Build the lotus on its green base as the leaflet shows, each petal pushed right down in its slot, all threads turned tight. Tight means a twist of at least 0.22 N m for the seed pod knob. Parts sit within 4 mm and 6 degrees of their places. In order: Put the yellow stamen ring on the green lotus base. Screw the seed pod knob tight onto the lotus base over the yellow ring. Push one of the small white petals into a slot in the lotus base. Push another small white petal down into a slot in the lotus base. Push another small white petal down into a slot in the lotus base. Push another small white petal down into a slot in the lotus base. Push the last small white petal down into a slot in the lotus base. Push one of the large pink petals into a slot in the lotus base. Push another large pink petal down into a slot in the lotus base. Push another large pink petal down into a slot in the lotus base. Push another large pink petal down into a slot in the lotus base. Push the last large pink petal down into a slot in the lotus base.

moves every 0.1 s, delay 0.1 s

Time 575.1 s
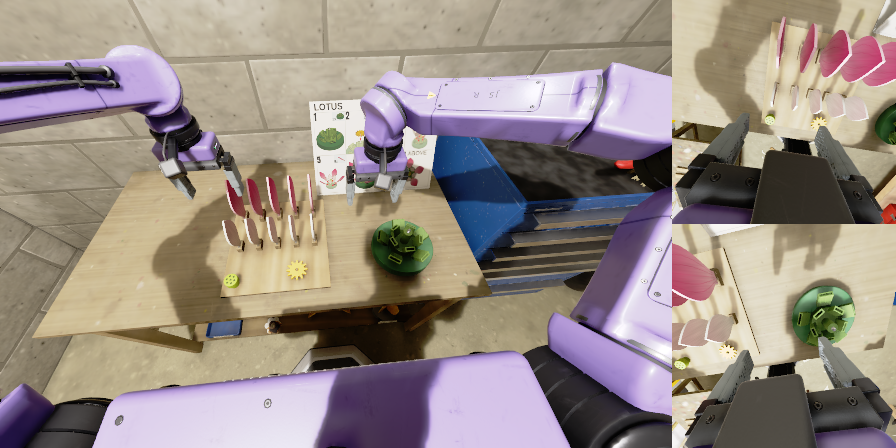C555 R522601338500600500600500508094e592532293 L436592336500600500600500507094e398519263

hold
R500498500 L500498500
R500494500e500494500 L500493500e500494500
R500487500e500487500 L500487500e500486500
R500479500e500479500 L500479500e500479500
R500473499e500475499 L500474499e500475499
R500469499e500473499 L500469499e501474499
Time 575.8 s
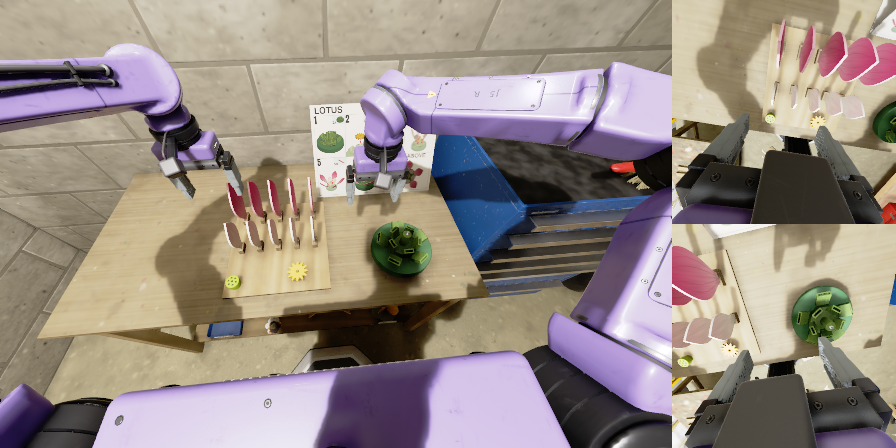C555 R522600338500600500600500508094e592531293 L436591336500600500600500507094e398519262

R500471500e500474499 L500471500e501474499
R500474500e500475500 L500474500e501475500
R500476500e500475500 L500476500e500475500
R500476500e500475500 L500475500e500475500
R500475500e500475500 L500475500e500475500
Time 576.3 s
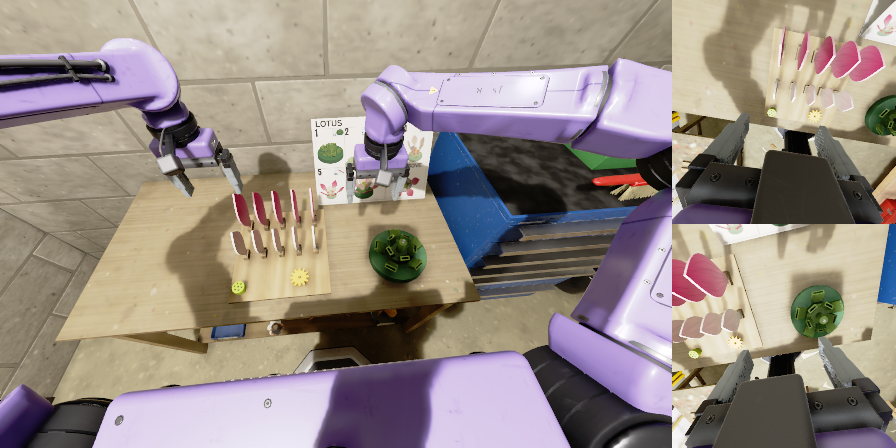C555 R522599338500600500600500508094e592531293 L436590336500600500600500507094e399518262

R500475500e500475500 L500475500e500475500
R500475500e500475500 L500475500e500475500
R500476500e500475500 L500476500e500475500
R500476500e500475500 L500476500e500476500
R500476500e500476500 L500476500e500476500
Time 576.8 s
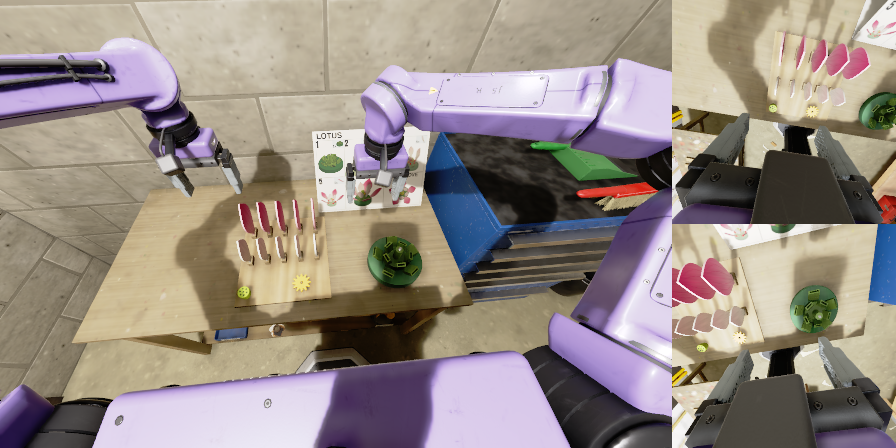C555 R522599338500600500600500508094e592531293 L436590336500600500600500507094e399518262

R500476499e500476500 L500476500e500476500
R500476499e500476500 L500476500e500476500
R500479500e500477501 L500479500e499477501
R500484500e500481502 L500485499e498480502
L500492499
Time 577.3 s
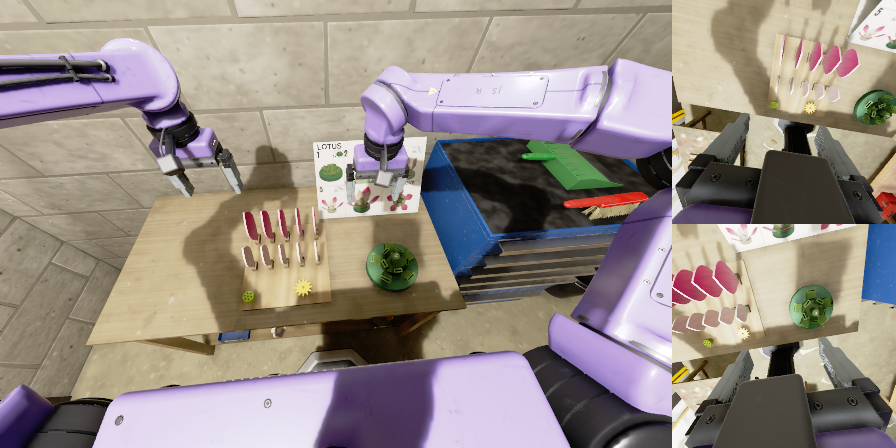C555 R522599338500600500600500508094e592531293 L436590336500600500600500507094e399519262

L500497500
hold
hold
hold
hold
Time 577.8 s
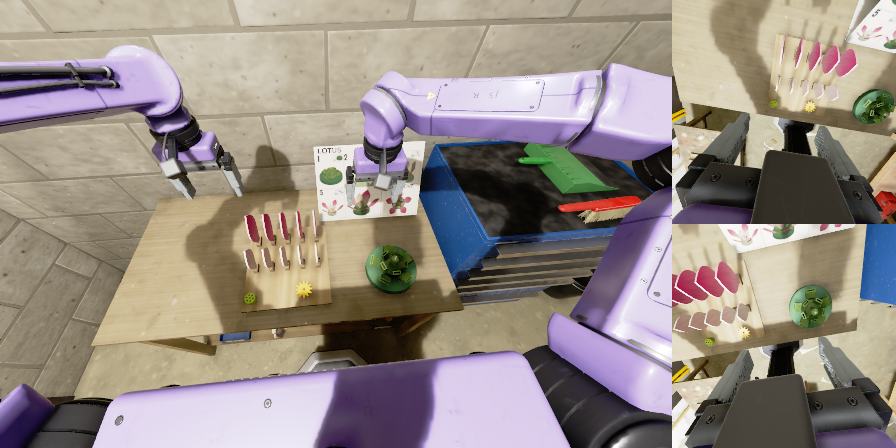C555 R522601338500600500600500508094e592532294 L436592336500600500600500507094e398519263

B500500501
B500500505
B500500512
B500500520
B500500527
B500500533
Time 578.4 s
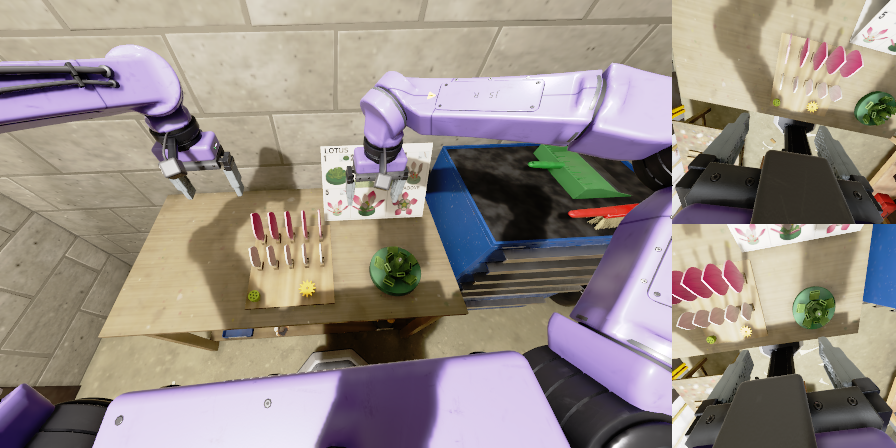C555 R522601338500600500600500508094e593532292 L436591336500600500600500507094e398519264

L499500499 B500500539
R499500500 L499500499 B500500545
B500500551
B500500556
R499499500 B500500561
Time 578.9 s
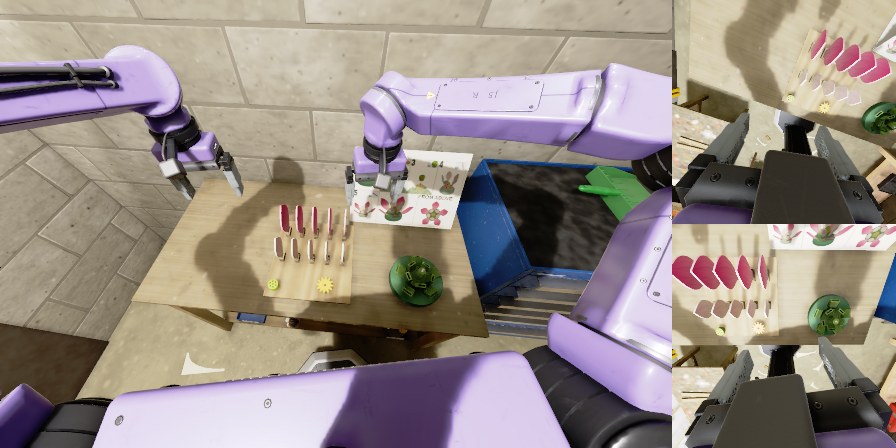C555 R522601338500600500600500508094e594532292 L436592336500600500600500507094e399519265

B500500566
B500500570
L499499499 B500500574
B500500577
R499500499 B500500580
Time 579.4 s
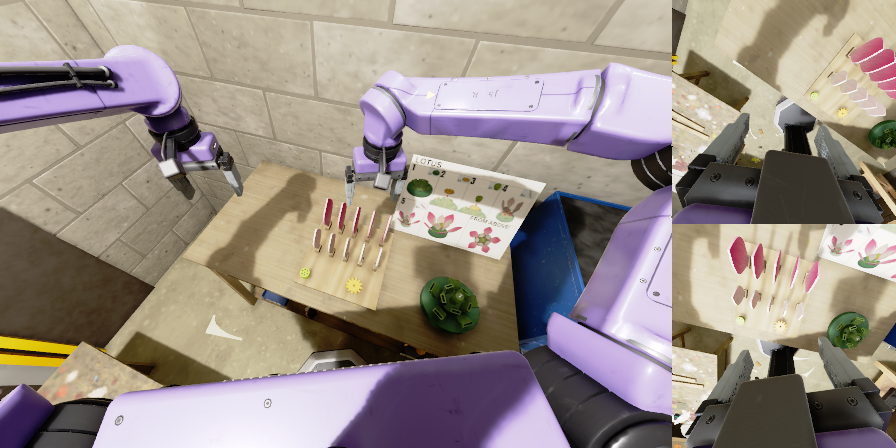C555 R522601338500600500600500508094e594532291 L435591335500600500600500507094e399519265

B500500582
B500500583
B500500584
B500500585
B500500586
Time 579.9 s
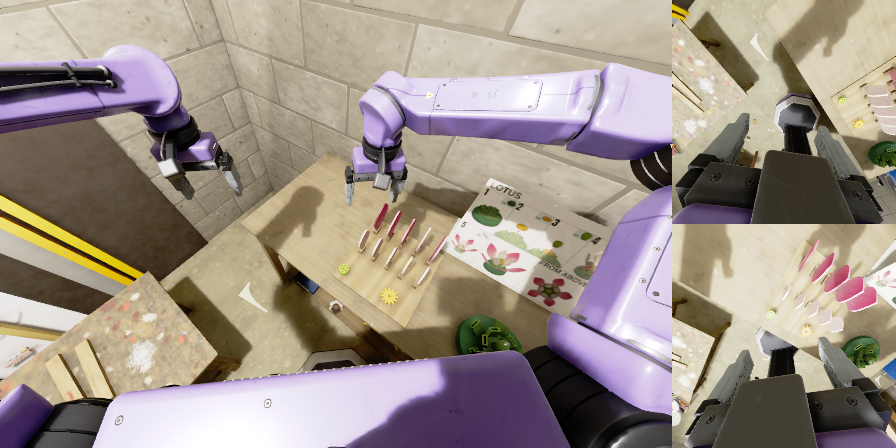C555 R522601338500600500600500508094e594532291 L435591335500600500600500507094e399519265

R500499500 B500500585
B500500583
B500500581
B500500580
B500500577
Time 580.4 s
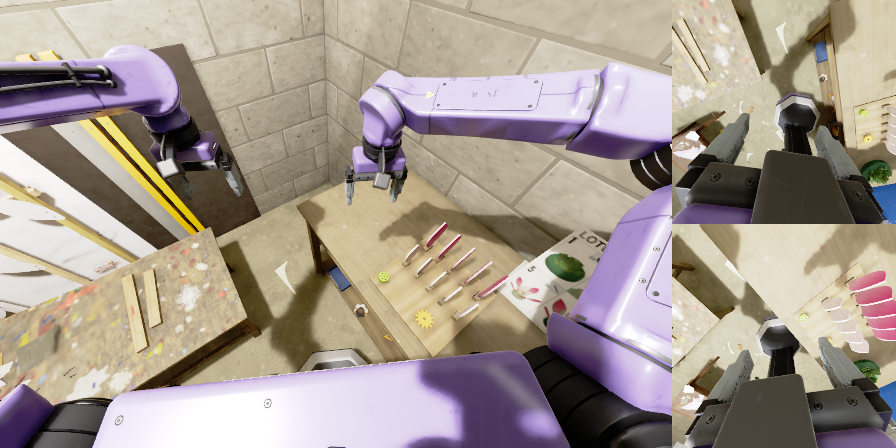C555 R522601338500600500600500508094e594532291 L435591335500600500600500507094e399519265

B500500573
B500500569
R501500499 B500500565
L501500500 B500500560
B500500555
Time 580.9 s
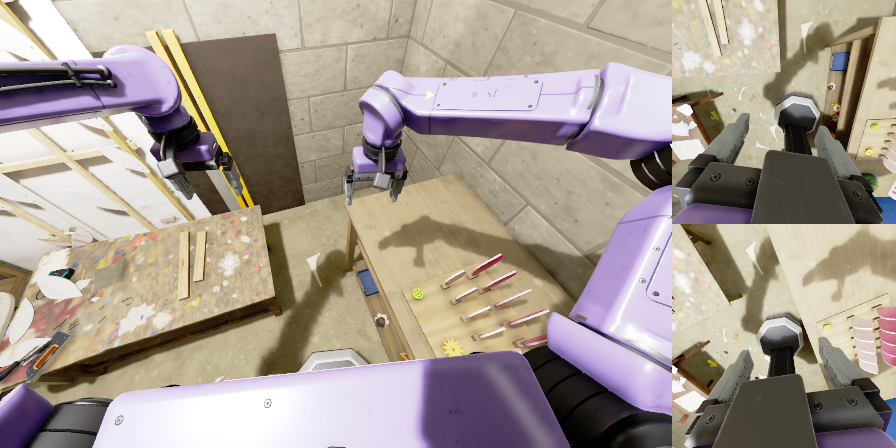C555 R522601338500600500600500508094e594532292 L435591335500600500600500507094e399519264

B500500550
B500500544
R501500500 B500500537
L501500500 B500500531
B500500525
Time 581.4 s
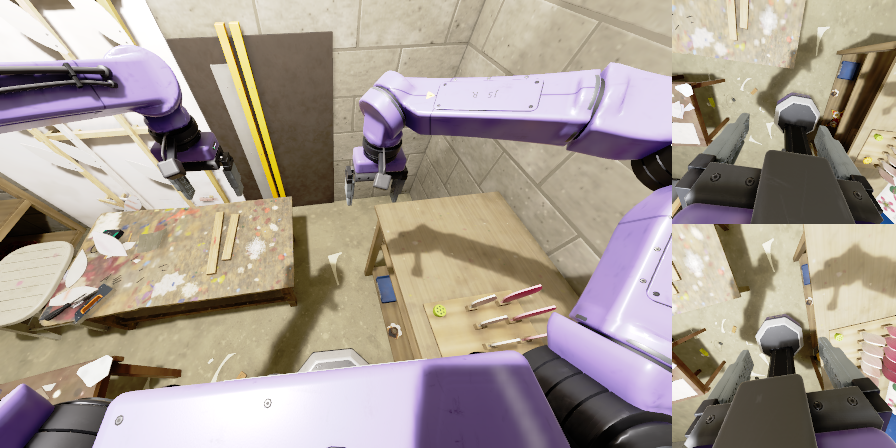C555 R522601338500600500600500508094e593532293 L436592336500600500600500507094e399519263

B500500518
R502500500 L502500501 B500500511
B499500504
B493500501
L501499499 B482500500
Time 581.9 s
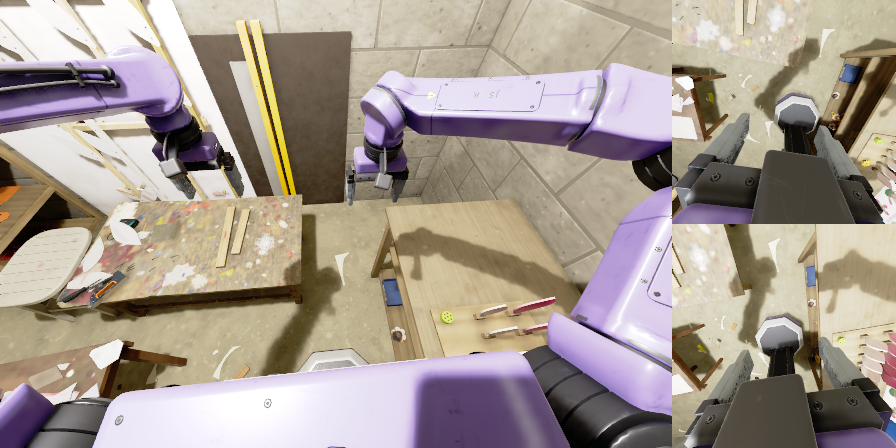C555 R522601338500600500600500508094e593532293 L436592336500600500600500507094e399519263

B470500500
B458500500
B449500500
B442500500
R500499498 B437500500
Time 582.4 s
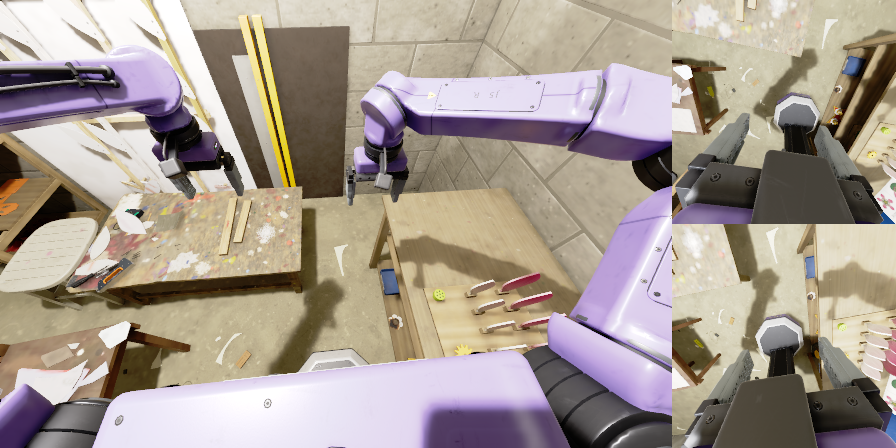C555 R522601338500600500600500508094e592532297 L436591336500600500600500507094e398519266

B436500501
B438500501
B442500501
B448500502
B457500501
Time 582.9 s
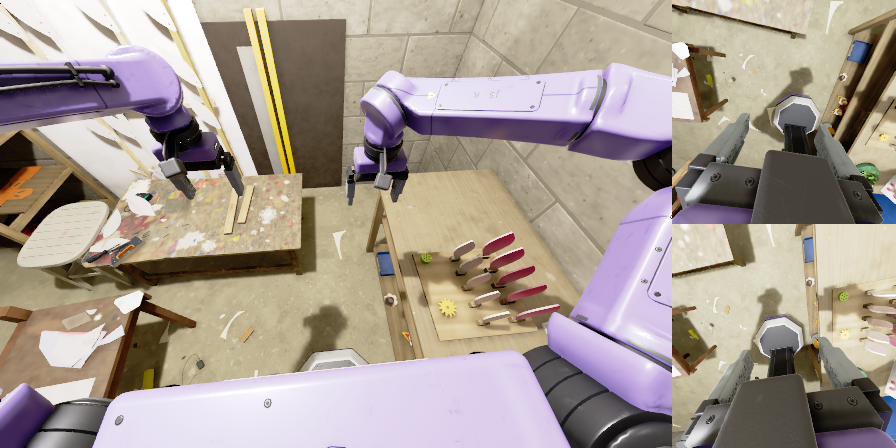C555 R522601338500600500600500508094e592532297 L436591336500600500600500507094e398519266

B468500500
B481500500
B493500499
B500500495
B501500488
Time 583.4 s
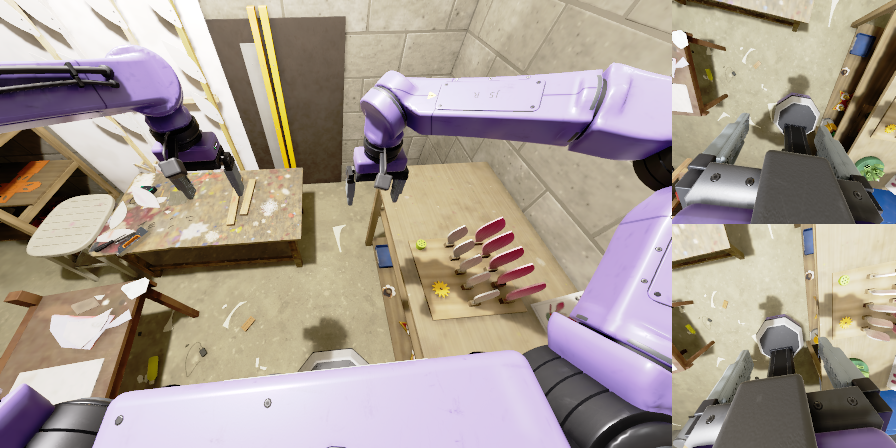C555 R522600338500600500600500508094e592532295 L436591336500600500600500507094e398519263

B501500481
B500500474
L502498498 B500500468
R502499499 B500500462
B500500456
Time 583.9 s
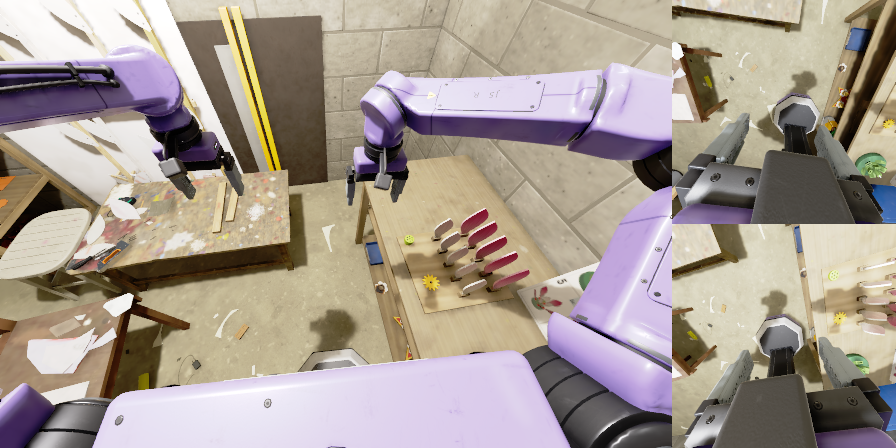C555 R522601338500600500600500508094e591532295 L436591336500600500600500507094e398519262

B500500449
B500500444
R501500499 B500500439
L502499499 B500500435
R501500499 B500500429
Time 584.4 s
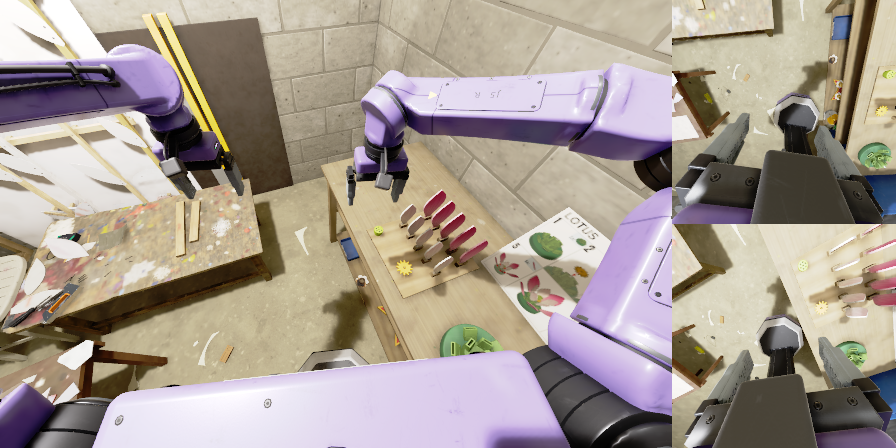C555 R523601338500600500600500508094e591532296 L436591336500600500600500507094e398519260

B500500426
B500500423
B500500421
B500500418
B500500417
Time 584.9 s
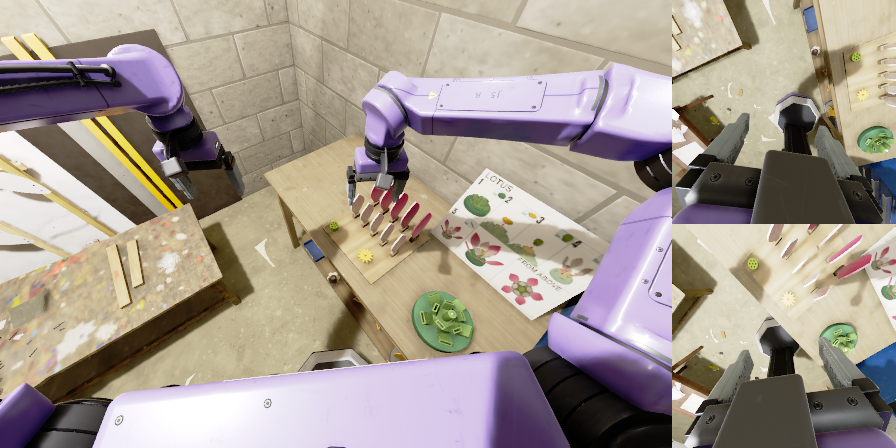C555 R523601338500600500600500508094e591532296 L436591336500600500600500507094e398519259

B500500416
B500500415
B500500415
B500500416
B500500417
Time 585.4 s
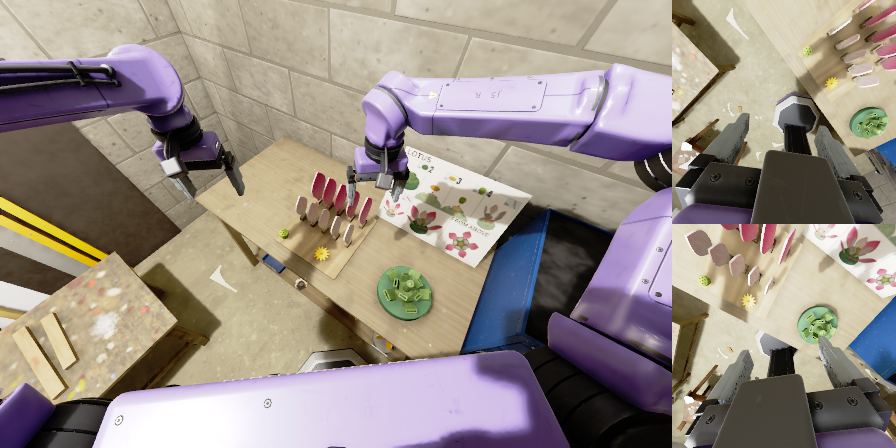C555 R523601338500600500600500508094e590532296 L436591336500600500600500507094e398519259

B500500419
B500500421
B500500424
B500500428
B500500433
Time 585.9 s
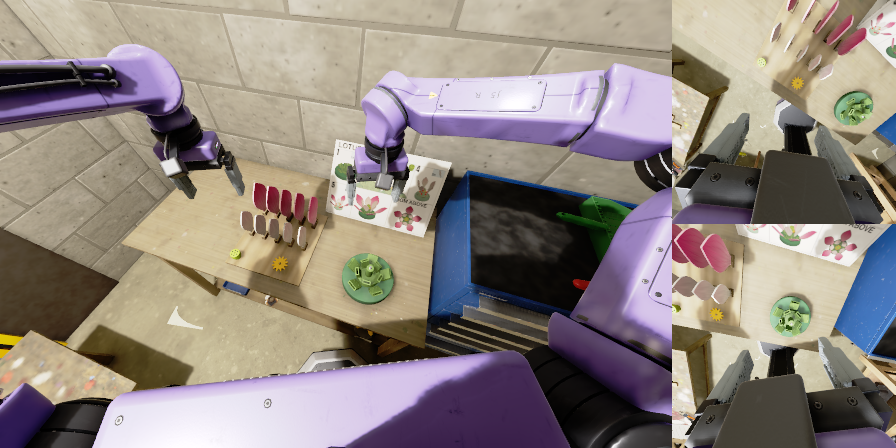C555 R523601338500600500600500508094e591532296 L436591336500600500600500507094e398519260

B500500437
B500500442
B500500447
B500500453
B500500458
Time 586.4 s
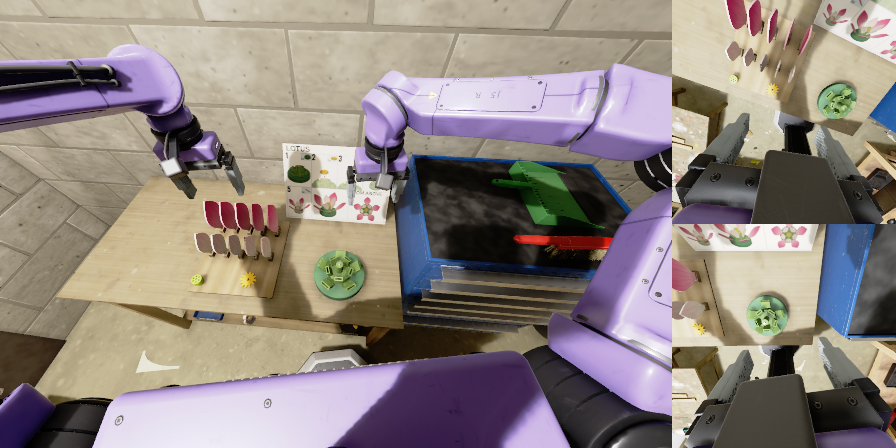C555 R523601338500600500600500508094e591532295 L436591336500600500600500507094e398519261

R499500500 L499500499 B500500465
B500500472
B500500479
B500500485
R498499500 L498500499 B500500492
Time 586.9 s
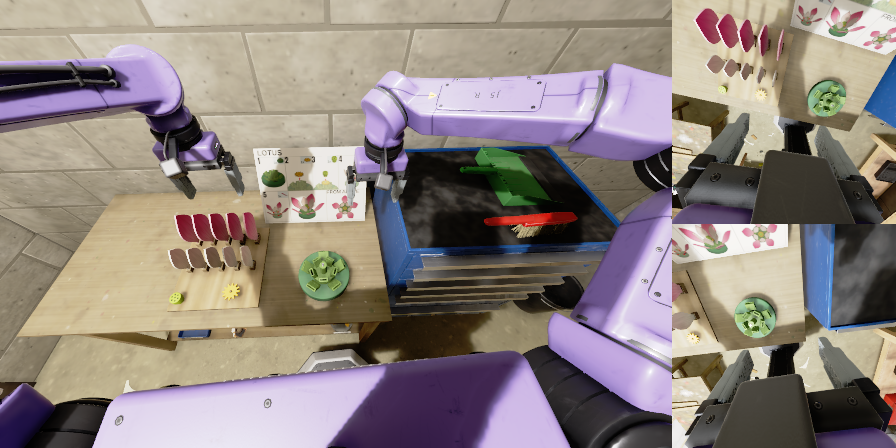C555 R523601338500600500600500508094e592532294 L436591336500600500600500507094e398519262

hold
hold
hold
hold
hold
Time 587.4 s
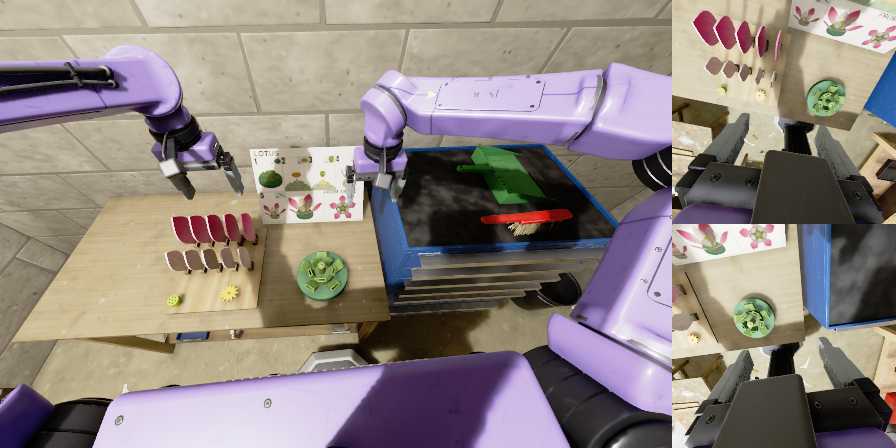C555 R522601338500600500600500508094e592532294 L436591336500600500600500507094e399519262

R512495492500504500500 L495502494500499500480
R524491484500509500500 L489507487500498500500
R537493474500514500500 L483524480500497500500
R544500469500516500500 L480543477500496500500e478513489
R543505470500515500500 L480559476500495500500e477518494
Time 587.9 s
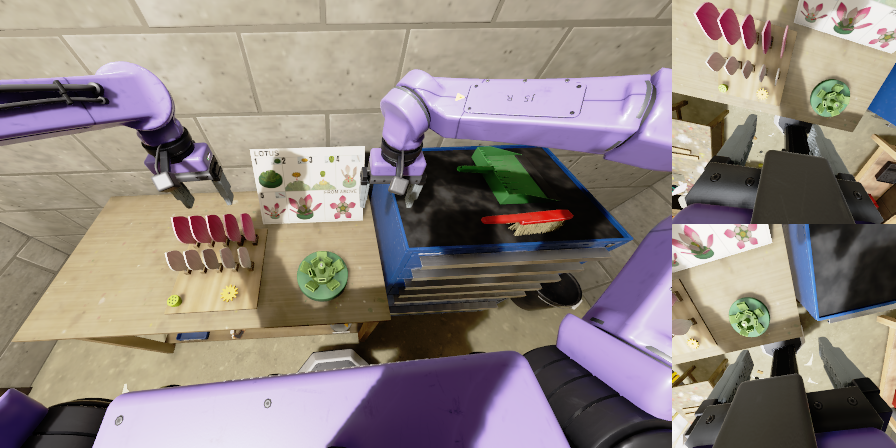C555 R531599332500600500600500496094e600532288 L431597331500600500599500510074e395520259

R536507476499513499500 L480566478500495500500e478520497
R522505486499508499500 L480568479500495500500e481521501
R510503494 L480568480500495500500e484521504
L481569479500495500500e486522508
L482569480500495500500e488523511
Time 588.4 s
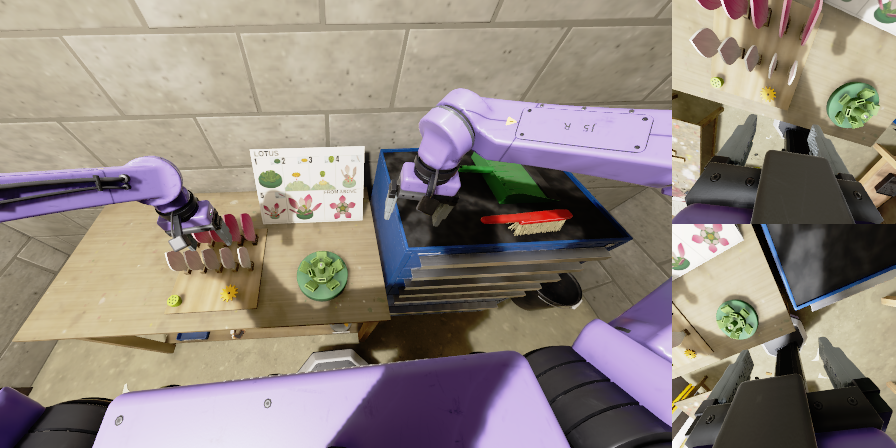C555 R543601324500600500598500482094e612536278 L422626322500600500598500518074e386528258

L483569480500495500500e491524515
L484569482500495500500e493526519
L485569483501495500500e496528522
L486568485501495500500e498530525
L488563488501496501500e501531526
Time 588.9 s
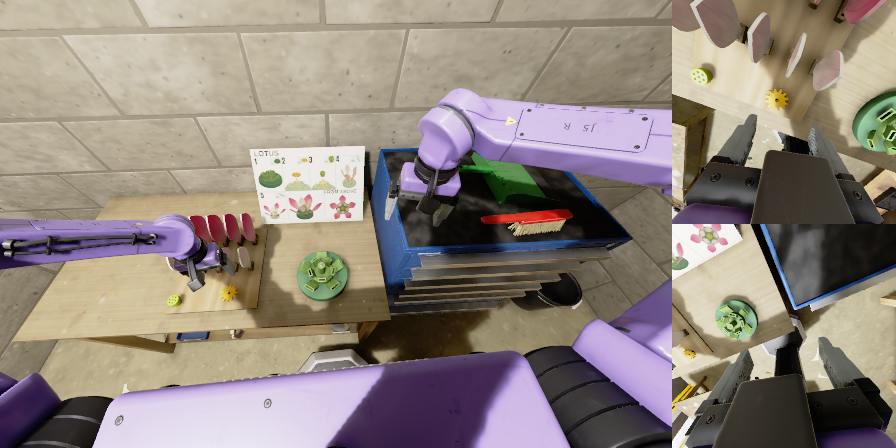C555 R543601324500600500598500482094e612536278 L415658313500600500597500526074e382540266

L491555491500497501500e503529525
L495536496501498500500
L498516499501499500500
hold
hold
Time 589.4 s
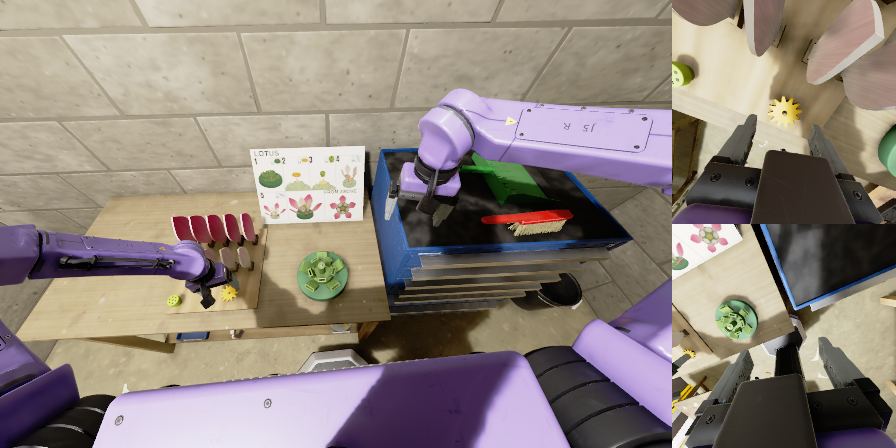C555 R543601323500600500598500482094e613536278 L412676310500600500596500529074e383551275

hold
hold
R500500500 L500500501
L500500502
hold
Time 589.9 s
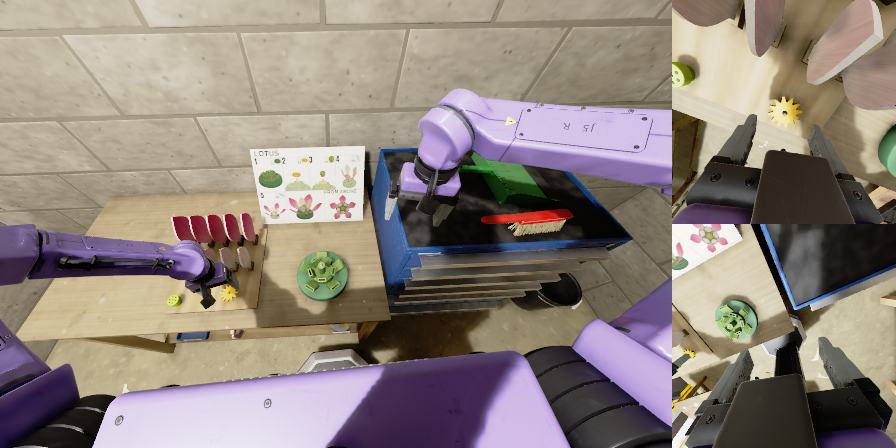C555 R543601323500600500598500482094e613536278 L412676310500600500596500529074e383551275

hold
hold
L500520501
L500538501500499500500
L500541500e508528520
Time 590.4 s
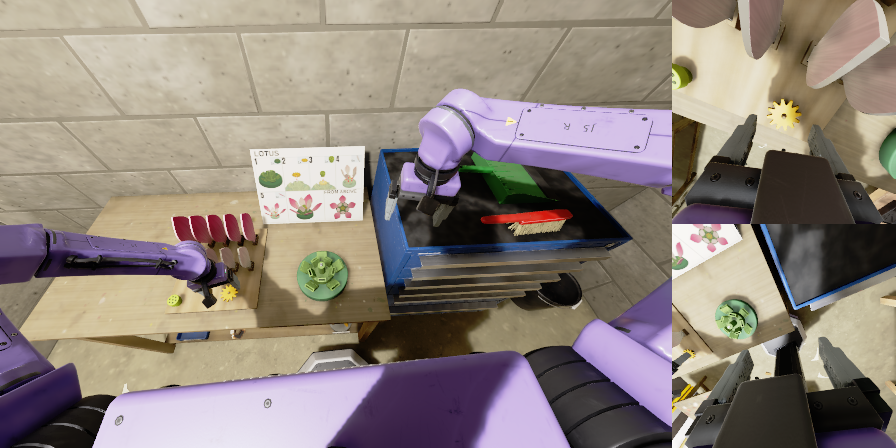C555 R543601324500600500598500482094e613536278 L412680311500600500596500529074e383552277

L500529501e504522512
L500514500
hold
L500501499
hold
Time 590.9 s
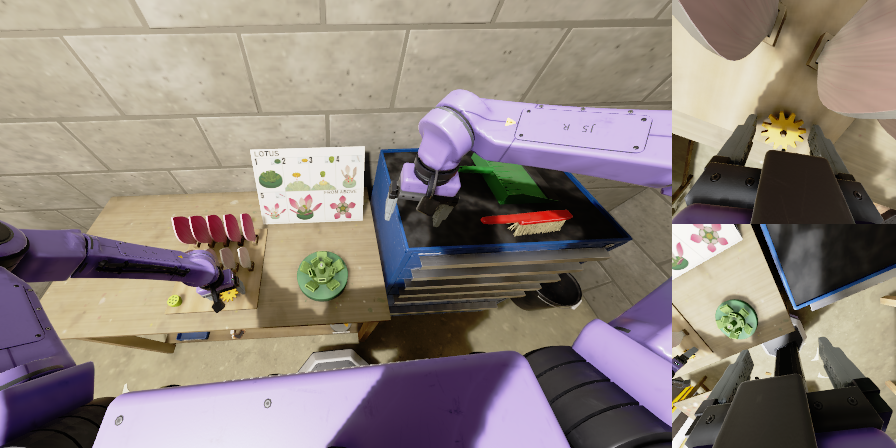C555 R543601324500600500598500482094e613536278 L412690311500600500595500530074e386560282

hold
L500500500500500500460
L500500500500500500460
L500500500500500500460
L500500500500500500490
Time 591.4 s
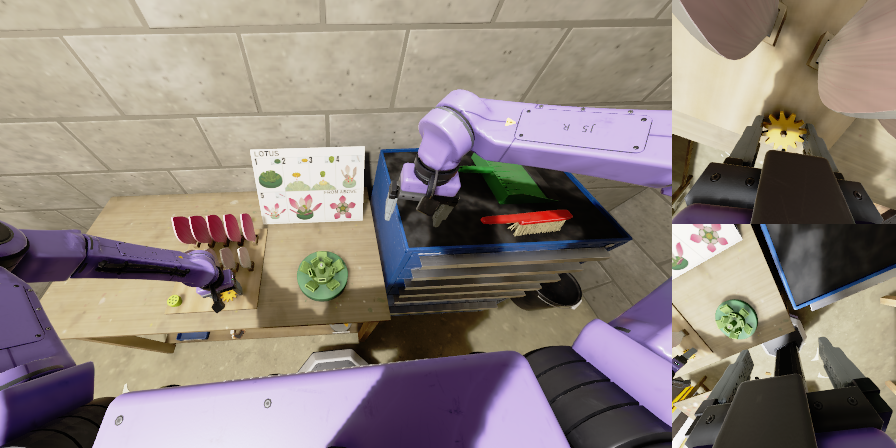C555 R543601323500600500598500482094e613536278 L412690311500600500595500530056e386560282

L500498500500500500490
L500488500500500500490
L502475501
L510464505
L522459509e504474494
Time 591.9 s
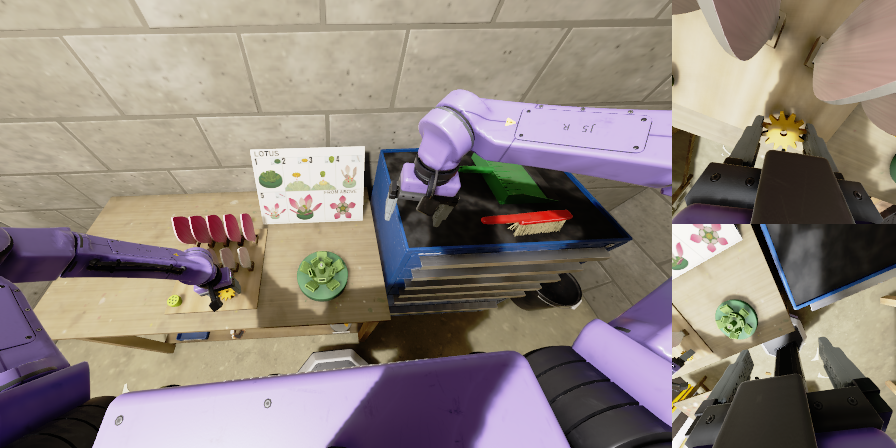C555 R543601323500600500598500482094e613536278 L412684311500600500595500530056e385557280

L538461512e515475505
L552466515e524479515
L562474516e534484525
L567479516e539489528
L568484515e542493528
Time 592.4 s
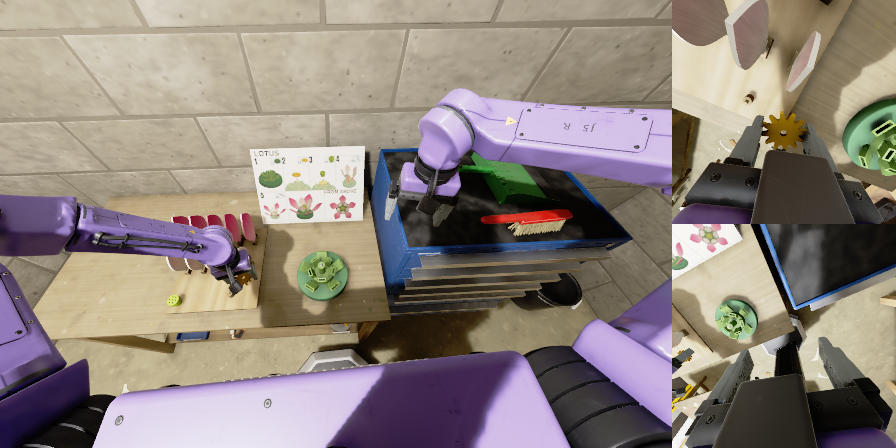C555 R543601323500600500598500482094e613536278 L432669317499600500595501530056e393547284

L569486515e543496526
L569489514e546499525
L570491514500501499500e547502523
L570493514e546505520
L568495513e545508517
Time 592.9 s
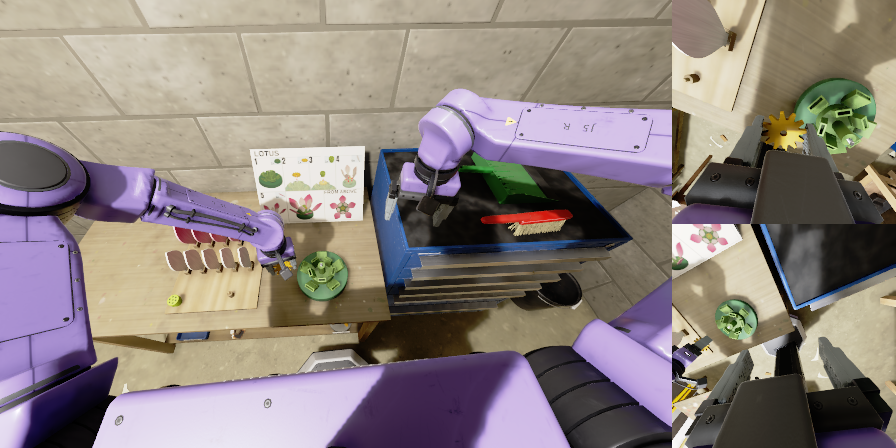C555 R543601323500600500598500482094e613536278 L464663323499600500595501530056e414545296

L562498511e544510514
L554502509e539514512
L539510506e530515509
L524516504
L510514502
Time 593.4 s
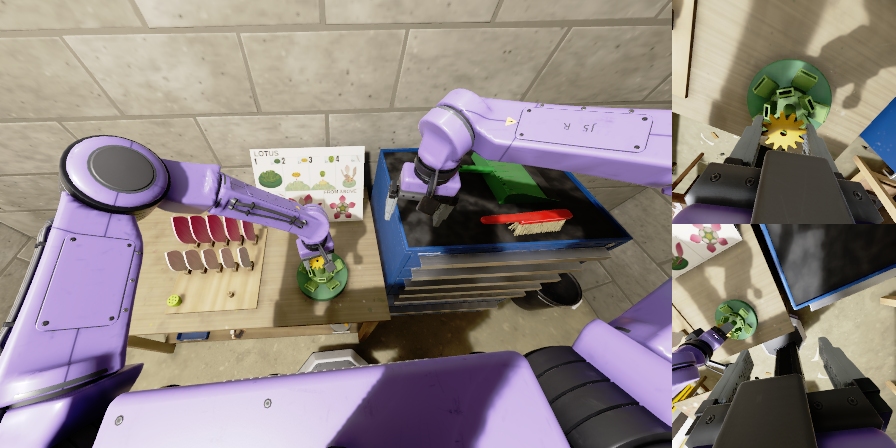C555 R543601323500600500598500482094e612536278 L488664327499600499596501529056e432550302

hold
hold
hold
hold
hold
hold
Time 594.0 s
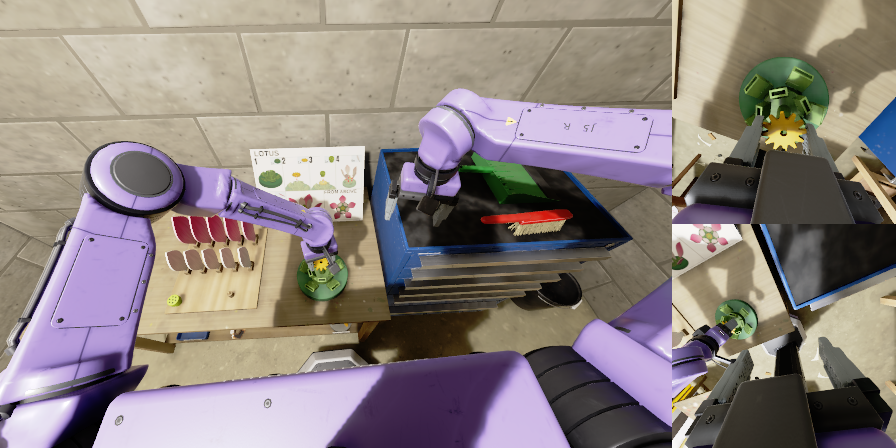C555 R543601324500600500598500482094e613536278 L490667327500600500596500529056e436553303

L500502500
L499504500
L499506500
L499506500
L500507500
L500507500
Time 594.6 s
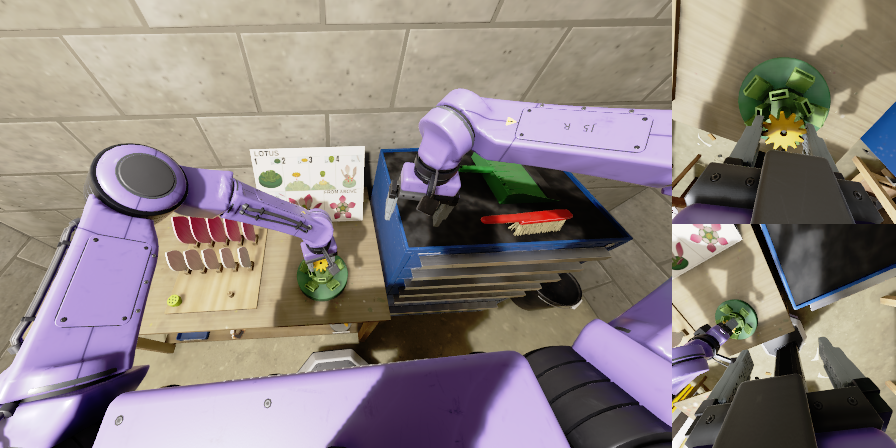C555 R543601323500600500598500482094e613536278 L489669327500600500596500529056e436554303

L500507500
L500507500
L500507500
L500506500
L500500500
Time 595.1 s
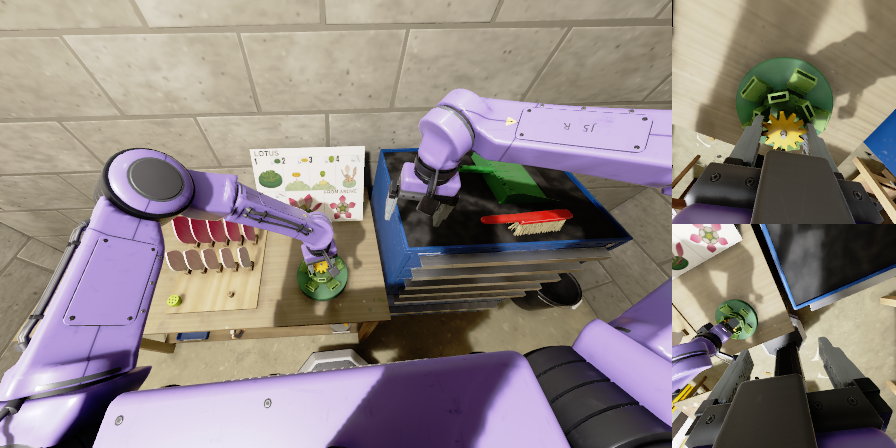C555 R543601323500600500598500482094e613536278 L489672327500600500596500529056e437556304

hold
hold
hold
hold
hold
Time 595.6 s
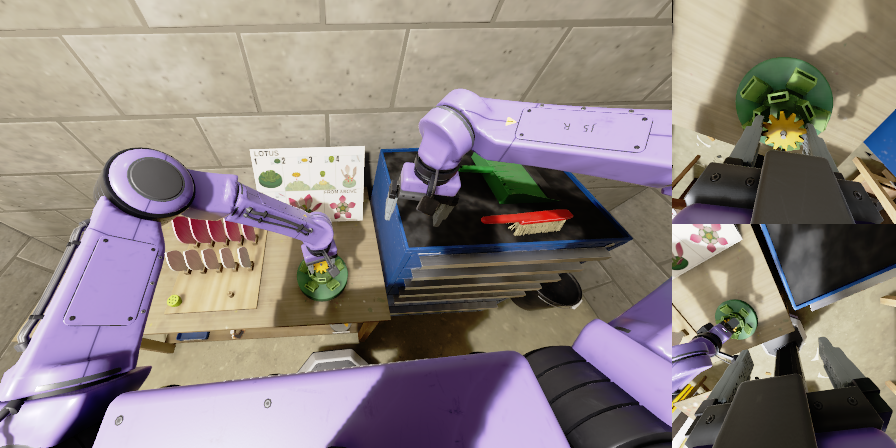C555 R543601323500600500598500482094e612536278 L489672327500600500596500529056e437555303

L500500500500500500510
hold
hold
hold
L500498500
L500485500
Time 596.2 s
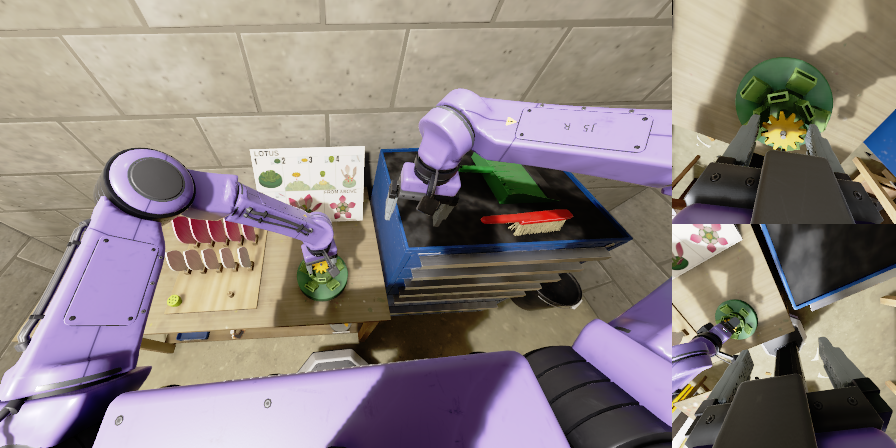C555 R543601323500600500598500482094e613536278 L489672327500600500596500529066e437555303

L498470500500499500500
L483462501500491500500e479470489
L463463501500482500500e468468485
L443475499500474500500e460470482
L432486495500471500500e458474480
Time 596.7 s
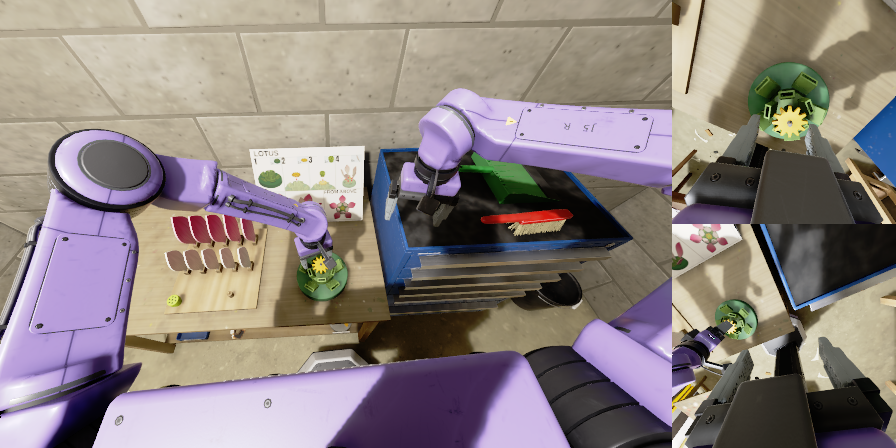C555 R543601323500600500598500482094e612536278 L484660328500600500592500538066e431546300

L427497491499469500500e458480479
L426501488499469500500e460484478
L426505487499469500500e462488477
L426506486500470501500e464491477
L426508486500470501500
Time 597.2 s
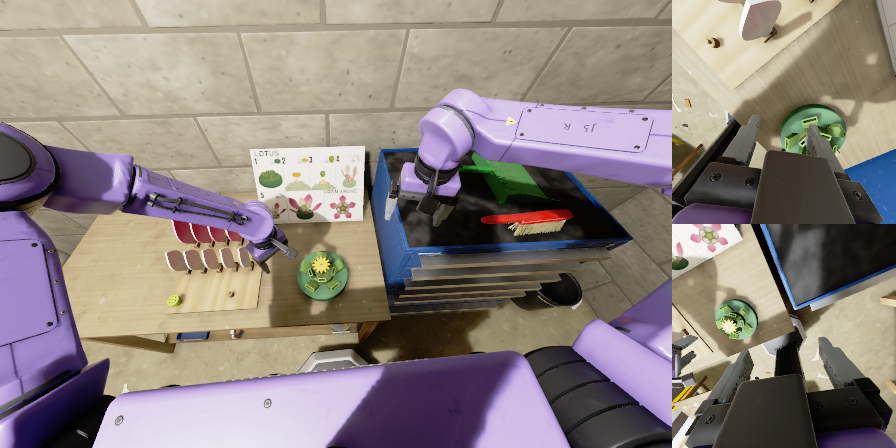C555 R543601323500600500598500482094e613536278 L452657325501600500565500576066e412537291

L426510486500470501500
L426511485499469500500e468501477
L427512484499469500500e467504476
L427513484500470501500e467507475
L427514484500470501500
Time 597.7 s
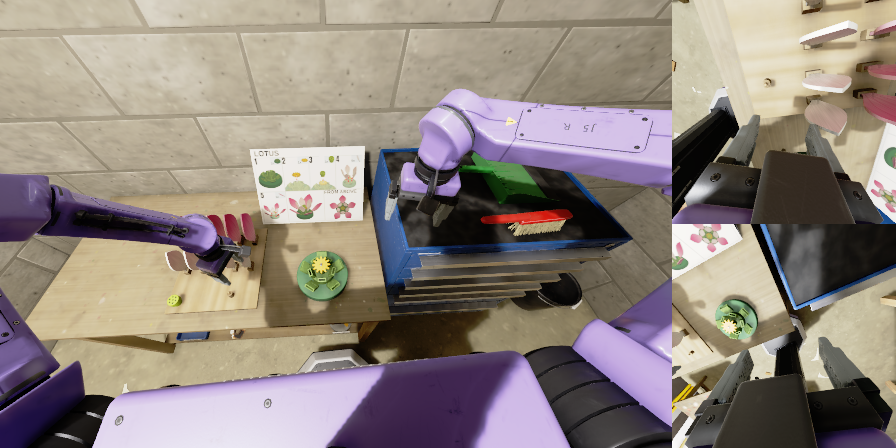C555 R543601323500600500598500482094e613536278 L419662319501600500523500597066e396536280

L427515484500470501500
L428516483500470501500e473515477
L430518483500470501500e474518477
L432520482500470501500e475522478
L439522482500473501500
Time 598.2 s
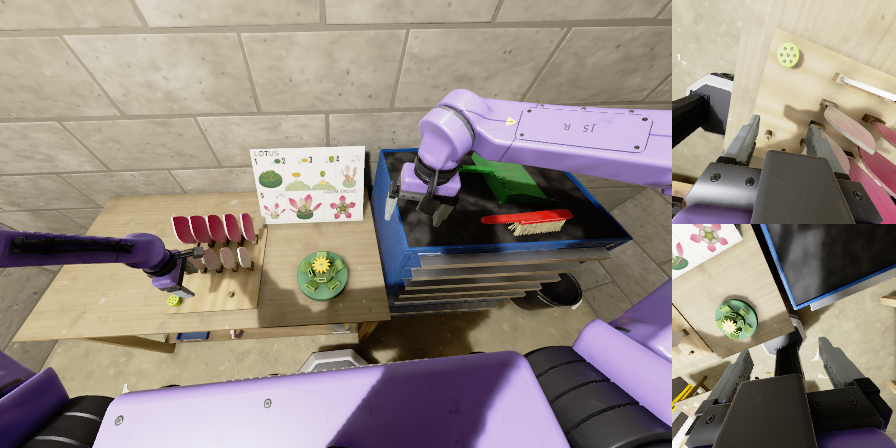C555 R543601323500600500598500482094e613536278 L387669312500600500476500597066e383542269

L450523482500476501500
L468517487500484500500
hold
hold
L500499500500500501500
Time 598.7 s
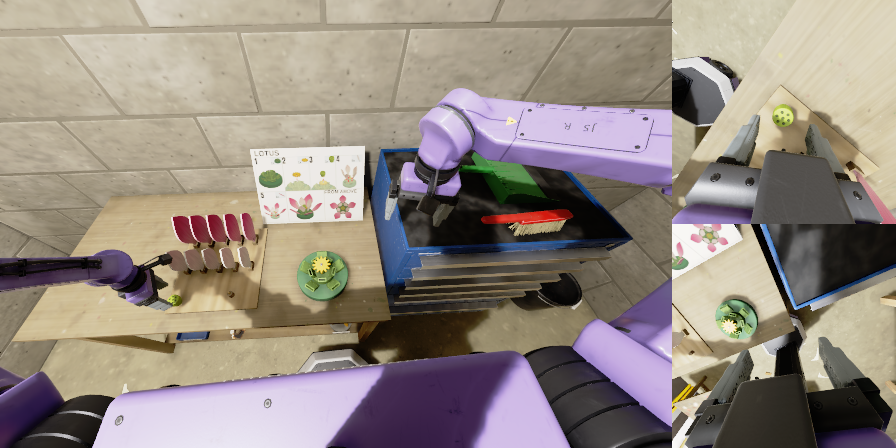C555 R543600323500600500598500482094e613536278 L367677306501600500447500585066e376550263

hold
L500500500
L500503500
L502519501
L503537501
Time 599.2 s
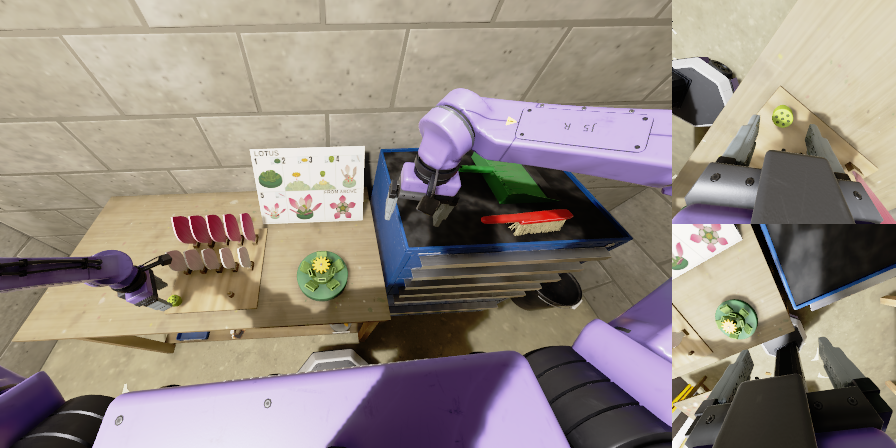C555 R543601323500600500598500482094e613536278 L367677306500600500447500585066e376550264

L503540500e499532515
L502530500
L501515500
hold
hold
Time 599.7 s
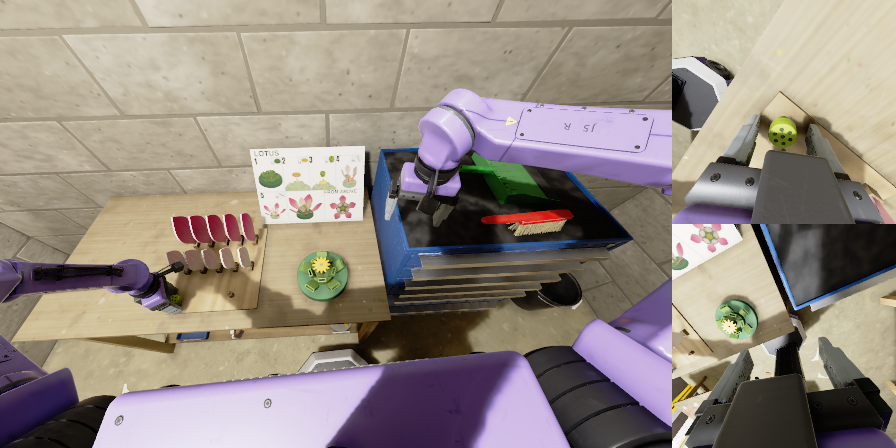C555 R543601323500600500598500482094e613536278 L368690306500600500447500585066e376560269

hold
hold
L499500500500500500460
L500500500500500500460
L500500499500500500460
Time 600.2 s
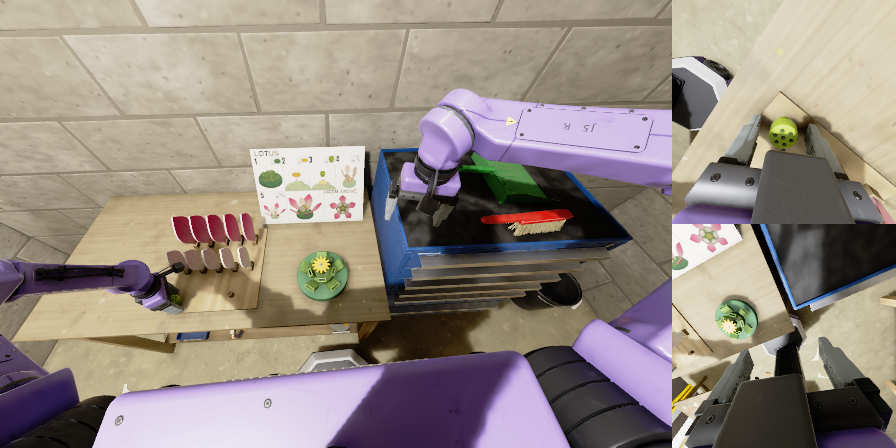C555 R543601323500600500598500482094e613536278 L368691306500600500447500585049e376560269

L500500500500500500490
L500498500500500500490
L500488500500500500490
L502476500
L513465503500504500500
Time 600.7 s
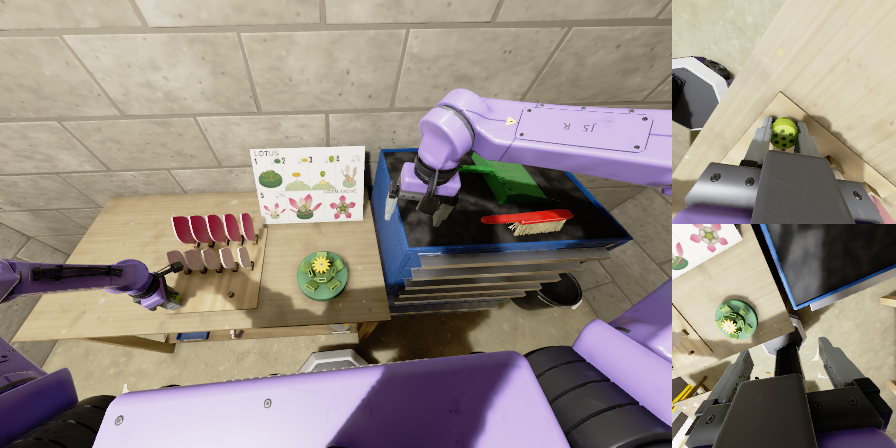C555 R543601323500600500598500482094e613536278 L368688306500600500447500585034e376559269

L527460505500509500500e510464497
L544461508499514500500e517463505
L557466511499516500500e525465514
L566472513499517500500e531469522
L569477514499517500500
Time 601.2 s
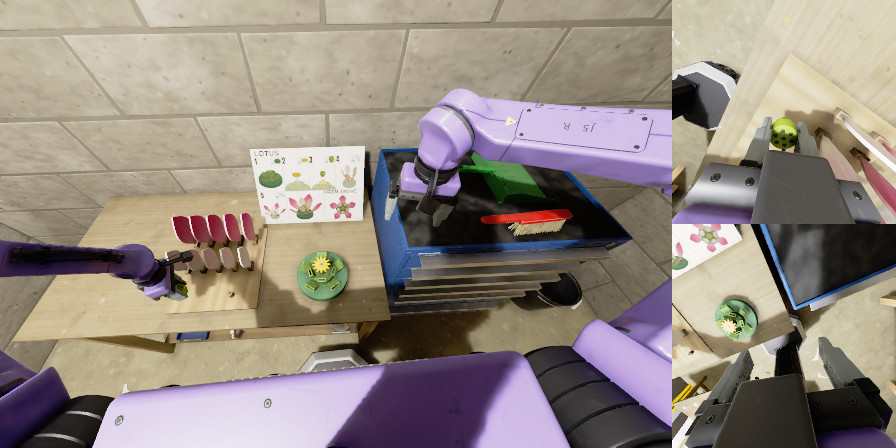C555 R543601324500600500598500482094e613536278 L384672309500600500462499592034e382544270

L571480514500517499500
L572483514500517499500e538482524
L572484514500517499500e537486522
L572486514500518500500e537490521
L572487514500518499500
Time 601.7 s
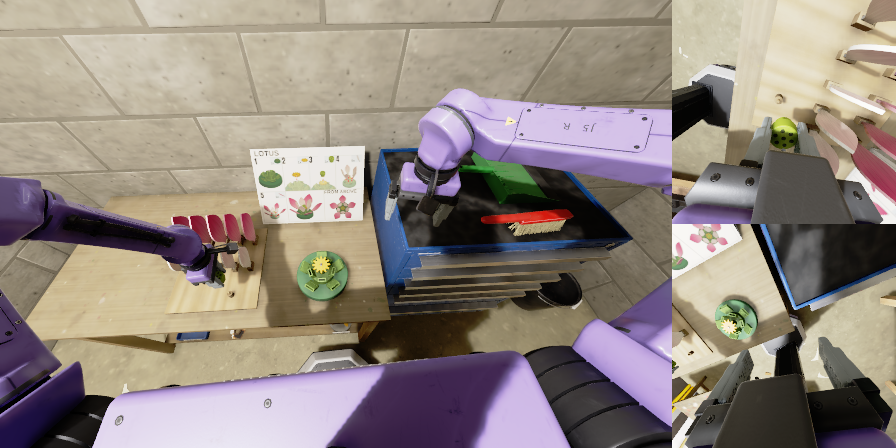C555 R543601323500600500598500482094e612536278 L416663315499600500487500599034e400533281

L573489514500517499500
L572489514500517499500e537499518
L573490514500517500500e536502517
L573492514500517499500
L573493514500517499500
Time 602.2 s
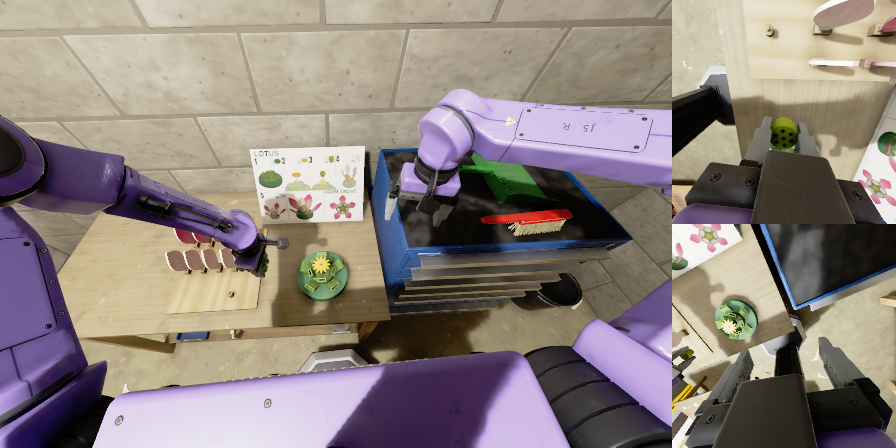C555 R543601323500600500598500482094e612536278 L449659321499600500515500599034e417531289

L572495514500517499500e536512516
L571497514500517499500e536516516
L566501512500515499500e534519515
L558505510500513499500e532520513
L542513506500510500500e526521511
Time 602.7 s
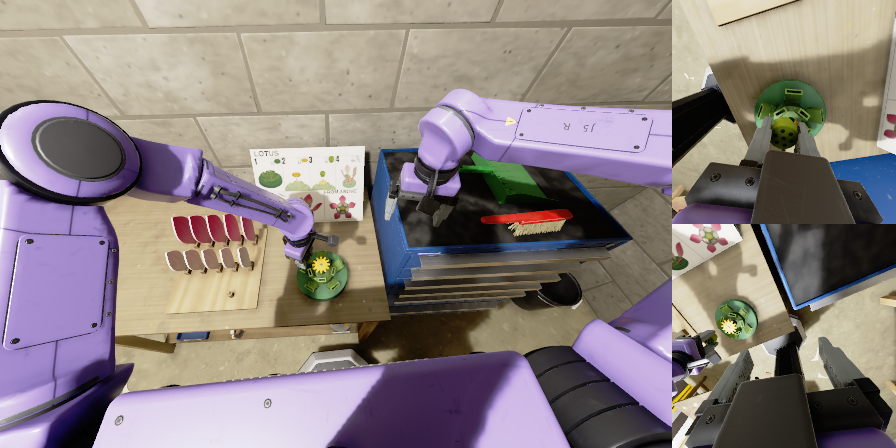C555 R543601323500600500598500482094e612536278 L480657326500600499539501592034e434537296

L525520503501507500500
L511518501
L503510501501502499500
L500502501
hold
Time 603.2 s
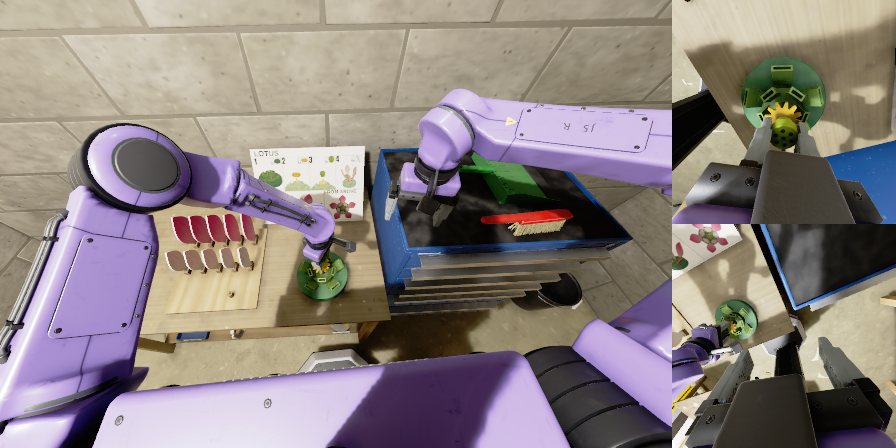C555 R543601323500600500598500482094e612536278 L490663327500600500547500588034e443544300

hold
hold
hold
L499500499
hold
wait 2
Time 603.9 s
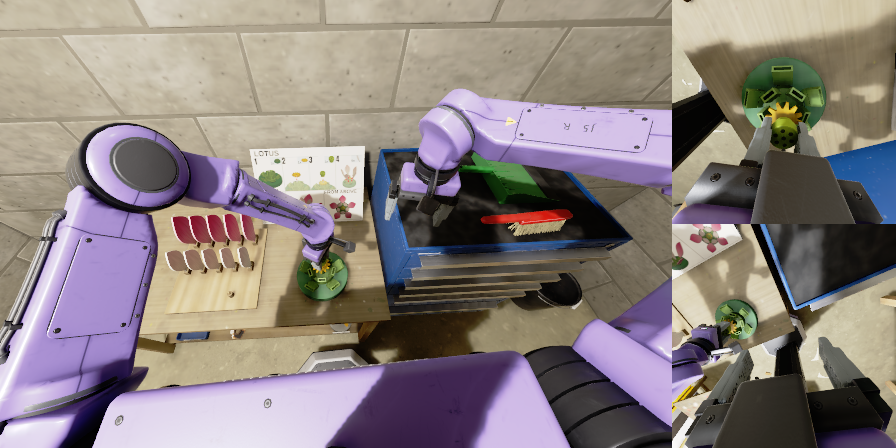C555 R543601323500600500598500482094e613536278 L489663327500600500547500588034e443544300

hold
L500501500
L499503499
L499505499
L499506499
L500507500
L500506500
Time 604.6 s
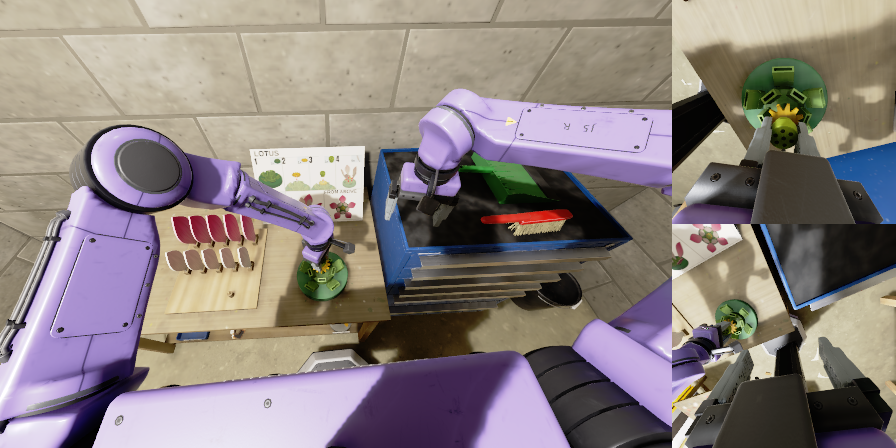C555 R543601323500600500598500482094e613536278 L489665327500600500547500588034e443545300

L499499500
hold
hold
hold
hold
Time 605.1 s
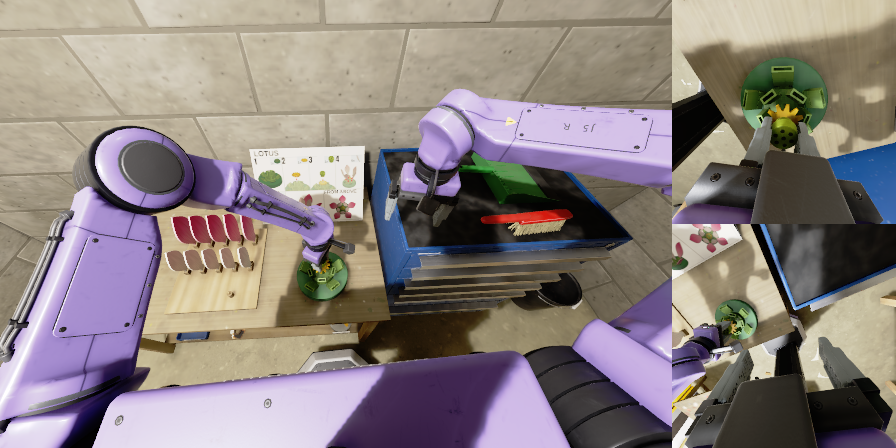C555 R543601323500600500598500482094e612536278 L489665327500600500547500588034e443545300

hold
L499499500500502500500
L499500500500520500500
L500501500500542500500
L500502500500557500500
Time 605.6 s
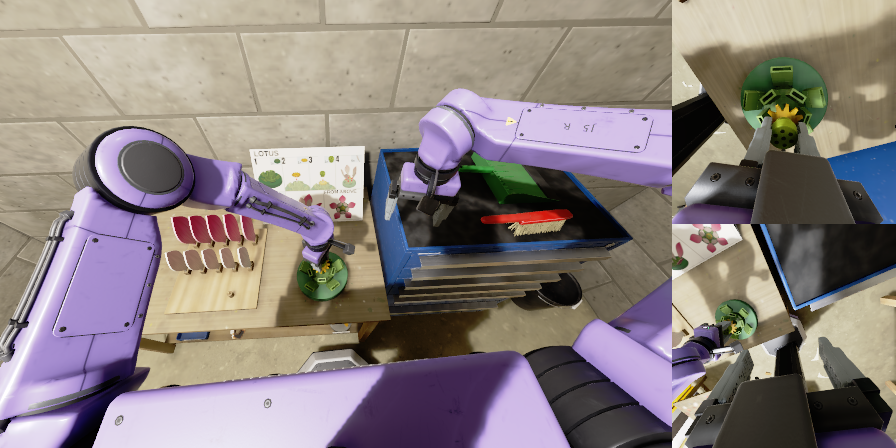C555 R543601323500600500598500482094e612536278 L489665327500600500553500585034e442546300

L500502500500563500500
L500502500500564500500
L500502500500564500500
L500501500500564500500
L500501500500565500500
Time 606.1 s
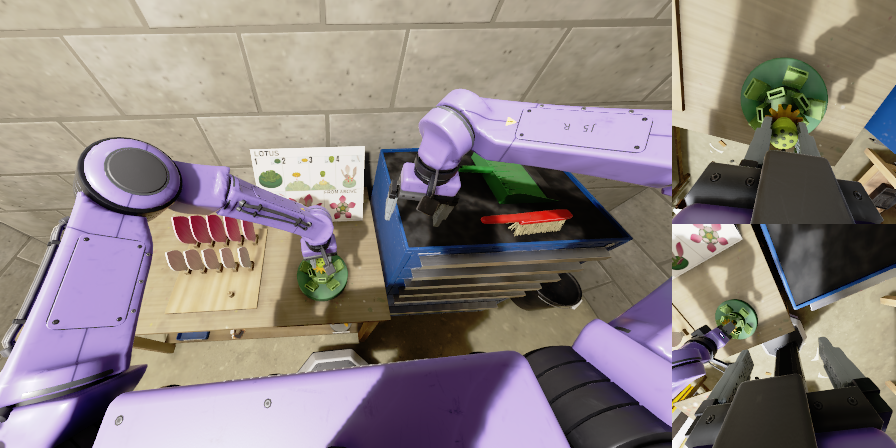C555 R543601324500600500598500482094e613536278 L489666327500600500600500507034e435552303

L500501500500565500500
L500501500500565500500
L500502500500564500500
L500501500500564500500
L500501500500565500500
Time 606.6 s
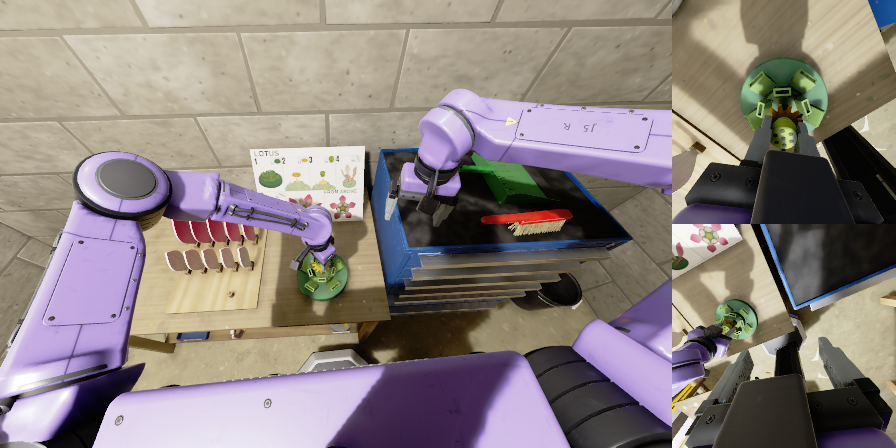C555 R543601324500600500598500482094e613536278 L489666327500600500559500419034e428558303

L500501500500565500500
L500501500500565500500
L500502499500564500500
L500501499500564500500
L500501499500564500500
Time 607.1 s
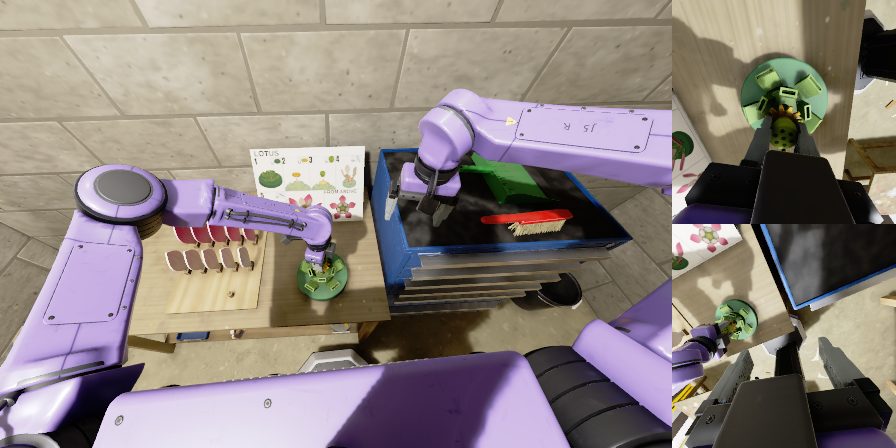C555 R543601323500600500598500482094e613536278 L489666327500600500463500407034e424563304

L500501499500564500500
L500501499500565500500
L500501499500565500500
L500501499500565500500
L500501499500564500500
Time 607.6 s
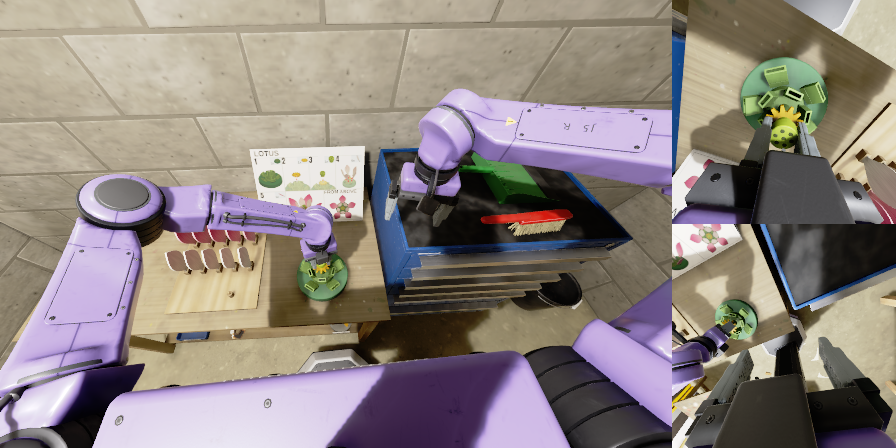C555 R543601323500600500598500482094e612536278 L489666327500600500402500481034e421567303

L500502499500564500500
L500501499500564500500
L500501499500565500500
L500501499500565500500
L499502499500562500500
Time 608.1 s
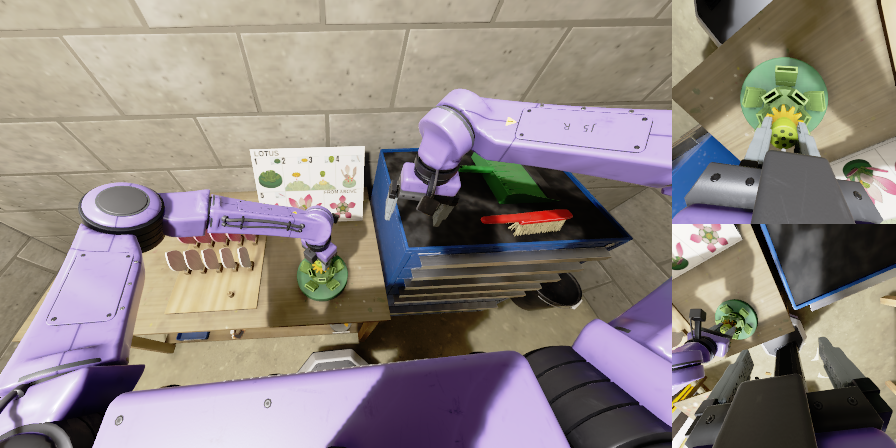C555 R543601323500600500598500482094e612536278 L489666327500600500432500573034e419571303

L499501499500544500500
L499501499500523500500
hold
hold
hold
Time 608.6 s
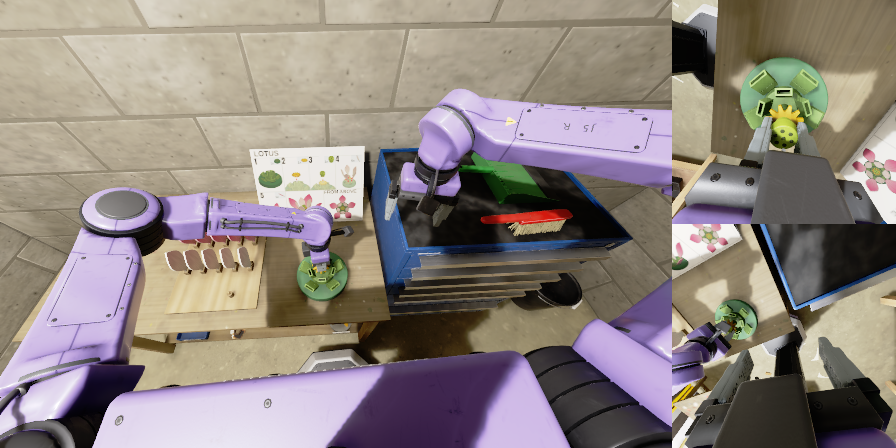C555 R543601323500600500598500482094e612536278 L489666327500600500485500599034e418573303

L499501499500499500514e497507499
Le497507499
hold
L501500500500500500500
L501500500500498500500
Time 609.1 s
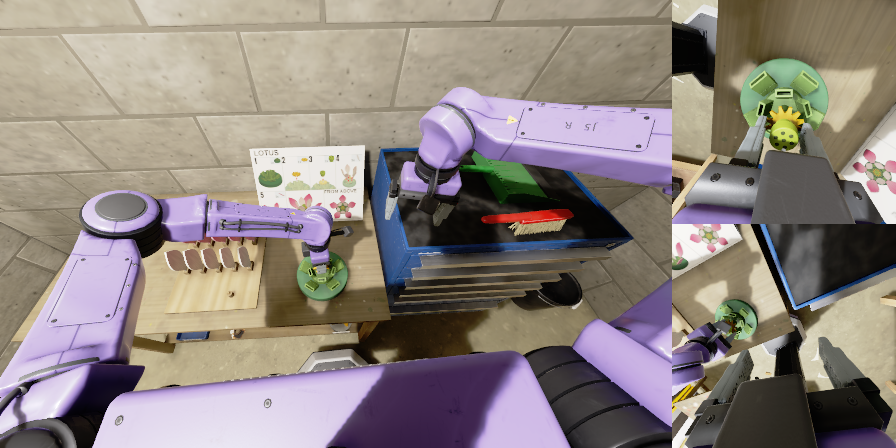C555 R543600323500600500598500482094e613536278 L489665327500600500484500599048e417574303

L501500500499479500500
L500500501499456500500
L500500501500439500500e507487502
L500500500500433501500
L500500500500432501500e509487502
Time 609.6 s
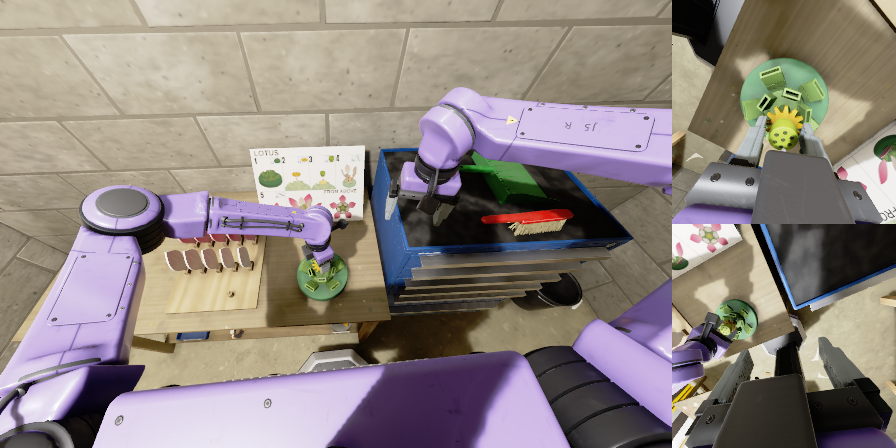C555 R543600323500600500598500482094e612536278 L489666327500600499444501583048e419571303

L500500500500432500500
L500500500500432500500e508486501
L500499500500432500500
L500499500500432501500e512485501
L500499500500432501500
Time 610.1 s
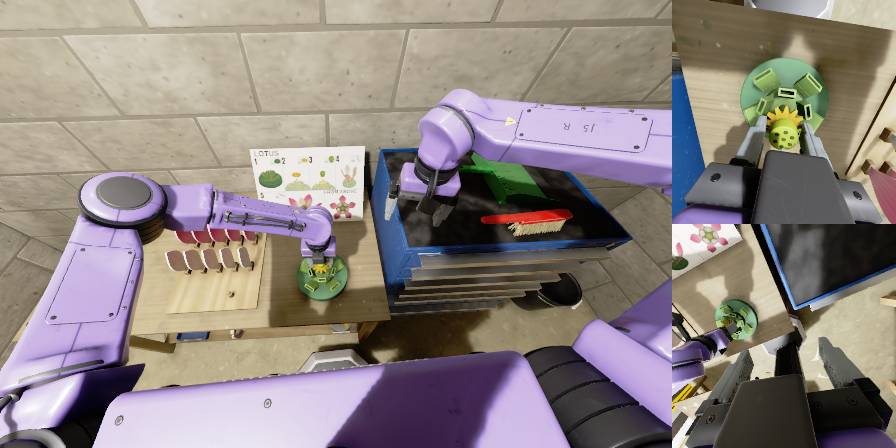C555 R543601323500600500598500482094e613536278 L489666327500600499400500491048e423565304

L500500500500432501500e513484500
L500500500500432500500
L500500500500432500500e515484499
L500500500500432500500
L500500499500432500500e519481497
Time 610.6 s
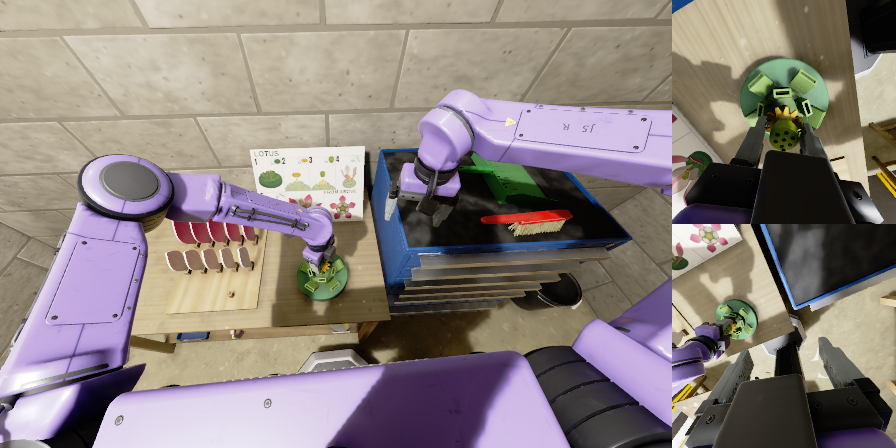C555 R543601323500600500598500482094e612536278 L489666327500600500459500409048e430557303

L500499499500432501500
L500499500500432501500e522483496
L500499500500432500500
L500500500500432500500
L500500500500432500500
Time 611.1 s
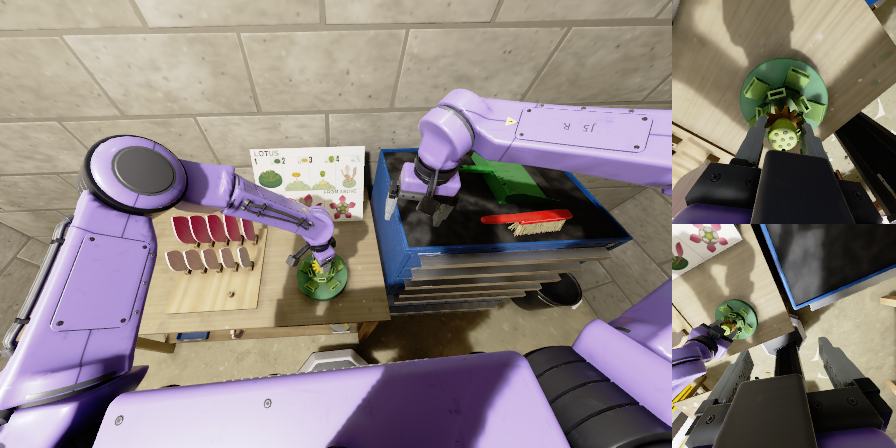C555 R543601323500600500598500482094e612536278 L489666327500600500560500420048e439549302

L500500500500432500500e526486492
L500499500500432500500
L500499500500432500500
L500499500500435500500e523492492
L500500501500454500500
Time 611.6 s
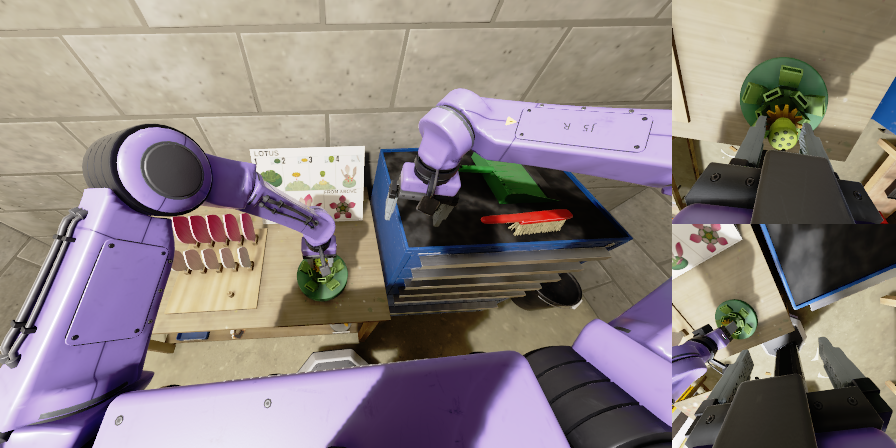C555 R543601323500600500598500482094e612536278 L489666327500600499599500515048e452542298

L500500500500476500500
L500500500
hold
hold
L500500500500501500460
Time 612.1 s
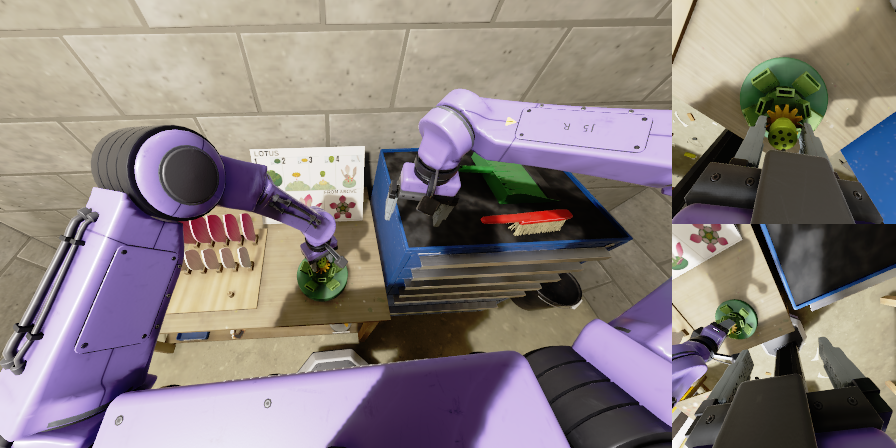C555 R543601323500600500598500482094e613536278 L489666327500600500584500554048e455541296

L500500500500501500460
L500500500500500500465
hold
L500500500500502500500
L500500500500520500500
L500499500500541500500e482506507
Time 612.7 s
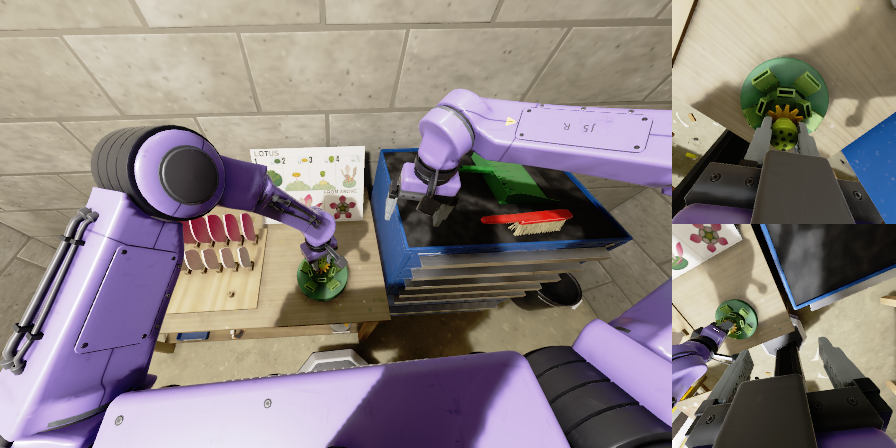C555 R543601323500600500598500482094e613536278 L489666327500600500585500553034e455541296

L500499500500556500500
L500499500500561500500
L500499500500562500500e472513509
L500499500500562500500
L500499500499562500500
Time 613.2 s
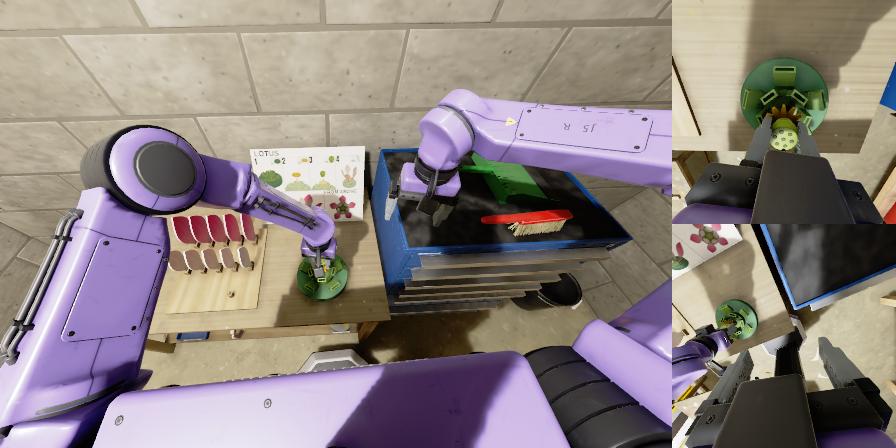C555 R543601323500600500598500482094e613536278 L489666327500600500597500477034e446545299

L500500500499562500500
L500500500499562500500e475519506
L500500500500562499500
L501500500500562499500
L501500500499562499500e480519503
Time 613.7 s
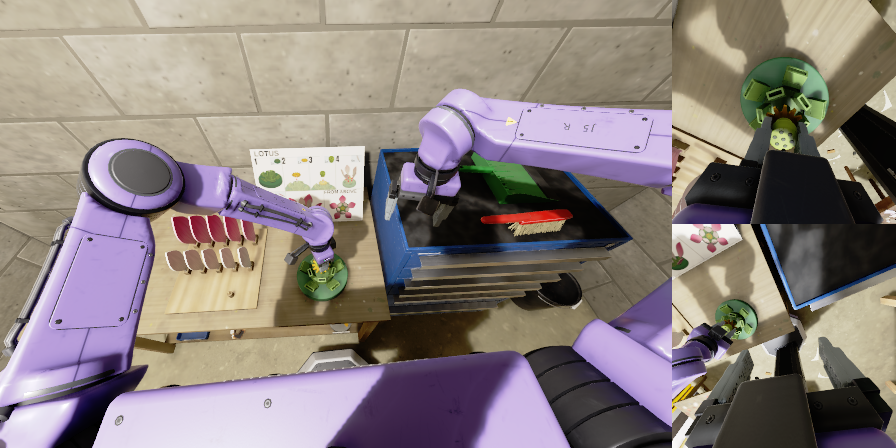C555 R543601323500600500598500482094e613536278 L489666327499600500535500406034e435552303

L500500500499562500500
L500500500499562500500
L500500500499563500500e484518501
L500500500499563500500
L500500500499563499500
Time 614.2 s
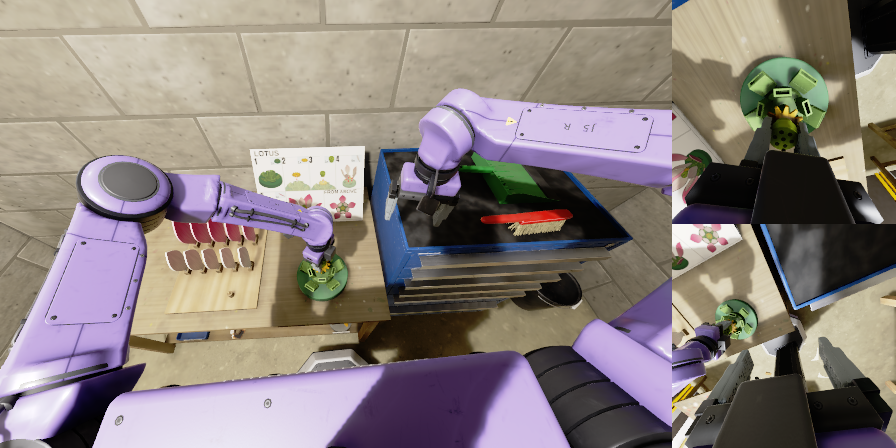C555 R543601323500600500598500482094e613536278 L489666327499600500442500418034e428559304

L500500500499562499500e489517500
L500500500500562500500
L500500500500562500500e489517499
L500500500500563500500
L500500500500563499500
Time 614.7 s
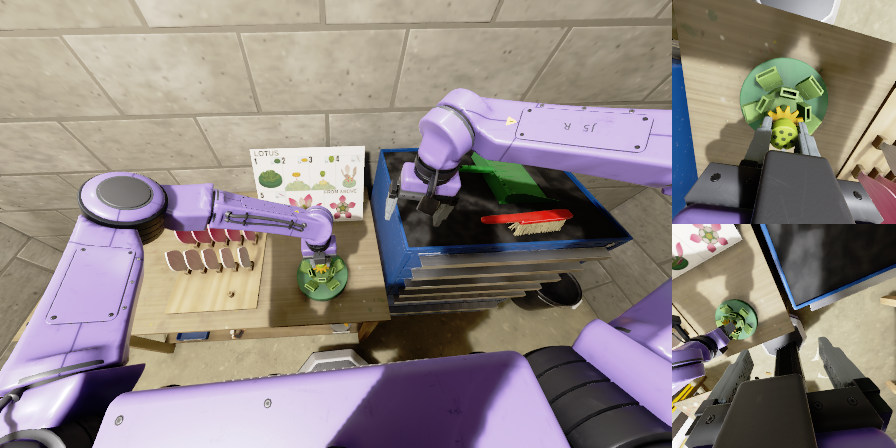C555 R543601323500600500598500482094e613536278 L489666327500600500400500502034e422567304

L500500500500563499500e492515499
L500500500500562499500
L500500500500562499500e493514498
L500500500500560500500
L500500500500543500500e494509498
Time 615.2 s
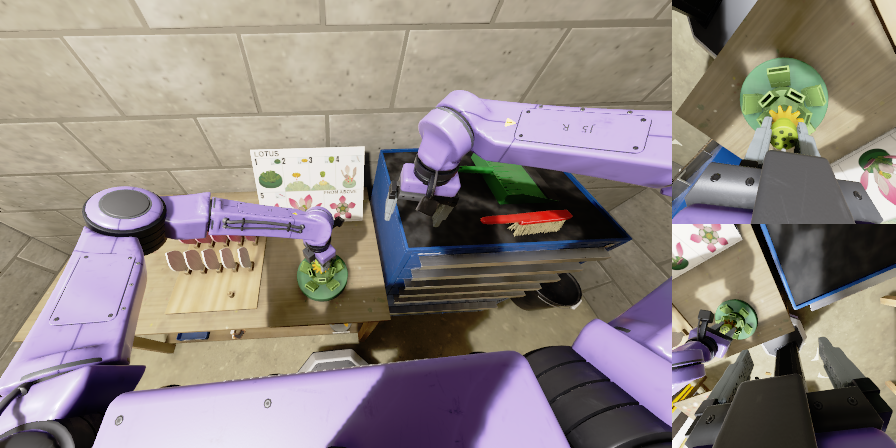C555 R543601323500600500598500482094e613536278 L489667327500600500446500584034e419573303

L500500500499522500500
hold
hold
hold
L500500500500500500514
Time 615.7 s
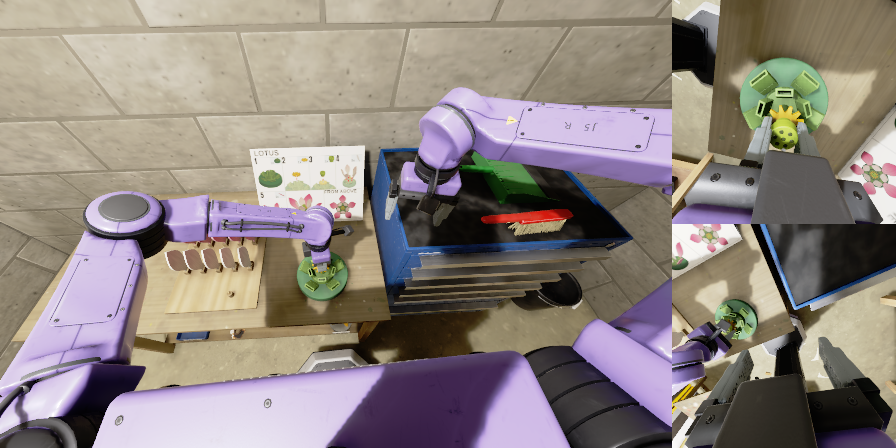C555 R543600324500600500598500482094e613536278 L489666327500600500481500598034e418575303

hold
hold
hold
L500500499499497500500
L500500499500479500500
L500499500500456500500e503492501
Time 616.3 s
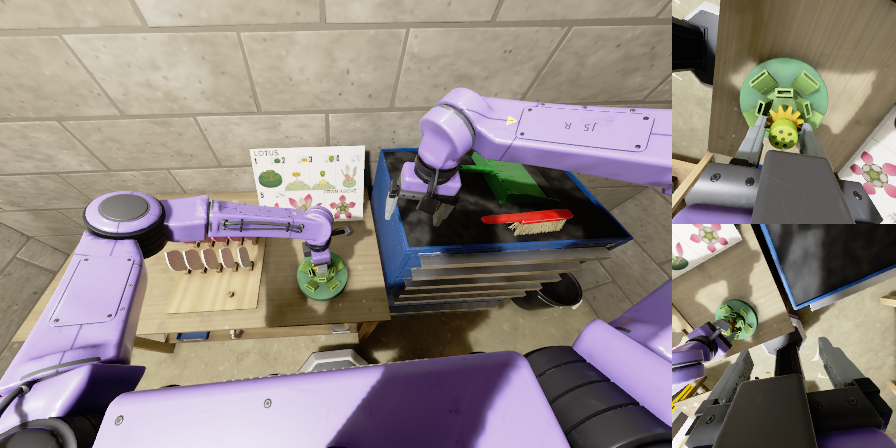C555 R543600323500600500598500482094e613536278 L489666327500600500480500598048e418575303

L500499500500440500500
L500499500500433500500e507489502
L500500500500432500500
L500500500500432500500
L500500500500432500500e508484501
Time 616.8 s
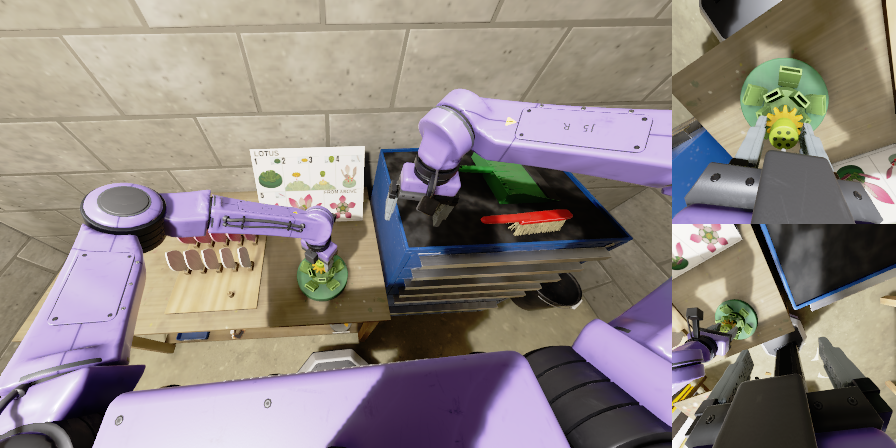C555 R543601323500600500598500482094e612536278 L489666327500600499413500550048e420570303

L500499500500432500500
L500499500500432501500e510486501
L500500500500432501500
L500500500500432500500e511485500
L500500500500432500500
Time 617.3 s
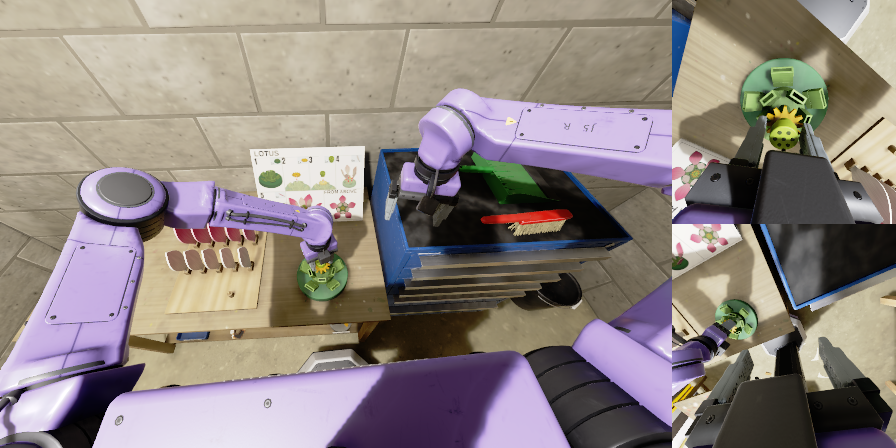C555 R543601324500600500598500482094e613536278 L489666327500600499414500448048e425563304

L500499500500432500500e514483499
L500499499500432501500
L500500500500432501500
L500500500500433500500e519482497
L500500500500433500500
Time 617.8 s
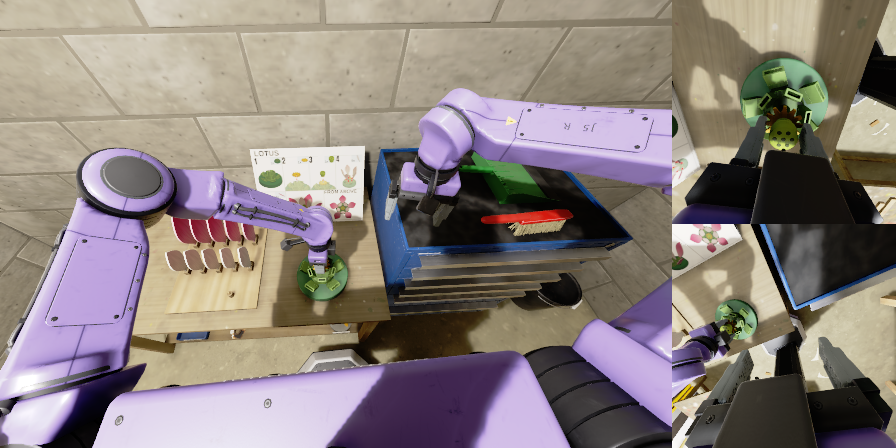C555 R543601323500600500598500482094e613536278 L490666327500600500504500400048e433554303

L499499500500432500500e520484496
L499499500500432500500
L500500500500432500500
L500500500500432500500
L500500500500432500500e526487492
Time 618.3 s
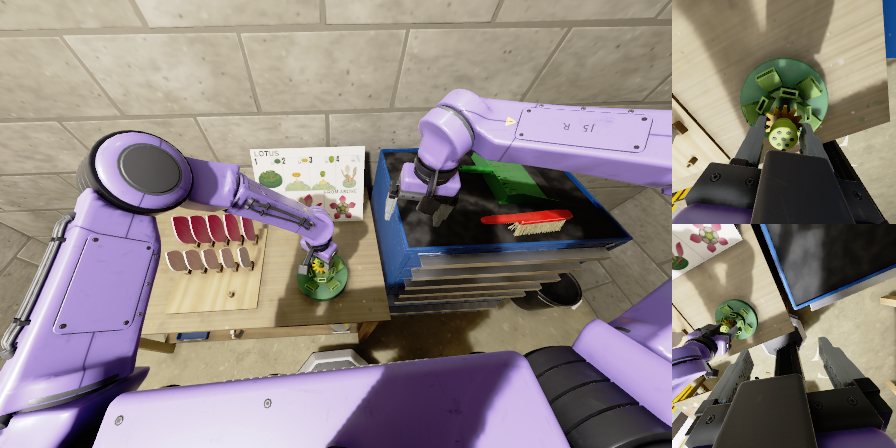C555 R543601323500600500598500482094e613536278 L489666327500600500589500455048e443547301

L500499500500433500500
L500499500500435500500
L500499500500454500500
L500500500500476500500
L500500500
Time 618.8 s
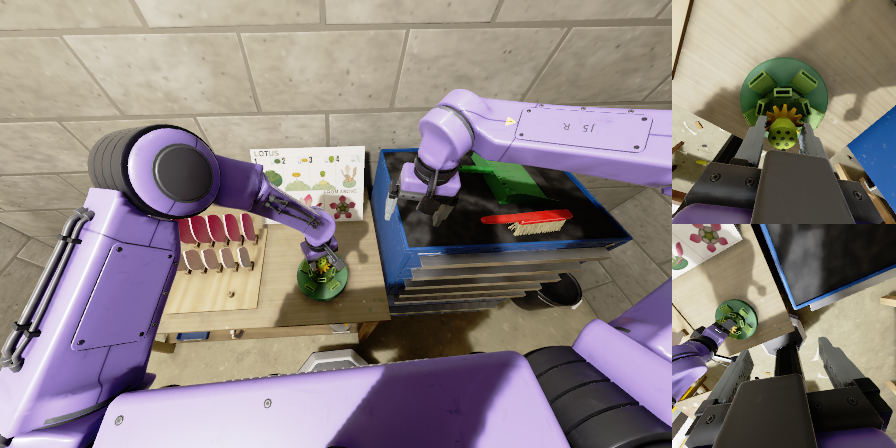C555 R543601323500600500598500482094e613536278 L489666327500600500587500550048e454541297

hold
hold
L500500500500501500460
L500500500500501500460
L500500500500500500460
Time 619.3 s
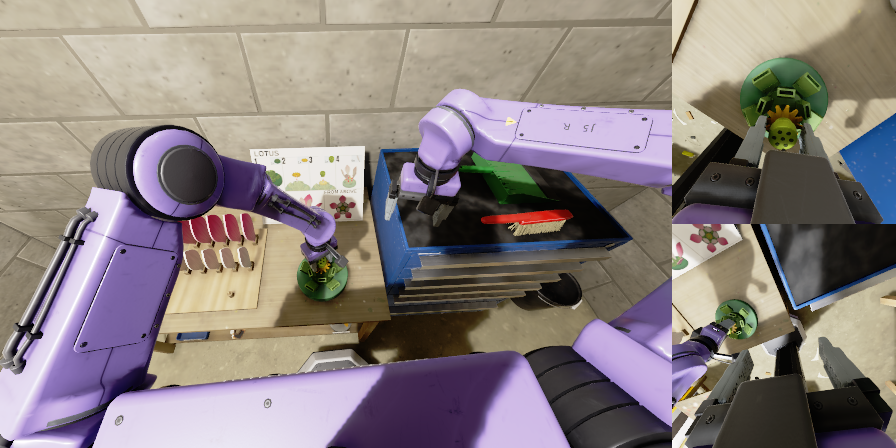C555 R543601323500600500598500482094e613536278 L489666327500600500583500555048e455541296

L501500500500500500490
L500500500500510500490
L500500500500531500490e485505506
L500500500500550499500
L500500500500560499500
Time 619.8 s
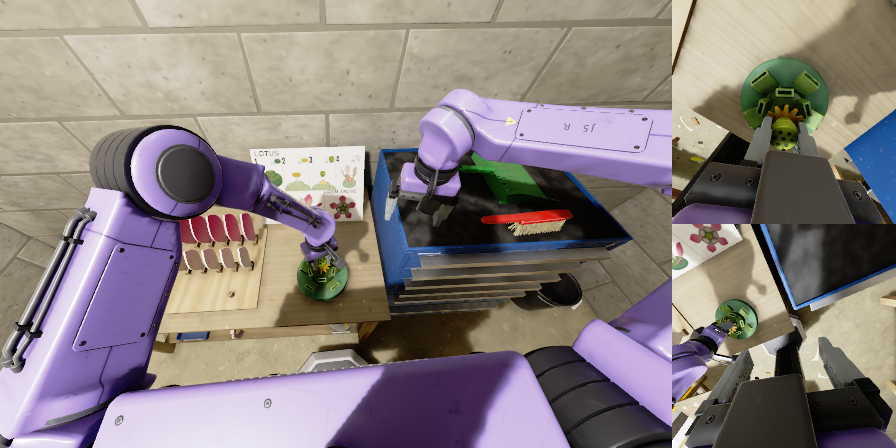C555 R543601324500600500598500482094e612536278 L489666327500600500590501543034e453542297

L500500500500563499500
L500500500500563500500e472515508
L500500500500563500500
L500500500500563499500
L500500500500563499500
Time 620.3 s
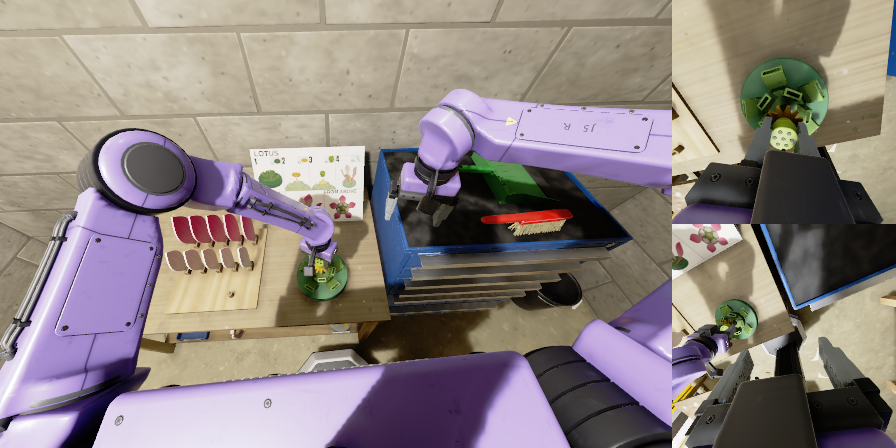C555 R543601323500600500598500482094e613536278 L489666327500600500587500450034e442547301

L500500500500563500500e476518505
L500500500500563500500
L500500500499563500500
L500500500500563500500e482520503
L500500500500563500500
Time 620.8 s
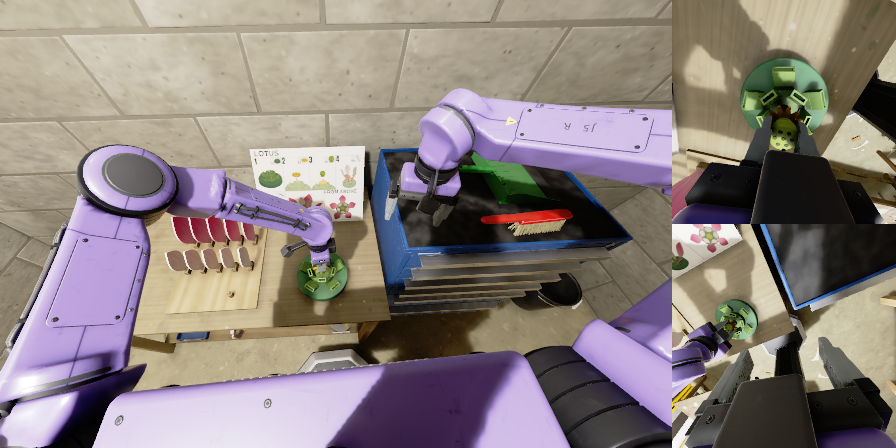C555 R543601323500600500598500482094e613536278 L489666327500600500506500400034e432555303

L500500500499563500500
L500500500499563500500e485517500
L500500500499563500500
L500500500500564500500
L500500500500564499500e487517499
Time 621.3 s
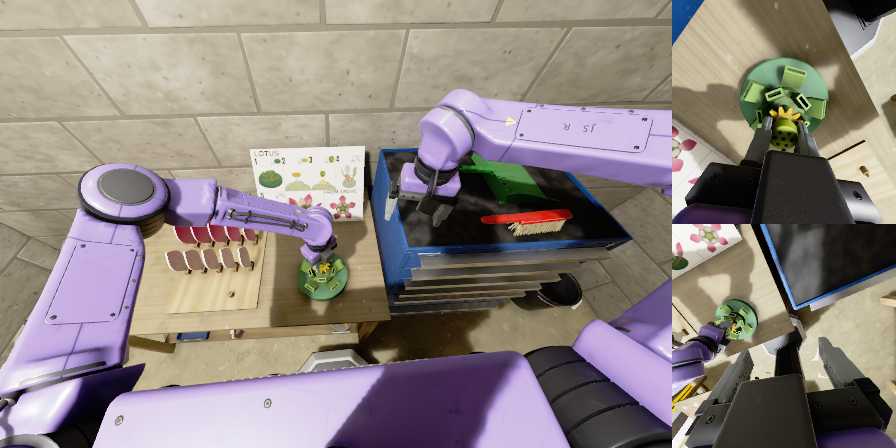C555 R543601323500600500598500482094e613536278 L489666327500600500420500440034e425563304

L500500500500564499500
L500500500500563500500
L500500500500563500500e493514499
L500500500500563500500
L500500500500563499500e491515499
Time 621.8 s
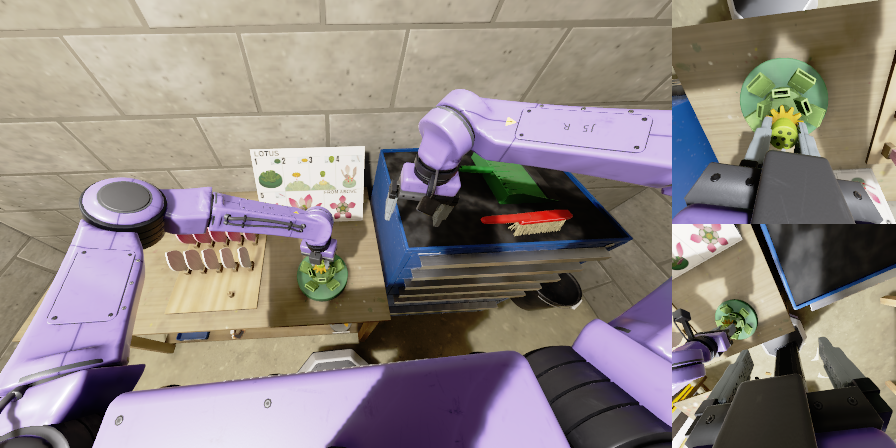C555 R543601323500600500598500482094e613536278 L489666327500600500406500534034e421569303

L500500500500563499500
L500500500500563500500e494516498
L500500500500554500500
L500500500499533500500
hold
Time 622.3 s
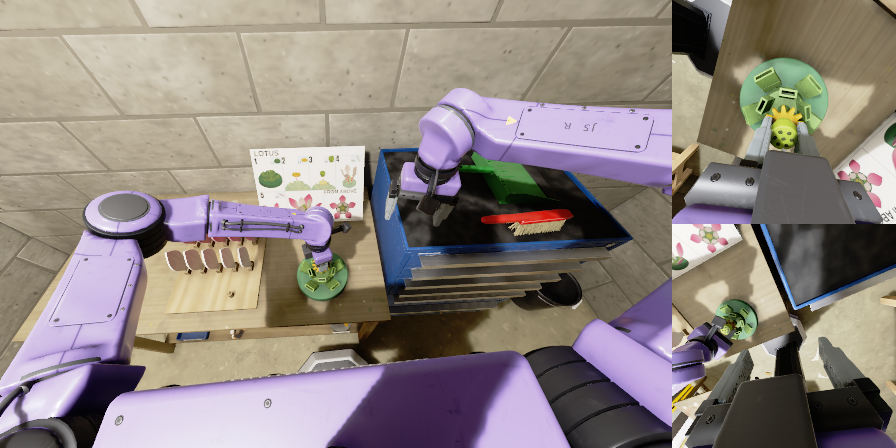C555 R543601323500600500598500482094e613536278 L489666327500600500474500597034e418575303

hold
hold
hold
L500500500500500499514
hold
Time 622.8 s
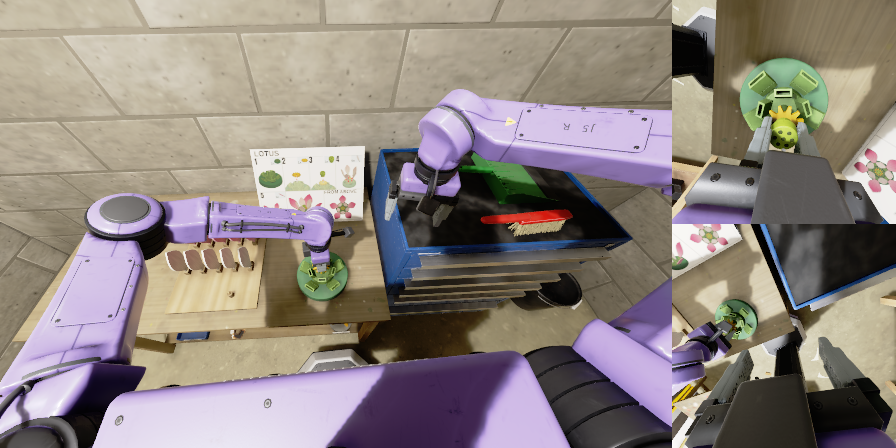C555 R543601323500600500598500482094e613536278 L489666327500600500486500599035e418576303

hold
hold
L500500499499490500500
L500500500499468500500
L500500500500447500500e505490502
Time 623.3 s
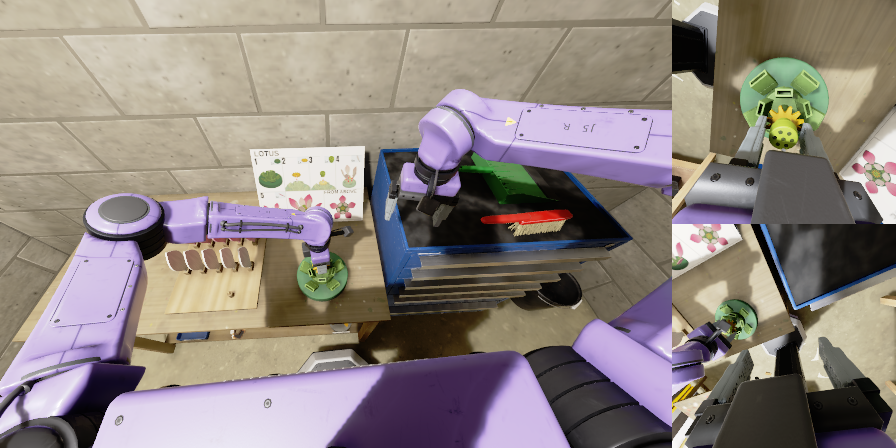C555 R543601323500600500598500482094e613536278 L489666327500600500479500598048e417576302

L501500500500436501500
L500500500500434501500e507489502
L500499500500433500500
L500500500500433500500e506486501
L500500500500433500500
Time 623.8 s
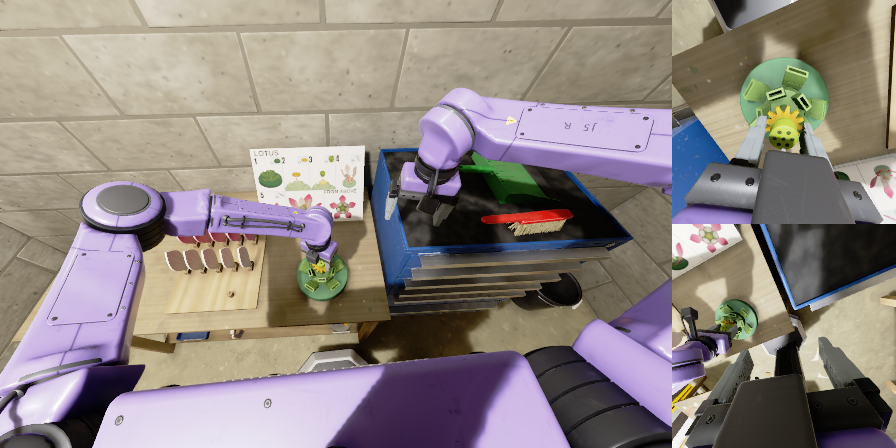C555 R543600323500600500598500482094e612536278 L489666327500600500407500536048e420570303

L500500500500433500500e509485501
L500499500500433500500
L500499499500433500500e511487501
L500499500500433500500
L500500500499433500500
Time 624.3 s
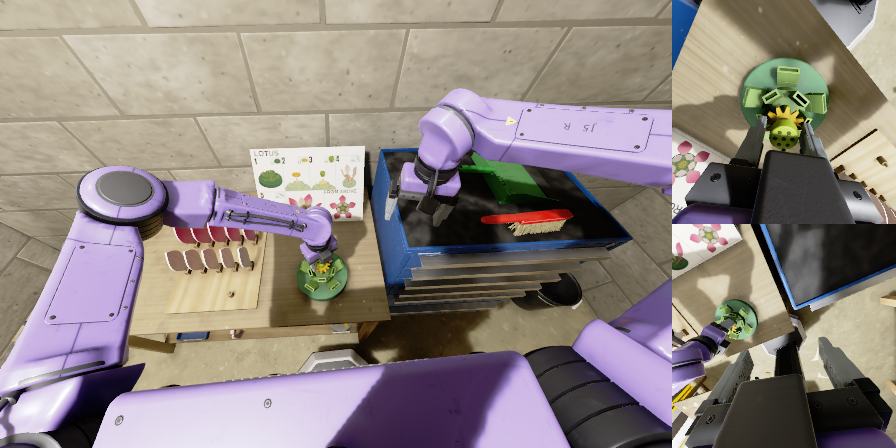C555 R543601323500600500598500482094e612536278 L489666327500600500422500437048e424563304

L500500500499433500500e515485500
L500500500499433500500
L500500500500433501500e517483498
L500499500500433501500
L500499499500433500500
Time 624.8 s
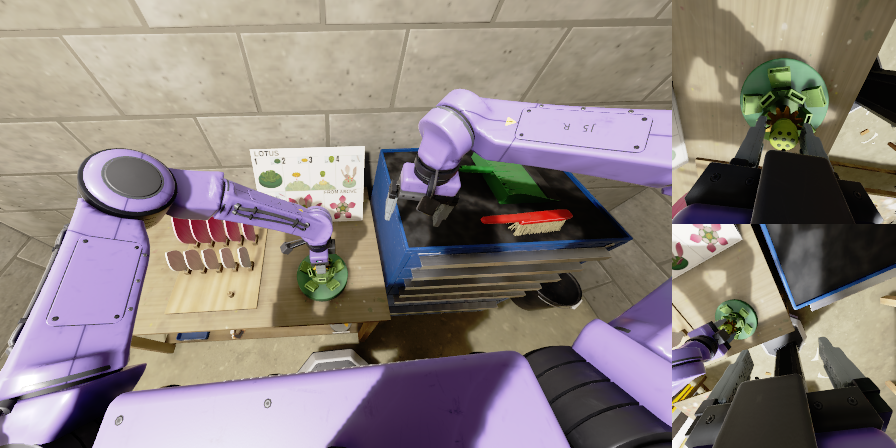C555 R543601323500600500598500482094e613536278 L490666327500600500516500401048e431556303

L500499500500433500500e521482496
L500500500500433500500
L500500500499433500500
L500500500500433500500e525485493
L500499500500433500500
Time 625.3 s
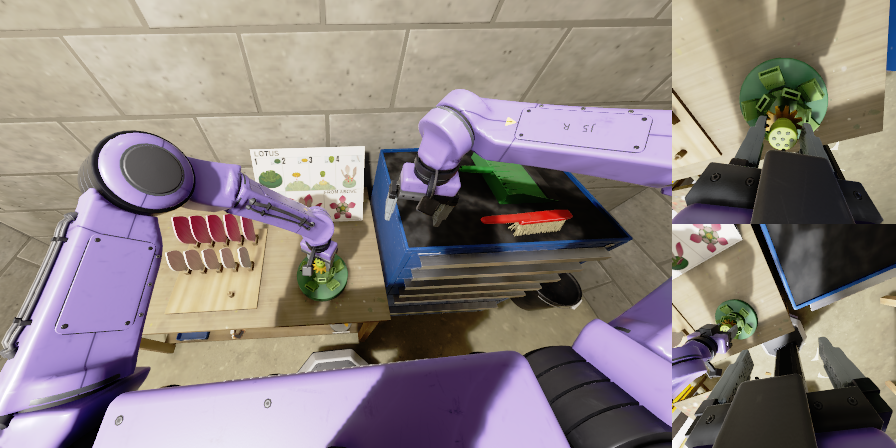C555 R543601323500600500598500482094e613536278 L490667327500600500594500465048e442547301

L500500500500433500500
L500499500500444500500
L500500500500466500500
L500500500500486500500
L499500500
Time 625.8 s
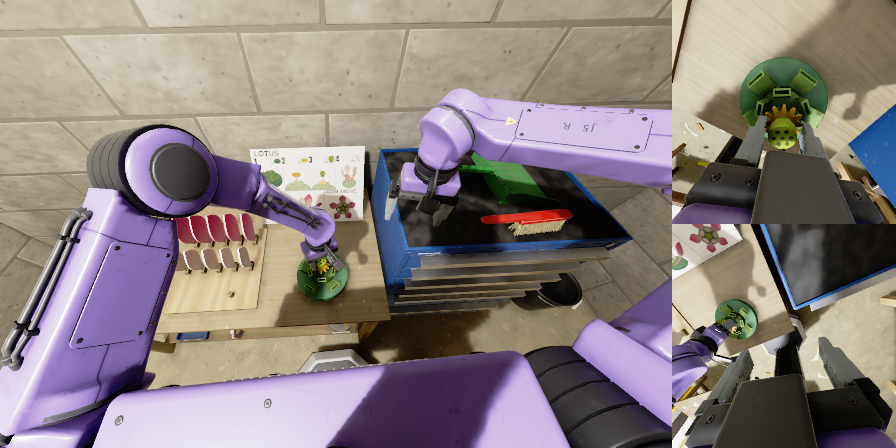C555 R543601324500600500598500482094e612536278 L489666327500600500590500544048e452542297

hold
hold
L500500500500500500460
L500500500500500500460
L500500500500500500460
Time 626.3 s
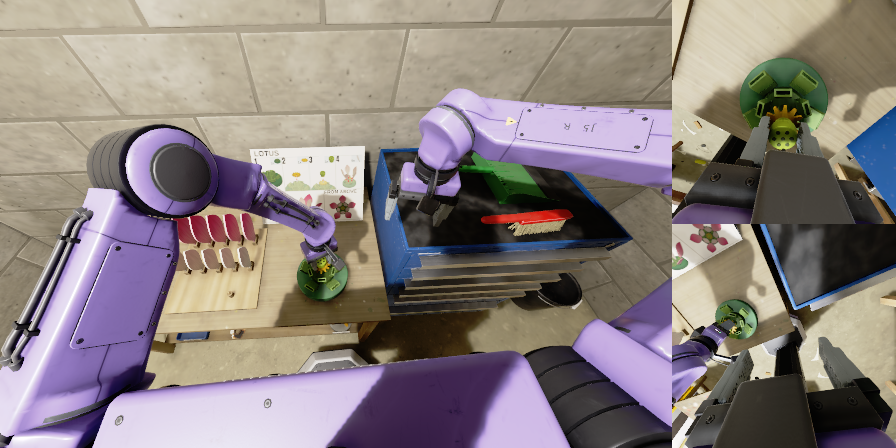C555 R543601323500600500598500482094e613536278 L489666327500600500589500546035e453542297

hold
L501500500500510500500
L501500500500530500500e485506506
L501500500500549500500
L501500500500559500500
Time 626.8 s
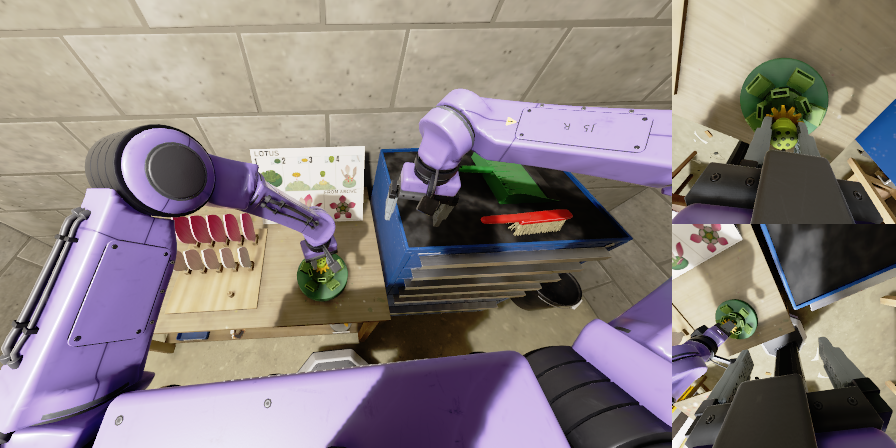C555 R543601324500600500598500482094e613536278 L489666327500600500597500526034e451543298

L500500500500562500500
L500500500500562500500e472517508
L500500500500561500500
L500500500499561500500
L500500500499561500500
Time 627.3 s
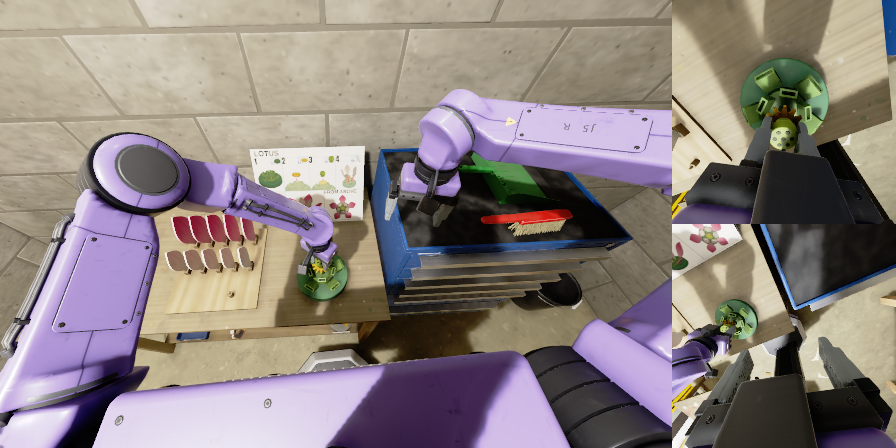C555 R543601323500600500598500482094e613536278 L489666327500600500577500436034e440548301

L500500500499562499500e478518504
L500500500500562499500e477518503
L500500500500562499500
L500500500500561500500e482519502
L500500500500561500500
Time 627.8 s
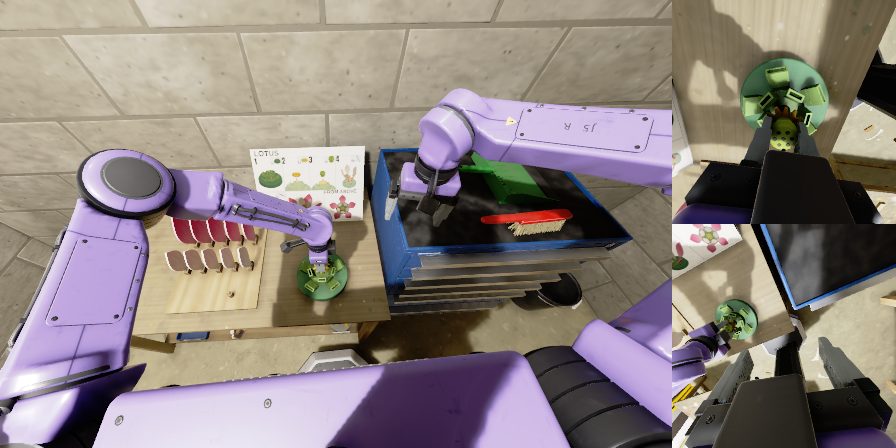C555 R543601323500600500598500482094e613536278 L489666327500600500491500400034e431556303

L500500500500561500500
L500500500500562500500e486516500
L500500500500562500500
L500500500499562500500e489518500
L500500500499561500500
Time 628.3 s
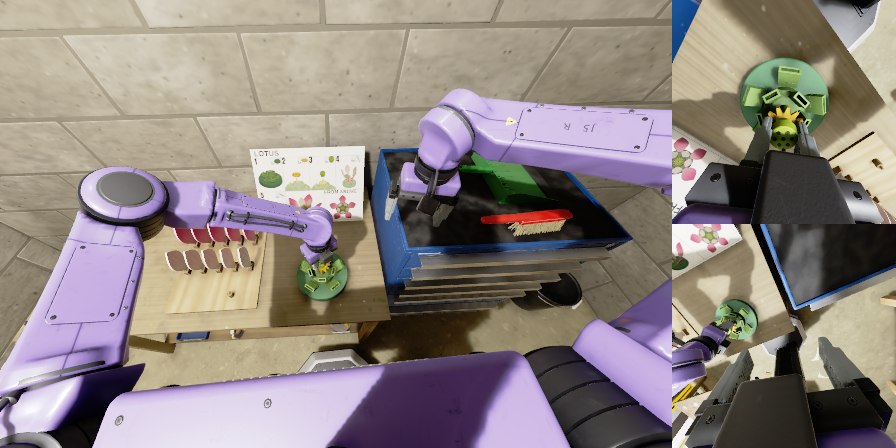C555 R543601323500600500598500482094e613536278 L489666327500600500413500451034e425563304

L500500500500561500500
L500500500500562500500e492516499
L500500500500562500500
L500501500500562499500
L500501500500561499500e493513498
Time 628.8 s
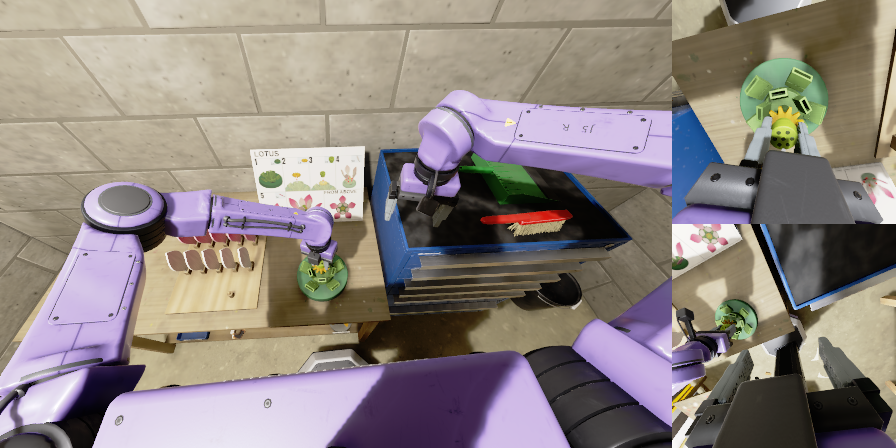C555 R543601323500600500598500482094e613536278 L489667327500600500410500543034e420570303

L500501500500561499500
L501501500500561499500e494514498
L501501500500552500500
L501501500499532500500
hold
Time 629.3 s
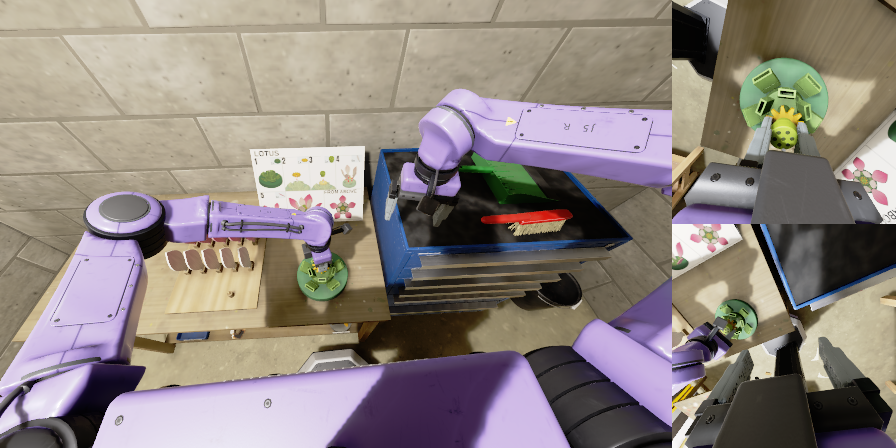C555 R543601324500600500598500482094e613536278 L489666327500600500477500597034e418575303

hold
hold
L501500500500500499500
hold
hold
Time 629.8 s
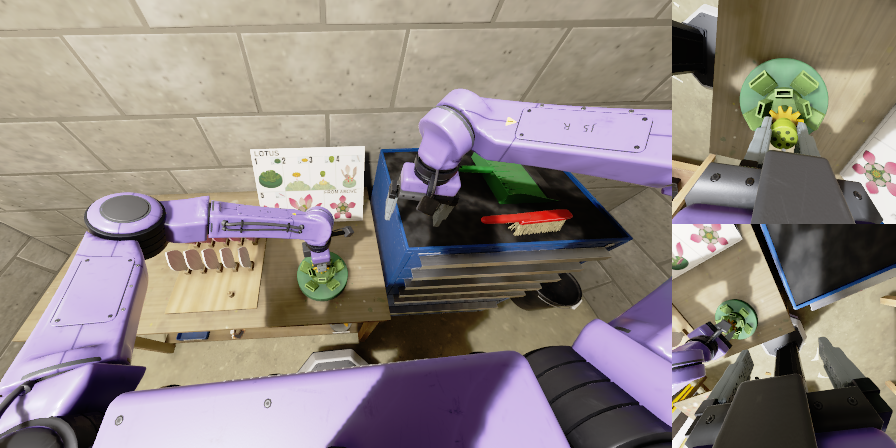C555 R543601324500600500598500482094e613536278 L489666327500600500483500599034e418575303

hold
L501500500500499500514
hold
hold
hold
L499501499499490500500e500501500
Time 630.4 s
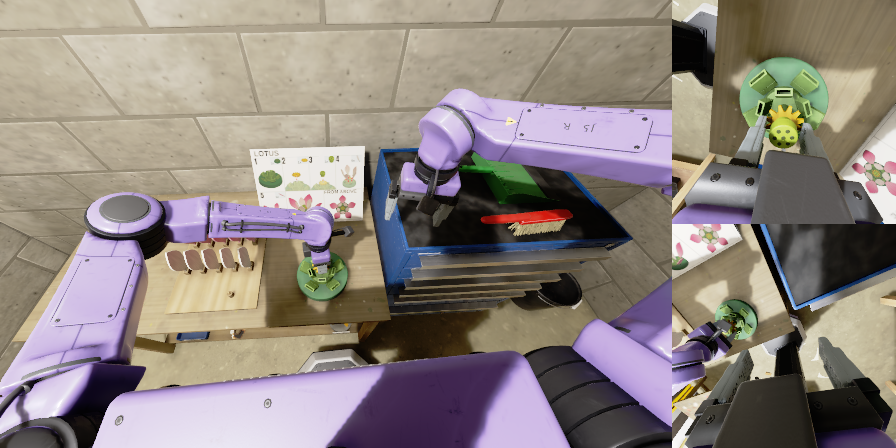C555 R543601323500600500598500482094e612536278 L489666327500600500483500599048e418575303

L499501499500468500500
L499500500500448500500e503492501
L500499500500437500500
L500500500500434500500e504489501
L500500500500433500500
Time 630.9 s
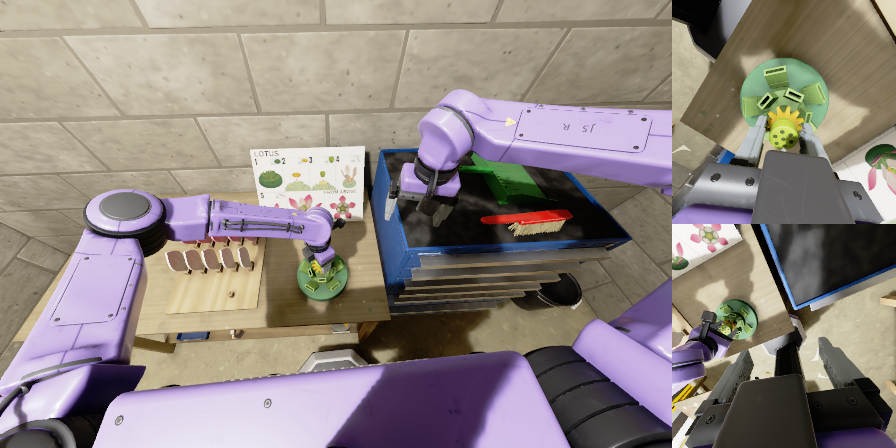C555 R543601323500600500598500482094e613536278 L489667327500600500436500577048e419573303

L500500500500433500500e508489502
L500499500500434500500
L500500500500434500500
L500500500500434500500e510485501
L500499500500433500500
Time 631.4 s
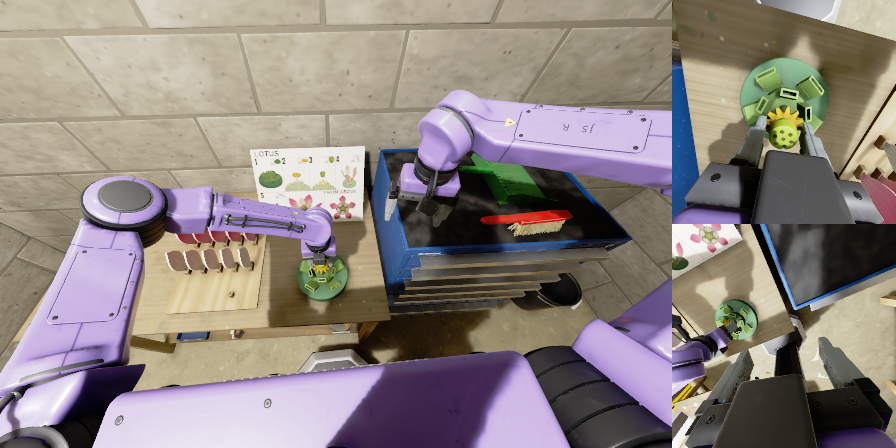C555 R543601323500600500598500482094e613536278 L489667327500600500401500483048e422567304

L500499500500433500500e510485500
L500499500499433501500
L500500499499434500500e514485500
L500500500500434500500
L500500500500434500500e517484499
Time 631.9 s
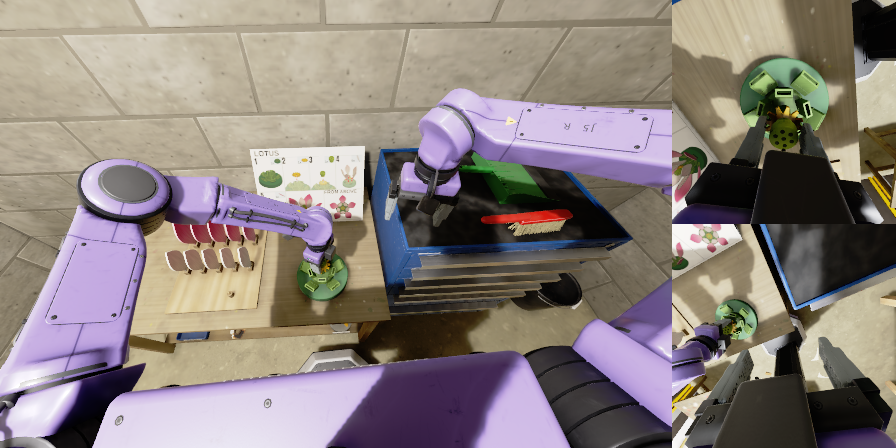C555 R543601323500600500598500482094e613536278 L489667327500600500465500406048e428559304

L500500500500434500500
L500499500500433500500e519483497
L500499500500433500500
L500499500499434500500
L500500500499434500500e523484495
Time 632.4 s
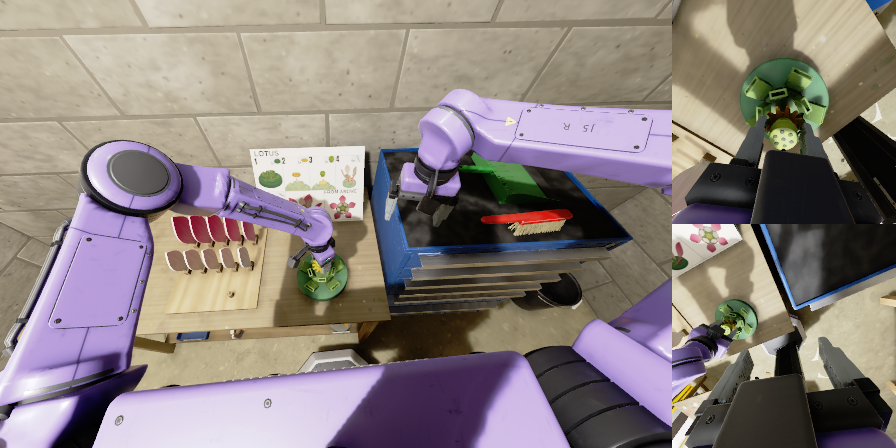C555 R543601323500600500598500482094e613536278 L489667327500600500563500423048e436551302

L500500500500434500500
L500500500500434500500
L499499500500434500500e525487492
L499499500500444500500
L499500500500466500500
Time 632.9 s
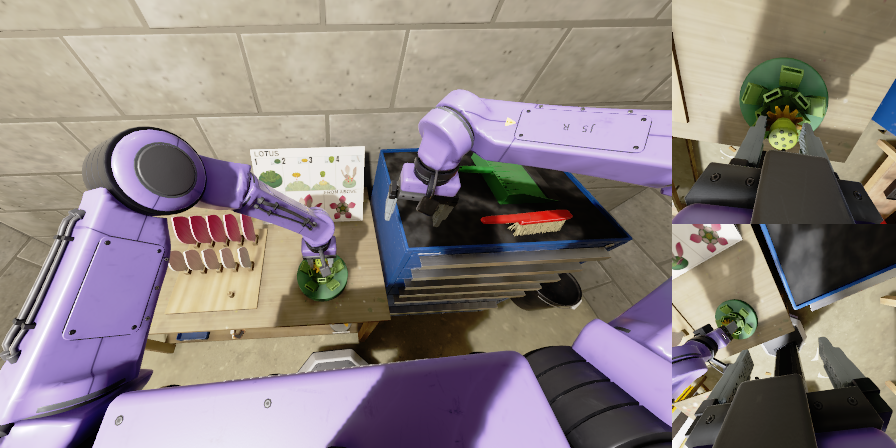C555 R543601323500600500598500482094e612536278 L489667327500600500599500515048e448544299

L500500500500486500500
L500500500
hold
hold
L500500500500500500460
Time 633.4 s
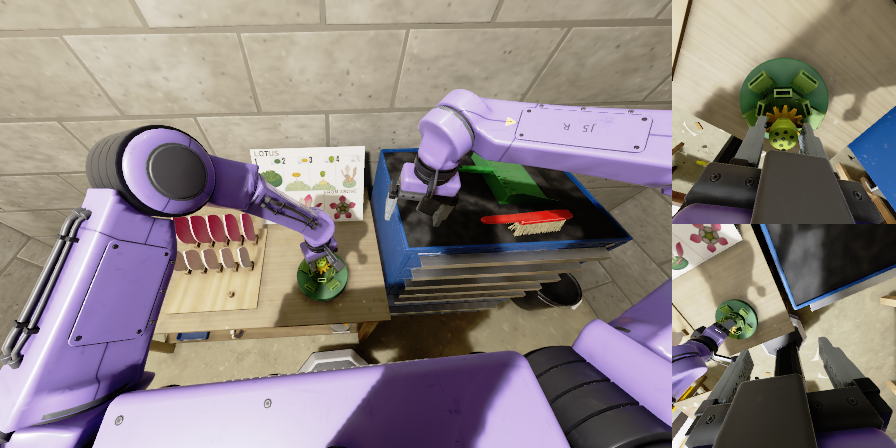C555 R543601323500600500598500482094e613536278 L489667327500600500590500544048e451543298

L500500500500500500460
L500500500500500500490
L500500500500500500490
L500500500500510500490
L500500500500531500500
L500500500500551500500e478512508
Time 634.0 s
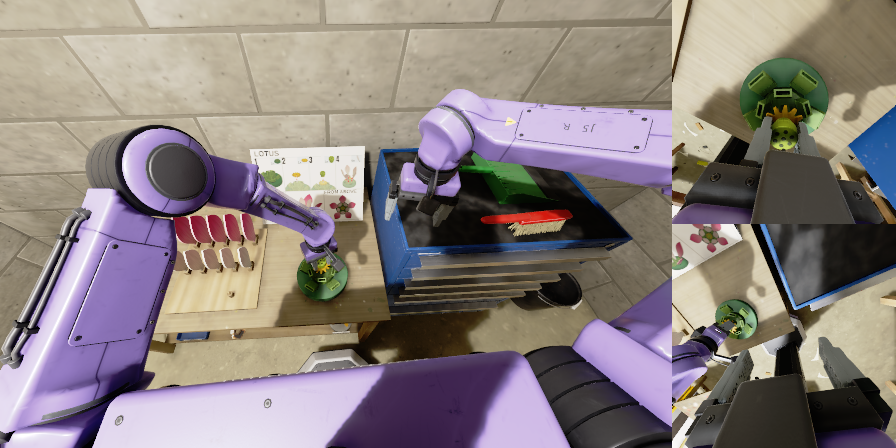C555 R543601323500600500598500482094e613536278 L489667327500600500591500542034e451543298

L500500500500561500500
L500500500500564500500
L500500499500564500500e473516507
L500500499500564500500
L500500499500564500500
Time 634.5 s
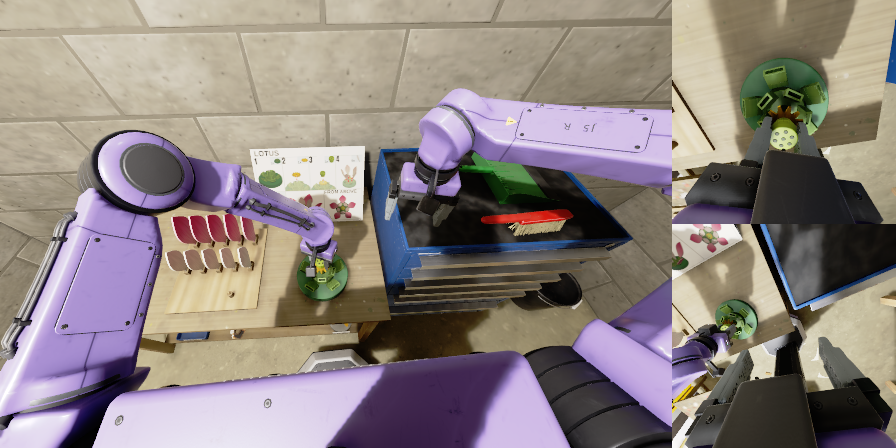C555 R543601323500600500598500482094e613536278 L489667327500600500590500456034e441548301

L500500499499564500500e477518504
L500500500499564500500
L500500500500564500500e479520503
L500500500500564499500
L500500500500564499500
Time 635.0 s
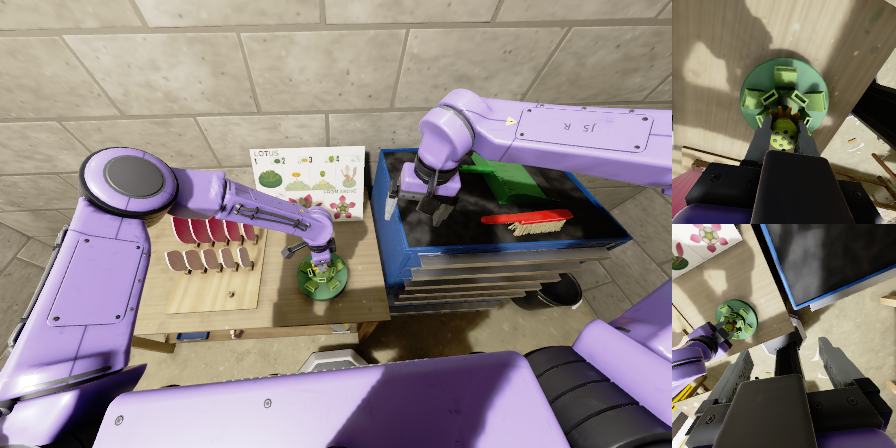C555 R543601323500600500598500482094e613536278 L489667327500600500511500401034e431556303

L500500500500564500500e484517500
L500500500500564500500
L500500500500564500500e487519500
L500500500500564500500
L500500500500564500500
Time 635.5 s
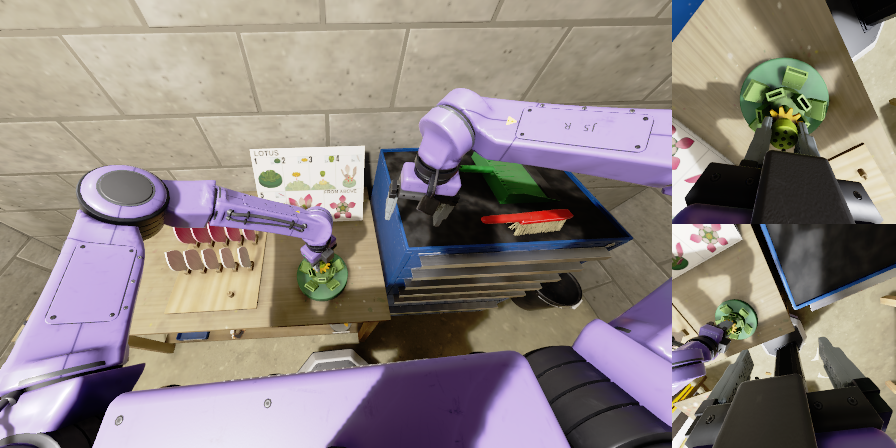C555 R543600323500600500598500482094e613536278 L489666327500600500422500438034e424564304

L500500500500564500500e491516499
L500500500500563500500
L500500500500558500500
L500500500500548500500e494511499
L500500500500539500500
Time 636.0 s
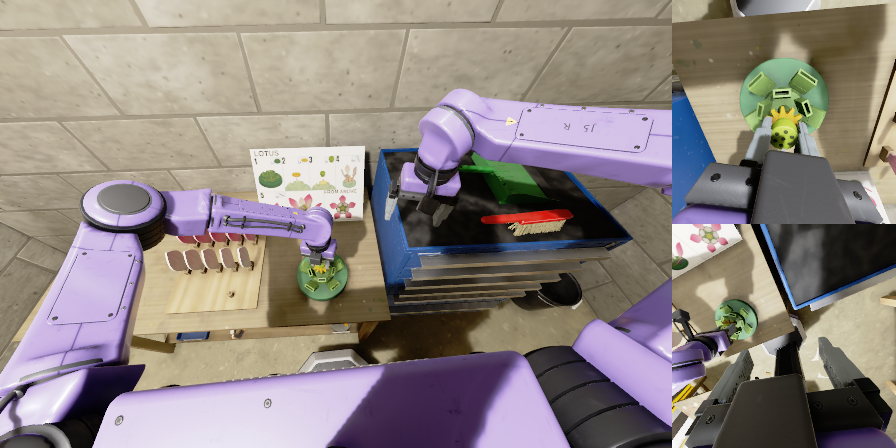C555 R543601323500600500598500482094e613536278 L489667327500600500405500530034e420570303

L500500500500533500500
L500500500500527500500
L500500500500517500500
hold
hold
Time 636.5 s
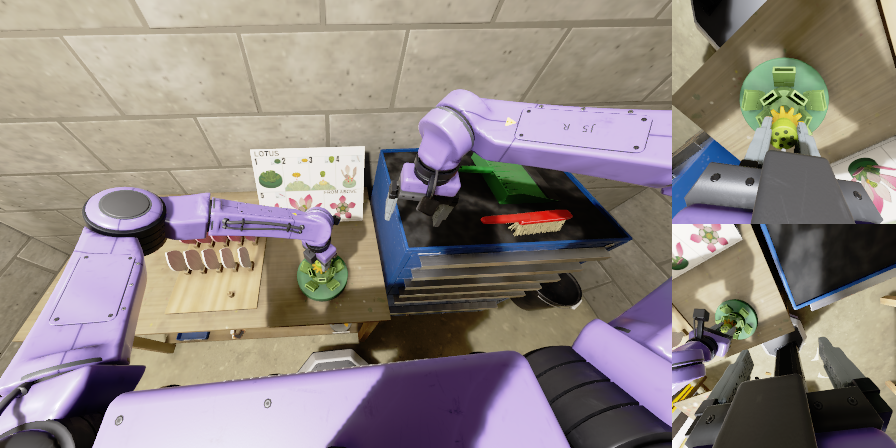C555 R543601323500600500598500482094e613536278 L489667327500600500430500571034e419573303

hold
L500500500500501500526
hold
hold
hold
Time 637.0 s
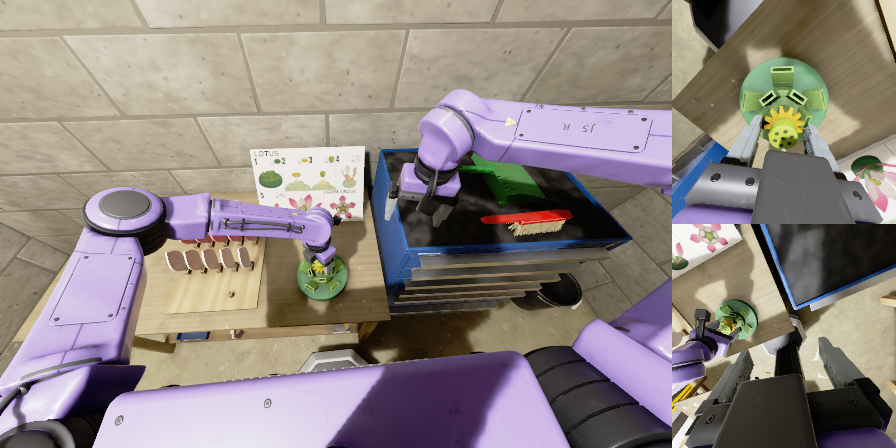C555 R543601323500600500598500482094e613536278 L489667327500600500431500572060e419573303

L500498499
L500486499e495494498
L498470501500499500500e491486497
L488458507500493500500
L474455513500485500500
L456463516499480500500
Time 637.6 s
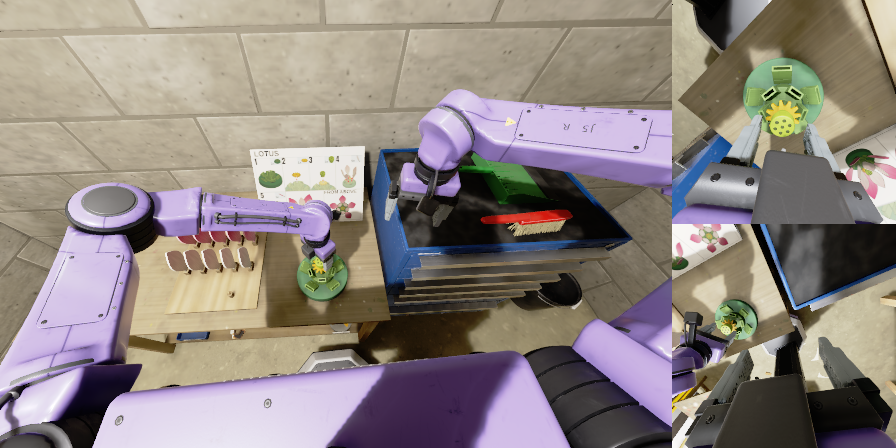C555 R543601323500600500598500482094e612536278 L488658328500600500429500571060e416569302

L441475516499477500500e458483478
L431487514499476500500e455491474
L428494511499476500500e455497471
L427499509500476500500e458498469
L427503507500475501500e461502468
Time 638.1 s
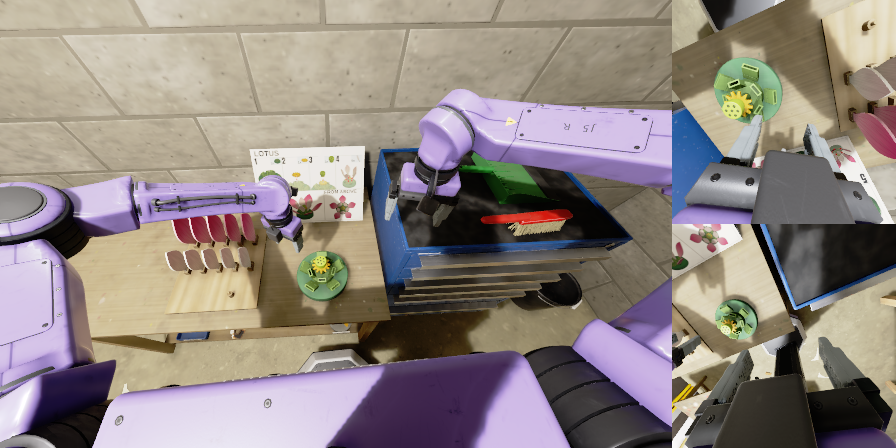C555 R543601323500600500598500482094e613536278 L463647335501600500410501543060e398561292

L428508505500476501500
L430512503499476501500
L438517500499478500500
L449520496500481501500
L467517496500488501500
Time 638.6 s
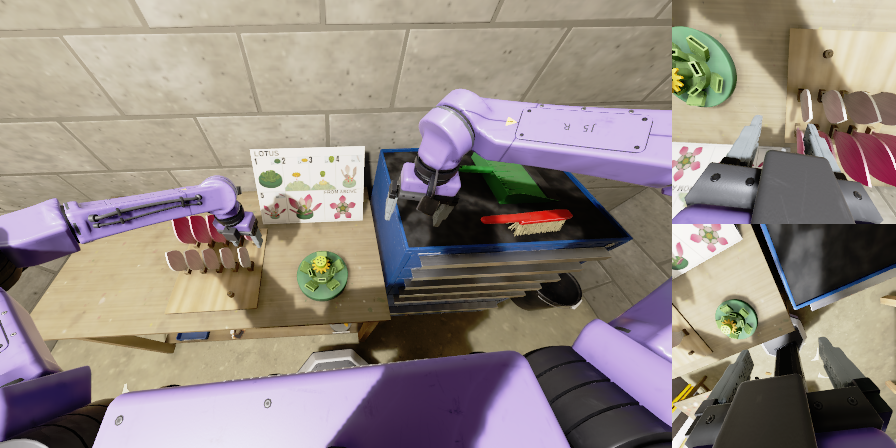C555 R543601323500600500598500482094e613536278 L432651338501600500400501507060e382562279

L485509497500494501500
hold
hold
hold
hold
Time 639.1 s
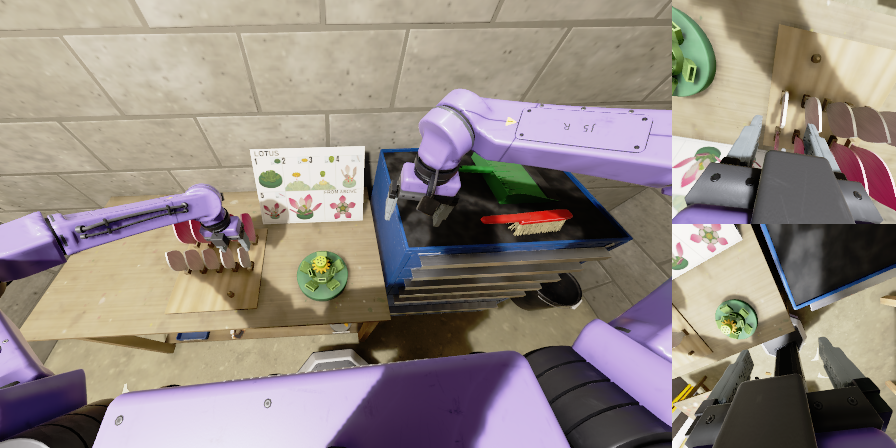C555 R543601323500600500598500482094e612536278 L424655337500600500400500496060e379564275

hold
L500515500500500500474e501509503
L500530500
L500542500
L499542501
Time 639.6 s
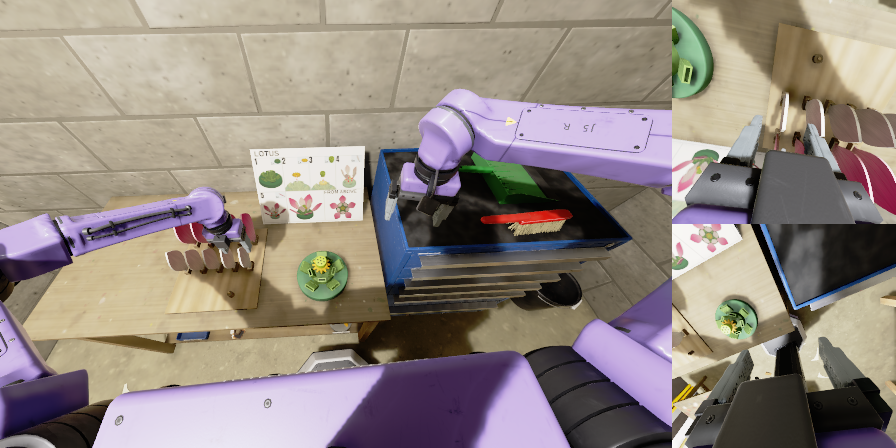C555 R543601324500600500598500482094e613536278 L424660337500600499400500496060e380566277

L499534500
L499524500
L500513499
hold
hold
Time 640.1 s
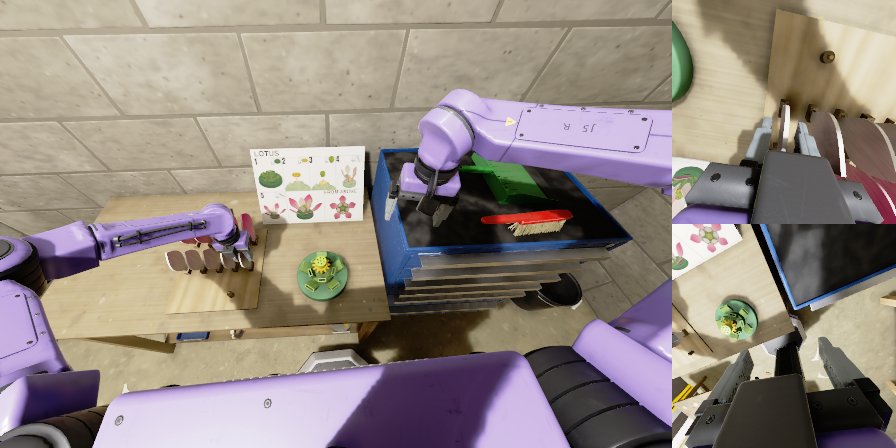C555 R543601323500600500598500482094e613536278 L424674337500600499400500496034e383572281

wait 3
L500499500500500500466
hold
L500500500
hold
hold
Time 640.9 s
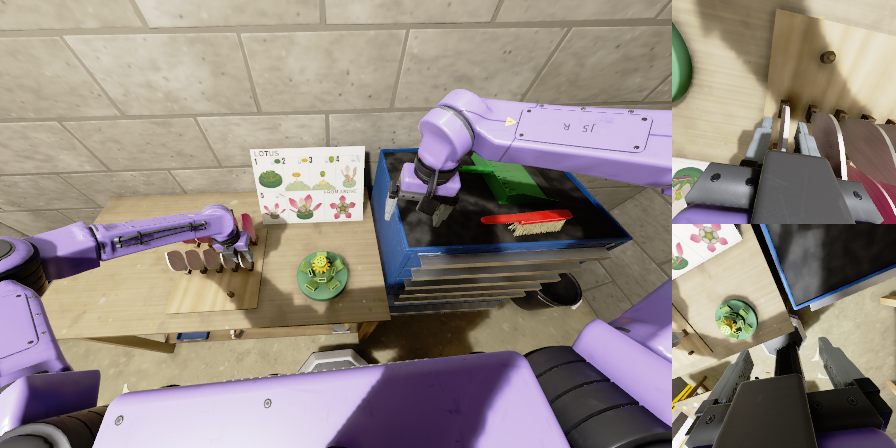C555 R543601323500600500598500482094e613536278 L423674337500600499400500496026e383572281

hold
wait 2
L500493500
L500481500e495495494
L502467505500498501500
L505458514498493502500
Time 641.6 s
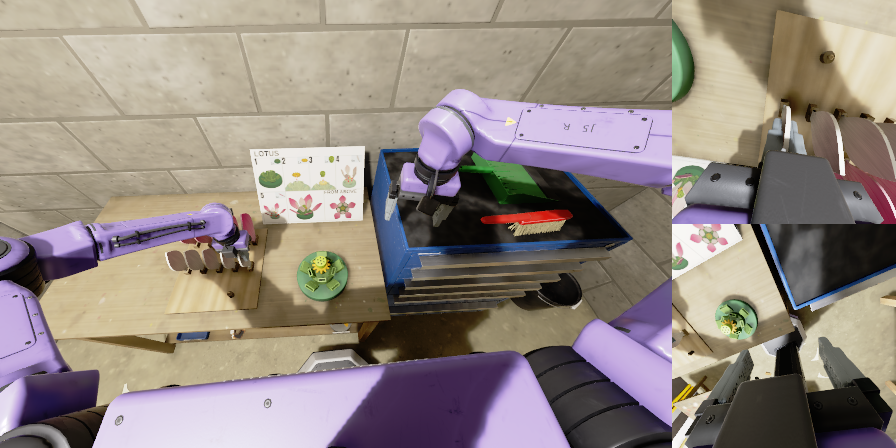C555 R543601323500600500598500482094e613536278 L424672337500600500400500496009e382571280

L517456522496488503500
L536461527494483504500
L554470526493480506500
L565478521493478507500e558487543
L570484514494477508500e562491538
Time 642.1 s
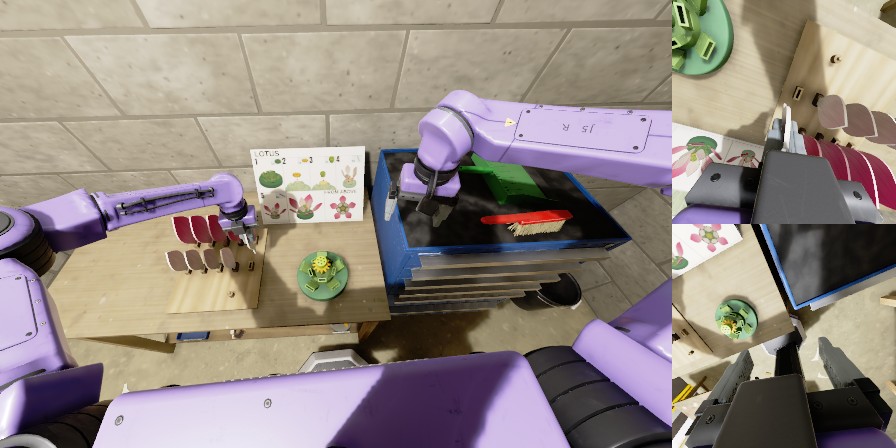C555 R543601323500600500598500482094e613536278 L435655346496600493403494477009e393563289

L572489508495478508500e565496533
L573492504495478508500e569499528
L573496501495478508500e571504522
L573499499496478509500e573509516
L573503496496478510500e576517510
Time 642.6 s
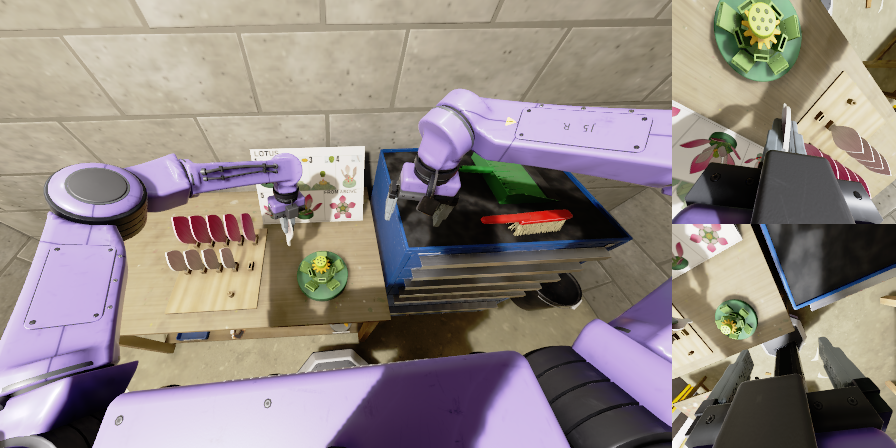C555 R543601324500600500598500482094e613536278 L467649349487597481418479446009e423561303

L569505493497480509500e572521504
L562508490497482509500e566527497
L547512487498485507500
L530517485499489505500
L514517487499493503500
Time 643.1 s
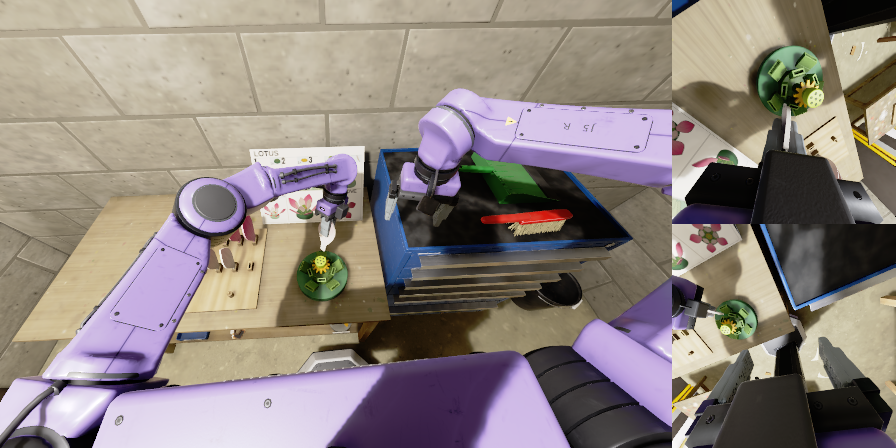C555 R543601323500600500598500482094e612536278 L495652345480593470442465426009e453570304

hold
L501504497
hold
hold
hold
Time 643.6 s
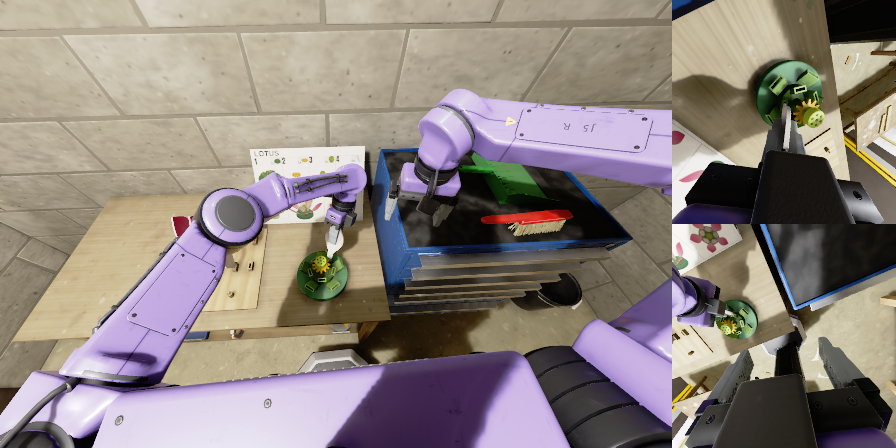C555 R543601323500600500598500482094e613536278 L499656342480593468448462423009e457573303

L499501500
L498503499
L497505498
L497506498
L498506498
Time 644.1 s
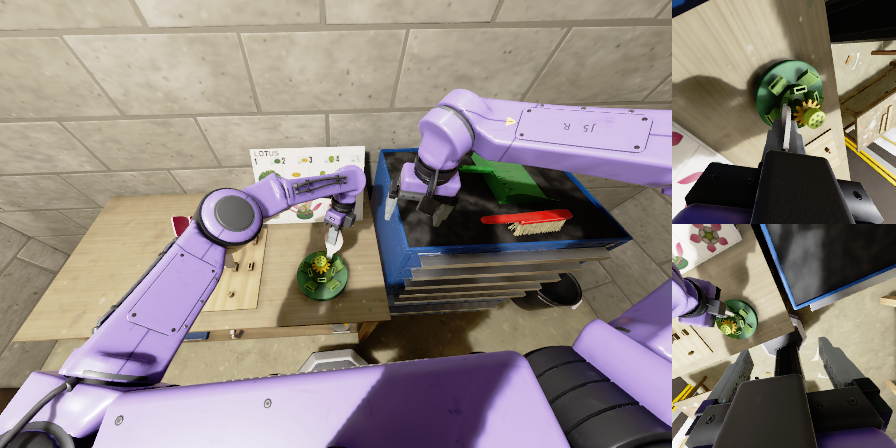C555 R543601323500600500598500482094e613536278 L499657342480593468448463423009e457574303

L499507498
L499507497
L498506497
L498506498
L499506498
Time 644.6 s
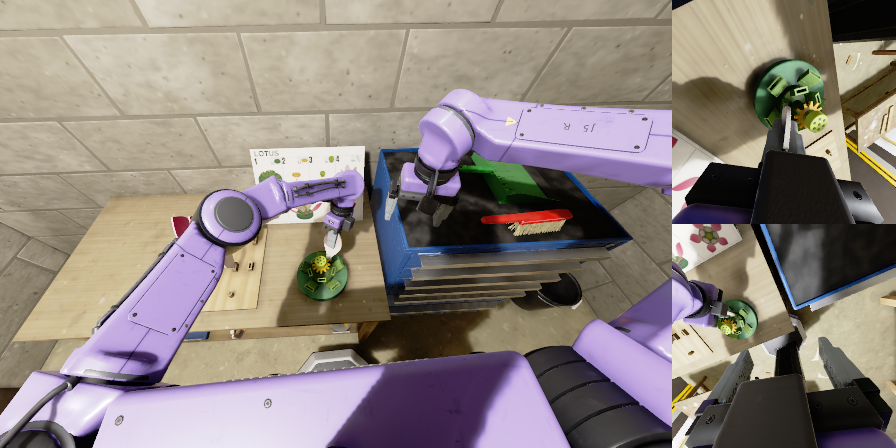C555 R543601323500600500598500482094e613536278 L498660341480593468448463423009e456574303

L499506498
L499506497
L498506497
L498506498
L499506498
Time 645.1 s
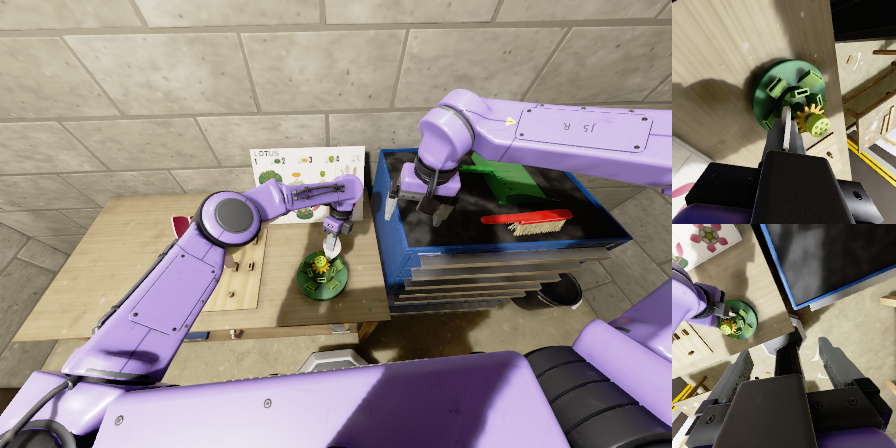C555 R543601323500600500598500482094e613536278 L497663340480593468448463423009e456575303

L500500500
hold
hold
hold
hold
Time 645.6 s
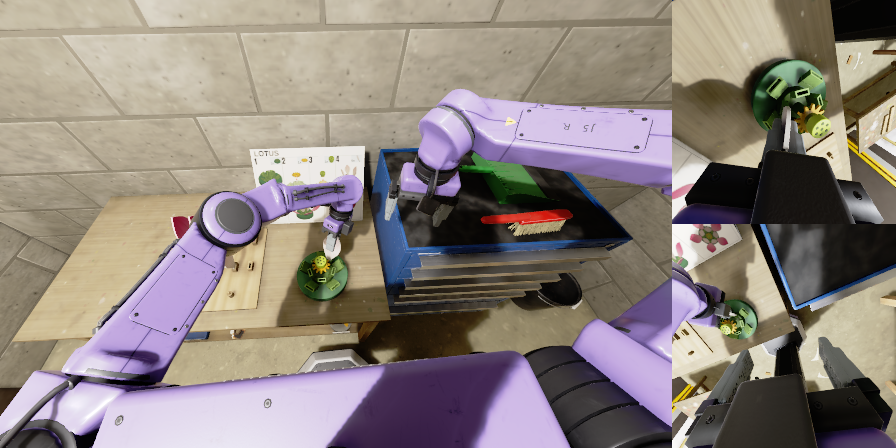C555 R543601323500600500598500482094e613536278 L497664340480593468448462423009e456576303

hold
L500500500500500500525
hold
hold
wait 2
L502490503
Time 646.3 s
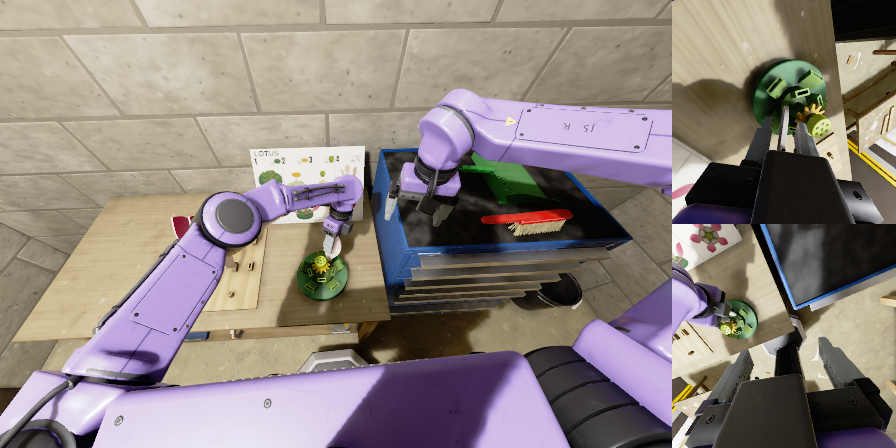C555 R543601323500600500598500482094e613536278 L497664340480593468448462423034e456576303

L505476508
L508459515501498501500
L509447520501495502500
L498442524503488503500
L480445526504480504500
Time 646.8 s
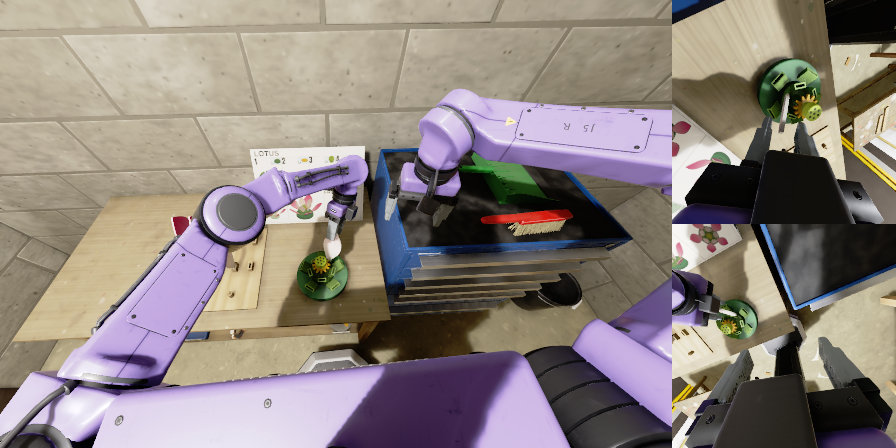C555 R543601323500600500598500482094e613536278 L500649345480593469451463421034e459571302

L458454527506473506500
L443465523506470507500
L434476518506470507500e453473503
L430484514505470507500
L429490511505470506500
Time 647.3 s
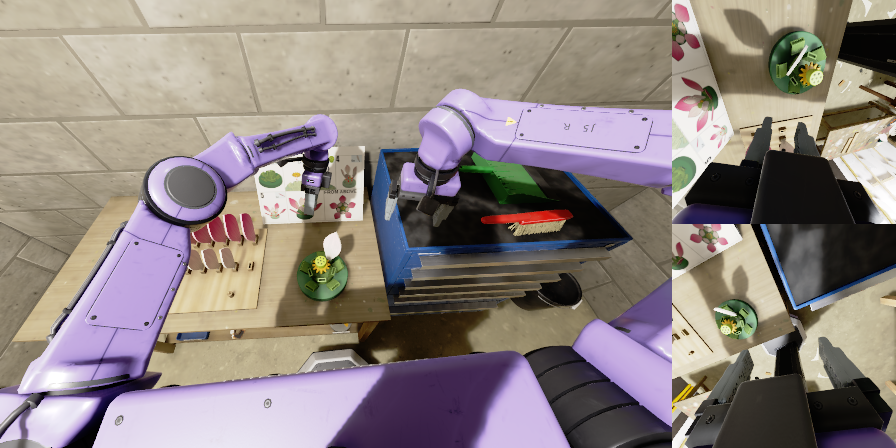C555 R543601323500600500598500482094e613536278 L479631356484594470492468405034e448559303

L428494508505469506500
L427498506505469506500
L427501504504469507500
L426503501504470507500e460494491
L427506499503470506500
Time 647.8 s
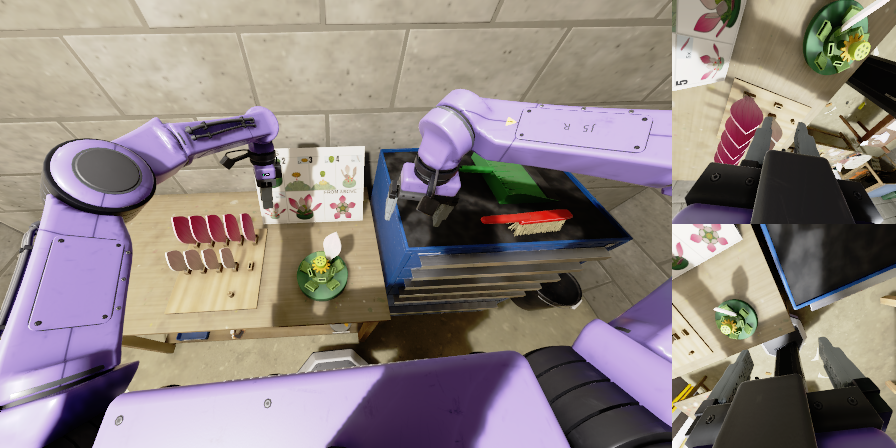C555 R543601323500600500598500482094e613536278 L447630360489595471540477411034e427551301

L427509497503470506500
L428511495503469506500
L429513492503469507500
L430516489503469506500
L432520485503470506500
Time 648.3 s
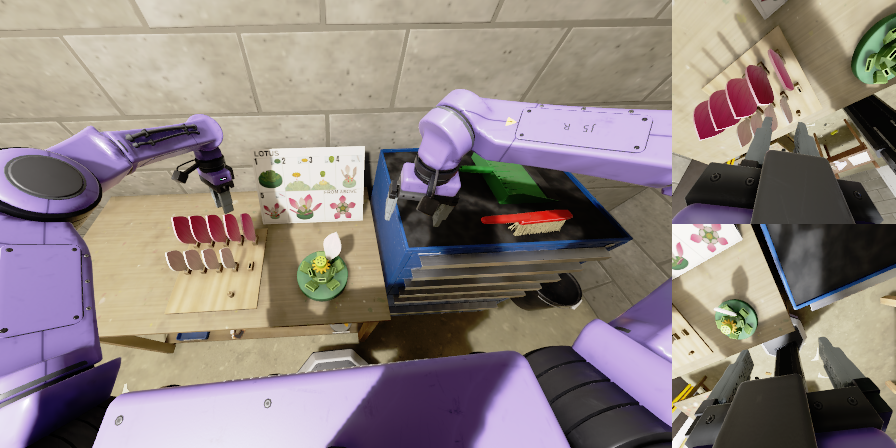C555 R543601323500600500598500482094e613536278 L414634358494596472579487439034e411550297

L434524480502469506500e469509486
L440529474502470506500
L446533467501470506500
L460535462501472505500
L475534460501474505500
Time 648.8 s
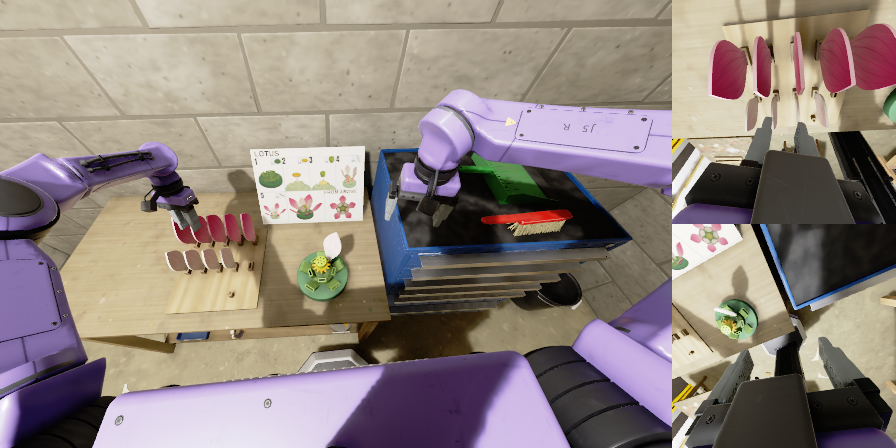C555 R543601323500600500598500482094e613536278 L386647348499596473598496483034e398554290

L489525468501481504500
L496513482
hold
hold
hold
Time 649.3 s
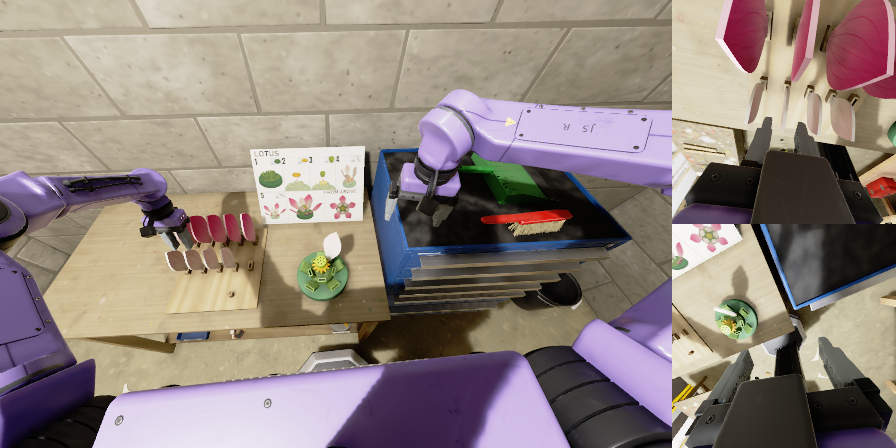C555 R543601324500600500598500482094e613536278 L381655338501597474600500504034e392552286

L500502500
L501515496
L501529492
L501539489
L501540489
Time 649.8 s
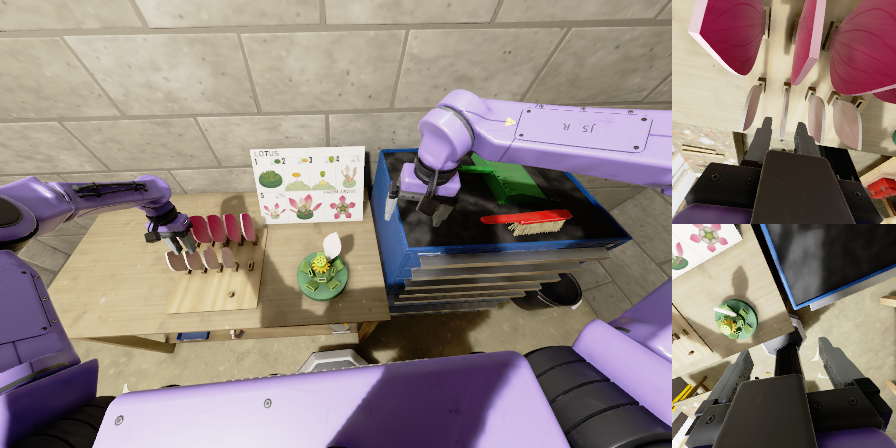C555 R543601324500600500598500482094e612536278 L382662336501597474600500504034e392555286

L501533491
L501523493e498514502
L500512497e497509499
hold
L500501500
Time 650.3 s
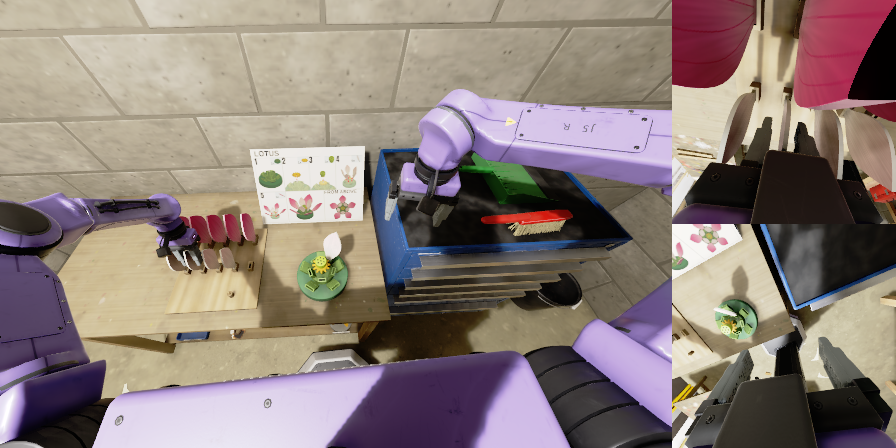C555 R543601323500600500598500482094e613536278 L382673333501597474600500503034e392562288

hold
hold
L500500500500500500466
hold
hold
hold
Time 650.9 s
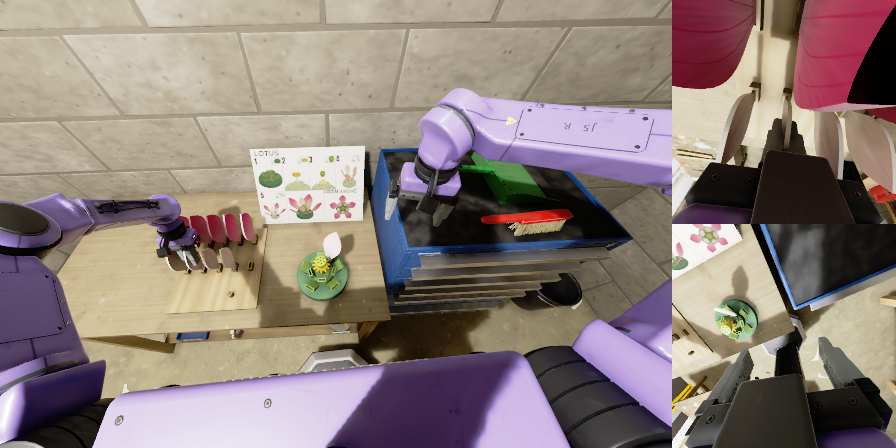C555 R543600323500600500598500482094e613536278 L382673333501597474600500503009e391562288

hold
hold
L500493500
L500481500
L500469494500499499500
L502462482500498498500
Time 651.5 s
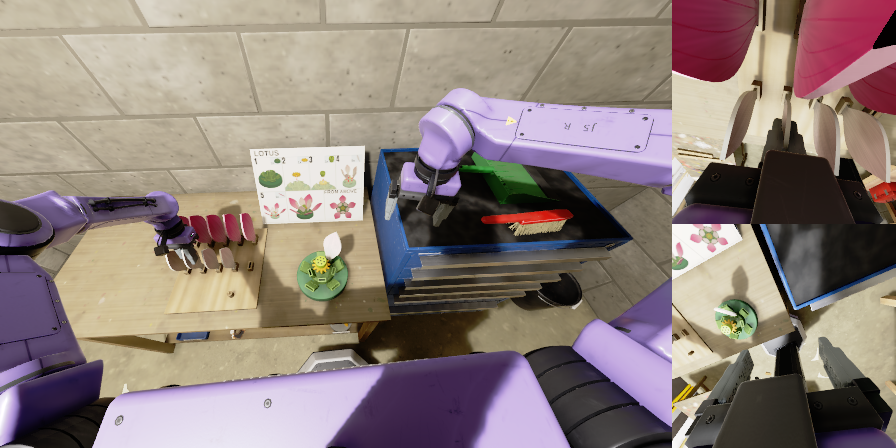C555 R543601323500600500598500482094e613536278 L382670333501597474600500504009e391560287

L509461468501497496500
L522465455501495495500
L537472450501495493500e485462457
L550478452501494493500e491468462
L560483459501494492500e497474471
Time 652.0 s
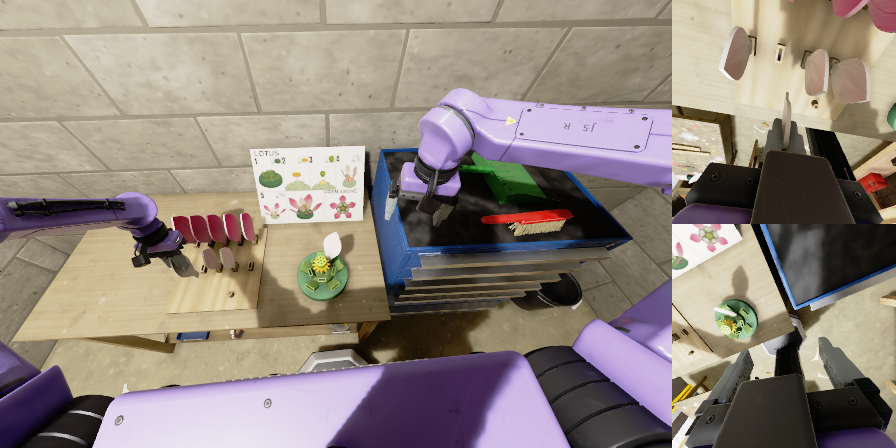C555 R543601324500600500598500482094e613536278 L390654317508597478599493509009e385542273

L566487465501494492500e503478481
L570490472501495492500e507482491
L572493478501495492500e509487499
L574496483501494492500e511492508
L575498489501494492500e514496516
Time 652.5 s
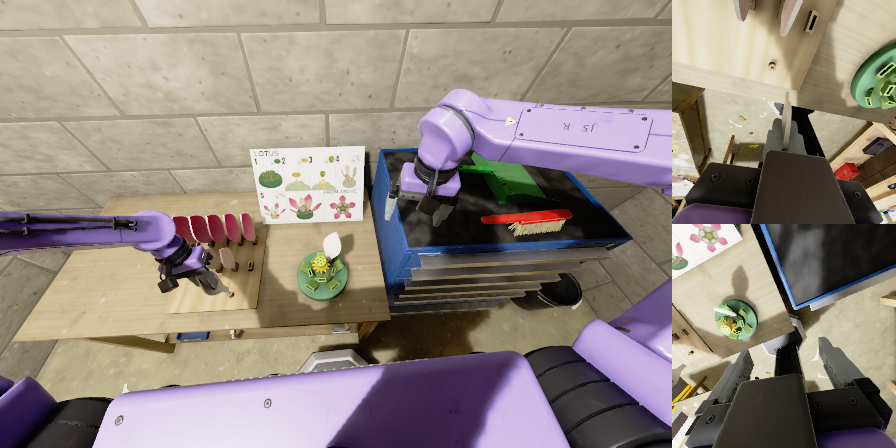C555 R543601324500600500598500482094e612536278 L420649303521596481597482518009e386532265

L576500496501494492500
L576502503501494492500
L574504512501494491500
L571506522501494491500
L562508530501494492500
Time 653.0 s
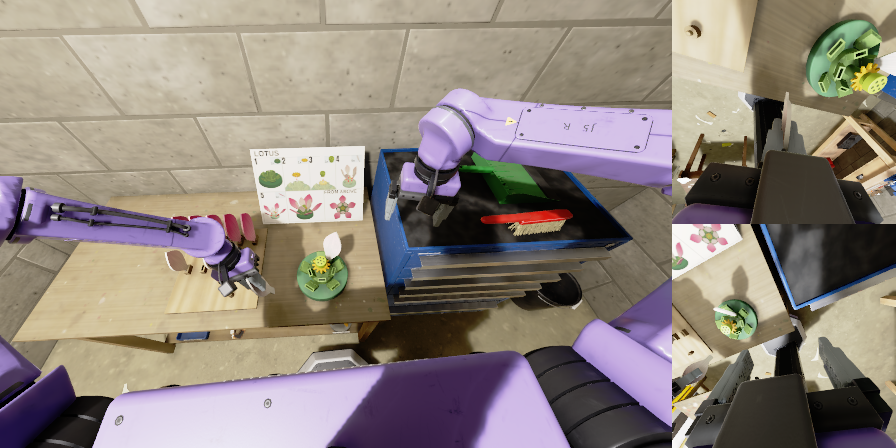C555 R543601323500600500598500482094e612536278 L453650303533593485592472526009e396531276

L551509536501495492500
L537510536501496493500e512528526
L525512532501497495500e507526520
L515511522e505520514
L508507512e504511508
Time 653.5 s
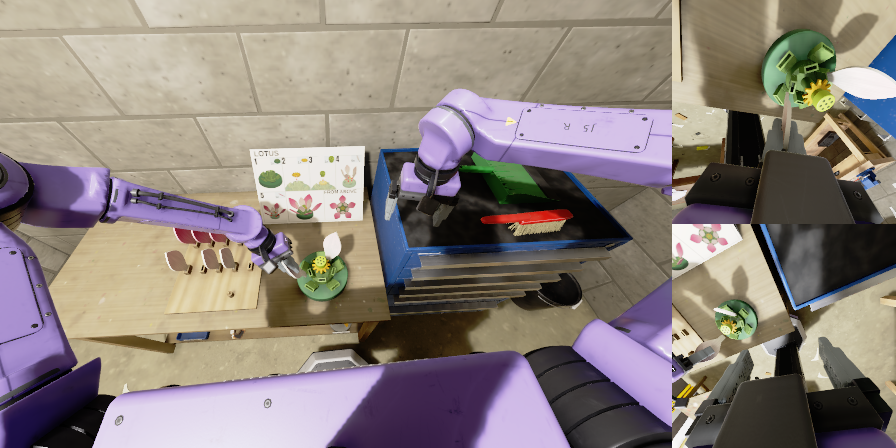C555 R543601323500600500598500482094e612536278 L472655317542590487588464531009e405541289

L503502504500499499500
hold
L500500500
hold
L500502500
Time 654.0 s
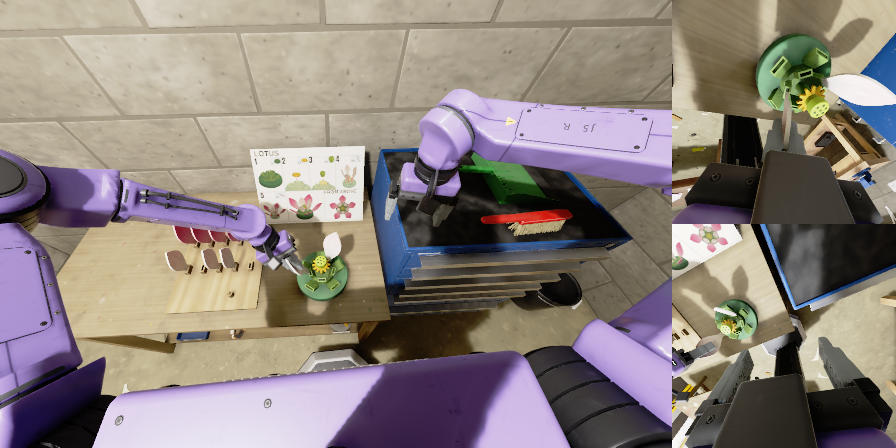C555 R543601324500600500598500482094e613536278 L473656319543589488587463532009e405544291

L502503500
L502505501
L503506501
L502506501
L503506501
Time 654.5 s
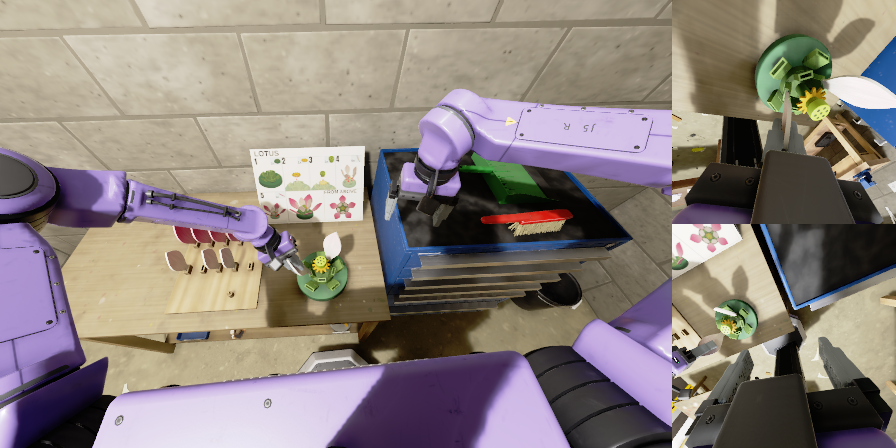C555 R543601323500600500598500482094e613536278 L474658320543589488587463532009e406545292

L502506501
L502506500
L502507500
L503507501
L503507501
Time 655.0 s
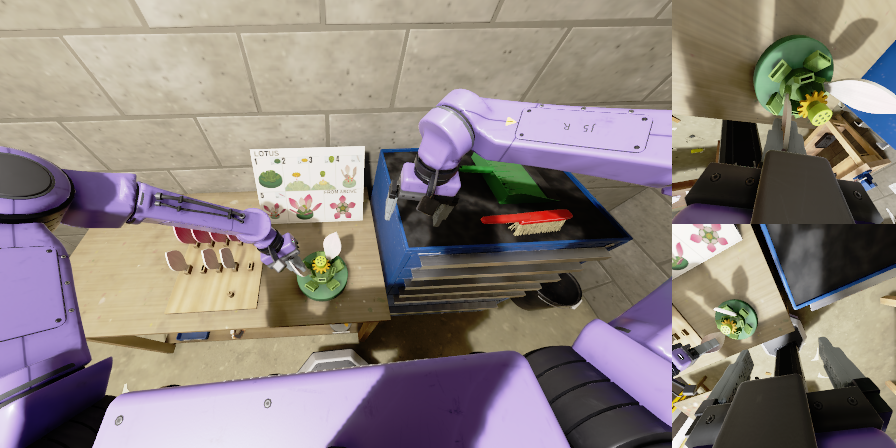C555 R543601323500600500598500482094e613536278 L475661320543589488587462532009e407547294

L502506501
L502506500
L502506500
L503506501
L500500500
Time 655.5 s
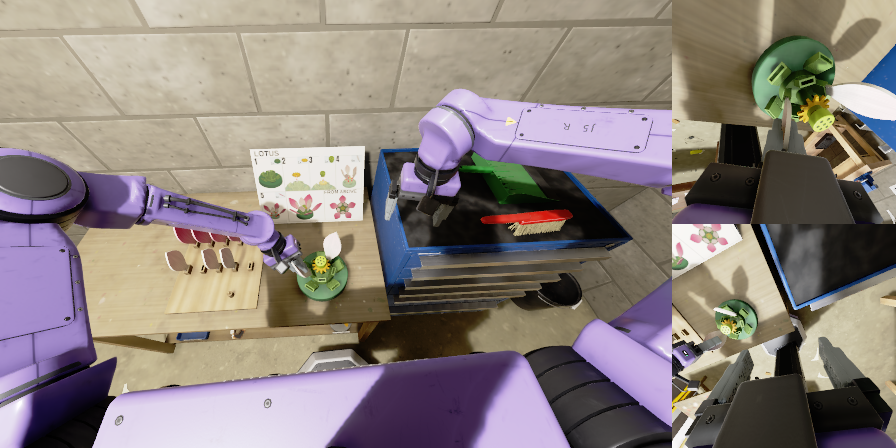C555 R543601324500600500598500482094e613536278 L476663320543589488587462532009e409549295

hold
hold
hold
hold
hold
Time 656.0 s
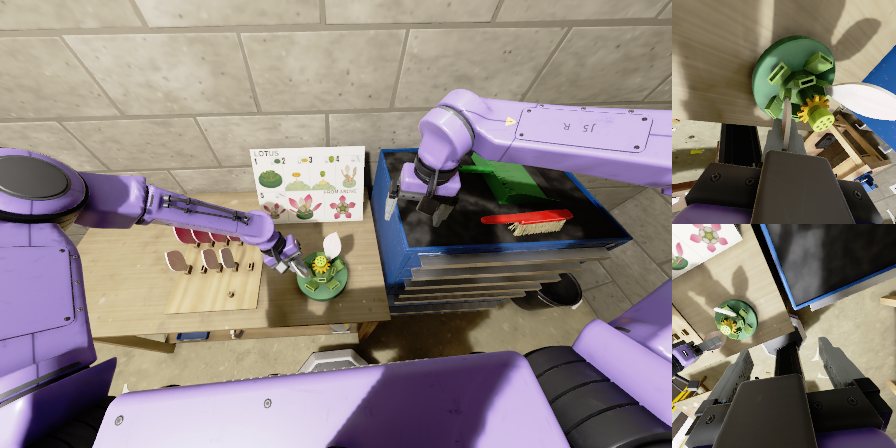C555 R543601323500600500598500482094e613536278 L476663320543589488587463532009e409549295

L500500500500500500525
hold
hold
hold
hold
L496491501
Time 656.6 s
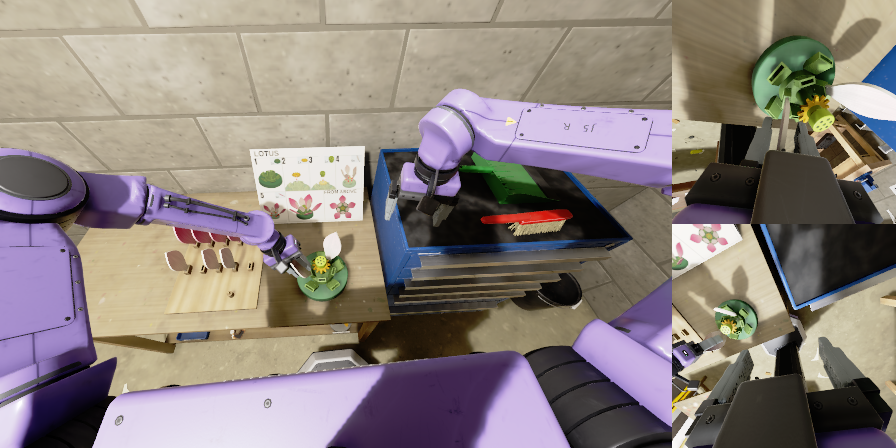C555 R543601323500600500598500482094e613536278 L476663320543589488587463532034e409549295

L489477503
L481462506501500501500
L475451509501501502500
L465452514502503505500
L452461521504505509500
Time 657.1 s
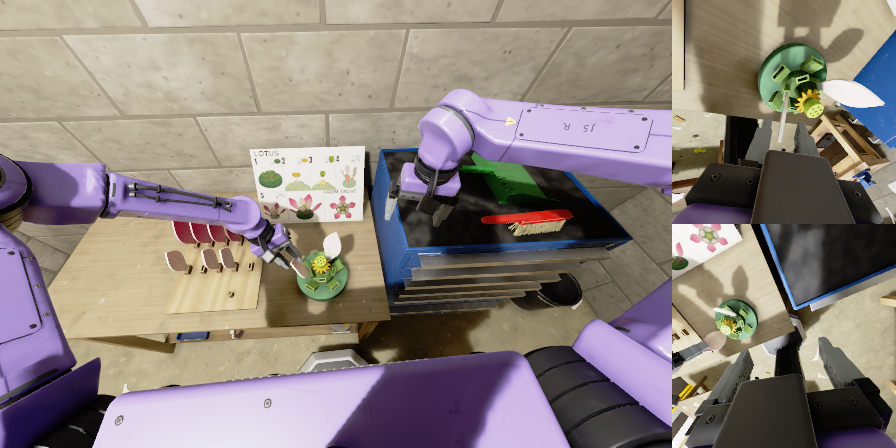C555 R543601323500600500598500482094e613536278 L469649323542590489588463531034e404542289

L440477524505507512500e488484480
L432490523506508514500e488492484
L428502519506509514500
L425510516506509515500
L426516513505508515500
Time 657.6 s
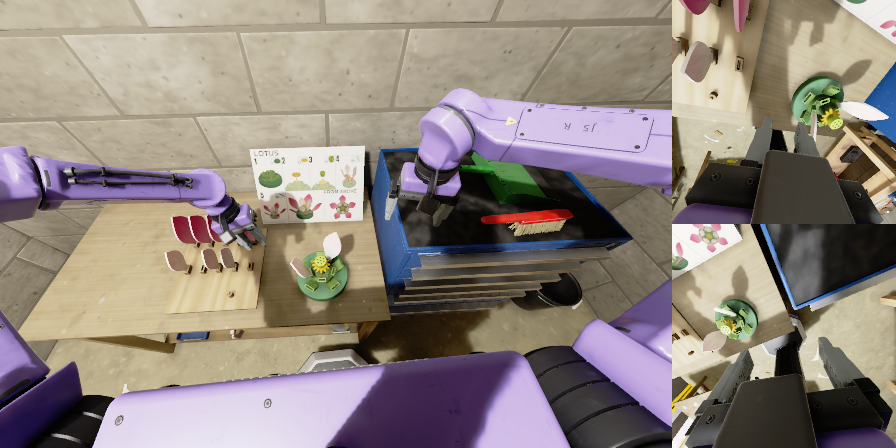C555 R543601323500600500598500482094e613536278 L441642333524597494596478518034e398534280

L428521510505508515500
L436526506504508514500e494509502
L446529501504507513500e496510505
L463525498503505510500
L480515497
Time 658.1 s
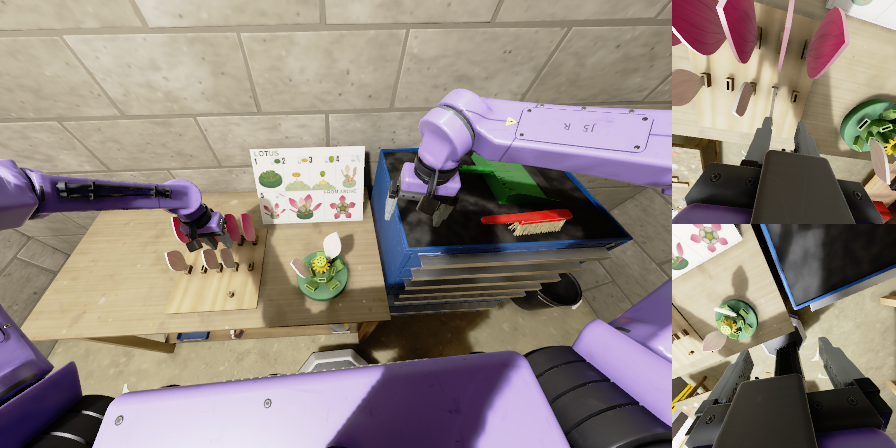C555 R543601323500600500598500482094e613536278 L413653336503600499600497506034e395538280

hold
L499501500500501501500
hold
L500500500
hold
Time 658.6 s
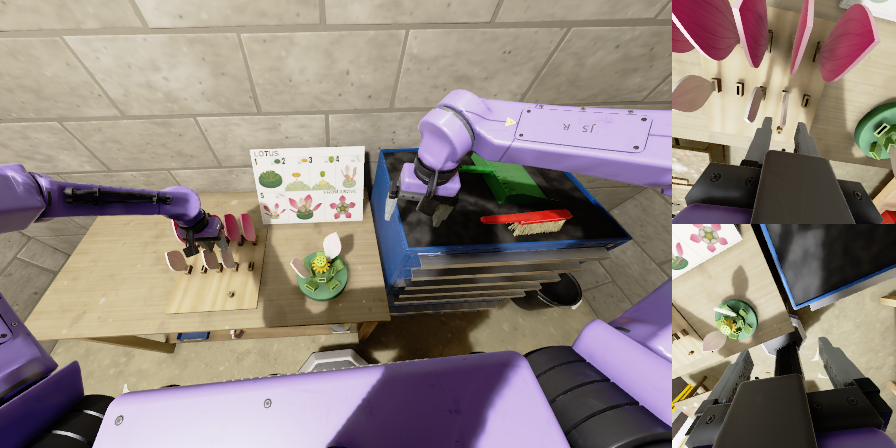C555 R543601323500600500598500482094e612536278 L409655336500600500600500504034e395539281

L500510500
L500525500
L500537500
L500542500
L500538500
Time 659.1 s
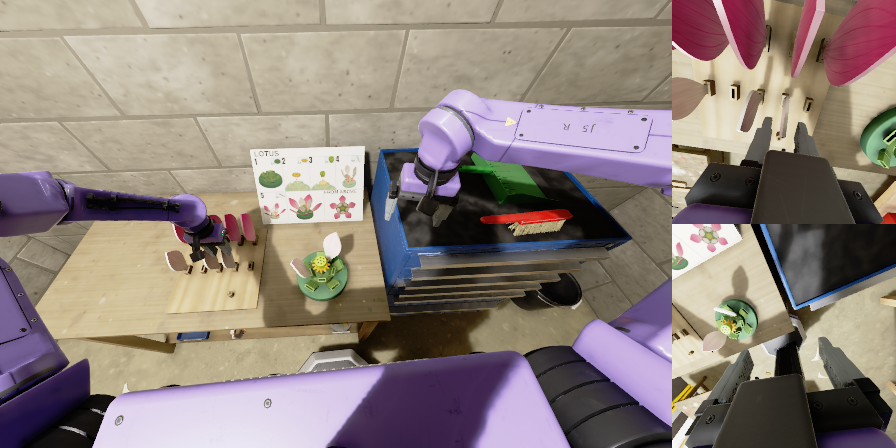C555 R543601324500600500598500482094e612536278 L410664336500600499600500504034e396543284

L500529500e502520510
L500517500e500513505
hold
hold
hold
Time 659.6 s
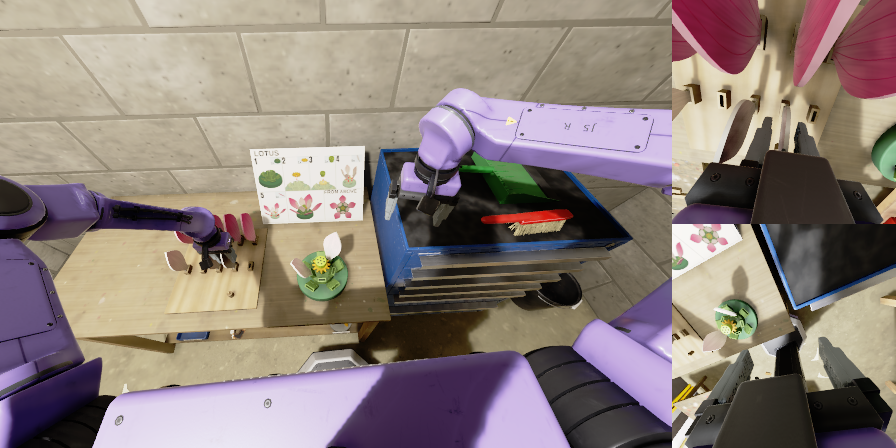C555 R543600324500600500598500482094e613536278 L410674336500600500600500504034e397551289

L500500500500500500466
hold
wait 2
L500497500
L500486500
L502472499500501500500
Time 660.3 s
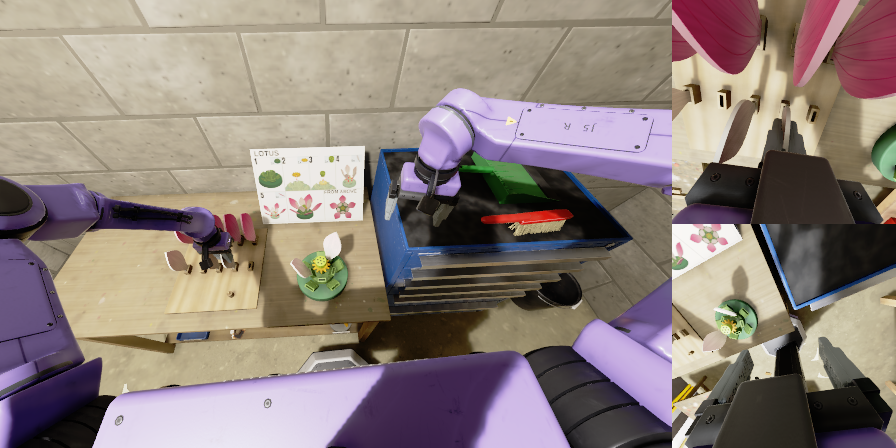C555 R543601323500600500598500482094e613536278 L410674336500600500600500504009e397550289

L507459496498505499500
L517453494496511497500
L537456496494518494500e496483487
L555465499493523493500e503493499
L567476504493526491500
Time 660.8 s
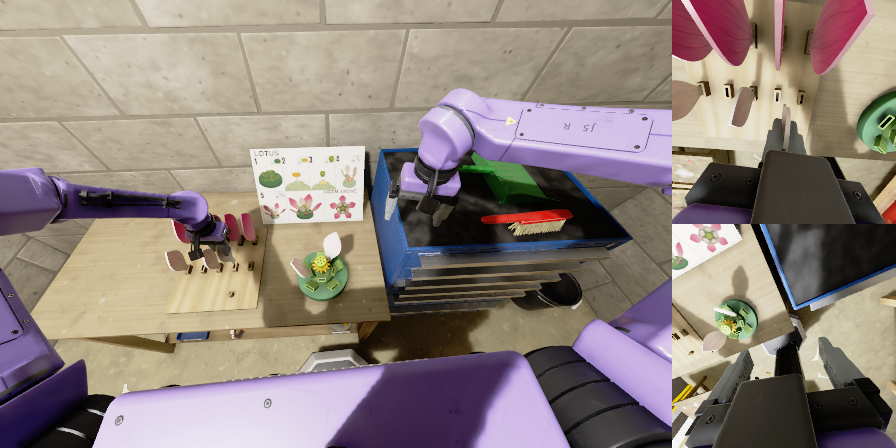C555 R543601324500600500598500482094e613536278 L415657335503600497600497492009e396541283

L573485508493527490500
L575491511494527489500
L575495512494527489500
L574499511495526488500e528527528
L572503511496526487500e528532526
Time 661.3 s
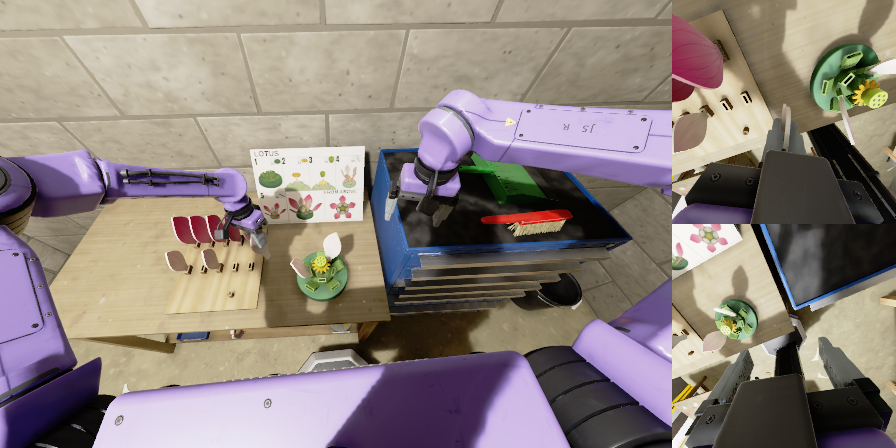C555 R543601323500600500598500482094e612536278 L447650338512598483587481454009e404545291

L565506510497523487500
L556510509498520488500
L543515505499515491500
L530517502500510494500
L516513499500505496500
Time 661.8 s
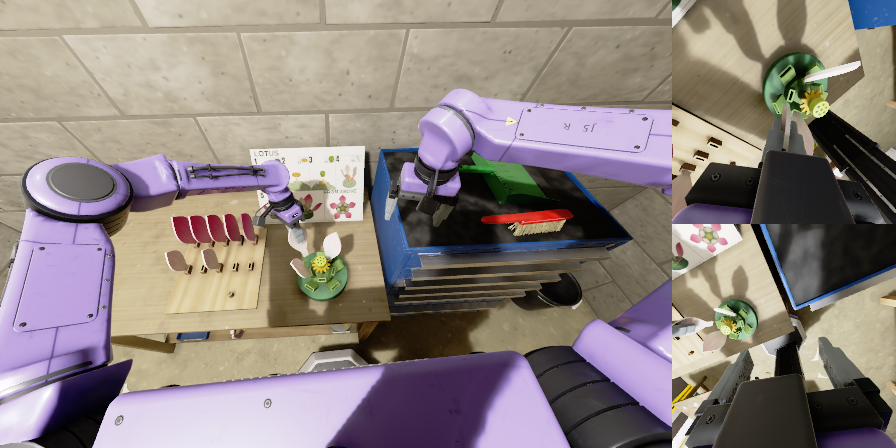C555 R543601323500600500598500482094e612536278 L474653341521593471562465430009e418558301

hold
hold
hold
hold
L500501500
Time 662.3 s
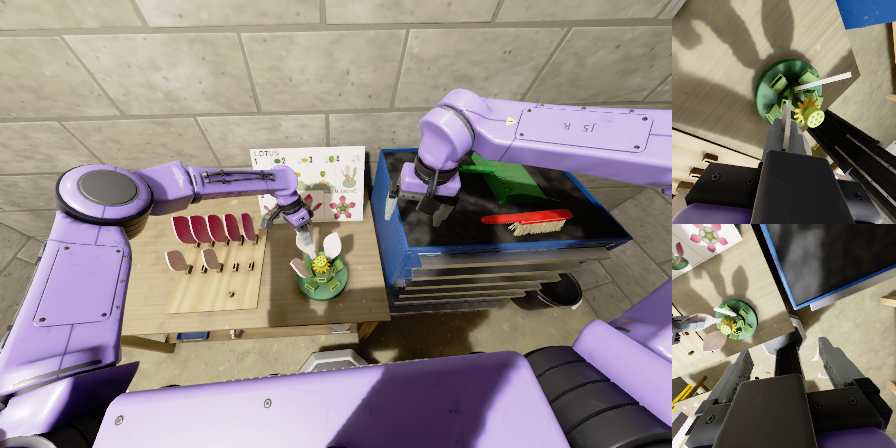C555 R543601323500600500598500482094e613536278 L478656341523593470557462427009e420561302

L501503500
L501505499
L501506498
L501506498
L502506498
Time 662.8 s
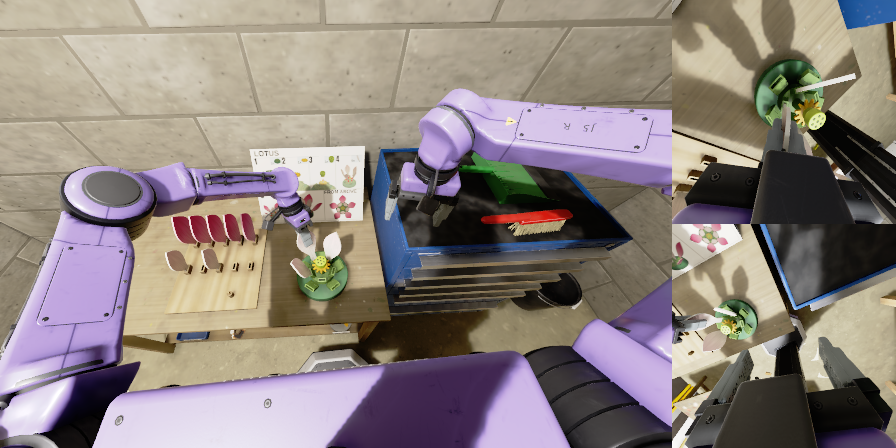C555 R543601323500600500598500482094e613536278 L479658341523593470557462427009e420562303

L502506498
L501506498
L501506498
L501506497
L502506498
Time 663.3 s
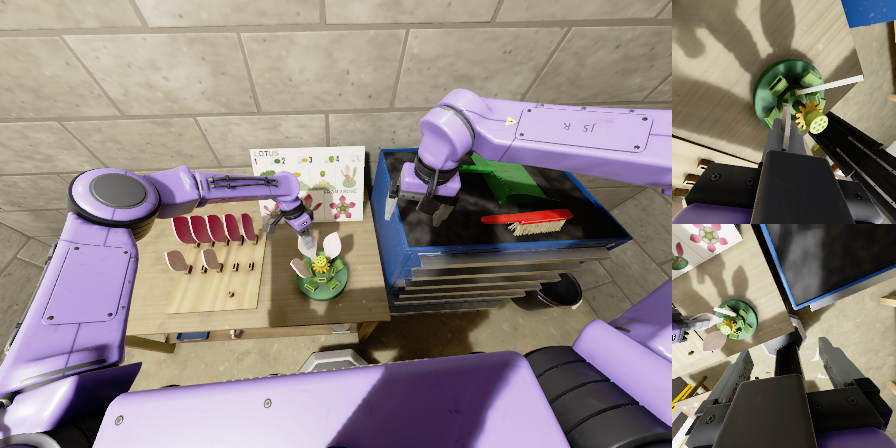C555 R543601323500600500598500482094e613536278 L479661340523593470557462427009e421563303

L502506498
L502506498
L502506498
L502506498
L501506498
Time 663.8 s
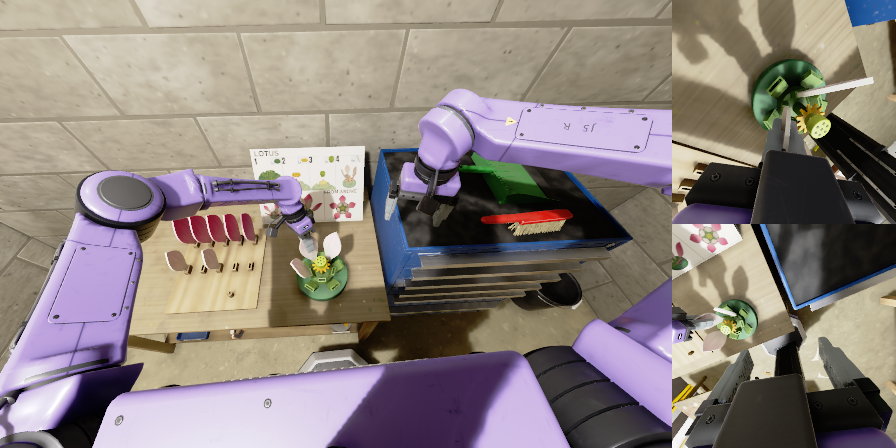C555 R543601323500600500598500482094e613536278 L480664339523593470557462427009e422565303

L500500500
hold
hold
hold
hold
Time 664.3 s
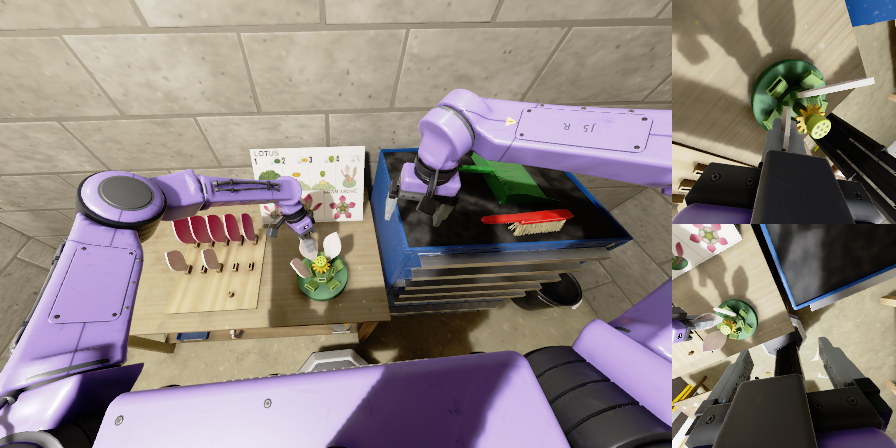C555 R543601323500600500598500482094e612536278 L480663339523593470557462427009e422565303

hold
L500500500500500500525
hold
hold
hold
hold
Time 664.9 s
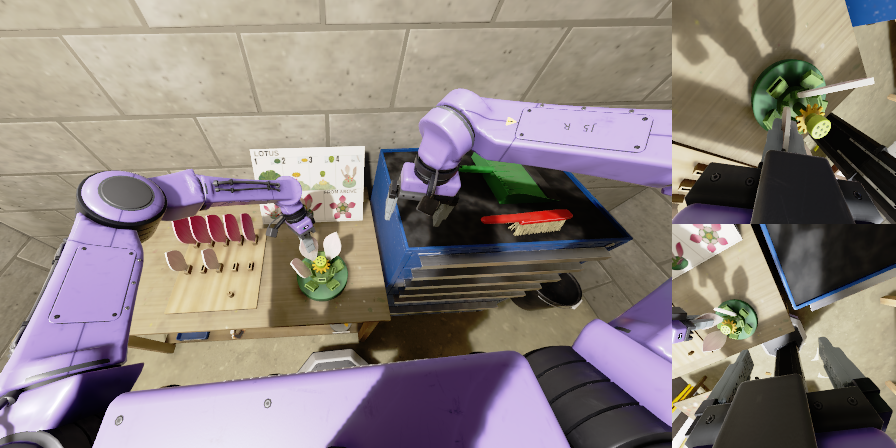C555 R543601323500600500598500482094e613536278 L480663339523593470557462427009e422565303

hold
hold
L497490503
L493475508
L487458511500499501500
L481446511500497502500
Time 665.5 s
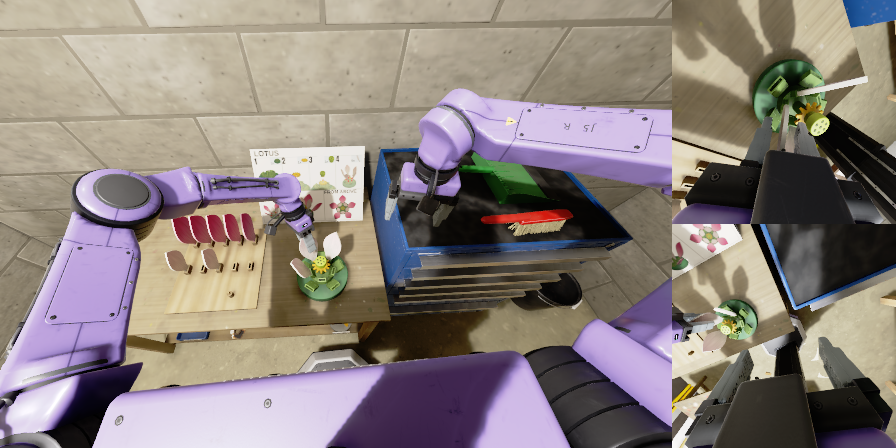C555 R543601323500600500598500482094e612536278 L479660340523593470557462427034e421563303

L466450506500493504500
L447465499501488507500e466469479
L431483493501484508500
L424494490502483509500
L422501489502482509500
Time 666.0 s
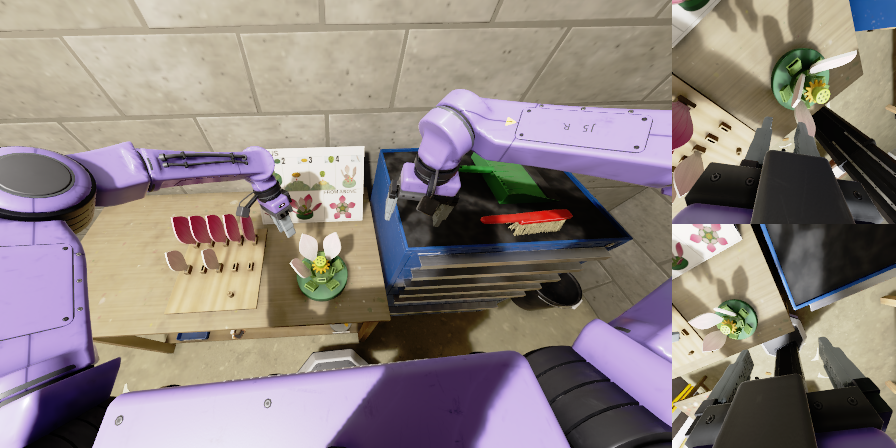C555 R543601324500600500598500482094e612536278 L461642343520595475569468435034e409549296

L423505489502482509500e465489471
L423508490502481509500e467494471
L423510490503482509500e469497472
L422511490503482509500e472499473
L422512490503481508500
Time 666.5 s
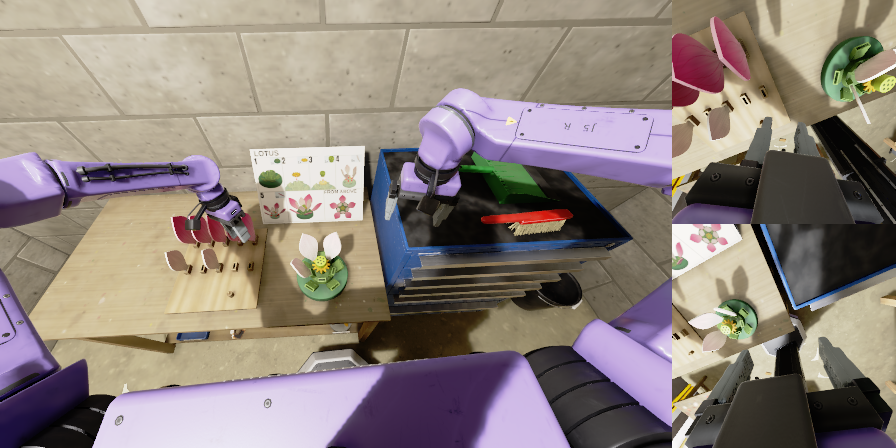C555 R543601323500600500598500482094e612536278 L427644339513598484588481456034e393544283

L422513491504481508500
L423514491504481507500
L424514492504482507500e480509478
L424515492505482507500e481512480
L428515494505483506500e484513484
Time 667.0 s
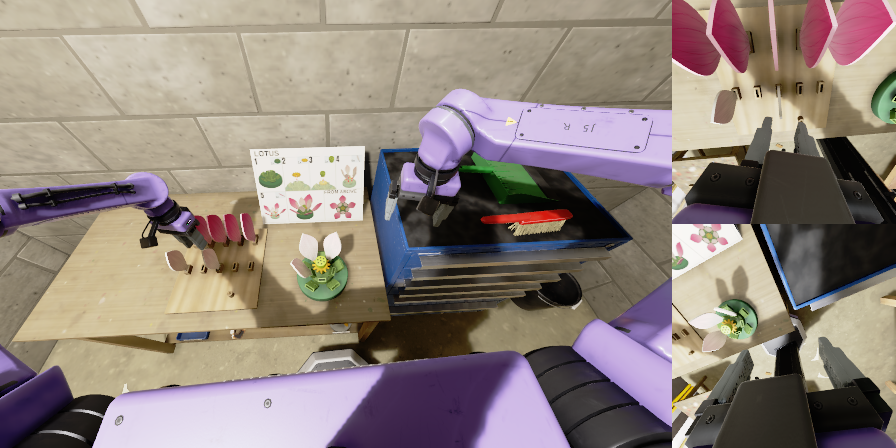C555 R543601323500600500598500482094e613536278 L393649336506600493598492483034e382545272

L435514496505484505500e488513489
L452511498503488504500e493511495
L474506499e497507499
L491502500e499503500
hold
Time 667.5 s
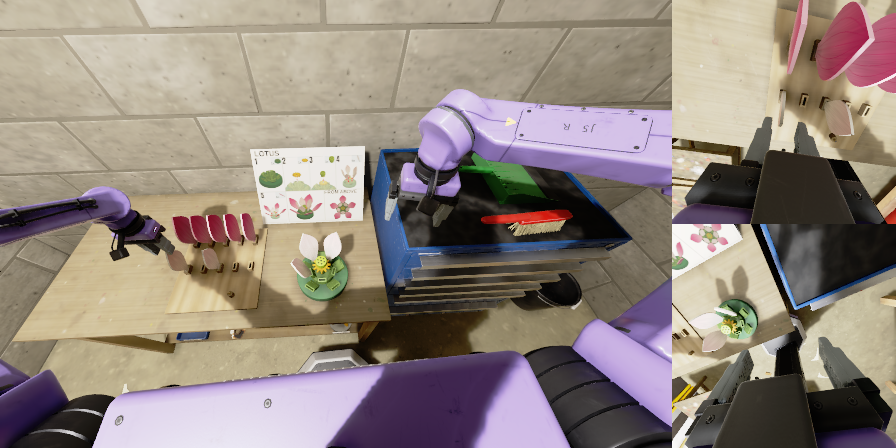C555 R543601323500600500598500482094e613536278 L368655334501600500600499503034e378551267

L500500500
hold
L500510500
L500525500
L501538500
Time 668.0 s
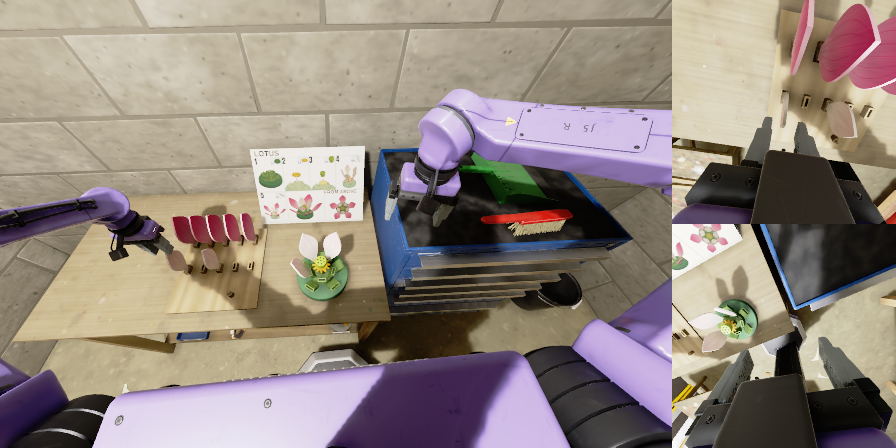C555 R543601324500600500598500482094e613536278 L368656335500600500600500504034e377551267

L501543500
L500538500
L500528500
L500517500
hold
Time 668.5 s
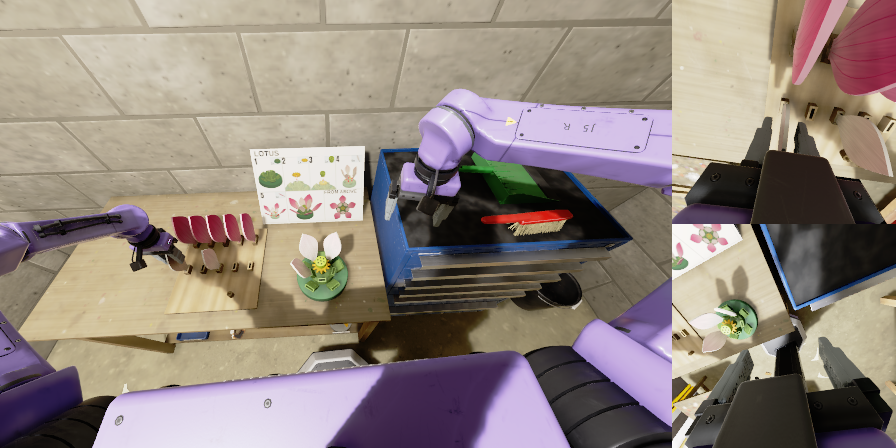C555 R543601323500600500598500482094e613536278 L368672334500600499600500504034e379560274

hold
hold
L500500499501500500466
hold
hold
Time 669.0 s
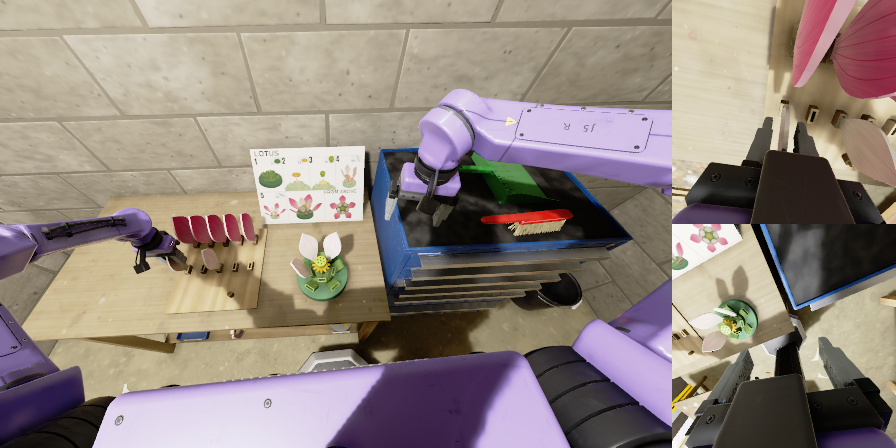C555 R543601323500600500598500482094e613536278 L368674334500600500600500504016e379561275

hold
L500497500
L500485501
L501470501e496484489
L503454502500503500500e495476482
L509443502501507500500e495471478
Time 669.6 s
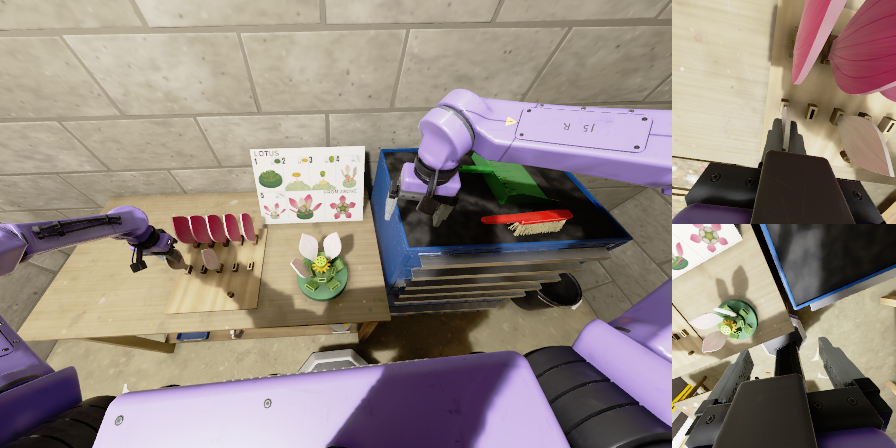C555 R543601323500600500598500482094e613536278 L368669334500600501600500504009e379558272

L521437501502513501500e497466474
L535438498503516501500e499465472
L548444493503519501500e501467472
L557452489504520501500e503470473
L564460485504522502500e505473477
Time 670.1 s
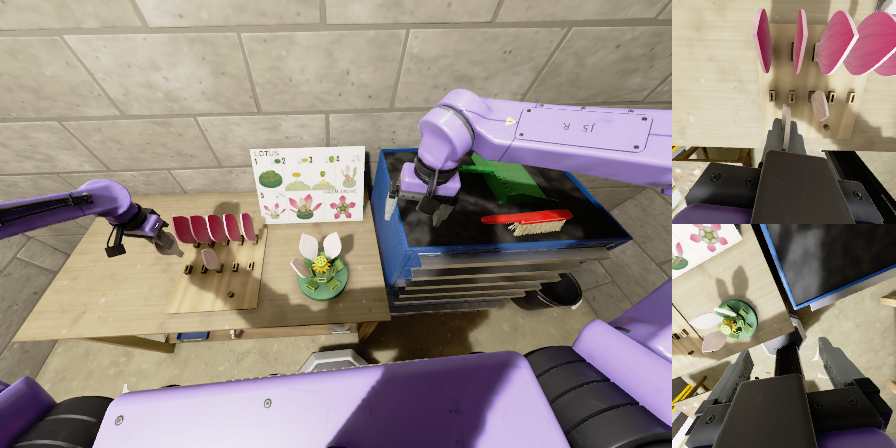C555 R543601323500600500598500482094e613536278 L379643334500600505599501485009e377543260

L567467483504522502500e507476481
L570473481504523502500e509478486
L571478481505523503500e512479492
L573481480505524503500e514479498
L573484480505524504500e518479504
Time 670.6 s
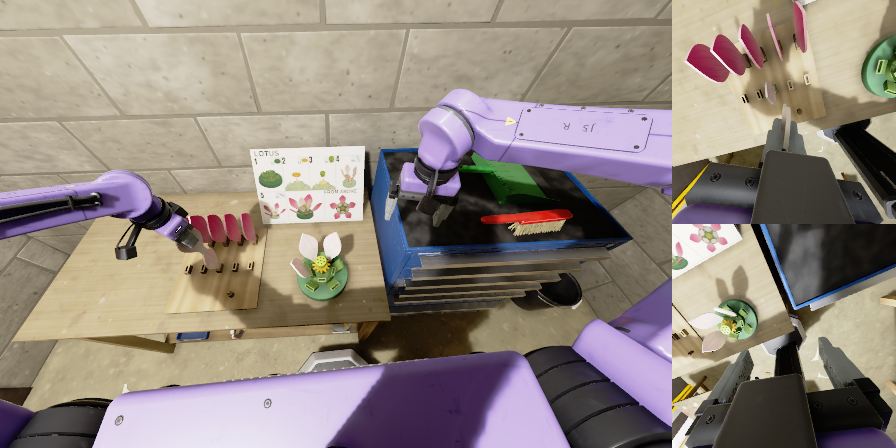C555 R543601323500600500598500482094e613536278 L408628327499599513588507453009e381532252

L574488479505525504500e522478510
L574492479506525504500e528478517
L575495479505524504500e534477523
L575499479505524505500e542477529
L575503480505524506500e552479533
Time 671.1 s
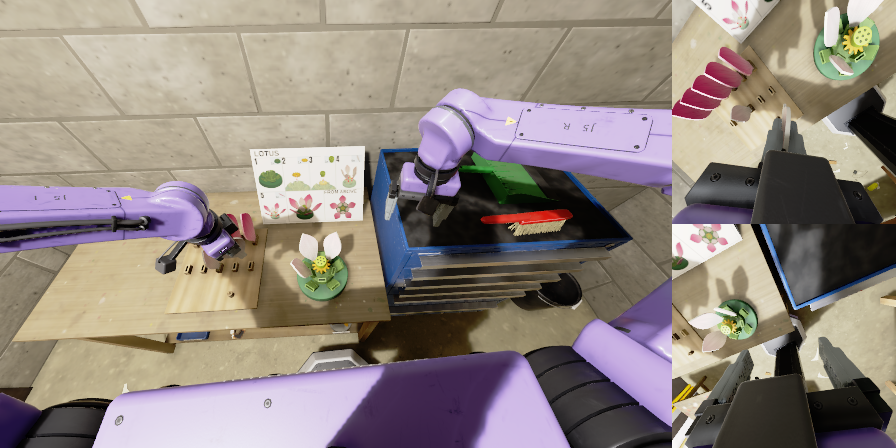C555 R543601324500600500598500482094e613536278 L441623317498597522564519425009e392522258

L575509481505523506500e561482536
L574517482505522506500e570489538
L571526484504522505500
L565539488504521505500
L555549492504520505500e579520539
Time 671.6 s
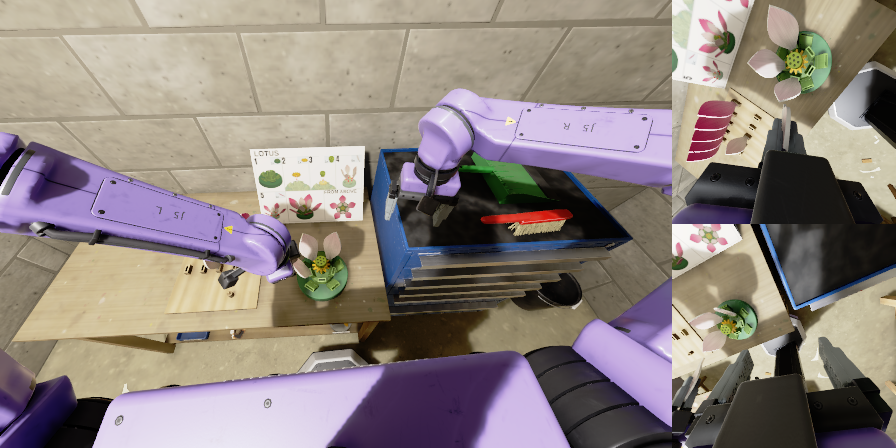C555 R543601323500600500598500482094e612536278 L473628309496595531533531411009e421514273

L540555498503517505500e568530537
L526554502503514504500e552535532
L514548505502511503500
L507538506502508501500
L503523504
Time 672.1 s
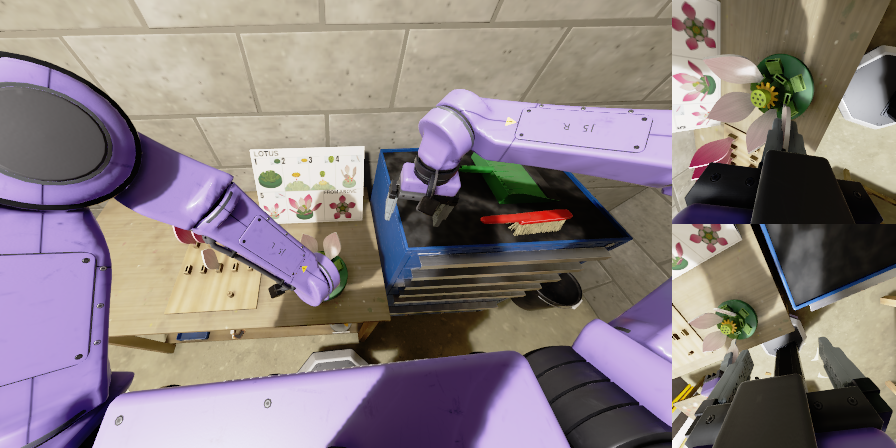C555 R543601323500600500598500482094e612536278 L489651308497593536507537407009e449526288

hold
hold
hold
hold
hold
L499501500
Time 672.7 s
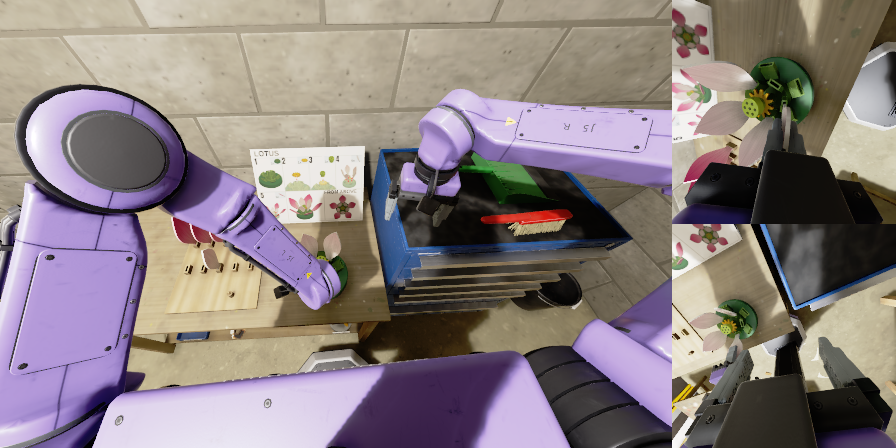C555 R543601323500600500598500482094e612536278 L490656309498593538504538407009e453531291

L499504501e495506505
L499505502e492510508
L499506503e494510508
L499506503e497509506
L499507503e498509506
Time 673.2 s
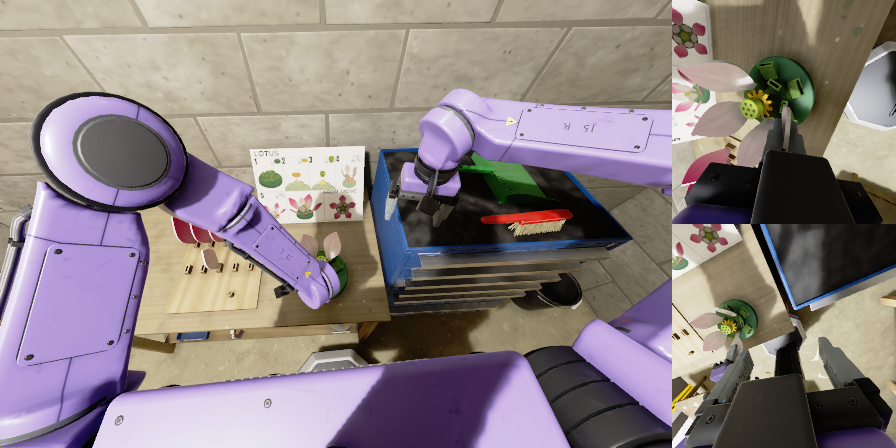C555 R543601323500600500598500482094e613536278 L490658310498593537504537407009e451533293

L500506502e497509505
L500506502e499507504
L499506502500500501500e501507503
L499506503
L499507503
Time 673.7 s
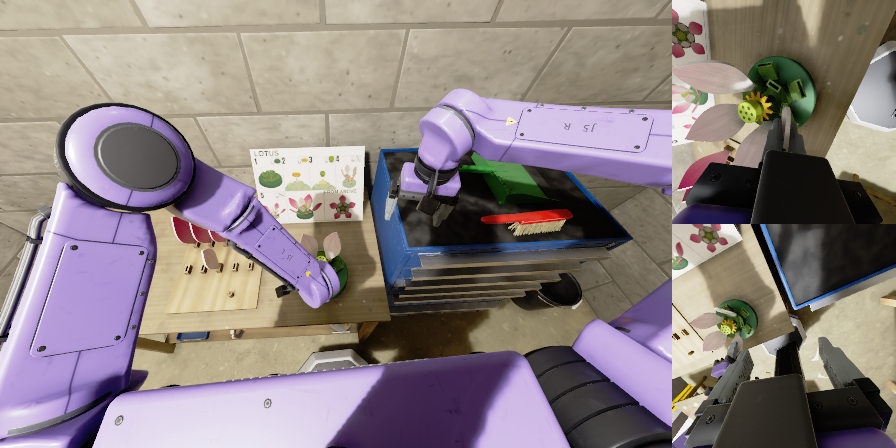C555 R543601323500600500598500482094e612536278 L490661311498593538503538407009e450536295

L499507503
L499507502
L499506502
L499506502
L500500500500500500500
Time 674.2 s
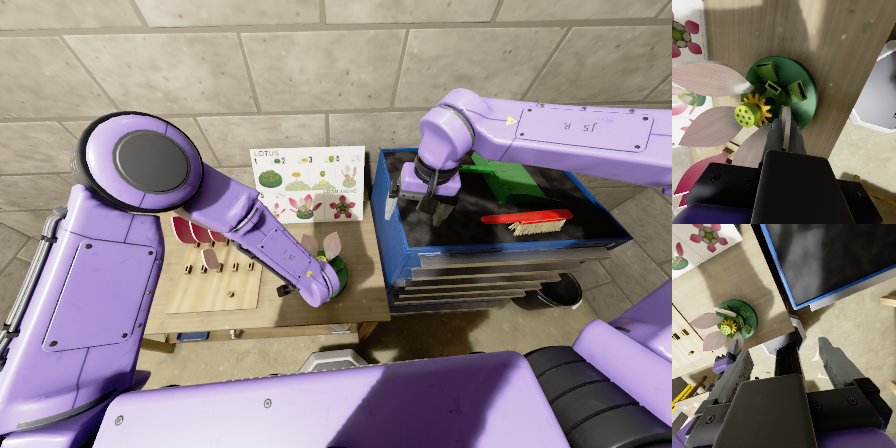C555 R543600324500600500598500482094e612536278 L490663312498593538503538407009e450539296

hold
hold
hold
hold
hold
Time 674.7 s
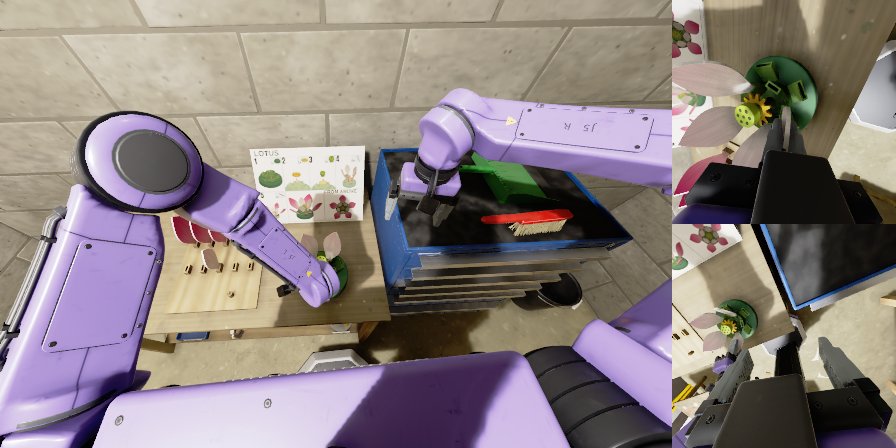C555 R543601323500600500598500482094e613536278 L490663312498593538503538407009e451539296

L500500500500500500525
hold
hold
hold
hold
L500491496
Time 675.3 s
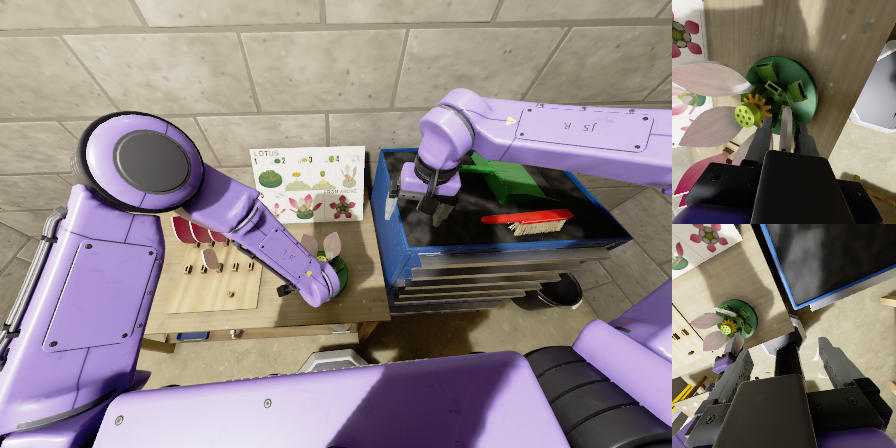C555 R543600323500600500598500482094e613536278 L490663312498593538503538407034e451539296

L500478491
L500464485
L501454481
L505448478497500500500e480462474
L509445476493499500500e472467474
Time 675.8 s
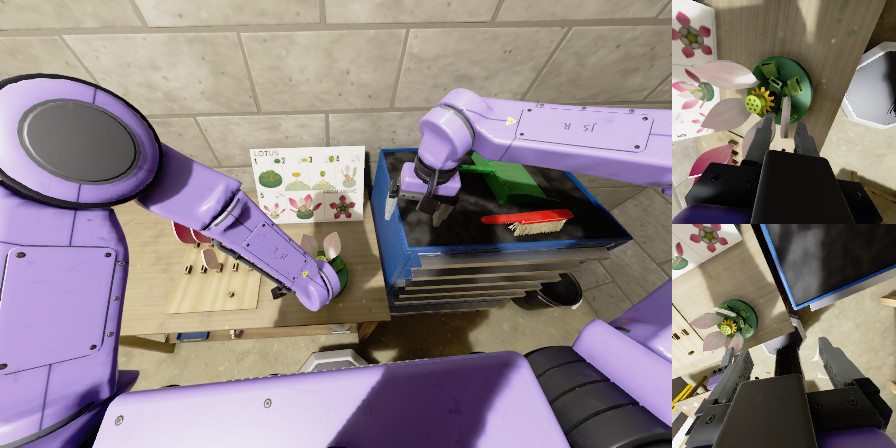C555 R543601323500600500598500482094e612536278 L490650307498593538503538407034e448529291

L516445475490500500500e469475478
L522447474489500499500e473483483
L525449476489500499500e478489488
L524453478490500500500e483493492
L517466484492500500500e489496495
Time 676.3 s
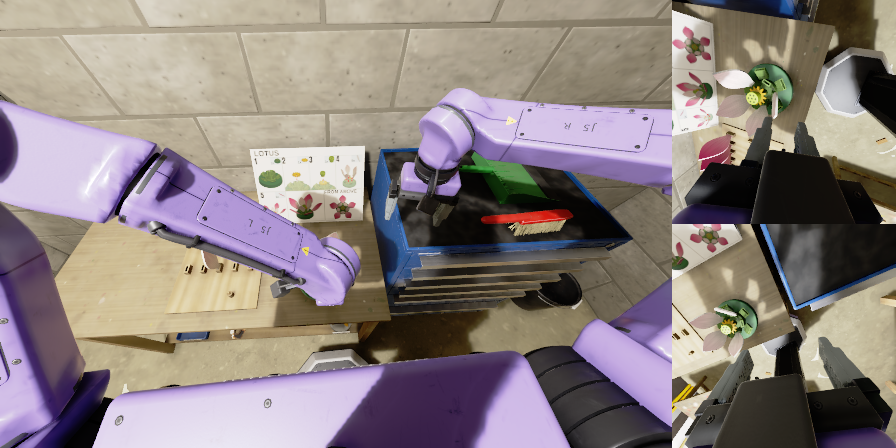C555 R543600323500600500598500482094e613536278 L498626296499597525504525403034e436518281

L509482491
L503494497
hold
hold
hold
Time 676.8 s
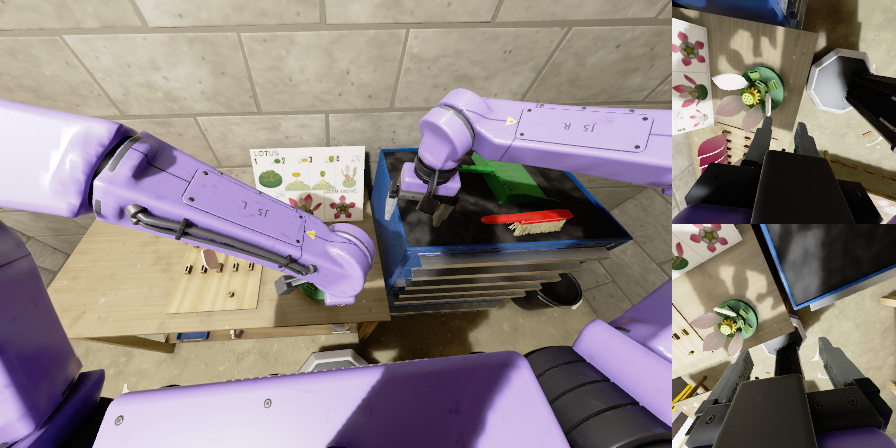C555 R543601323500600500598500482094e613536278 L501619293499598519504519402034e433517280

B500500493
B500500478
L501500500 B500500460
R502500499 B500500446
R503500499 B500500439
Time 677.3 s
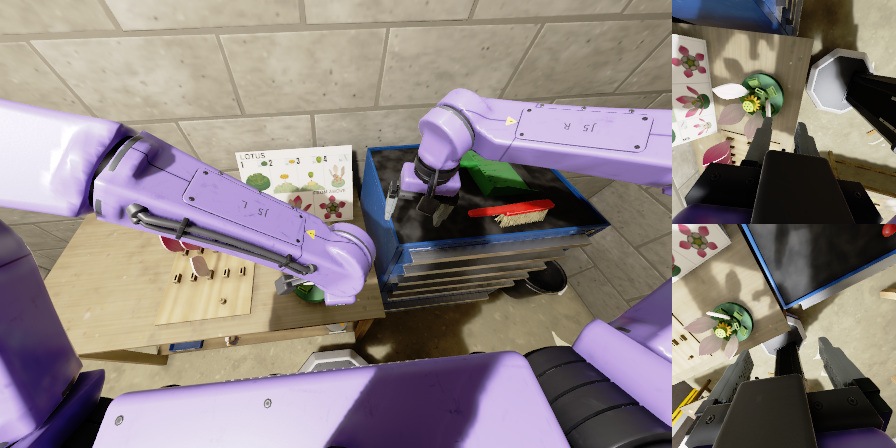C555 R543601323500600500598500482094e612536280 L502619293499598519504519402034e433517278

L502500499500501500500 B500500440
B500500449
B500500464
B500500483
L497500500
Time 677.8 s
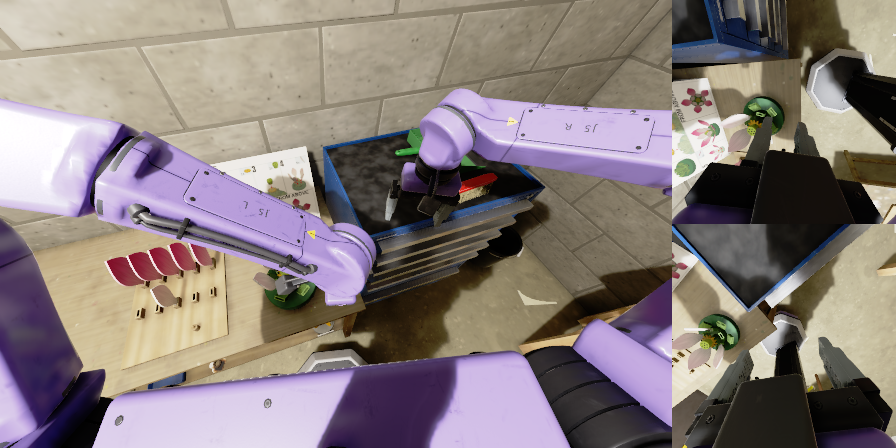C555 R543601323500600500598500482094e612536279 L501620293499598519503519402034e433517280

R498500501 L498500501500499500500
hold
L500500500
hold
hold
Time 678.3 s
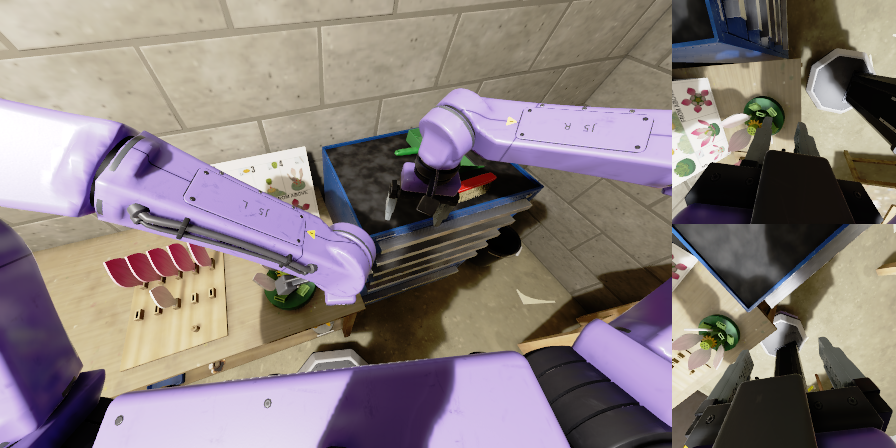C555 R543601323500600500598500482094e613536278 L501620293499598519504519402034e434517280

hold
L488492506499494499500
L474485512499488497500
L455486516497481496500
L439495515495477495500e438506482
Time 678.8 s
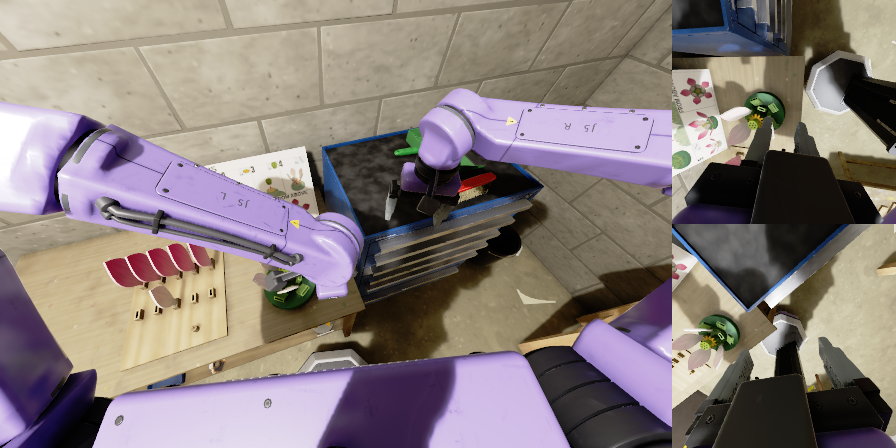C555 R543601323500600500598500482094e612536278 L496616295499598518513518403034e428516278

L428505514493473495500e433513480
L424511512493472495500e433518476
L424515511493472496500e439521471
L425517509493472497500e444524468
L425519508492471498500e450526467
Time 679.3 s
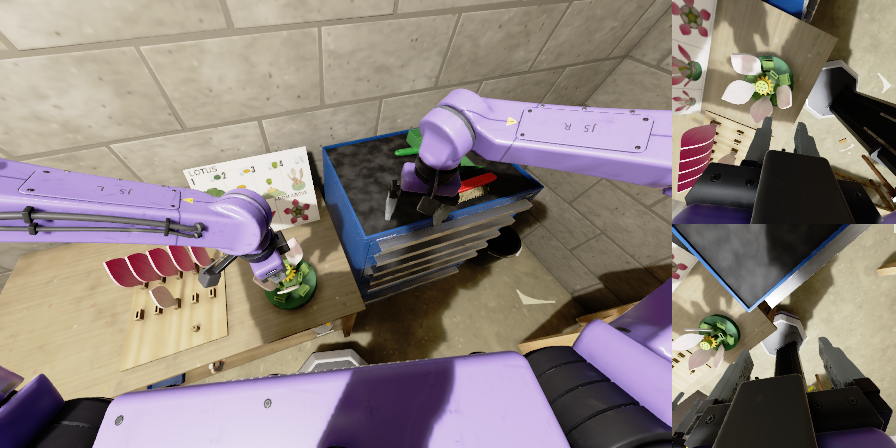C555 R543601323500600500598500482094e613536278 L464619302502600508553506415034e400522268

L425520507492471498500e456528467
L424521507492471499500e463528467
L424522507492472500500e469527469
L424523507492472501500e476525473
L424524506491472502500e482522479
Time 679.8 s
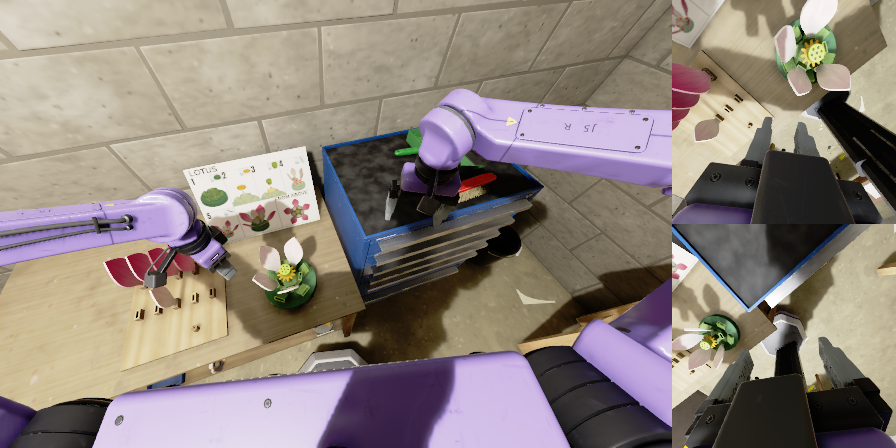C555 R543601323500600500598500482094e613536278 L431628306505600497584494446034e379535253

L425525505491472502500e487518485
L425526504491471503500e491515492
L425527503491471503500e494513499
L424528503491472504500e496512505
L426530501491472505500e497513510
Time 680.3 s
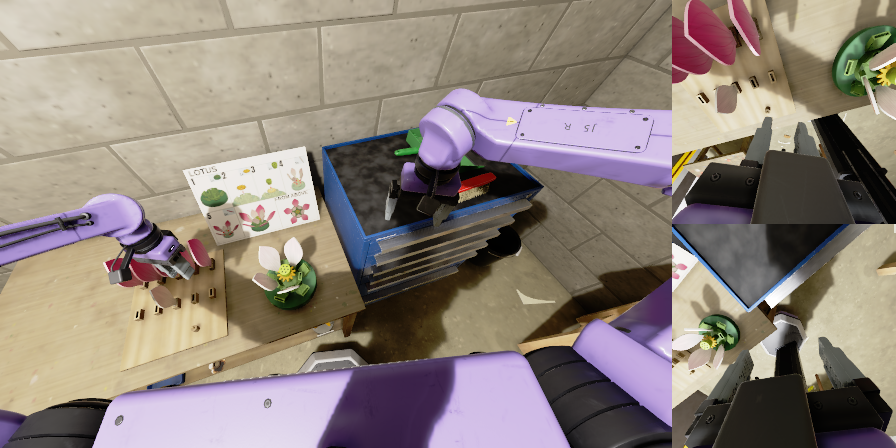C555 R543601324500600500598500482094e613536278 L398640309507599486599491488034e372544247

L428531499491473505500e498515515
L437532494492475505500e498516515
L449531491493479505500e499514514
L469522492496486504500e499510510
L485510496e500504505
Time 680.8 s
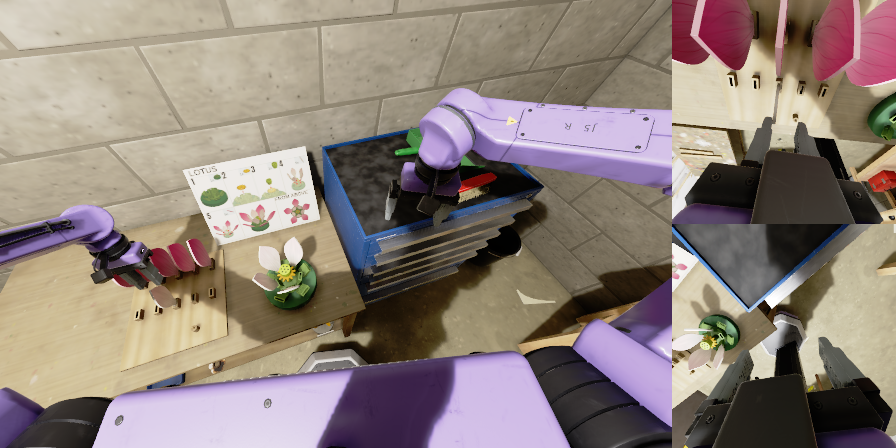C555 R543600323500600500598500482094e613536278 L370654307509597476596498527034e371551252

L496502499e500501501
hold
hold
L501515497
L502530493
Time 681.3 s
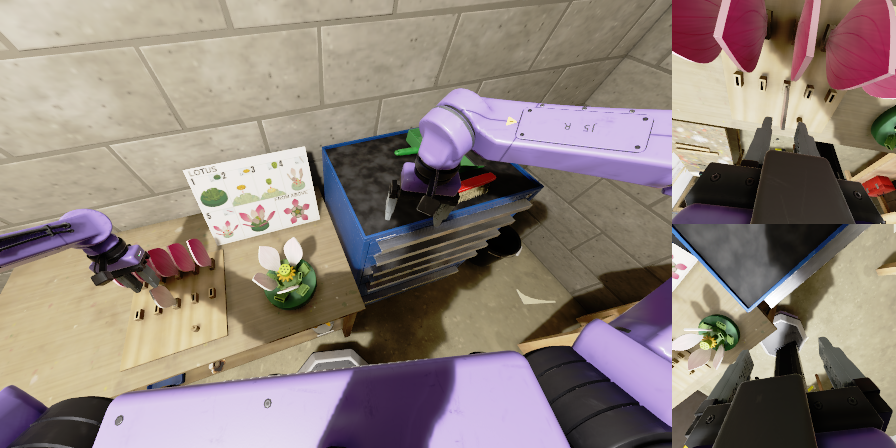C555 R543601323500600500598500482094e613536278 L368655307508597476595500530034e371552253

L503540490
L503540490e499518511
L503533492e499516508
L502523494e499512505
L501512497e500505503
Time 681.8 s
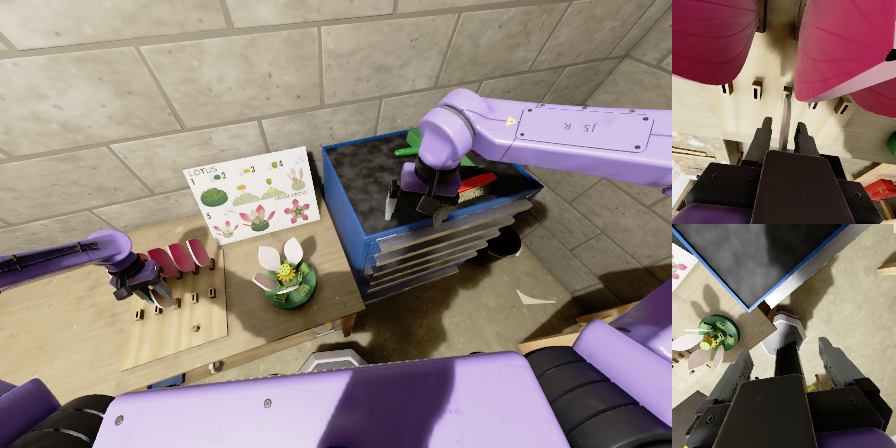C555 R543601323500600500598500482094e613536278 L370672303508597475595500530034e371558257

Le500502501
hold
hold
hold
L500500500500500500466
hold
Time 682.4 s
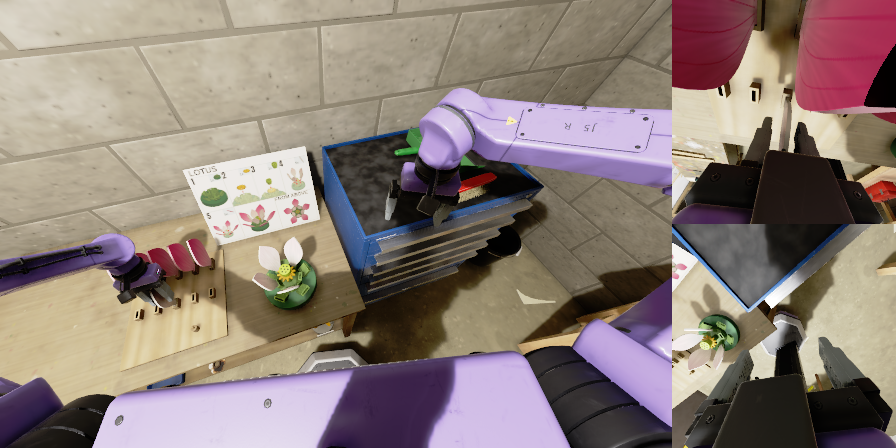C555 R543600323500600500598500482094e613536278 L370673303508597476595500530034e371560258

hold
hold
L500497500
L500486500
L502471500e498486485
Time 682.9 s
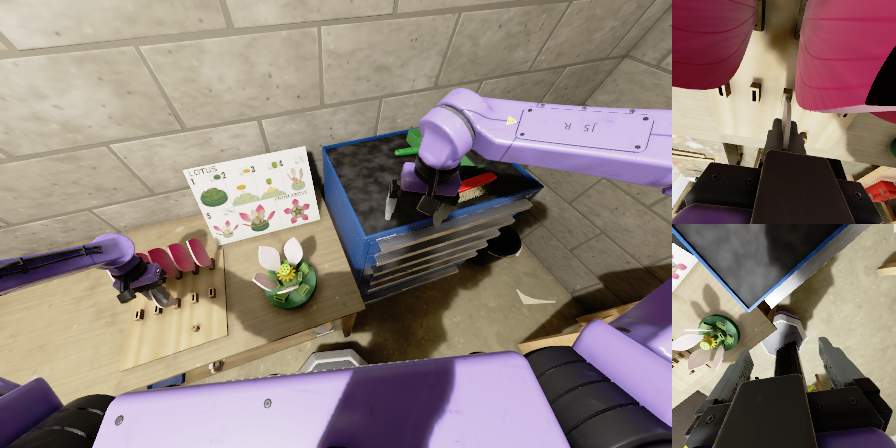C555 R543600323500600500598500482094e613536278 L370673303508597476595500530009e371559258

L508455502500501502500e500477483
L518446504499502503500e504469485
L535446507499504505500e511463496
L550451510498505506500e518460508
L562458513498505506500e524461520
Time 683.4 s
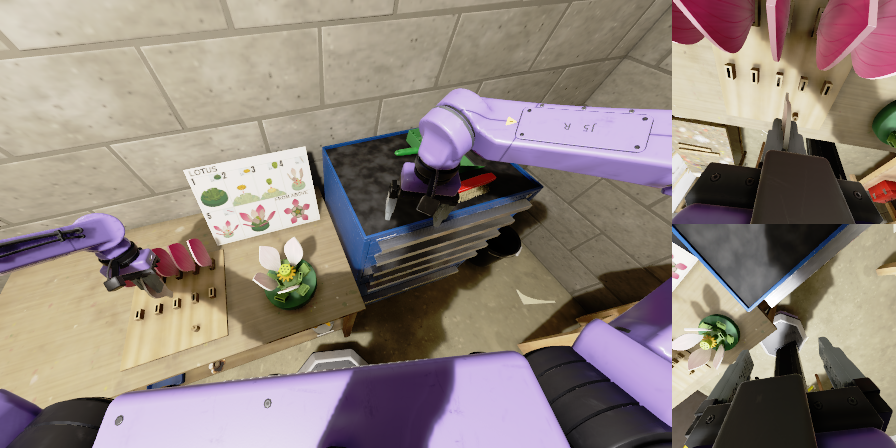C555 R543600324500600500598500482094e613536278 L378653305503597476596504527009e372549252

L567463514499505506500e528463525
L571469514499505506500e533467531
L572473514499505506500e538471535
L574477514499505506500e543475538
L576480514499505506500e547478539
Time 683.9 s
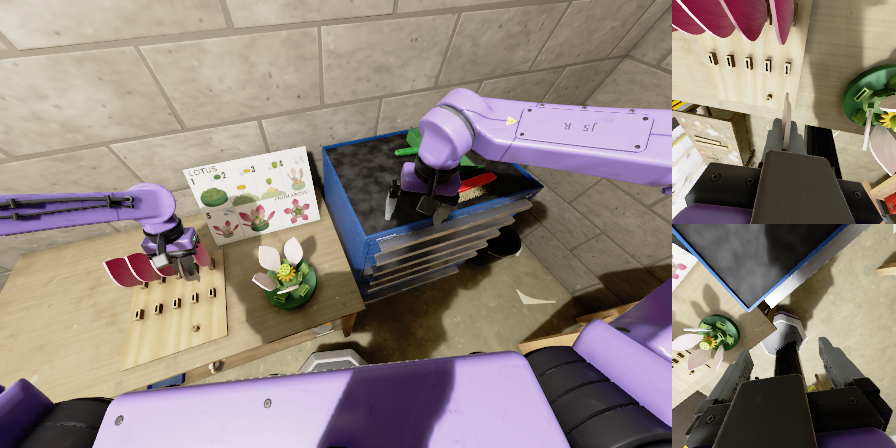C555 R543600323500600500598500482094e613536278 L408637311490596475597515519009e385532263

L577484514499505505500e552483539
L578487514499505505500e556488538
L578492514499505505500e560494537
L579496513498506506500e563499536
L578502512498506506500e566506534
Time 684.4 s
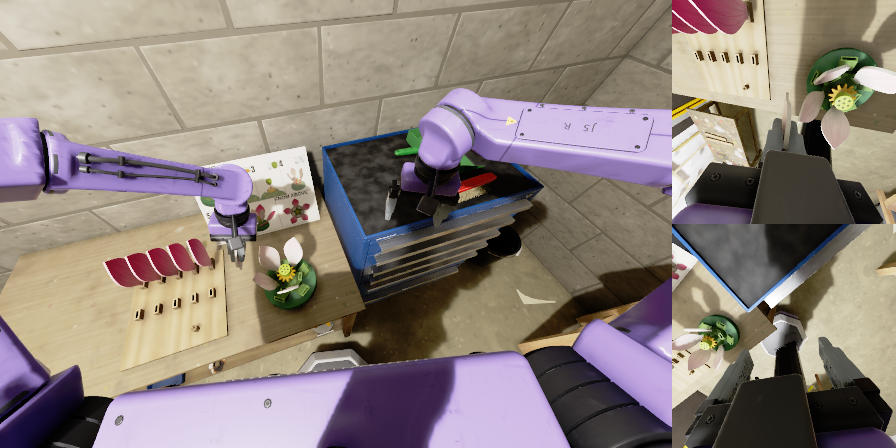C555 R543600323500600500598500482094e613536278 L441631317479594475596525511009e409525280

L578508511498505505500e567514531
L575520509499505505500e567523528
L570531506499505505500e565532526
L554543501499505505500e556538523
L537549497499504504500e543540519
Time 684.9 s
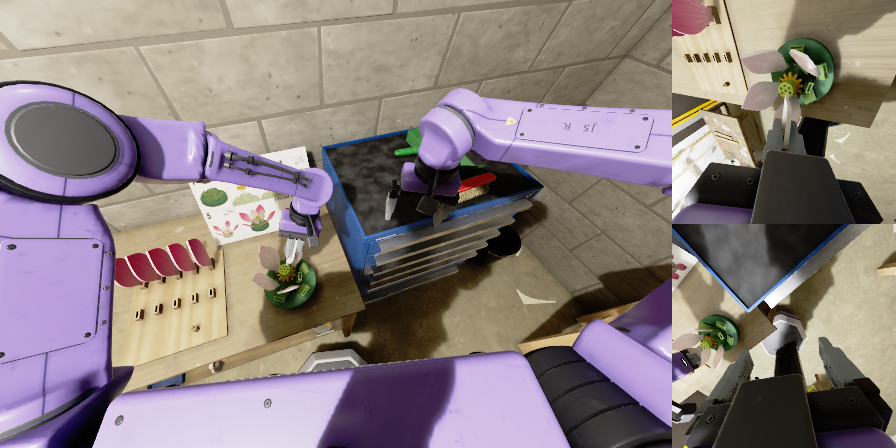C555 R543601323500600500598500482094e612536278 L473638321467591474594535503009e439532293

L518548495499503502500
L506541494
L500526496
L500513497500501499500
hold
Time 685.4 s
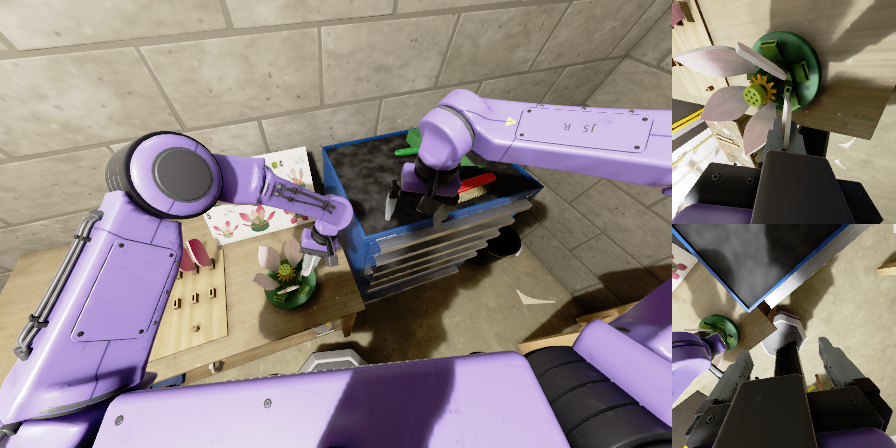C555 R543601323500600500598500482094e613536278 L480656319463589474593538499009e452546299

hold
hold
L499500500
L498502500
L497504500
L497505500
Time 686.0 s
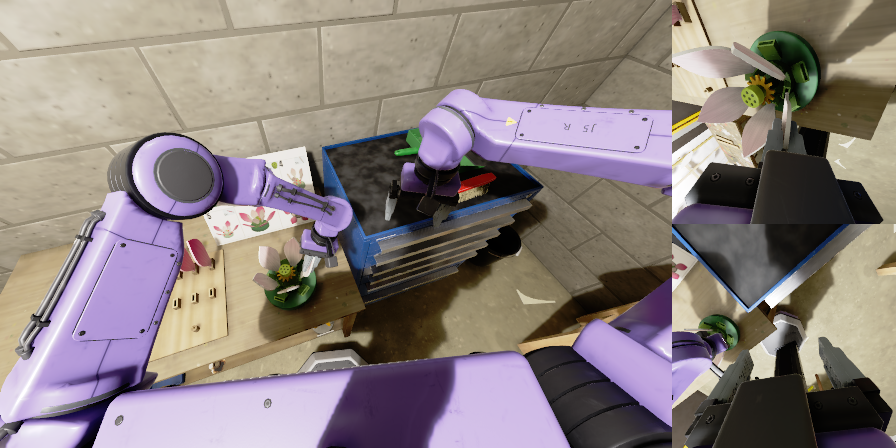C555 R543601323500600500598500482094e613536278 L480656319464590475593537499009e452546299

L497506500
L497506500
L497506500
L498506500
L498506500
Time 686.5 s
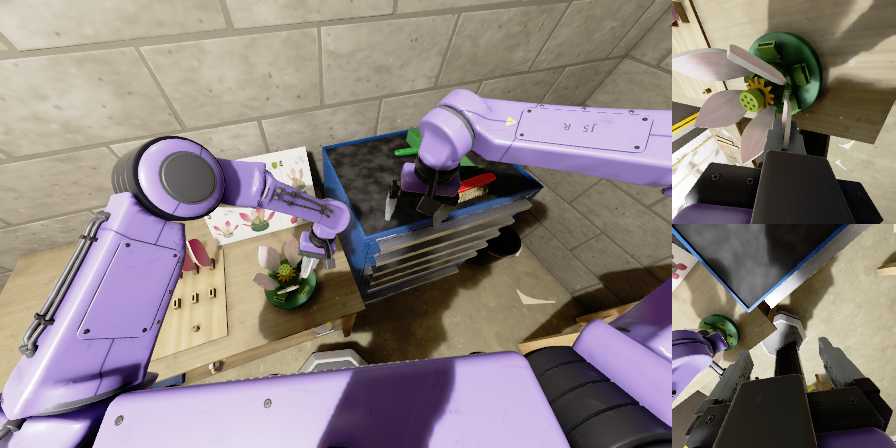C555 R543601323500600500598500482094e613536278 L478659319464590474593537499009e452548300

L498506500
L497506500
L497506500
L497507500
L497507500
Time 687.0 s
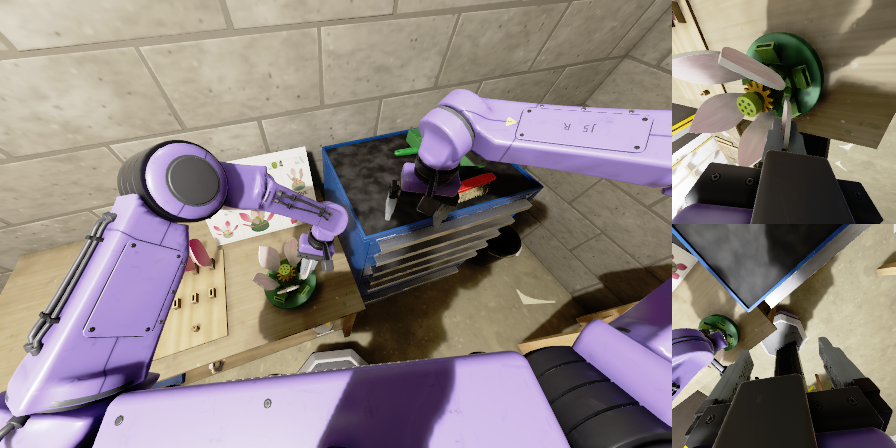C555 R543601323500600500598500482094e613536278 L477662319464590474593537499009e452550300

L497506500
L498506500
L500500500
hold
hold
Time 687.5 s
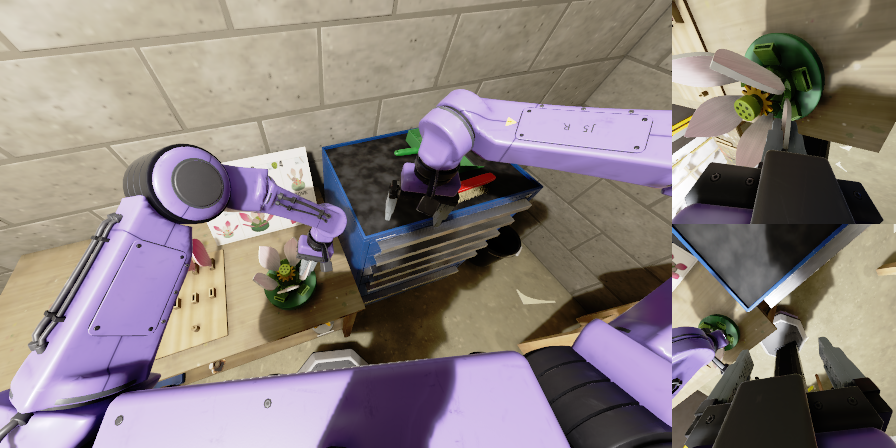C555 R543601324500600500598500482094e612536278 L476664319463589475593538499009e452551301

hold
hold
hold
L500500500500500500540
L500500500500500500540
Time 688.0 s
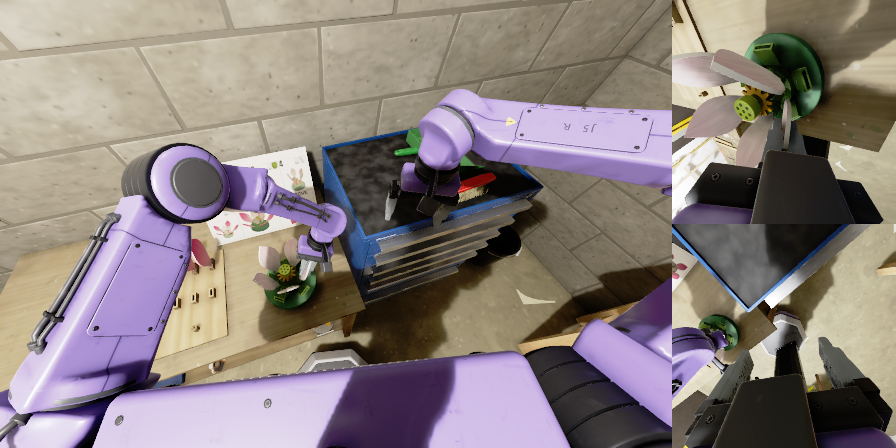C555 R543601324500600500598500482094e613536278 L476663319464590475593537499009e452551301

L500500500500500500540
L500500500500500500540
L500500500500500500538
hold
L500498500
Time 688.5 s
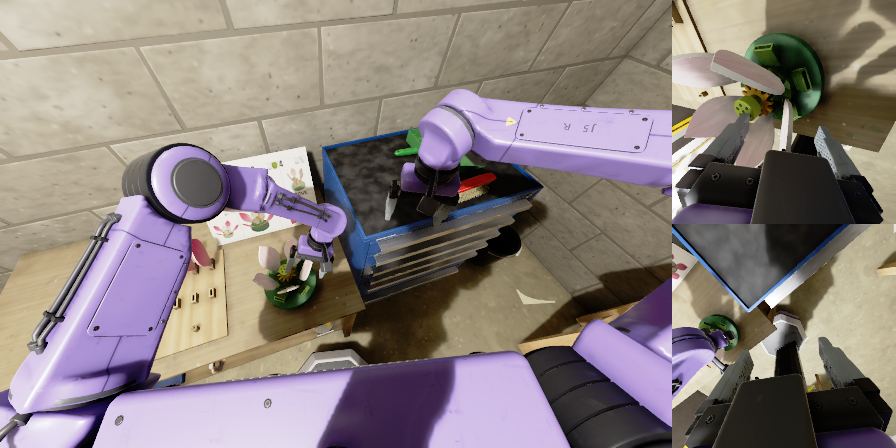C555 R543601323500600500598500482094e613536278 L477664319464590474593537499094e452551301

L505486504
L511470508
L517455515502497501500
L517448519503493503500e506478490
L502452525506486507500e504481491
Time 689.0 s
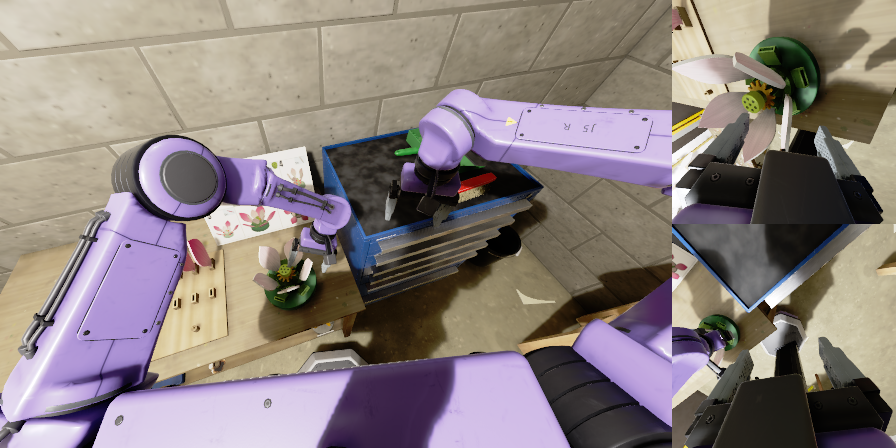C555 R543601323500600500598500482094e613536278 L480655321464590475593537500094e453546299

L480462529509479511500
L460475529511475514500
L449486526513473514500
L444493522514473514500
L443498519515474515500e492497500
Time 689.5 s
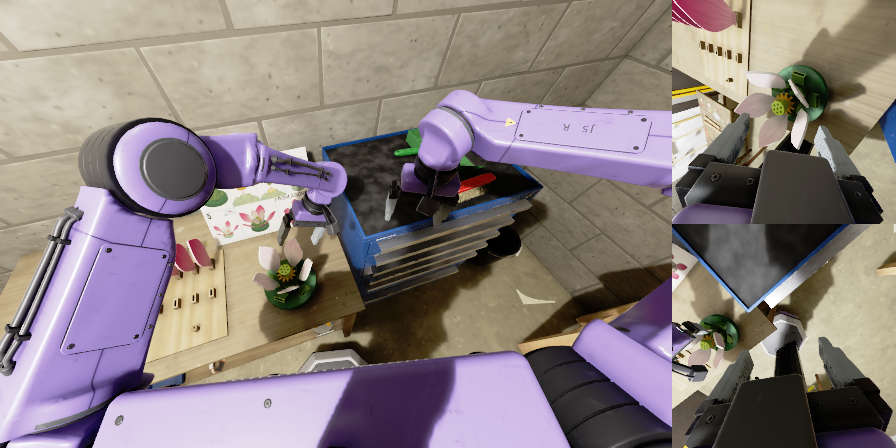C555 R543601323500600500598500482094e613536278 L471639333458587475581549533094e454539295

L443501517515475515500e485502504
L442505515515475515500e484505505
L441507513516475514500e489505504
L441509512516475514500e494505503
L441510510517476514500e496507504
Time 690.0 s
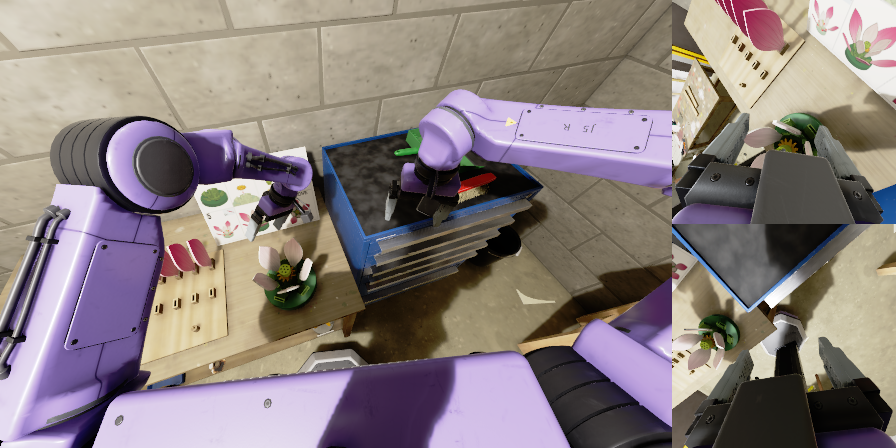C555 R543601323500600500598500482094e613536278 L445640342449582476547550572094e448539297

L442512508518476514500e497509505
L442515505519477514500e497512506
L443517504519477514500e498515507
L444521501519478514500e498517507
L446523498520478514500e499520508
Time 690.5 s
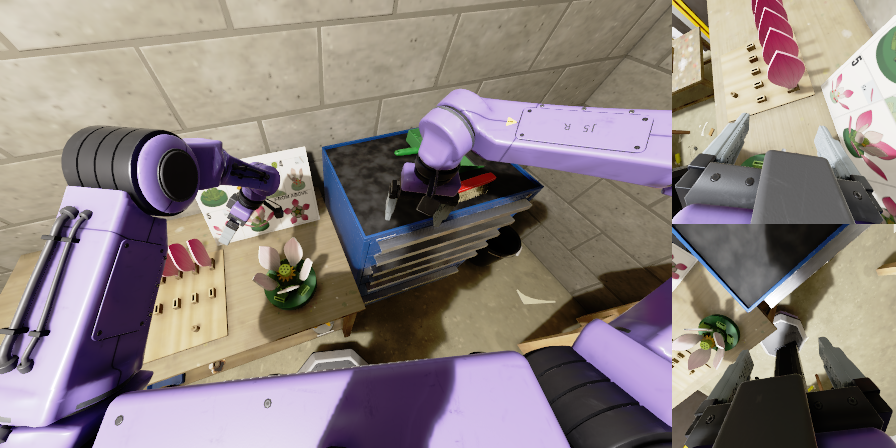C555 R543601323500600500598500482094e613536278 L419646345440577477506532594094e446544299

L450526492520479514500e501522508
L457528488519480513500
L472521490514487509500
L487511494
L497503498
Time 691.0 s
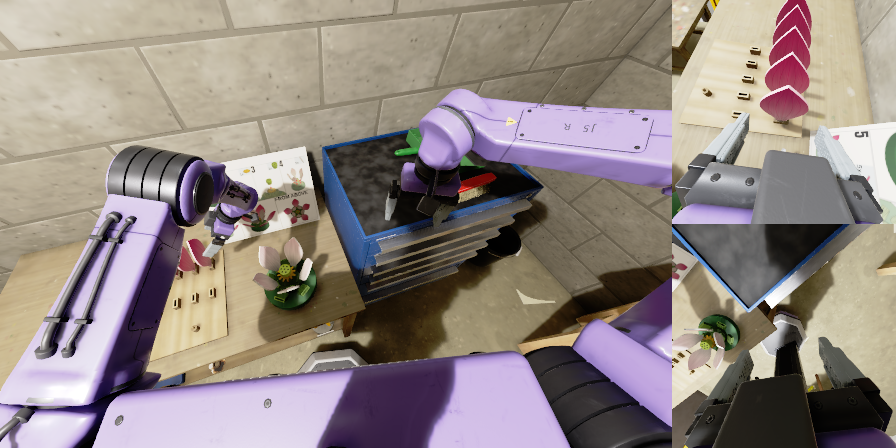C555 R543601323500600500598500482094e613536278 L398657343433571478471502596094e447553302

L501501499500500500500
L501500500
hold
L499501500
L490510497
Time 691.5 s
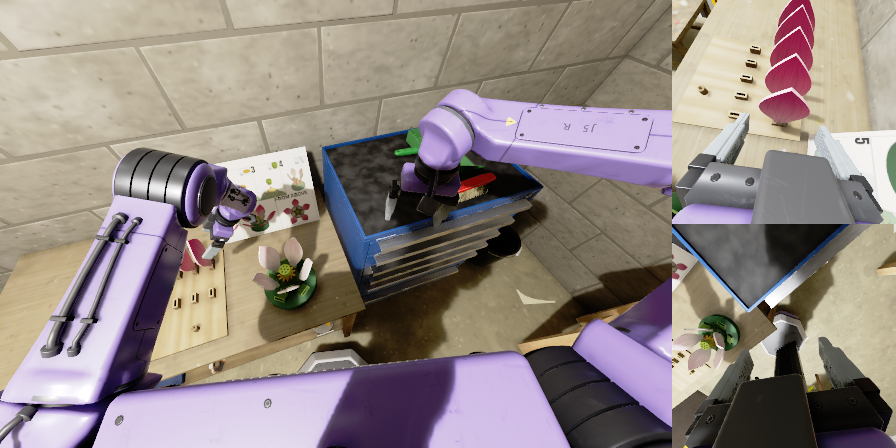C555 R543601323500600500598500482094e613536278 L397658342433571479470500595094e447554302

L480521493
L472529490
L470531490
L476526492
L483518494
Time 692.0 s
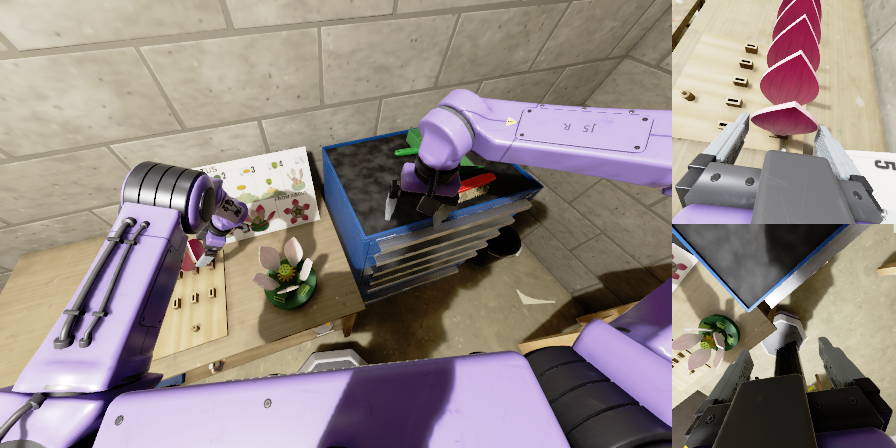C555 R543601323500600500598500482094e613536278 L387668339433571478470500595094e443560304

L491509496
hold
hold
hold
hold
L500501500500500500490
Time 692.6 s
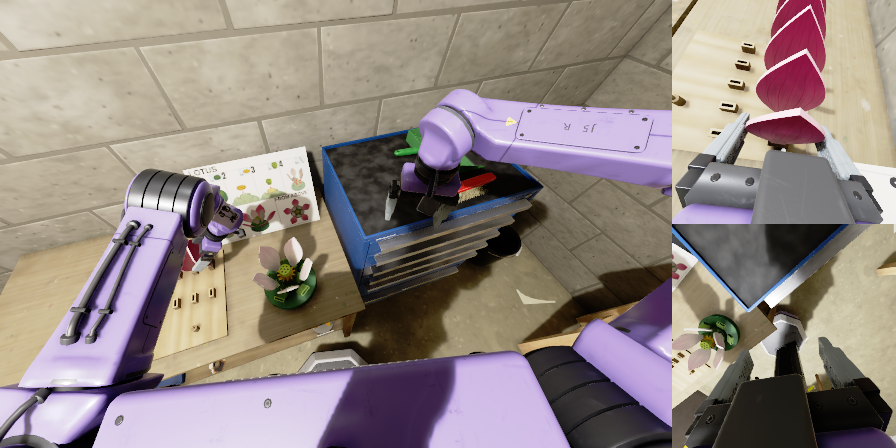C555 R543601324500600500598500482094e612536278 L384671338432571479470500595094e441564305

hold
hold
hold
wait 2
L500494500
L500481500e498481497
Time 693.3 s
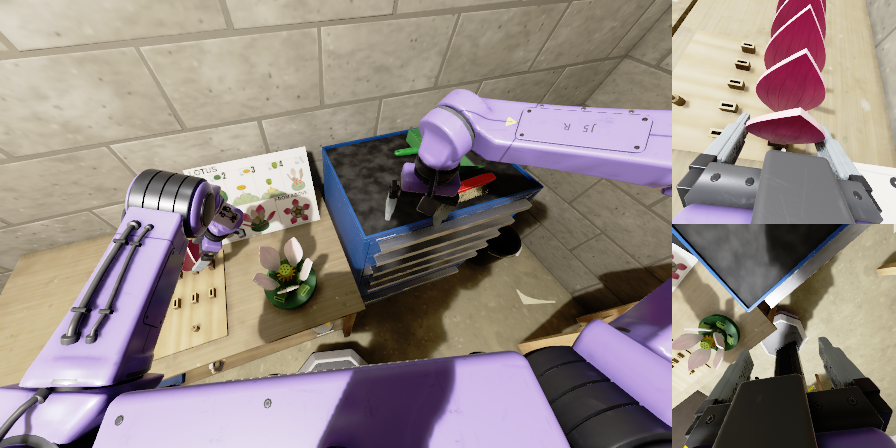C555 R543601324500600500598500482094e613536278 L384671338432571479470500595093e441564305

L503467501498503498500
L509459499494507493500
L519461501491513487500
L530471505488518483500
L540483512487522481500
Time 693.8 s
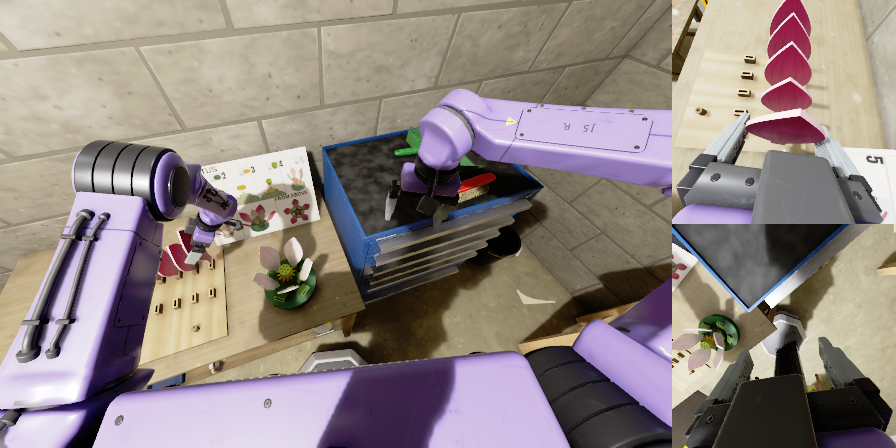C555 R543601324500600500598500482094e612536278 L388657338437576481482509598093e439550302

L544493517486524480500e478484492
L546499519487525479500e476493495
L546503520489525479500e476500498
L547505521491526480500e480504499
L547506520492527480500
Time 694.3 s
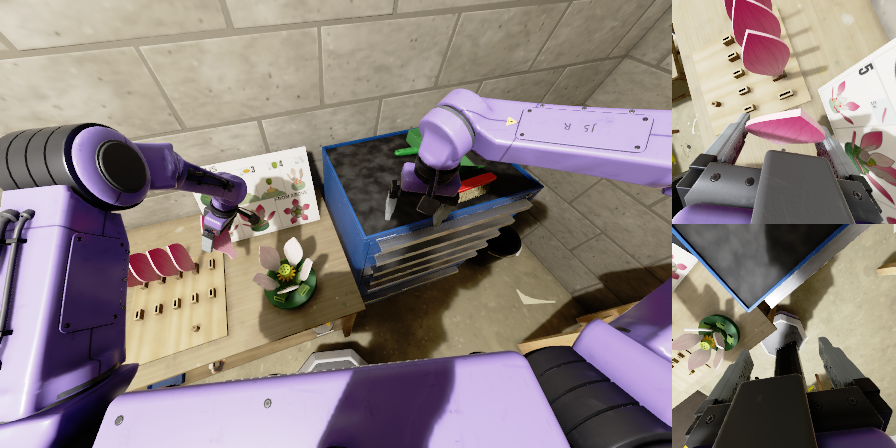C555 R543601323500600500598500482094e613536278 L408655345456589484524528593093e431542299

L546508520493528481500
L546509520494528481500
L546511520496528481500
L546512519497529481500
L546513517499529482500
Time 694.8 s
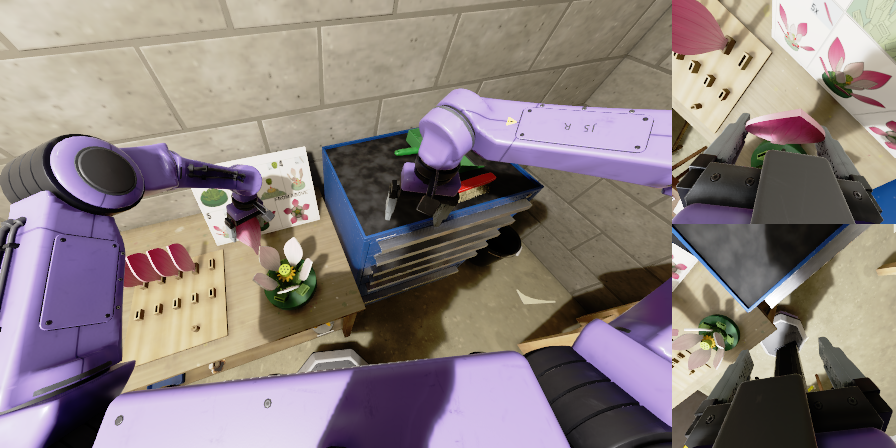C555 R543601323500600500598500482094e613536278 L429658354478597489568523569093e425548300

L547515515500530482500e490525505
L544516510502528484500e490523504
L536518500502523486500
L525516494502516490500
L514511493
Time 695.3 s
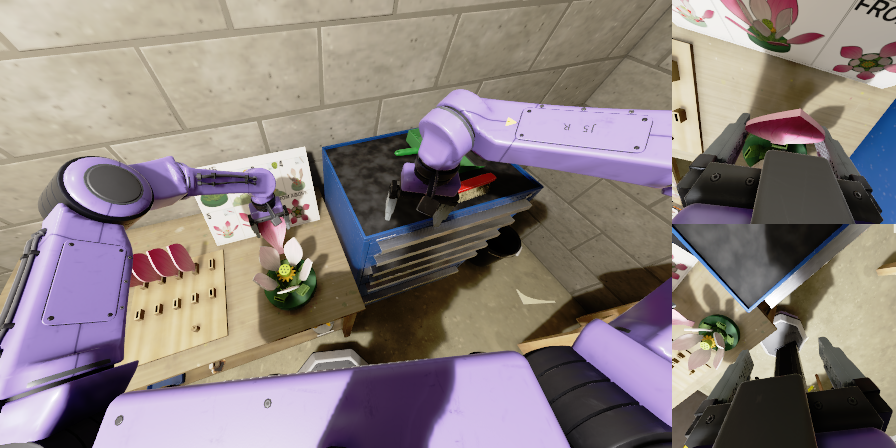C555 R543601323500600500598500482094e613536278 L448665358499600494594503534093e421557302

L506504497501504498500
L501501499
hold
hold
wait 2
L501500498
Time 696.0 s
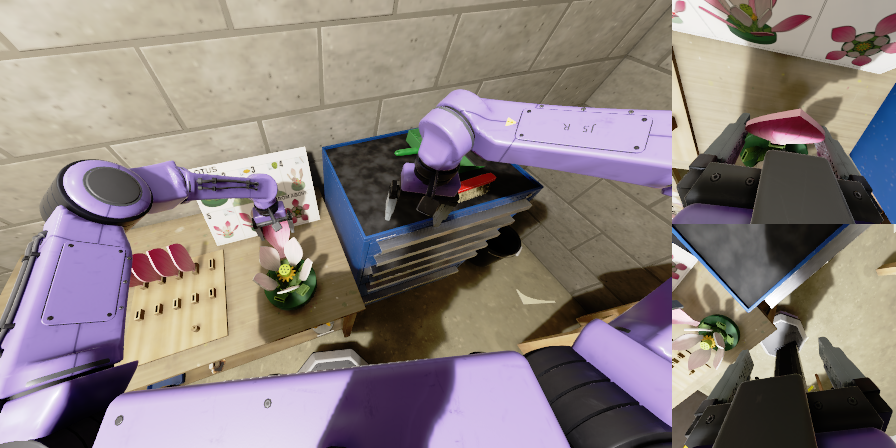C555 R543601323500600500598500482094e613536278 L450667357501600495596500529093e420559302

L501501496501499500500
L501501494502499500500
L501502494
L502503494
L502504495
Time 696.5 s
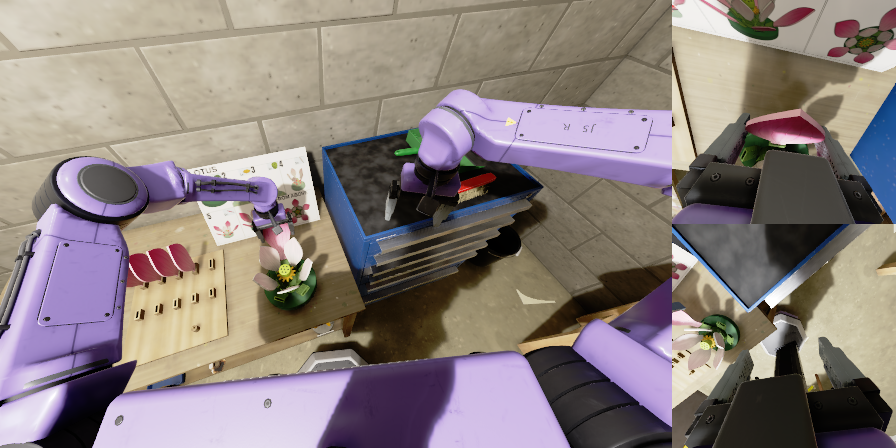C555 R543601323500600500598500482094e613536278 L451668355501600497595500530093e420557302

L501504495500500501500
L501504495
L502504495
L502505495
L502505494
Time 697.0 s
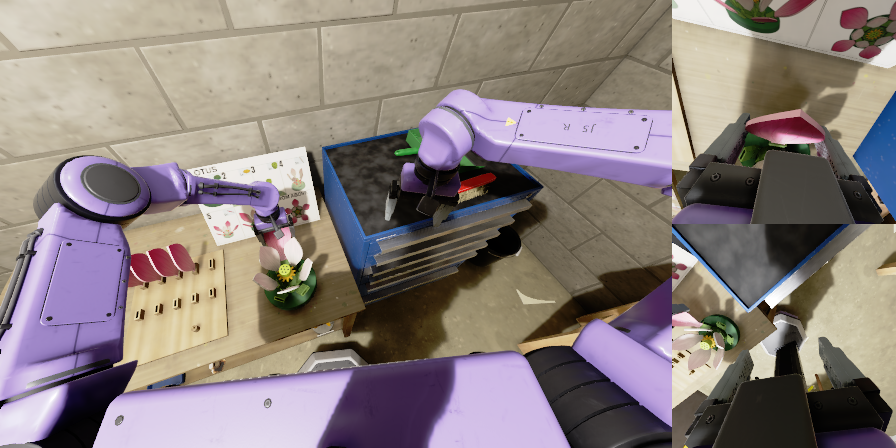C555 R543601323500600500598500482094e613536278 L451670353501600497595500530093e420557302

L501505495
L501504495
L501504495
L502504495
L502504495
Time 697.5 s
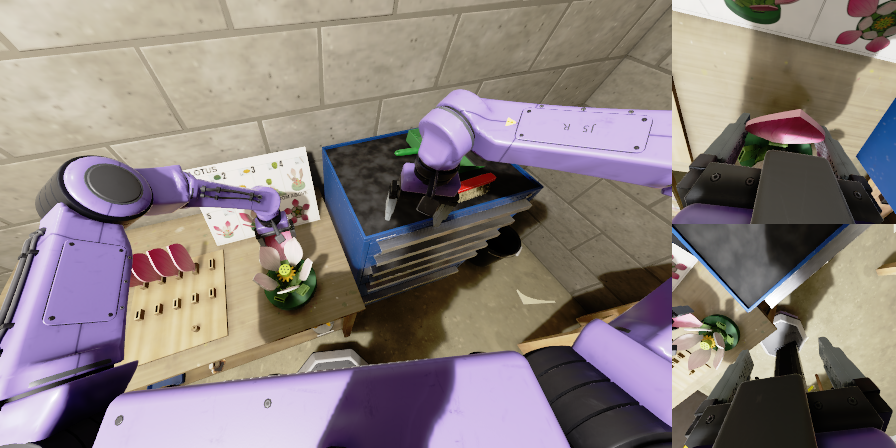C555 R543601323500600500598500482094e613536278 L452672351501600497595500530093e421557302

L502505494
L500500500
hold
hold
hold
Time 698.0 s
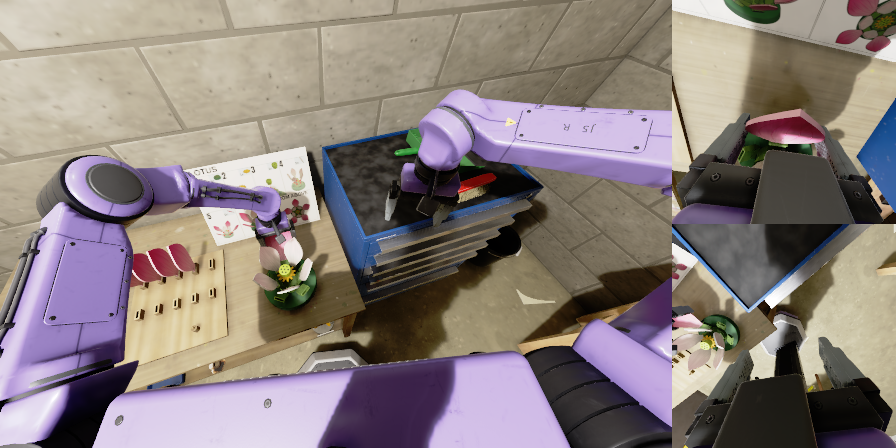C555 R543601323500600500598500482094e613536278 L452672351501600497595500530093e421557302

hold
hold
L500500500500500500510
hold
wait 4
L502493494
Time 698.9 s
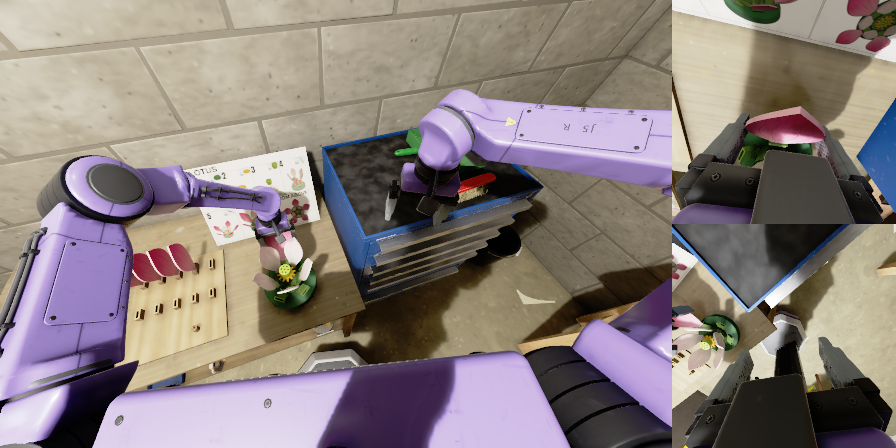C555 R543601323500600500598500482094e613536278 L452672351501600497595500530094e421557302

L505482484
L498469480499500499500
L482459483497500499500
L461458490496500499500e463477478
L444465496495500498500
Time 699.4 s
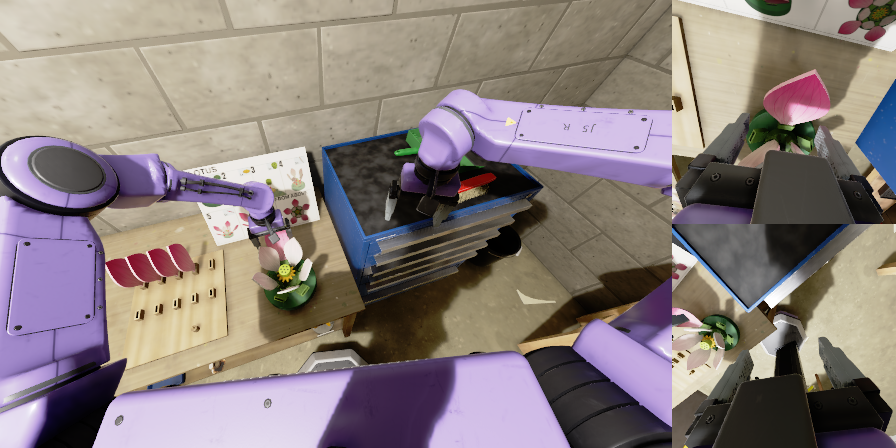C555 R543601324500600500598500482094e612536278 L449661345501600496595500530094e418548298

L433474498494500498500
L428480499493500498500
L427483498494500498500e463506478
L427485497494500498500e466509479
L426487496494500499500e471512482
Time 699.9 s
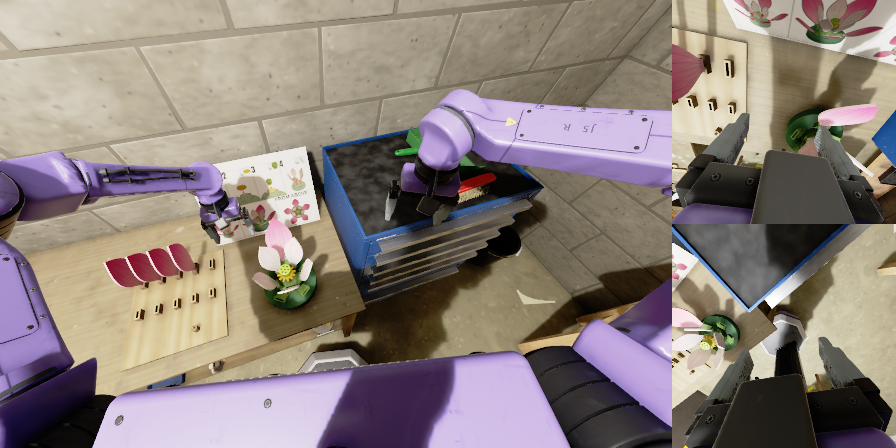C555 R543601323500600500598500482094e613536278 L420650344505599488595499530094e399544288

L426489496494500499500e476513485
L426492495494500499500e480515488
L427494493494500499500e484517491
L433498488495500499500
L443503483496500499500
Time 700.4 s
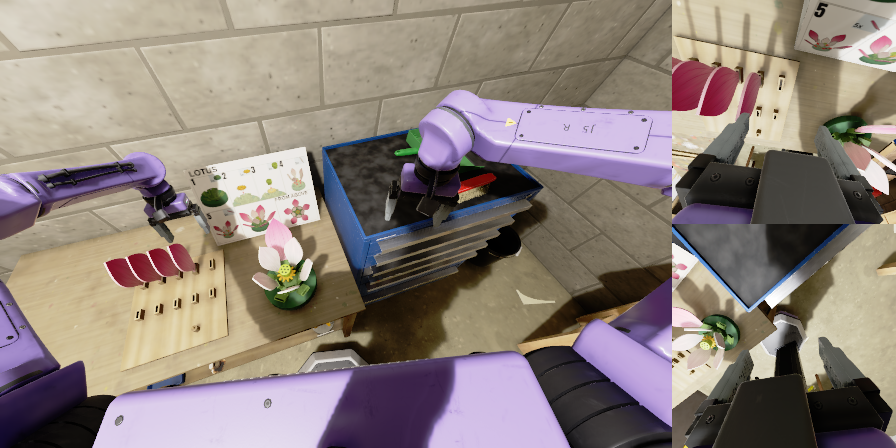C555 R543601323500600500598500482094e613536278 L387646343507598479595500530094e388551281

L459505483497500499500
L477504489
hold
hold
hold
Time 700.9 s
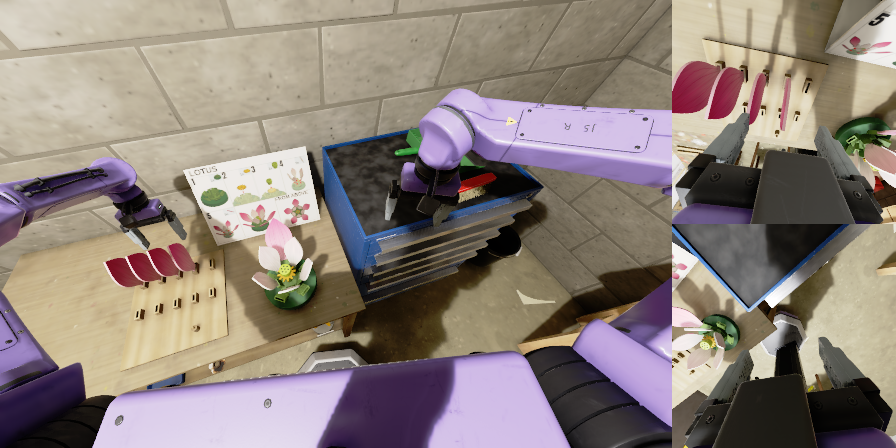C555 R543601324500600500598500482094e613536278 L373647338508597476595499530094e384555279

hold
hold
L500500499500500500460
L500500500500500500460
L500500500500500500460
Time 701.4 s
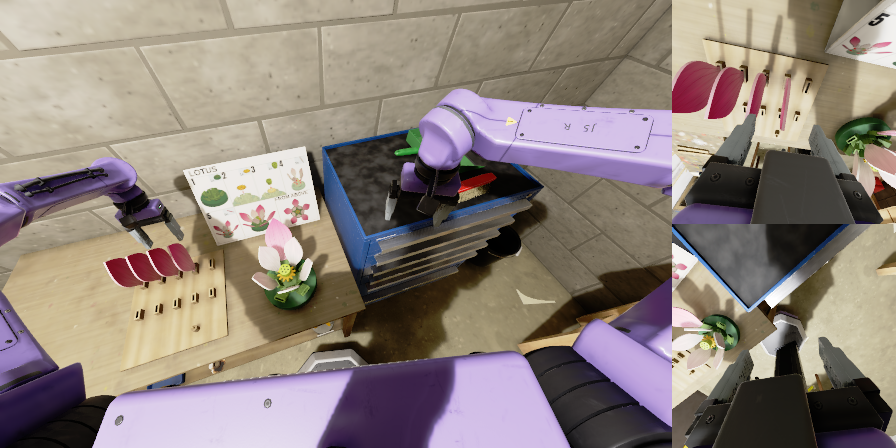C555 R543601323500600500598500482094e613536278 L373647338508597476595500530061e384555279

L500499500500500500480
hold
hold
L500503499
L502515496
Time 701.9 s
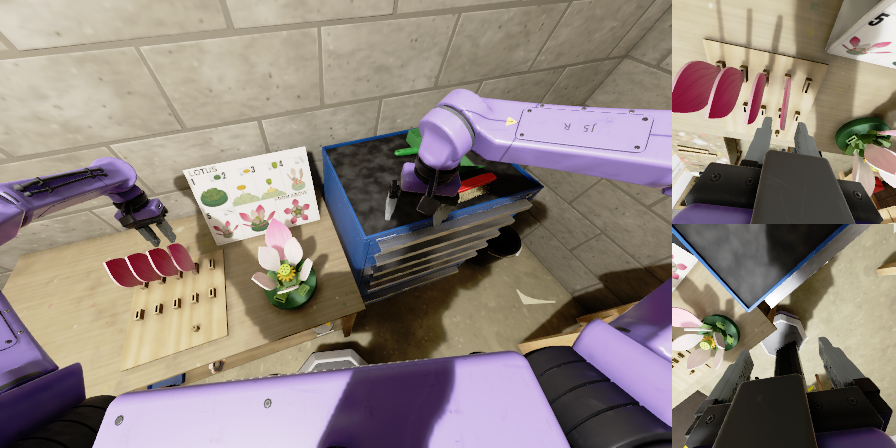C555 R543601323500600500598500482094e613536278 L373647338508597476595500530034e384555278

L503529492
L503539490
L503540489
L502533491
L502523493e498511501
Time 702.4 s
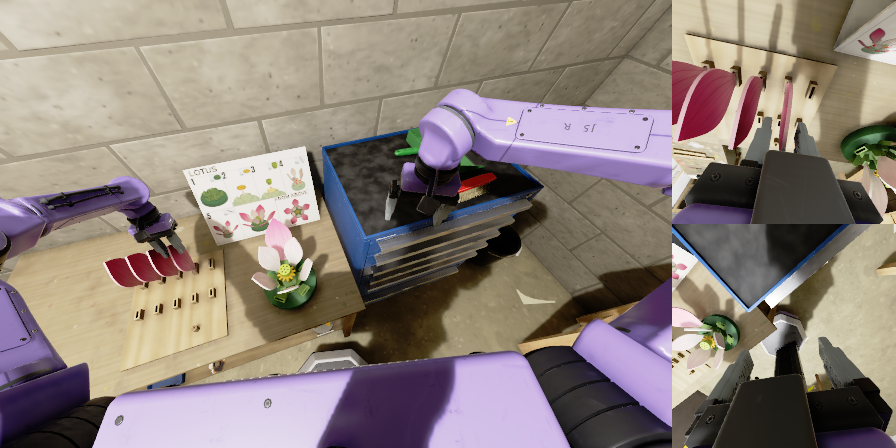C555 R543601323500600500598500482094e613536278 L374660334508597475595500530034e384559280

L501512496e498507500
Le498503499
hold
hold
hold
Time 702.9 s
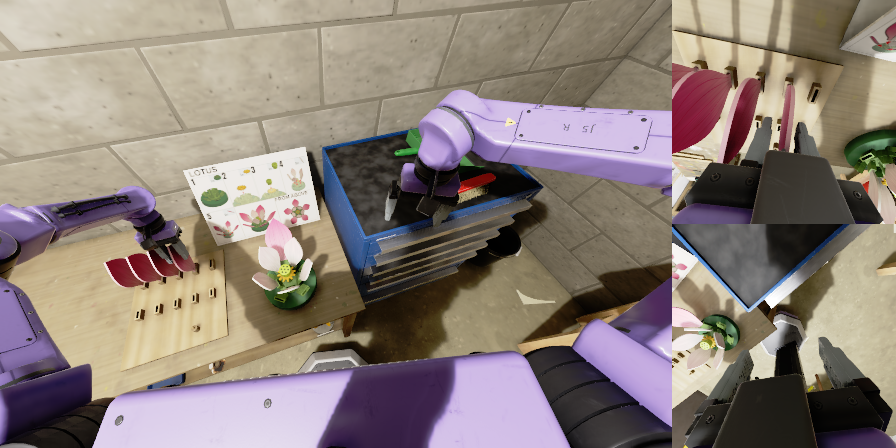C555 R543601323500600500598500482094e613536278 L374665333508597476595500530034e383562280

L500500500500500500466
hold
hold
hold
L500498500
L500488500
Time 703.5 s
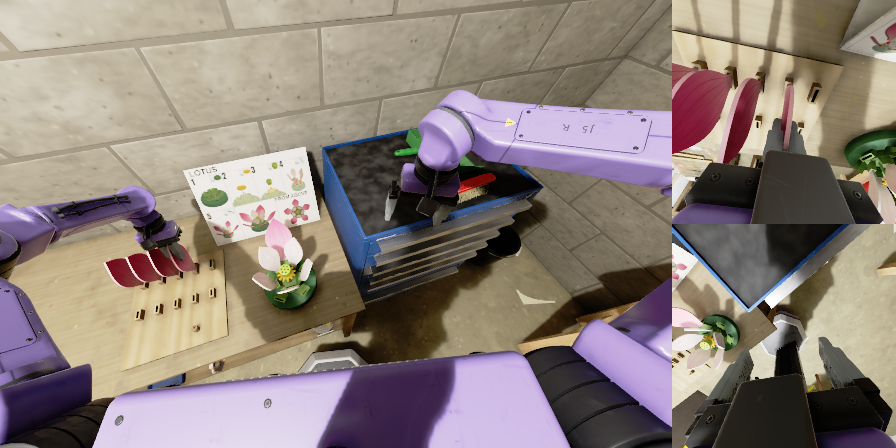C555 R543601323500600500598500482094e613536278 L374665333508597476595499530009e383563280

L501476500
L505463499500502495500
L513458497500504489500
L529468492500507482500e488493481
L545484487500509476500e487504482
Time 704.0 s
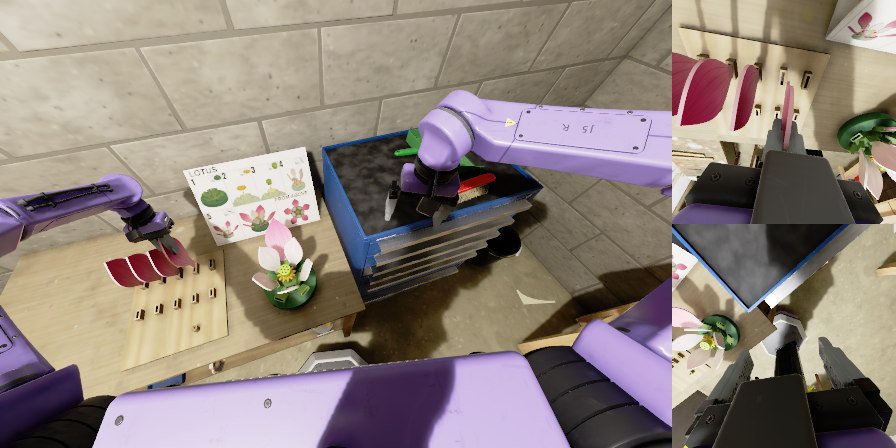C555 R543601323500600500598500482094e613536278 L377652333515596476596492527009e381557276

L554500483501511473500
L557509482503511471500
L557515482504510471500
L556516483505509471500
L554516484506508472500
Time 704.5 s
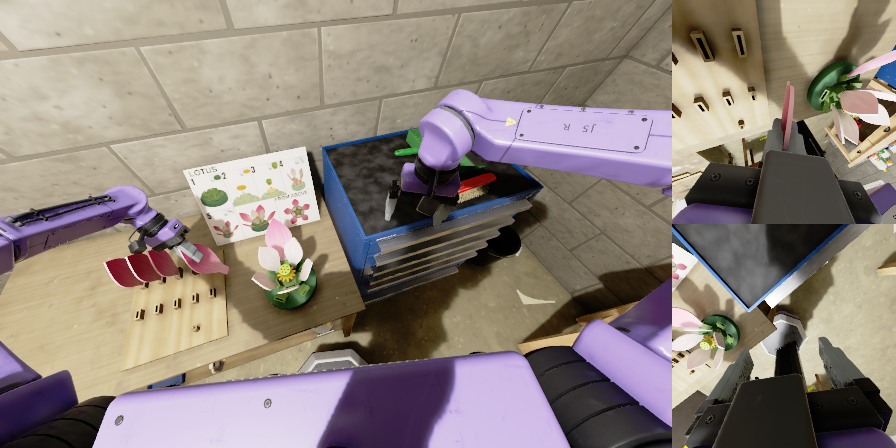C555 R543601323500600500598500482094e613536278 L401654325548584473588453511009e376561270

L550515486506507474500
L543514489505505479500
L533512493504503485500
L521508496
L510504498501500496500
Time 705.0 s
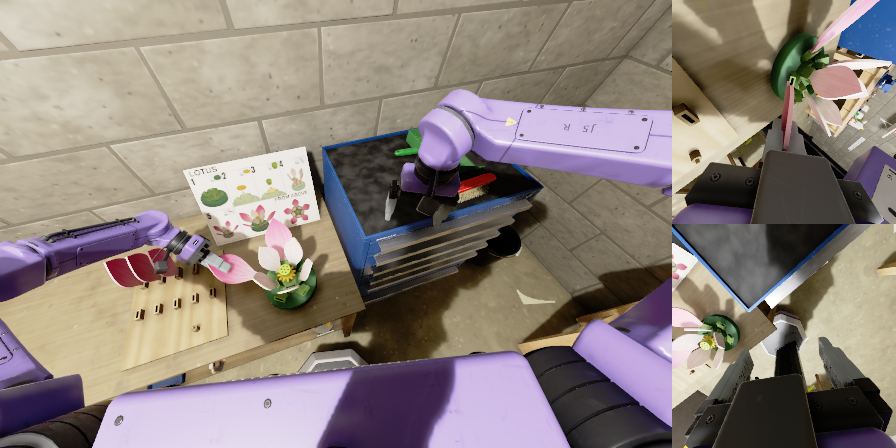C555 R543601323500600500598500482094e613536278 L420660319570566473568427500009e375569270

hold
hold
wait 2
L501502500
L503503500
L505504500
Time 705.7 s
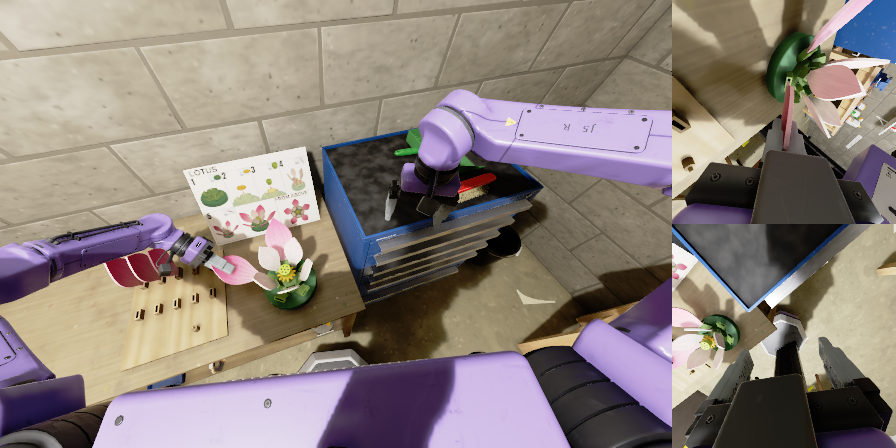C555 R543601323500600500598500482094e613536278 L422661319572564473567426500009e376571270

L505504500
L505505500
L505505500
L505505500
L505505500
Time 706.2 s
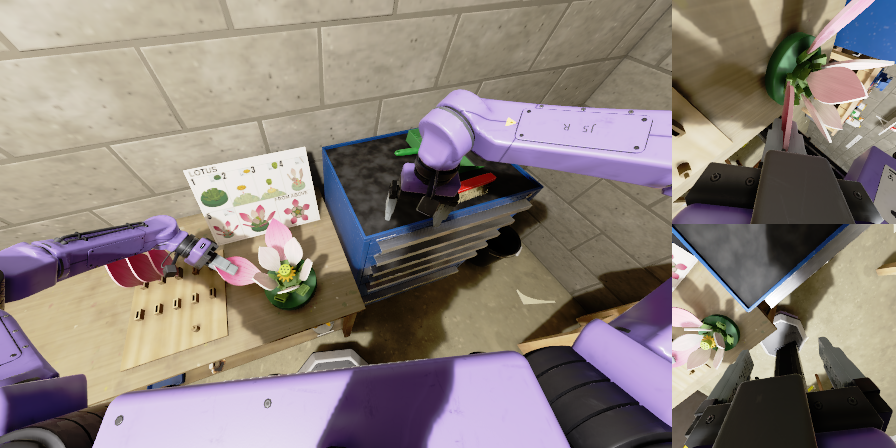C555 R543601323500600500598500482094e613536278 L424663319572564473566425500009e376572272

L505505500
L505505500
L505505500
L505505500
L505504500
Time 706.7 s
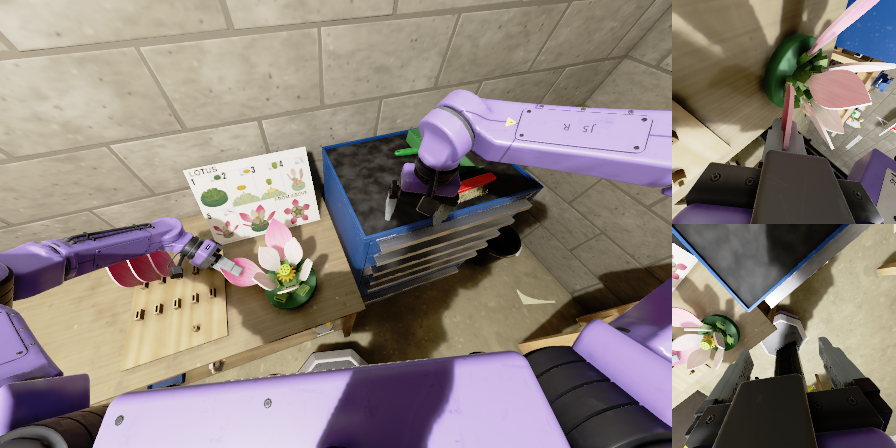C555 R543601323500600500598500482094e613536278 L426665319572564473567425500009e377572273

L505504500
L505504500
L500500500
hold
hold
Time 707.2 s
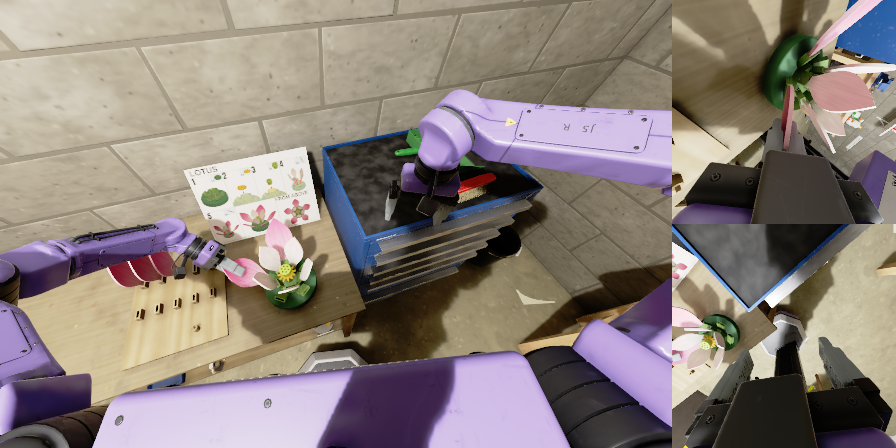C555 R543601324500600500598500482094e613536278 L428666319572564473566425499009e378573274

hold
hold
hold
L500500500500500500540
L500500500500500500540
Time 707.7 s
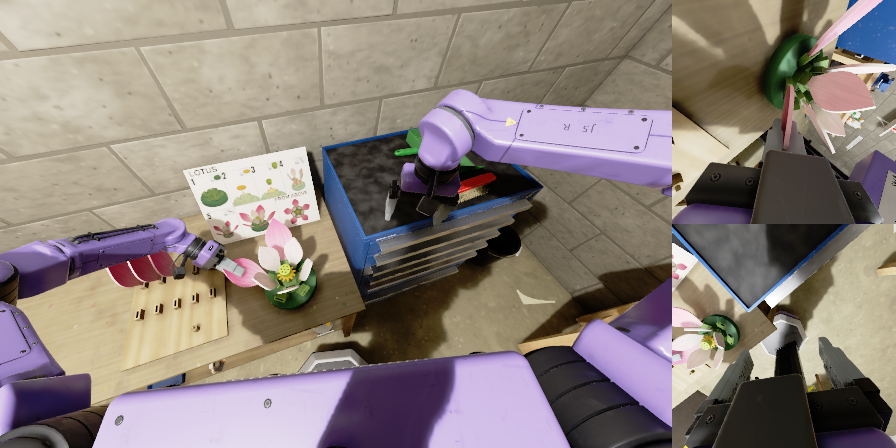C555 R543601324500600500598500482094e613536278 L428666319572564473567425500009e378573274

L500500500500500500540
L500500500500500500540
L500500500500500500540
L500500500500500500516
hold
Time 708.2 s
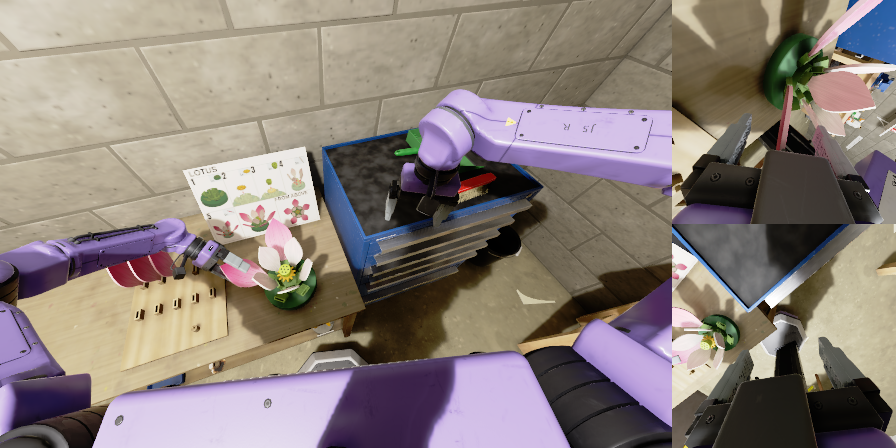C555 R543601323500600500598500482094e613536278 L427666319572564473567425500089e378573274

hold
L498499501
L488490504
L476479508501501501500
L466470512502502503500
L462469513504505507500
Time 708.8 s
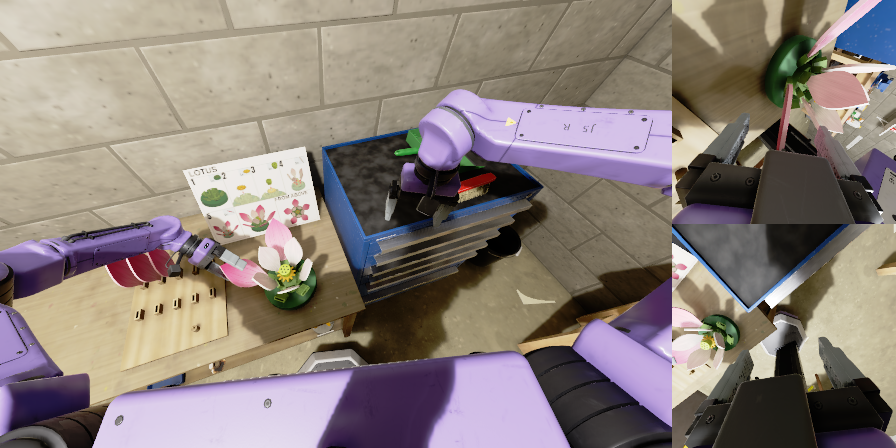C555 R543601323500600500598500482094e613536278 L424663321571565473567426499094e377572273

L465477512506510513500
L470486509509515519500
L474495508510519523500
L475499508509521525500
L474502509507522526500e511483512
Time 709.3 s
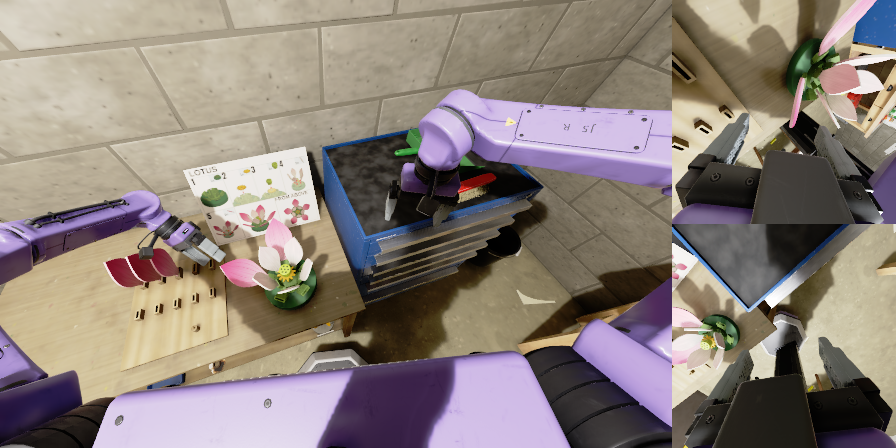C555 R543601323500600500598500482094e613536278 L409654326552581471579442480094e377563271

L473503510506523526500
L473505510504523525500
L473506509502524525500
L474506509500524525500
L474506508498524526500
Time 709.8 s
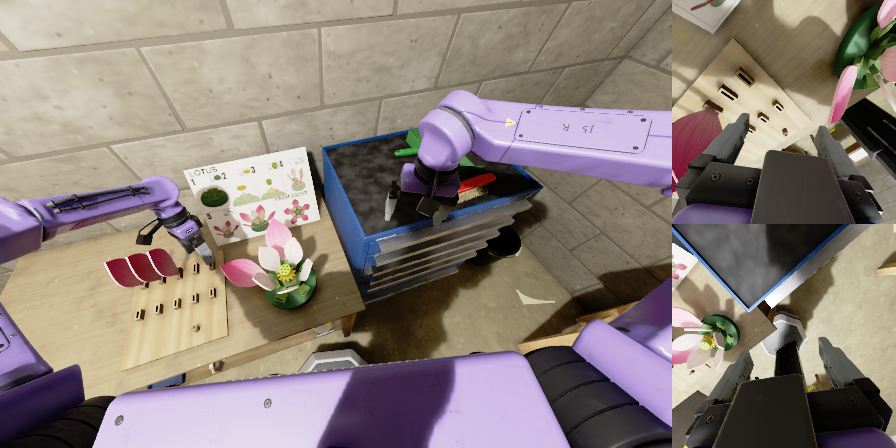C555 R543601323500600500598500482094e613536278 L397655330507595469582477447094e383557278

L474506508496524525500e524498524
L474507507494523525500e525502524
L474507506492522525500e526506524
L474507505491522525500
L475506504489521525500
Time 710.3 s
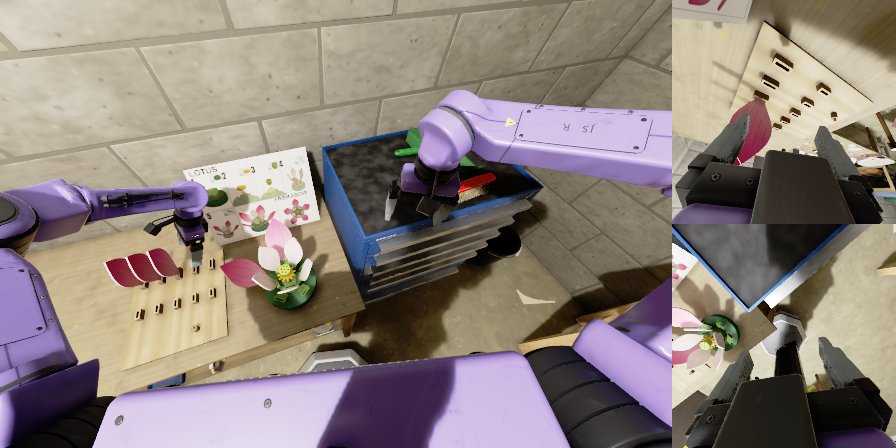C555 R543601323500600500598500482094e613536278 L385658333461587469562500422094e394556288

L476506503487520525500
L476506501485519526500
L478505499485517525500
L485503499489512518500
hold
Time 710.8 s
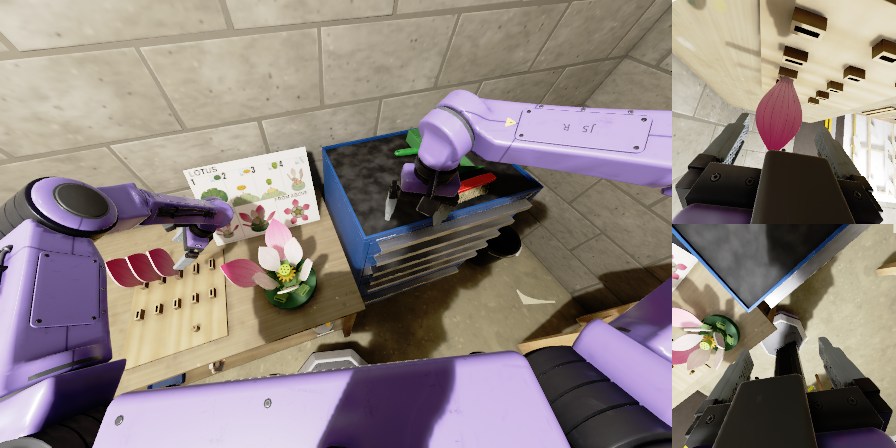C555 R543601323500600500598500482094e613536278 L374661335423558472535502406094e407563298

L498501500498502503500
hold
hold
L487508495e492506497
L474515490e486512495
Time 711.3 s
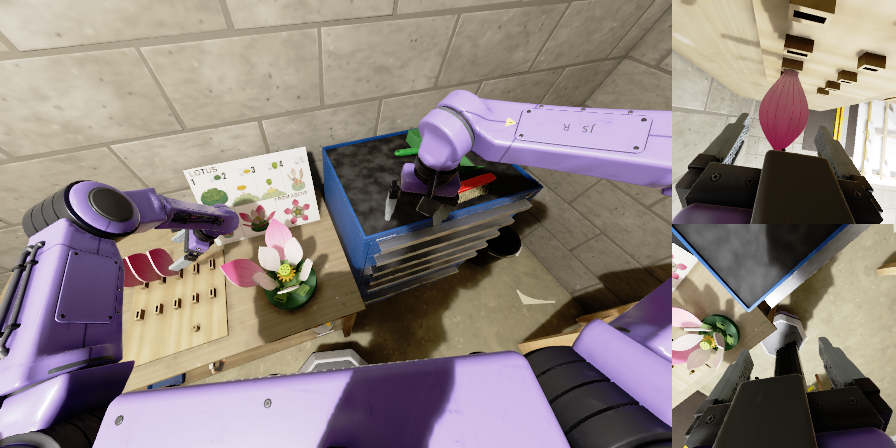C555 R543601324500600500598500482094e613536278 L372661335417550474530500405094e410566300

L465521487e481517492
L464521487
L471517490
L480511493
L490505497
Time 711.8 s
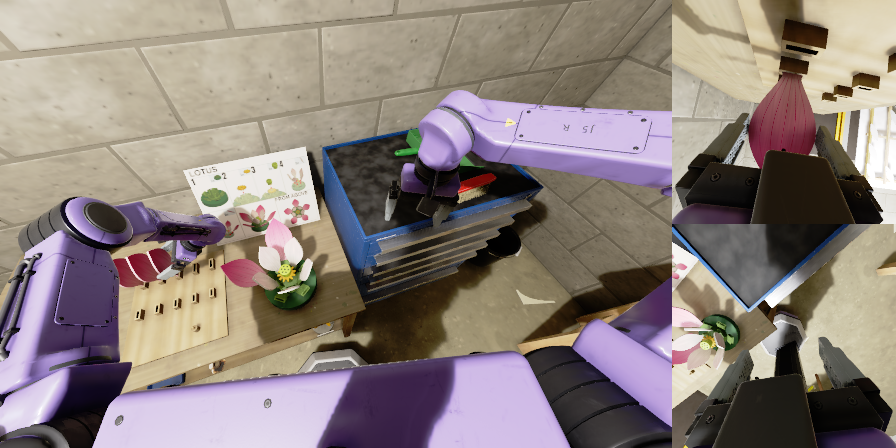C555 R543601323500600500598500482094e613536278 L359669330417550473530500405094e404572297

hold
hold
hold
L500500500500500500489
hold
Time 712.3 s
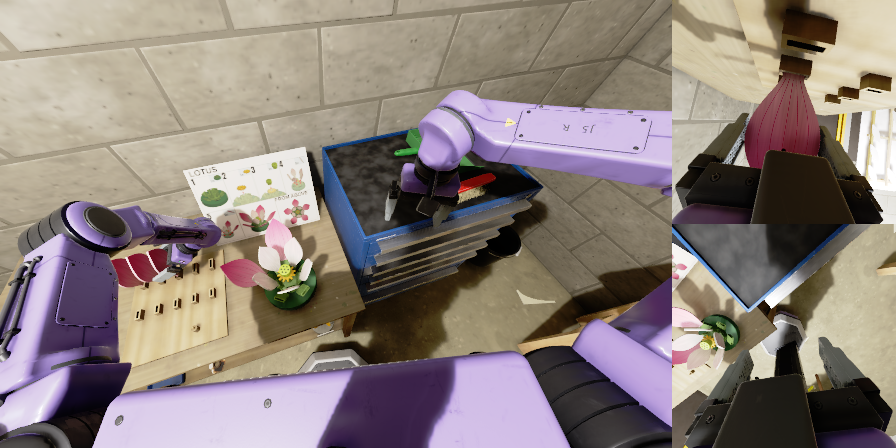C555 R543601323500600500598500482094e613536278 L356670329417550474530500405094e403573297

hold
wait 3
L500498500
L500487500
L502474499
L510462496504497497500
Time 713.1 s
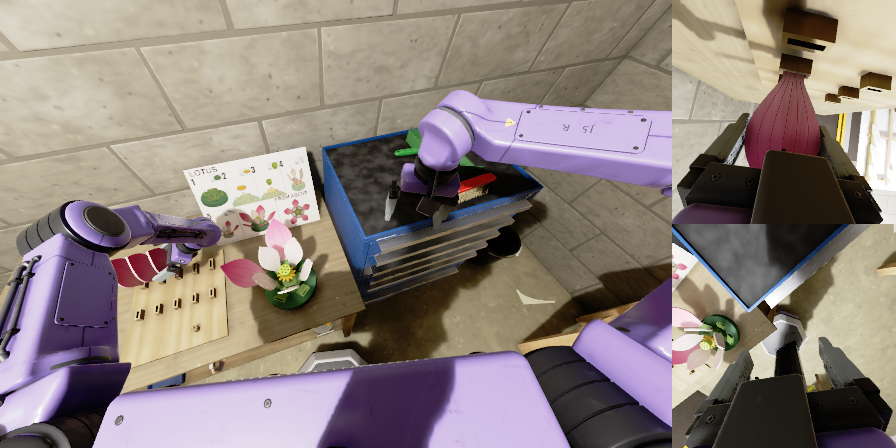C555 R543601323500600500598500482094e613536278 L356669330417550474530500405092e403572296

L522458492508494494500e489453487
L540467482512491491500e489451482
L555480472515488489500e491456481
L565493464516486487500e494463482
L568500462516484486500e494471483
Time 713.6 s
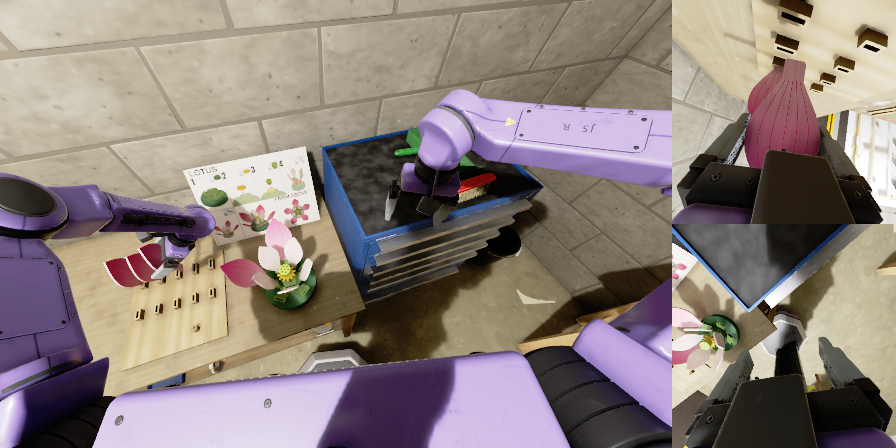C555 R543601324500600500598500482094e613536278 L369654324425561475538510408092e399552291

L569505460515483485500e495478485
L569507461514482485500e495483487
L569510460513482485500e496488490
L570511460512481485500e497492493
L570512461511481484500e497496495
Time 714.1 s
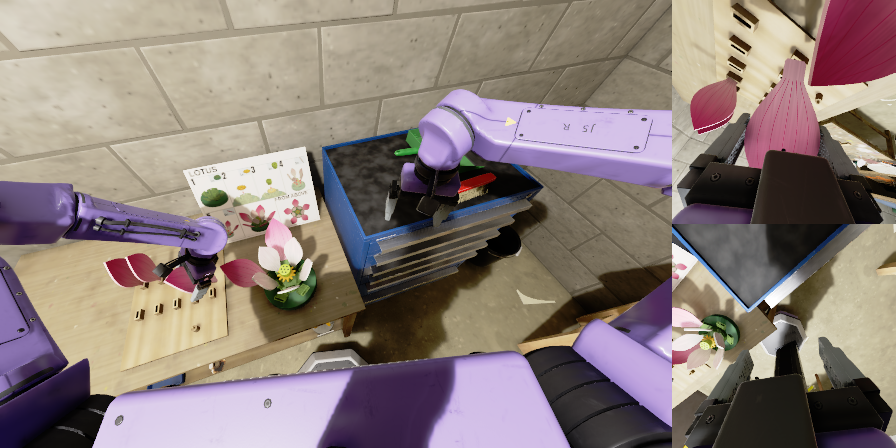C555 R543601324500600500598500482094e613536278 L399656306447581476563519425092e397542284

L570512461510480484500e498500498
L570513463509480484500e500504502
L569513464508479485500e503508507
L565513468506481485500e504511510
L559512475505483486500e507513512
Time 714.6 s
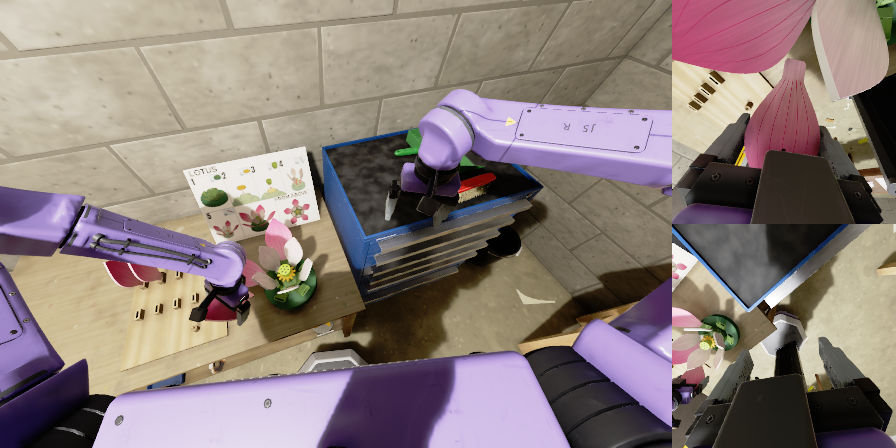C555 R543601323500600500598500482094e613536278 L429661289474594478586512450092e397541285

L547513487503487489500e509514514
L534512498502490492500e508514512
L520509503e504511508
hold
hold
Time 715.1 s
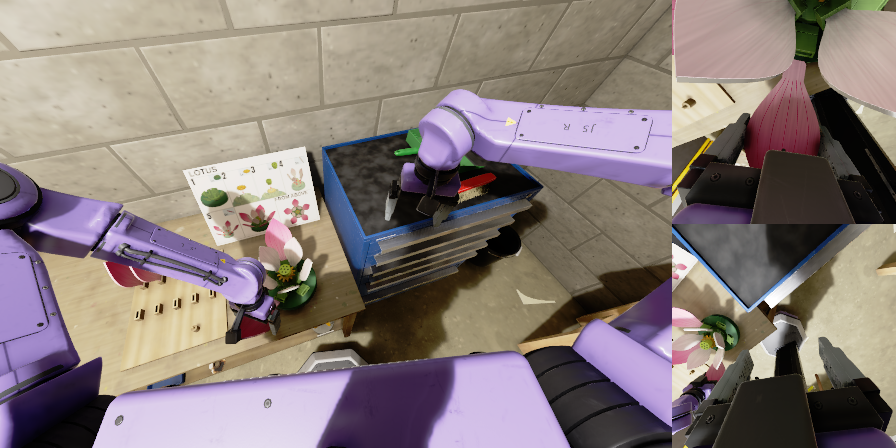C555 R543601323500600500598500482094e612536278 L448667283492598480594501467092e401547290

hold
hold
L501501501
L502503503
L502505504
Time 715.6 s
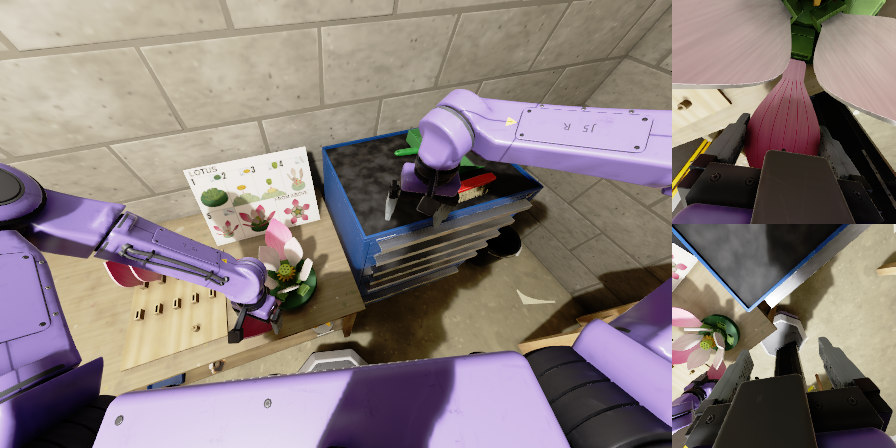C555 R543601324500600500598500482094e613536278 L449667284493598480595500468092e401547290

L501505505
L501505505
L502504505
L502504505
L502504505
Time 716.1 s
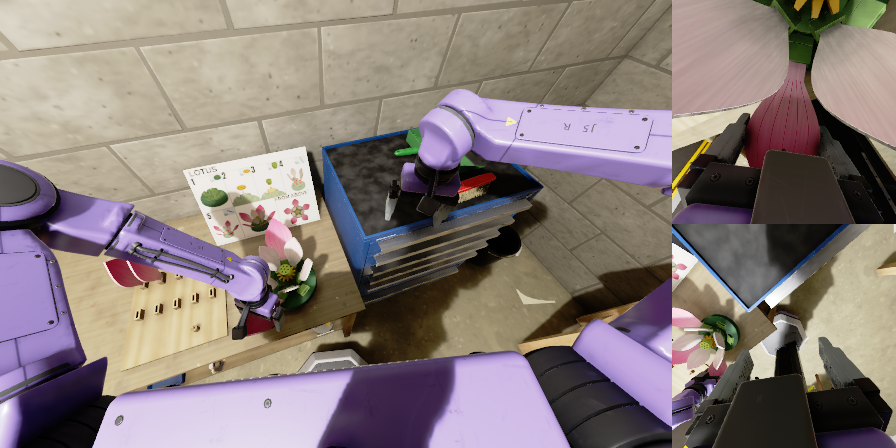C555 R543601323500600500598500482094e613536278 L450669286493598480595500468092e402549292

L501505505
L501505504
L501504505
L502504504
L502504505
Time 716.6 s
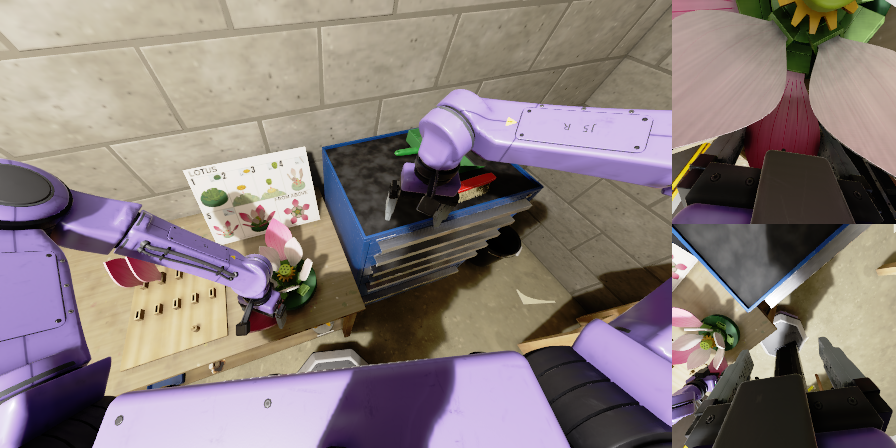C555 R543601323500600500598500482094e613536278 L451671288493598480595500468092e404551293

L502505505
L501504505
L500499500
hold
hold
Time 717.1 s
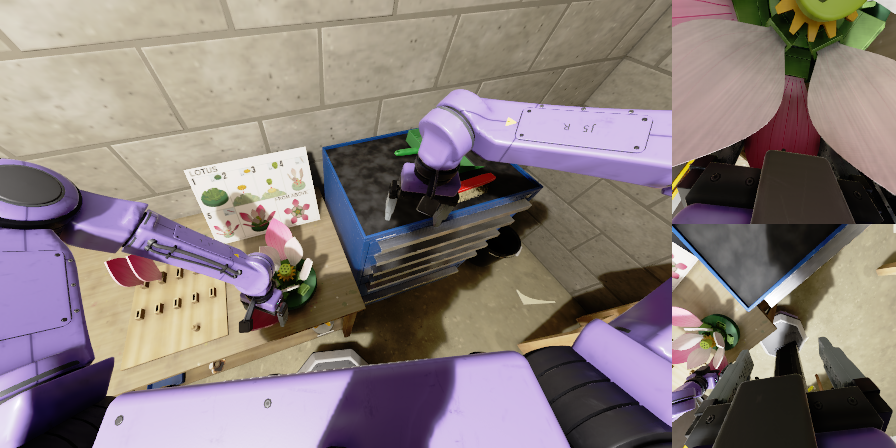C555 R543601324500600500598500482094e613536279 L451673290493598480595500468092e405552295

L500500501
L500500500
hold
L500500500500500500510
hold
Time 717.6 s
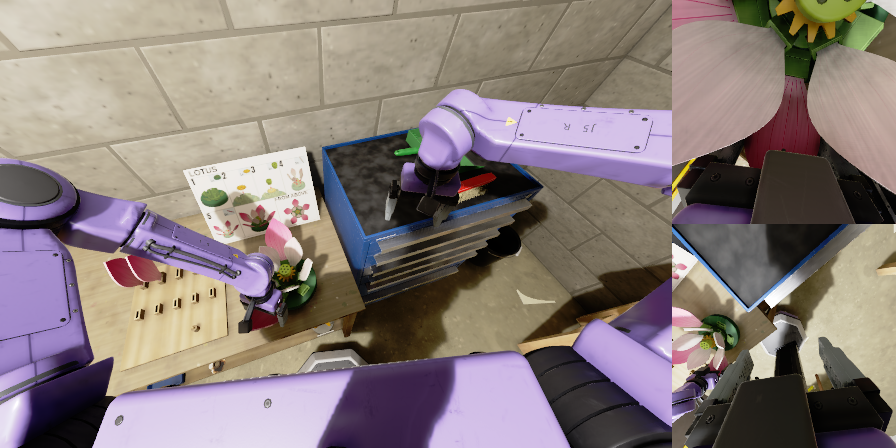C555 R543601324500600500598500482094e613536278 L451672289493598480595500468092e405552294

hold
hold
hold
hold
L500497503
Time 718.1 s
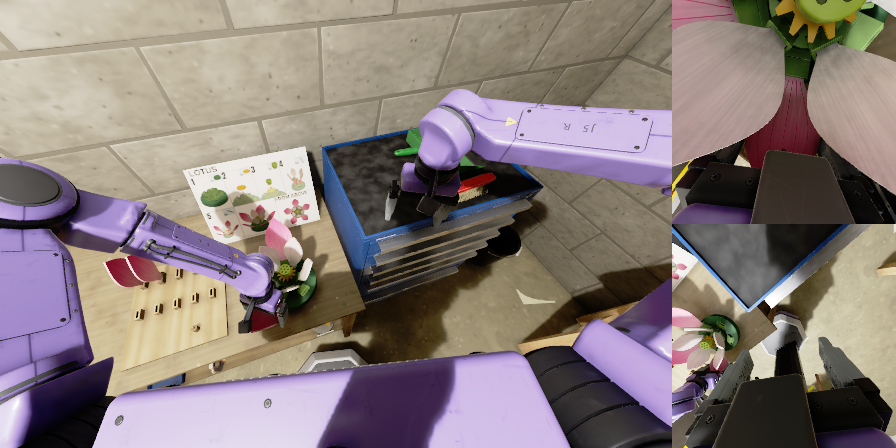C555 R543601324500600500598500482094e613536278 L451672289493598480595500468094e405552294

L504487512
L503474520500501501500
L488463522499507504500e490478485
L467459520497513507500
L448464522495518511500
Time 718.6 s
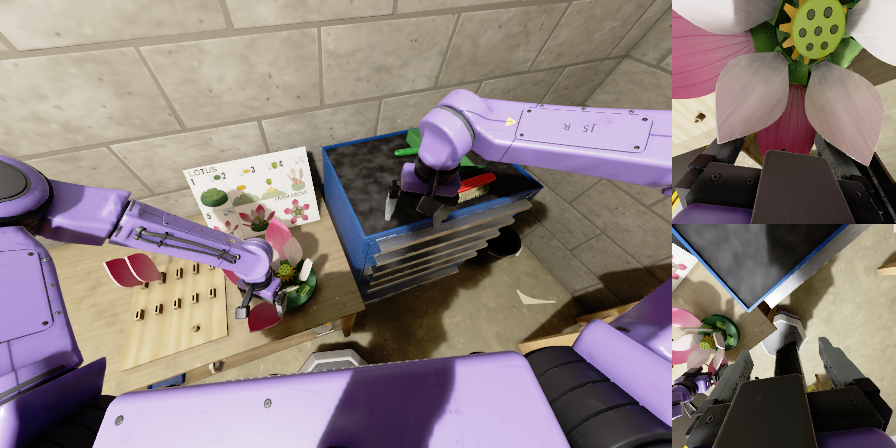C555 R543601323500600500598500482094e612536278 L449663295489597480593503463094e403547291

L436473525493520514500e489485484
L429482528492520516500e494493491
L427487530490520516500e496499496
L426491531489520516500e499503501
L426494531488520516500e501507505
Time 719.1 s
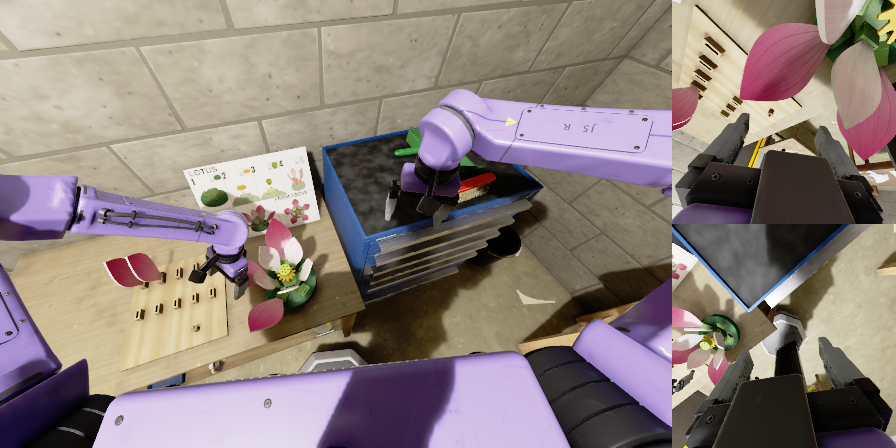C555 R543601323500600500598500482094e613536278 L421652308464590477576514436094e398541284

L425497529488519517500e502512508
L425500529487518516500e502516510
L425503528486518516500e502522513
L426506528484517516500e503528515
L428511526484516516500e504533516
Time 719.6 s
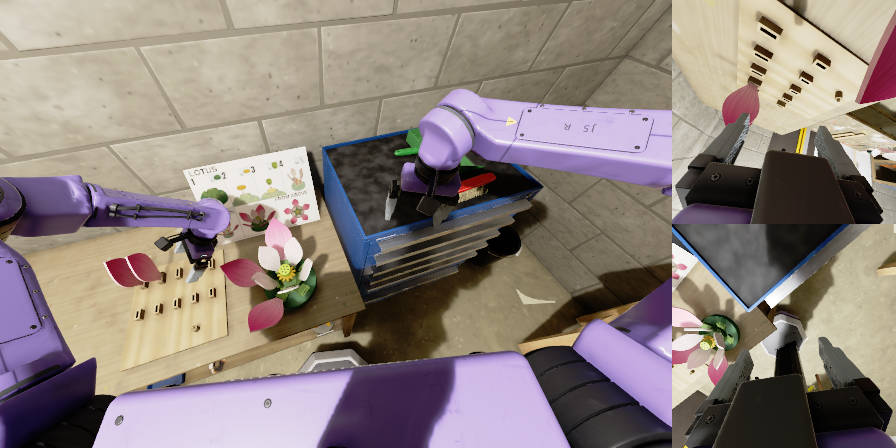C555 R543601324500600500598500482094e613536278 L388652322437573474551514415094e397546287

L430515522484515515500e505538516
L438520516484513514500e506540514
L449522510486511512500e505540511
L469516504e503528507
L486508501497504504500
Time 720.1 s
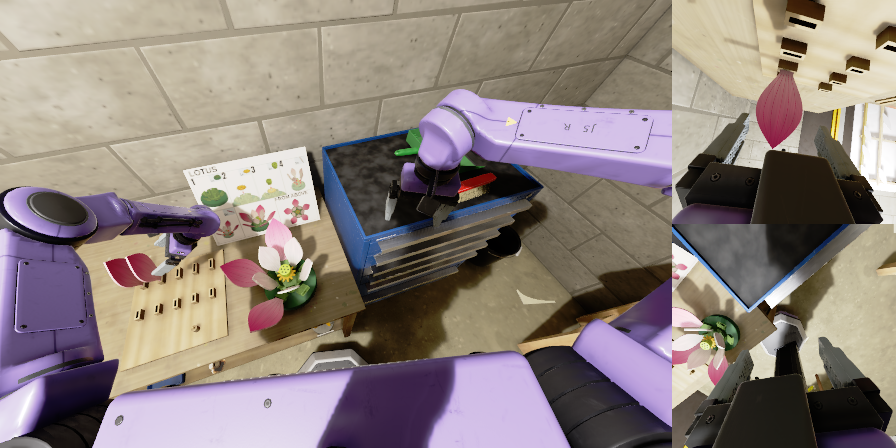C555 R543601323500600500598500482094e613536278 L361660330419552472533501405094e400563294

hold
hold
hold
L486508496
L473516492
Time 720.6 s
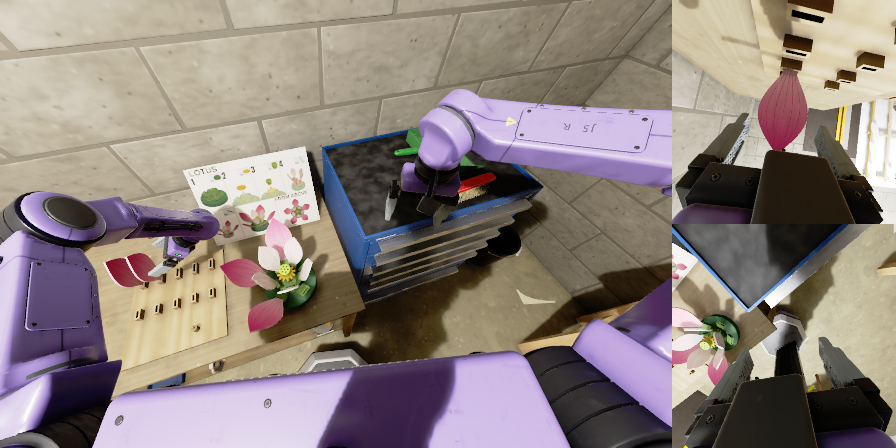C555 R543601324500600500598500482094e612536278 L359661330417550474530500405094e400566295

L464521488
L464521488
L471516490
L480511493
L490505497
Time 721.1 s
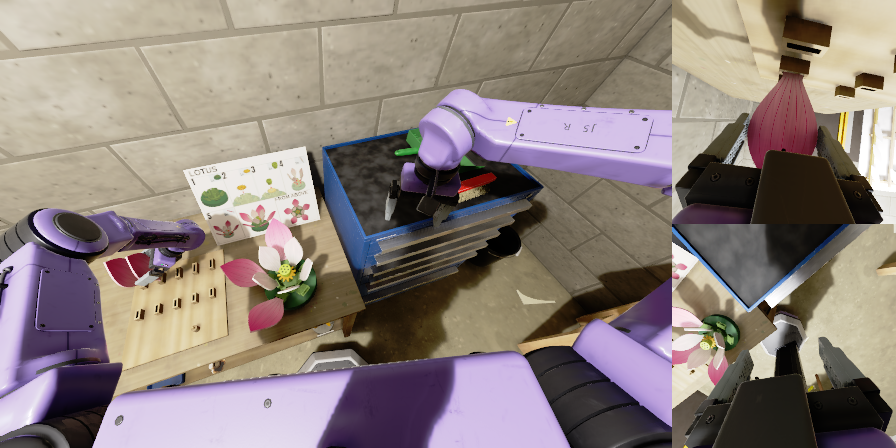C555 R543601323500600500598500482094e613536278 L345669326417550474531500405094e397573292

hold
hold
hold
L500500500500500500489
hold
hold
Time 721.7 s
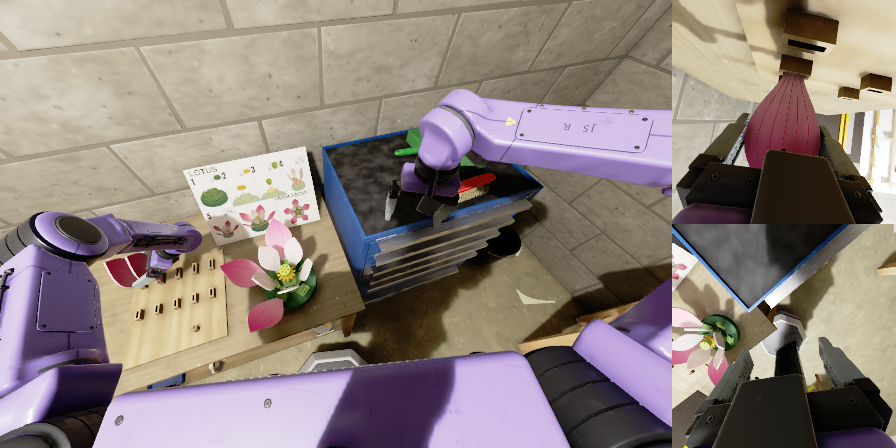C555 R543601323500600500598500482094e613536278 L343670325417550474530500405092e396574292

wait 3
L500493500e495494496
L500481500e492484493
L503466496502499501500e489470490
L507454490506496502500
L519452482512492504500
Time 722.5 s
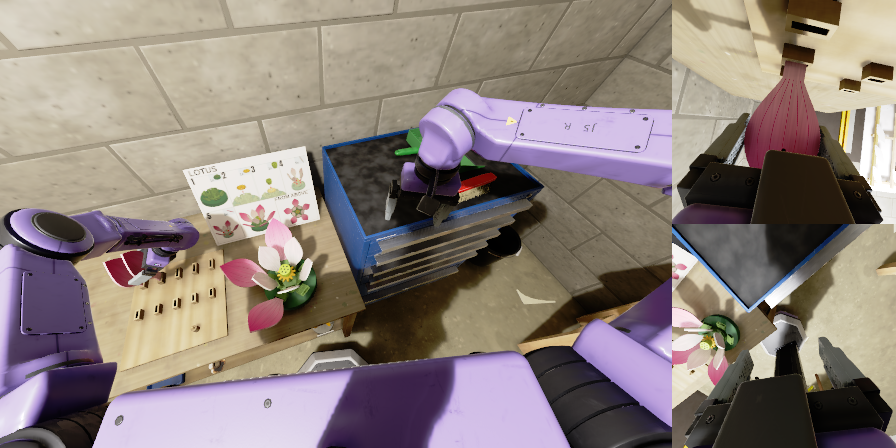C555 R543601323500600500598500482094e613536278 L343664325417550474530501405092e393568290

L535457473517488505500
L550468467521485503500e504453487
L561478465522483499500e504458485
L567487465523482494500e503464484
L569493467523481492500e505469486
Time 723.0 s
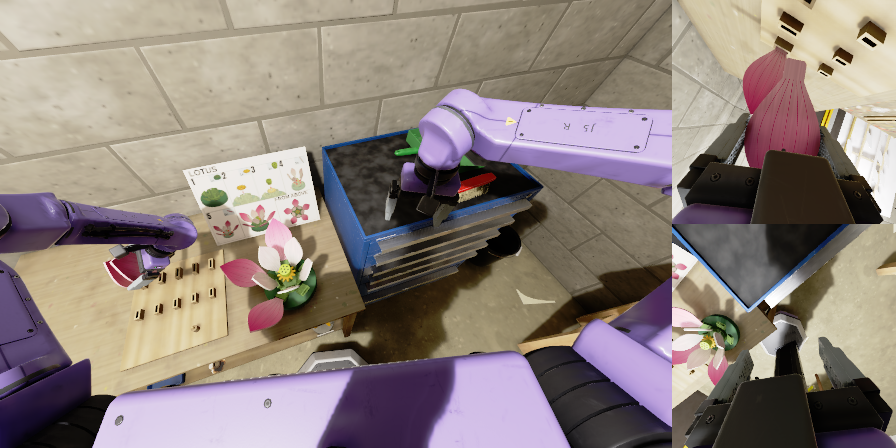C555 R543601324500600500598500482094e612536278 L359647314420555475545527415092e392547283

L570498468523480491500e507474489
L572501470522478490500e508479492
L574503471521477490500e509483496
L574504473519477490500e511486499
L575506474518476490500e513490503
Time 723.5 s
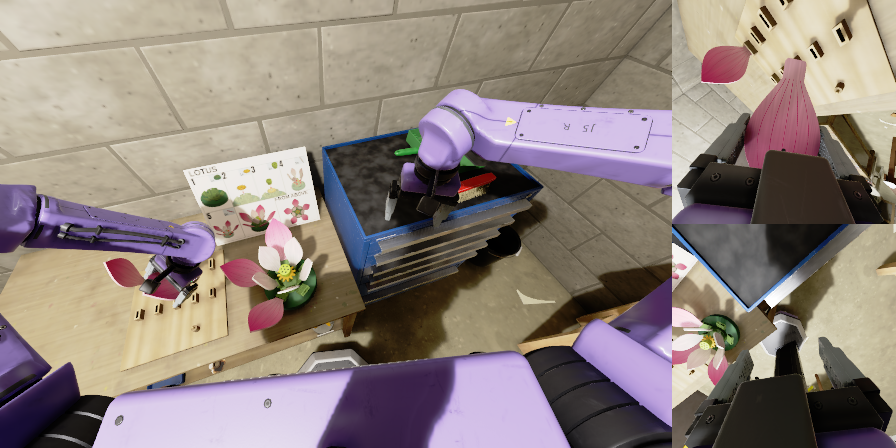C555 R543601324500600500598500482094e613536278 L391646300437574477571544446092e395535278

L575507475517475489500e514493506
L576508476516475489500e516495510
L576509478515474489500e518498513
L577510480514473488500e522501516
L577511482513472488500e525503518
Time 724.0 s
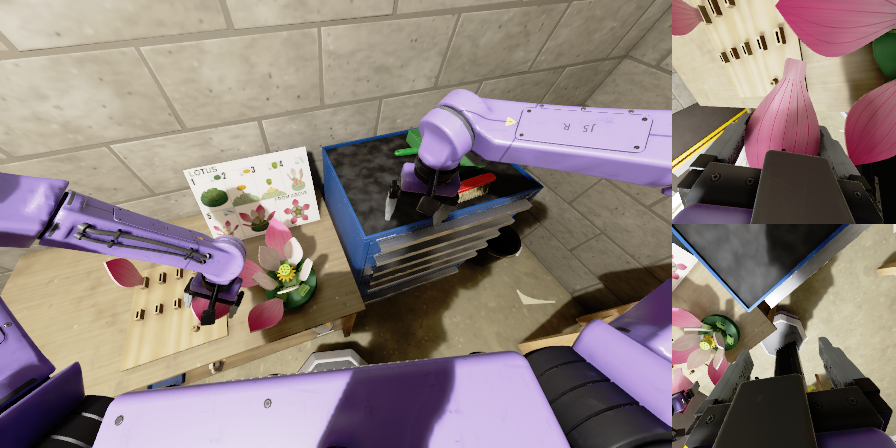C555 R543601324500600500598500482094e613536278 L424649288457588479590541488092e403532282

L578513484511472488500e530507522
L578514486510472487500e534508522
L579514491509472487500e537510522
L579515495507471487500e540512521
L578517502505471487500e541516520
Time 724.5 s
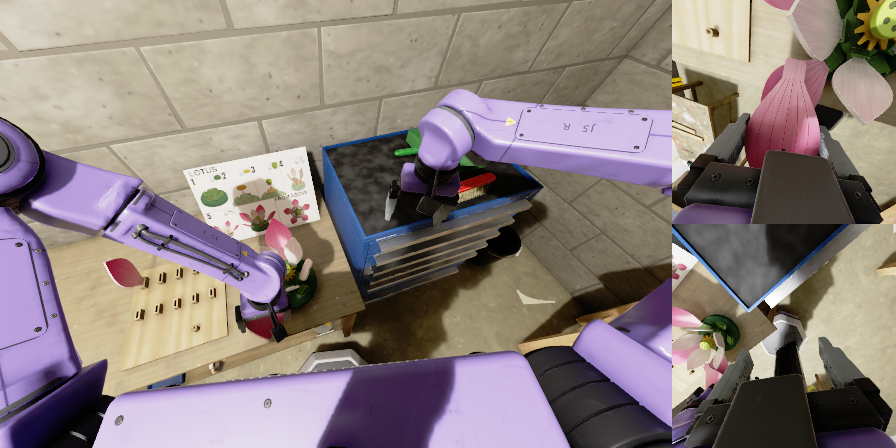C555 R543601323500600500598500482094e613536278 L458655281482597483591523534092e418534291

L576519511504471486500e539519518
L567520522503472486500e529522515
L553519533502475487500e515524513
L533517537501479489500
L515514535500485492500
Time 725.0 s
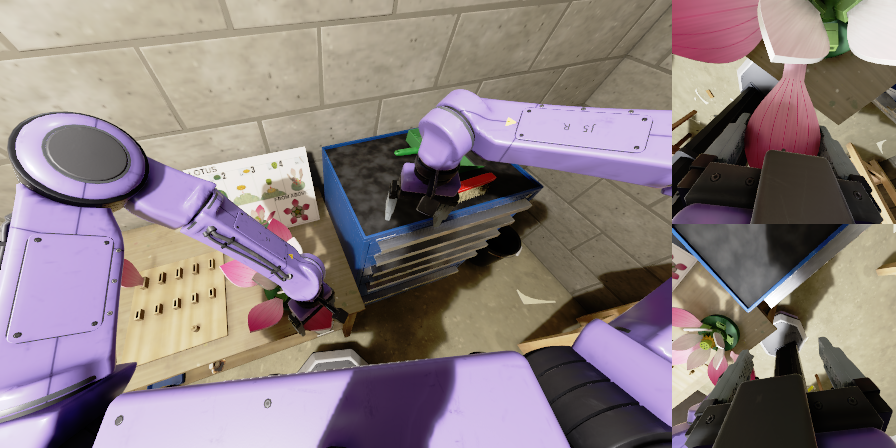C555 R543601323500600500598500482094e612536278 L489663287507599486571505570092e433542299

L503511526500490495500
L499507515
hold
hold
hold
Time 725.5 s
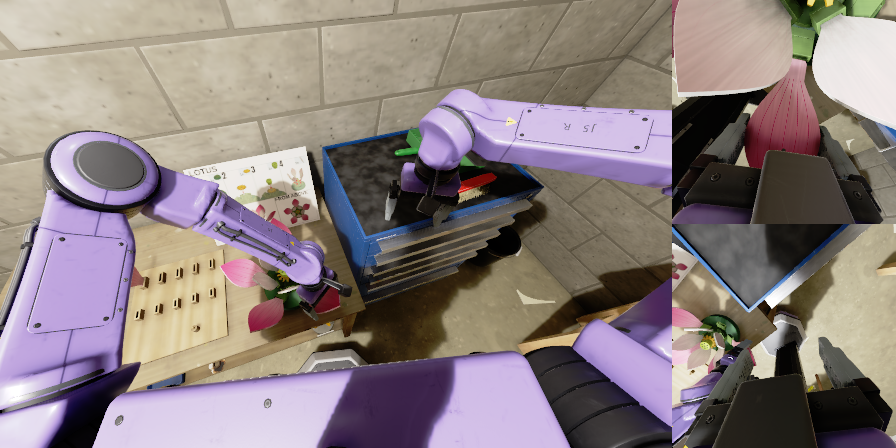C555 R543601323500600500598500482094e613536278 L493667297516598487560500580092e431548301

hold
hold
hold
L499502500
L499503501
L498505502
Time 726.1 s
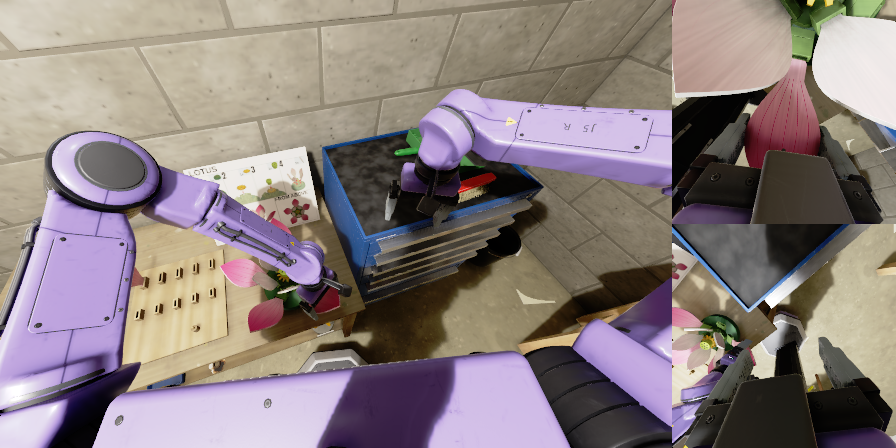C555 R543601323500600500598500482094e613536278 L493667297516598487560500580092e431548301

L496505503
L495505503
L495504503
L496504503
L496504503
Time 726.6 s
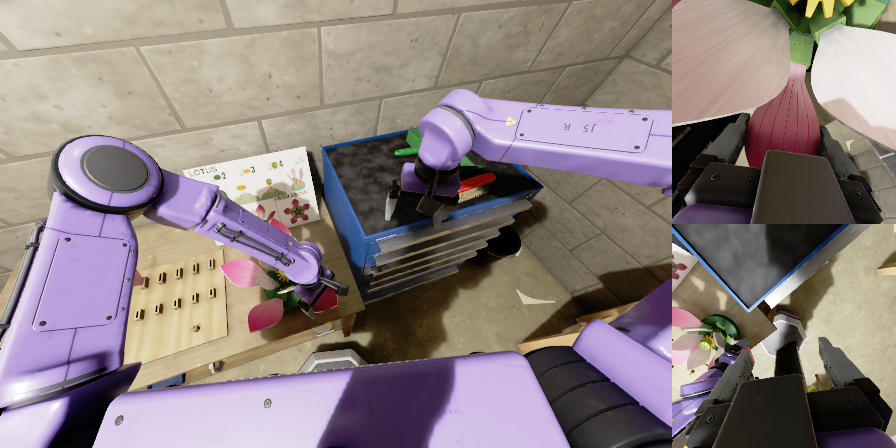C555 R543601323500600500598500482094e613536278 L491670298516598487560500580092e430550301

L496505503
L496505503e495506501
L496504503
L496504503
L495504503
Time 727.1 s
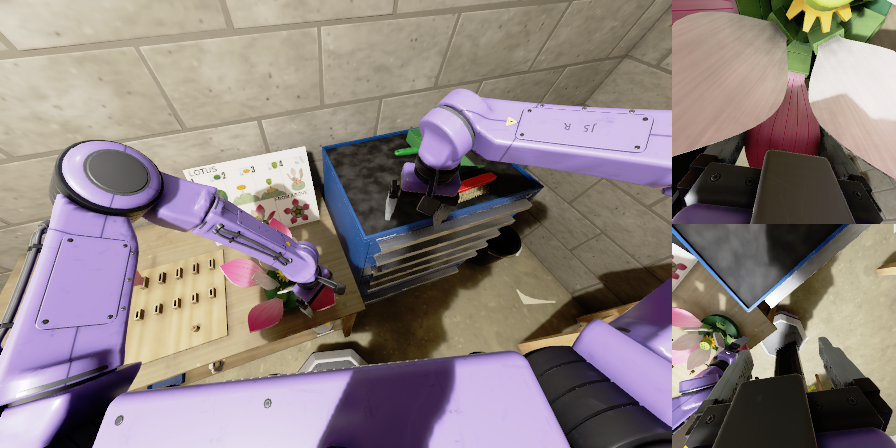C555 R543601323500600500598500482094e613536278 L489672300516598487560500580092e429552302

L495505503
L495505503
L500500500
hold
hold
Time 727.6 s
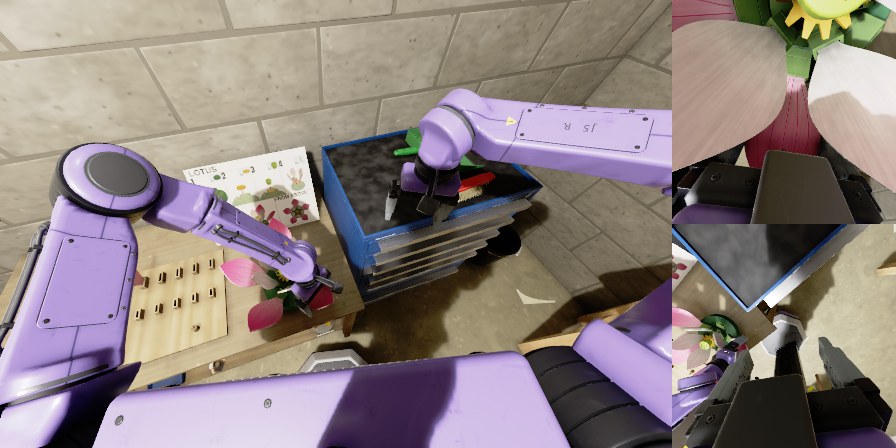C555 R543601324500600500598500482094e612536278 L488672301516598488560500580092e427553303

hold
hold
hold
L500500500500500500510
hold
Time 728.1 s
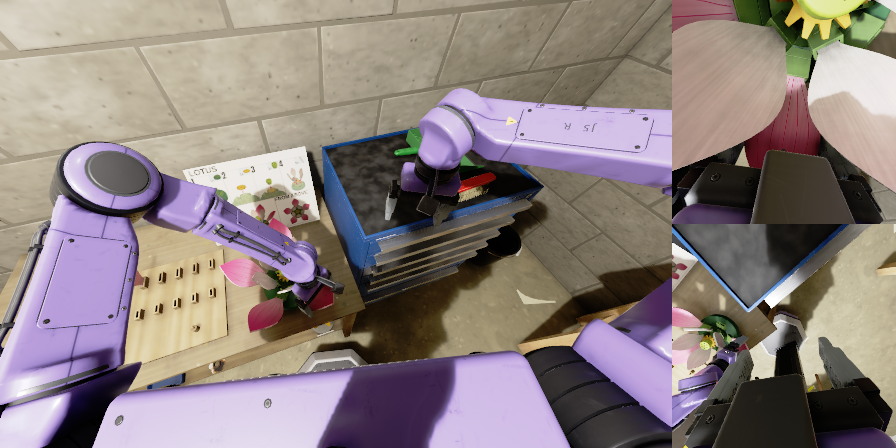C555 R543601324500600500598500482094e612536278 L489672301516598487560500580092e428552302

hold
hold
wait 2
L497496502
L489485508
L482470513500499500500
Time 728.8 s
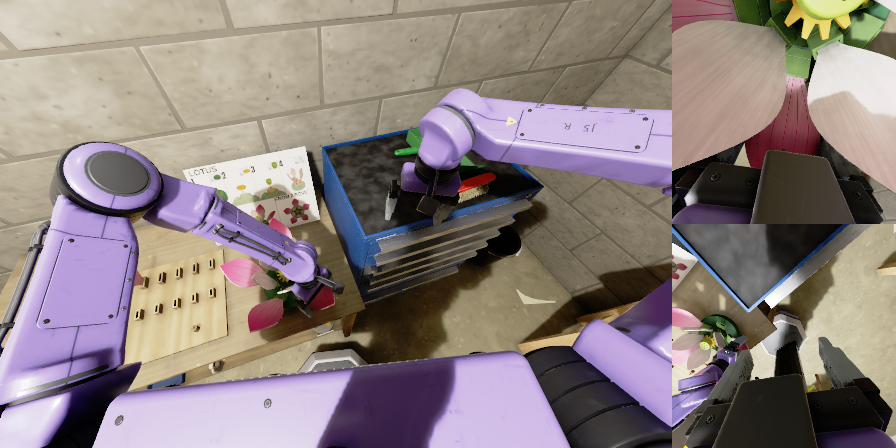C555 R543601323500600500598500482094e613536278 L489672301516598487560500580094e428552302

L481452515500498500500e463474481
L483439513500497500500e461469475
L484431513499496500500e462468470
L481429514498495502500e466468467
L474431515497493505500e473469466
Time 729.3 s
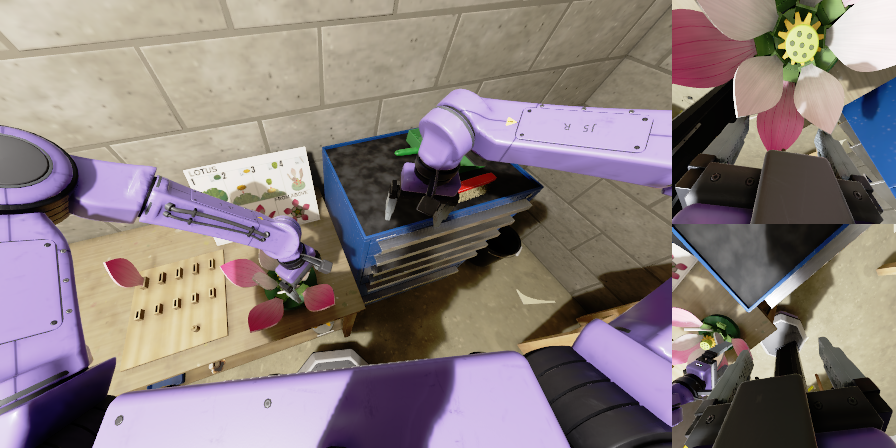C555 R543601323500600500598500482094e613536278 L481651307517598488557500582094e413541293

L466435517497492509500e480470466
L457442519497490512500e486473468
L448450521497489514500e490477471
L439461522497488516500e492482476
L431472523497488517500e495486481
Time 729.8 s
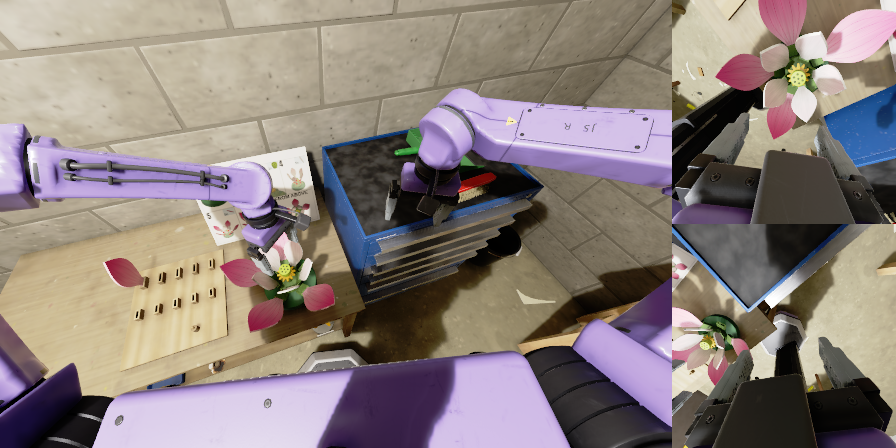C555 R543601323500600500598500482094e613536278 L465623315506599487545509589094e403528278

L426483523498487518500e498490487
L423492523499486519500e500494492
L422501521500486520500e502497498
L422507520500486520500e503500503
L422511519501486521500e504503508
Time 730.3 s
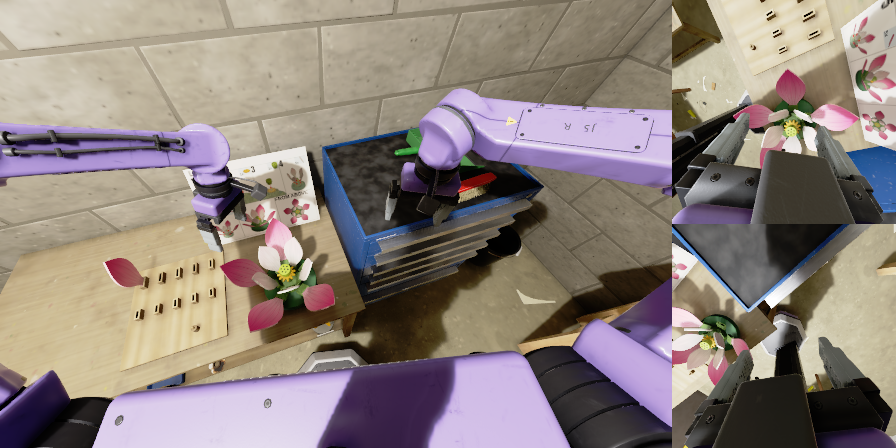C555 R543601323500600500598500482094e613536278 L433615326483597484522520596094e401524272

L422515517502486521500e504507511
L423518516503487521500e503510513
L423521514504488520500e501513515
L424524513504489519500e500517517
L426527510505489518500e498520518
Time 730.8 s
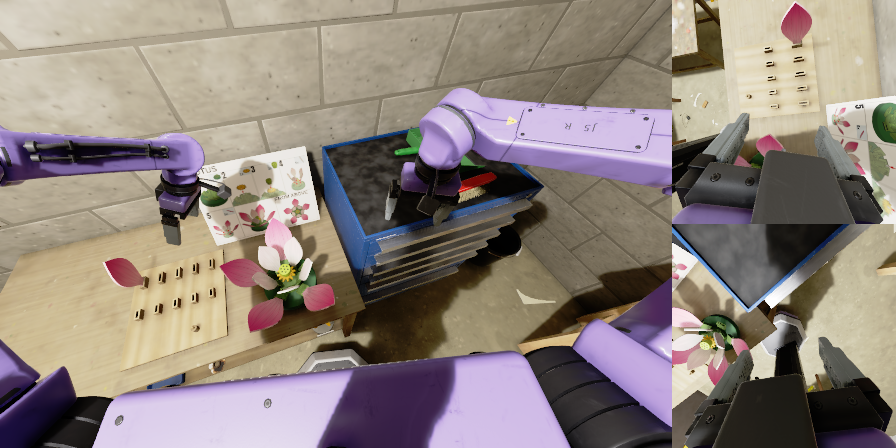C555 R543600323500600500598500482094e613536278 L399622334459589480495519598094e401527277

L427530507505490518500e496524517
L429533503505491517500e494527516
L431537497505493515500e492530514
L435540491505494513500e491530512
L441544483505495511500e489531509
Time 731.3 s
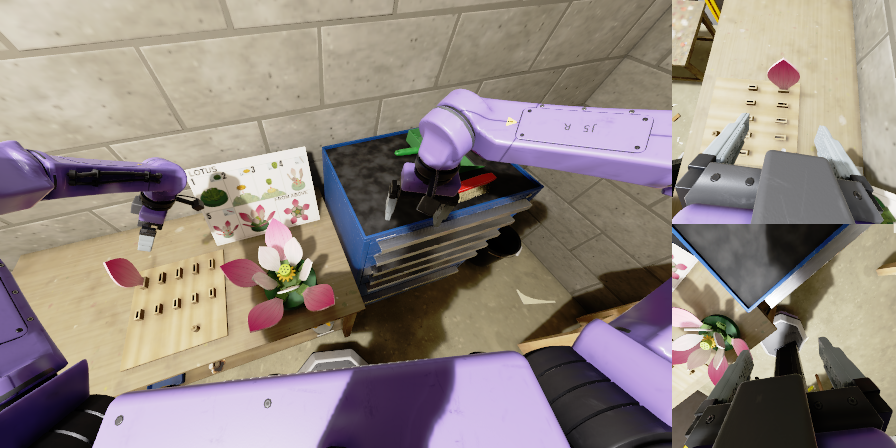C555 R543601323500600500598500482094e613536278 L367636337441578478476509597094e399539284

L448545477504496509500e488530506
L459544472503498507500e489526503
L470537474502499505500e491521501
L483523482
L493510492
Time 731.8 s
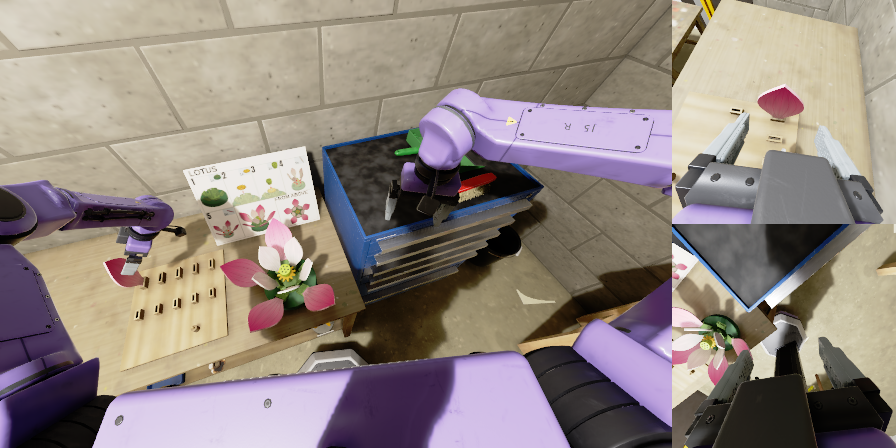C555 R543601323500600500598500482094e613536278 L345655327433571478469501595094e395551287

hold
hold
hold
L489511496
L479522493
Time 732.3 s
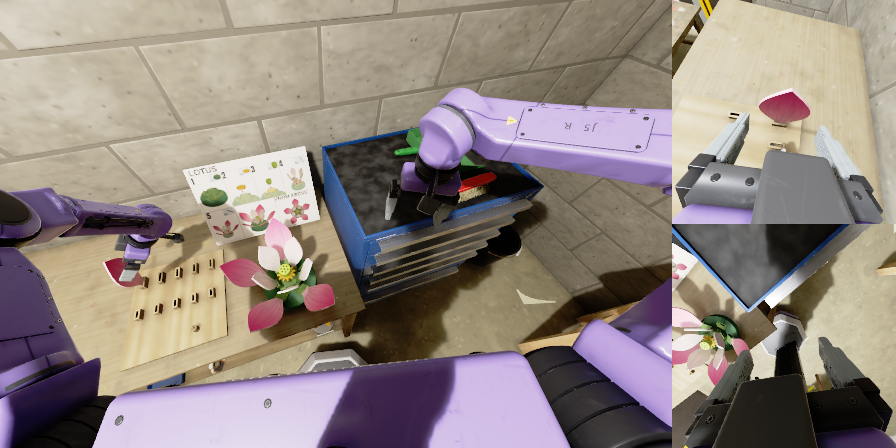C555 R543600323500600500598500482094e613536278 L343658325433571478470500595094e394553287

L471530490
L471530491
L476524492
L483516494
L492508497e496508497
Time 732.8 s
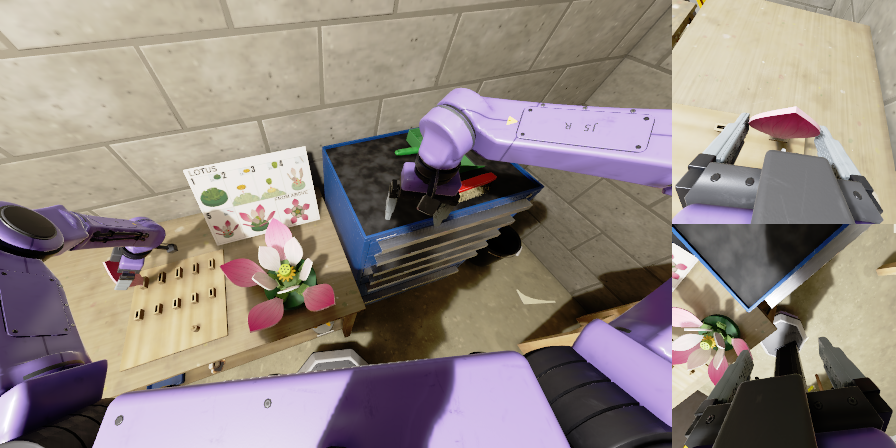C555 R543600323500600500598500482094e613536278 L333669322433571478469501595094e391563287

Le496504497
hold
hold
hold
L500500500500500500490
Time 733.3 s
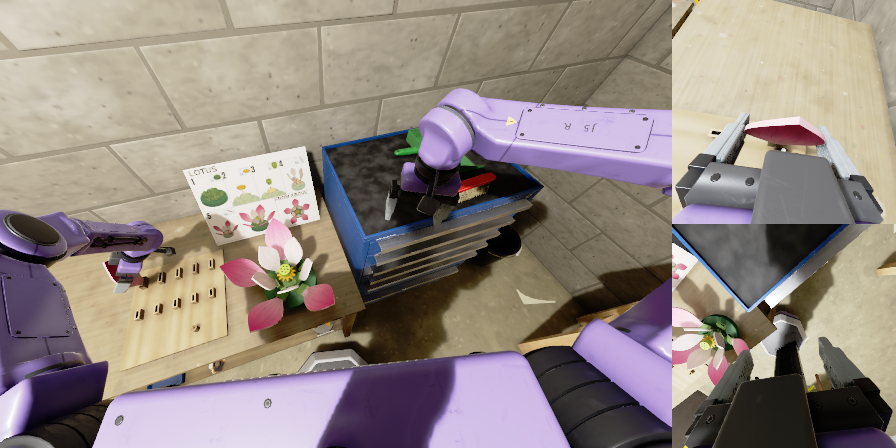C555 R543601323500600500598500482094e613536278 L330671321433571478470500595094e390566287

hold
hold
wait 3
L500493500
L500480500
L503466506498503498500
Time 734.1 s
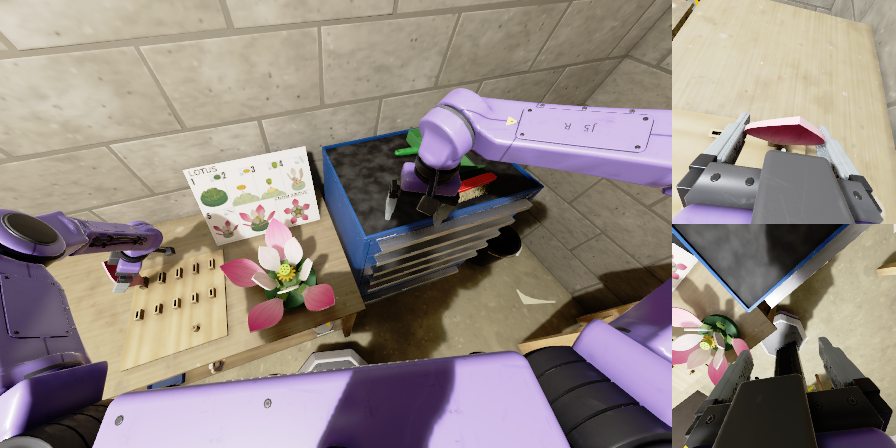C555 R543601323500600500598500482094e613536278 L330670321433571479470500595093e390565287

L509456516494508495500
L523457527489514491500e500473492
L539464535485519488500e504480497
L553473537483523486500e507486502
L562480537482525485500e512489507
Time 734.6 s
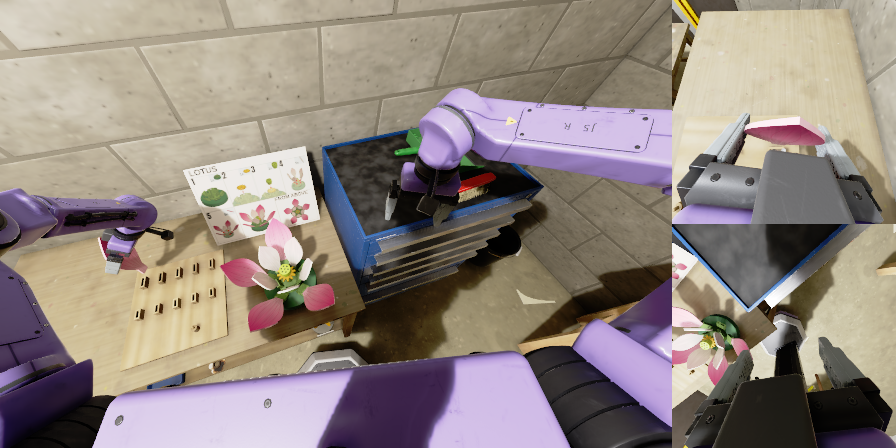C555 R543600324500600500598500482094e613536278 L340653331437575481489516598093e389553284

L567485534483525485500e514492510
L569489531484526485500e515495511
L571492528485527486500e516497512
L572494527485527486500e517500513
L573495526486527486500e518502514
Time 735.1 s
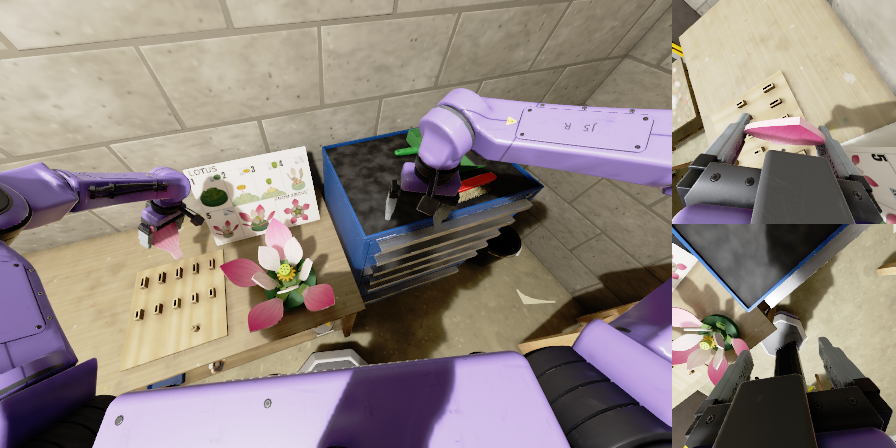C555 R543600323500600500598500482094e613536278 L370646345447583484534538586093e395549287

L573497525487528486500e519504515
L574499522488529486500e520504515
L574499521488529486500e521507515
L575500519489529486500e522510516
L575501519490529487500e523513516
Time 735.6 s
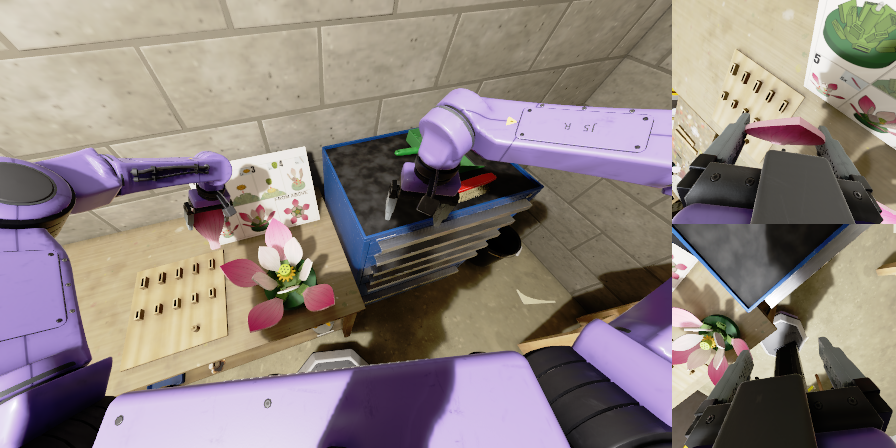C555 R543601323500600500598500482094e613536278 L404645355459590486574542553093e404551294

L575503517491530487500
L575504515492530488500
L576506513493531488500e528515514
L576506511494531488500e528517513
L576508508494531488500e530519512
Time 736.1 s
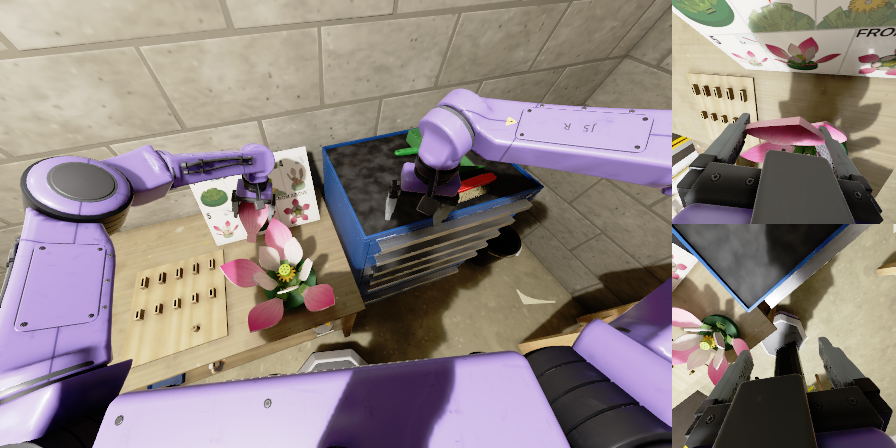C555 R543601323500600500598500482094e613536278 L438647362471595490595530506093e417556300

L576510505495531488500e531519510
L576513501496531488500e531521509
L575515496497532489500e529520506
L573518489498532489500e527519505
L569522480499532489500e521516503
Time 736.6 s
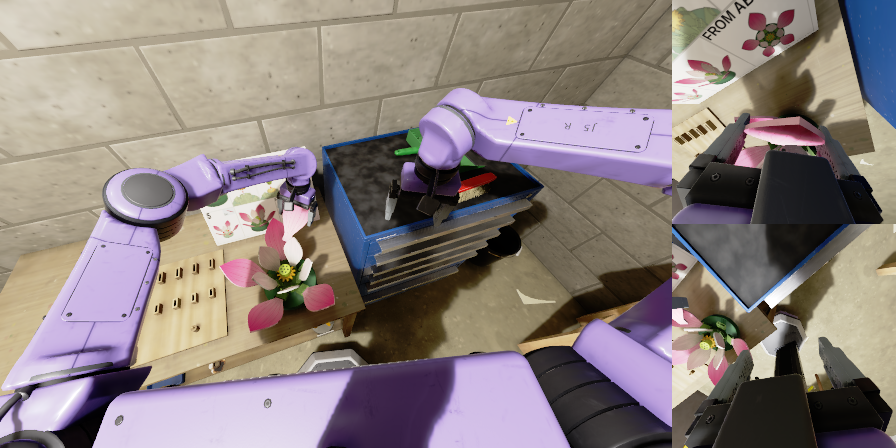C555 R543600323500600500598500482094e613536278 L472652362484598493590512458093e431565305

L559526471500531490500e512514502
L544528462500529491500e499509500
L527527460500524493500e491508500
L510524464500518495500
L500518474500511497500
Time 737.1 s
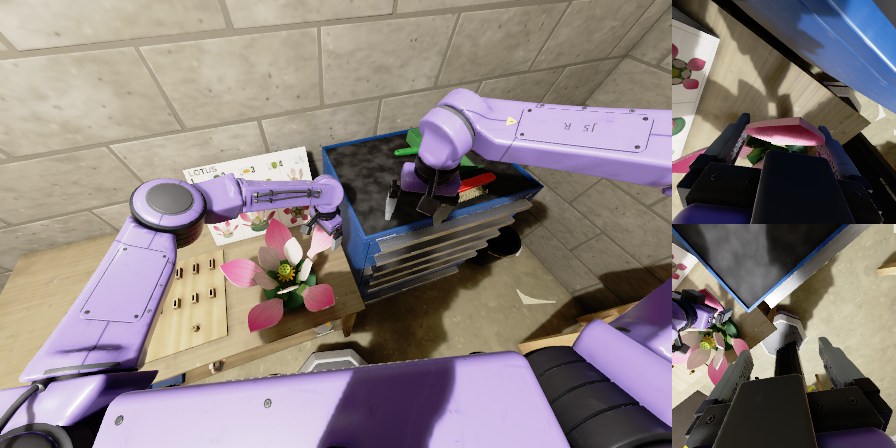C555 R543601324500600500598500482094e612536278 L493663347495600497564501423093e435571305

L497510486500506499500
hold
L500500499
hold
hold
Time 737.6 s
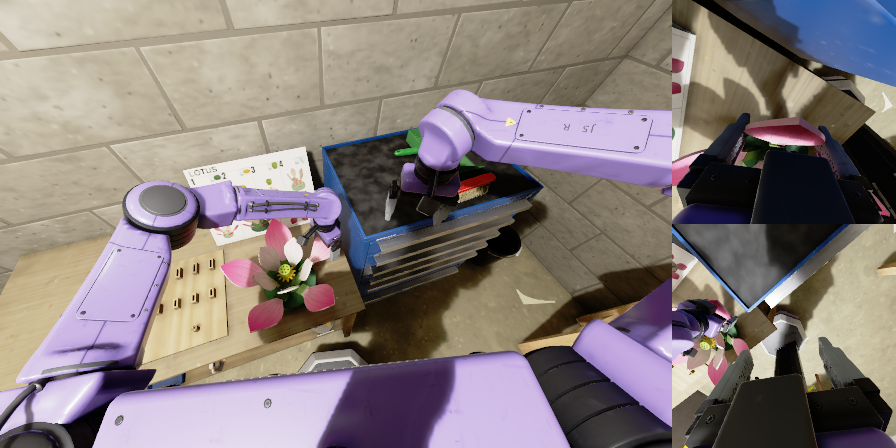C555 R543601323500600500598500482094e613536278 L492667342496600497557500418093e432572305

L499500499
L498502498
L496503497
L496504496
L496504497
L495504497
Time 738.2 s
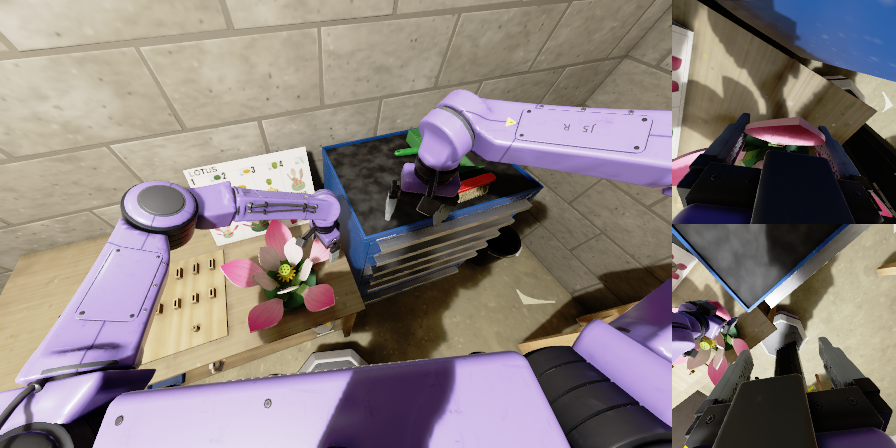C555 R543601323500600500598500482094e613536278 L492668341496600497557500418093e431572305

L495505497
L495505496
L496504496
L496504497
L496504497
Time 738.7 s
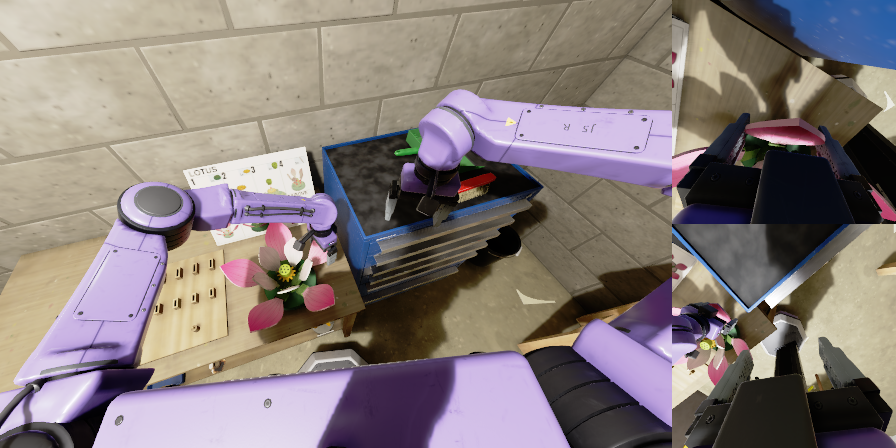C555 R543601323500600500598500482094e613536278 L490670340496600498557500418093e429572305

L496504497
L496504496
L496505496
L496505496
L496504497
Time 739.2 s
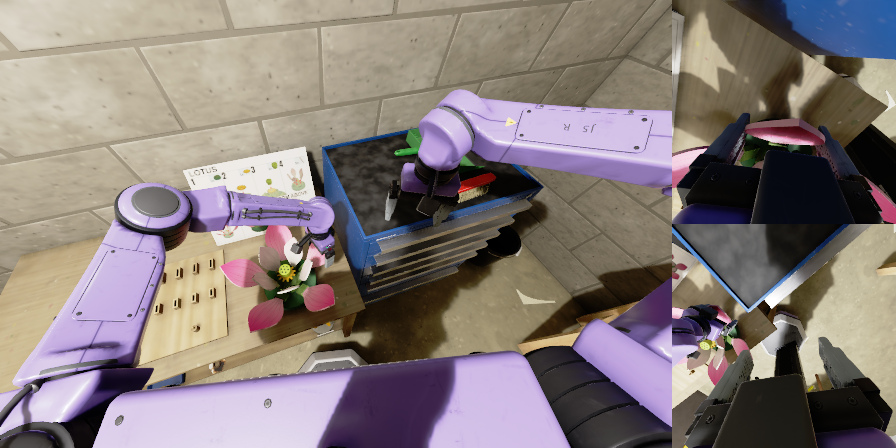C555 R543601323500600500598500482094e613536278 L488672339496600498557500418093e428573305

L500500500
hold
hold
hold
hold
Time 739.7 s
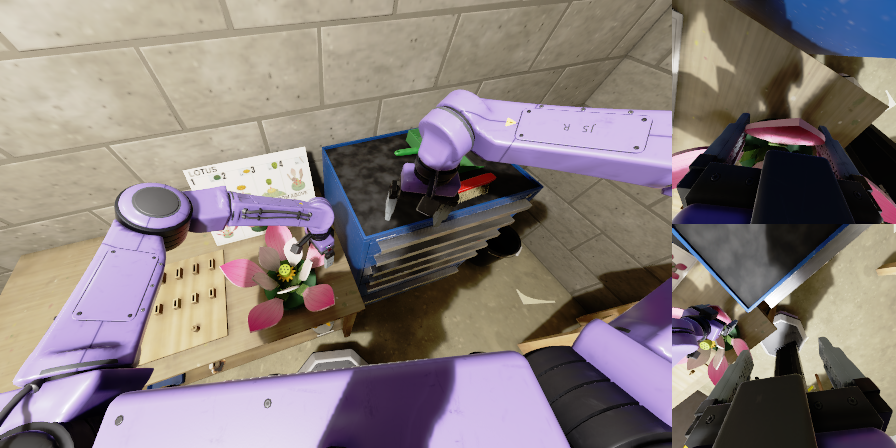C555 R543601323500600500598500482094e613536278 L488672339496600497557500418093e428573305

hold
L500500499500500500510
hold
hold
hold
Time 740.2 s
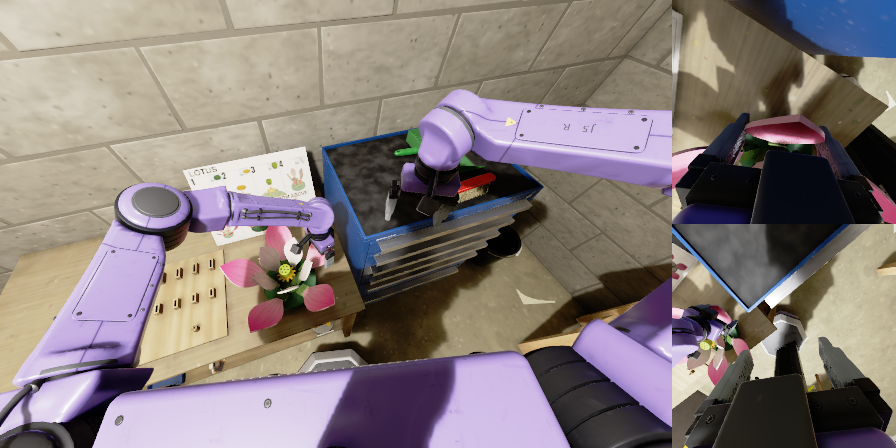C555 R543601323500600500598500482094e613536278 L488672339496600498557500418094e428572305

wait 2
L499499500
L494492496
L487482491
L486469488
L489459488500500499500e476471492
L504453494501500498500e488473494
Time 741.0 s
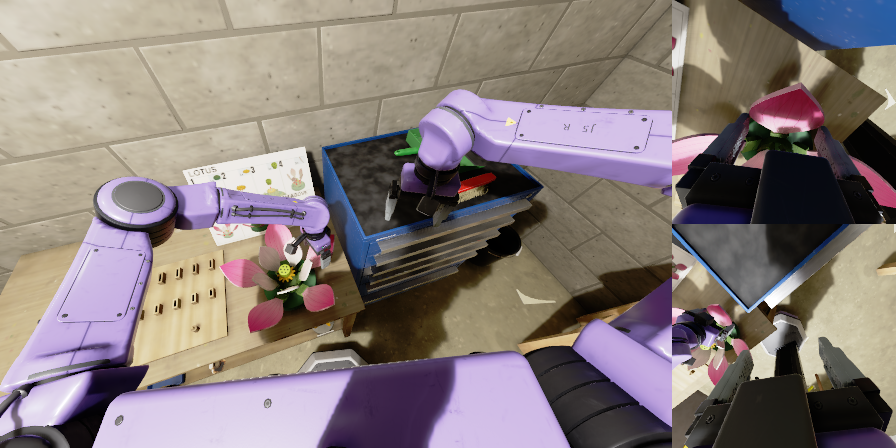C555 R543601323500600500598500482094e612536278 L484667336496600498557500418094e424567304

L519452503501500498500e500476496
L530453508501500498500e513478499
L531457510501500498500e516482500
L522469507
L511484503
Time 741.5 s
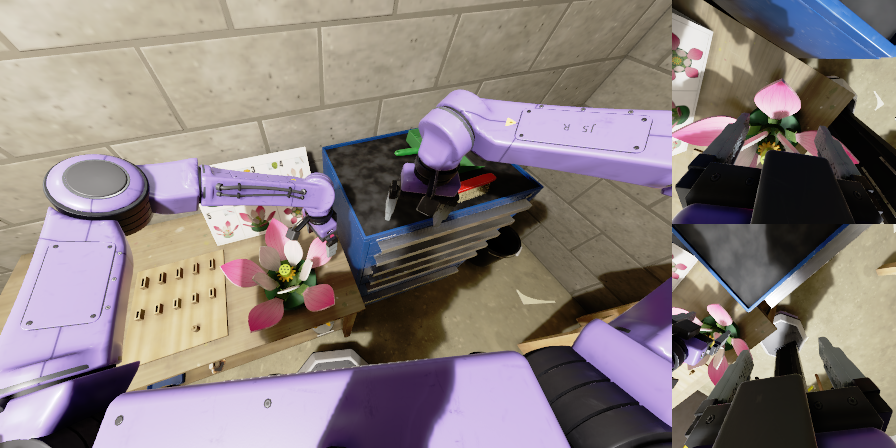C555 R543601323500600500598500482094e612536278 L491646337499600500558500418094e424556302

hold
hold
hold
hold
hold
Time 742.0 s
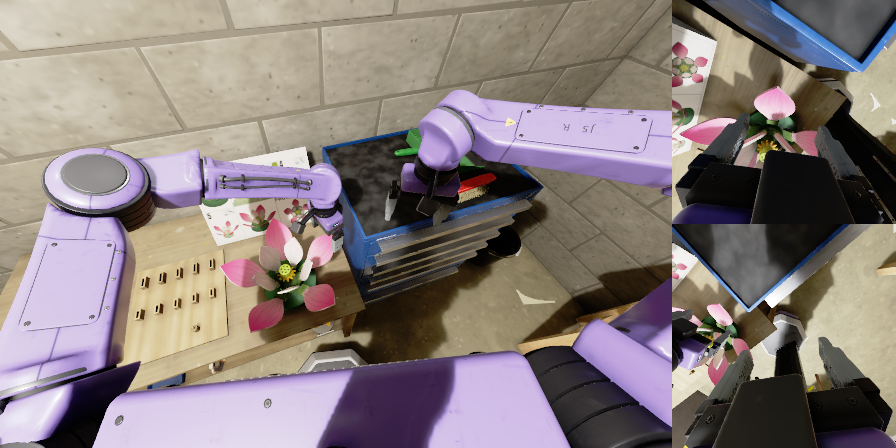C555 R543601323500600500598500482094e613536278 L494642338500600500558500418094e426555302

hold
L500500499
hold
hold
hold
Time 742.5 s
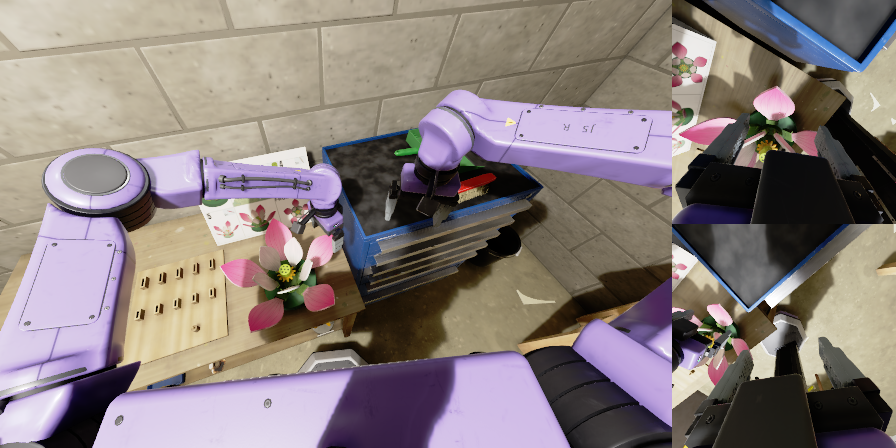C555 R543601323500600500598500482094e613536278 L495642338500600500558500418094e426555302

hold
L500500500
hold
hold
hold
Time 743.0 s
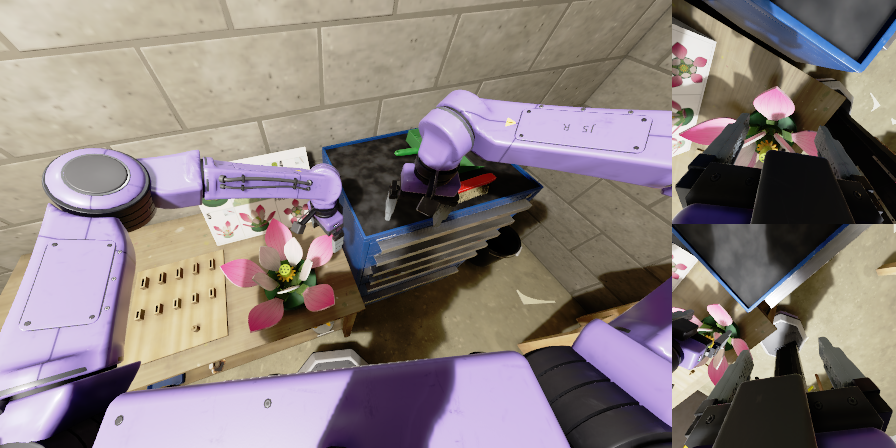C555 R543601323500600500598500482094e613536278 L495642338500600500558500418094e426555302

done
